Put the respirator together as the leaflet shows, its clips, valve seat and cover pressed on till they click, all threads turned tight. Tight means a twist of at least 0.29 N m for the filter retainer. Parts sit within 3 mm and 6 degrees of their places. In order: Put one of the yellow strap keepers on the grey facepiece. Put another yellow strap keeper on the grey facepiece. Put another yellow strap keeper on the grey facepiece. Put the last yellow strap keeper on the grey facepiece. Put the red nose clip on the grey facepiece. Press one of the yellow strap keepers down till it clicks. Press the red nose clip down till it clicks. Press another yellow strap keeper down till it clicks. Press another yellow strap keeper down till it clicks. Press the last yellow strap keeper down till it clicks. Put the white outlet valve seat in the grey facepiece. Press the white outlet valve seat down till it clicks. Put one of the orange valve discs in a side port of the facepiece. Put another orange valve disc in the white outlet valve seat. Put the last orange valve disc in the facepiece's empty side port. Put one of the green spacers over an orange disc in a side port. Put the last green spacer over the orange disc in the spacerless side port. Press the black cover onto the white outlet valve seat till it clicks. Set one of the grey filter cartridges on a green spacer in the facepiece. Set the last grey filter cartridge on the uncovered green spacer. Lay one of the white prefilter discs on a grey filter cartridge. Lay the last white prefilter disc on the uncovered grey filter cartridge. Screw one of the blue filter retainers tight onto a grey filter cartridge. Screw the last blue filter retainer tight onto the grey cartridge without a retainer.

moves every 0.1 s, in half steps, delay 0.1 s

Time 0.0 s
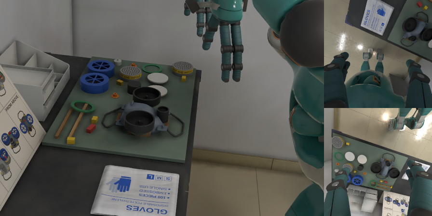C531 R529610549500600501524500403126t500425646i512574647m488574647e578567602 L535604476500600500476500597126t500575645i512426647m488426647e554560405

hold
B499498500
B498491500
B496483500
B494475500
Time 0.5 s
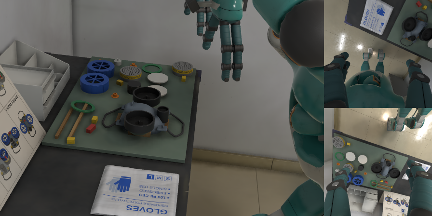C531 R529610551500600501524501403126t500425646i512574647m488574647e578567603 L535604477500600501476500597126t500575645i512426647m488426647e554560406

B493471500
B493470500
B493472500
B494477500
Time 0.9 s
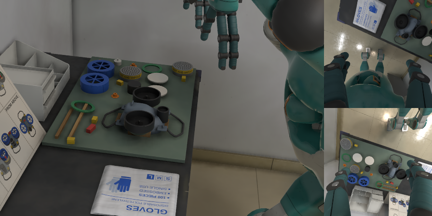C531 R529610564500600500524500403126t500425646i512574647m488574647e578567615 L534604491500600500476500597126t500575645i512426647m488426647e554560418

B496484500
B498492500
hold
hold
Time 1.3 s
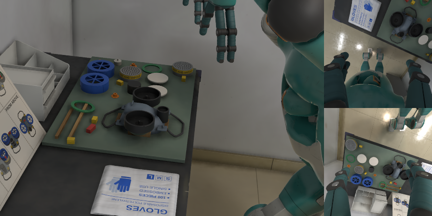C531 R529610571500600500524500403126t500425646i512574647m488574647e578567623 L534604497500600500476500597126t500575645i512426647m488426647e554560426

hold
hold
hold
hold
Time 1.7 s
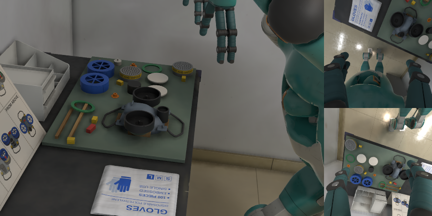C531 R529610570500600500524500403126t500425646i512574647m488574647e578567623 L534604497500600500476500597126t500575645i512426647m488426647e554560425

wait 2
R499502502
R496504505500498500500
R495506511500494500500
R493510517499492502500
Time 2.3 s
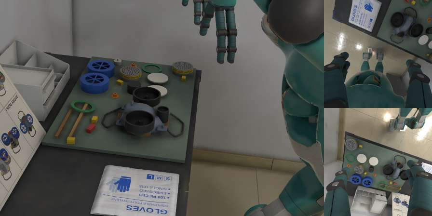C531 R528611571501600501525500403126t500425646i512574647m488574647e578567623 L534604497500600500476500597126t500575645i512426647m488426647e554560426

R491514522499492502500e517502505
R490516526499490502500
R489520530499488502500
R489524534498486501500
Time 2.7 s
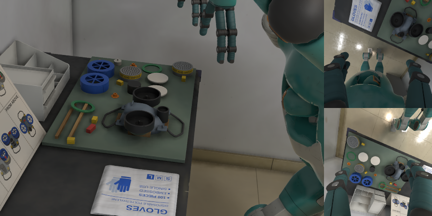C531 R526614576499600499532500405126t500425646i512574647m488574647e581568624 L534604497500600500476500597126t500575645i512426647m488426647e554560426

R490528541498484501500e522514511
R491532541498482501500e519520514
R493536544498480501500e521520513
R497540545498478501500e523522513
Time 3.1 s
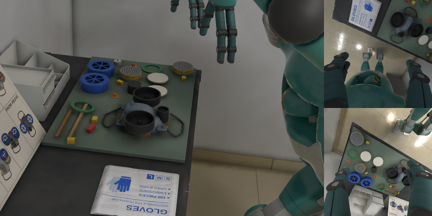C531 R524620584499600496544497410126t500425646i512574647m488574647e585571627 L534604497500600500476500597126t500575645i512426647m488426647e554560426

R499544544496478501500e525526514
R500548540494478500500e523526513
R503550539493476502500e523530513
R506552533493476502500e523532513
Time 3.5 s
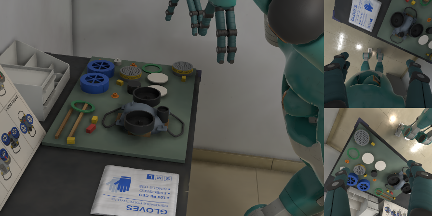C531 R524630593499600491558493419126t500425646i512574647m488574647e590576629 L534604497500600500476500597126t500575645i512426647m488426647e554560426

R508554528494476500500e519534514
R509554524494476500500e517532512
R511552520493476502500e516530509
R510550514491478501500e516530509
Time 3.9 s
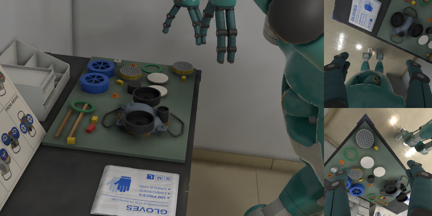C531 R526642598500599485572490431126t500425646i512574647m488574647e594583632 L534604497500600500476500597126t500575645i512426647m488426647e554560426

R510546509493480502500e512528508
R511542505494482500500e508526507
R510534501494484500500e509520505
R508528500496488501500e507518504
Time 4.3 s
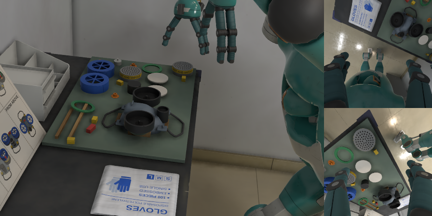C531 R528652600502598479581486443126t500425646i512574647m488574647e597589634 L534604497500600500476500597126t500575645i512426647m488426647e554560426

R506522502498490501500e505516504
R502514501498494501500e506508502
R502506501e500506500
Re500502500
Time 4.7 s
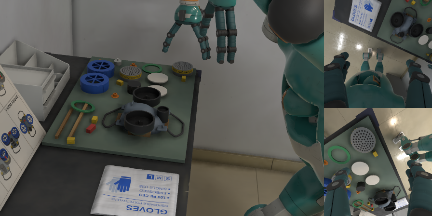C531 R529656600502597477585486449126t500425646i512574647m488574647e598592635 L534604497500600500476500597126t500575645i512426647m488426647e554560426

R500500500
hold
hold
R500510500t500508500i500492500m500492500 L504500495
R501524498t500512500i500488500m500488500 L509500486
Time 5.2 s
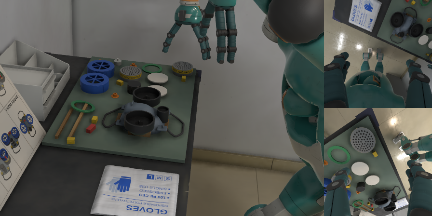C531 R529656600502597477585486449126t500425646i512574647m488574647e598593635 L534604497500600500476500597126t500575645i512426647m488426647e554560426

R501548498t500511500i500489500m500489500 L521502467
R501564498500498500500t500509499i500490499m500490499 L536504444
R500554500t500507500i500489500m500489500 L551506424
R501532498t500506500i500489500m500489500 L558508413
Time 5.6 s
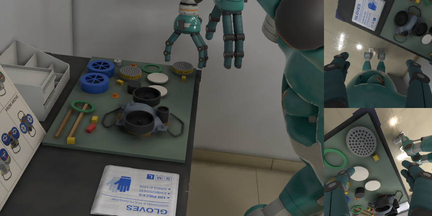C531 R529665599503597477585486449105t500438646i512560647m488560647e597592635 L539604490500600500476500597126t500575645i512426647m488426647e557561418

R500512500t500506500i500488500m500488500e499506502 L552506418e546506420
Rt500507500i500489500m500489500 L543504434
Rt500507500i500489500m500489500 L527502458
Rt500508500i500488500m500488500 L515502479
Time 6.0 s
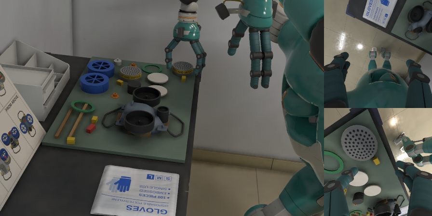C531 R529669599502597477585486449084t500446646i512547647m488547647e596593635 L550605473500600501476499597126t500575645i512426647m488426647e566562401

R500502500t500508500i500488500m500488500 L504502493
Rt500509500i500488500m500488500
R500500500t500509500i500488500m500488500
Rt500509500i500488500m500488500
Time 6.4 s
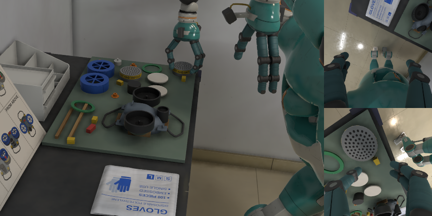C531 R529669599502597477585486449061t500455646i512533647m488533647e596593635 L552606470500600500476500597126t500575645i512426647m488426647e567563398

Rt500512500i500487500m500487500
Rt500512500i500494500m500494500
Rt500512500i500494500m500494500
Rt500513500
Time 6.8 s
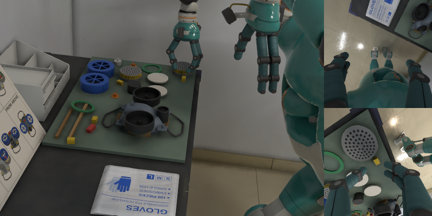C531 R529669599502597477585486449038t500466646i512521647m488521647e596593635 L551606470500600500476500597126t500575645i512426647m488426647e567563398

Rt500504499i500495499m500495499
Rt500515494i500487495m500487495
Rt500503499i500498499m500498499
Rt500512497i500494498m500494498
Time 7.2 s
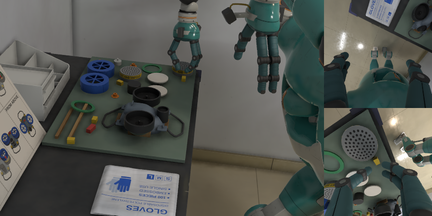C531 R529669599502597477585486449018t500479645i512514646m488514646e596593635 L551606470500600500476500597126t500575645i512426647m488426647e567563398

R500502500t500497502i500507502m500507502
Rt500498502
R501504498i500506502m500506502
R501506498
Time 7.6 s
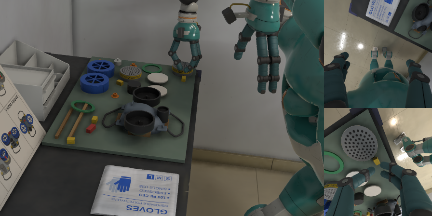C531 R529669599502597477585486449011t500485644i512513645m488513645e595593635 L551606470500600500476500597126t500575645i512426647m488426647e567563398

R501506498500502500500
R499506498
R499508498
R501510498
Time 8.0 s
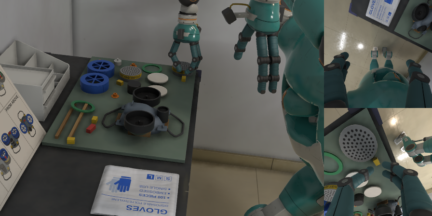C531 R529671599502597477584486448018t500482645i512517647m488517647e595593635 L551606470500600500476500597126t500575645i512426647m488426647e567563398

R500512500
R500516500
R500520500
R500520500
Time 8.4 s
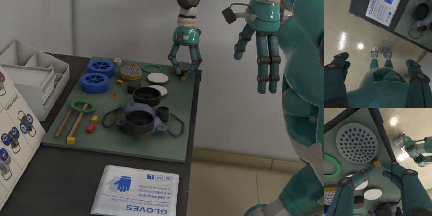C531 R529673599502597477585486448018t500482645i512517647m488517647e594592635 L551606470500600500476500597126t500575645i512426647m488426647e567563398

R500516500
R500510500
hold
hold
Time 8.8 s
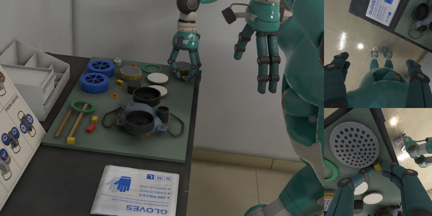C531 R529677599502597477584486448018t500482645i512517647m488517647e593592635 L551606470500600500476500597126t500575645i512426647m488426647e567563398

Rt500504500i500496500m500496500
R500500500i500495500m500495500
Rt500505500i500495500m500495500
Rt500505500i500495500m500495500
Rt500504500i500495500m500495500
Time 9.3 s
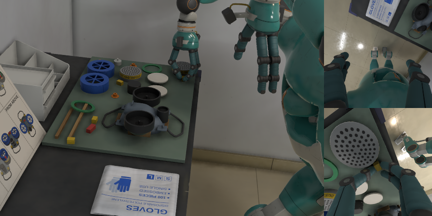C531 R529677599502597477584486448009t500486645i512513647m488513647e593592635 L551606470500600500476500597126t500575645i512426647m488426647e567563398

R500498500t500499500i500499500m500495500
Rt500499500m500495500
Rt500502500i500497499m500499500
Rt500507498i500494498m500498499
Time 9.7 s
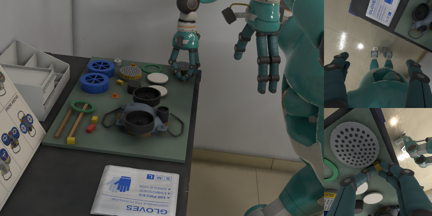C531 R529676599502597477584486448006t500486646i512512647m488507647e593592635 L551606470500600500476500597126t500575645i512426647m488426647e567563398

Rt500511496i500492497m500495497
Rt500512495i500490496m500493497
R500496500i500489496
R501490498i500488495m500496498
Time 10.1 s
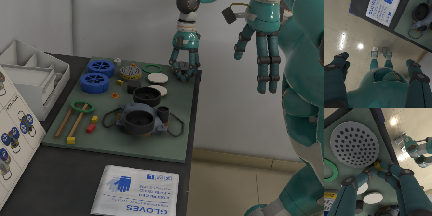C531 R529676599502597477584486448001t500490645i512512647m488504645e593592635 L551606470500600500476500597126t500575645i512426647m488426647e567563398

R499474496
R497460489t500508497i500489496m500499500e508506500
R492454464t500507497i500490496m500501500
R486456437500502500500
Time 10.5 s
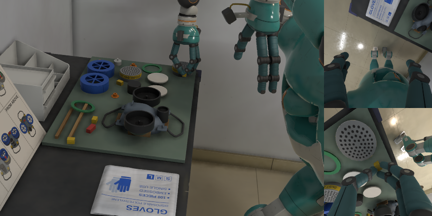C531 R529670597502597477584486448001t500490645i512512647m488504645e594592635 L551606470500600500476500597126t500575645i512426647m488426647e567563398

R479464406m500500499
R473474383498502499500
R471480370
R470482367498502499500t500508497i500489496m500498500
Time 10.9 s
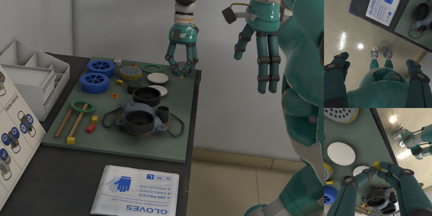C531 R524663576502597477584486447002t500490645i512512647m488505645e582591634 L551606470500600500476500597126t500575645i512426647m488426647e567563398

R472482368t500508496
R472482366498502499500
R472486366t500509496m500498499
R472490366498502499500i500488495e377490418
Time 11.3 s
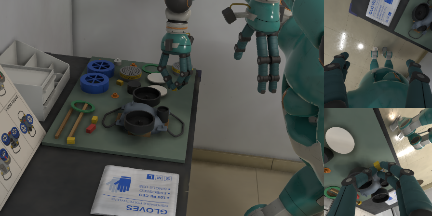C531 R518659548503597478583485447001t500490645i512512647m488504645e555589626 L551606470500600500476500597126t500575645i512426647m488426647e567563398

R473496370e388488407
R474502379498502499500t500509496i500487495m500498499e406486404
R481510404
R488514431
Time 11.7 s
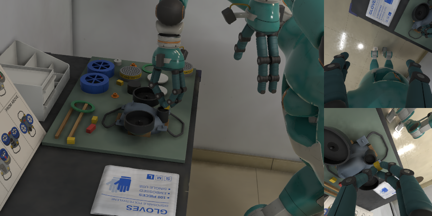C531 R512659521504597478582485446001t500490645i512512647m488504645e530587607 L551606470500600500476500597126t500575645i512426647m488426647e567563398

R493512462
R496508486
hold
hold
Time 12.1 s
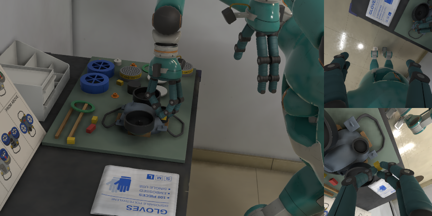C531 R510661515503597477582485445001t500490645i512512647m488504645e523587598 L551606470500600500476500597126t500575645i512426647m488426647e567563398

hold
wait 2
R502502501
R501504502
R501512504498500499500
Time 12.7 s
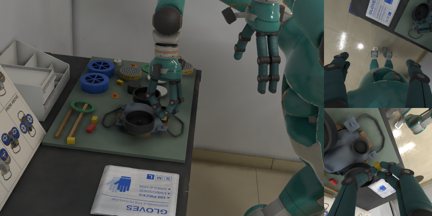C531 R511661515503597477582485446001t500490645i512512647m488504645e523587598 L551606470500600500476500597126t500575645i512426647m488426647e567563398

R501518509
R500524513498500499500
R500526513
R501526509
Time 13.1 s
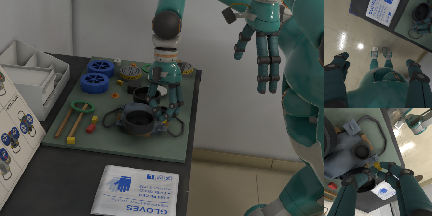C531 R511665517503597476582484446001t500490645i512512647m488504645e524589600 L551606470500600500476500597126t500575645i512426647m488426647e567563398

R500520506
R499514504
R499510502498500499500
hold
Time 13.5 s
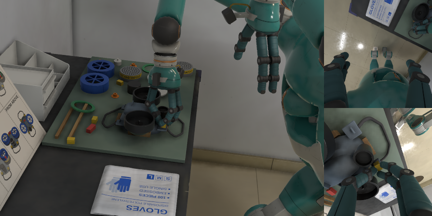C531 R511669518504597476582483446001t500490645i512512647m488504645e524591601 L551606470500600500476500597126t500575645i512426647m488426647e567563398

R500502500
hold
hold
hold
Rt500496499i500503499m500504499
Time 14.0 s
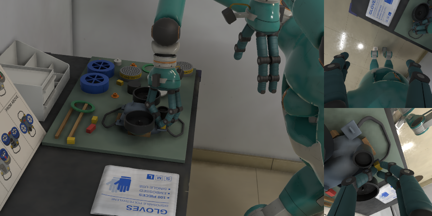C531 R511670518504597475582483446001t500490645i512512647m488504645e524592601 L551606470500600500476500597126t500575645i512426647m488426647e567563398

Rm500504500
Rt500496499i500503500m500504500
Rt500495499i500505500m500505500
Rt500497501m500505501
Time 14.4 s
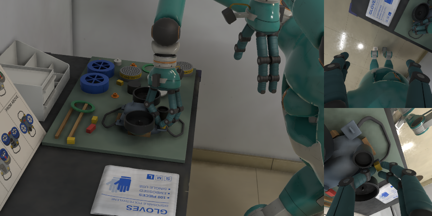C531 R511670518504597475582483446007t500486644i512514647m488507644e524592601 L551606470500600500476500597126t500575645i512426647m488426647e567563398

Rt500499501i500503500m500506501
Ri500501500m500507502
Rt500501501m500506502
Rm500506501
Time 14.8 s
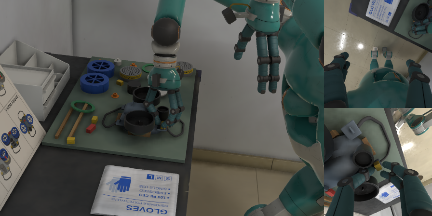C531 R511670518504597475582483446015t500484645i512518647m488513645e524592601 L551606470500600500476500597126t500575645i512426647m488426647e567563398

hold
hold
R500496500t500498500i500499500m500499500
R500490500m500498500
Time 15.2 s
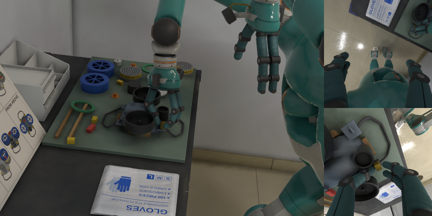C531 R511670518504597475582483446017t500484645i512518647m488519646e524592601 L551606470500600500476500597126t500575645i512426647m488426647e567563398

R500474500
R498458501502498501500i500499500
R482448503506490502500
R462450507510480501500e495476482
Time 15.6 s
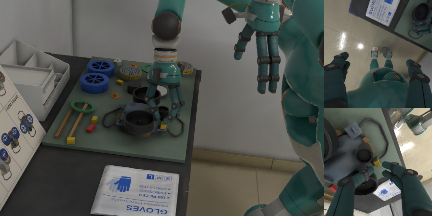C531 R511664518504597476583483446017t500482645i512517647m488517646e525590602 L551606470500600500476500597126t500575645i512426647m488426647e567563398

R431464514518462501500
R403480523526446504500
R384498525530434503500
R377514527532430499500e455516415
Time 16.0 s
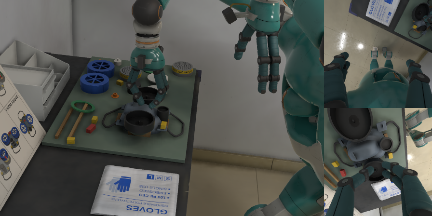C531 R497656521507599489594490468017t500482645i512517647m488517646e521587595 L552606470500600500476500597126t500575645i512426647m488426647e567563398

R381532526530432497500e457526409
R394546526526440496500e462530411
R421550520520454496500e473536431
R448548513516468496500e482532449
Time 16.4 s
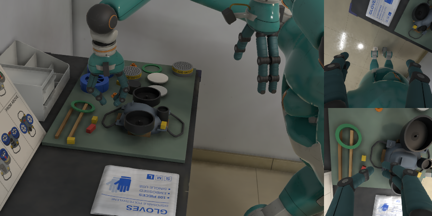C531 R472662528509599513598489514017t500482645i512517647m488517646e512592576 L551606470500600500476500597126t500575645i512426647m488426647e567563398

R472536508509484499500
R489516503504494501500
hold
hold
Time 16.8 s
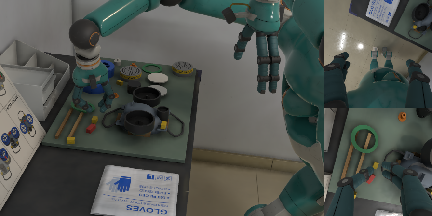C531 R465669530509597521595485527017t500482645i512517647m488517646e510597569 L551606470500600500476500597126t500575645i512426647m488426647e567563398

R500502500
hold
hold
hold
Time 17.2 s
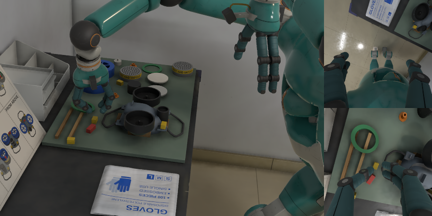C531 R465669530508597522595486528017t500482645i512517647m488517646e510597569 L551606470500600500476500597126t500575645i512426647m488426647e567563398

R498502501
R497508503
R494518505
R494526506499500502500
R496528505
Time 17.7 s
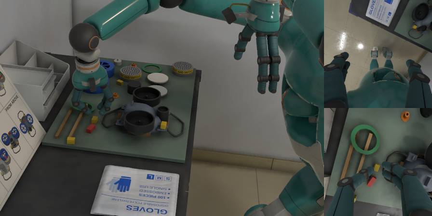C531 R464672530508597522595486528017t500482645i512517647m488517646e510598569 L551606470500600500476500597126t500575645i512426647m488426647e567563398

R498526501
R500520500
R500510500
R500504500
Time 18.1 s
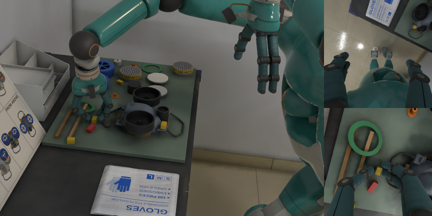C531 R463676531507597521595487528017t500483645i512517647m488517646e509601569 L552606470500600500476500597126t500575645i512426647m488426647e567563398

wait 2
R502502501t500504500i500495500m500496500
R502498501
Ri500495500m500496500
Rt500504500i500495500m500496500
Rt500504500i500495500m500496500
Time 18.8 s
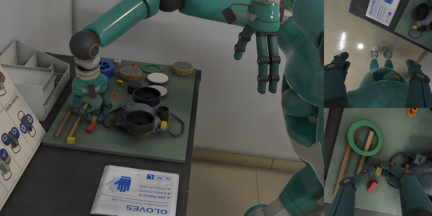C531 R464676531508597521595487528009t500486645i512512647m488513646e509601569 L551606470500600500476500597126t500575645i512426647m488426647e567563398

Rt500499500i500495500m500501500
Ri500494500
Rt500503499i500498499m500497499
Rt500508498i500497498m500493498
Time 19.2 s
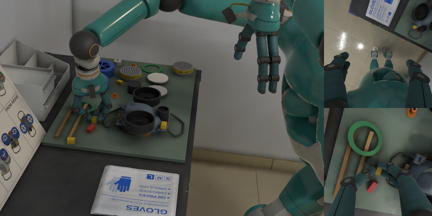C531 R464676531508597521595486528006t500486645i512507647m488514647e509601569 L551606470500600500476500597126t500575645i512426647m488426647e567563398

Rt500511496i500496497m500491497
Rt500505498i500498499m500494498
R500496500t500505498m500493497
R500490500t500505498i500499499m500492497
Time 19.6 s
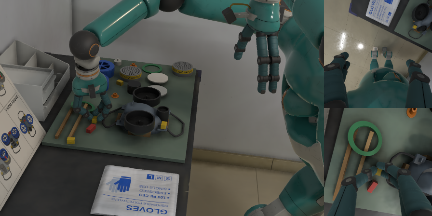C531 R464676531508597521595486528002t500490645i512505645m488513647e509601569 L551606470500600500476500597126t500575645i512426647m488426647e567563398

R506474502t500506498i500498499
R516458503
R540440506e515456532
R564432509501498498500e521446546
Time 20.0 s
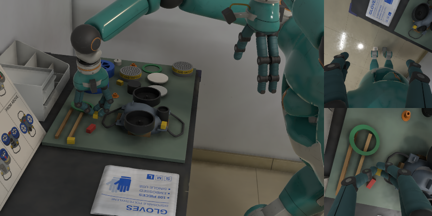C531 R465671531508597521595487528002t500489645i512505645m488512647e510598571 L551606470500600500476500597126t500575645i512426647m488426647e567563398

R591438516499496498500
R611456519499494498500t500507497m500491497
R622474519499494498500t500508496i500498499m500490496
R626492518499496496500t500509496i500497499m500489496e532480558
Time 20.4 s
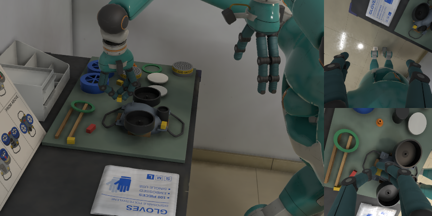C531 R484658534507598521594486530002t500490645i512504645m488512647e516588584 L551606470500600500476500597126t500575645i512426647m488426647e567563398

R618510517499496496500e528486546
R602522515
R572530512501498496500
R542532507
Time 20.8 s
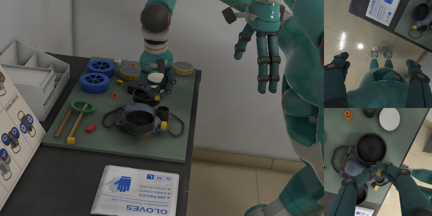C531 R509659537508597521593485533001t500490645i512504645m488513647e522586595 L552606470500600500476500597126t500575645i512426647m488426647e567563398

R518524501
R504514499498500499500
R500506500
hold
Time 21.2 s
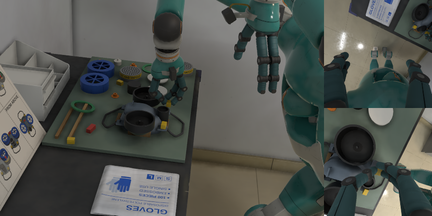C531 R514664538509597521593484534001t500490645i512504645m488512647e522588596 L551606470500600500476500597126t500575645i512426647m488426647e567563398

hold
hold
Ri500504499m500488495
hold
hold
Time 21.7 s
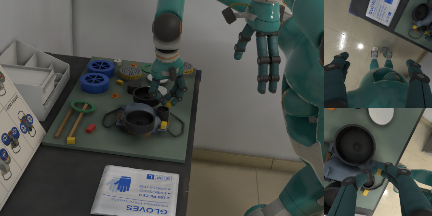C531 R514665538509597521593484534001t500490645i512504645m488512647e522588596 L551606470500600500476500597126t500575645i512426647m488426647e567563398

Ri500504499
Ri500505501
Ri500506501
Ri500507502
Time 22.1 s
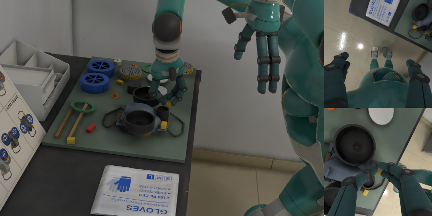C531 R514665538509597521593484534003t500490645i512509644m488513647e522588596 L551606470500600500476500597126t500575645i512426647m488426647e567563398

hold
hold
hold
hold
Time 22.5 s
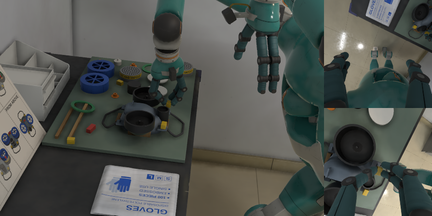C531 R514665538509597521593484534007t500490645i512516646m488513647e522588596 L551606470500600500476500597126t500575645i512426647m488426647e567563398

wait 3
R500502500
R499504502502500501500
R499510504504500499500
R498514506504502499500
R496516505
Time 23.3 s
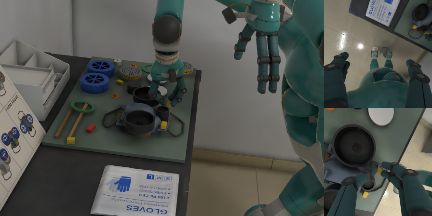C531 R514666539509597523593483533007t500490645i512516646m488513647e521588595 L551606470500600500476500597126t500575645i512426647m488426647e567563398

R497516503502502501500
R499512502
R499508502
R499506502
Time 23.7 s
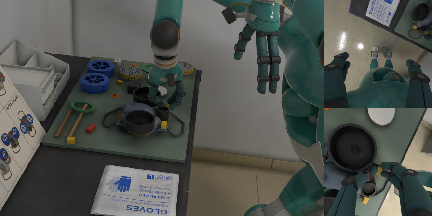C531 R514669540510597524593483532006t500490645i512516646m488513647e521590595 L551606470500600500476500597126t500575645i512426647m488426647e567563398

hold
hold
hold
hold
Rt500496499i500504501m500503499
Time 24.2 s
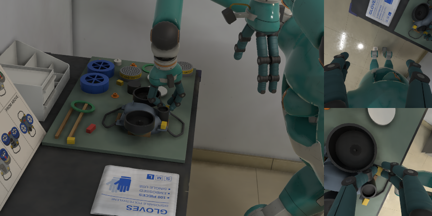C531 R513670540510597524593483532007t500490645i512516646m488513647e520590595 L551606470500600500476500597126t500575645i512426647m488426647e567563398

hold
Rt500496499m500503499
Rt500495499m500505500
Rt500497501m500504501
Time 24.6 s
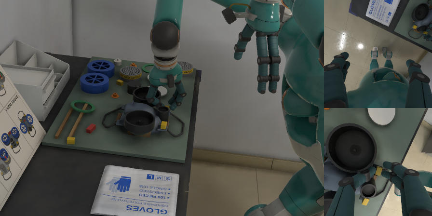C531 R514670540510597524593483532014t500486644i512519646m488515646e521590595 L551606470500600500476500597126t500575645i512426647m488426647e567563398

Rm500502501
Rt500500502
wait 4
R500496500t500495500m500501500
R500490500
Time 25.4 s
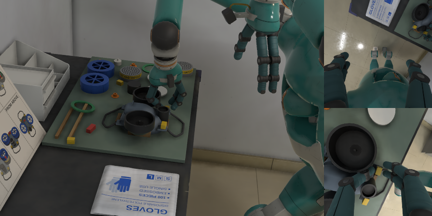C531 R513670540510597524593483532017t500484645i512519646m488518647e521590595 L551606470500600500476500597126t500575645i512426647m488426647e567563398

R500474500t500496500
R499456502500502500500m500501500
R493446510499508502500e519470514
R480446523499518504500e525474527
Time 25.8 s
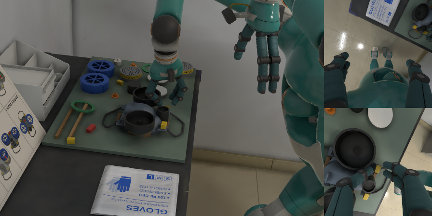C531 R513664540510597523593483532022t500479645i512519646m488519647e522588596 L551606470500600500476500597126t500575645i512426647m488426647e567563398

R460458548495538509500e539486550
R442476572494556513500
R428492593491570514500
R420504603491580514500
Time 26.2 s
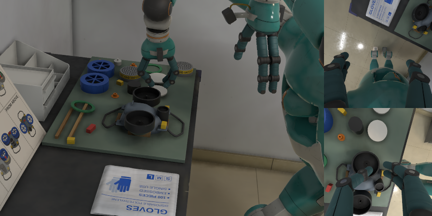C531 R506655549509598518599490507023t500479645i512519646m488519647e529585605 L551606470500600500476500597126t500575645i512426647m488426647e567563398

R418516604491582514500
R418526603490580512500
R424538596491576510500
R432544586491568508500
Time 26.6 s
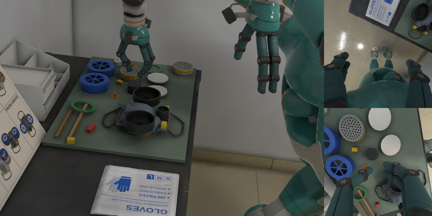C531 R489658571507600506587496450023t500479645i512519646m488519647e539589616 L552606470500600500476500597126t500575645i512426647m488426647e567563398

R450544562494550506500e499508502
R469540539497532503500
R485526516499514502500
R496516505499504502500
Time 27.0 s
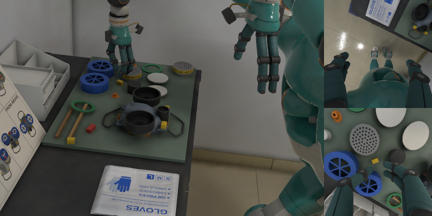C531 R477667585504600498561496421023t500479645i512519646m488519647e539591617 L551606470500600500476500597126t500575645i512426647m488426647e567563398

hold
hold
hold
hold
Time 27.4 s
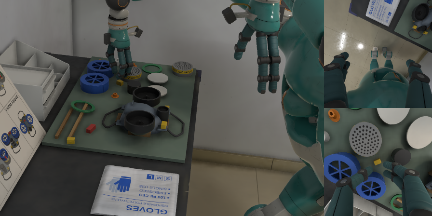C531 R477669585504600498559496420023t500479645i512519646m488519647e539592617 L551606470500600500476500597126t500575645i512426647m488426647e567563398

hold
R500504500500502500500
R500510500500504500500
R498522501500508500500
R498530501500510500500
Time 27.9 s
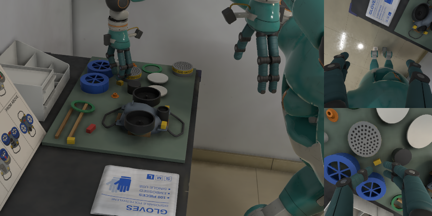C531 R477671585504600498558496418023t500479645i512519646m488519647e539592617 L551606470500600500476500597126t500575645i512426647m488426647e567563398

R499532502
R500528500
R500520500500502500500
R500510500
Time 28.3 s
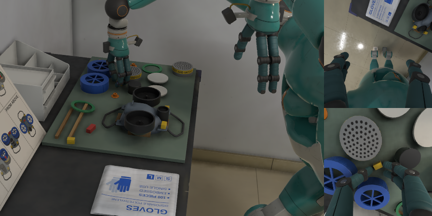C531 R477677586504600498554496416023t500480645i512519646m488519647e537593616 L551606470500600500476500597126t500575645i512426647m488426647e567563398

hold
hold
R500502500t500503500i500496500m500496500
R500498500t500504500m500495500
Ri500495500m500495500
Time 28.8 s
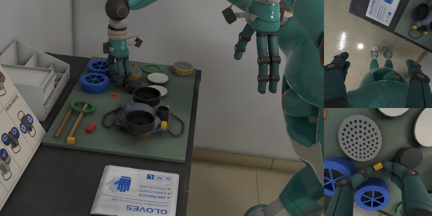C531 R476677586503600498554497416020t500481645i512518647m488518647e537594616 L552606470500600500476500597126t500575645i512426647m488426647e567563398

Rt500504500i500495500m500495500
Rt500504500i500495500m500495500
Rt500499500i500501500m500495500
Rm500494500
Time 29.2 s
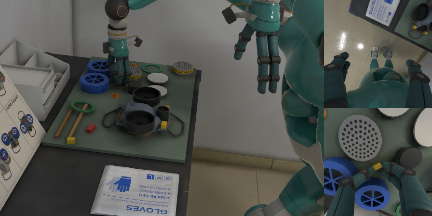C531 R476677586503600498554496416012t500484646i512515647m488512647e537594616 L551606470500600500476500597126t500575645i512426647m488426647e567563398

Ri500501499m500494500
Rm500494500
Rt500503499i500496499m500499499
R500498500t500503500i500497500m500497500
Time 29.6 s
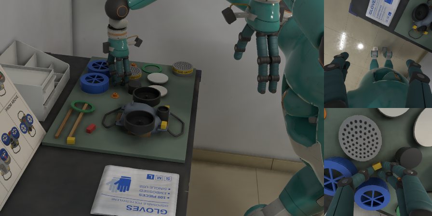C531 R476677586504600498554496416011t500482645i512516646m488506647e537594616 L551606470500600500476500597126t500575645i512426647m488426647e567563398

R500494500t500504500i500495500
R501486498t500502499i500498499m500497499
R502468486500510500500t500506497i500495497m500495497
R502454471498522499500t500509496i500492496m500493496
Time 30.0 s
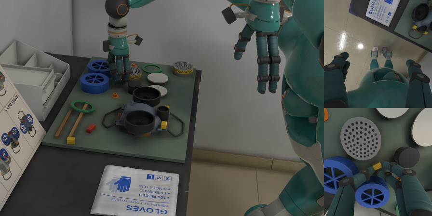C531 R477675585504600498553496415008t500484645i512515647m488503646e538593616 L551606470500600500476500597126t500575645i512426647m488426647e567563398

R507454442497544497500
R513460416497564495500i500491497e480482477
R515468398496578493500i500490497
R514474393496584493500
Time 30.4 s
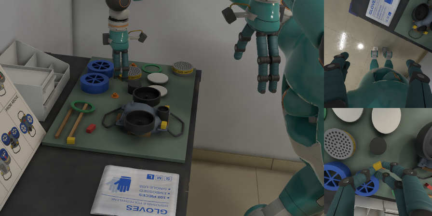C531 R478665571505600495519494402003t500486644i512516646m488498643e536590614 L551606470500600500476500597126t500575645i512426647m488426647e567563398

R514482393497584491500 L500500500
R514488400497580491500
R511502422496562493500e475492467
R507516450497540495500
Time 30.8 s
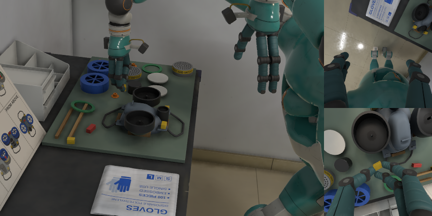C531 R481662549507599489461493408003t500486644i512516647m488498643e529589607 L551606470500600500476500597126t500575645i512426647m488426647e567563398

R503520476499520498500
R502516492498508499500
hold
R500502500500500500500
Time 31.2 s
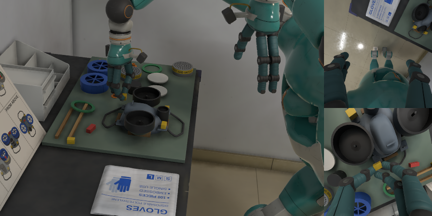C531 R482665545507599488449493414003t500486644i512516647m488498643e527588604 L551606470500600500476500597126t500575645i512426647m488426647e567563398

hold
hold
hold
R500502500
R501504498501502498500
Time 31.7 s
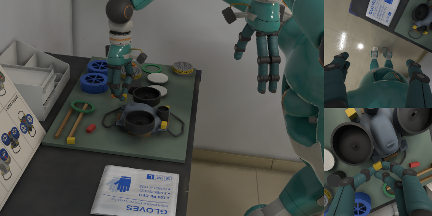C531 R482665544507599488449493414003t500486644i512516647m488498643e527589603 L551606470500600500476500597126t500575645i512426647m488426647e567563398

R503510497503502497500
R504514495505502497500
R504516495505502497500
R504516495503502497500
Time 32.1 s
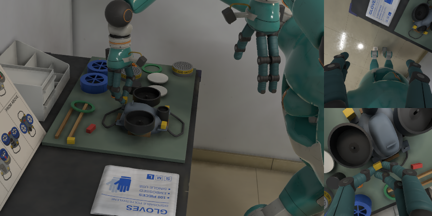C531 R483668544508599490448496415003t500486644i512516647m488498643e526589602 L551606470500600500476500597126t500575645i512426647m488426647e567563398

R501514496
R501510498t500506498i500489496m500499500
hold
R500502500
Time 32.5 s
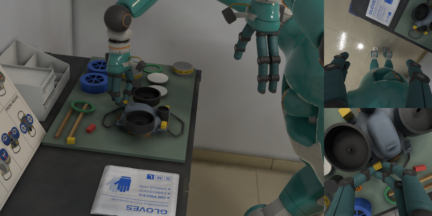C531 R483670543510599491447497415003t500486644i512515646m488498643e524590601 L551606470500600500476500597126t500575645i512426647m488426647e567563398

hold
hold
hold
Rt500495499i500503500m500504500
Rt500496499i500504500
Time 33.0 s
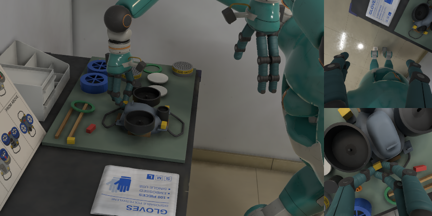C531 R483670543510599491447497415003t500486644i512515646m488497643e524590601 L551606470500600500476500597126t500575645i512426647m488426647e567563398

Ri500504500
Rt500494500m500504500
Rt500494501i500500501m500504500
Ri500499500m500505501
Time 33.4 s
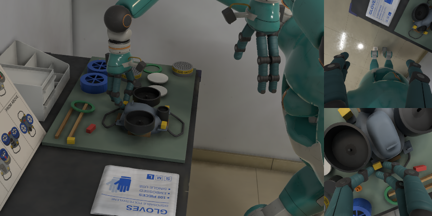C531 R483670543510599491447497415012t500481644i512519646m488501643e524590601 L551606470500600500476500597126t500575645i512426647m488426647e567563398

Rt500498501m500506501
Rt500499501m500506502
Rm500506502
Rm500506502
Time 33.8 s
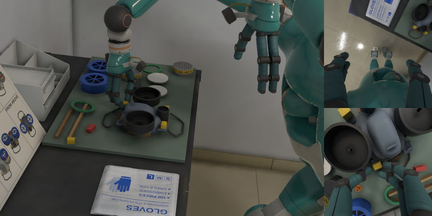C531 R483670543510599491447497415019t500476645i512518647m488507644e524590601 L551606470500600500476500597126t500575645i512426647m488426647e567563398

Rm500506501
Rm500505500
Rt500502500i500502500m500508501
R500496500
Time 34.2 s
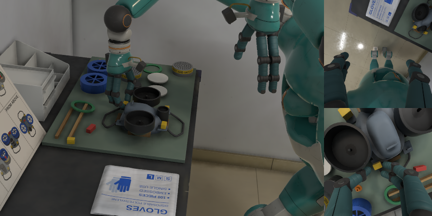C531 R483670543510599491447497415023t500476645i512518647m488514646e524590601 L551606470500600500476500597126t500575645i512426647m488426647e567563398

R500490500i500502500
R500476500
R497462497500502500500m500501500
R488454484502508501500
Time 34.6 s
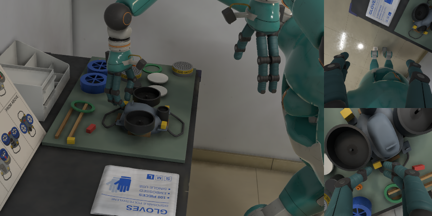C531 R483668543510599491447497415025t500478645i512520647m488520647e525589601 L551606470500600500476500597126t500575645i512426647m488426647e567563398

R477456466503514503500
R462476440505524504500e468484440
R444494416507534504500e457490414
R432512400508542507500e449504388
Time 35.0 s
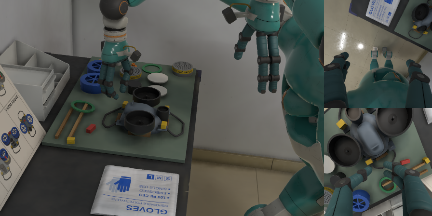C531 R478660536507599492438498421025t500478645i512520647m488520647e522586595 L552605470500600500476500597126t500575645i512426647m488426647e567563398

R428522392508544509500e452516377
R430528395508544509500e463524374
R436532403506542508500e472530372
R449532422504534507500e484536397
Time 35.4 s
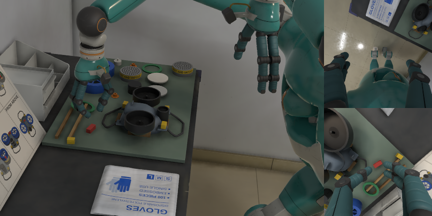C531 R463663514501600497417499444025t500478645i512520647m488520647e511589569 L551606470500600500476500597126t500575645i512426647m488426647e567563398

R463528445502524507500e491532426
R479522473501512504500
R491510489
R497502497499502502500
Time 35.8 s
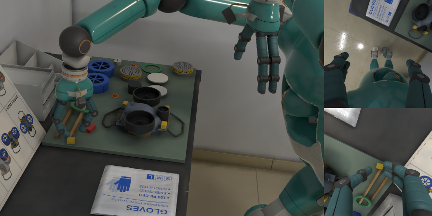C531 R454669502497600500408497461025t500478645i512520647m488520647e509596551 L551606470500600500476500597126t500575645i512426647m488426647e567563398

hold
hold
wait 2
R498504501
R498508501
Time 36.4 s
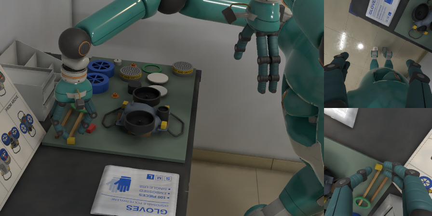C531 R454669502496600500408496461025t500478645i512520647m488520647e509596551 L551606470500600500476500597126t500575645i512426647m488426647e567563398

R498516501
R495524503
R497528503500502500500
R498526501
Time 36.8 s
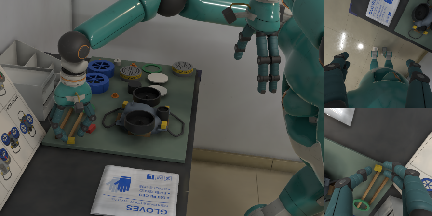C531 R453672502496600500408496461025t500478645i512520647m488520647e509598550 L552606470500600500476500597126t500575645i512426647m488426647e567563398

R500516500
R500508500
hold
hold
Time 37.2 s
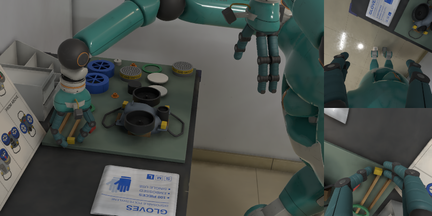C531 R453676502496600500408496462025t500478645i512520647m488520647e509600550 L551606470500600500476500597126t500575645i512426647m488426647e567563398

hold
hold
R500502500
hold
R500502500
R500502500
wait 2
R500500500t500504500i500495500m500495500
R500498500
Rt500504500i500495500m500495500
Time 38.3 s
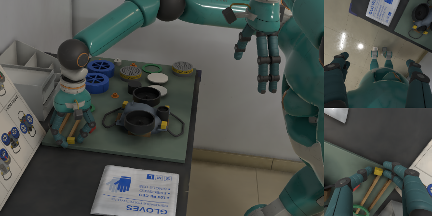C531 R453676502496600500408497462022t500480645i512518647m488519647e509601550 L552606470500600500476500597126t500575645i512426647m488426647e567563398

Rt500504500i500495500m500494500
Rt500504500i500495500m500495500
Rt500502500i500495500m500497500
Rt500499500i500495500m500500499
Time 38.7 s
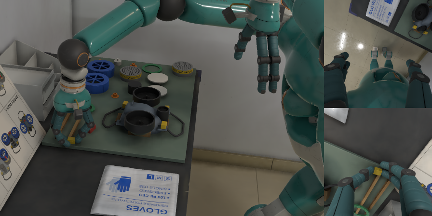C531 R453676502496600500408496462013t500483646i512513647m488514647e509601550 L551606470500600500476500597126t500575645i512426647m488426647e567563398

Ri500495500
Ri500495500
Rt500501500i500497500m500499500
Rt500505499i500498499m500496499
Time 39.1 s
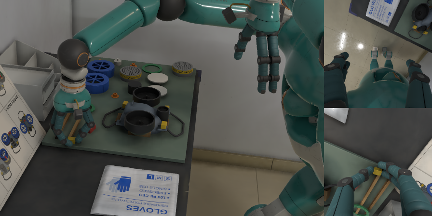C531 R453676502496600500408496462012t500482646i512507647m488515647e509601550 L551606470500600500476500597126t500575645i512426647m488426647e567563398

R500498500t500509497i500496497m500493498
R500492500t500511496i500494497m500491497
R505482504500508500500m500490496
R512472508500518500500m500489496
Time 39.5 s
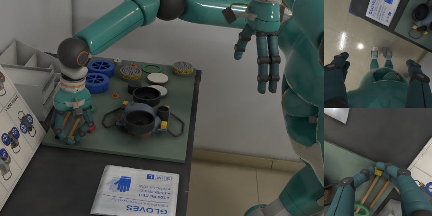C531 R453675502496600500407496463006t500486645i512503644m488515647e509600550 L551606470500600500476500597126t500575645i512426647m488426647e567563398

R523466515502536499500i500498499m500488496e504462522
R533462521503554497500e510452528
R544464528503570497500e510452536
R551470532503580497500e512456543
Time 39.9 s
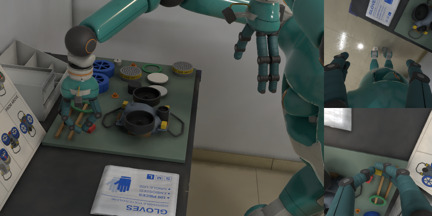C531 R459668506498600502400498493004t500486645i512500643m488515647e510593555 L551606470500600500476500597126t500575645i512426647m488426647e567563398

R553472533505586497500e515456540
R552472535505588497500e516456536
R554474535507588498500e519456535
R553474533506586500500e520456531
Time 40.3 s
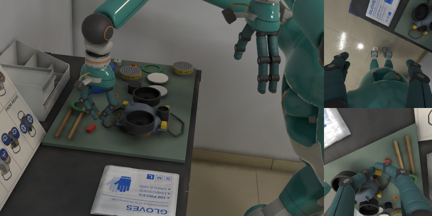C531 R470662513502600506415499553004t500486645i512500643m488515647e513583564 L551605470500600500476500597126t500575645i512426647m488426647e567563398

R549482530508582500500
R546490529508574500500
R535498523506556500500
R523506515504538499500
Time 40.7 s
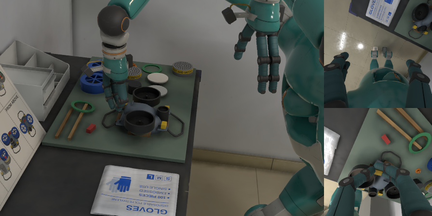C531 R481659520506599509457494590004t500486645i512500643m488515647e517575570 L551606470500600500476500597126t500575645i512426647m488426647e567563398

R510508507502520499500
R503506503500508500500m500487495
R502504501500502500500
hold
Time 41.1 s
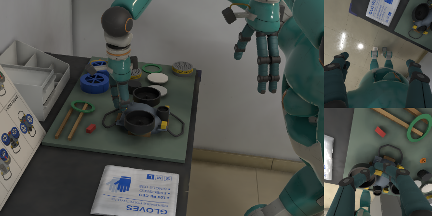C531 R483660521507599509470493595004t500486645i512500643m488515647e517575572 L551606470500600500476500597126t500575645i512426647m488426647e567563398

hold
hold
Ri500504500
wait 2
Ri500505501
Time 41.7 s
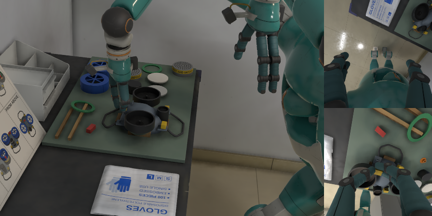C531 R483660521508599510469493595005t500486645i512502643m488515647e517575572 L551606470500600500476500597126t500575645i512426647m488426647e567563398

Ri500505501
Ri500505501
Ri500505501
hold
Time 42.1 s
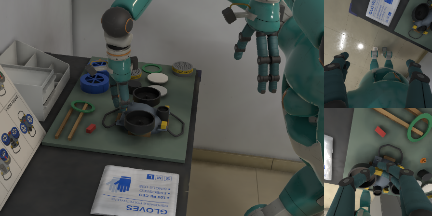C531 R483660521508599510469493595008t500486645i512508644m488515647e517575572 L551606470500600500476500597126t500575645i512426647m488426647e567563398

hold
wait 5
R500502500
R498504499
R496512501
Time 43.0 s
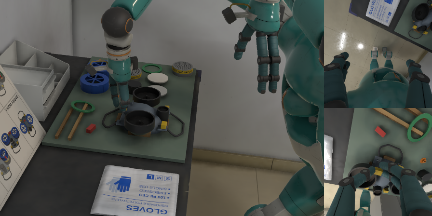C531 R483660521507599510469493595010t500486645i512511645m488515647e517575572 L551606470500600500476500597126t500575645i512426647m488426647e567563398

R493520502498500499500
R491528501
R489530501498500499500e494512492
R492526500
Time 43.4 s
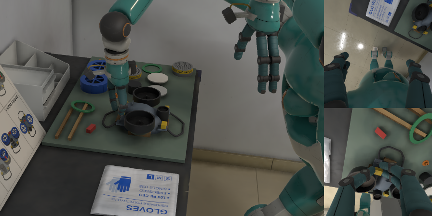C531 R482664521508599509469494595010t500486645i512511645m488515647e516577572 L551606470500600500476500597126t500575645i512426647m488426647e567563398

R496520501498500499500
R498514499
R498510499
R500506500
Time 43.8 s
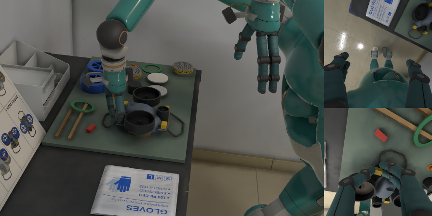C531 R481669521508599508469495595010t500486645i512511645m488515647e515579570 L551605470500600500476500597126t500575645i512426647m488426647e567563398

hold
hold
R500500500
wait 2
Rt500495499i500506501m500503500
Rt500496498m500504500
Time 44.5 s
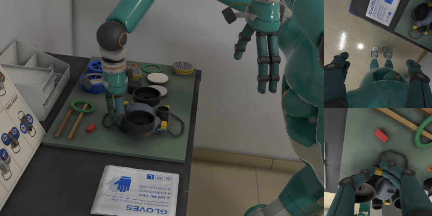C531 R481670521508599508470495595010t500486645i512511645m488515647e515580570 L551606470500600500476500597126t500575645i512426647m488426647e567563398

Ri500506502m500504500
Rt500494500i500505501m500503500
Rt500494502m500501500
Rm500499500
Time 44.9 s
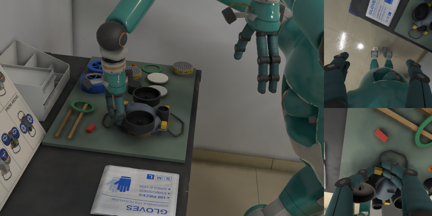C531 R481670521508599508469495595019t500481643i512517646m488519647e515580570 L551606470500600500476500597126t500575645i512426647m488426647e567563398

hold
Rt500499501
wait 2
R500496500t500501500i500499500m500500499
R500490500t500505499i500496499m500497499
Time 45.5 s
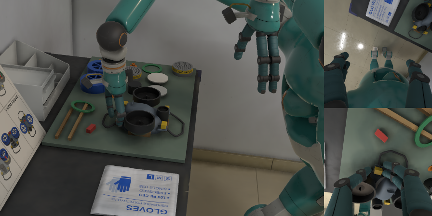C531 R481670521508599508469495595025t500476645i512519647m488518647e515580570 L551606470500600500476500597126t500575645i512426647m488426647e567563398

R500474500t500503500i500499500m500501500
R498458499500498500500t500504499i500497499m500499499
R490454499499486502500t500501500i500502500m500502500
R480462498497472503500m500502500
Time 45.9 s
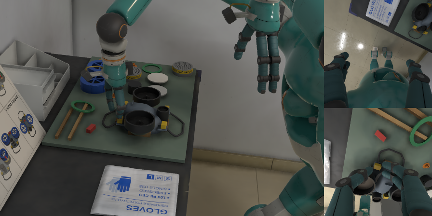C531 R480663521508599508468495595020t500480645i512517646m488517646e516577571 L551606470500600500476500597126t500575645i512426647m488426647e567563398

R466486496495452503500i500502501
R454508494494434505500e492516493
R448528492494422506500e488524490
R448534492493422508500
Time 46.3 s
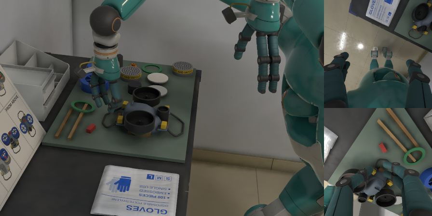C531 R472661520502600506434497575021t500480645i512519647m488519646e515578571 L551605470500600500476500597126t500575645i512426647m488426647e567563398

R458536495496434507500
R468530496498452506500
R482522497499472504500
R492512498499488502500
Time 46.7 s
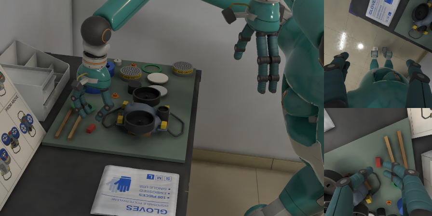C531 R463668519496600502409495541021t500480645i512519647m488519646e513585570 L551606470500600500476500597126t500575645i512426647m488426647e567563398

hold
hold
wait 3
R500504500
R502508501
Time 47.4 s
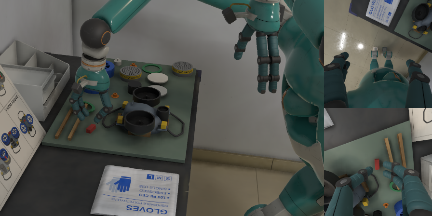C531 R463669519495600502408495538021t500480645i512519647m488519646e512586570 L551606470500600500476500597126t500575645i512426647m488426647e567563398

R502518501
R502526501
R500530500498502499500
R500526500
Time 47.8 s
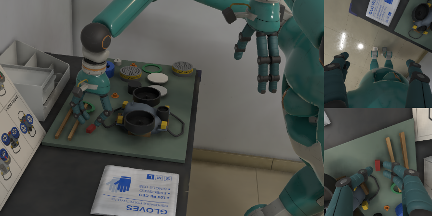C531 R463673519495600502408495538021t500480645i512519647m488519646e512588569 L552606470500600500476500597126t500575645i512426647m488426647e567563398

R500516500500500500500
R500508500
hold
hold
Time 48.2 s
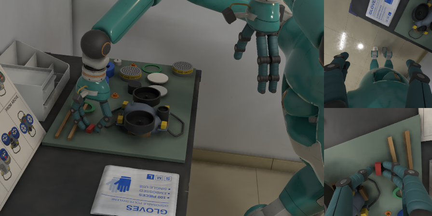C531 R463677519495600502408495539021t500480645i512519647m488519646e511590569 L551606470500600500476500597126t500575645i512426647m488426647e567563398

Rt500500501
hold
hold
Rt500499500
Rt500499500
R500504500
hold
R500504500
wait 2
R500502500t500504500i500494499m500496500
R500500500i500494500
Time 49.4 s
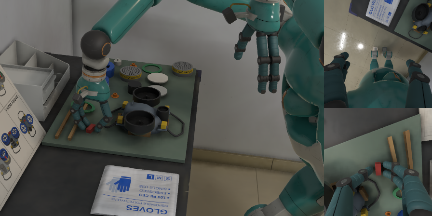C531 R463677519495600502408495539021t500480645i512519647m488519646e511590569 L552606470500600500476500597126t500575645i512426647m488426647e567563398

Rt500505500m500496500
Rt500505500i500495500m500496500
Rt500505500i500495500m500496500
Rt500502500i500495500m500496500
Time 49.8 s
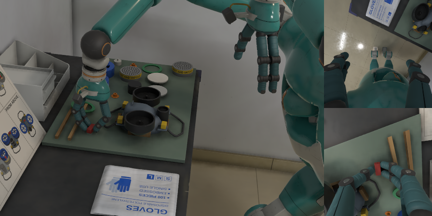C531 R463677519496600502408495539011t500485646i512513647m488514646e511590569 L551606470500600500476500597126t500575645i512426647m488426647e567563398

Rt500503499i500498499m500498499
Rt500509496i500493497m500494498
Rt500515493i500489495m500490496
Rt500516492i500488494m500489495
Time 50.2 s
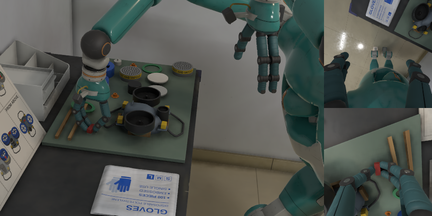C531 R463677519495600502408495539009t500486645i512511647m488513646e511590569 L551606470500600500476500597126t500575645i512426647m488426647e567563398

R500498500t500516493i500487494m500488495
R500494500
R500488500e503486497
R500472500
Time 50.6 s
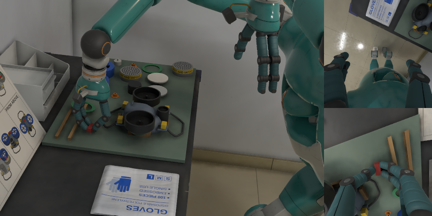C531 R463676519495600502408495539007t500487645i512511646m488512646e511590569 L551606470500600500476500597126t500575645i512426647m488426647e567563398

R504452501
R518436510500496500500
R536428519500488500500
R560428535501480498500
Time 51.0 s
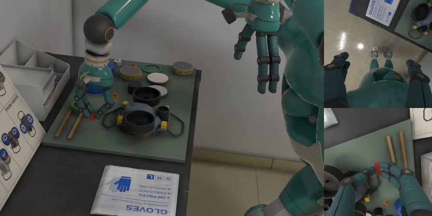C531 R466665521495600501407495537007t500487645i512511646m488512646e513584572 L551606470500600500476500597126t500575645i512426647m488426647e567563398

R581436548501474498500e545454579
R589452552501472498500
R586472547501474498500
R563498534501482498500
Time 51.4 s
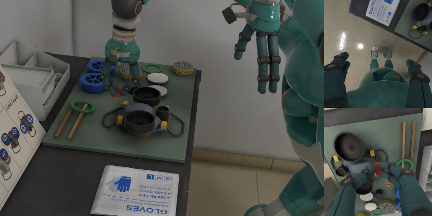C531 R483653530495600500402495519007t500487645i512511646m488512646e522576588 L552606470500600500476500597126t500575645i512426647m488426647e567563398

R536518519501490498500
R516522509501494498500
R505514504
R500506500
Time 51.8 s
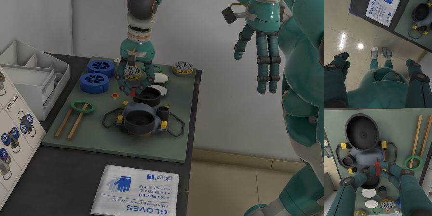C531 R490656534496600500401496511007t500487645i512511646m488512646e526576596 L551606470500600500476500597126t500575645i512426647m488426647e567563398

hold
hold
R500502500
hold
hold
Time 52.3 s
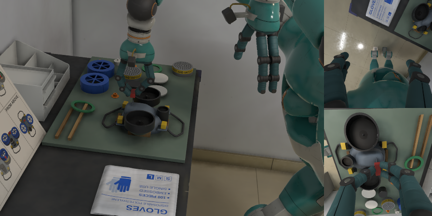C531 R490656534496600500401496511007t500487645i512511646m488512646e526577596 L551606470500600500476500597126t500575645i512426647m488426647e567563398

hold
R501500498500502500500
R499502496501502502500
R500508492501504502500
R501514490499506502500
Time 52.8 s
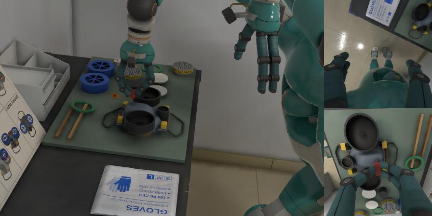C531 R490657533496600501401496512007t500487645i512511646m488512646e526577595 L551606470500600500476500597126t500575645i512426647m488426647e567563398

R501518490499506502500
R500516492501504502500
R500514494499502502500e497496491
R501510498
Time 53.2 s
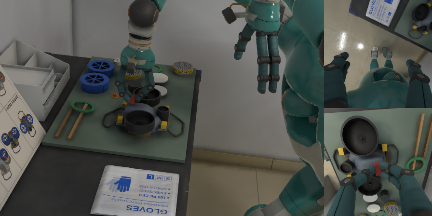C531 R490660532494600501401494515007t500487645i512511646m488512646e524577593 L551606470500600500476500597126t500575645i512426647m488426647e567563398

R500506500
hold
hold
R500500500
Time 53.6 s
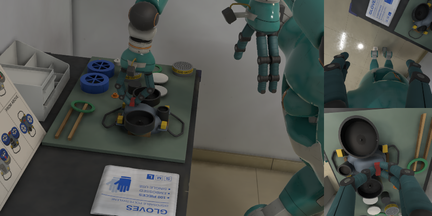C531 R490662531494600501401494516007t500487645i512511646m488512646e524577592 L551606470500600500476500597126t500575645i512426647m488426647e567563398

hold
hold
Rt500492500i500505499m500505499
Rt500491500
hold
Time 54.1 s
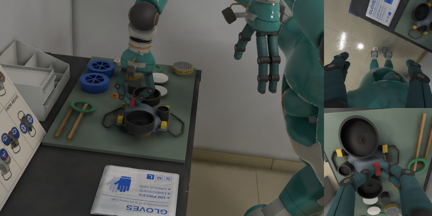C531 R490662531494600501401494516009t500486645i512512646m488513646e524577593 L551606470500600500476500597126t500575645i512426647m488426647e567563398

Rt500490500i500507500m500508500
Rt500488501i500509501m500509501
Rt500487501i500509502m500510502
Rt500487501i500510502m500511502
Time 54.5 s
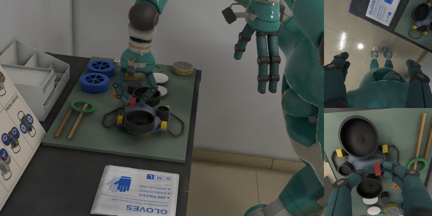C531 R490662531494600501401494516032t500472645i512521646m488522646e524577593 L551606470500600500476500597126t500575645i512426647m488426647e567563398

Rt500488500i500509501m500510501
Ri500508500m500509500
Ri500508500m500508500
Ri500508500m500508500
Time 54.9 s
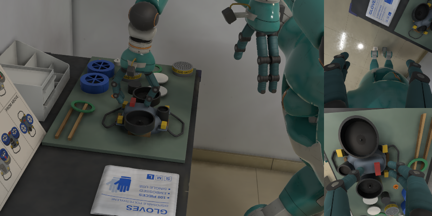C531 R490662531494600501401494516056t500459646i512531647m488534647e524577593 L551606470500600500476500597126t500575645i512426647m488426647e567563398

Ri500508500m500506500
Ri500507500
hold
hold
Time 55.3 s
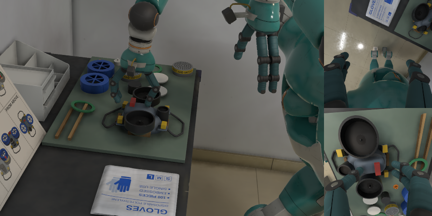C531 R490662531494600501401494516064t500458646i512539647m488540647e524577593 L551606470500600500476500597126t500575645i512426647m488426647e567563398

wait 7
R500496500
R500492500500496500500
R498484499500484500500
R494478500500470500500
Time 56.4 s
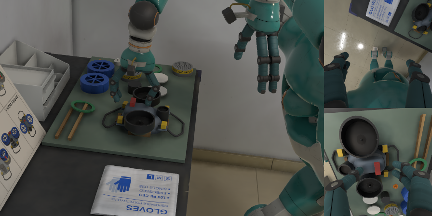C531 R490661531494600501401494515065t500458646i512541647m488540647e524577593 L551606470500600500476500597126t500575645i512426647m488426647e567563398

R489478501501450498500
R487482500501432498500
R484486499500420500500e501504504
R483490501500414500500e499504502
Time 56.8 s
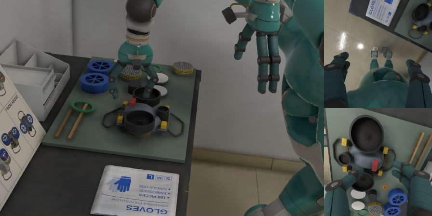C531 R488656531494600498402494480065t500458646i512541647m488540647e525577594 L552606470500600500476500597126t500575645i512426647m488426647e567563398

R484496499500412500500e497510503
R484504499499414502500e495514503
R484514499499416502500e495514503
R485524500499422502500
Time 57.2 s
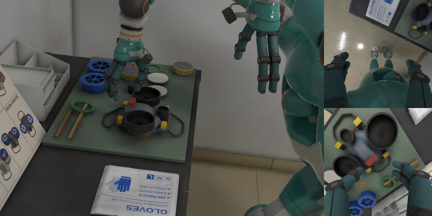C531 R485655531496600494433493426065t500458646i512541647m488540647e525579595 L551605470500600500476500597126t500575645i512426647m488426647e567563398

R490530499498440501500
R494534500498460501500
R496526501499480502500
R498514499
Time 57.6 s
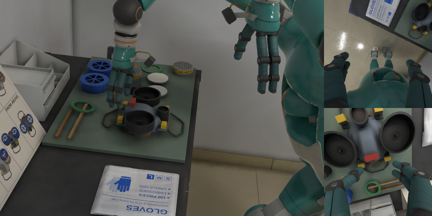C531 R483661531498600491472491404065t500458646i512541647m488540647e523583595 L551606470500600500476500597126t500575645i512426647m488426647e567563398

hold
R502502501500500500500
hold
hold
hold
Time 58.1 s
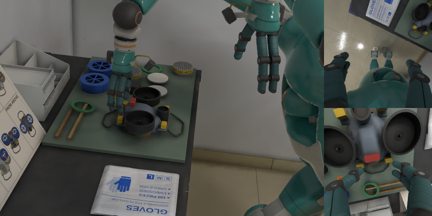C531 R482663531498600491475491404065t500458646i512541647m488540647e522584595 L551606470500600500476500597126t500575645i512426647m488426647e567563398

R500502500
R500506500
R500514500
R500520500
R499524502
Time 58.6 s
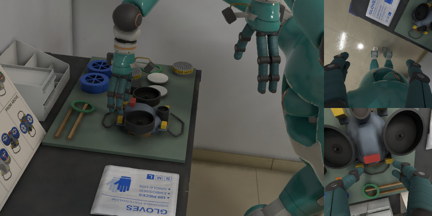C531 R482665531498600491475491404065t500458646i512541647m488540647e522585595 L552606470500600500476500597126t500575645i512426647m488426647e567563398

R499526502500498500500
R499528502i500500499
R499534502
R499534504e498506499
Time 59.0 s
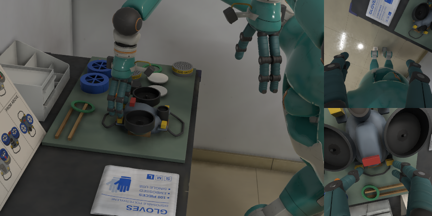C531 R482667531497600493475492403065t500458645i512541647m488540647e521586594 L552605470500600500476500597126t500575645i512426647m488426647e567563398

R501534504t500500503
hold
Rt500501504
Rt500501504
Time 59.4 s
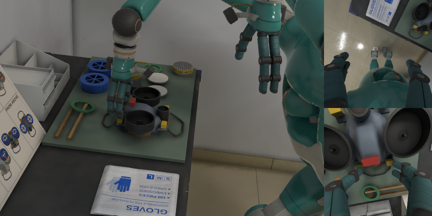C531 R482667530498600495475494403066t500457645i512541646m488540647e521585592 L552605470500600500476500597126t500575645i512426647m488426647e567563398

Rt500502503
hold
Rt500502500
Rt500502499
R501534504t500502497
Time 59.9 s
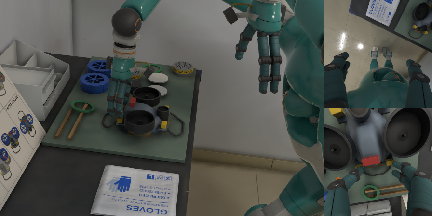C531 R482667530498600495475495403065t500458647i512541646m488540647e521585592 L552605470500600500476500597126t500575645i512426647m488426647e567563398

R499530504t500501497
R499516504
R499500502t500501501
R503474497t500500504
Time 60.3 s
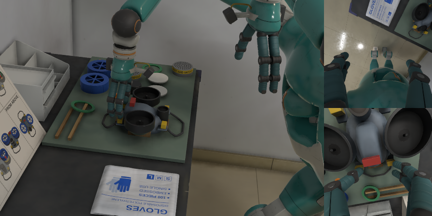C531 R482668531498600495475495403065t500458643i512541646m488540647e521585592 L552606470500600500476500597126t500575645i512426647m488426647e567563398

R507450490495496503500t500500505
R518438474498490501500t500499502
R527444460498486499500
R526464456498484499500t500500498e496478478
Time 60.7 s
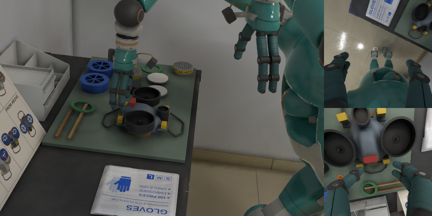C531 R484661529498600492477492403065t500458647i512541646m488540647e522583594 L551605470500600500476500597126t500575645i512426647m488426647e567563398

R522484461500486500500
R516496476500490500500t500500499
R507502490
hold
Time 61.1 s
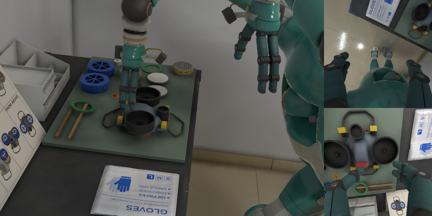C531 R489654520499600492488492401065t500458645i512541646m488540647e522579590 L552605470500600500476500597126t500575645i512426647m488426647e567563398

hold
hold
R500502500
hold
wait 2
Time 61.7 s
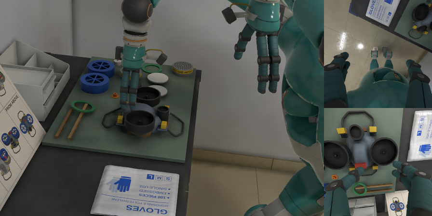C531 R489655520499600491489491401065t500458645i512541646m488540647e521580590 L551605470500600500476500597126t500575645i512426647m488426647e567563398

R500502500
R500504500
R500512500
R501520498
R500526500
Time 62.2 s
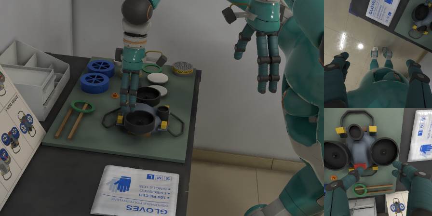C531 R489656520499600491489491401065t500458645i512541646m488540647e521580590 L552605470500600500476500597126t500575645i512426647m488426647e567563398

R500528500500498500500
R500526500
R500530500t500499501
R499532502t500499502
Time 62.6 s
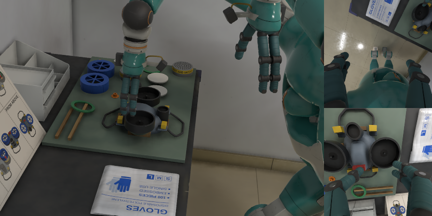C531 R489659520498600493490493401065t500458644i512541646m488540647e520581589 L552605470500600500476500597126t500575645i512426647m488426647e567563398

Rt500500503
Rt500500504
Rt500501504
R499532504t500501504
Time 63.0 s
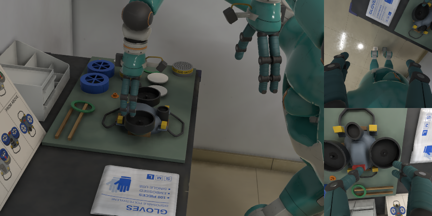C531 R489659520498600495490494401066t500457646i512541646m488540647e520581587 L552605470500600500476500597126t500575645i512426647m488426647e567563398

Rt500502502
Rt500502500
Rt500502498
Rt500502497
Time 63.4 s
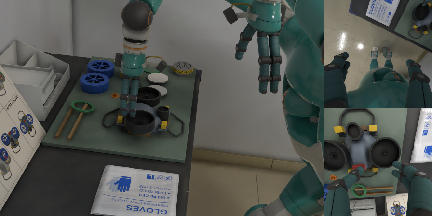C531 R489659520498600495490495401065t500458647i512541646m488540647e519581587 L552605470500600500476500597126t500575645i512426647m488426647e567563398

R499528504t500502496
R499522502t500501498
R498506499t500501501
R494490494t500501505
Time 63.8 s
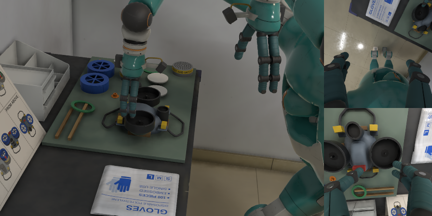C531 R489660520499600495490495401065t500458642i512541646m488540647e519582587 L552606470500600500476500597126t500575645i512426647m488426647e567563398

R481486480t500503507
R471490464t500501504e486498464
R469514459t500499500e481504454
R471532464t500499498
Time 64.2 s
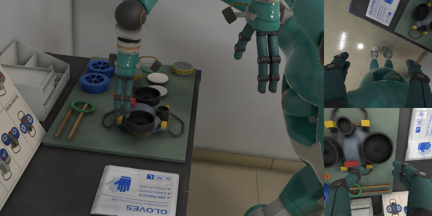C531 R485658515499600492490492401064t500459648i512541646m488540647e518581584 L552605470500600500476500597126t500575645i512426647m488426647e567563398

R484530478t500499498
R494518492
hold
R500502500
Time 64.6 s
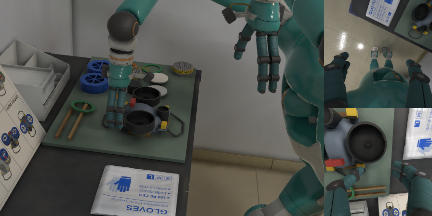C531 R482663511499600492490492401065t500458646i512541646m488540647e515584578 L551605470500600500476500597126t500575645i512426647m488426647e567563398

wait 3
R500504500
R500506500
R498512499501502498500
R498518501
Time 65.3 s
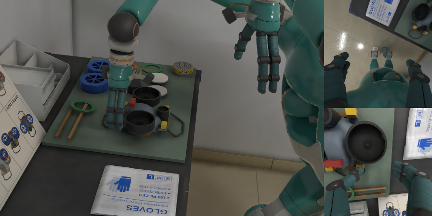C531 R482664511499600491490491401065t500458646i512541646m488540647e515584578 L552605470500600500476500597126t500575645i512426647m488426647e567563398

R499526502
R500526500
R502526501t500499499
R501532502
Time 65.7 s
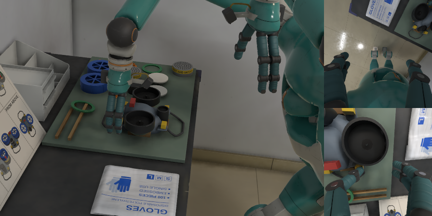C531 R481667511499600492489492401065t500458646i512541646m488540647e514586577 L552605470500600500476500597126t500575645i512426647m488426647e567563398

R501532502t500499500
Rt500499502
R501528502t500499504
Rt500499505
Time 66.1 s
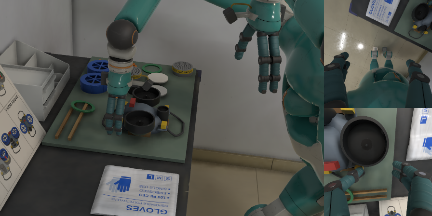C531 R481667511499600494489494401065t500458644i512541646m488540647e514586576 L552605470500600500476500597126t500575645i512426647m488426647e567563398

Rt500500505
hold
Rt500501502
Rt500501500
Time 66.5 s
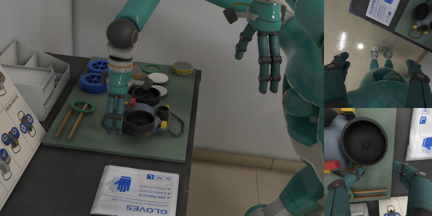C531 R481667510499600495489495401066t500458648i512541646m488540647e514586576 L552605470500600500476500597126t500575645i512426647m488426647e567563398

Rt500501497
R501532504t500501495
R501524504t500501494
R501506502
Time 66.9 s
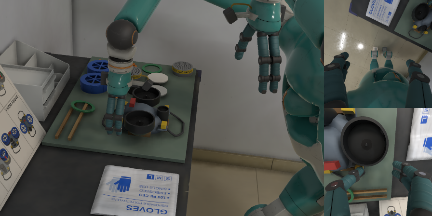C531 R481667511499600495489495401065t500458645i512541646m488540647e514586575 L552606470500600500476500597126t500575645i512426647m488426647e567563398

R502486501t500501500
R509458499t500500504e513476519
R521440498e516464515
R552446495t500499503
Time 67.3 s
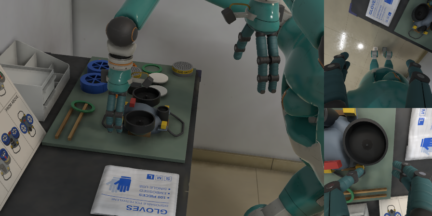C531 R482664511500600492489492401064t500459642i512541646m488540647e515585578 L551606470500600500476500597126t500575645i512426647m488426647e567563398

R581464489
R602488487
R607510487e509484505
R585526490e503490497
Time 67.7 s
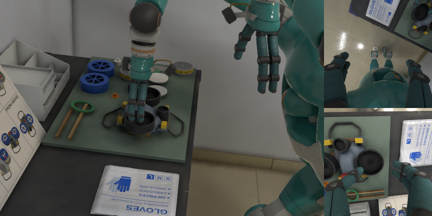C531 R498656509499600492489492401065t500458645i512541646m488540647e518579582 L551605470500600500476500597126t500575645i512426647m488426647e567563398

R552534493
R525528495
R509518499
R502508501
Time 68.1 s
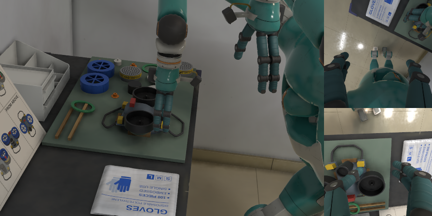C531 R511662507499600492488492401065t500458645i512541646m488540647e518578580 L551605470500600500476500597126t500575645i512426647m488426647e567563398

hold
hold
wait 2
R498502499
R500506500
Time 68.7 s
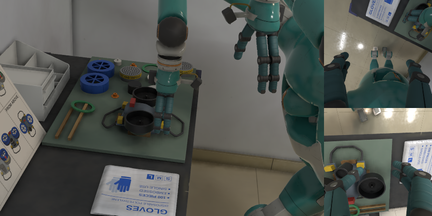C531 R511663507500600492489492401065t500458645i512541646m488540647e518579580 L551605470500600500476500597126t500575645i512426647m488426647e567563398

R500512500
R502520501499500502500
R500524500
R500526500
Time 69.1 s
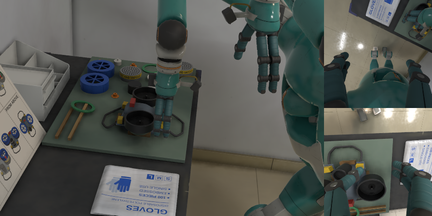C531 R511666507499600492488492401065t500458645i512541646m488540647e517580580 L551606470500600500476500597126t500575645i512426647m488426647e567563398

R500524500498498499500
R499528502t500500501
R499530502t500500502
Rt500501503
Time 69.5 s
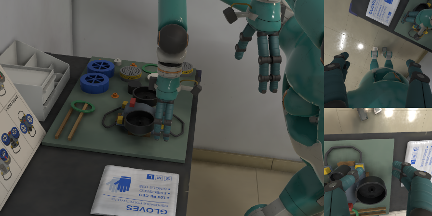C531 R511667507499600493489493401065t500458644i512541646m488540647e517581579 L552605470500600500476500597126t500575645i512426647m488426647e567563398

Rt500501504
Rt500501504
Rt500501504
hold
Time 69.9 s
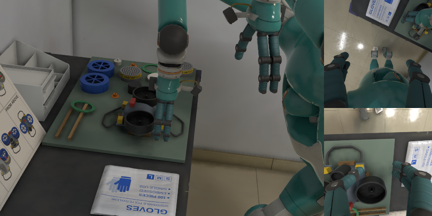C531 R511667507499600495489495401065t500458646i512541646m488540647e516580578 L552605470500600500476500597126t500575645i512426647m488426647e567563398

Rt500501501
R499534504t500501499
Rt500501497
R499530504t500500496
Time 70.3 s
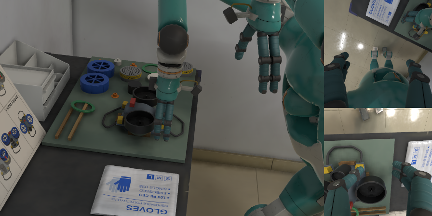C531 R511667507499600495489495401065t500458647i512541646m488540647e516580577 L552605470500600500476500597126t500575645i512426647m488426647e567563398

R499522504t500500496
R499504502t500500499
R499484504t500500503e511492520
R500462515t500500506e520480531
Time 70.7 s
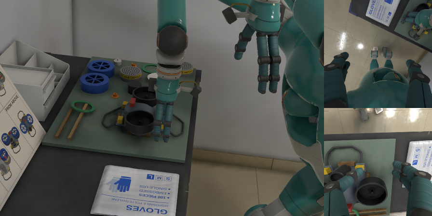C531 R511668507499600494489494401065t500458642i512541646m488540647e516581579 L552606470500600500476500597126t500575645i512426647m488426647e567563398

R503450532t500500504
R506462562t500500501
R507482586500500500500
R506506583
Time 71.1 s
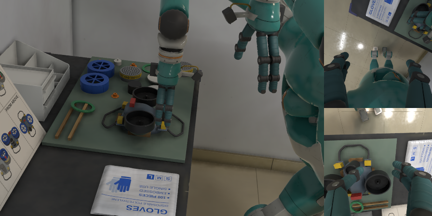C531 R512660514499600491489491401065t500458647i512541646m488540647e522578589 L552605470500600500476500597126t500575645i512426647m488426647e567563398

R506520562
R504522535
R500514513
R499508502
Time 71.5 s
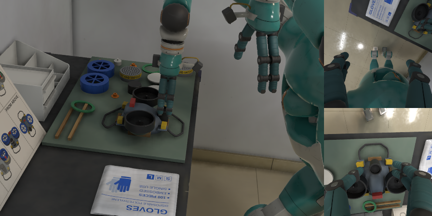C531 R513662528499600491489491401065t500458646i512541646m488540647e528581602 L552605470500600500476500597126t500575645i512426647m488426647e567563398

hold
hold
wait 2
R501502498
R502506499
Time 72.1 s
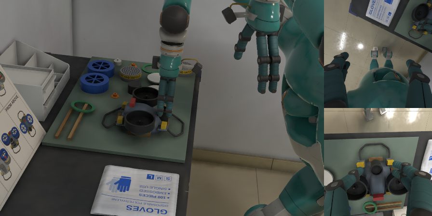C531 R513663528499600491489491401065t500458646i512541646m488540647e528581602 L551605470500600500476500597126t500575645i512426647m488426647e567563398

R502512499e497496495
R502518499500502500500
R502522499
R502526499
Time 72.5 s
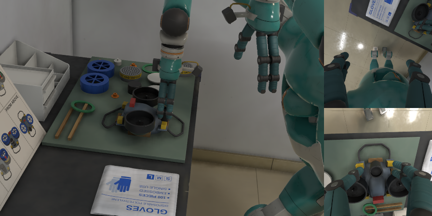C531 R513665528499600491489491401065t500458646i512541646m488540647e527581601 L552605470500600500476500597126t500575645i512426647m488426647e567563398

R500524500
R500530500500500500500t500501500
R500530500t500501501
R499528502t500502502
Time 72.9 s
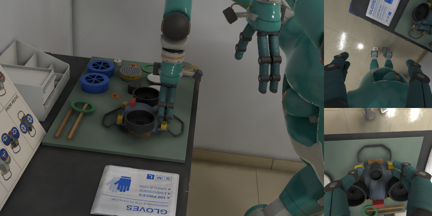C531 R513668528498600494488494401066t500457645i512541646m488540647e526582599 L552605470500600500476500597126t500575645i512426647m488426647e567563398

Rt500503503
Rt500504504
Rt500505504m500501499
R499528502t500505504
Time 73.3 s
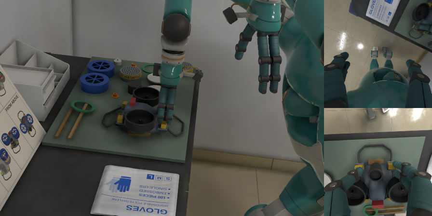C531 R513668528498600496488496401066t500457645i512541646m488541647e525581597 L552606470500600500476500597126t500575645i512426647m488426647e567563398

Rt500506502
Rt500506501
Rt500500498i500496500m500496500
R499528502t500508498i500495500m500495500
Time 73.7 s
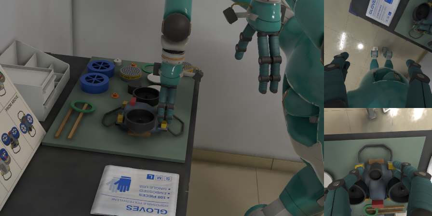C531 R514667528498600497488497401066t500458647i512541646m488541646e525581597 L552605470500600500476500597126t500575645i512426647m488426647e567563398

R500524500t500504499
R500510500t500505500i500495500m500495500
R499494502t500505500i500495500m500495500
R496472507492498500500
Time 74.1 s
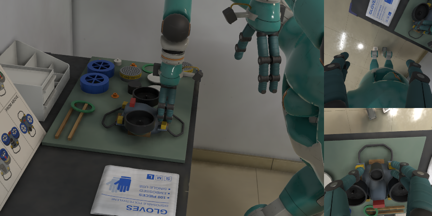C531 R513668528499600496489496401060t500459645i512536646m488537646e525581598 L552606470500600500476500597126t500575645i512426647m488426647e567563398

R490452520494494500500t500505500i500497500m500496500
R480452546498488501500t500500501i500499500m500500501
R469464574499482502500t500509499i500493499m500494499
R457480600502474501500t500503500i500499500m500499500e559512566
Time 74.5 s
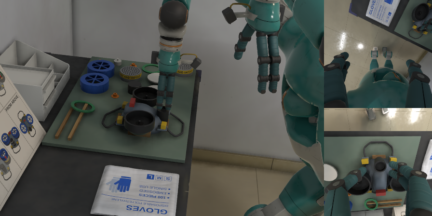C531 R511660533499600492493492401050t500465645i512532646m488532646e531581605 L552605470500600500476500597126t500575645i512426647m488426647e567563398

R450494616504470501500t500509498i500493499m500493499e560518562
R447502624504468501500t500499501i500502501m500501501e558522556
R447506626504466499500t500498501
R447508626504466499500
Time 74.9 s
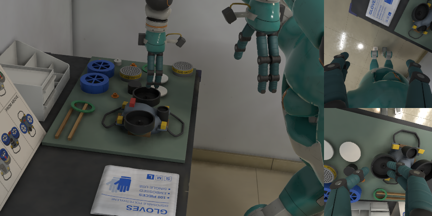C531 R502658556500600493514493401040t500471644i512528646m488528646e544585619 L552605470500600500476500597126t500575645i512426647m488426647e567563398

R447508626504466501500i500502500
R447508624504466501500
R448510622504466501500
R448514622504466501500
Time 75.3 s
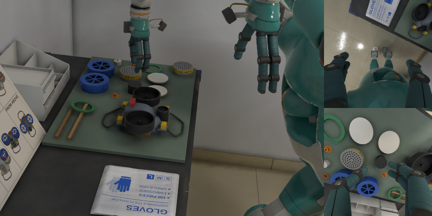C531 R492659579501600494535494406046t500468646i512531647m488531647e551589625 L551605470500600500476500597126t500575645i512426647m488426647e567563398

R448516622504466499500
R450520616502466499500
R453522607502468501500e468502482
R462524584502476501500e469500480
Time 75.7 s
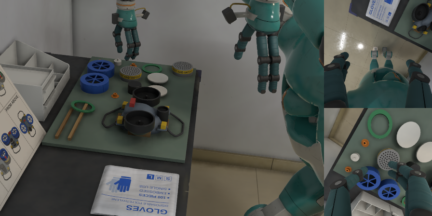C531 R479662609502600496559495419046t500468646i512531647m488531647e549590624 L552605470500600500476500597126t500575645i512426647m488426647e567563398

R472522558504482501500
R486518533
R494510513502496501500
R499504504
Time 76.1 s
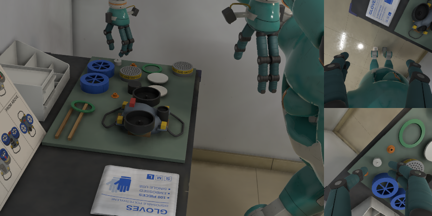C531 R473667623503600497569496428046t500468646i512531647m488531647e543591620 L551606470500600500476500597126t500575645i512426647m488426647e567563398

hold
hold
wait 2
R500502500t500505500i500495500m500494500
R500504500
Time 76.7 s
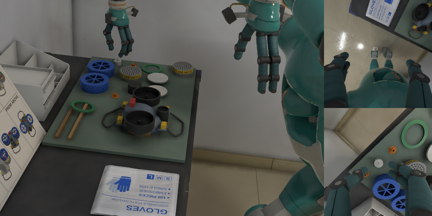C531 R473668623503600498569496428046t500468646i512531647m488531647e543591620 L551606470500600500476500597126t500575645i512426647m488426647e567563398

R501512498t500505500i500495500
R501520498t500506500i500495500m500494500
R501526498t500505500i500495500m500494500
R501530498t500505500i500495500m500494500
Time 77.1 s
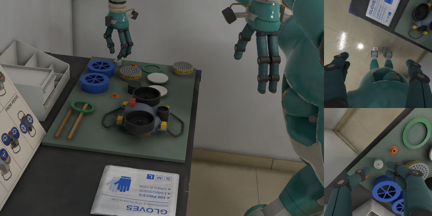C531 R473671623503600498569497428032t500475646i512525647m488524647e543591620 L551606470500600500476500597126t500575645i512426647m488426647e567563398

R501526498t500506500i500495500m500494500
R500522500500498500500t500505500i500495500m500494500
R500512500t500505500i500495500m500494500
R500506500t500505500i500495500m500494500
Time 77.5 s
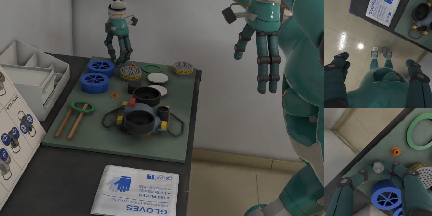C531 R473676623503600498570497429020t500481646i512519647m488517647e542593620 L551606470500600500476500597126t500575645i512426647m488426647e567563398

Rt500501500i500499500m500499500
Rt500507497i500496498m500495497
Rt500513495i500491497m500490496
Rt500517492i500488495m500487494
Rt500516493m500487495
hold
Ri500488496
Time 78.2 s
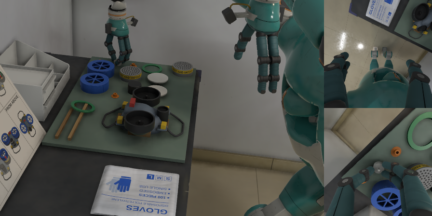C531 R473676623502600498570497429015t500483645i512517646m488515646e541593619 L551606470500600500476500597126t500575645i512426647m488426647e567563398

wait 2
R501498498
R504490495
R510472476499504502500
R517456451499506502500
R529452419500508500500
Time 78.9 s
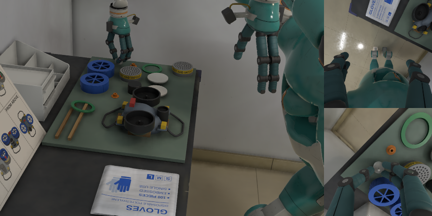C531 R475672619502600497569497427015t500483645i512517646m488515646e543592621 L551606470500600500476500597126t500575645i512426647m488426647e567563398

R538456397500512500500
R543462381500514500500
R546468378498514499500
R546474376498514499500
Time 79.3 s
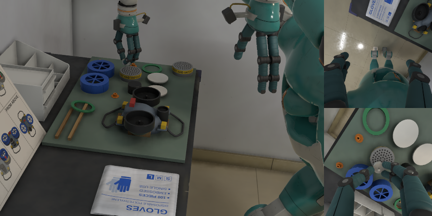C531 R482664600502600498563497423015t500483645i512517646m488515646e549589624 L552606470500600500476500597126t500575645i512426647m488426647e567563398

R547476374498514499500e489484488
R547478374498514499500e475480478
R547478374498512499500
R549484375497514497500
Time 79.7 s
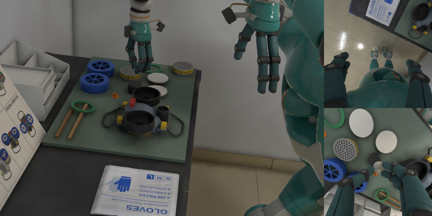C531 R493658570501600497554497416015t500483645i512517646m488515646e547587621 L552606470500600500476500597126t500575645i512426647m488426647e567563398

R548488372496514499500
R548492372498514499500e445472441
R546496378498514499500e444468430
R541504395498512499500e451476435
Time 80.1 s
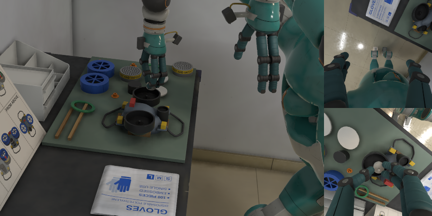C531 R503655543501600497546497411015t500483645i512517646m488515646e536582611 L551605470500600500476500597126t500575645i512426647m488426647e567563398

R531510420498508499500e461486444
R518510453
R508508480498502499500
hold
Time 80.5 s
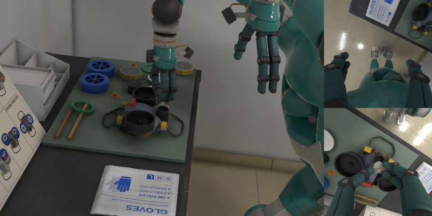C531 R509657529501600497541496409015t500483645i512517646m488515646e528578599 L551606470500600500476500597126t500575645i512426647m488426647e567563398

hold
R498500499498500499500
hold
hold
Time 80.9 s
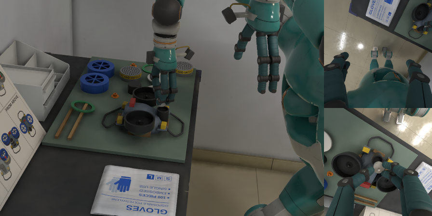C531 R509658528502600495541495409015t500483645i512517646m488515646e527578599 L551606470500600500476500597126t500575645i512426647m488426647e567563398

hold
R501502502
R501504502501500498500
R505510504501500496500
R507516504502500494500
R507518504502500494500
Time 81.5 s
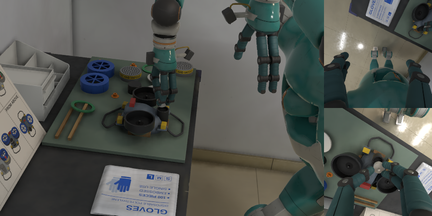C531 R509658529502600496541495409015t500483645i512517646m488515646e527579599 L552606470500600500476500597126t500575645i512426647m488426647e567563398

R503516503501500496500
R502512501
R500510500
R500506500
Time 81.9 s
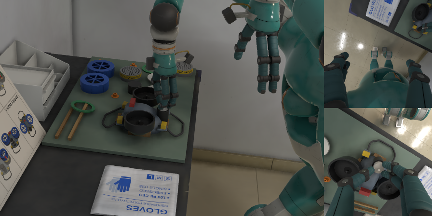C531 R510662529506600497541494409015t500483645i512517646m488515646e526580599 L551606470500600500476500597126t500575645i512426647m488426647e567563398

hold
hold
R500502500
hold
R500500500
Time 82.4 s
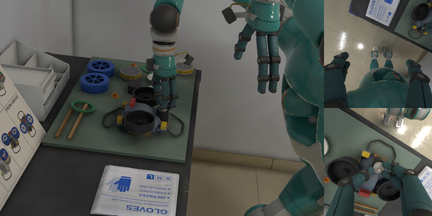C531 R510663529506600497541494409015t500483645i512517646m488515646e526581598 L551606470500600500476500597126t500575645i512426647m488426647e567563398

hold
hold
Rt500512496i500490497m500491497
Rt500504499i500497499m500497499
Rt500499500i500501500m500501500
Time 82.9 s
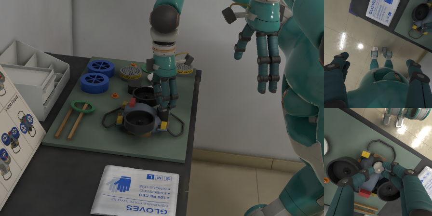C531 R510663529506600497541495409015t500483645i512517646m488515646e526581598 L551606470500600500476500597126t500575645i512426647m488426647e567563398

Rt500498500i500502500m500502500
Rt500497500i500503500m500503500
Rt500496500i500504500m500504500
hold
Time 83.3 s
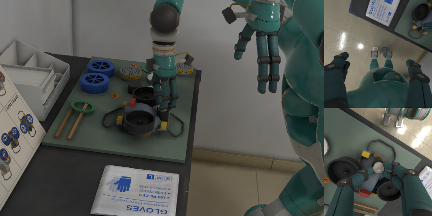C531 R510663529506600497541494409020t500481646i512519646m488517647e526581598 L551606470500600500476500597126t500575645i512426647m488426647e567563398

Ri500501500m500504500
Rm500503500
Rt500499500i500501500
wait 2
R500496500
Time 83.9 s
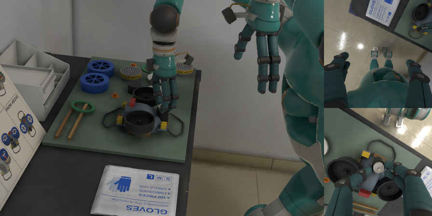C531 R510663529506600497541494409028t500477646i512523647m488522647e526581598 L551606470500600500476500597126t500575645i512426647m488426647e567563398

R502492501498500501500
R502484501495500503500
R504478501495500503500
R502480501i500499500
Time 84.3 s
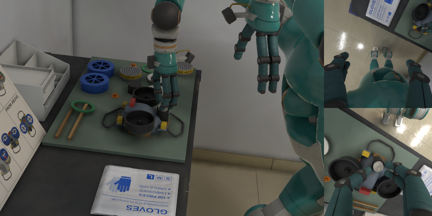C531 R511660529504600494541493409029t500477646i512523647m488522647e527580600 L551606470500600500476500597126t500575645i512426647m488426647e567563398

R502486501498500501500
hold
hold
hold
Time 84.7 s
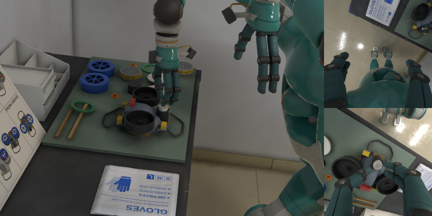C531 R511658529504600493541492409028t500477646i512522647m488522647e529580602 L551606470500600500476500597126t500575645i512426647m488426647e567563398

Rt500508500i500495501m500495501
hold
Ri500494501m500494501
Ri500493499m500493499
Ri500493499m500493499
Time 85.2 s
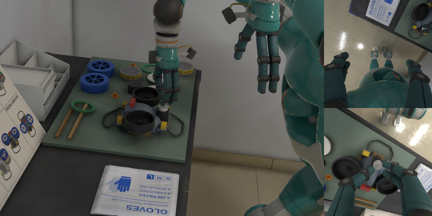C531 R511658529504600493541492409016t500484646i512517648m488517648e529580602 L551606470500600500476500597126t500575645i512426647m488426647e567563398

Ri500495499m500495499
hold
hold
hold
R500504500
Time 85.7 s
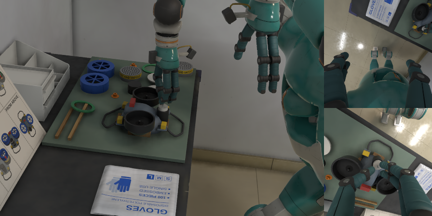C531 R511658529504600493541492409010t500485646i512511647m488511647e529580602 L551606470500600500476500597126t500575645i512426647m488426647e567563398

R500508500
R500518500
R500526500e496502499
R500528500e495500494
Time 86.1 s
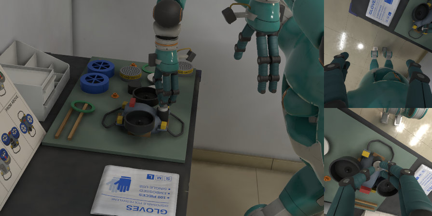C531 R511661529504600493541492409009t500485646i512511647m488511647e528580602 L552606470500600500476500597126t500575645i512426647m488426647e567563398

R500524500e495504496
R499526502500500500500t500499500
R499526504i500502502m500502502
R499526504i500503504m500503503
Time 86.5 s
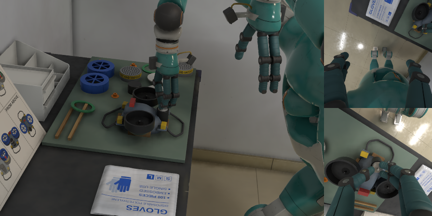C531 R511662529503600491541491409009t500484645i512510645m488510646e528580601 L552605470500600500476500597126t500575645i512426647m488426647e567563398

Rt500501500m500504503
Rt500502500i500503504m500506504
Rt500503500i500504504m500508504
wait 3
R499530504
hold
R499532504
hold
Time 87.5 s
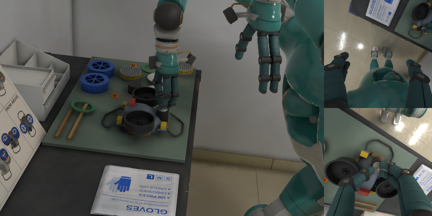C531 R511662529503600491541490409009t500484646i512510646m488510647e528581601 L552605470500600500476500597126t500575645i512426647m488426647e567563398

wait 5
R499526504
R499516504
R499502504
R501488504t500499500i500501499m500501499
R501476502m500498497
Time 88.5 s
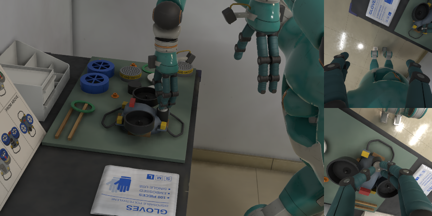C531 R511661529504600492541491409010t500486645i512512648m488515649e528581601 L551606470500600500476500597126t500575645i512426647m488426647e567563398

R500474500m500496497
R500484500m500499499
R500494500
Rm500500501
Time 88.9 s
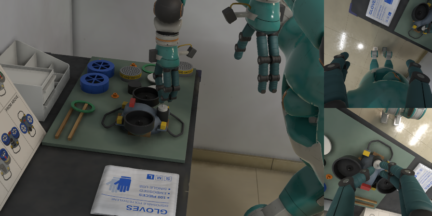C531 R511657529503600492541491409010t500484646i512511646m488511646e529579602 L552605470500600500476500597126t500575645i512426647m488426647e567563398

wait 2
Rt500498501i500503502m500503501
Rt500483505i500518506m500518505
Rt500465505i500537505m500539505
Rt500449500i500548501m500550501
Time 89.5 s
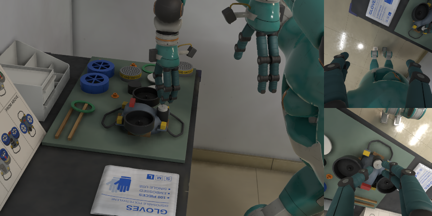C531 R511657529503600492541492409028t500475649i512521650m488521650e530579602 L551605470500600500476500597126t500575645i512426647m488426647e567563398

Rt500459496i500547495m500547495
Rt500474495
Rt500487496
hold
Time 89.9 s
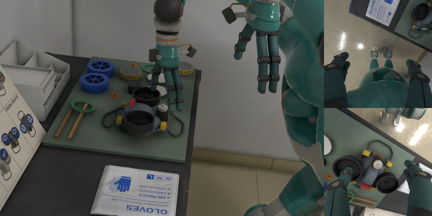C531 R511657529503600492541492409125t500429647i512571648m488571648e530579602 L551605470500600500476500597126t500575645i512426647m488426647e567563398

hold
R498496501t500508500i500492500m500492500
R494492506500502500500t500512500i500488500m500488500
R476488524502510501500t500511500i500489500m500489500
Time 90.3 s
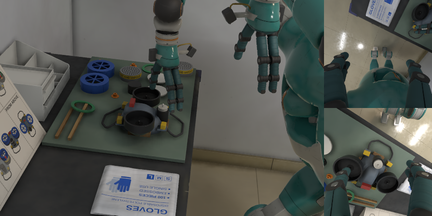C531 R511656530503600492541492409123t500429646i512569647m488569647e530579602 L551606470500600500476500597126t500575645i512426647m488426647e567563398

R455488543504518501500t500509499i500490499m500490499
R433494567504528499500t500507499i500490499m500490499e520504525
R417504585506534500500t500506500i500489500m500489500e518508524
R409512593506538500500t500506500i500488500m500488500e513512521
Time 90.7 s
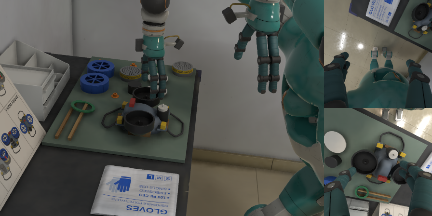C531 R500654541503600494526494404097t500441646i512555646m488555647e533580606 L552605470500600500476500597126t500575645i512426647m488426647e567563398

R409524593508538502500t500507500i500487496m500488497e503516511
R415542587508534502500t500508500i500488493m500488493e495516503
R427560576506530502500t500508500i500487486m500487487
R445568556503522503500t500508498i500488487m500488487
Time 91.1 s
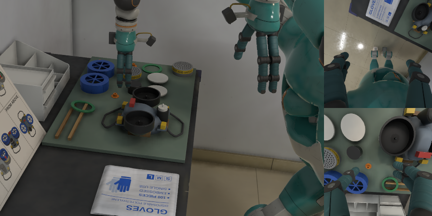C531 R481661560501600498500498400073t500449646i512539642m488540642e533583609 L552606470500600500476500597126t500575645i512426647m488426647e567563398

R464568537503514503500t500509494i500489491m500489490
R482548518501508502500t500509491i500490497m500490496
R493524504t500511487i500490499m500491498
R498508501t500511489i500495500m500495500
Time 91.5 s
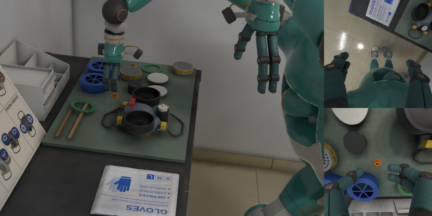C531 R474673567500600500490500400051t500459641i512527631m488528631e530588607 L551606470500600500476500597126t500575645i512426647m488426647e567563398

R500502500t500509493i500494500m500495500
Rt500507497i500496500m500495500
Rt500506499
Rt500505500
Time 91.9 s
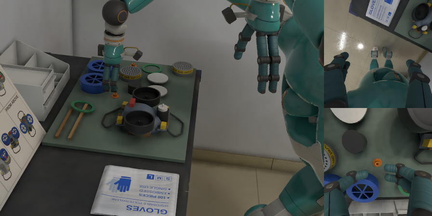C531 R474674567500600500490500401030t500472629i512519631m488520631e530588607 L551606470500600500476500597126t500575645i512426647m488426647e567563398

Rt500507500
hold
Rt500505500
Rt500502499i500497499m500497499
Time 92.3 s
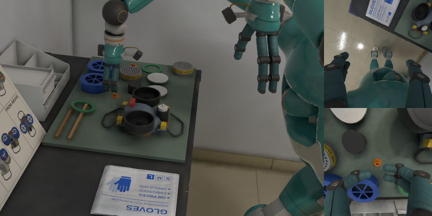C531 R474674567500600500490500401022t500479630i512518631m488518630e530588607 L551606470500600500476500597126t500575645i512426647m488426647e567563398

R500502500i500498499m500499499
R502508501t500501500i500501500m500501500
R502516501502500499500i500501501m500501501
R502524501
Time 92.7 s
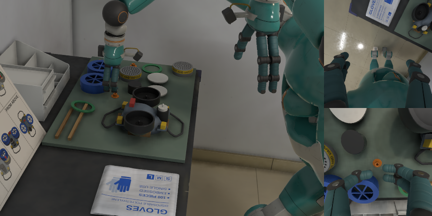C531 R474675567500600500490500401019t500481629i512517630m488517630e530588607 L552606470500600500476500597126t500575645i512426647m488426647e567563398

R502526501
R502524501
R500516500
R500508500
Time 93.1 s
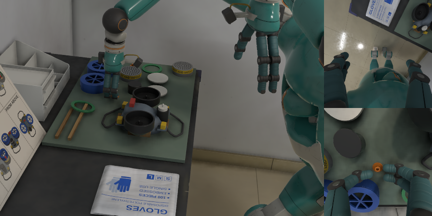C531 R475680567500600501490501401019t500481629i512518631m488518631e529590606 L551606470500600500476500597126t500575645i512426647m488426647e567563398

R500502500
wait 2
Rt500505500i500494500m500495500
hold
Rt500505500m500495500
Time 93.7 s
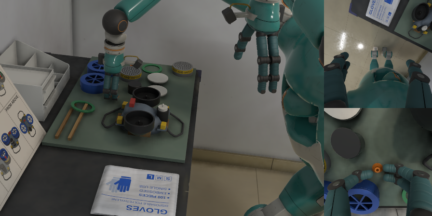C531 R475680567500600501490501401018t500482629i512517631m488517631e528591606 L551606470500600500476500597126t500575645i512426647m488426647e567563398

Rt500503500i500494499m500495500
Rt500503500i500494500m500495500
Rt500503500m500495500
Rt500499500i500499500m500495500
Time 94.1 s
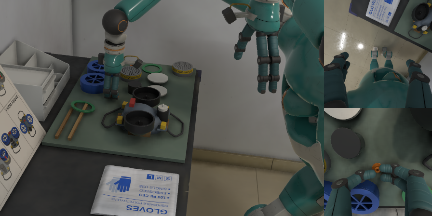C531 R475680567500600501490501401006t500487630i512510631m488511631e528591606 L551606470500600500476500597126t500575645i512426647m488426647e567563398

Ri500500499m500495500
Rt500502498i500497498m500499499
Rt500505498i500495498m500498498
Rt500505498i500495498
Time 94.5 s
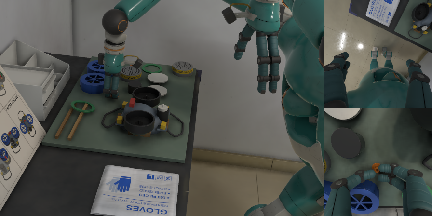C531 R475680567500600501490501401004t500486630i512509631m488506631e528591606 L551606470500600500476500597126t500575645i512426647m488426647e567563398

hold
hold
Ri500494497
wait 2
R501494498t500505497
R502486492
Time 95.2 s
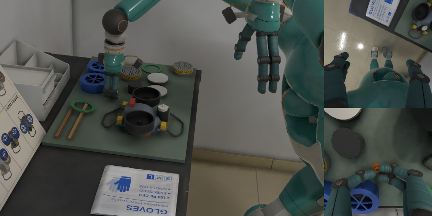C531 R475680567500600501490501401003t500487630i512509631m488505629e528591606 L552606470500600500476500597126t500575645i512426647m488426647e567563398

R508466473e502480494
R515448450i500493497m500499500
R526436422t500503499m500498499
R534434402t500503499
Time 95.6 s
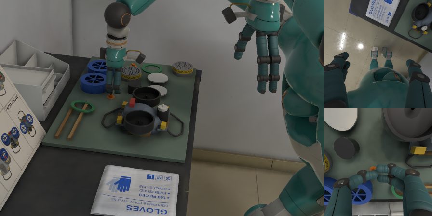C531 R477672560500600501490501401000t500492627i512504629m488505629e528587605 L552605470500600500476500597126t500575645i512426647m488426647e567563398

R538438388i500498499m500498499e481466454
R540450383e476464442
R541470379t500502500m500498500e469476432
R530490415i500498500e476488449
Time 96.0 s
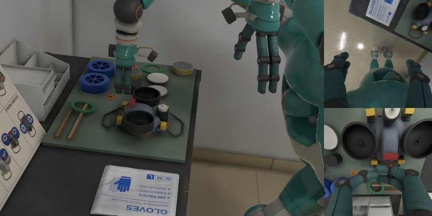C531 R485660536500600501490501401000t500493627i512503629m488503629e525581596 L552605470500600500476500597126t500575645i512426647m488426647e567563398

R513500464498500499500t500499501i500500501m500501501e492494479
R501500496t500499501m500500501
hold
Rt500501500i500499500m500499500
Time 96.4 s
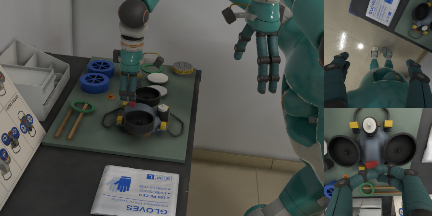C531 R488659528500600501490501401000t500492628i512503630m488504630e522579589 L551606470500600500476500597126t500575645i512426647m488426647e567563398

Rt500503499i500497499m500497499
R500498500t500502499i500499499m500499499
R499494502t500496500i500506500m500506500
R493492517500502500500t500489502i500513501m500513501
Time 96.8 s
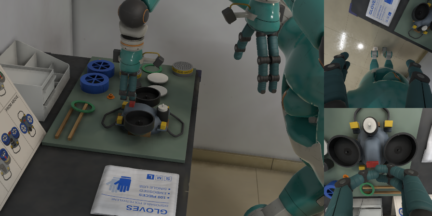C531 R488659528500600500490501401000t500493628i512503630m488503630e522579589 L551606470500600500476500597126t500575645i512426647m488426647e567563398

R481492540500506500500t500488503i500515501m500514501
R468502570500510500500t500491501i500511501
R458520596500512500500
R451536611500514500500e523522549
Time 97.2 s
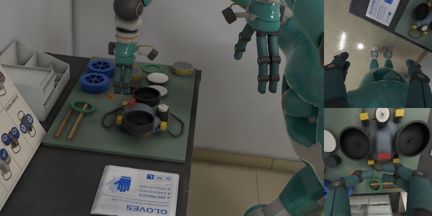C531 R483659539500600500485500401018t500482630i512517631m488517631e524580595 L552606470500600500476500597126t500575645i512426647m488426647e567563398

R451548613500514500500e519522539
R455552599502512501500e512524529
R465552579502510501500e505524518
R476540551499508502500
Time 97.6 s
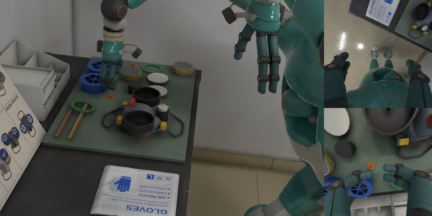C531 R474669561501600500475500403020t500481629i512518631m488518631e528585603 L551605470500600500476500597126t500575645i512426647m488426647e567563398

R490526524
R496512507
R500504500
hold
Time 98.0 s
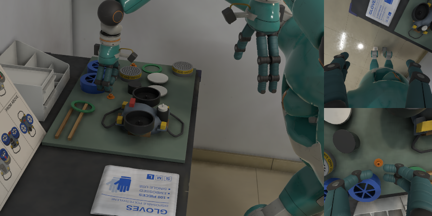C531 R471674566500600500473500404020t500480629i512518631m488518631e528588605 L552606470500600500476500597126t500575645i512426647m488426647e567563398

hold
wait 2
R500502500
R499506498
R499516498
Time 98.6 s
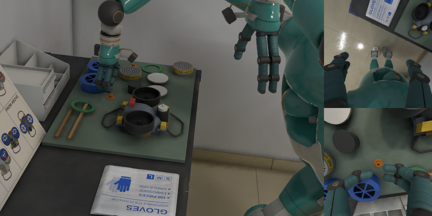C531 R471674566500600500473500404020t500480629i512518631m488518631e528588605 L551606470500600500476500597126t500575645i512426647m488426647e567563398

R501522498
R502526499
R501524498
R501516498
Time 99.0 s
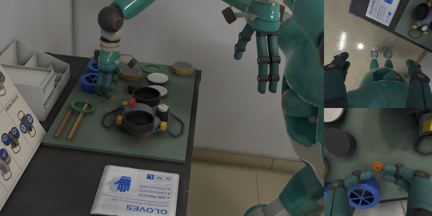C531 R471678566500600500473500404020t500480629i512518631m488518631e527590604 L551606470500600500476500597126t500575645i512426647m488426647e567563398

R500506500
R500502500
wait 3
Rt500506500i500495500m500495500
hold
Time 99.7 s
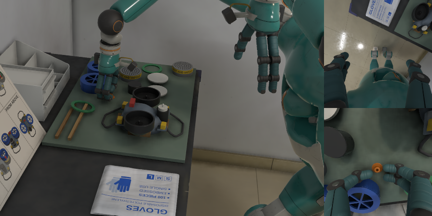C531 R471680565500600500473500404020t500480629i512518631m488518631e526590604 L551606470500600500476500597126t500575645i512426647m488426647e567563398

Rt500506500i500495500m500495500
Rt500504500i500495500m500495500
Ri500495500m500495500
Rt500503500i500495500m500495500
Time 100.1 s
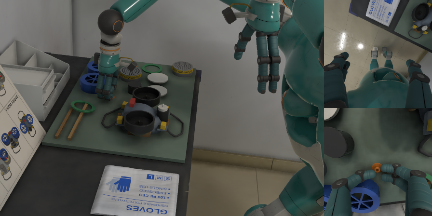C531 R471680565500600500473500404008t500487630i512513631m488512631e526590604 L551606470500600500476500597126t500575645i512426647m488426647e567563398

Rt500503500i500494500m500495500
Rt500499499i500499499
Rt500501498i500497498m500499499
Rt500504497i500496497m500499498
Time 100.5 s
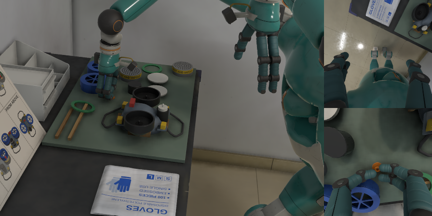C531 R471680565500600500473500404003t500488630i512510632m488507631e526590604 L552606470500600500476500597126t500575645i512426647m488426647e567563398

Rt500505496i500496497m500498497
Rt500505497m500498498
Rt500506497i500494497m500498499
hold
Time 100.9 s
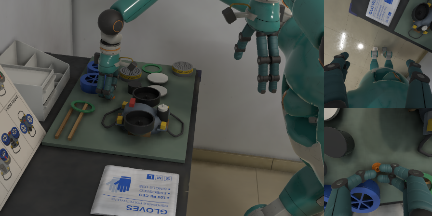C531 R471680565500600500473500404002t500488629i512510631m488505628e526590604 L552606470500600500476500597126t500575645i512426647m488426647e567563398

hold
R500496500
R501490498
R502476494
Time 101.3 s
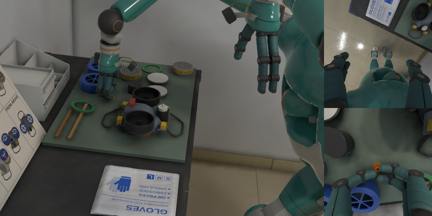C531 R471680565500600500473500404001t500489629i512511632m488504628e526590604 L551606470500600500476500597126t500575645i512426647m488426647e567563398

R504462489
R514448469e506474495
R524442442
R535442414
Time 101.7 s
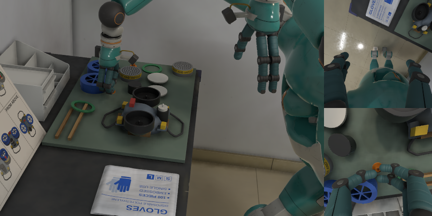C531 R473672562500600500473500404001t500489629i512511632m488504628e528587604 L551606470500600500476500597126t500575645i512426647m488426647e567563398

R544448396
R550458386e478470449
R549470381e474468435
R548486383
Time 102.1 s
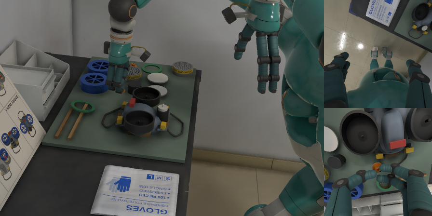C531 R481661541500600500473500404001t500489629i512511632m488504628e525581597 L551605470500600500476500597126t500575645i512426647m488426647e567563398

R548502391
R538514411
R528520437e482498450
R514516467
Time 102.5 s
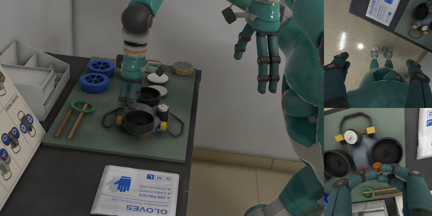C531 R491660519500600501473501404001t500489629i512511632m488504628e519578582 L551606470500600500476500597126t500575645i512426647m488426647e567563398

R506510487t500504498i500492495
R501506498
hold
hold
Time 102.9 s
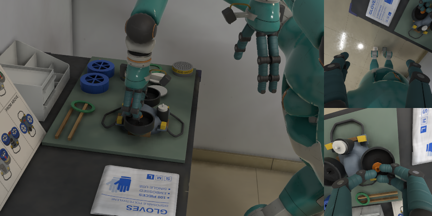C531 R493663514500600501473501404001t500489630i512511631m488504628e517578578 L551606470500600500476500597126t500575645i512426647m488426647e567563398

R500500500
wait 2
R500502500
R502506499
R505512497
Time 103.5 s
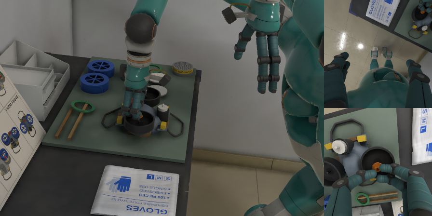C531 R493663514500600500473500404001t500489630i512511631m488504628e517578578 L551606470500600500476500597126t500575645i512426647m488426647e567563398

R507516498
R504516499
R502512501
R502508501
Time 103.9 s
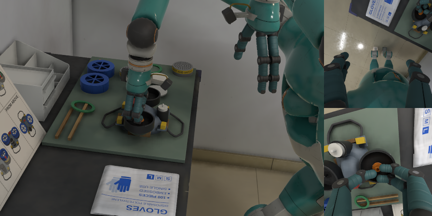C531 R494666514500600501473501404001t500489630i512511631m488504628e517580578 L551606470500600500476500597126t500575645i512426647m488426647e567563398

hold
R500502500
hold
hold
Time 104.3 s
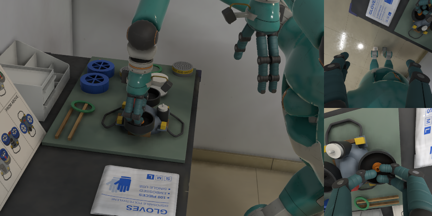C531 R494667514500600501473501404001t500488630i512511631m488504628e516580578 L551606470500600500476500597126t500575645i512426647m488426647e567563398

hold
Rt500503498i500494497
Rt500501499i500498499
Rt500499500i500501500m500501500
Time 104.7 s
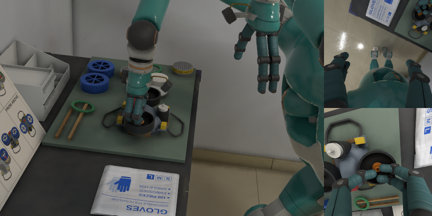C531 R494667514500600500473500404002t500488630i512510631m488504628e516580578 L552606470500600500476500597126t500575645i512426647m488426647e567563398

Rt500498500i500503500m500502500
Rt500496500i500504500m500504500
Rt500496500i500505500m500505500
Ri500505500
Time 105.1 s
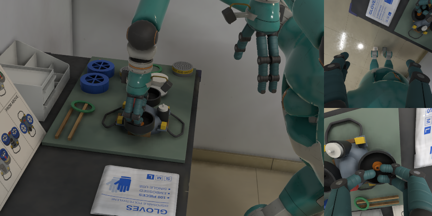C531 R494667514500600500473500404006t500486630i512512631m488506628e516580578 L551606470500600500476500597126t500575645i512426647m488426647e567563398

Ri500504501
Ri500503501
Ri500501500
Ri500501500
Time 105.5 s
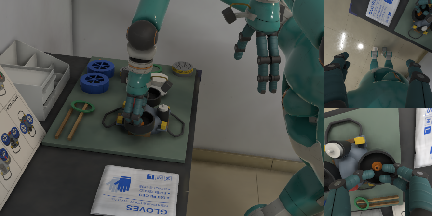C531 R494667514500600500473500404012t500484630i512516631m488509628e516580578 L551606470500600500476500597126t500575645i512426647m488426647e567563398

hold
hold
Ri500501501
hold
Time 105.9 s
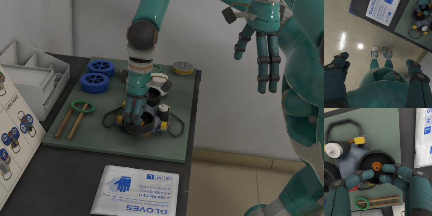C531 R494667514500600500473500404012t500483630i512516631m488509628e516580578 L551606470500600500476500597126t500575645i512426647m488426647e567563398

Rm500502500
R500498500t500497499i500504500m500507501
R500494500t500497500m500507502
R499484510m500506502
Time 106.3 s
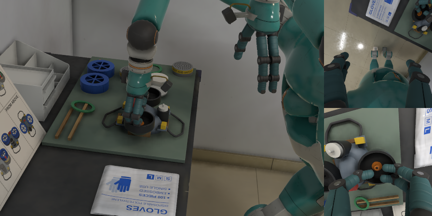C531 R494667514500600500473500404016t500482629i512518631m488513629e516580578 L551606470500600500476500597126t500575645i512426647m488426647e567563398

R499472525i500500499
R496468553500504500500m500502501
R493472586500508500500e536490574
R488482614500512500500i500499500e547498592
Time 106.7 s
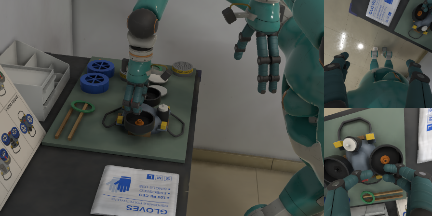C531 R493661522500600500471500404020t500480630i512519630m488517630e519578584 L551606470500600500476500597126t500575645i512426647m488426647e567563398

R488494628500512500500e555510599
R490502635502512501500e560522598
R490508635502512501500e563524588
R489512637502514499500e564524578
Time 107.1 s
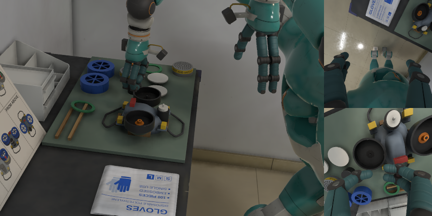C531 R492660545500600500464500407020t500480630i512518630m488517631e531580604 L551606470500600500476500597126t500575645i512426647m488426647e567563398

R487512636501514498500e565524568
R489514637502512501500
R490514635502512501500
R491516633502512501500
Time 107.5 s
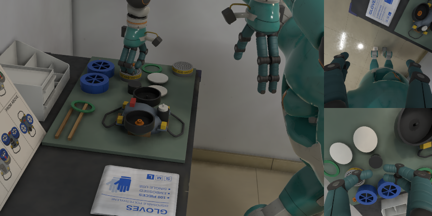C531 R489663578500600500454500411020t500480630i512518630m488517631e545586620 L551606470500600500476500597126t500575645i512426647m488426647e567563398

R489518632502512501500
R489522631502512501500
R490526627501512498500
R492528608501510498500
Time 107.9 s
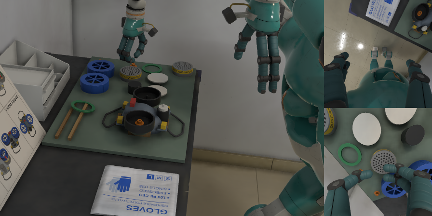C531 R488667603500600500447500415020t500480630i512518630m488517631e555591627 L552606470500600500476500597126t500575645i512426647m488426647e567563398

R494530582502508501500
R497524549
R497514522
R498506506
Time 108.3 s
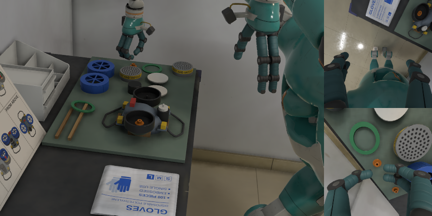C531 R486673621500600500442500418020t500480630i512518630m488517631e556592628 L551606470500600500476500597126t500575645i512426647m488426647e567563398

hold
R500500500500502500500
hold
hold
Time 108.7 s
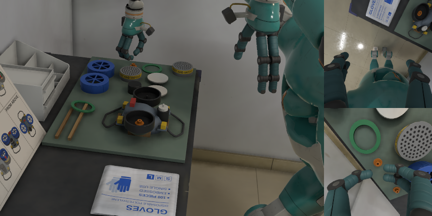C531 R486674622500600500442500419020t500480630i512518630m488517631e556592628 L551606470500600500476500597126t500575645i512426647m488426647e567563398

hold
R501504498
R501508498
R500516500
R502524501
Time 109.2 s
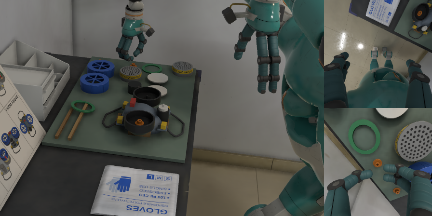C531 R486675622500600500442500419020t500480630i512518630m488517631e556592628 L551606470500600500476500597126t500575645i512426647m488426647e567563398

R502526499
R501524498
R499516498
R500508500
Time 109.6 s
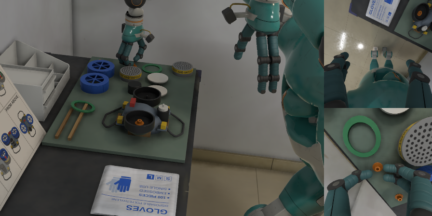C531 R487680622500600500441501419020t500480630i512518630m488517631e554592627 L551606470500600500476500597126t500575645i512426647m488426647e567563398

R500502500
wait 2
Rt500505500i500495500m500495500
hold
Rt500505500i500495500m500495500
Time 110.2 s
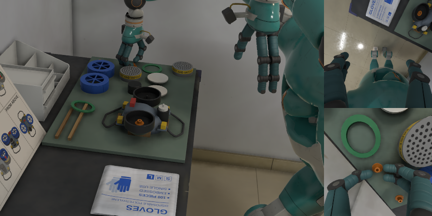C531 R486680621500600500441500419019t500481630i512518631m488517631e554592627 L551606470500600500476500597126t500575645i512426647m488426647e567563398

Rt500504500i500495500m500495500
Rt500503500i500495500m500495500
Rt500503500i500495500m500495500
Rt500504500i500495500m500495500
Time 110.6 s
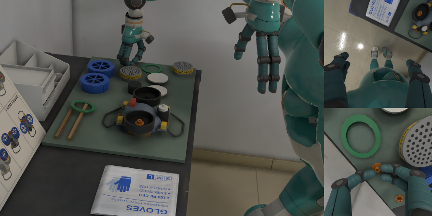C531 R486680621500600500441500419007t500487630i512511631m488511631e554592627 L551606470500600500476500597126t500575645i512426647m488426647e567563398

Rt500499500i500499500m500495500
Rt500501498i500498499m500499499
Rt500503496i500497497m500499498
Rt500505496i500496497m500499498
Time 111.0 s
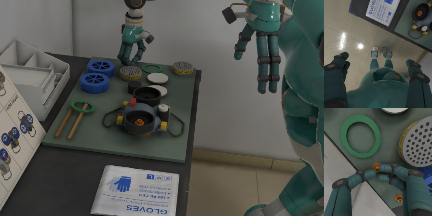C531 R486680621500600500441500419003t500488630i512510631m488506631e554592627 L552606470500600500476500597126t500575645i512426647m488426647e567563398

hold
Rt500505498i500494497m500498499
hold
hold
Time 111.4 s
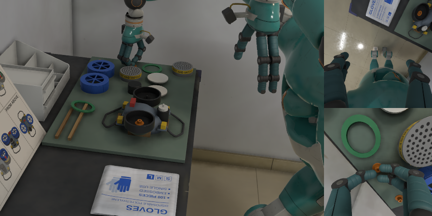C531 R486680621500600500441500419002t500488629i512510631m488505629e554592627 L552606470500600500476500597126t500575645i512426647m488426647e567563398

R500496500
R501490496
R503474484
R508458467
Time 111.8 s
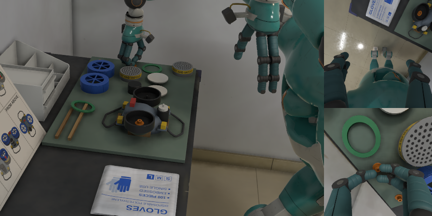C531 R487679621500600500441500419001t500489629i512511631m488504628e554592627 L551606470500600500476500597126t500575645i512426647m488426647e567563398

R516450436i500492496
R522450406
R526458387500500500500
R529466377
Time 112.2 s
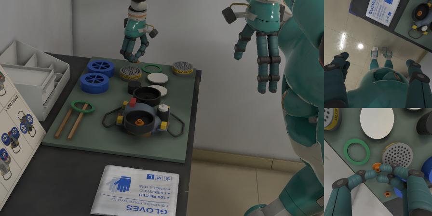C531 R490670608500600500442500419001t500489629i512511631m488504628e558591628 L552606470500600500476500597126t500575645i512426647m488426647e567563398

R531470371
R532470370498500499500
R532472370
R532476370e445474460
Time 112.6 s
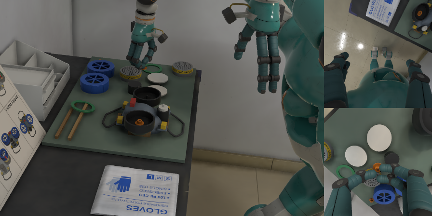C531 R496662581500600501442501419001t500489629i512511631m488504628e553590626 L551606470500600500476500597126t500575645i512426647m488426647e567563398

R532480370498500499500
R532480370
R533488372
R529494379e436470424
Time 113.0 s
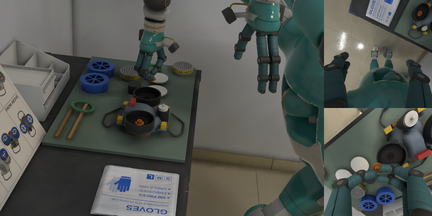C531 R503658554500600501442501419001t500489629i512511631m488504628e540584615 L552606470500600500476500597126t500575645i512426647m488426647e567563398

R524502401
R518506428
R512508460
R505506483
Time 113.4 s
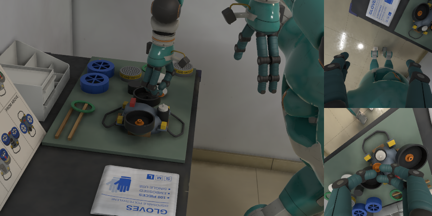C531 R508657533500600501442501419001t500489629i512511631m488504628e528579600 L551606470500600500476500597126t500575645i512426647m488426647e567563398

R501504496
hold
hold
hold
hold
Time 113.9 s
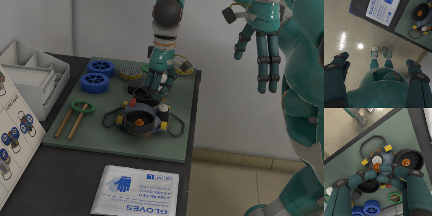C531 R509658530500600501442501419001t500489629i512511631m488504628e527580598 L551606470500600500476500597126t500575645i512426647m488426647e567563398

R500502500
R502506499t500504499i500491495
R505510497498500499500
R507514498
R507516498
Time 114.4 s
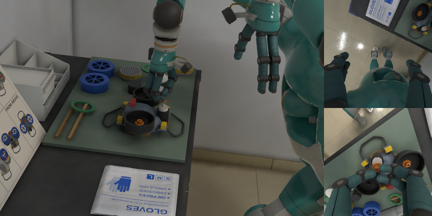C531 R509660530500600500442500419001t500488631i512510631m488504628e526580598 L551606470500600500476500597126t500575645i512426647m488426647e567563398

R504516499
R502514501
R500510500499500502500t500506496i500494496
R500506500
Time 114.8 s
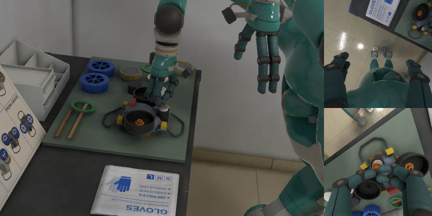C531 R510663530500600500442500419002t500487632i512509630m488504628e526581598 L551606470500600500476500597126t500575645i512426647m488426647e567563398

R500506500
hold
hold
hold
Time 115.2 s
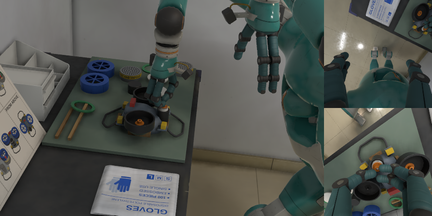C531 R510664530500600500442500419001t500488631i512510630m488504628e526581598 L551606470500600500476500597126t500575645i512426647m488426647e567563398

Rt500503498i500496498
Rt500499500i500499500
Rt500498500i500501500m500502500
Rt500497500i500503500m500503500
Rt500496500i500505500m500505500
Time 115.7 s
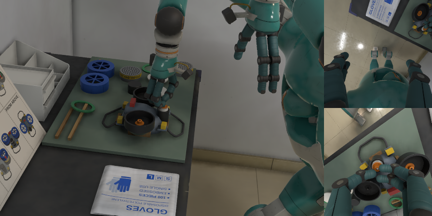C531 R510664530500600500442500419002t500487630i512510630m488504628e526582598 L551606470500600500476500597126t500575645i512426647m488426647e567563398

Ri500504500m500508501
Ri500502500
Rt500500499m500506502
hold
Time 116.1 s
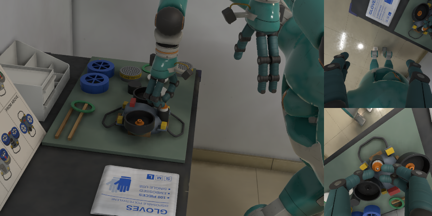C531 R510664530500600500442500419011t500484630i512514630m488511629e526582598 L551606470500600500476500597126t500575645i512426647m488426647e567563398

hold
hold
hold
R500496500t500497500i500504500m500504500
R499492504
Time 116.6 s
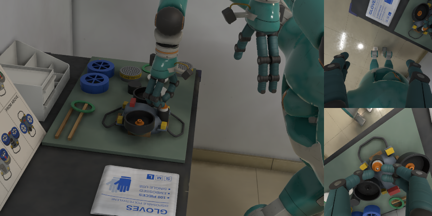C531 R510664530500600500442499419013t500484630i512514630m488514630e526582598 L551606470500600500476500597126t500575645i512426647m488426647e567563398

R491486516
R481480534500502500500
R464482564500504500500
R450488589500506500500e544508555
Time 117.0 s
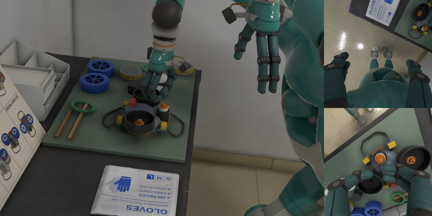C531 R507660535500600499441499419019t500481630i512518630m488518630e528581602 L551606470500600500476500597126t500575645i512426647m488426647e567563398

R442496608502506499500
R436498614502506501500
R434504620502506501500
R434506620502506501500
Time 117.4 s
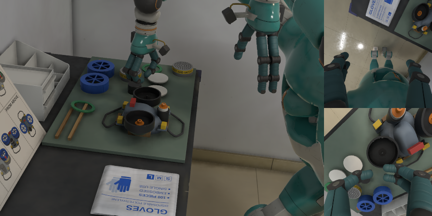C531 R494659558500600499437499422019t500481630i512518630m488518630e538584614 L551606470500600500476500597126t500575645i512426647m488426647e567563398

R434510618502506501500
R434512618502506501500
R437516617500506500500e503504503
R437518617500506500500
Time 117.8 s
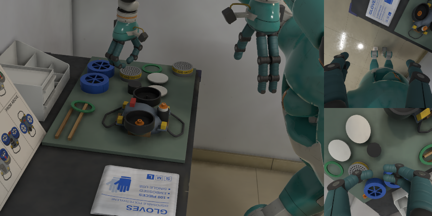C531 R482661580500600500434500425019t500481630i512518630m488518630e543588619 L552606470500600500476500597126t500575645i512426647m488426647e567563398

R436520614502506501500
R436526614502506501500
R437532610502506501500
R443534604
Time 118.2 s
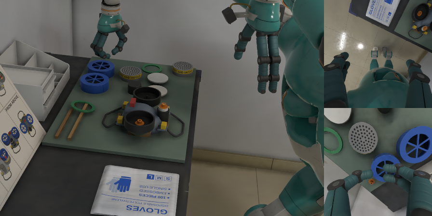C531 R467666608500600499430500428019t500481630i512518630m488518630e539590617 L552605470500600500476500597126t500575645i512426647m488426647e567563398

R454532582502504501500
R468530557
R482522530
R492512512
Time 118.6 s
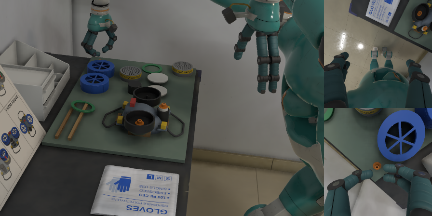C531 R458673624501600500429500430019t500481630i512518630m488518630e529598610 L551606470500600500476500597126t500575645i512426647m488426647e567563398

hold
hold
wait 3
R499502502
R499506502500502500500
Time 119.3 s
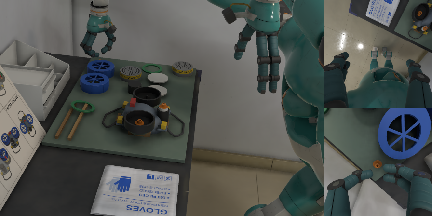C531 R458674625500600500429500430019t500481630i512518630m488518630e528599609 L551606470500600500476500597126t500575645i512426647m488426647e567563398

R499516502e494500492
R499522504e494506494
R498524501
R499524502
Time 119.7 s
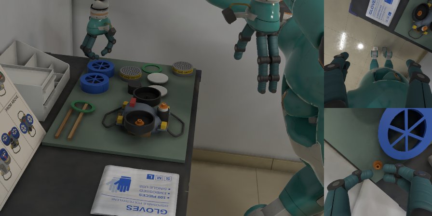C531 R457676625500600500428500431019t500481630i512518630m488518630e527600608 L552605470500600500476500597126t500575645i512426647m488426647e567563398

R500516500
R500506500
R500502500
hold
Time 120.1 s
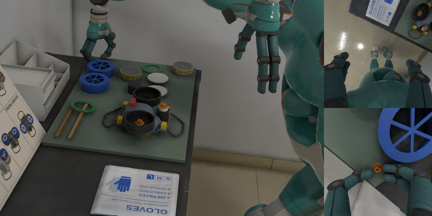C531 R457680625500600500428500430019t500481630i512518630m488518630e527602608 L551606470500600500476500597126t500575645i512426647m488426647e567563398

hold
Rt500506500i500496500m500496500
Rt500507500i500495500m500495500
hold
Rt500504500i500495500m500495500
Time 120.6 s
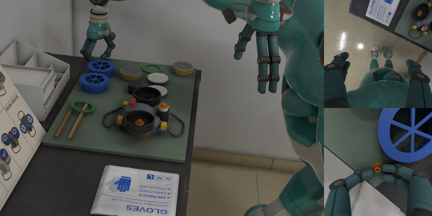C531 R457680626500600500428500430015t500484630i512517630m488516630e527602607 L551606470500600500476500597126t500575645i512426647m488426647e567563398

Ri500495500m500495500
Rt500503500i500495500m500495500
Rt500498500i500499500m500495500
Ri500500499m500495500
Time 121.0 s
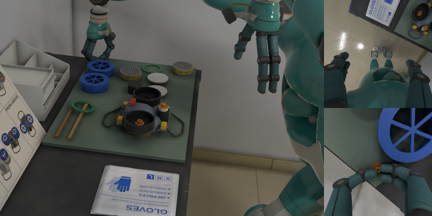C531 R457680626500600500428500430005t500489630i512511631m488510630e527602607 L551606470500600500476500597126t500575645i512426647m488426647e567563398

Rt500500499i500499499m500501500
Rt500503498i500497499m500500499
Rt500505497i500496498m500499498
Rt500506497i500495498m500497498
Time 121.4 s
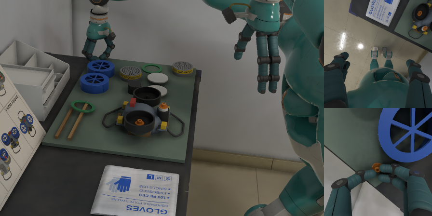C531 R457680626500600500428500430004t500488630i512511630m488507630e527602607 L551606470500600500476500597126t500575645i512426647m488426647e567563398

hold
hold
R500498500
R501490498i500494497
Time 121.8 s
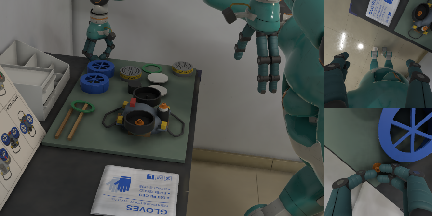C531 R457680626500600500428500430002t500489630i512511631m488505628e527602607 L552606470500600500476500597126t500575645i512426647m488426647e567563398

R502474494
R507458483
R521448460
R534446437
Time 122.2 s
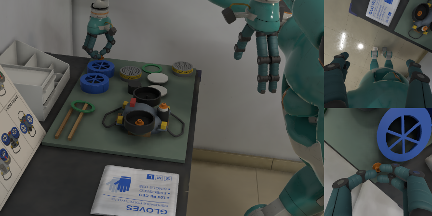C531 R458675624500600500428500430002t500489629i512511631m488505628e529599609 L551606470500600500476500597126t500575645i512426647m488426647e567563398

R546454412
R556466394e549468532
R562476385e539472522
R563480383498500499500
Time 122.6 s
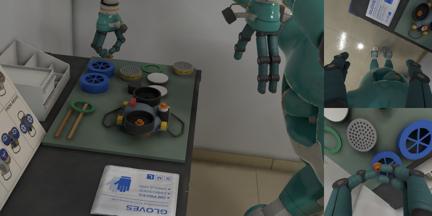C531 R469665603500600500428500430002t500489629i512511631m488505628e539590616 L551606470500600500476500597126t500575645i512426647m488426647e567563398

R564480381
R564482381
R564486380498500499500
R564490381
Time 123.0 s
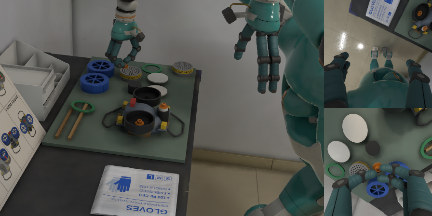C531 R483661578500600500428500430002t500489629i512511631m488505628e543587619 L552606470500600500476500597126t500575645i512426647m488426647e567563398

R560496387t500505498i500493496e475484473
R555504396e470480468
R544512419
R531518447
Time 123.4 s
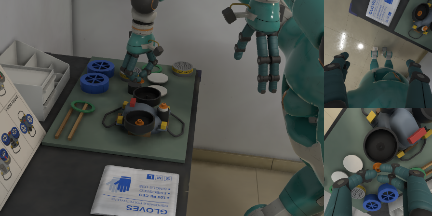C531 R495661555500600500428500430002t500489630i512511631m488505628e538584613 L552605470500600500476500597126t500575645i512426647m488426647e567563398

R515516473
R504510489
R501504498
hold
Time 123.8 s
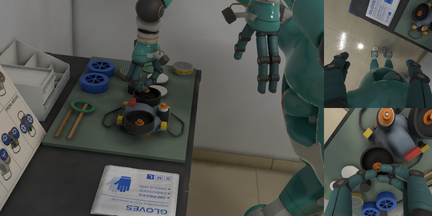C531 R498663549500600500428500430002t500489630i512511631m488505628e534584610 L551606470500600500476500597126t500575645i512426647m488426647e567563398

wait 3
R501502498
R503506497
R506512495
R508514494
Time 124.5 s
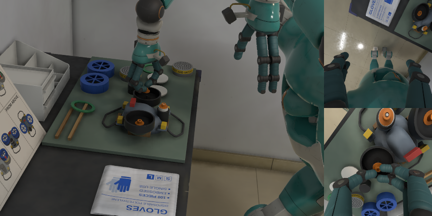C531 R498664549500600500428500431002t500489630i512511631m488505628e534584610 L551606470500600500476500597126t500575645i512426647m488426647e567563398

R506514495
R503512497
R501508498
R500504500
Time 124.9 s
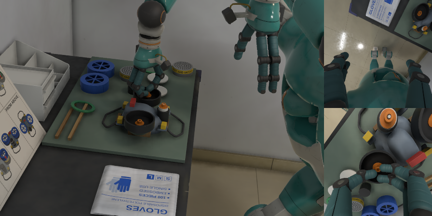C531 R499667548500600500428500431002t500489630i512511631m488505628e533585609 L551606470500600500476500597126t500575645i512426647m488426647e567563398

hold
hold
hold
Rt500502499i500496498
Rt500499500i500499500
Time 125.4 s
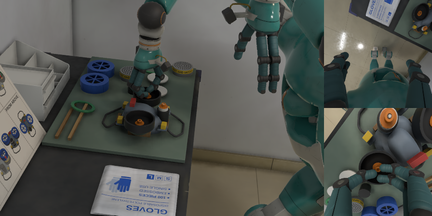C531 R499667548500600500428500431002t500489630i512511631m488505628e533585609 L551606470500600500476500597126t500575645i512426647m488426647e567563398

Rt500498500i500502500m500502500
Rt500497500i500503500m500503500
Rt500495500i500505500m500507501
Ri500503500m500507501
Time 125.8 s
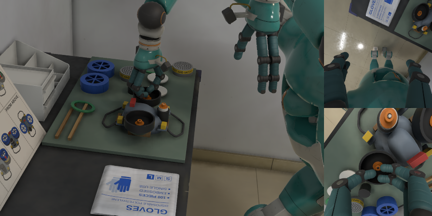C531 R499667548500600500428500431006t500487630i512513631m488507628e533585609 L551606470500600500476500597126t500575645i512426647m488426647e567563398

hold
R500502500m500503501
Rt500500499i500499499m500502501
Rt500501499
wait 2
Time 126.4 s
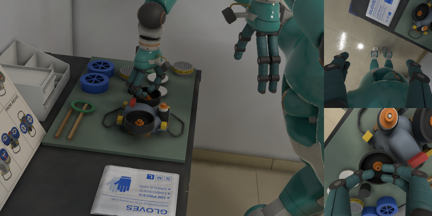C531 R499667548500600500428500431013t500484629i512515631m488514630e533585609 L552606470500600500476500597126t500575645i512426647m488426647e567563398

R500498500t500496500i500503500m500504500
R499494502
R500484513i500503500
R503478530t500499500
R507478559
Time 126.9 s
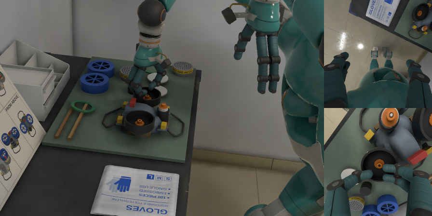C531 R499665550500600500428500431019t500480629i512517631m488517630e534585610 L551606470500600500476500597126t500575645i512426647m488426647e567563398

R509484586
R513492613502500501500
R515502628
R515508634
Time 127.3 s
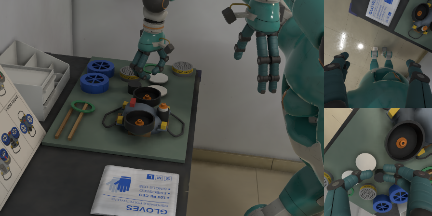C531 R502663570500600500428500430020t500481629i512518631m488517630e547587622 L551606470500600500476500597126t500575645i512426647m488426647e567563398

R515512636e591528545
R515518634e587532537
R516524631
R514530624
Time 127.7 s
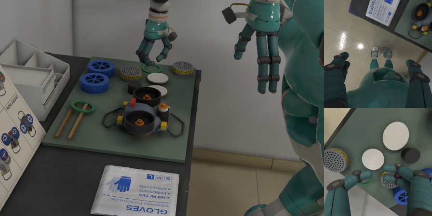C531 R505665595500600499428499430020t500481629i512518631m488517630e568594632 L551606470500600500476500597126t500575645i512426647m488426647e567563398

R513534613502500499500
R511532587
R507526559
R503518530
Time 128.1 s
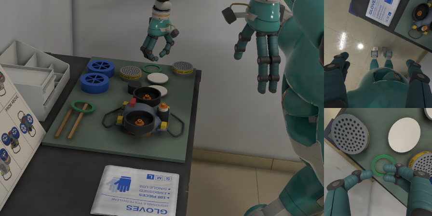C531 R508673620500600499428500430020t500481629i512518631m488517630e578596635 L551606470500600500476500597126t500575645i512426647m488426647e567563398

R501510511
R499504502
hold
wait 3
R501502498e502506501
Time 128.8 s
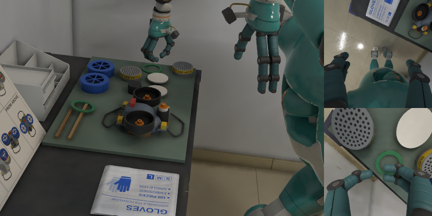C531 R508675622500600500428500430020t500481629i512518631m488517630e578596635 L551606470500600500476500597126t500575645i512426647m488426647e567563398

R501506498e502506501
R501516496e494506500
R502524494
R499526496
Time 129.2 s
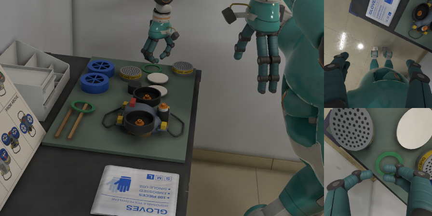C531 R509676622500600500428500431020t500481629i512518631m488517630e578597635 L552605470500600500476500597126t500575645i512426647m488426647e567563398

R501524498
R500516500
R500508500
hold
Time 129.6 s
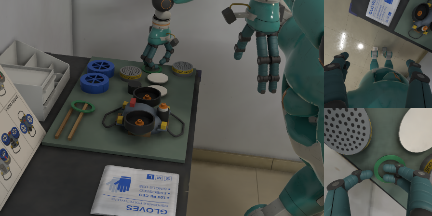C531 R508681621500600500428500431020t500481629i512518631m488517630e576597635 L551606470500600500476500597126t500575645i512426647m488426647e567563398

R500500500
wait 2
Rt500506500i500495500m500496500
hold
Ri500495500m500496500
Rt500503500i500495500m500495500
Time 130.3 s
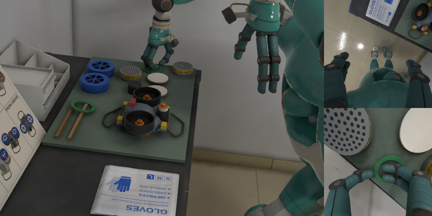C531 R508681621500600500428500431013t500484629i512515631m488515630e576596635 L551606470500600500476500597126t500575645i512426647m488426647e567563398

Rt500503500i500495500
Rt500503500i500495500m500496500
Rt500501498i500498498m500499499
R500502500t500504496i500496497m500497498
Rt500508494i500493495m500494496
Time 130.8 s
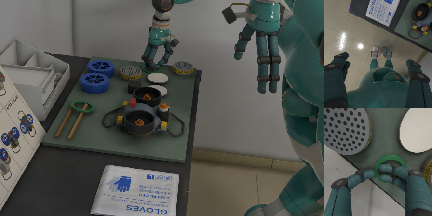C531 R508681621500600500428500431008t500486630i512511632m488512631e576596635 L552606470500600500476500597126t500575645i512426647m488426647e567563398

Rt500509494
Rt500510494i500492496m500493497
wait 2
R500496500
R501488496
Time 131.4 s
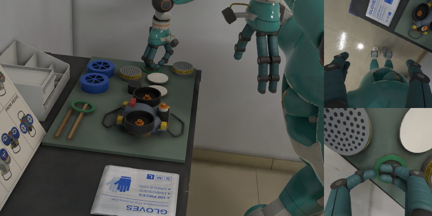C531 R508681621500600500428500431008t500486630i512511631m488511630e576596635 L552606470500600500476500597126t500575645i512426647m488426647e567563398

R500470481502500499500
R499456464
R496450438503500497500
R497454415504500495500
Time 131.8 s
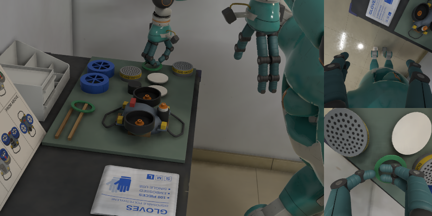C531 R508676617500600501428501430008t500486630i512511631m488512631e577596635 L551606470500600500476500597126t500575645i512426647m488426647e567563398

R496460398504500495500
R494466391504500495500
R495470388504500493500
R495474388504500493500
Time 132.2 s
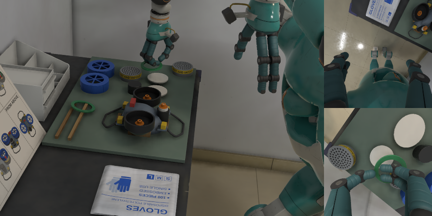C531 R507667597504600505428506430008t500486630i512511631m488512631e567593632 L552606470500600500476500597126t500575645i512426647m488426647e567563398

R495476388504500495500
R495476388504500495500
R497480388504500495500e415470436
R496488392504500495500
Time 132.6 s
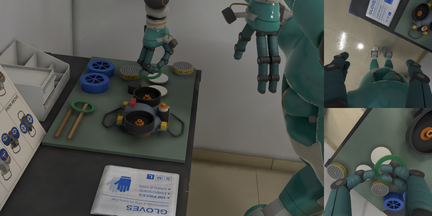C531 R506661574508599509429512431008t500486630i512511631m488512631e549588623 L551606470500600500476500597126t500575645i512426647m488426647e567563398

R497496409504500495500
R498504430
R498508460501500498500
R499508483
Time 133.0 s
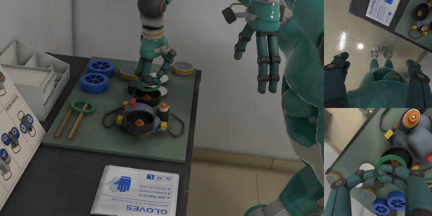C531 R506660554512599512429517431008t500486630i512511631m488512631e534583609 L551606470500600500476500597126t500575645i512426647m488426647e567563398

R501504496498500499500
hold
R500500500
hold
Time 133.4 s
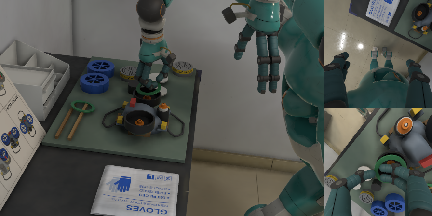C531 R506661552512599512429517431008t500486630i512511631m488512631e532583608 L551606470500600500476500597126t500575645i512426647m488426647e567563398

hold
R500502500
R500504500
R498508499501500502500
R498512499
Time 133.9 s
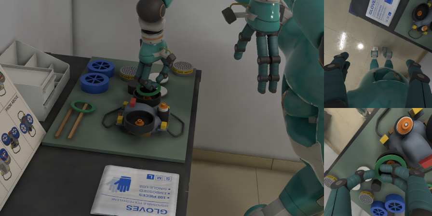C531 R506661552512599512429517431008t500486630i512511631m488512631e532583607 L551606470500600500476500597126t500575645i512426647m488426647e567563398

R496516499501500502500
R497518497
R499514498
R498510499
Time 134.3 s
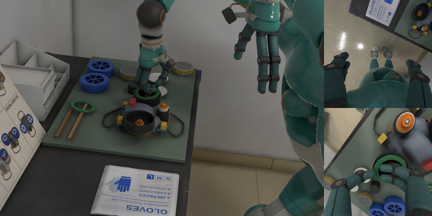C531 R505664552511599513429516431008t500486630i512511631m488512631e531584607 L551606470500600500476500597126t500575645i512426647m488426647e567563398

R498506499
hold
Ri500491495m500492495
R500500500
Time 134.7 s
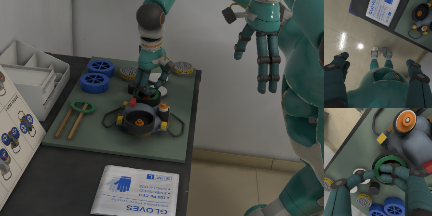C531 R505666552511599513429516431008t500486630i512511631m488512631e531584606 L551606470500600500476500597126t500575645i512426647m488426647e567563398

hold
hold
Rt500505497i500496498m500496498
Rt500500499i500499500m500499500
Rt500498500i500502500m500502500
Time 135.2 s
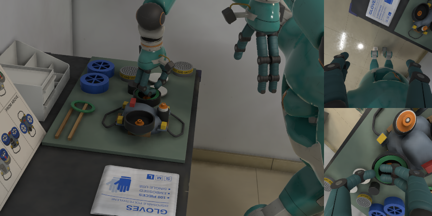C531 R505666552511599512429516431008t500486630i512511631m488511630e531584606 L551606470500600500476500597126t500575645i512426647m488426647e567563398

Rt500497500i500503500m500503500
Rt500496500i500506500m500505500
hold
Rm500503500
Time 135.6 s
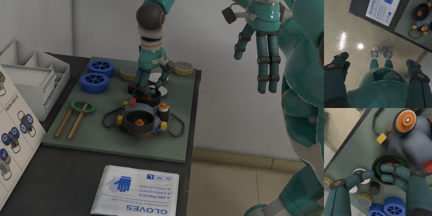C531 R505666552511599512429516431013t500484630i512514631m488514630e531584606 L551606470500600500476500597126t500575645i512426647m488426647e567563398

hold
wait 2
R500498500t500499500i500501499m500501500
R498492499500502500500
R489484496499512504500m500501500
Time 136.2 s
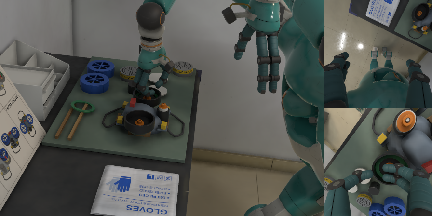C531 R505665552511599512429516431018t500482629i512518631m488517631e531584606 L551606470500600500476500597126t500575645i512426647m488426647e567563398

R479480494500526508500
R463484491499546510500e497488491
R450490487496564513500
R438496483495576517500
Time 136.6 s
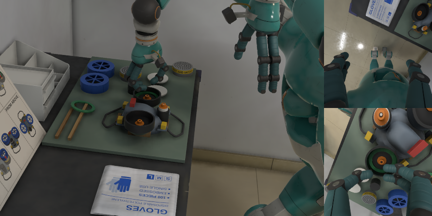C531 R499662550508599509413511452019t500481629i512518630m488518631e531583605 L552605470500600500476500597126t500575645i512426647m488426647e567563398

R436502484495582517500
R434504482491584516500e485500481
R434504482489584515500e486498479
R434508482488584513500e484502478
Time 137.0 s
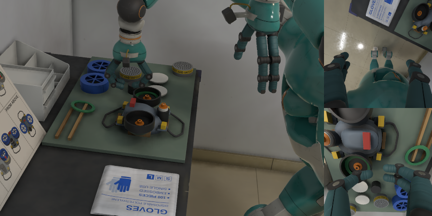C531 R484662546500600502400499510020t500481629i512518630m488518631e528583602 L551605470500600500476500597126t500575645i512426647m488426647e567563398

R434514482486584512500e482506478
R434518482484584510500e480508475
R434522484483584509500e479510473
R436524483483582509500
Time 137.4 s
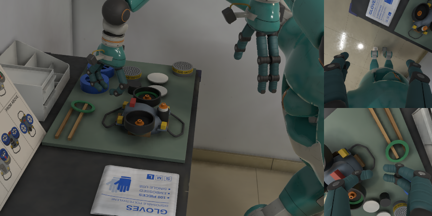C531 R470665542492600495425497566020t500481629i512518630m488518631e524584596 L551606470500600500476500597126t500575645i512426647m488426647e567563398

R442526484481576507500
R452526487484560505500
R465524491488544505500
R481518494493526502500
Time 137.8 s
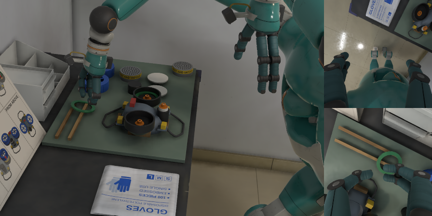C531 R458670539484598490467504594020t500481629i512518630m488518631e520587591 L551606470500600500476500597126t500575645i512426647m488426647e567563398

R492510498
R498504499499502502500
hold
R502500501500500500500
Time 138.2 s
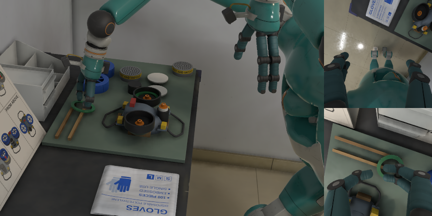C531 R456673539482598489475506597020t500481629i512518630m488518631e518589590 L551606470500600500476500597126t500575645i512426647m488426647e567563398

hold
R500500500
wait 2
R500504500
R499508502
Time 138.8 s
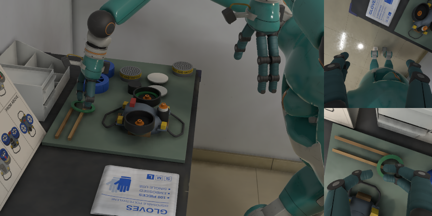C531 R456672539482598489475506597020t500481629i512518630m488518631e518589590 L551606470500600500476500597126t500575645i512426647m488426647e567563398

R499514504
R499522504
R499524504
R499522502498500499500e494504492
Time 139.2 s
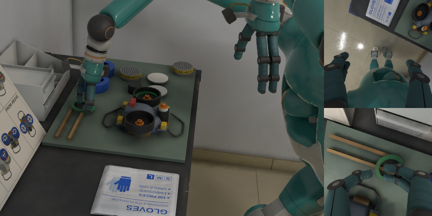C531 R456676539482598489475506597020t500481629i512518630m488518631e518590590 L551606470500600500476500597126t500575645i512426647m488426647e567563398

R500516500e499502498
hold
R499502502
hold
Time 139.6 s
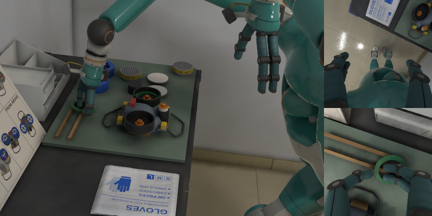C531 R456679539482598489475507597019t500481629i512518630m488517630e518591590 L552606470500600500476500597126t500575645i512426647m488426647e567563398

R500502500
Rm500501501
Rt500504500i500496500m500497501
Rt500505500m500496501
Ri500495500
Rt500504500i500495500m500495500
Ri500495500m500495500
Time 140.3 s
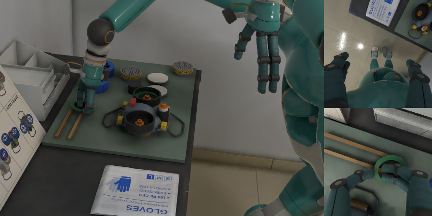C531 R456679540482598489475506597012t500485629i512515630m488514630e518591590 L552606470500600500476500597126t500575645i512426647m488426647e567563398

Rt500498500i500495500m500495500
Rt500500499i500499499m500499499
Rt500504497i500497498m500497498
Rt500509495i500496497m500495497
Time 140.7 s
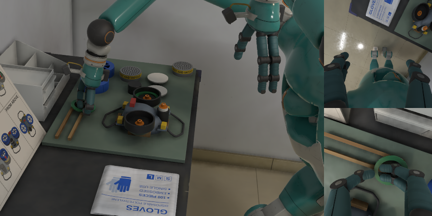C531 R456679540482598489475507597009t500485629i512511631m488510631e517591590 L552606470500600500476500597126t500575645i512426647m488426647e567563398

Ri500494496m500494496
Rt500510495i500492496m500493496
Rm500492496
hold
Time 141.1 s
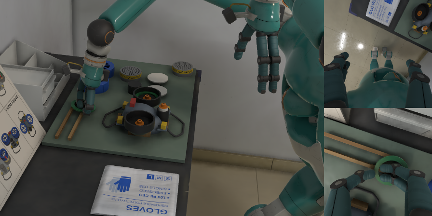C531 R456679539482598489475507597008t500486629i512512630m488511631e517591590 L551606470500600500476500597126t500575645i512426647m488426647e567563398

hold
R500496500
R502488499
R511472491501496498500
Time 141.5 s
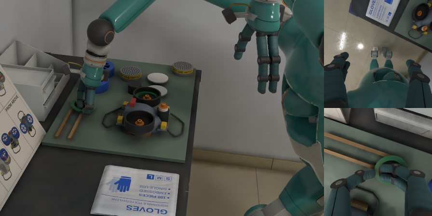C531 R456679540482598489475507597008t500486629i512512631m488511631e518591590 L551606470500600500476500597126t500575645i512426647m488426647e567563398

R524458482501492496500
R545450468502484492500
R564448455503478490500
R577448446502474488500e508468494
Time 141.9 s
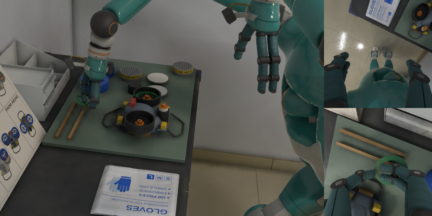C531 R462671536486598488469507595008t500486629i512512631m488511631e519587591 L551606470500600500476500597126t500575645i512426647m488426647e567563398

R582452444500472485500e505470489
R585460440500470485500e503474484
R586468438500470485500
R586480438498470485500
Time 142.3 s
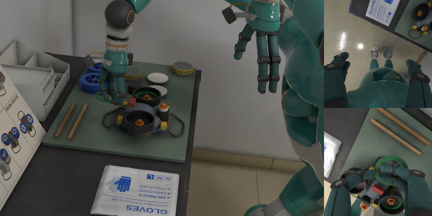C531 R479661523497599487451510587008t500486629i512512631m488511631e521581589 L551606470500600500476500597126t500575645i512426647m488426647e567563398

R585492440498470487500
R574504450497474489500
R556512461497480491500
R532512476498490493500
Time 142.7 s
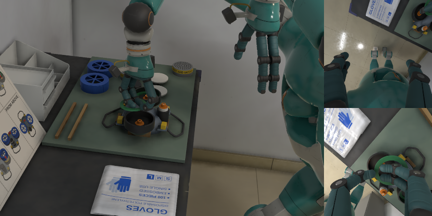C531 R497658511509599487435515574008t500486629i512512631m488511631e519580584 L552606470500600500476500597126t500575645i512426647m488426647e567563398

R514510490
hold
hold
hold
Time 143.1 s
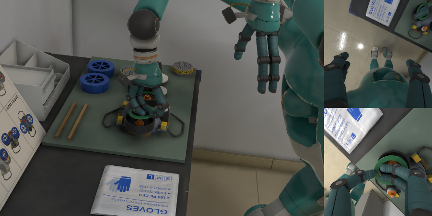C531 R501660508512598487432518571008t500486629i512512631m488511631e518581582 L551606470500600500476500597126t500575645i512426647m488426647e567563398

R498500499500498500500
hold
R500500500
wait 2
R499502502
R499504502498502499500
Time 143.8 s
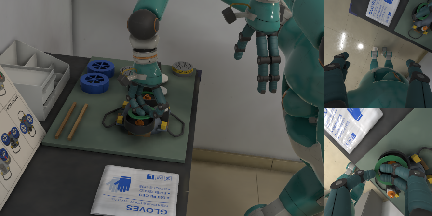C531 R501660508512598487431518570008t500486629i512512631m488511631e518581582 L551606470500600500476500597126t500575645i512426647m488426647e567563398

R498510501497502497500
R495516503495502496500
R495520503497500497500e498508501
R497518503499500498500e498504499
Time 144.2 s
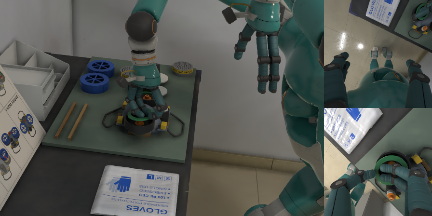C531 R501662508514598484432521571008t500486629i512512631m488511631e517582583 L552606470500600500476500597126t500575645i512426647m488426647e567563398

R498514501
R499512502
R499508502
R499504502
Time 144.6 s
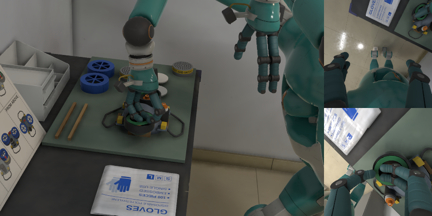C531 R500666509515598484433522571008t500486629i512512631m488511631e517583583 L551606470500600500476500597126t500575645i512426647m488426647e567563398

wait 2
R500500500
hold
Rt500507496i500493496m500494496
Rt500502499i500498499m500498499
Rt500499500i500501500m500501500
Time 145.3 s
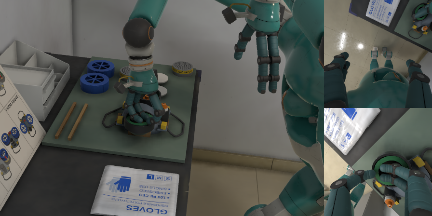C531 R500666509515598484433522571008t500486629i512512631m488511631e517584583 L551606470500600500476500597126t500575645i512426647m488426647e567563398

Rt500498500i500502500m500502500
Rt500496500i500504500m500504500
Rt500496500i500505500m500506500
Rm500504500
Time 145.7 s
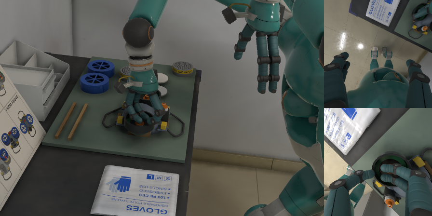C531 R500666509515598484433522571013t500484630i512514631m488514631e517584583 L551606470500600500476500597126t500575645i512426647m488426647e567563398

Ri500502500
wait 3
R500492500
R500482500
R500460500
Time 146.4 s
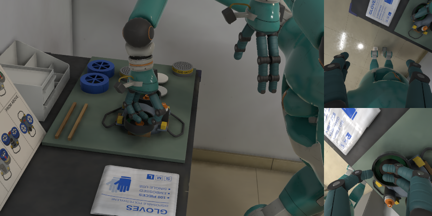C531 R500666509515598484433522571018t500482629i512517631m488517631e517583583 L551606470500600500476500597126t500575645i512426647m488426647e567563398

R500446500
R500454500
R500474500
R500488500
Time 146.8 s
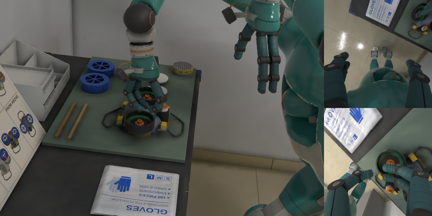C531 R500657509515598484433522571018t500482629i512517631m488517631e519580584 L552606470500600500476500597126t500575645i512426647m488426647e567563398

hold
R500500500
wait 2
Rt500494507i500506506m500507506
Rt500477516i500524515m500524515
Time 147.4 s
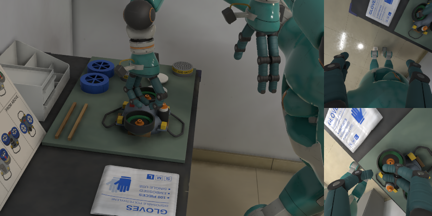C531 R500655509515598484433522571018t500482630i512517631m488517631e519580584 L551606470500600500476500597126t500575645i512426647m488426647e567563398

Rt500459517i500544516m500544516
Rt500453509i500549509m500549509
Rt500465501
Rt500480498i500518498m500518498
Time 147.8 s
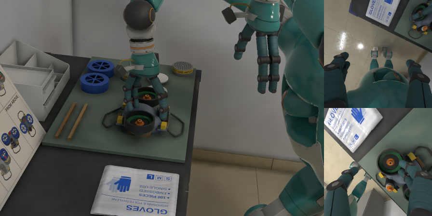C531 R500655509515598484433522571108t500438648i512563648m488563649e519580584 L551606470500600500476500597126t500575645i512426647m488426647e567563398

hold
hold
R499498502t500504500i500496500m500496500
R498494506t500512500i500488500m500488500
R496488520501502502500i500488500
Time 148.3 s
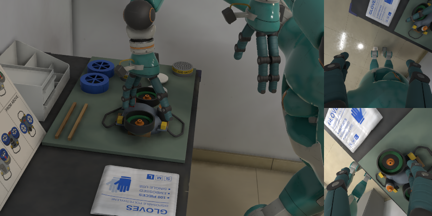C531 R500655509515598484433522571126t500426646i512573647m488573647e519580584 L551606470500600500476500597126t500575645i512426647m488426647e567563398

R495484538503504503500t500510499i500489499m500490499e517488526
R490486568505504504500t500507499i500489499m500490499e528488546
R485490596509506505500t500506500i500489500m500489500
R483500618510508507500t500505500i500488500m500488500
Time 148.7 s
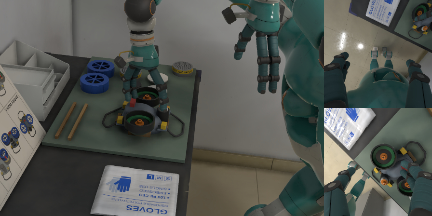C531 R499652517513598485434519572101t500439646i512557646m488558647e523578590 L551606470500600500476500597126t500575645i512426647m488426647e567563398

R481508630512510508500t500506500i500487500m500488500
R480512634512510508500t500508500i500489500m500488500
R480514632512510508500t500509500i500495500m500495500e556518570
R482516628512510508500t500509500i500497500m500495500e557516561
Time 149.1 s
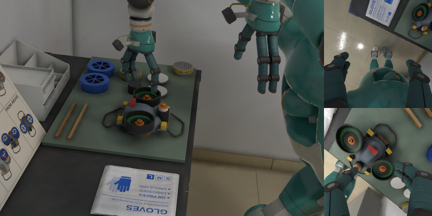C531 R495653544506600492438510578080t500447646i512543646m488544647e533581607 L551606470500600500476500597126t500575645i512426647m488426647e567563398

R484520621512508508500t500509500i500498500
R486528600510506507500t500501500i500496500m500497500
R489536576506506506500t500512499i500487499m500487499
R494538546t500503500i500499500m500499500
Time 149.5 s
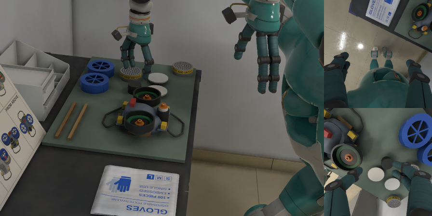C531 R492658569501600499442501582067t500456646i512540646m488540647e544585619 L552606470500600500476500597126t500575645i512426647m488426647e567563398

R497536522504502501500t500512498i500494499m500493499
R498524508t500498500i500506500m500506500
R498512501
hold
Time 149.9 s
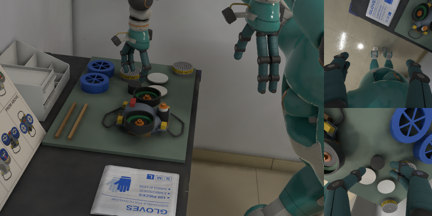C531 R491665576499600502444498583053t500464645i512534646m488534646e546587621 L551606470500600500476500597126t500575645i512426647m488426647e567563398

R501502498
hold
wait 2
R500502500t500505500i500495500m500495500
R501508498
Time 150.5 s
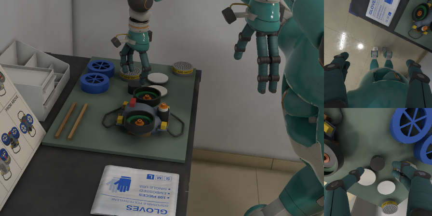C531 R491666576499600502444498583062t500460645i512539646m488539646e545588621 L551606470500600500476500597126t500575645i512426647m488426647e567563398

R501518496498498501500t500505500
R503528497t500505500i500495500m500495500
R502532499t500505500m500495500
R501528498t500505500i500496500
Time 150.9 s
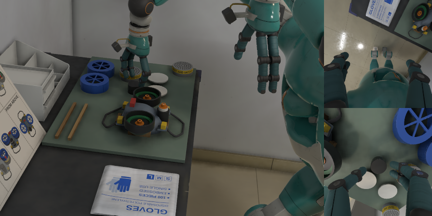C531 R491670575498600501444498583051t500466646i512533646m488534646e545588620 L552606470500600500476500597126t500575645i512426647m488426647e567563398

R500520500t500505500i500496500m500495500
R500510500t500505500i500496500m500495500
Rt500505500i500496500
Rt500505500i500496500m500496500
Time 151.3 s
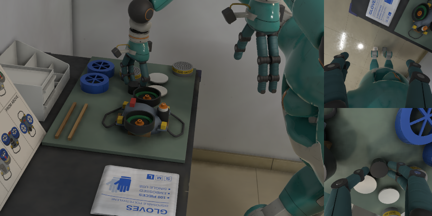C531 R491674575498600501444498583040t500472646i512529646m488528646e544589620 L551606470500600500476500597126t500575645i512426647m488426647e567563398

Rt500505500i500496500m500496500
Rt500500499i500496500m500501500
Rt500505498i500497499m500497499
Rt500513496i500492498m500491498
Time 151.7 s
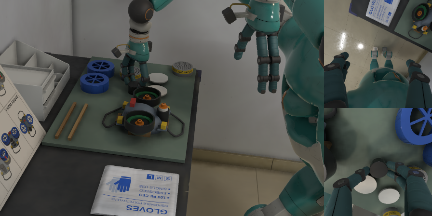C531 R491674575498600501444498583037t500473646i512527646m488527647e544589620 L551606470500600500476500597126t500575645i512426647m488426647e567563398

Rt500520493i500487496m500485496
Rt500519493i500486496m500485496
Rt500518494i500485496m500484496
hold
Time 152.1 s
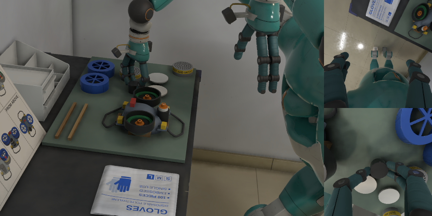C531 R491674575498600501444498583032t500477644i512526646m488526646e544589620 L551606470500600500476500597126t500575645i512426647m488426647e567563398

hold
R500496500t500512496i500490497m500489497
R501486498
R505466489
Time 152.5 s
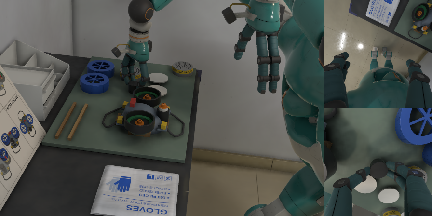C531 R491673575498600501444498583032t500476645i512526646m488526646e544589620 L551606470500600500476500597126t500575645i512426647m488426647e567563398

R511446478
R521430460
R530424444e497476489
R537432428
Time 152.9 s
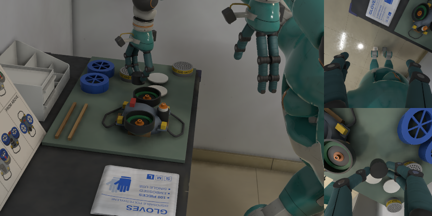C531 R494661569498600501444498582032t500476645i512526646m488526646e545587620 L551606470500600500476500597126t500575645i512426647m488426647e567563398

R542448417t500512497i500490498
R547466410501500498500
R551478403
R551486401t500513496
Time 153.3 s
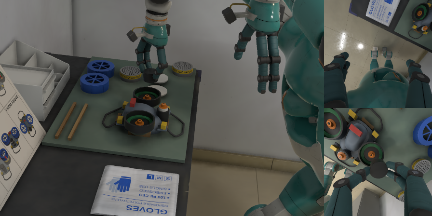C531 R502652553498600501443498582033t500476645i512526646m488526646e541582615 L552606470500600500476500597126t500575645i512426647m488426647e567563398

R550490406e458468439
R540500424e466470441
R530510444
R516514469
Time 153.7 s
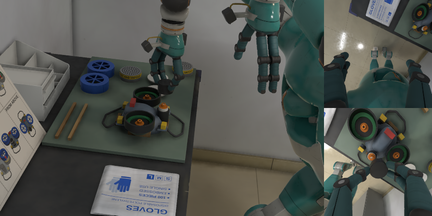C531 R513650533499600502444497582033t500476645i512526646m488526646e532575603 L552606470500600500476500597126t500575645i512426647m488426647e567563398

R505510489
hold
hold
hold
hold
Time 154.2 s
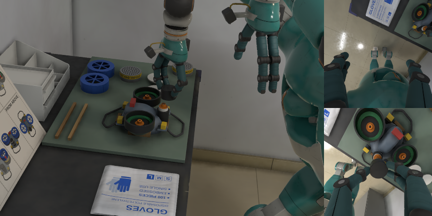C531 R514651530499600502444498583033t500476645i512526646m488526646e530575599 L551606470500600500476500597126t500575645i512426647m488426647e567563398

R500502500
hold
R500500500
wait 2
R498500499
R497504497501500502500
R494510494503500505500
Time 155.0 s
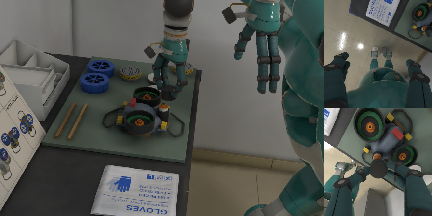C531 R514652530499600502444498583033t500476645i512526646m488526646e530575599 L551606470500600500476500597126t500575645i512426647m488426647e567563398

R490516491502500507500
R491520489500500506500
R494522492500500506500
R497524497
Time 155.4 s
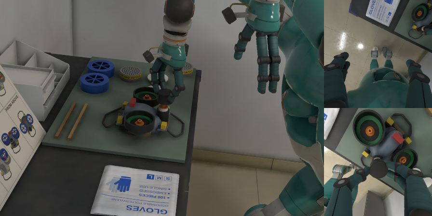C531 R512655529495600503444495583033t500476645i512526646m488526646e528575596 L551606470500600500476500597126t500575645i512426647m488426647e567563398

R498522499
R500520500
R500518500
R500512500
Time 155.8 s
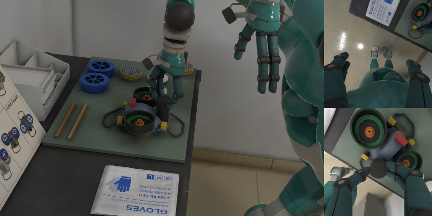C531 R512659528493600503444493583033t500476645i512526646m488526646e526577595 L551606470500600500476500597126t500575645i512426647m488426647e567563398

hold
hold
R500500500
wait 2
R500502500t500519493i500485495m500484495
R500504500t500524490i500481493m500480493
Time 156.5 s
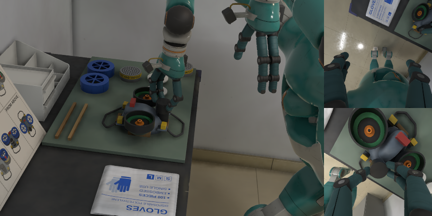C531 R512661528493600503444493583033t500476645i512525646m488526646e525577595 L551606470500600500476500597126t500575645i512426647m488426647e567563398

R500512500t500525490i500480493m500479493
R502518501
R502524501t500526489i500480493m500478493
R502530501t500529487i500477492m500475491
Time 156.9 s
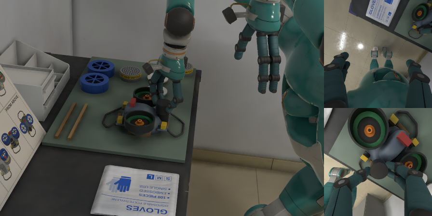C531 R512662528492600503444493583030t500477644i512524646m488526645e525578595 L552605470500600500476500597126t500575645i512426647m488426647e567563398

R501530502t500532484i500475491m500473491
R501530504t500532484i500474491m500471491
R501530504i500474490
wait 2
R501526504
R501522504
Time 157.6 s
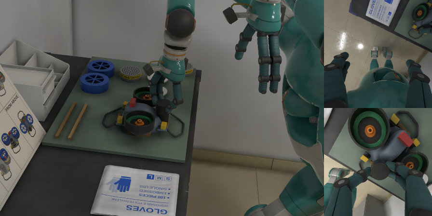C531 R512663528492600503444493582029t500479643i512525645m488527645e525578594 L552606470500600500476500597126t500575645i512426647m488426647e567563398

R501512504
R501502504e502496499
R499498504
R499496502
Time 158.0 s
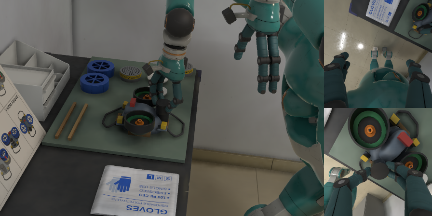C531 R512662528493600504444493582030t500479643i512525646m488527645e525578594 L551606470500600500476500597126t500575645i512426647m488426647e567563398

R499496502
Rt500528487i500477492m500475492
Rt500523491i500481494m500479494
Rt500526489i500478493m500476493
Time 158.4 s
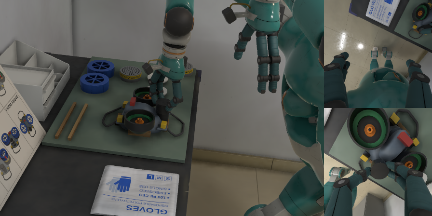C531 R512662528493600503444494583030t500479643i512525646m488527646e525577595 L551605470500600500476500597126t500575645i512426647m488426647e567563398

Rt500530486i500475491m500473491
Rt500533483i500473490m500471490
Ri500473489
R500498500500502500500
R501498498500506500500
R499500496501510502500
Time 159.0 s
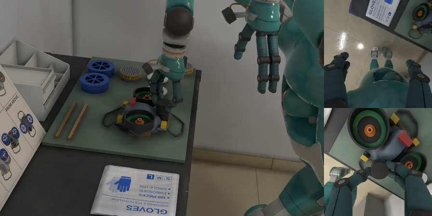C531 R512662528493600503444494583030t500479644i512525646m488527646e525577595 L551605470500600500476500597126t500575645i512426647m488426647e567563398

R500500494501512502500
R500498494500512500500
R500498494500512500500
R499500496500510500500
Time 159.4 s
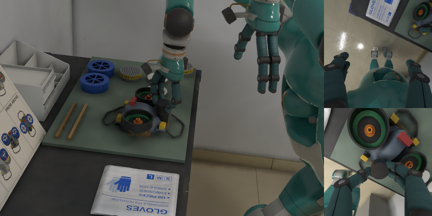C531 R512662527494600504451493587030t500479644i512525646m488527646e524577593 L551606470500600500476500597126t500575645i512426647m488426647e567563398

R499500498
hold
R501500498499502502500
hold
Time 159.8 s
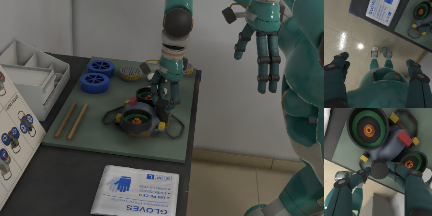C531 R511662527494600504455493589030t500479644i512525646m488527646e524577592 L552606470500600500476500597126t500575645i512426647m488426647e567563398

hold
Rt500531484i500474490m500472490
Rt500516494i500487496m500486496
Rt500499500i500500501m500500501
Rt500498500i500501500m500501500
Rt500497500i500502500m500502500
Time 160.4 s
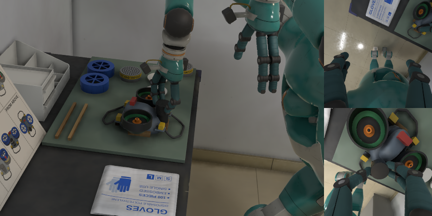C531 R511662527493600504455493589033t500477644i512526647m488528646e524577592 L552606470500600500476500597126t500575645i512426647m488426647e567563398

R500500500t500497500i500503499m500503500
Rt500492500i500506499m500506500
Rt500492501i500506499
Ri500504500m500502500
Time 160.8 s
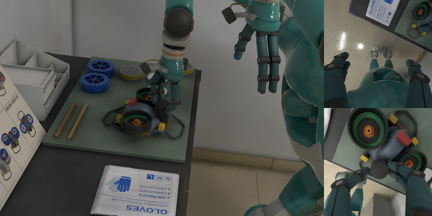C531 R511662526493600504455493589043t500471644i512531646m488532646e524577592 L552606470500600500476500597126t500575645i512426647m488426647e567563398

hold
Rt500498500
Rt500499500
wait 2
R500496500t500494500i500505500m500505500
R499488502t500486500i500513500m500514500
R498470506t500479500i500520500m500520500
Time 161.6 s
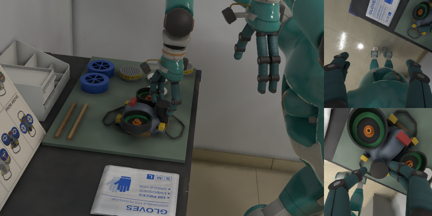C531 R511662526493600504456493589051t500466645i512534646m488534646e524577592 L551606470500600500476500597126t500575645i512426647m488426647e567563398

R493458515
R483458541501498498500
R474466571501496496500e543504563
R464482602501494498500e557518580
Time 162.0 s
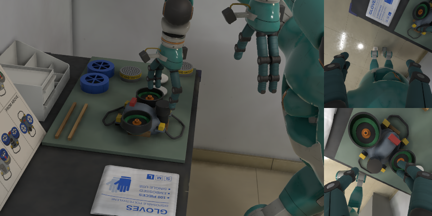C531 R510654531494600504455493589089t500446645i512553647m488552647e528576598 L552606470500600500476500597126t500575645i512426647m488426647e567563398

R457498619501494498500e562532586
R455512626499494496500e562538578
R454518628499494496500
R456524629501494496500
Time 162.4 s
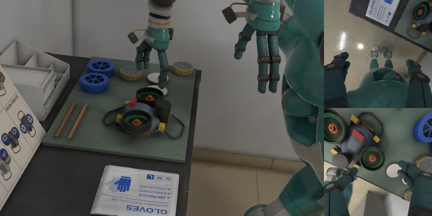C531 R502653554496600502451496587091t500445645i512554646m488554646e541581615 L552605470500600500476500597126t500575645i512426647m488426647e567563398

R455524626501492498500
R456528624501492498500
R459532619501494498500
R466534598501494498500
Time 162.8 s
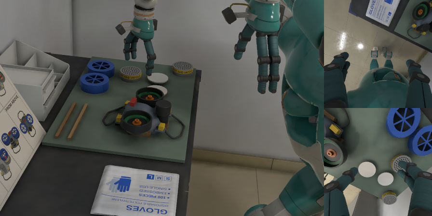C531 R492658581498600501446498584092t500445645i512554646m488554646e551588624 L552606470500600500476500597126t500575645i512426647m488426647e567563398

R473532573
R485522541
R495512515500498500500
R499506502
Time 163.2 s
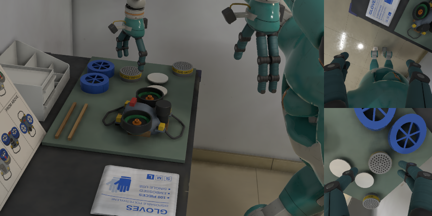C531 R487665598499600501444499583092t500445645i512554646m488554646e553590626 L551606470500600500476500597126t500575645i512426647m488426647e567563398

hold
hold
R500500500
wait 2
R500504500t500508500i500495500m500494500
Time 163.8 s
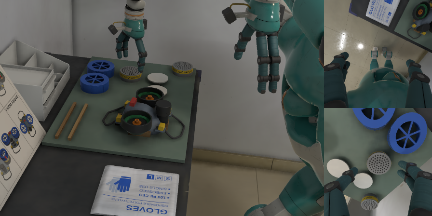C531 R487666598499600501444499583092t500445645i512554646m488554646e553590626 L551606470500600500476500597126t500575645i512426647m488426647e567563398

R499510502
R499520502i500495500
R499528502502500501500t500502500i500495500m500494500
R499532502i500495500m500494500
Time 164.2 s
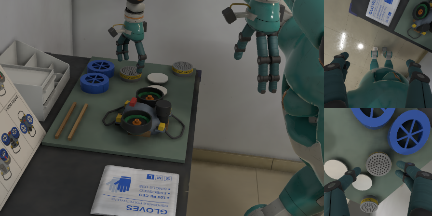C531 R486668598499600501444499583079t500452645i512549646m488548646e552590626 L552606470500600500476500597126t500575645i512426647m488426647e567563398

R499530502i500495500
R499520502t500502500i500495500m500495500
R500510500t500503500i500495500m500495500
R500504500t500504500i500495500m500495500
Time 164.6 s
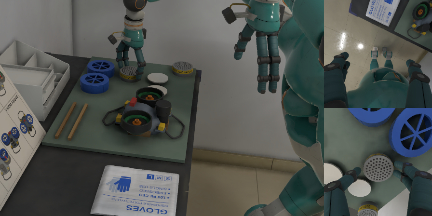C531 R486674599499600502444498583073t500453645i512543646m488542646e551591625 L551606470500600500476500597126t500575645i512426647m488426647e567563398

Rt500504500i500495500m500500501
Rt500505500i500495500m500501500
Rt500505500i500495500m500501500
Rt500501500i500499500m500499500
Rt500507500i500495500m500494500
Rt500513499i500489499m500489499
Rt500518498i500486498m500487498
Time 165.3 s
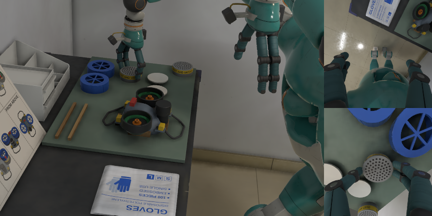C531 R486674599499600502444498583064t500458645i512539647m488539647e551591625 L551606470500600500476500597126t500575645i512426647m488426647e567563398

Ri500486498
Rt500518497i500485498m500486498
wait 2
R501496498i500485498
R501490496
R502478488
R503466476
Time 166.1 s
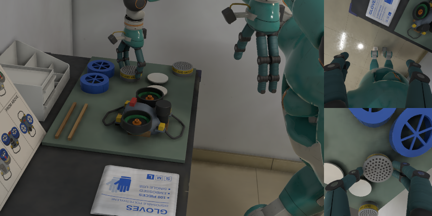C531 R487673598499600502444498583062t500459645i512538647m488539647e551591625 L551606470500600500476500597126t500575645i512426647m488426647e567563398

R507454450
R512450428
R513450410e477482480
R514454400499500498500e467474471
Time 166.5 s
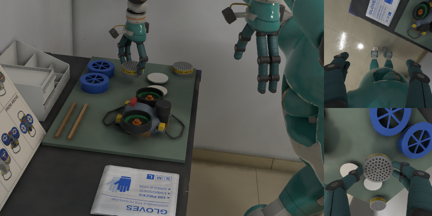C531 R488663586499600502444498583062t500459645i512538647m488539647e550589624 L551606470500600500476500597126t500575645i512426647m488426647e567563398

R515456396
R518462395
R518468393
R517476390
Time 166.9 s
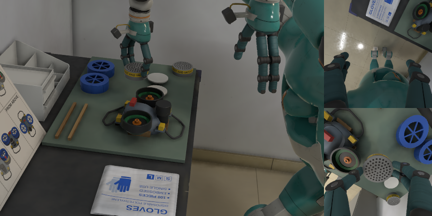C531 R492654564500600502444499583062t500459645i512538647m488539647e543584617 L551606470500600500476500597126t500575645i512426647m488426647e567563398

R518482388e450468437
R518486388e451466428
R520488387e453470423
R519494389499500498500e454478419
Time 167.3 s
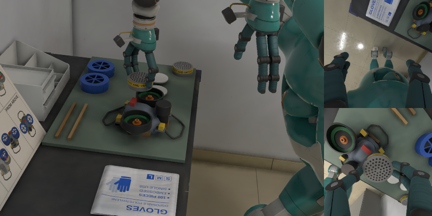C531 R495650540500600502444498583062t500459645i512538647m488539647e532577604 L551605470500600500476500597126t500575645i512426647m488426647e567563398

R517502398e460482421
R514512412
R511520438
R507526464
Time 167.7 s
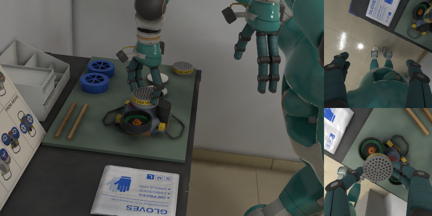C531 R499652520501600503444499583062t500459645i512538647m488539647e523574587 L551605470500600500476500597126t500575645i512426647m488426647e567563398

R503520484
R501512496
hold
hold
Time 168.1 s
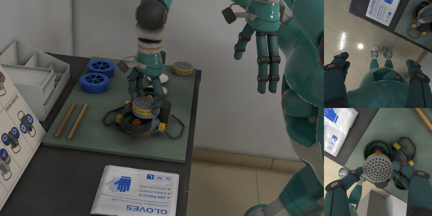C531 R499655517501600502444499583062t500459645i512538647m488539647e520575582 L551606470500600500476500597126t500575645i512426647m488426647e567563398

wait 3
R498500499
R494500498
R490502493
R485502489499500502500
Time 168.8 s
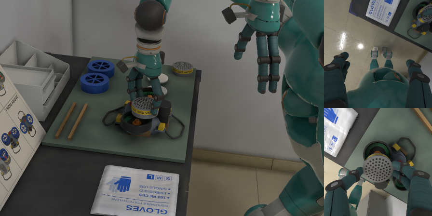C531 R498655517501600502444499583062t500459645i512538647m488539647e520575582 L551606470500600500476500597126t500575645i512426647m488426647e567563398

R481504488
R480506490499500502500
R486508491
R491510495499500502500
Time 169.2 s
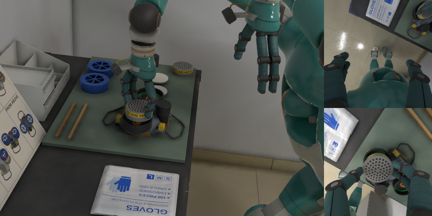C531 R494657514500600502444498583062t500459645i512538647m488539647e519576580 L551606470500600500476500597126t500575645i512426647m488426647e567563398

R497512497
R500516500
R500516500
R500514500
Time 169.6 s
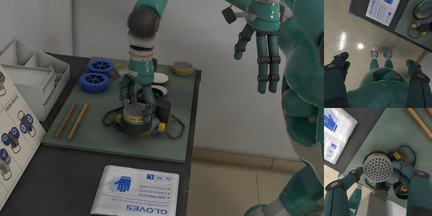C531 R494660514499600502444498583062t500459645i512538647m488539647e518577579 L551606470500600500476500597126t500575645i512426647m488426647e567563398

R500510500
R502506501
hold
hold
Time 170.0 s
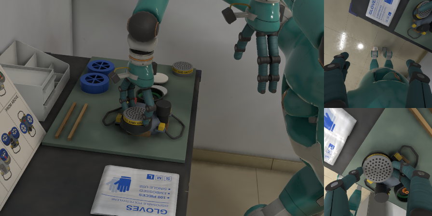C531 R494661514499600502444498583062t500459645i512538647m488539647e517579578 L551606470500600500476500597126t500575645i512426647m488426647e567563398

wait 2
Rt500509499i500492499m500493499
Rt500501500i500499500m500499500
Rt500498500i500502500m500502500
Rt500498500i500503500m500503500
Rt500497500i500504500m500504500
Rt500494500i500507500m500507500
Rt500496500m500505500
Ri500504500
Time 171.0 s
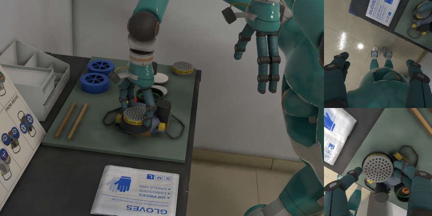C531 R494661514499600502444498583074t500453646i512544647m488545647e517578578 L551606470500600500476500597126t500575645i512426647m488426647e567563398

hold
Rm500501500
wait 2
R500496500t500493500i500507500m500508500
R499492502
R503478509t500494500m500506500
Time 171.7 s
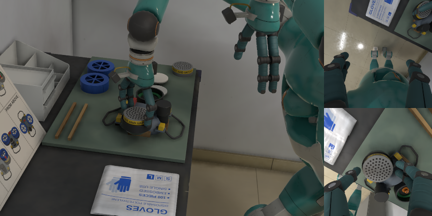C531 R494661514499600502444498583083t500449646i512550647m488550647e517578578 L551606470500600500476500597126t500575645i512426647m488426647e567563398

R508468521i500503500
R518468551e528480551
R527474582
R536482607
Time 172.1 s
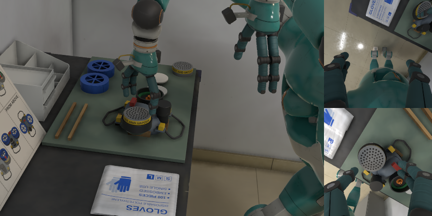C531 R497655522499600501444498583091t500445646i512554647m488554647e521576585 L551605470500600500476500597126t500575645i512426647m488426647e567563398

R540492621
R542500628502500501500
R544506629
R546508629
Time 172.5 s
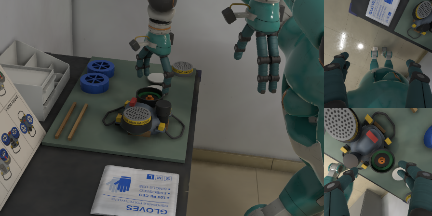C531 R506654547498600501444498583091t500445646i512554647m488554647e535579608 L551606470500600500476500597126t500575645i512426647m488426647e567563398

R546510629
R544512629
R544514629502502499500e625568563
R546516629e630572548
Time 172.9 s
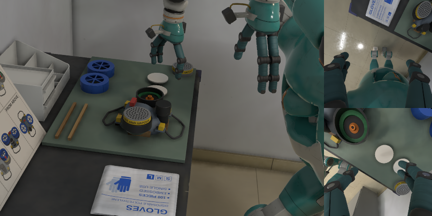C531 R516656574499600501444498582091t500445646i512554647m488554647e560590629 L551606470500600500476500597126t500575645i512426647m488426647e567563398

R547518627e629568531
R545522625501500498500e622548517
R541526617e606518503
R532528593e579484495
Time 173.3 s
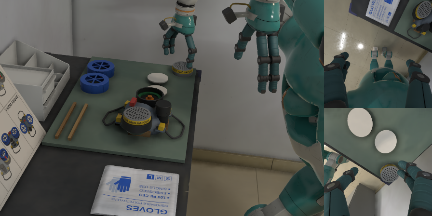C531 R525661600499600500444499583091t500445646i512554647m488554647e588604636 L552605470500600500476500597126t500575645i512426647m488426647e567563398

R524526566502500499500e550474494
R512516535e526472496
R504510516e507480498
R501506504e502490499
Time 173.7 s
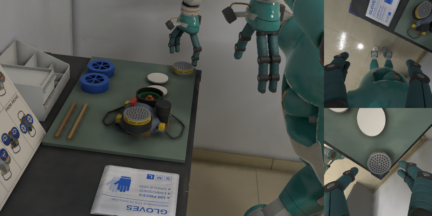C531 R530665613499600501444499583091t500445646i512554647m488554647e600600635 L552606470500600500476500597126t500575645i512426647m488426647e567563398

hold
hold
hold
hold
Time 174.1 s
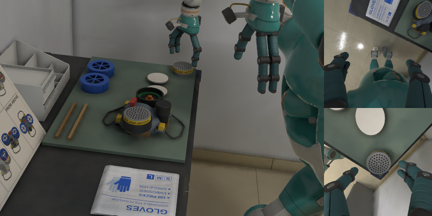C531 R530666613499600501444499583091t500445646i512554647m488554647e600599635 L552605470500600500476500597126t500575645i512426647m488426647e567563398

R500504500t500506500i500496500m500496500
R500510500t500507500m500495500
R498520499i500496500e494490500
R498528499t500502500i500495500m500495500e490480499
R499532502m500495500e490482499
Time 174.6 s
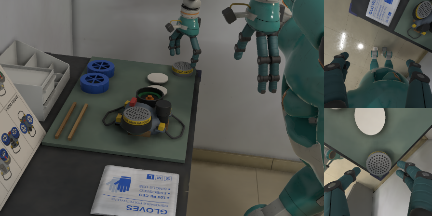C531 R530668613499600501444499583082t500451646i512551647m488550647e599598635 L552605470500600500476500597126t500575645i512426647m488426647e567563398

R499528502i500495500m500495500e492494500
R498520499t500502500i500495500m500495500
R500510500t500503500i500495500m500495500
R500504500t500504500i500495500m500495500
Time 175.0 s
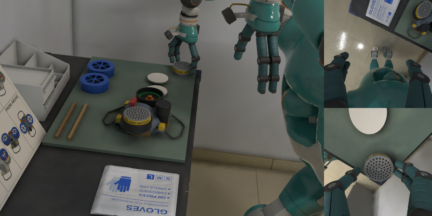C531 R529674613499600501444499583076t500451646i512545647m488544647e598596635 L551606470500600500476500597126t500575645i512426647m488426647e567563398

Ri500495500m500495500
Rt500503500i500495500m500501500
Rt500504500i500495500m500501500
Rt500505500i500495500
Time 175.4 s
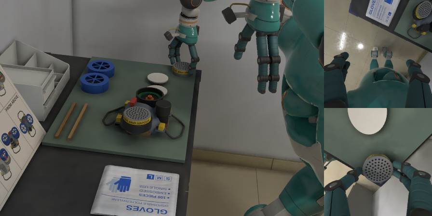C531 R529674613499600501444499583067t500456646i512540647m488542647e597596635 L551606470500600500476500597126t500575645i512426647m488426647e567563398

Rt500501500i500499500m500499500
Rt500506499i500495499m500494499
Rt500513498i500490498m500489499
Rt500517498i500486498m500487499
Rm500488499
Rt500518497i500485498m500486498
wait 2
R500496500i500485498
R499490496
R495478482
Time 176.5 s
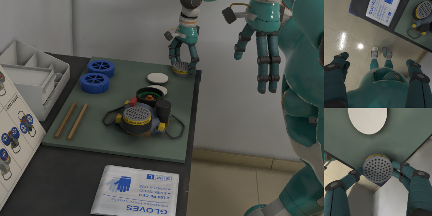C531 R529674613499600501444499583063t500458645i512538646m488539646e597596635 L551606470500600500476500597126t500575645i512426647m488426647e567563398

R488466465
R478458441
R470456420
R466458406e421494499
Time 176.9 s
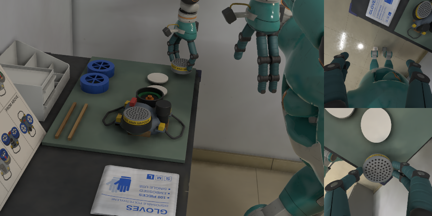C531 R527667606499600501444499583063t500458645i512538646m488539646e593595635 L552606470500600500476500597126t500575645i512426647m488426647e567563398

R464460399e408492493
R465464397e400486484
R463468395498500499500
R463472395
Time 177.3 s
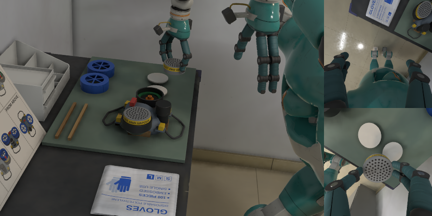C531 R520659586500600502444498583063t500458645i512538646m488539646e574592634 L551606470500600500476500597126t500575645i512426647m488426647e567563398

R463478395
R465484395
R465490402
R472500420e427482446
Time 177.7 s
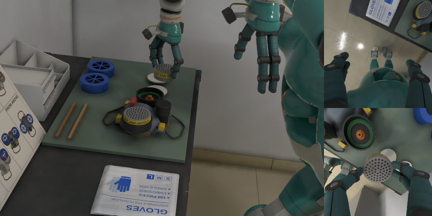C531 R512654563500600502444498583063t500458645i512538646m488539646e551588624 L551606470500600500476500597126t500575645i512426647m488426647e567563398

R482506442
R489506467
R495506488498498499500
hold
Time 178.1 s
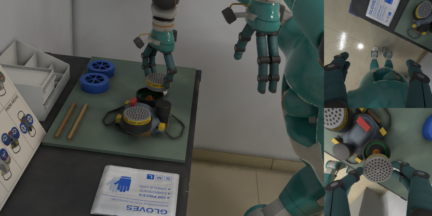C531 R507654550500600502444498583063t500458645i512538646m488539646e539586615 L551606470500600500476500597126t500575645i512426647m488426647e567563398

R500500500
hold
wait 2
R498500499
R497502497
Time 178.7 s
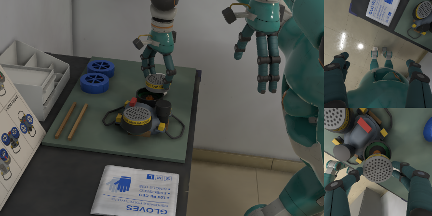C531 R507655550500600501443499582063t500458645i512538646m488539646e539586615 L551606470500600500476500597126t500575645i512426647m488426647e567563398

R490504491
R485506487502502501500
R481506486
R481508486502500499500
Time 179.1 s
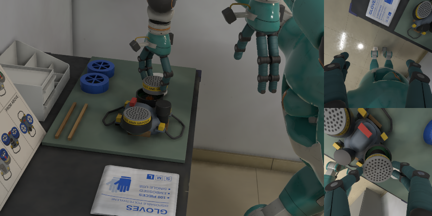C531 R505656548500600502444499583063t500458645i512538646m488539646e537586613 L551606470500600500476500597126t500575645i512426647m488426647e567563398

R485510489
R492510493502500501500
R496512499
R500514500
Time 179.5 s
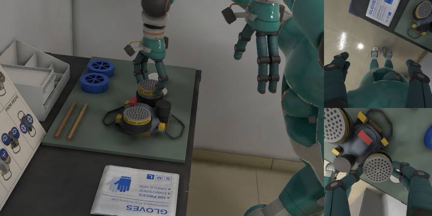C531 R502658546501600503444497583063t500458645i512538646m488539646e533586610 L551606470500600500476500597126t500575645i512426647m488426647e567563398

R502516501
R500516500
R500512500
hold
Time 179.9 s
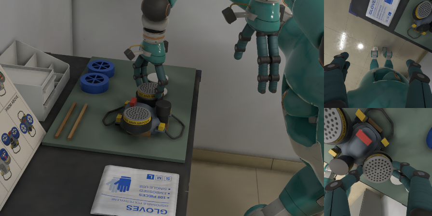C531 R502661546500600503444498583063t500459645i512538646m488539646e532587610 L552605470500600500476500597126t500575645i512426647m488426647e567563398

hold
R500500500
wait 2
Rt500509499i500492499m500493499
Rt500499500i500499500m500499500
Rt500499500i500502500m500502500
Rt500498500i500503500m500503500
Rt500497500i500504500m500504500
Rt500494500i500507500m500506500
Rt500496500
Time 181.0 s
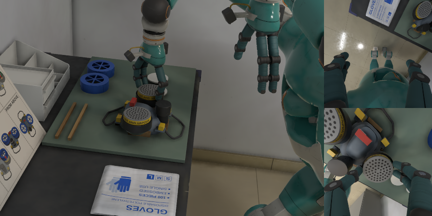C531 R502662546500600503444497583068t500456645i512541646m488542646e532587609 L551606470500600500476500597126t500575645i512426647m488426647e567563398

hold
hold
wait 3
R500496500t500494500i500506500m500506500
R500490500
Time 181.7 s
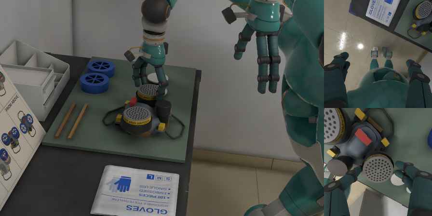C531 R502662546500600503444497583077t500452645i512547646m488547646e532587609 L551606470500600500476500597126t500575645i512426647m488426647e567563398

R501478509500498500500
R504470520500496500500i500503500
R509474547498492499500
R514488576498488499500i500501500m500501500
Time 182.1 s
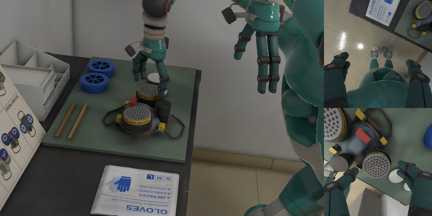C531 R502657548500600503443497582088t500446645i512552647m488552646e534586611 L551606470500600500476500597126t500575645i512426647m488426647e567563398

R519516596498484501500
R519540600499482502500
R517552582500486500500
R512550558500490500500
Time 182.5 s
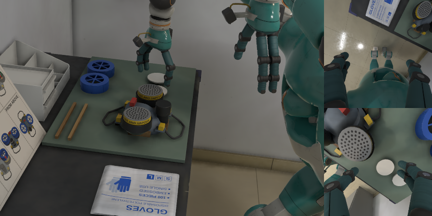C531 R506660566499600501434498575089t500446645i512553647m488553646e550589624 L552606470500600500476500597126t500575645i512426647m488426647e567563398

R505536531500494500500
R502518513
hold
hold
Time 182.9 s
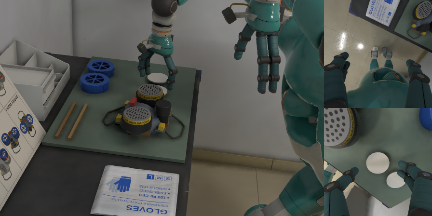C531 R507668574499600501430499572089t500446645i512553647m488553646e555590627 L551606470500600500476500597126t500575645i512426647m488426647e567563398

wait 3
R500502500t500505500i500495500m500495500
R500506500
R500512500i500495500m500495500
R501520498t500502500i500495500m500495500
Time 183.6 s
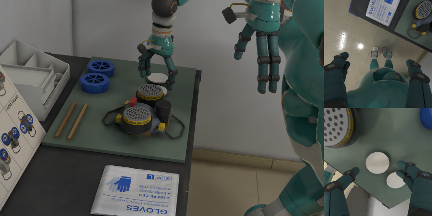C531 R508668575499600501431499572083t500449645i512550647m488550646e555590627 L551606470500600500476500597126t500575645i512426647m488426647e567563398

R501526498500498500500i500495500m500495500
R502530499t500502500i500495500m500495500
R501526498t500503500i500495500m500495500
R500522500t500504500i500495500m500495500
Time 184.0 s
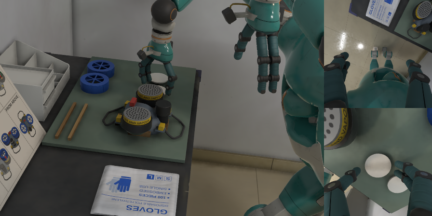C531 R508673574499600501430499572076t500451645i512545647m488545646e554591626 L551606470500600500476500597126t500575645i512426647m488426647e567563398

R500514500t500504500i500495500m500495500
Rt500504500i500495500m500495500
R500502500t500505500i500495500m500495500
Rt500505500i500495500m500495500
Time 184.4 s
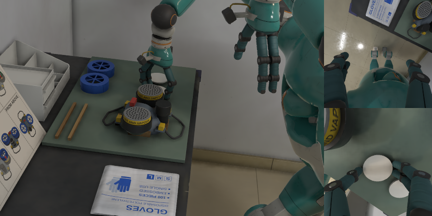C531 R508677574499600501430499572066t500456645i512539647m488539646e553591626 L551606470500600500476500597126t500575645i512426647m488426647e567563398

Rt500500501i500499500m500499500
Rt500504500i500498500m500498500
Rt500508500i500496500m500496500
Rt500511499i500493499m500494499
Rm500493499
Ri500492499m500492499
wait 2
R500496500
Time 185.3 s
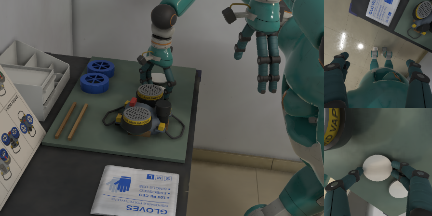C531 R508677574499600501430499572061t500458646i512537647m488537646e553591626 L551606470500600500476500597126t500575645i512426647m488426647e567563398

R501486498
R500466494
R500446485
R499428468
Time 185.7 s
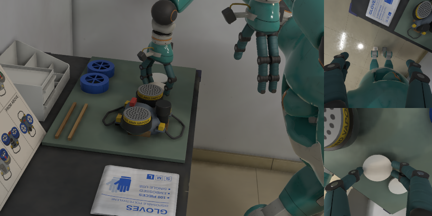C531 R508672573499600501430498571061t500458646i512537647m488537646e553591626 L551606470500600500476500597126t500575645i512426647m488426647e567563398

R499420449
R498430430501500498500e457482470
R499448420e444478458
R500474427501500498500
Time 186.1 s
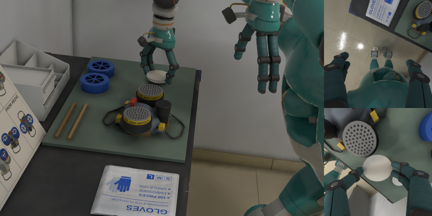C531 R508657561499600501430499571061t500458646i512537647m488537646e549588623 L552606470500600500476500597126t500575645i512426647m488426647e567563398

R501498444
R499508468
R500510487
hold
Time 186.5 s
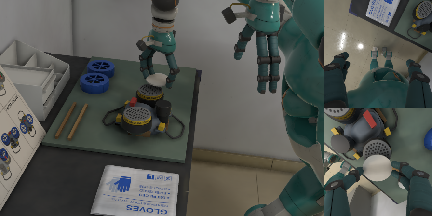C531 R507655551500600502430499571061t500458646i512537647m488537646e540586616 L551606470500600500476500597126t500575645i512426647m488426647e567563398

hold
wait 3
R498502499
R495502496
R486506490
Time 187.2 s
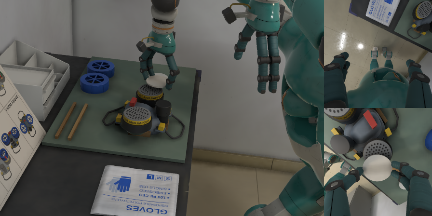C531 R507656551500600501430499571061t500458646i512537647m488537646e540586616 L551606470500600500476500597126t500575645i512426647m488426647e567563398

R480508483
R478512483
R482512484
R488512490
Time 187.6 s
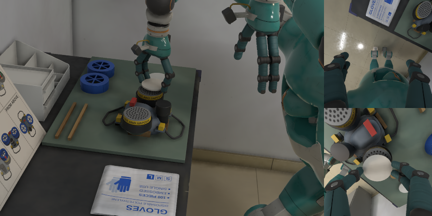C531 R504658548500600502430499571061t500458646i512537647m488537646e536586613 L551606470500600500476500597126t500575645i512426647m488426647e567563398

R493510496
R498508499
R500504500
hold
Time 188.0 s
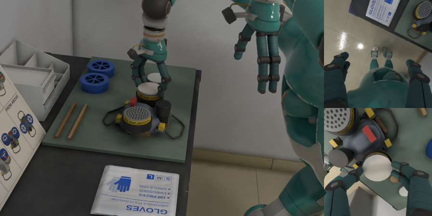C531 R502660547500600502430499571061t500458646i512537647m488537646e534587611 L551606470500600500476500597126t500575645i512426647m488426647e567563398

hold
Rt500505500i500496500m500496500
Rt500501500i500500501m500500501
Rt500498500i500502500m500502500
Rt500497500i500503500m500503500
Rt500496500i500504499m500504499
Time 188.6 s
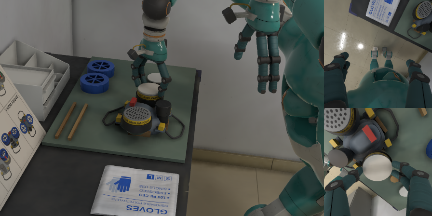C531 R502660547500600501430499571065t500457646i512539647m488539647e534587611 L552606470500600500476500597126t500575645i512426647m488426647e567563398

Rt500494500i500507500m500507500
Rt500496500
Rt500499500i500504500
hold
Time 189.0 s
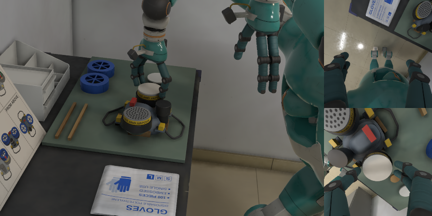C531 R502660547500600502430499571076t500452646i512546647m488545647e534587611 L551606470500600500476500597126t500575645i512426647m488426647e567563398

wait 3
R500496500t500493500i500507500m500508500
R499490502
R500478513
R503470530500502500500
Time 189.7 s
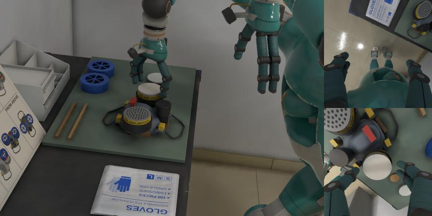C531 R502659548500600502430499571087t500447646i512551647m488552647e534587611 L551606470500600500476500597126t500575645i512426647m488426647e567563398

R508476563
R513492594
R514512617
R516526626
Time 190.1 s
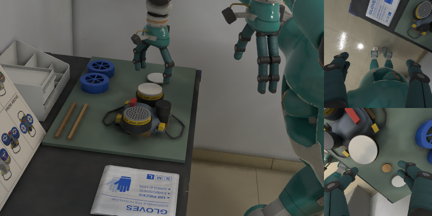C531 R504655563500600501431499572090t500446646i512553647m488553647e544587620 L551606470500600500476500597126t500575645i512426647m488426647e567563398

R515536628
R515540622502500501500
R513540600
R509536572e543508515
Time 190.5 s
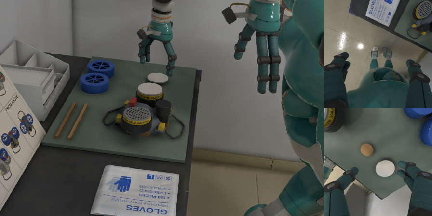C531 R507663589500600501431499572090t500446646i512553647m488553647e564590630 L552606470500600500476500597126t500575645i512426647m488426647e567563398

R504526541
R501514517
hold
R500502500
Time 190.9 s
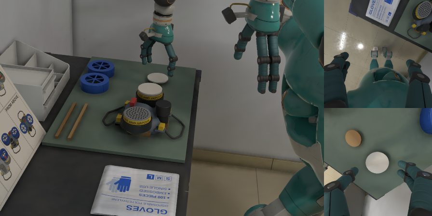C531 R508668596500600501431499572090t500446646i512553647m488553647e570592633 L551606470500600500476500597126t500575645i512426647m488426647e567563398

hold
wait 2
R500504500t500507500i500496500m500496500
R501510498499498502500
R503522497i500496500m500496500
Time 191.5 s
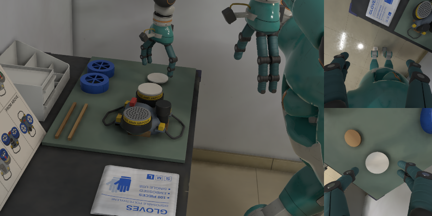C531 R508669596500600501431499572086t500448646i512551647m488552647e570592633 L551606470500600500476500597126t500575645i512426647m488426647e567563398

R503532497t500502500i500495500m500496500
R502534499i500495500m500496500
R500530500i500495500m500495500
R500520500t500502500i500495500m500495500
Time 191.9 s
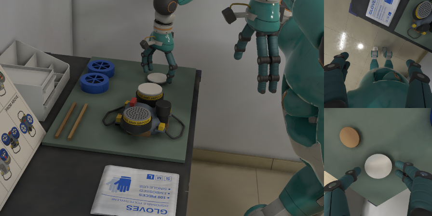C531 R509675596499600501430499571077t500452646i512546647m488547647e569591632 L551606470500600500476500597126t500575645i512426647m488426647e567563398

R500512500t500503500i500495500m500495500
Rt500503500i500495500m500495500
Rt500503500i500495500m500495500
Rt500503500i500495500m500495500
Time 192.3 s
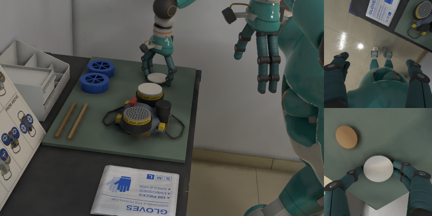C531 R509677596499600501430499572069t500454646i512540647m488542647e568591632 L551606470500600500476500597126t500575645i512426647m488426647e567563398

Rt500504500i500495500m500495500
Rt500505500i500495500m500495500
Rt500499500i500499500m500495500
Rt500502500i500498500m500498500
Rt500506499i500496499m500496499
Rt500511499i500493499m500495499
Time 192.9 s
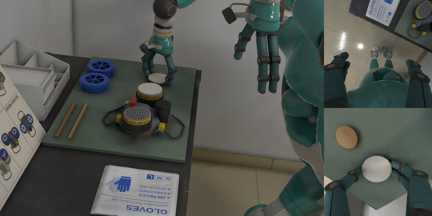C531 R509677596499600501430499572063t500456646i512536647m488537647e568591632 L551606470500600500476500597126t500575645i512426647m488426647e567563398

hold
Rt500511499i500493499m500493499
Rt500510499i500492499
hold
R500496500
R501488496
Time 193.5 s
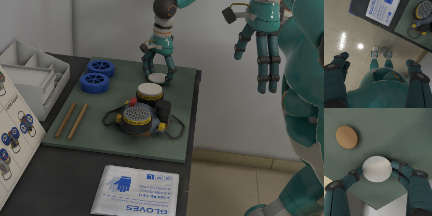C531 R509677596499600501430499572061t500458645i512536647m488537647e568591632 L551606470500600500476500597126t500575645i512426647m488426647e567563398

R500474485
R497460470
R492450443
R489448419
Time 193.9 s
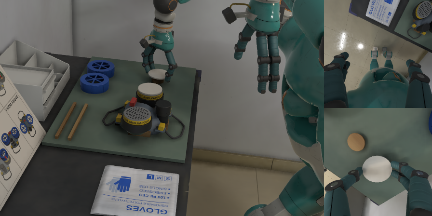C531 R508670591499600501430498572061t500458645i512536647m488537647e568591632 L552606470500600500476500597126t500575645i512426647m488426647e567563398

R489448405
R489450400
R487452398
R488458396498500499500e425480452
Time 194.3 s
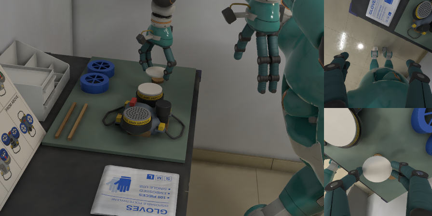C531 R506659571499600502430498571061t500458645i512536647m488537647e556590627 L551606470500600500476500597126t500575645i512426647m488426647e567563398

R487472391
R488482390
R488494388
R488500388
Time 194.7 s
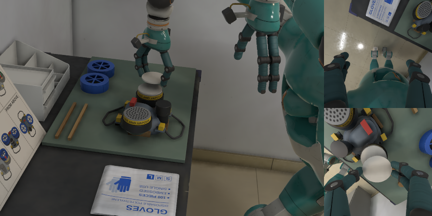C531 R503654548499600502430498571061t500458645i512536647m488537647e539585615 L551606470500600500476500597126t500575645i512426647m488426647e567563398

R488504388499500498500
R489504392e440490410
R492508412e455494423
R493512435e470498443
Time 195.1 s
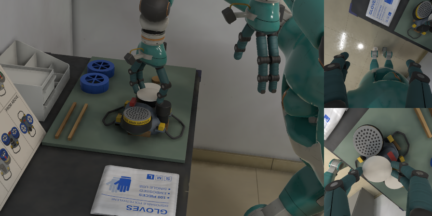C531 R501654525501600502430499571061t500458645i512536647m488537647e523584596 L551605470500600500476500597126t500575645i512426647m488426647e567563398

R497512463
R498508485
hold
hold
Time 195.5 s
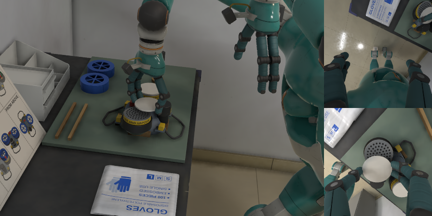C531 R500656518500600502430499571061t500458645i512536647m488537647e519583587 L551606470500600500476500597126t500575645i512426647m488426647e567563398

R500500500
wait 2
R498502499
R493502496
R485506489
R477508485499500502500
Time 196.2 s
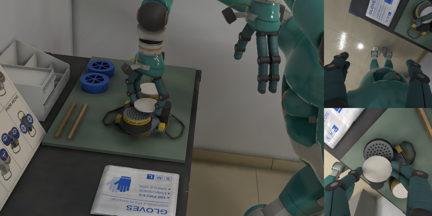C531 R499657518500600501430499571061t500458645i512536647m488537647e518584587 L552606470500600500476500597126t500575645i512426647m488426647e567563398

R476510482
R477510485
R485510489
R493510496
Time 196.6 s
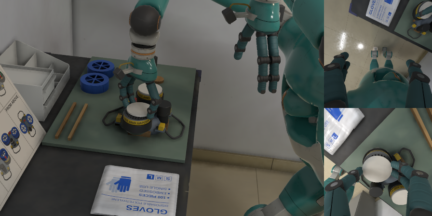C531 R494658515500600501430499571061t500458645i512536647m488537647e516585583 L551606470500600500476500597126t500575645i512426647m488426647e567563398

R498508499
R500506500
hold
R500502500502500501500
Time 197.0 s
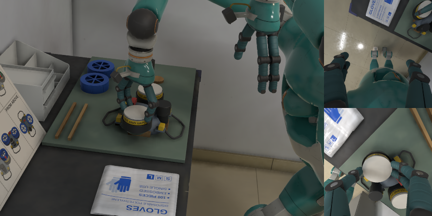C531 R493660514499600501430499572061t500458645i512536647m488537647e516586582 L552605470500600500476500597126t500575645i512426647m488426647e567563398

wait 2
Rt500505500i500496500m500496500
Rt500501500i500499500m500499500
Rt500498500i500502500m500502500
Rt500497500i500503500m500503500
Rt500496500i500504500m500504500
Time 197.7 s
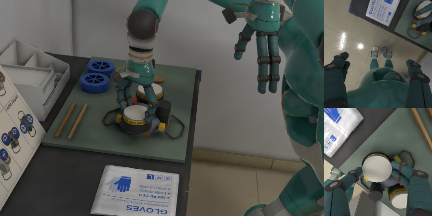C531 R493660514499600502430498572064t500456645i512537647m488538647e516586582 L552606470500600500476500597126t500575645i512426647m488426647e567563398

Rt500494500i500509500m500508500
Rt500496500
Rt500499500
Rt500502500i500502500m500502500
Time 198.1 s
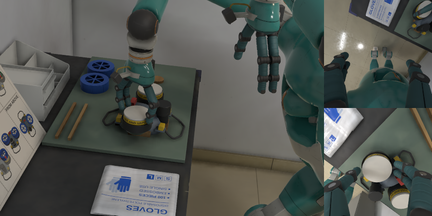C531 R493660514499600502430498572077t500451646i512545647m488545647e516586582 L551606470500600500476500597126t500575645i512426647m488426647e567563398

Rt500502500
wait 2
R500494500t500492500i500509500m500509500
R499488502500498500500t500483500i500517500m500517500
R497476510500490500500
R492468520500480500500
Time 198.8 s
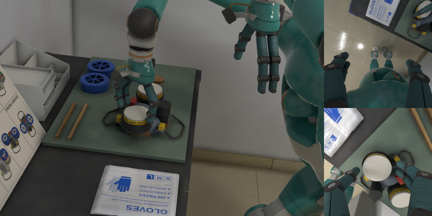C531 R493659514499600502430498571090t500446646i512553647m488553647e516586582 L551606470500600500476500597126t500575645i512426647m488426647e567563398

R485472543501458498500
R478484566501436498500e522500551
R472492579501422498500e527502556
R470498585501416498500
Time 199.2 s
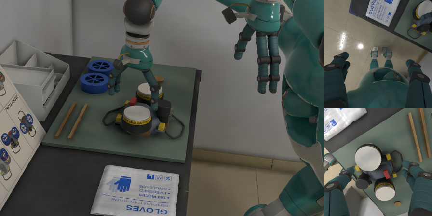C531 R490654523499600501412499547109t500436646i512562647m488562647e519585589 L552606470500600500476500597126t500575645i512426647m488426647e567563398

R469500587501412498500
R467500586502412499500
R470502585502412499500
R470504585501412498500
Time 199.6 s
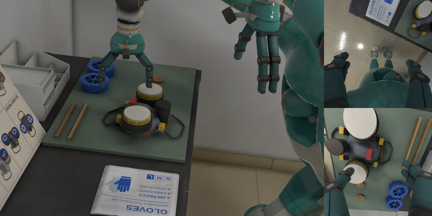C531 R484653541500600501401500486109t500436646i512562647m488563647e525587601 L551606470500600500476500597126t500575645i512426647m488426647e567563398

R469508587501412498500e527506535
R469512587502412501500e523504528
R470514585502412501500e525506529
R470514585501412498500
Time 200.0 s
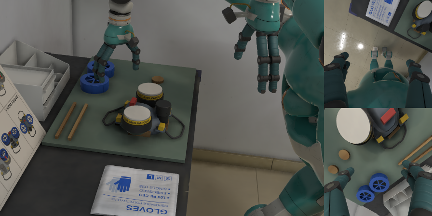C531 R477655559500600500429500430109t500436646i512562647m488563647e531589609 L551606470500600500476500597126t500575645i512426647m488426647e567563398

R470512585501412498500
R470514585501412498500
R470516585500412500500
R470518585500412500500
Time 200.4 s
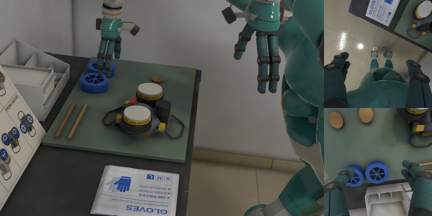C531 R471658578501600500485500401109t500436646i512562647m488563647e535592613 L551606470500600500476500597126t500575645i512426647m488426647e567563398

R470520583502412501500
R472522579502416501500e494506498
R475526568500428500500
R480526552500444500500
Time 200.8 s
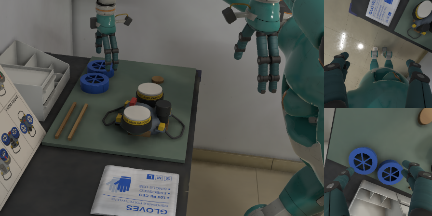C531 R465662596500600500547500412109t500436646i512562647m488563647e535594615 L551605470500600500476500597126t500575645i512426647m488426647e567563398

R490520533502466501500
R496512513502484501500
hold
hold
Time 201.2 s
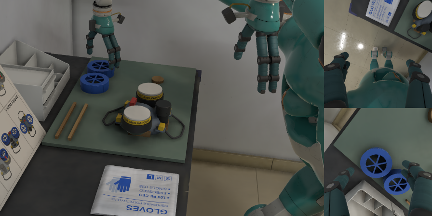C531 R462666603500600500569500428109t500436646i512562647m488563647e534596614 L551606470500600500476500597126t500575645i512426647m488426647e567563398

R500500500500500500500
hold
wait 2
R498504499t500506500i500496500m500496500
R498508501
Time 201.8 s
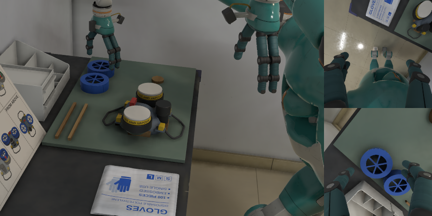C531 R462666603500600500570500428109t500436646i512562647m488563647e534596614 L551606470500600500476500597126t500575645i512426647m488426647e567563398

R499516504i500496500m500496500
R499522504i500496500m500496500
R499526504t500501500i500496500m500495500
R499526502t500502500i500496500
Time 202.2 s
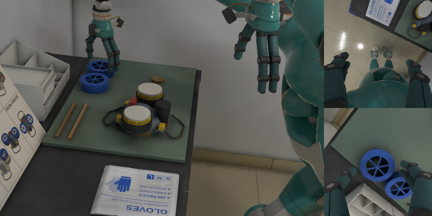C531 R462670604500600500570500428099t500442646i512557647m488557647e533597614 L552606470500600500476500597126t500575645i512426647m488426647e567563398

R500518500t500503500i500495500m500495500
R500508500t500503500i500495500m500495500
Rt500503500i500495500m500495500
Rt500503500i500495500m500495500
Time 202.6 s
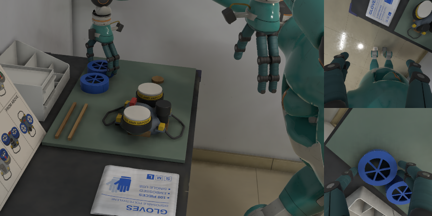C531 R461673604500600500570500428089t500445646i512551647m488551647e533599613 L551606470500600500476500597126t500575645i512426647m488426647e567563398

Rt500503500i500495500m500495500
Rt500504500i500495500m500495500
R500500500t500504500i500495500m500495500
Rt500501500i500499500m500499500
Rt500507500i500495500m500495500
Rt500514500i500490500m500490500
Rt500519499i500487499m500486499
hold
Rt500520499i500485499m500484499
hold
R500498500
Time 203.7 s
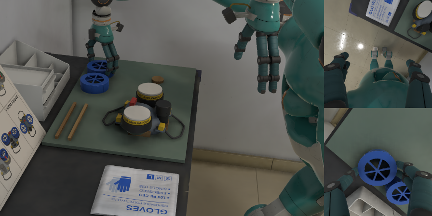C531 R461673604500600500570500428080t500449645i512546647m488547647e533599614 L551606470500600500476500597126t500575645i512426647m488426647e567563398

R500490500
R500476500
R501462496500498500500
R509450484500494500500
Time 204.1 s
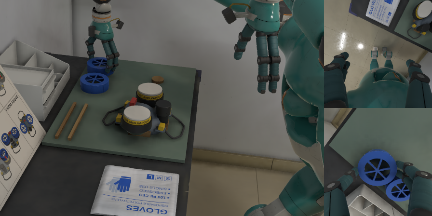C531 R461670604500600500570500428080t500449645i512546647m488546647e533598614 L551606470500600500476500597126t500575645i512426647m488426647e567563398

R518446470500486500500
R531454453500478500500
R542464440500470500500
R547470429500466500500
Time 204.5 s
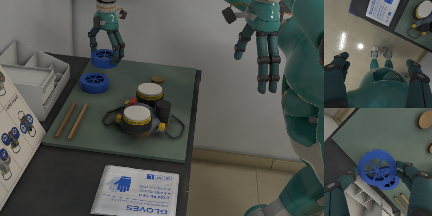C531 R467660596500600500578501438080t500449645i512546647m488546647e537594616 L551606470500600500476500597126t500575645i512426647m488426647e567563398

R551472424498464499500e513482506
R551474422499464498500
R551474422501462498500
R551476422500462500500
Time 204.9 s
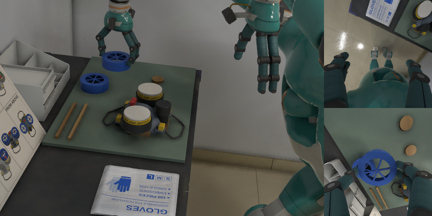C531 R477654580500600500592500461080t500449645i512546647m488546647e540591618 L552606470500600500476500597126t500575645i512426647m488426647e567563398

R551476422498464499500
R551478422498464499500
R551482422499462498500
R551488422501462498500e481492481
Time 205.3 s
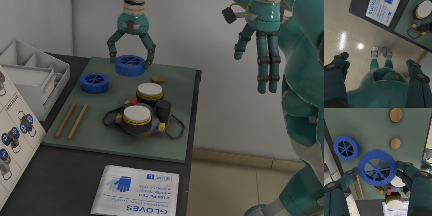C531 R488649563499600500599501488080t500449645i512546647m488546647e540590617 L551606470500600500476500597126t500575645i512426647m488426647e567563398

R551492424500464500500e478490476
R548496425498466499500e478490476
R543502434499468498500
R534508450499476498500
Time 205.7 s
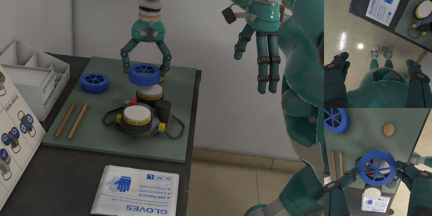C531 R499648547500600500599500514080t500449645i512546647m488546647e535588612 L552606470500600500476500597126t500575645i512426647m488426647e567563398

R523512467498484499500
R512512483
R504508493500498500500
R501504498
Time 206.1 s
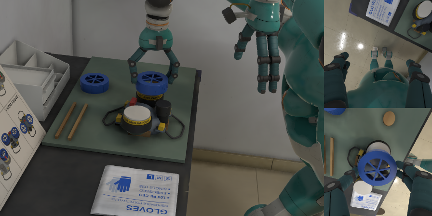C531 R503650541500600500597500524080t500449645i512546647m488546647e532588609 L551606470500600500476500597126t500575645i512426647m488426647e567563398

hold
hold
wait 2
R499502504
R497504510
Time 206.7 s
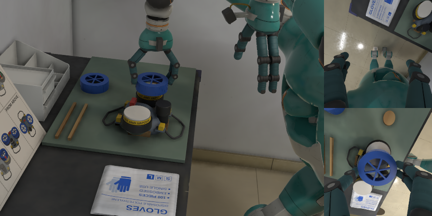C531 R503651541500600500597500524080t500449645i512546647m488546647e531588609 L551606470500600500476500597126t500575645i512426647m488426647e567563398

R497506518
R496508526
R496512526
R497516522
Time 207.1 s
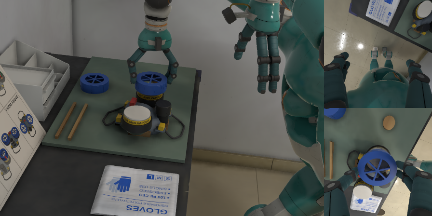C531 R502652545500600500597500524080t500449645i512546647m488546647e533589611 L551606470500600500476500597126t500575645i512426647m488426647e567563398

R498520512
R499522504
R500520500
R500520500
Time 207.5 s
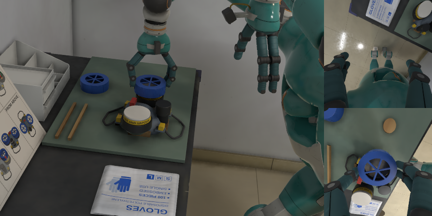C531 R502656547500600500597500524080t500449645i512546647m488546647e535590613 L551606470500600500476500597126t500575645i512426647m488426647e567563398

R500514500
R500508500
hold
R500502500500498500500
hold
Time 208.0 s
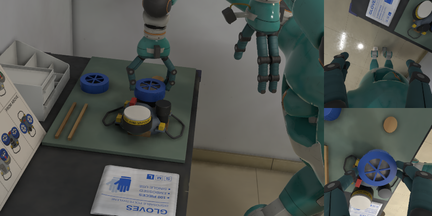C531 R502659547500600500597500524080t500449645i512546647m488547647e534591613 L552606470500600500476500597126t500575645i512426647m488426647e567563398

hold
R500502500500522500500
R500502500500548500500
R500502500500576500500e501492498
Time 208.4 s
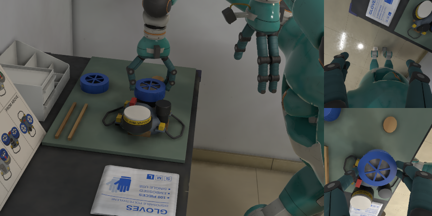C531 R502659547500600500598500519080t500449645i512546647m488547647e534591613 L552606470500600500476500597126t500575645i512426647m488426647e567563398

R500502500500596500500
R498502499499604502500
R498502499499606502500
R498502499500608500500
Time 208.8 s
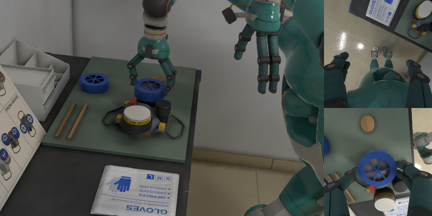C531 R502659547500600500590500456080t500449645i512546647m488547647e534590612 L552606470500600500476500597126t500575645i512426647m488426647e567563398

R498502501500608500500
R499502502500606500500e502494501
R499502502499608502500
R498502501499608502500
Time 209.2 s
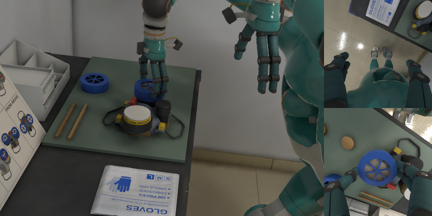C531 R502659547500600500542500409080t500449645i512546647m488547647e534590612 L552606470500600500476500597126t500575645i512426647m488426647e567563398

R499502502500608500500
R499502502500606500500e501492498
R499502502500606500500
R499502502500608500500
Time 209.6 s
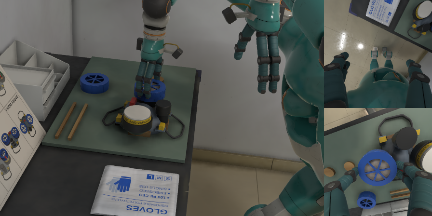C531 R502659547500600500465500406080t500449645i512546647m488547647e534589612 L552606470500600500476500597126t500575645i512426647m488426647e567563398

R501502504498608499500
R501502504498608499500
R501502502500608500500
R501502502500606500500e501494498
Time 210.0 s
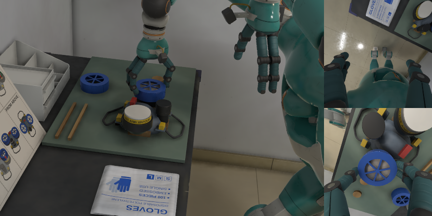C531 R502659547500600499405500468080t500449645i512546647m488547647e534589612 L551606470500600500476500597126t500575645i512426647m488426647e567563398

R502502501500606500500
R502500501500608500500
R504502501500608500500
R503502503499608502500e504494501
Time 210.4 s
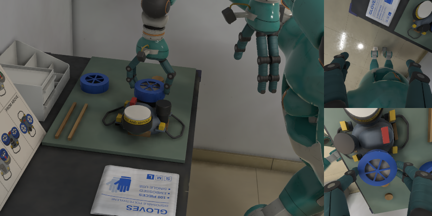C531 R501659547500600500406500535080t500449645i512546647m488547647e534589612 L551606470500600500476500597126t500575645i512426647m488426647e567563398

R503502503499606502500
R504502501500606500500
R504502501500604500500
R504502501500586500500
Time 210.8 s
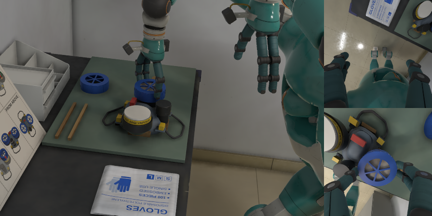C531 R502659547500600500468500595080t500449645i512546647m488547647e535588612 L551606470500600500476500597126t500575645i512426647m488426647e567563398

R504502501500562500500
R502502501500534500500
hold
hold
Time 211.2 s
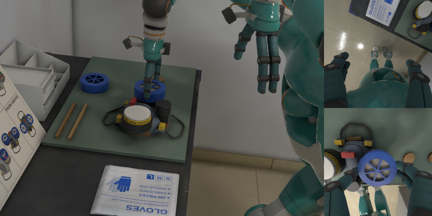C531 R502659547499600500515500599080t500449645i512546647m488547647e535588612 L551606470500600500476500597126t500575645i512426647m488426647e567563398

Rt500514500i500489500m500488500
Rt500505500i500496500m500496500
Rt500499500i500501500m500501500
Rt500498500i500502500m500502500
Rt500497500i500503500m500503500
Rt500496500i500504500m500504500
Rt500497500i500505500m500504500
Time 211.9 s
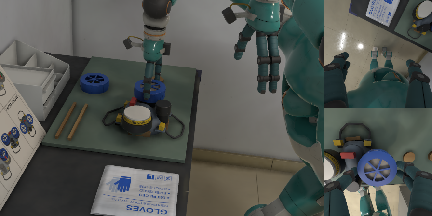C531 R502660547500600500516500599086t500446645i512549647m488549647e535588612 L551606470500600500476500597126t500575645i512426647m488426647e567563398

Rt500500501
Rt500502500
hold
R500498500500496500500
R500498500500478500500e502490499
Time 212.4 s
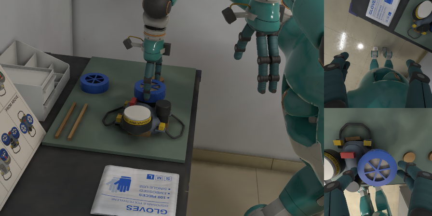C531 R502660547500600500515500599090t500446645i512553647m488552647e535588612 L551606470500600500476500597126t500575645i512426647m488426647e567563398

R500498500500456500500
R500496500501428498500
R500496500502404499500
R500498500502394501500
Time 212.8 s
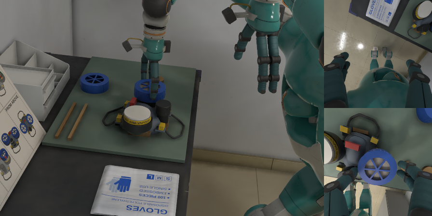C531 R502659547500600500475500597090t500446645i512553647m488552647e535588612 L552606470500600500476500597126t500575645i512426647m488426647e567563398

R500498500500392500500
R500498500500392500500
R500498500500394500500e501496498
R500498500501394498500
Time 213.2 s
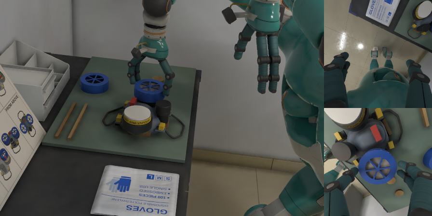C531 R502659547500600500419500558090t500446645i512553647m488552647e535589613 L551606470500600500476500597126t500575645i512426647m488426647e567563398

R498498499501392498500
R500502500502392501500
R500500500502392501500
R500500500500392500500
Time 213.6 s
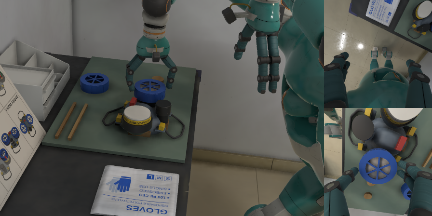C531 R502658547500600500404500474090t500446645i512553647m488552647e535589612 L551606470500600500476500597126t500575645i512426647m488426647e567563398

R500500500500392500500e501496498
R500500500500394500500
R500500500502394501500
R500502500502392499500
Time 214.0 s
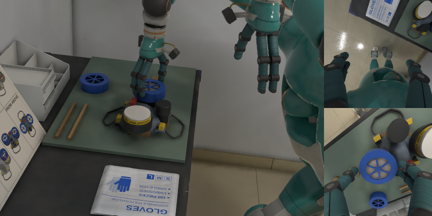C531 R502658547500600500451500413090t500446645i512553647m488552647e535589612 L552606470500600500476500597126t500575645i512426647m488426647e567563398

R500502500501392498500
R498502499500392500500
R498504499500396500500e499498498
R500504500502414501500
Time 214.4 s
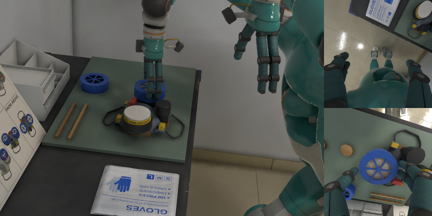C531 R502659547500600500528500404090t500446645i512553647m488552647e534590613 L551606470500600500476500597126t500575645i512426647m488426647e567563398

R500502500500438500500
R500502500500466500500
hold
hold
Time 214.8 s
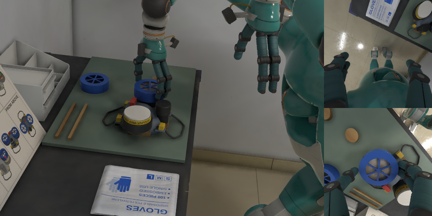C531 R502659547500600500561500421090t500446645i512553647m488552647e534590613 L551606470500600500476500597126t500575645i512426647m488426647e567563398

Rt500505500i500496500m500496500
Rt500506500i500495500m500495500
Ri500495500m500495500
Rt500500501i500499500m500499500
Rt500504500i500495500m500495500
Rt500511500i500490500m500490500
R500500500500504500500t500517499i500486500m500486500
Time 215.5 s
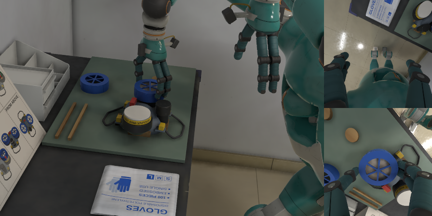C531 R502659547500600500562500421084t500449646i512550646m488550646e534590612 L552606470500600500476500597126t500575645i512426647m488426647e567563398

R500500500500522500500
R500500500500546500500t500518499i500485500m500485500
R500500500500574500500
R500500500500596500500
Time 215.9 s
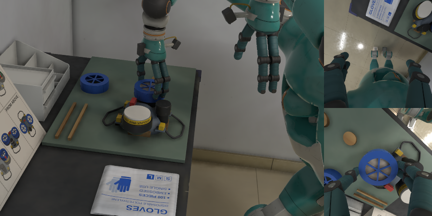C531 R502659547500600500548500412080t500451645i512549647m488548647e534590612 L551606470500600500476500597126t500575645i512426647m488426647e567563398

R499500502498606499500e502492499
R499500502498608499500
R500500500500608500500
R500500500500608500500
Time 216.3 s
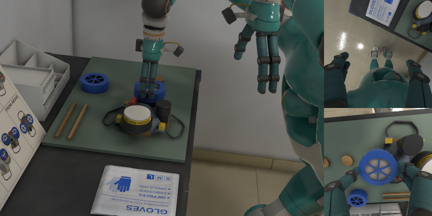C531 R502659547500600500476500403080t500451646i512549647m488548647e534589612 L552606470500600500476500597126t500575645i512426647m488426647e567563398

R499500502499608502500
R499500502499608502500e504492501
R499500502498608501500
R498500499498608501500
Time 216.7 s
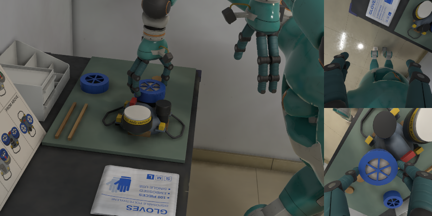C531 R502660547500600501420501441080t500451646i512548647m488548647e534589612 L551606470500600500476500597126t500575645i512426647m488426647e567563398

R498500499498608501500
R499500502499608502500
R499500502499608502500
R499500502499608502500e501496498
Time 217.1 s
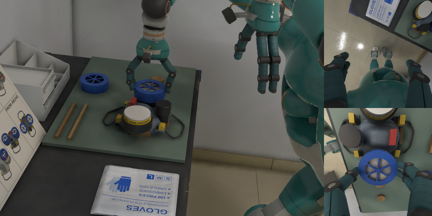C531 R502660547500600500403500525080t500450646i512548647m488548647e534589612 L552606470500600500476500597126t500575645i512426647m488426647e567563398

R499500502499608502500
R499502502499608502500
R499500502500608500500e501494498
R499500502500604500500
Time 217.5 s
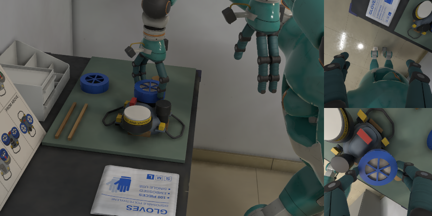C531 R502660547500600499450501587080t500450646i512548647m488547647e535589612 L552606470500600500476500597126t500575645i512426647m488426647e567563398

R499500502502586501500
R499500502501564502500
R499500502502534501500
R499500502500512500500
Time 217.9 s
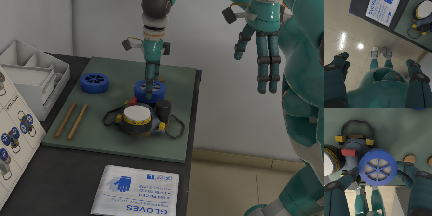C531 R502660547500600500511500599080t500450646i512548647m488547647e535588612 L552606470500600500476500597126t500575645i512426647m488426647e567563398

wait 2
Rt500514500i500490500m500490500
Rt500505500i500497500m500497500
Rt500499500i500501500m500501500
Rt500498500i500502500m500502500
Rt500497500i500504500m500504500
Rt500497500i500504500m500504500
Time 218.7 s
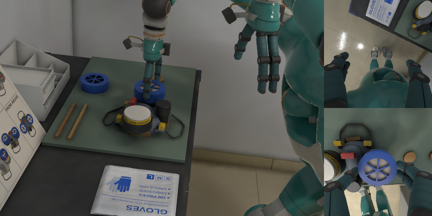C531 R502660547500600500517501599084t500448645i512549647m488549647e535588612 L552606470500600500476500597126t500575645i512426647m488426647e567563398

Ri500503500m500503500
Ri500501500
R501500498500496500500
R501500498500478500500t500501500i500501500
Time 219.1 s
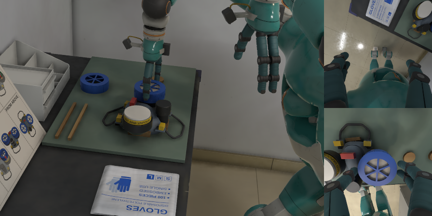C531 R502660547500600500516500599090t500445646i512552647m488552647e535588612 L551606470500600500476500597126t500575645i512426647m488426647e567563398

R500498500500454500500
R500498500502426501500
R500496500502404501500e501494498
R500496500501394498500
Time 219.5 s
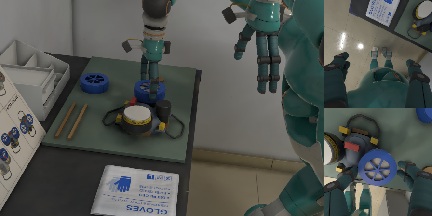C531 R502659547500600500475500597089t500446645i512553647m488552647e534589612 L551606470500600500476500597126t500575645i512426647m488426647e567563398

R500496500501394498500
R500496500500394500500
R500498500500392500500
R500498500500392500500m500501500
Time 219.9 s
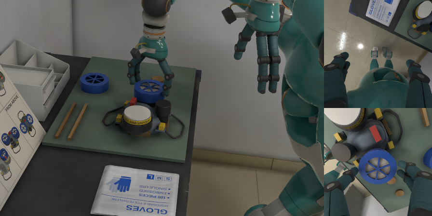C531 R502658547500600500414500551089t500446645i512553647m488552647e535589612 L551606470500600500476500597126t500575645i512426647m488426647e567563398

R500500500502392501500e501494498
R500500500502392501500
R500498500500392500500
R500500500501392498500
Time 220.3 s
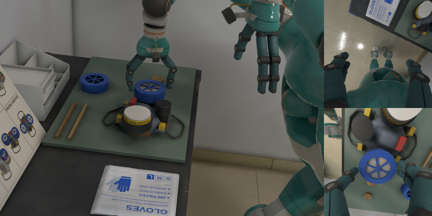C531 R502658547500600500403500474090t500446645i512553647m488553647e535588612 L551606470500600500476500597126t500575645i512426647m488426647e567563398

R500500500502392499500
R500500500502392501500
R500500500500394500500e500500500
R500500500500394500500
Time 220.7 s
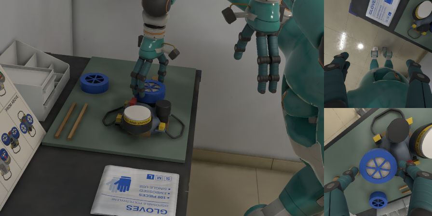C531 R502658547500600500451500413090t500446645i512553647m488553647e534590612 L551606470500600500476500597126t500575645i512426647m488426647e567563398

R500502500500392500500
R500506500502392499500
R500504500502396499500e497500497
R500504500500414500500
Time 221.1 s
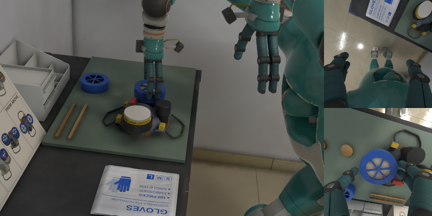C531 R502659547500600501527501404090t500446645i512553647m488553647e534590613 L551606470500600500476500597126t500575645i512426647m488426647e567563398

R500502500500438500500
R500502500500466500500
hold
hold
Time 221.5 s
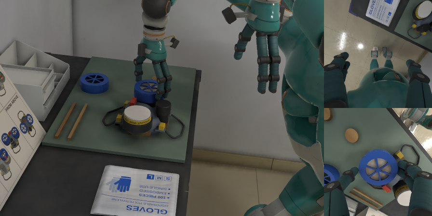C531 R502659547500600500562500421090t500446645i512553647m488553647e534590612 L551606470500600500476500597126t500575645i512426647m488426647e567563398

hold
Rt500505500i500496500m500496500
hold
Rt500505500
Rt500498500i500496500m500496500
Rt500502500i500498500m500498500
Rt500509500i500493500m500493500
Rt500517500i500488500m500488500
Rt500517500i500487500m500487500
R500500500500512500500t500518499i500485499m500485499
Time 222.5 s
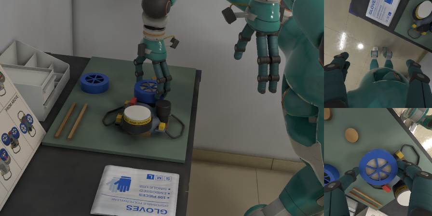C531 R502659547500600500561500421081t500450646i512549647m488549647e534590612 L551606470500600500476500597126t500575645i512426647m488426647e567563398

R500500500500532500500
R500500500500558500500
R500500500500584500500e501492498
R500500500498600499500
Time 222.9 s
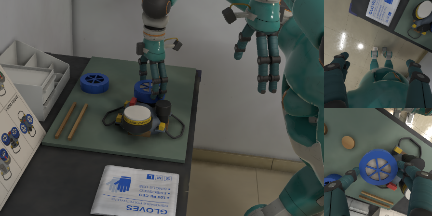C531 R502659547500600501534501406081t500450646i512548647m488548647e534591612 L551606470500600500476500597126t500575645i512426647m488426647e567563398

R500500500498606499500
R499500502498608499500
R499500502499608502500
R500500500499606502500
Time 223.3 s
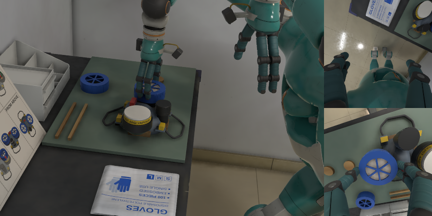C531 R502660547501600500459500409081t500450646i512548647m488548647e534590612 L551606470500600500476500597126t500575645i512426647m488426647e567563398

R500500500498606501500e502492499
R498500501498606499500
R499500502498606499500
R500500500499606502500
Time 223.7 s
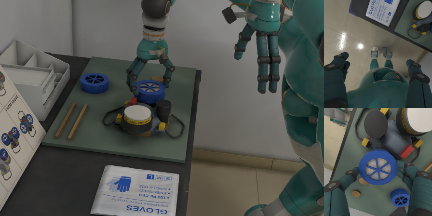C531 R502660547501600500407501464081t500450646i512548647m488548647e534589612 L552605470500600500476500597126t500575645i512426647m488426647e567563398

R500500500499608502500
R500500500499608502500e502496501
R499500502499606502500
R499500502499594502500
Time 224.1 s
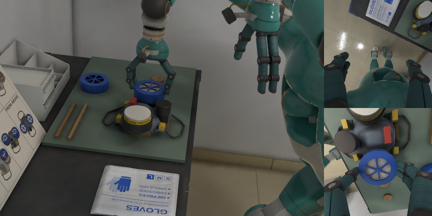C531 R502660547501600500409501541081t500450646i512548647m488548647e534589612 L551606470500600500476500597126t500575645i512426647m488426647e567563398

R499500502499574502500
R499500502499548502500
hold
R501498502502506501500
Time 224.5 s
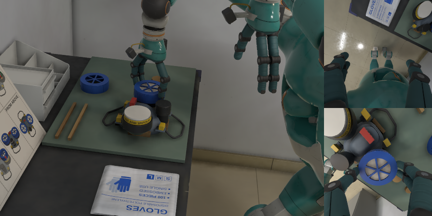C531 R502660547500600499437501578081t500450646i512548647m488548647e534589612 L551606470500600500476500597126t500575645i512426647m488426647e567563398

hold
hold
R501500502502510501500
R499500502502522501500
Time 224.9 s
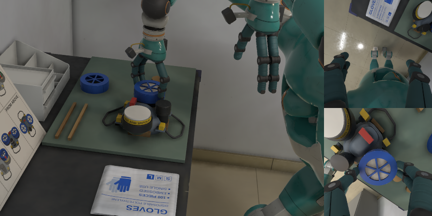C531 R502660547500600499437501578081t500450646i512548647m488548647e534589612 L551606470500600500476500597126t500575645i512426647m488426647e567563398

R499498502500534500500e501494498
R501498502499540502500
R501500502501538502500
R501500502502530501500
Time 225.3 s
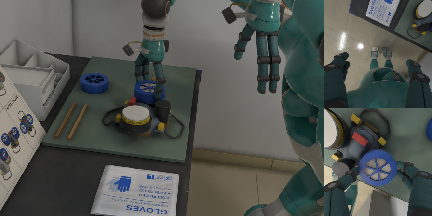C531 R502660547500600499458501591080t500450646i512547647m488547647e535589612 L551606470500600500476500597126t500575645i512426647m488426647e567563398

hold
R501498502502508501500
hold
hold
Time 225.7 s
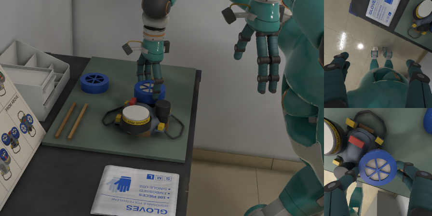C531 R502660547500600499467501594080t500450646i512547647m488548647e535589612 L551606470500600500476500597126t500575645i512426647m488426647e567563398

R501498502500512500500
R501498502500520500500
R501498502502524501500
R501498502502524499500
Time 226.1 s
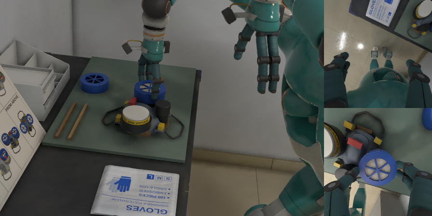C531 R502660547500600499474501597080t500450646i512547647m488547647e535589612 L551606470500600500476500597126t500575645i512426647m488426647e567563398

Ri500489500m500487500
hold
R502500501502506501500
hold
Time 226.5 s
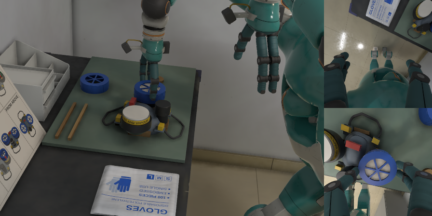C531 R501660547500600499481500598080t500449646i512546647m488548647e534589612 L551606470500600500476500597126t500575645i512426647m488426647e567563398

hold
Rt500514500i500491500m500490500
Rt500505500i500497500m500497500
Rt500499500i500501500m500501500
Rt500498500i500502500m500502500
Rt500497500i500504500m500504500
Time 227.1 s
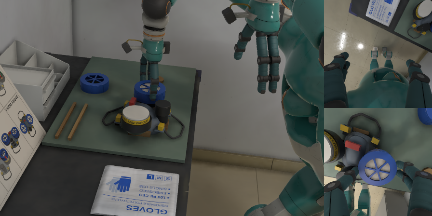C531 R502660547500600500482500598083t500448645i512548647m488549647e534589612 L551606470500600500476500597126t500575645i512426647m488426647e567563398

Rt500496500i500504500m500505500
Rm500503500
Rt500498500i500503500
Rt500501500
Rt500501500
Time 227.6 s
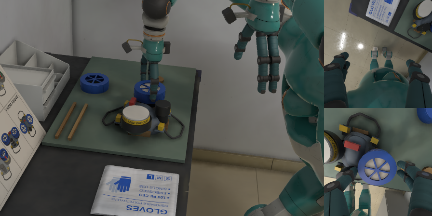C531 R502660547500600500483500599091t500445646i512553647m488553647e534589612 L551606470500600500476500597126t500575645i512426647m488426647e567563398

Rm500501500
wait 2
R500496500
R500492500
R500486500
R500482500
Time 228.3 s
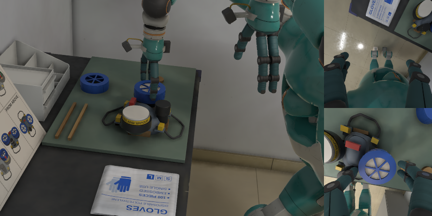C531 R502659547500600500483500599091t500445646i512553647m488553647e534588612 L551606470500600500476500597126t500575645i512426647m488426647e567563398

R500486500
R499490502
hold
hold
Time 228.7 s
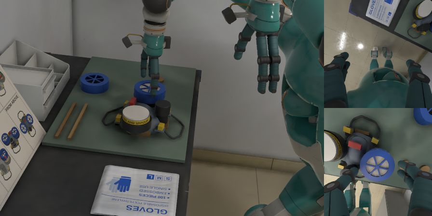C531 R502656547500600500483500599091t500445646i512553647m488553647e535588612 L551606470500600500476500597126t500575645i512426647m488426647e567563398

hold
R501496498t500506500i500496500m500496500
R499492496500494500500
R496484486500480500500
R494478473500462500500e485490481
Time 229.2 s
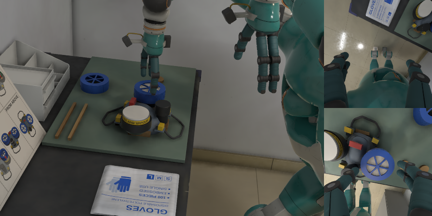C531 R502655547500600500482500598085t500449646i512550647m488551647e535587612 L551606470500600500476500597126t500575645i512426647m488426647e567563398

R490480457500440500500t500514500i500489500m500489500e473486465
R487486446501424498500t500499500i500499500m500499500
R487492440501416498500t500513499i500488499m500488499
R485496439500414500500t500494500i500504500m500503500
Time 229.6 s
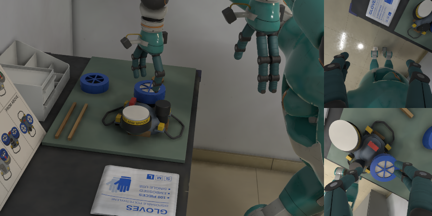C531 R500651539500600500444500583070t500457646i512544647m488545647e529585606 L552605470500600500476500597126t500575645i512426647m488426647e567563398

R485500439500414500500
R485502439500414500500t500492500i500507500e466500446
R485506439500414500500
R487510440500416500500
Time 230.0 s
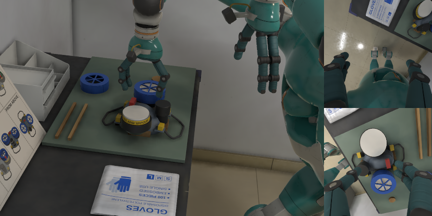C531 R496651526501600500406500534077t500452646i512547647m488546647e521586594 L551606470500600500476500597126t500575645i512426647m488426647e567563398

R490516451500428500500
R491518462500446500500
R494516477500468500500
R499510491500486500500
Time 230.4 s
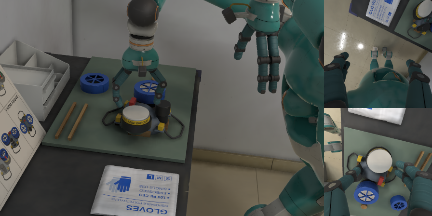C531 R494654515501600501402501482079t500451646i512548647m488547647e516589584 L551606470500600500476500597126t500575645i512426647m488426647e567563398

R500506500
R500502500
R500500500500500500500
hold
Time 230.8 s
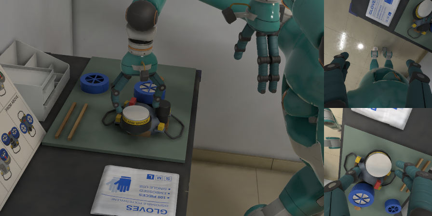C531 R493655514501600501403501475079t500451646i512548647m488547647e515590583 L551606470500600500476500597126t500575645i512426647m488426647e567563398

R500500500
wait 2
R500502500
R500504500
R499510502
R499516502499500502500
R499518502
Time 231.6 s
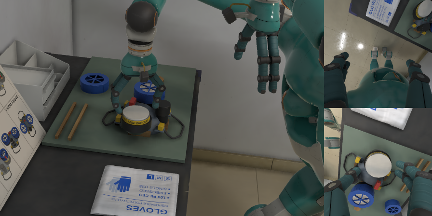C531 R493656514500600501403501475079t500451646i512548647m488547647e515591583 L551606470500600500476500597126t500575645i512426647m488426647e567563398

R500516500499500502500
R500512500499500502500
R500506500
hold
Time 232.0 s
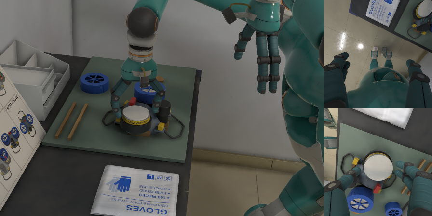C531 R493659514499600501403499475079t500451646i512548647m488547647e515592584 L551606470500600500476500597126t500575645i512426647m488426647e567563398

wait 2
Rt500506500i500496500m500496500
hold
R500502500i500496500m500496500
Rt500504500i500495500m500496500
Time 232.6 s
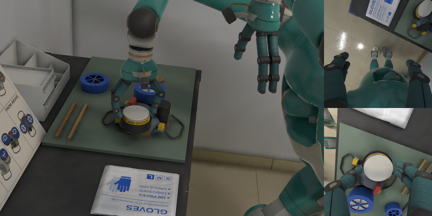C531 R493660514499600500403499475072t500456646i512545647m488544647e515592584 L551606470500600500476500597126t500575645i512426647m488426647e567563398

Rt500504500i500495500m500496500
Rt500504500i500495500m500495500
Rt500499500i500495500m500495500
Rt500499500i500495500m500495500
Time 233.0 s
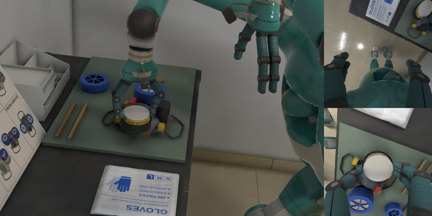C531 R493660514499600500403499475064t500458646i512540647m488540647e515592584 L552606470500600500476500597126t500575645i512426647m488426647e567563398

Ri500495500m500500499
Rt500502500i500499500m500499500
Rt500506499i500498499m500498499
Rt500510499i500496499m500494499
Rt500510499i500494499m500493499
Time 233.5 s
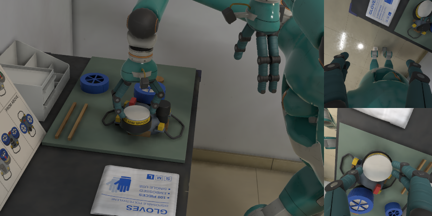C531 R493660514499600500403499475063t500458645i512538647m488538647e515592584 L551606470500600500476500597126t500575645i512426647m488426647e567563398

Rt500510499i500493499m500492499
Ri500492499
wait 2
R500498500
hold
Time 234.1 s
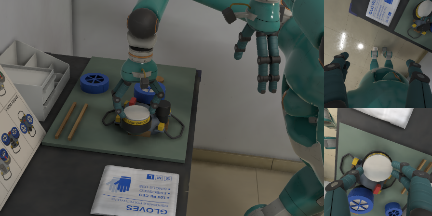C531 R493660514499600500403499475061t500459645i512538646m488538646e515592584 L551606470500600500476500597126t500575645i512426647m488426647e567563398

R500496500
hold
hold
R499502502
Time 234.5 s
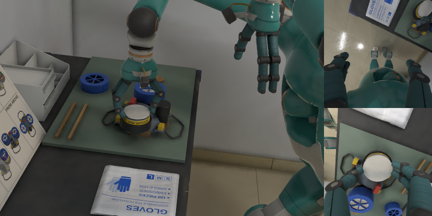C531 R493659514499600500403499475061t500459645i512538646m488538646e515592584 L551606470500600500476500597126t500575645i512426647m488426647e567563398

R499504502
hold
hold
hold
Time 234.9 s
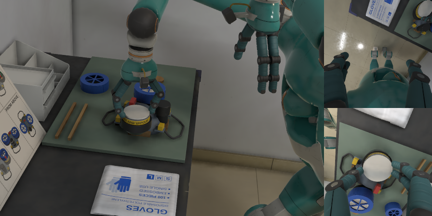C531 R493660514499600500403499475062t500459645i512538646m488538646e515592584 L551606470500600500476500597126t500575645i512426647m488426647e567563398

Rt500505500i500496500m500496500
Rt500499500i500499500m500499500
Rt500498500i500502500m500502500
Rt500497500i500503500m500503500
Rt500497500i500504500m500504500
Rt500495500i500507500m500507500
Rt500497500
hold
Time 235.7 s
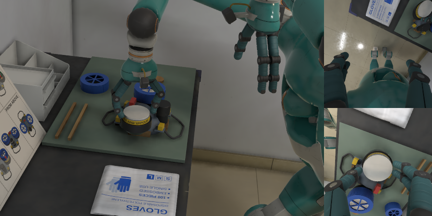C531 R493660514499600500403499475070t500454645i512542647m488542646e515592584 L551606470500600500476500597126t500575645i512426647m488426647e567563398

hold
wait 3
R500498500t500492500i500508500m500508500
R500492500t500484500i500517500m500517500
R496482505500494500500t500484500e505484504
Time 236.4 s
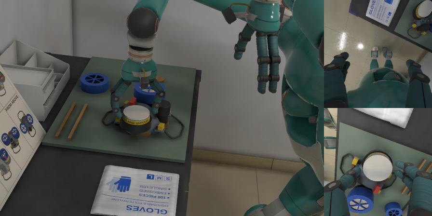C531 R493659514499600500403499475083t500449646i512549647m488549647e515592584 L551606470500600500476500597126t500575645i512426647m488426647e567563398

R493474515500486500500e509486513
R484472533500470500500e513490525
R474476551502452501500
R462482568502434501500
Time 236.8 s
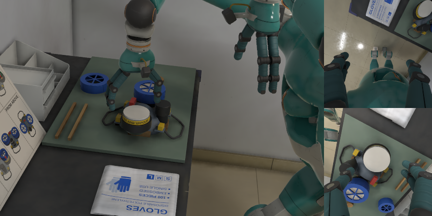C531 R491654519499600500408499460109t500436646i512562647m488562647e517590587 L551606470500600500476500597126t500575645i512426647m488426647e567563398

R459492579502420499500
R455502585502414499500
R455506586502414499500e524506543
R454512588502412499500e524506539
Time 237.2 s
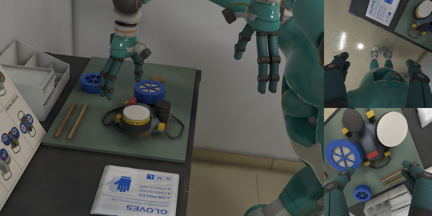C531 R482653536499600500445500416109t500436646i512562647m488562646e521591597 L551606470500600500476500597126t500575645i512426647m488426647e567563398

R455516586501412498500e521508534
R455522586501412498500
R455522586502412501500
R455524586502412501500
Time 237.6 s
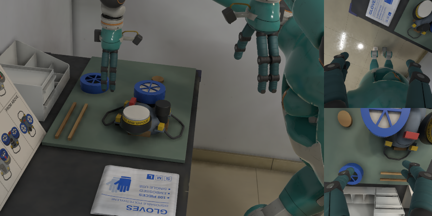C531 R472657554500600500506500400109t500436646i512562647m488562646e526593604 L552605470500600500476500597126t500575645i512426647m488426647e567563398

R455522586502412501500
R458526581500416500500
R463530572500426500500
R470528556500442500500e498508499
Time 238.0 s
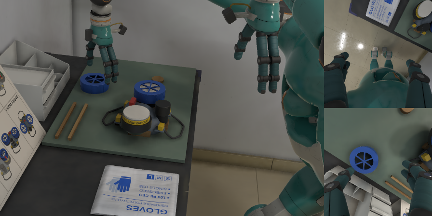C531 R463662572500600499563499422109t500436646i512563647m488562646e528597607 L551606470500600500476500597126t500575645i512426647m488426647e567563398

R480522538502460501500
R490514520502478501500
R496510507502490501500
R498504501
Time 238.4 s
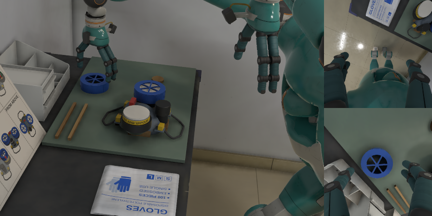C531 R459666580500600500581500441109t500436646i512563647m488562646e527599607 L551606470500600500476500597126t500575645i512426647m488426647e567563398

R500502500
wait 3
R500502500t500506500i500495500m500495500
R500506500
R499514502i500495500m500495500
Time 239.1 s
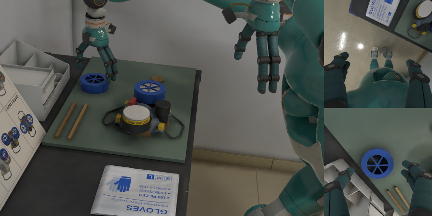C531 R459666580500600500581500441108t500437646i512562647m488562646e527599607 L551606470500600500476500597126t500575645i512426647m488426647e567563398

R499520502i500495500m500495500
R500524500t500502500i500495500m500494500
R500526500i500495500m500494500
R500520500t500503500i500494500m500494500
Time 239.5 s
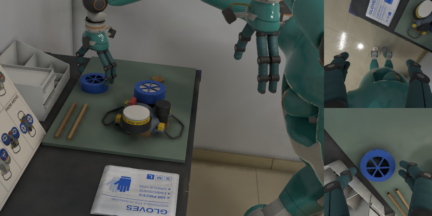C531 R459670580500600500581500441096t500442646i512555646m488555646e527601607 L551606470500600500476500597126t500575645i512426647m488426647e567563398

R500510500t500503500i500494500m500494500
R500504500498500499500t500504500i500494500m500494500
Rt500504500i500495500m500494500
Rt500504500i500494500m500495500
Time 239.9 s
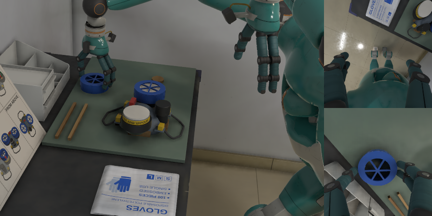C531 R459673580500600500581500441087t500445646i512550646m488549646e526602607 L551606470500600500476500597126t500575645i512426647m488426647e567563398

Rt500499500m500499500
Rt500504500i500497500m500497500
Rt500512500i500493500m500492500
Rt500519500i500489500m500487500
Rt500519500i500487500m500486500
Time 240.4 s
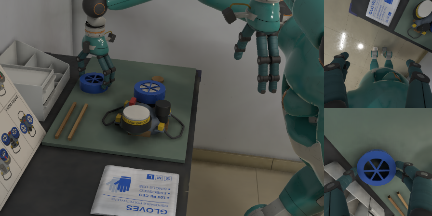C531 R459673580500600500581500441081t500447645i512546646m488546646e526602607 L551606470500600500476500597126t500575645i512426647m488426647e567563398

Rt500520499i500484499m500484499
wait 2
R500498500
R501492496500498500500
R507480485500494500500
R515468473500488500500
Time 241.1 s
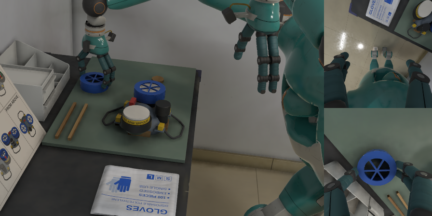C531 R459672579500600500582499442080t500448645i512545647m488545647e526602607 L551606470500600500476500597126t500575645i512426647m488426647e567563398

R525456451500480500500
R533450433500472500500
R541448421500466500500
R543448413500464500500e497474489
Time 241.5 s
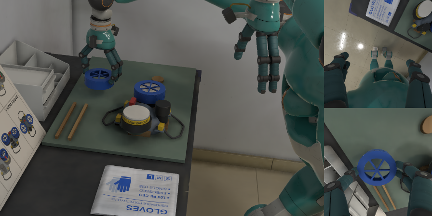C531 R465663568500600500590500457080t500448645i512545647m488545647e527598607 L551606470500600500476500597126t500575645i512426647m488426647e567563398

R546450412500464500500
R547452410500462500500
R547460410501462498500
R546470412499462498500
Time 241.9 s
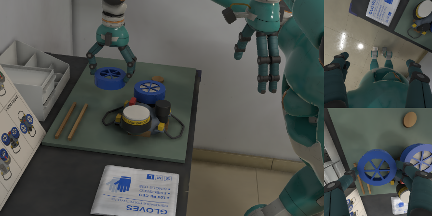C531 R474654551499600500598501480080t500448645i512545647m488545647e526594604 L552606470500600500476500597126t500575645i512426647m488426647e567563398

R546482412498464499500
R546488412500464500500e476492457
R546494412500462500500e475490453
R546496412498462499500
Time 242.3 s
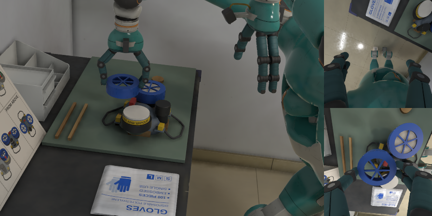C531 R485649530500600500599500511080t500448645i512545647m488545647e521593596 L551606470500600500476500597126t500575645i512426647m488426647e567563398

R545500415498466499500
R541502422500468500500
R531506439500474500500
R522510456498482499500
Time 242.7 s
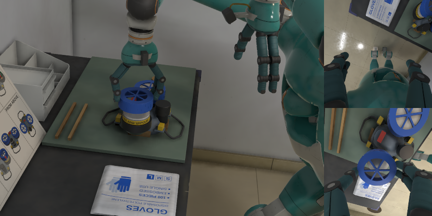C531 R494649513500600500594500535080t500448645i512545647m488545647e515593585 L551606470500600500476500597126t500575645i512426647m488426647e567563398

R511510478
R504506493500496500500
R501502498
hold
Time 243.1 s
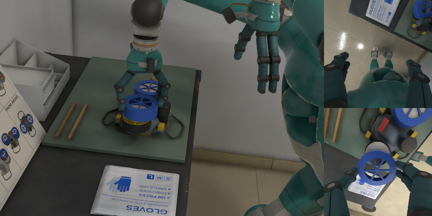C531 R496650508500600500591500541080t500448645i512545647m488545647e513594580 L551606470500600500476500597126t500575645i512426647m488426647e567563398

R500500500
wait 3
R499500504
R498502508e503496505
R493506515e505496512
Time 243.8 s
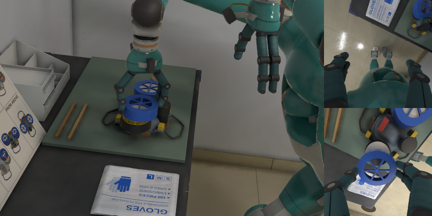C531 R496651509500600500591500541080t500448645i512545647m488545647e513594580 L551606470500600500476500597126t500575645i512426647m488426647e567563398

R491510522
R490514524
R494516521
R496520511
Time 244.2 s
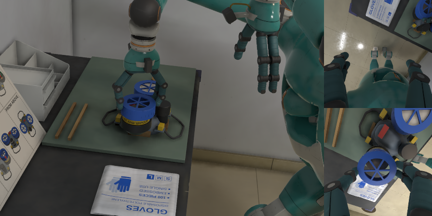C531 R494653513500600500591500541080t500448645i512545647m488545647e514594584 L551606470500600500476500597126t500575645i512426647m488426647e567563398

R498522506
R499522502
R500520500
R501514498
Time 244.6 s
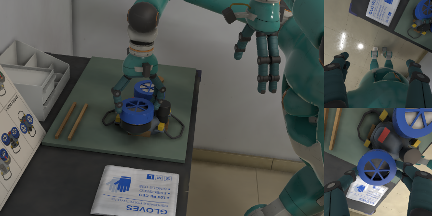C531 R494657514500600500591500541080t500448645i512545647m488545647e515596585 L551606470500600500476500597126t500575645i512426647m488426647e567563398

R501508498
hold
hold
R498504499500522500500
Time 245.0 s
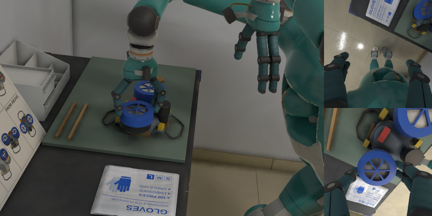C531 R494659514500600500591500541080t500448645i512545647m488545647e514597585 L552605470500600500476500597126t500575645i512426647m488426647e567563398

R499504498500548500500
R499504498500576500500e502492501
R499504498498596499500
R498504499500606500500
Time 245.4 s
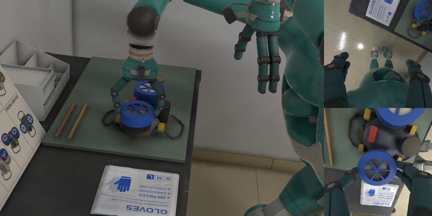C531 R494659514501600500600499502080t500448645i512546647m488545647e514596585 L552606470500600500476500597126t500575645i512426647m488426647e567563398

R498504499500608500500e501494498
R498504499500608500500
R498504499500608500500
R498504499500610500500e501488496
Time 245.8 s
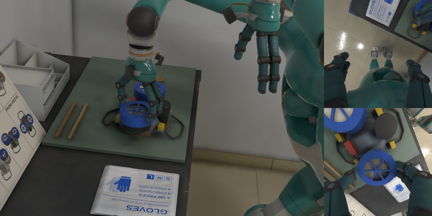C531 R494659514500600500572499431080t500448645i512545647m488545647e514595584 L552606470500600500476500597126t500575645i512426647m488426647e567563398

R498504501500610500500
R498504501500608500500
R498504501500608500500
R498504501500608500500e502492501
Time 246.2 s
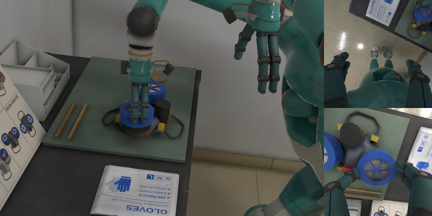C531 R493659514500600500512500401080t500448645i512545647m488545647e515593584 L552606470500600500476500597126t500575645i512426647m488426647e567563398

R499504502500608500500
R499504504500608500500
R499504504500608500500e502492501
R499504504498608499500
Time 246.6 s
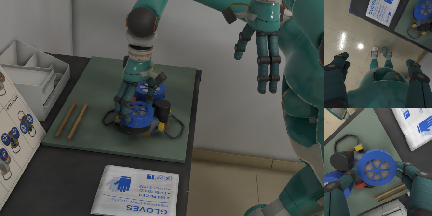C531 R493659514499600500431500428080t500448645i512545647m488545647e515592584 L551606470500600500476500597126t500575645i512426647m488426647e567563398

R501504502498608499500
R501504502500608500500e502488499
R501504502500608500500
R501504502500608500500
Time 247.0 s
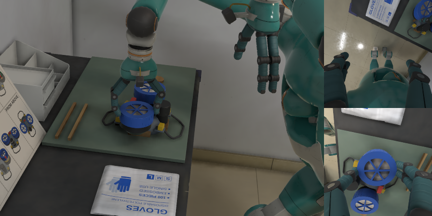C531 R493659514499600500400499498080t500448645i512545647m488545647e515590584 L551606470500600500476500597126t500575645i512426647m488426647e567563398

R501504502500608500500
R501504502500608500500e502488499
R504504501498608499500
R504504501498608499500
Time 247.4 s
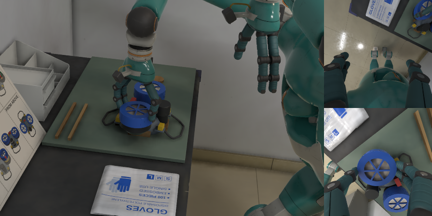C531 R493659514500600500428499570080t500448645i512545647m488545647e516589583 L552605470500600500476500597126t500575645i512426647m488426647e567563398

R502504501500604500500e501492496
R502504499500586500500
R502504499500564500500
R502504501500536500500
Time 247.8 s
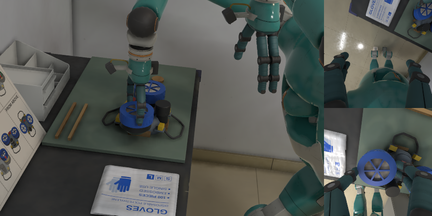C531 R493659515500600500488499599080t500448645i512546647m488545647e516587583 L552606470500600500476500597126t500575645i512426647m488426647e567563398

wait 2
Rt500515500i500488499m500488499
Rt500505500i500496500m500496500
Rt500499500i500501500m500501500
Rt500498500i500502500m500502500
Rt500497500i500503500m500503500
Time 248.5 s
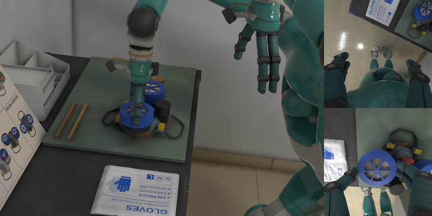C531 R493659515500600501498499600083t500447645i512547646m488547646e516587583 L552606470500600500476500597126t500575645i512426647m488426647e567563398

Rt500496500i500504500m500504500
Ri500506500m500505500
Rt500500501i500504500
Rt500502500
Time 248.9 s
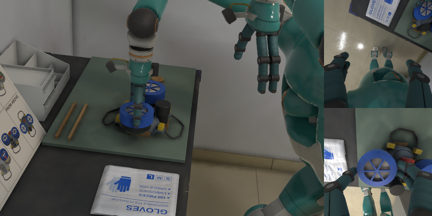C531 R494660515500600501498499600091t500443645i512551647m488552647e516587583 L552606470500600500476500597126t500575645i512426647m488426647e567563398

hold
R500500500498496499500i500503500
R500498500500478500500
R500498500500456500500i500503500
R500498500500426500500e500500500
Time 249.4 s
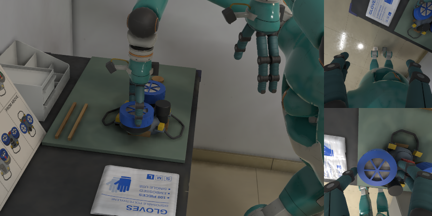C531 R494659515500600501487499599090t500446645i512553647m488552646e516587583 L552606470500600500476500597126t500575645i512426647m488426647e567563398

R500496500501404498500i500500499
R498494499500396500500i500499500
R498498499500394500500
R500496500502392501500e499504502
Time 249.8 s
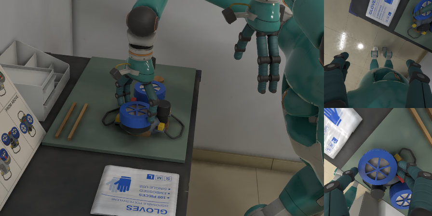C531 R493659514500600500427500568090t500446645i512553646m488552646e516588583 L551606470500600500476500597126t500575645i512426647m488426647e567563398

R500496500502392501500
R501496498500394500500
R500500500500394500500e499506502
R500500500500392500500
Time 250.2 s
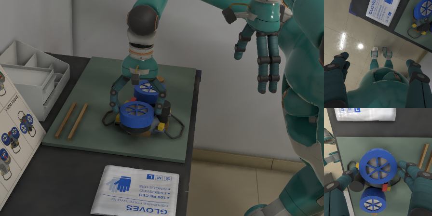C531 R494658514500600500400500496090t500446645i512553647m488552646e515590584 L552606470500600500476500597126t500575645i512426647m488426647e567563398

R500500500500392500500
R500500500502394501500
R500500500502394501500e499502498
R500500500501392498500
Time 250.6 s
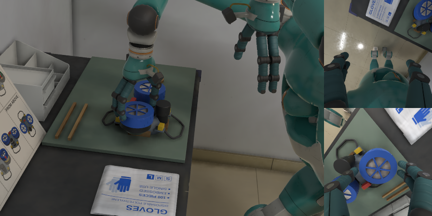C531 R493658514499600500432499426090t500446645i512553647m488552646e515592585 L551606470500600500476500597126t500575645i512426647m488426647e567563398

R500500500500392500500
R500502500500394500500
R501502498500394500500e498508499
R500504500502392501500
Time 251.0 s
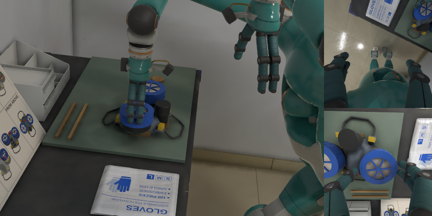C531 R493658514500600499504499400090t500446645i512553647m488552646e515593585 L551606470500600500476500597126t500575645i512426647m488426647e567563398

R500504500502396501500
R500504500500414500500e499504498
R498504499500438500500
R500500500500468500500
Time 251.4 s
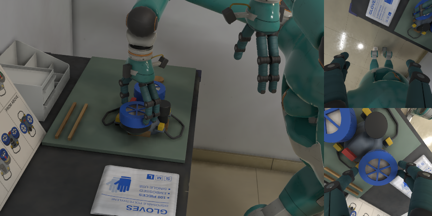C531 R493659514500600500567500426090t500446645i512553647m488552646e515595585 L551606470500600500476500597126t500575645i512426647m488426647e567563398

R500500500500490500500
hold
R500500500500500500500
Rt500504500i500496500m500495500
Rt500505500i500495500
Ri500495500m500495500
Rt500499500i500495500m500499500
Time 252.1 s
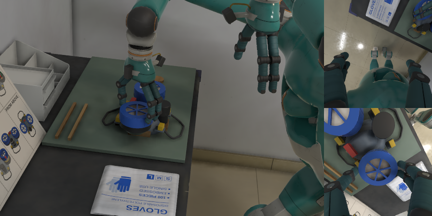C531 R493659514500600500573500432084t500448645i512550647m488550646e515595585 L551606470500600500476500597126t500575645i512426647m488426647e567563398

Rt500499500i500499500m500499500
Rt500506500i500495500m500494500
Rt500514500i500490500m500489500
Rt500518500i500486500m500486500
R500500500500504500500m500486500
R500500500500522500500t500518499i500485499m500484499
R500500500500546500500
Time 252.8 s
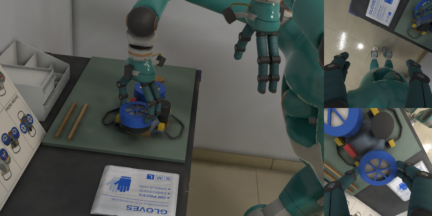C531 R494659514500600500571500430081t500450645i512548647m488548647e515595585 L552606470500600500476500597126t500575645i512426647m488426647e567563398

R500502500500574500500
R498502501500594500500e502490501
R498500501498604499500
R499500502498608499500
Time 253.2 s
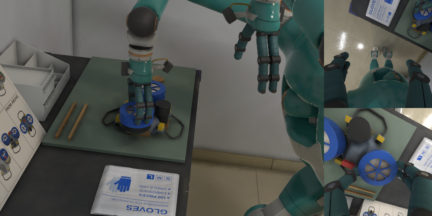C531 R493659514500600500522500402080t500450645i512547647m488548646e515594584 L552605470500600500476500597126t500575645i512426647m488426647e567563398

R499502502500608500500e502492501
R499500502500608500500
R499500502500608500500
R499502502498608499500e502488499
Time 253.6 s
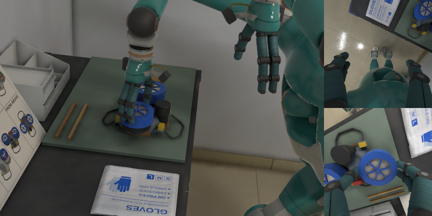C531 R493659514500600500455500411080t500450645i512547647m488548646e515593584 L552606470500600500476500597126t500575645i512426647m488426647e567563398

R499502502498608499500
R499500502500608500500
R499500502500608500500
R499502502499608502500e502490499
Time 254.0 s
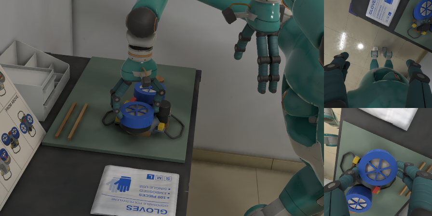C531 R493659514500600500402500479080t500450645i512547647m488548646e515591584 L551606470500600500476500597126t500575645i512426647m488426647e567563398

R499500502499608502500
R499500502500608500500
R499502502500608500500
R501502502499608502500e502488499
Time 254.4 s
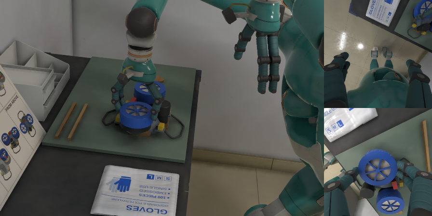C531 R493659514500600500417500555080t500450645i512547646m488547646e515589583 L551606470500600500476500597126t500575645i512426647m488426647e567563398

R502500501499608502500
R502500501500604500500
R500500500500586500500
R500500500500562500500e502490499
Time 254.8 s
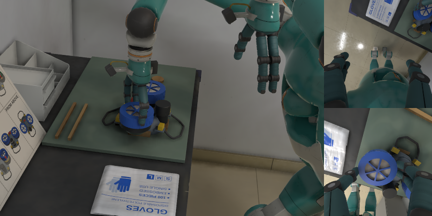C531 R493660514500600500478500598080t500450645i512547646m488547646e516588583 L551606470500600500476500597126t500575645i512426647m488426647e567563398

R502500501500534500500
hold
hold
R500500500t500514500i500489500m500489500
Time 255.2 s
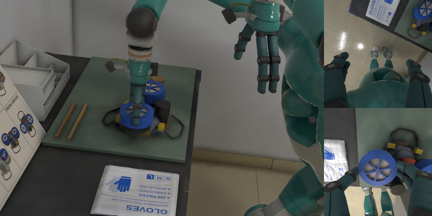C531 R493660514500600500499500600080t500450645i512547646m488547646e516587583 L551606470500600500476500597126t500575645i512426647m488426647e567563398

Rt500505500i500496500m500496500
Rt500499500i500501500m500501500
Rt500498500i500502500m500502500
Rt500497500i500503500m500503500
Rt500496500i500504500m500504500
hold
Rt500499500i500503500
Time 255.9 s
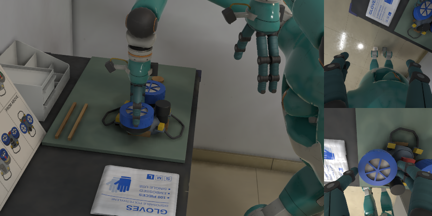C531 R493660514501600500499500600089t500445645i512551647m488551646e516587583 L551606470500600500476500597126t500575645i512426647m488426647e567563398

Rt500501500
hold
R500500500500496500500
R500500500500478500500
R500498500500454500500
R500496500500426500500
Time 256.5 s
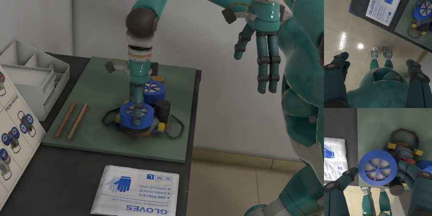C531 R493660514500600500492500600090t500445645i512553647m488553646e516587583 L551606470500600500476500597126t500575645i512426647m488426647e567563398

R500496500500406500500e499504502
R500496500502396501500
R500496500500392500500
R500498500500392500500e500508506
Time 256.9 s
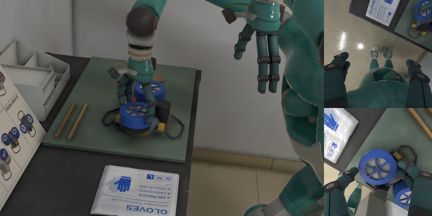C531 R493659514500600501435500576090t500445645i512553647m488553646e516588583 L551605470500600500476500597126t500575645i512426647m488426647e567563398

R499498502500394500500
R500496500500392500500
R500498500500392500500e499504502
R500500500500392500500
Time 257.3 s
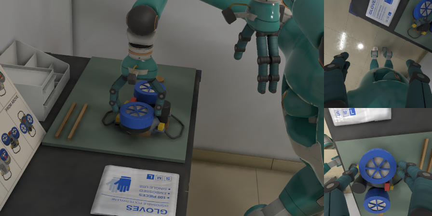C531 R493658514500600500400500506090t500445645i512553647m488553646e515590584 L551606470500600500476500597126t500575645i512426647m488426647e567563398

R500500500500392500500
R500502500502394501500
R500500500502394501500e499506502
R501500498500392500500
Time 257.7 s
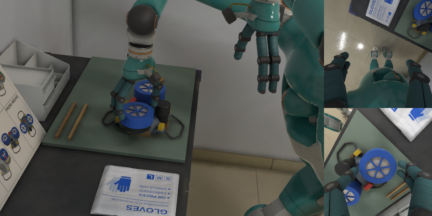C531 R493658514500600500425500433090t500445645i512553647m488553646e515592584 L551606470500600500476500597126t500575645i512426647m488426647e567563398

R500500500500392500500e499506502
R500500500500392500500
R500502500500392500500
R500504500500392500500e499506502
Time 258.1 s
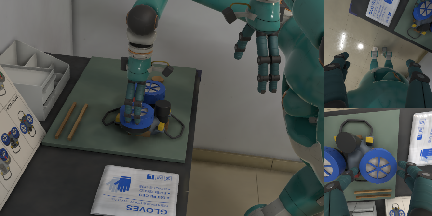C531 R493658514500600500495500400090t500445645i512553647m488553646e515593585 L552605470500600500476500597126t500575645i512426647m488426647e567563398

R500504500502396501500
R500504500502416501500
R500504500500438500500
R500502500500466500500
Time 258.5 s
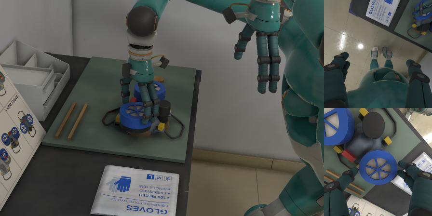C531 R493659514500600500563500422090t500445645i512553647m488553646e514595585 L552606470500600500476500597126t500575645i512426647m488426647e567563398

hold
hold
hold
Rt500506500i500495500m500494500
hold
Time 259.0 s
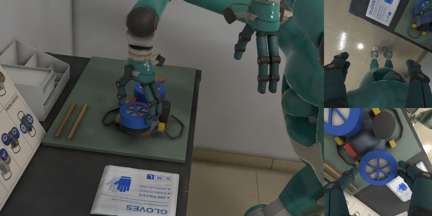C531 R493659514500600500574500433090t500445645i512553647m488553646e514596585 L551606470500600500476500597126t500575645i512426647m488426647e567563398

Ri500495500
Rt500498500i500495500m500500501
Rt500504500m500495500
Rt500511500i500491500m500489500
Rt500518500i500486500m500485500
Rm500486500
R500500500500512500500t500518499i500485499m500484499
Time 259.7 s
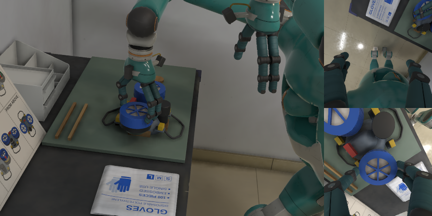C531 R493659514500600500574500432080t500450645i512548647m488548647e514596585 L551606470500600500476500597126t500575645i512426647m488426647e567563398

R500500500500532500500e502492501
R500500500500558500500
R499500502498586499500
R499500502498602499500e502492501
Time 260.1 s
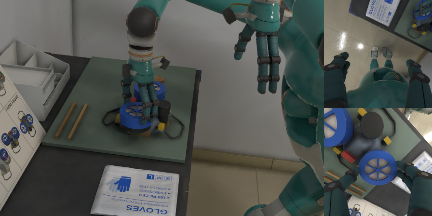C531 R494659514500600500549500413080t500450646i512547646m488548647e515595584 L551606470500600500476500597126t500575645i512426647m488426647e567563398

R499500502500606500500
R498500499500606500500
R500500500498608499500e502494501
R499500502498608499500
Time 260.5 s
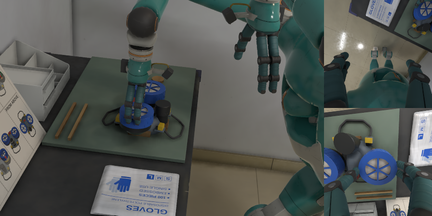C531 R493659514500600500474500403080t500450646i512547646m488548647e515594584 L552606470500600500476500597126t500575645i512426647m488426647e567563398

R499500502500606500500e502492501
R499500502500606500500
R499500502498608499500e502488499
R499500502498608501500
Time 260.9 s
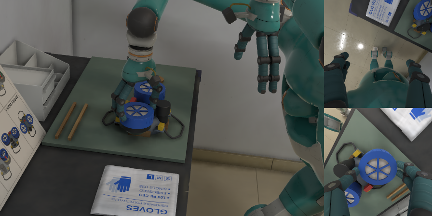C531 R493659514500600500413500450080t500450646i512547646m488548647e515592584 L551606470500600500476500597126t500575645i512426647m488426647e567563398

R500500500499608502500
R500500500500608500500
R500500500500606500500e502488499
R500500500499594502500
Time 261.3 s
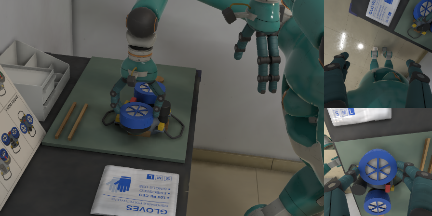C531 R493659514500600500404500527080t500450646i512547646m488548646e515591584 L551606470500600500476500597126t500575645i512426647m488426647e567563398

R500500500499574502500
R499500502500548500500
R500500500500522500500
hold
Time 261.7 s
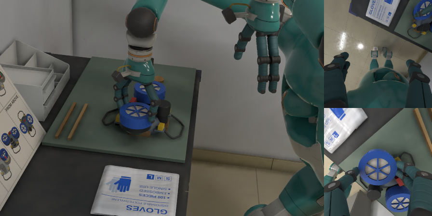C531 R493659514500600500426500567080t500450645i512547646m488547646e515589583 L551606470500600500476500597126t500575645i512426647m488426647e567563398

hold
R502500501500510500500
R502500501500522500500
R500500500500534500500
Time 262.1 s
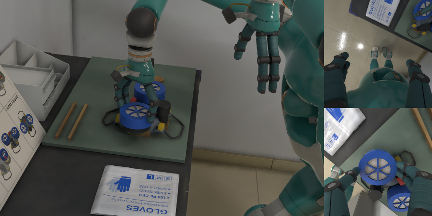C531 R493660514500600500430500571080t500450646i512547646m488547646e515589583 L551606470500600500476500597126t500575645i512426647m488426647e567563398

R500500500502542501500e501490496
R502500501502538501500
R502500501500530500500
hold
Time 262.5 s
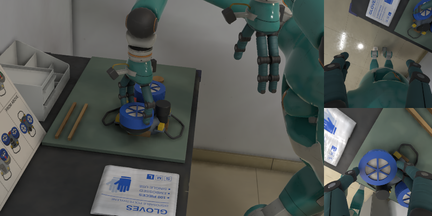C531 R493660514500600500450500586080t500450645i512547646m488547646e515588583 L551606470500600500476500597126t500575645i512426647m488426647e567563398

hold
R502500501502504501500
hold
hold
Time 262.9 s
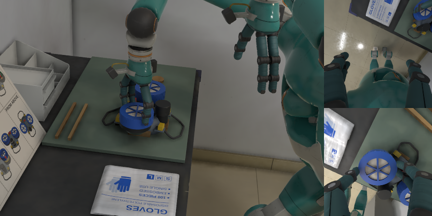C531 R493660514500600500453500588080t500450645i512547646m488547646e516588583 L551606470500600500476500597126t500575645i512426647m488426647e567563398

R500500500500512500500
R500500500500520500500
R502500501500524500500
R502500501500522500500
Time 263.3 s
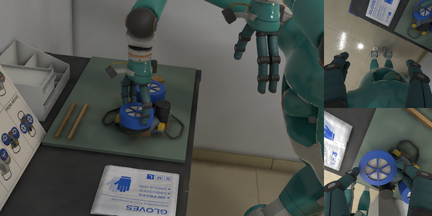C531 R493660514500600500460500592080t500450645i512547646m488547646e516588583 L551606470500600500476500597126t500575645i512426647m488426647e567563398

R502500501502516501500
hold
hold
R503500503500506500500t500514500i500490500m500488500
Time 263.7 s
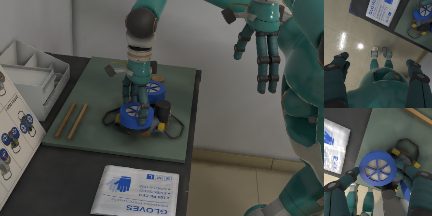C531 R493660514500600500466500594080t500450645i512547646m488548646e515588583 L551606470500600500476500597126t500575645i512426647m488426647e567563398

Rt500505500i500497500m500496500
Rt500499500i500501500m500501500
R504500501t500498500i500502500m500502500
Rt500497500i500503500m500504500
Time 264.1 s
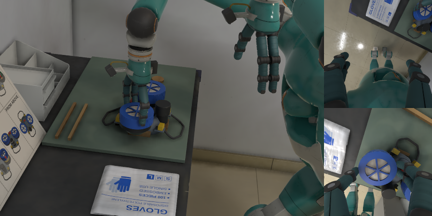C531 R493660514500600500468500595083t500448645i512548646m488549646e516588583 L551606470500600500476500597126t500575645i512426647m488426647e567563398

Rt500496500i500504500m500505500
Rt500497500i500505500m500504500
Rt500499500i500503500m500502500
hold
Rt500501500
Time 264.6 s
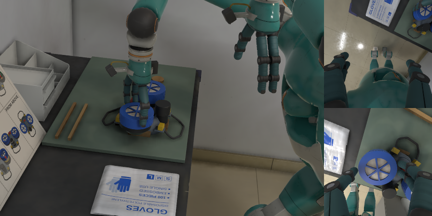C531 R493660514500600500469500595090t500445645i512553646m488553647e516588583 L551606470500600500476500597126t500575645i512426647m488426647e567563398

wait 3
R500496500t500497500i500503500m500503500
R501490502
R503478511i500503500m500503500
R505468525500498500500
R511466552500494500500
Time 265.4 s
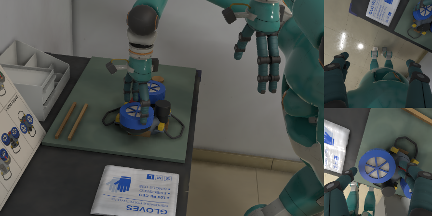C531 R494657515500600500469500595095t500443646i512556647m488555647e516587584 L551606470500600500476500597126t500575645i512426647m488426647e567563398

R517470581500492500500
R522482605500490500500e556492590
R526492615501490498500e565498593
R522504599501490498500e560504577
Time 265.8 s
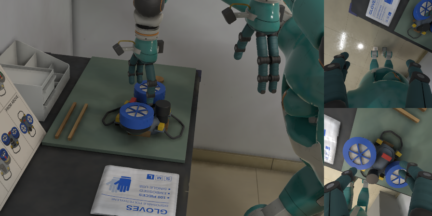C531 R497651531499600500464500593096t500442646i512556647m488556647e525585599 L551606470500600500476500597126t500575645i512426647m488426647e567563398

R516510572502492499500
R509510540502496501500
R504508516
hold
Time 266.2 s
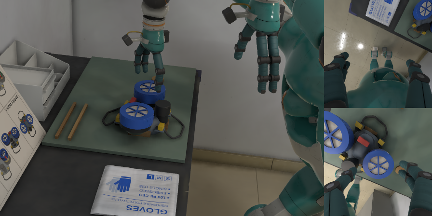C531 R501653547500600500459500591096t500442646i512556647m488556647e535586612 L552606470500600500476500597126t500575645i512426647m488426647e567563398

hold
R500500500
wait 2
R500502500
R500506500
R500514500
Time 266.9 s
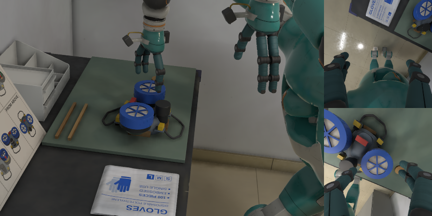C531 R501653547500600500459500591096t500442646i512556647m488556647e535586612 L551606470500600500476500597126t500575645i512426647m488426647e567563398

R502520499
R502524499
R502524499
R500516500
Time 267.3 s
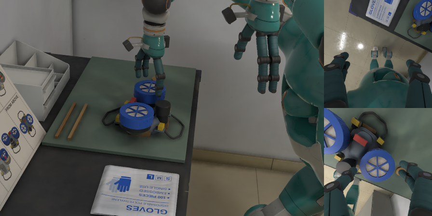C531 R502657547500600500459500591096t500442646i512556647m488556647e535587612 L551606470500600500476500597126t500575645i512426647m488426647e567563398

R500508500
hold
hold
hold
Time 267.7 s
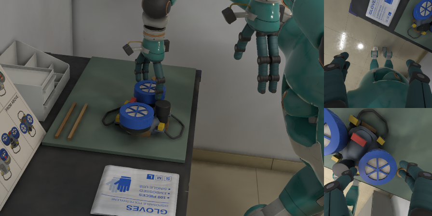C531 R502659547500600500459500591096t500442646i512556647m488556647e534588612 L551606470500600500476500597126t500575645i512426647m488426647e567563398

R500500500t500507500i500495500m500495500
hold
Ri500495500m500495500
Rt500499500i500495500m500495500
Rt500496500i500495500m500495500
Ri500495500m500495500
Rt500498500i500495500m500495500
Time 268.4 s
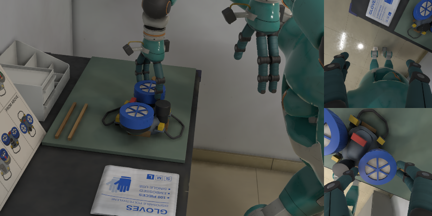C531 R502659547500600500459500591086t500445646i512548646m488548646e534588612 L551606470500600500476500597126t500575645i512426647m488426647e567563398

Rt500504500i500498500m500498500
Rt500512500i500493500m500493500
R501500498t500518500i500488500m500489500
Rt500518500i500486500m500486500
Rt500519499i500484499m500484499
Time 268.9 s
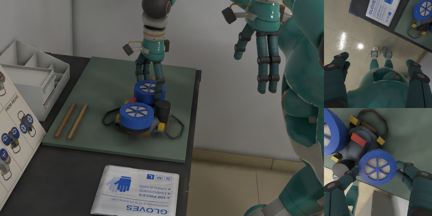C531 R502660547500600500459500591080t500449646i512547647m488547647e534588612 L551606470500600500476500597126t500575645i512426647m488426647e567563398

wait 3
R500500500500508500500
R500500500500516500500
R500500500500520500500
R500500500500522500500
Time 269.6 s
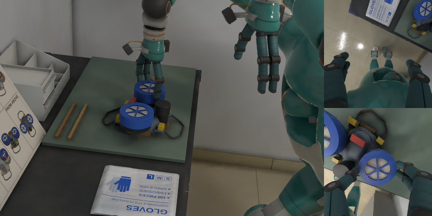C531 R502659547500600500463500593080t500449646i512547647m488547647e534588612 L551606470500600500476500597126t500575645i512426647m488426647e567563398

R500500500500516500500
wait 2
Rt500509500i500492500m500492500
Rt500500501i500500501m500500501
Rt500499500i500502500m500502500
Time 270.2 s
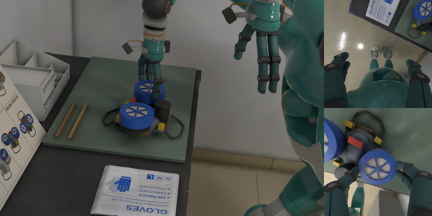C531 R502660547500600500471499596081t500449646i512547647m488547647e534588612 L552606470500600500476500597126t500575645i512426647m488426647e567563398

Rt500498500i500503500m500503500
Rt500497500i500504500m500503500
Rt500496500i500505500m500504500
Rt500498500
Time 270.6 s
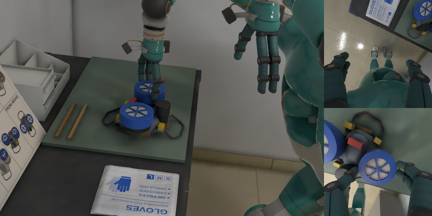C531 R502659547500600500472500596086t500446646i512550647m488550647e534588612 L551606470500600500476500597126t500575645i512426647m488426647e567563398

Rt500500499
Rt500501500
Rt500501500
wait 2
R500496500t500496500i500504500m500505500
R502488501t500491500i500509500m500510500
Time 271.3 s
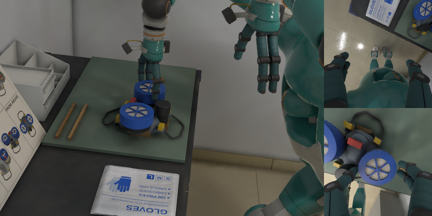C531 R502659547500600500473499596091t500445646i512554647m488553647e534588612 L551606470500600500476500597126t500575645i512426647m488426647e567563398

R502468499500498500500i500509500
R507450498500492500500
R520434496501474498500
R538424491501454498500
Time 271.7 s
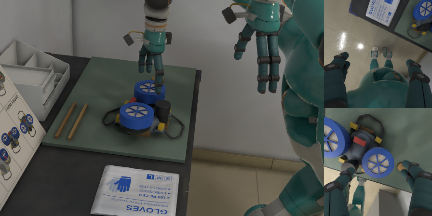C531 R502653547500600500470500595108t500437646i512562647m488562647e535587612 L551606470500600500476500597126t500575645i512426647m488426647e567563398

R554422487500436500500e519474506
R564426484500422500500
R568432483501416498500
R565442485501418498500
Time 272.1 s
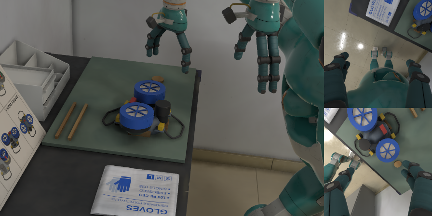C531 R515635544499600500426500568109t500436646i512563647m488562647e539582613 L552606470500600500476500597126t500575645i512426647m488426647e567563398

R554460487501432498500
R542476492501448498500
R525490495501470498500
R509500497500488500500
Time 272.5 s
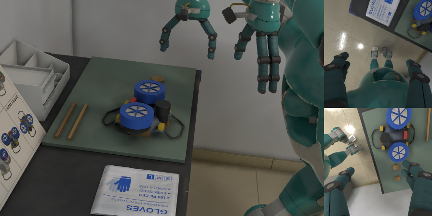C531 R525628541500600500404500528109t500436646i512563647m488562647e540579613 L552606470500600500476500597126t500575645i512426647m488426647e567563398

R502502499500496500500
R500502500
hold
hold
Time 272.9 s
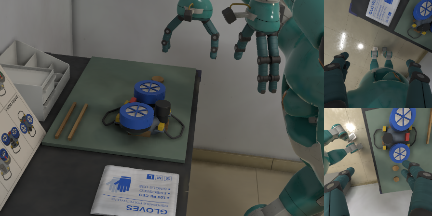C531 R526628541500600500403500524109t500436646i512563647m488562647e540579613 L551606470500600500476500597126t500575645i512426647m488426647e567563398

hold
hold
hold
hold
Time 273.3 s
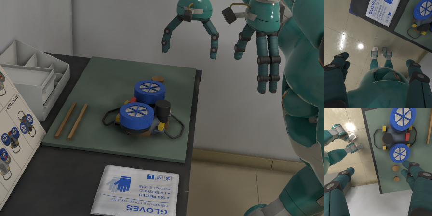C531 R526628541500600500403500525109t500436646i512563647m488562647e540579613 L551606470500600500476500597126t500575645i512426647m488426647e567563398

hold
hold
hold
hold
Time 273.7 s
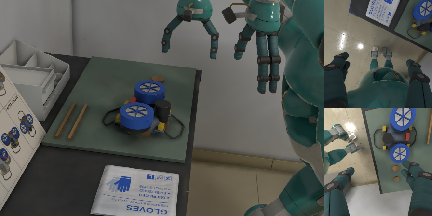C531 R526628541500600500403500525109t500436646i512563647m488562647e540579613 L551606470500600500476500597126t500575645i512426647m488426647e567563398

done
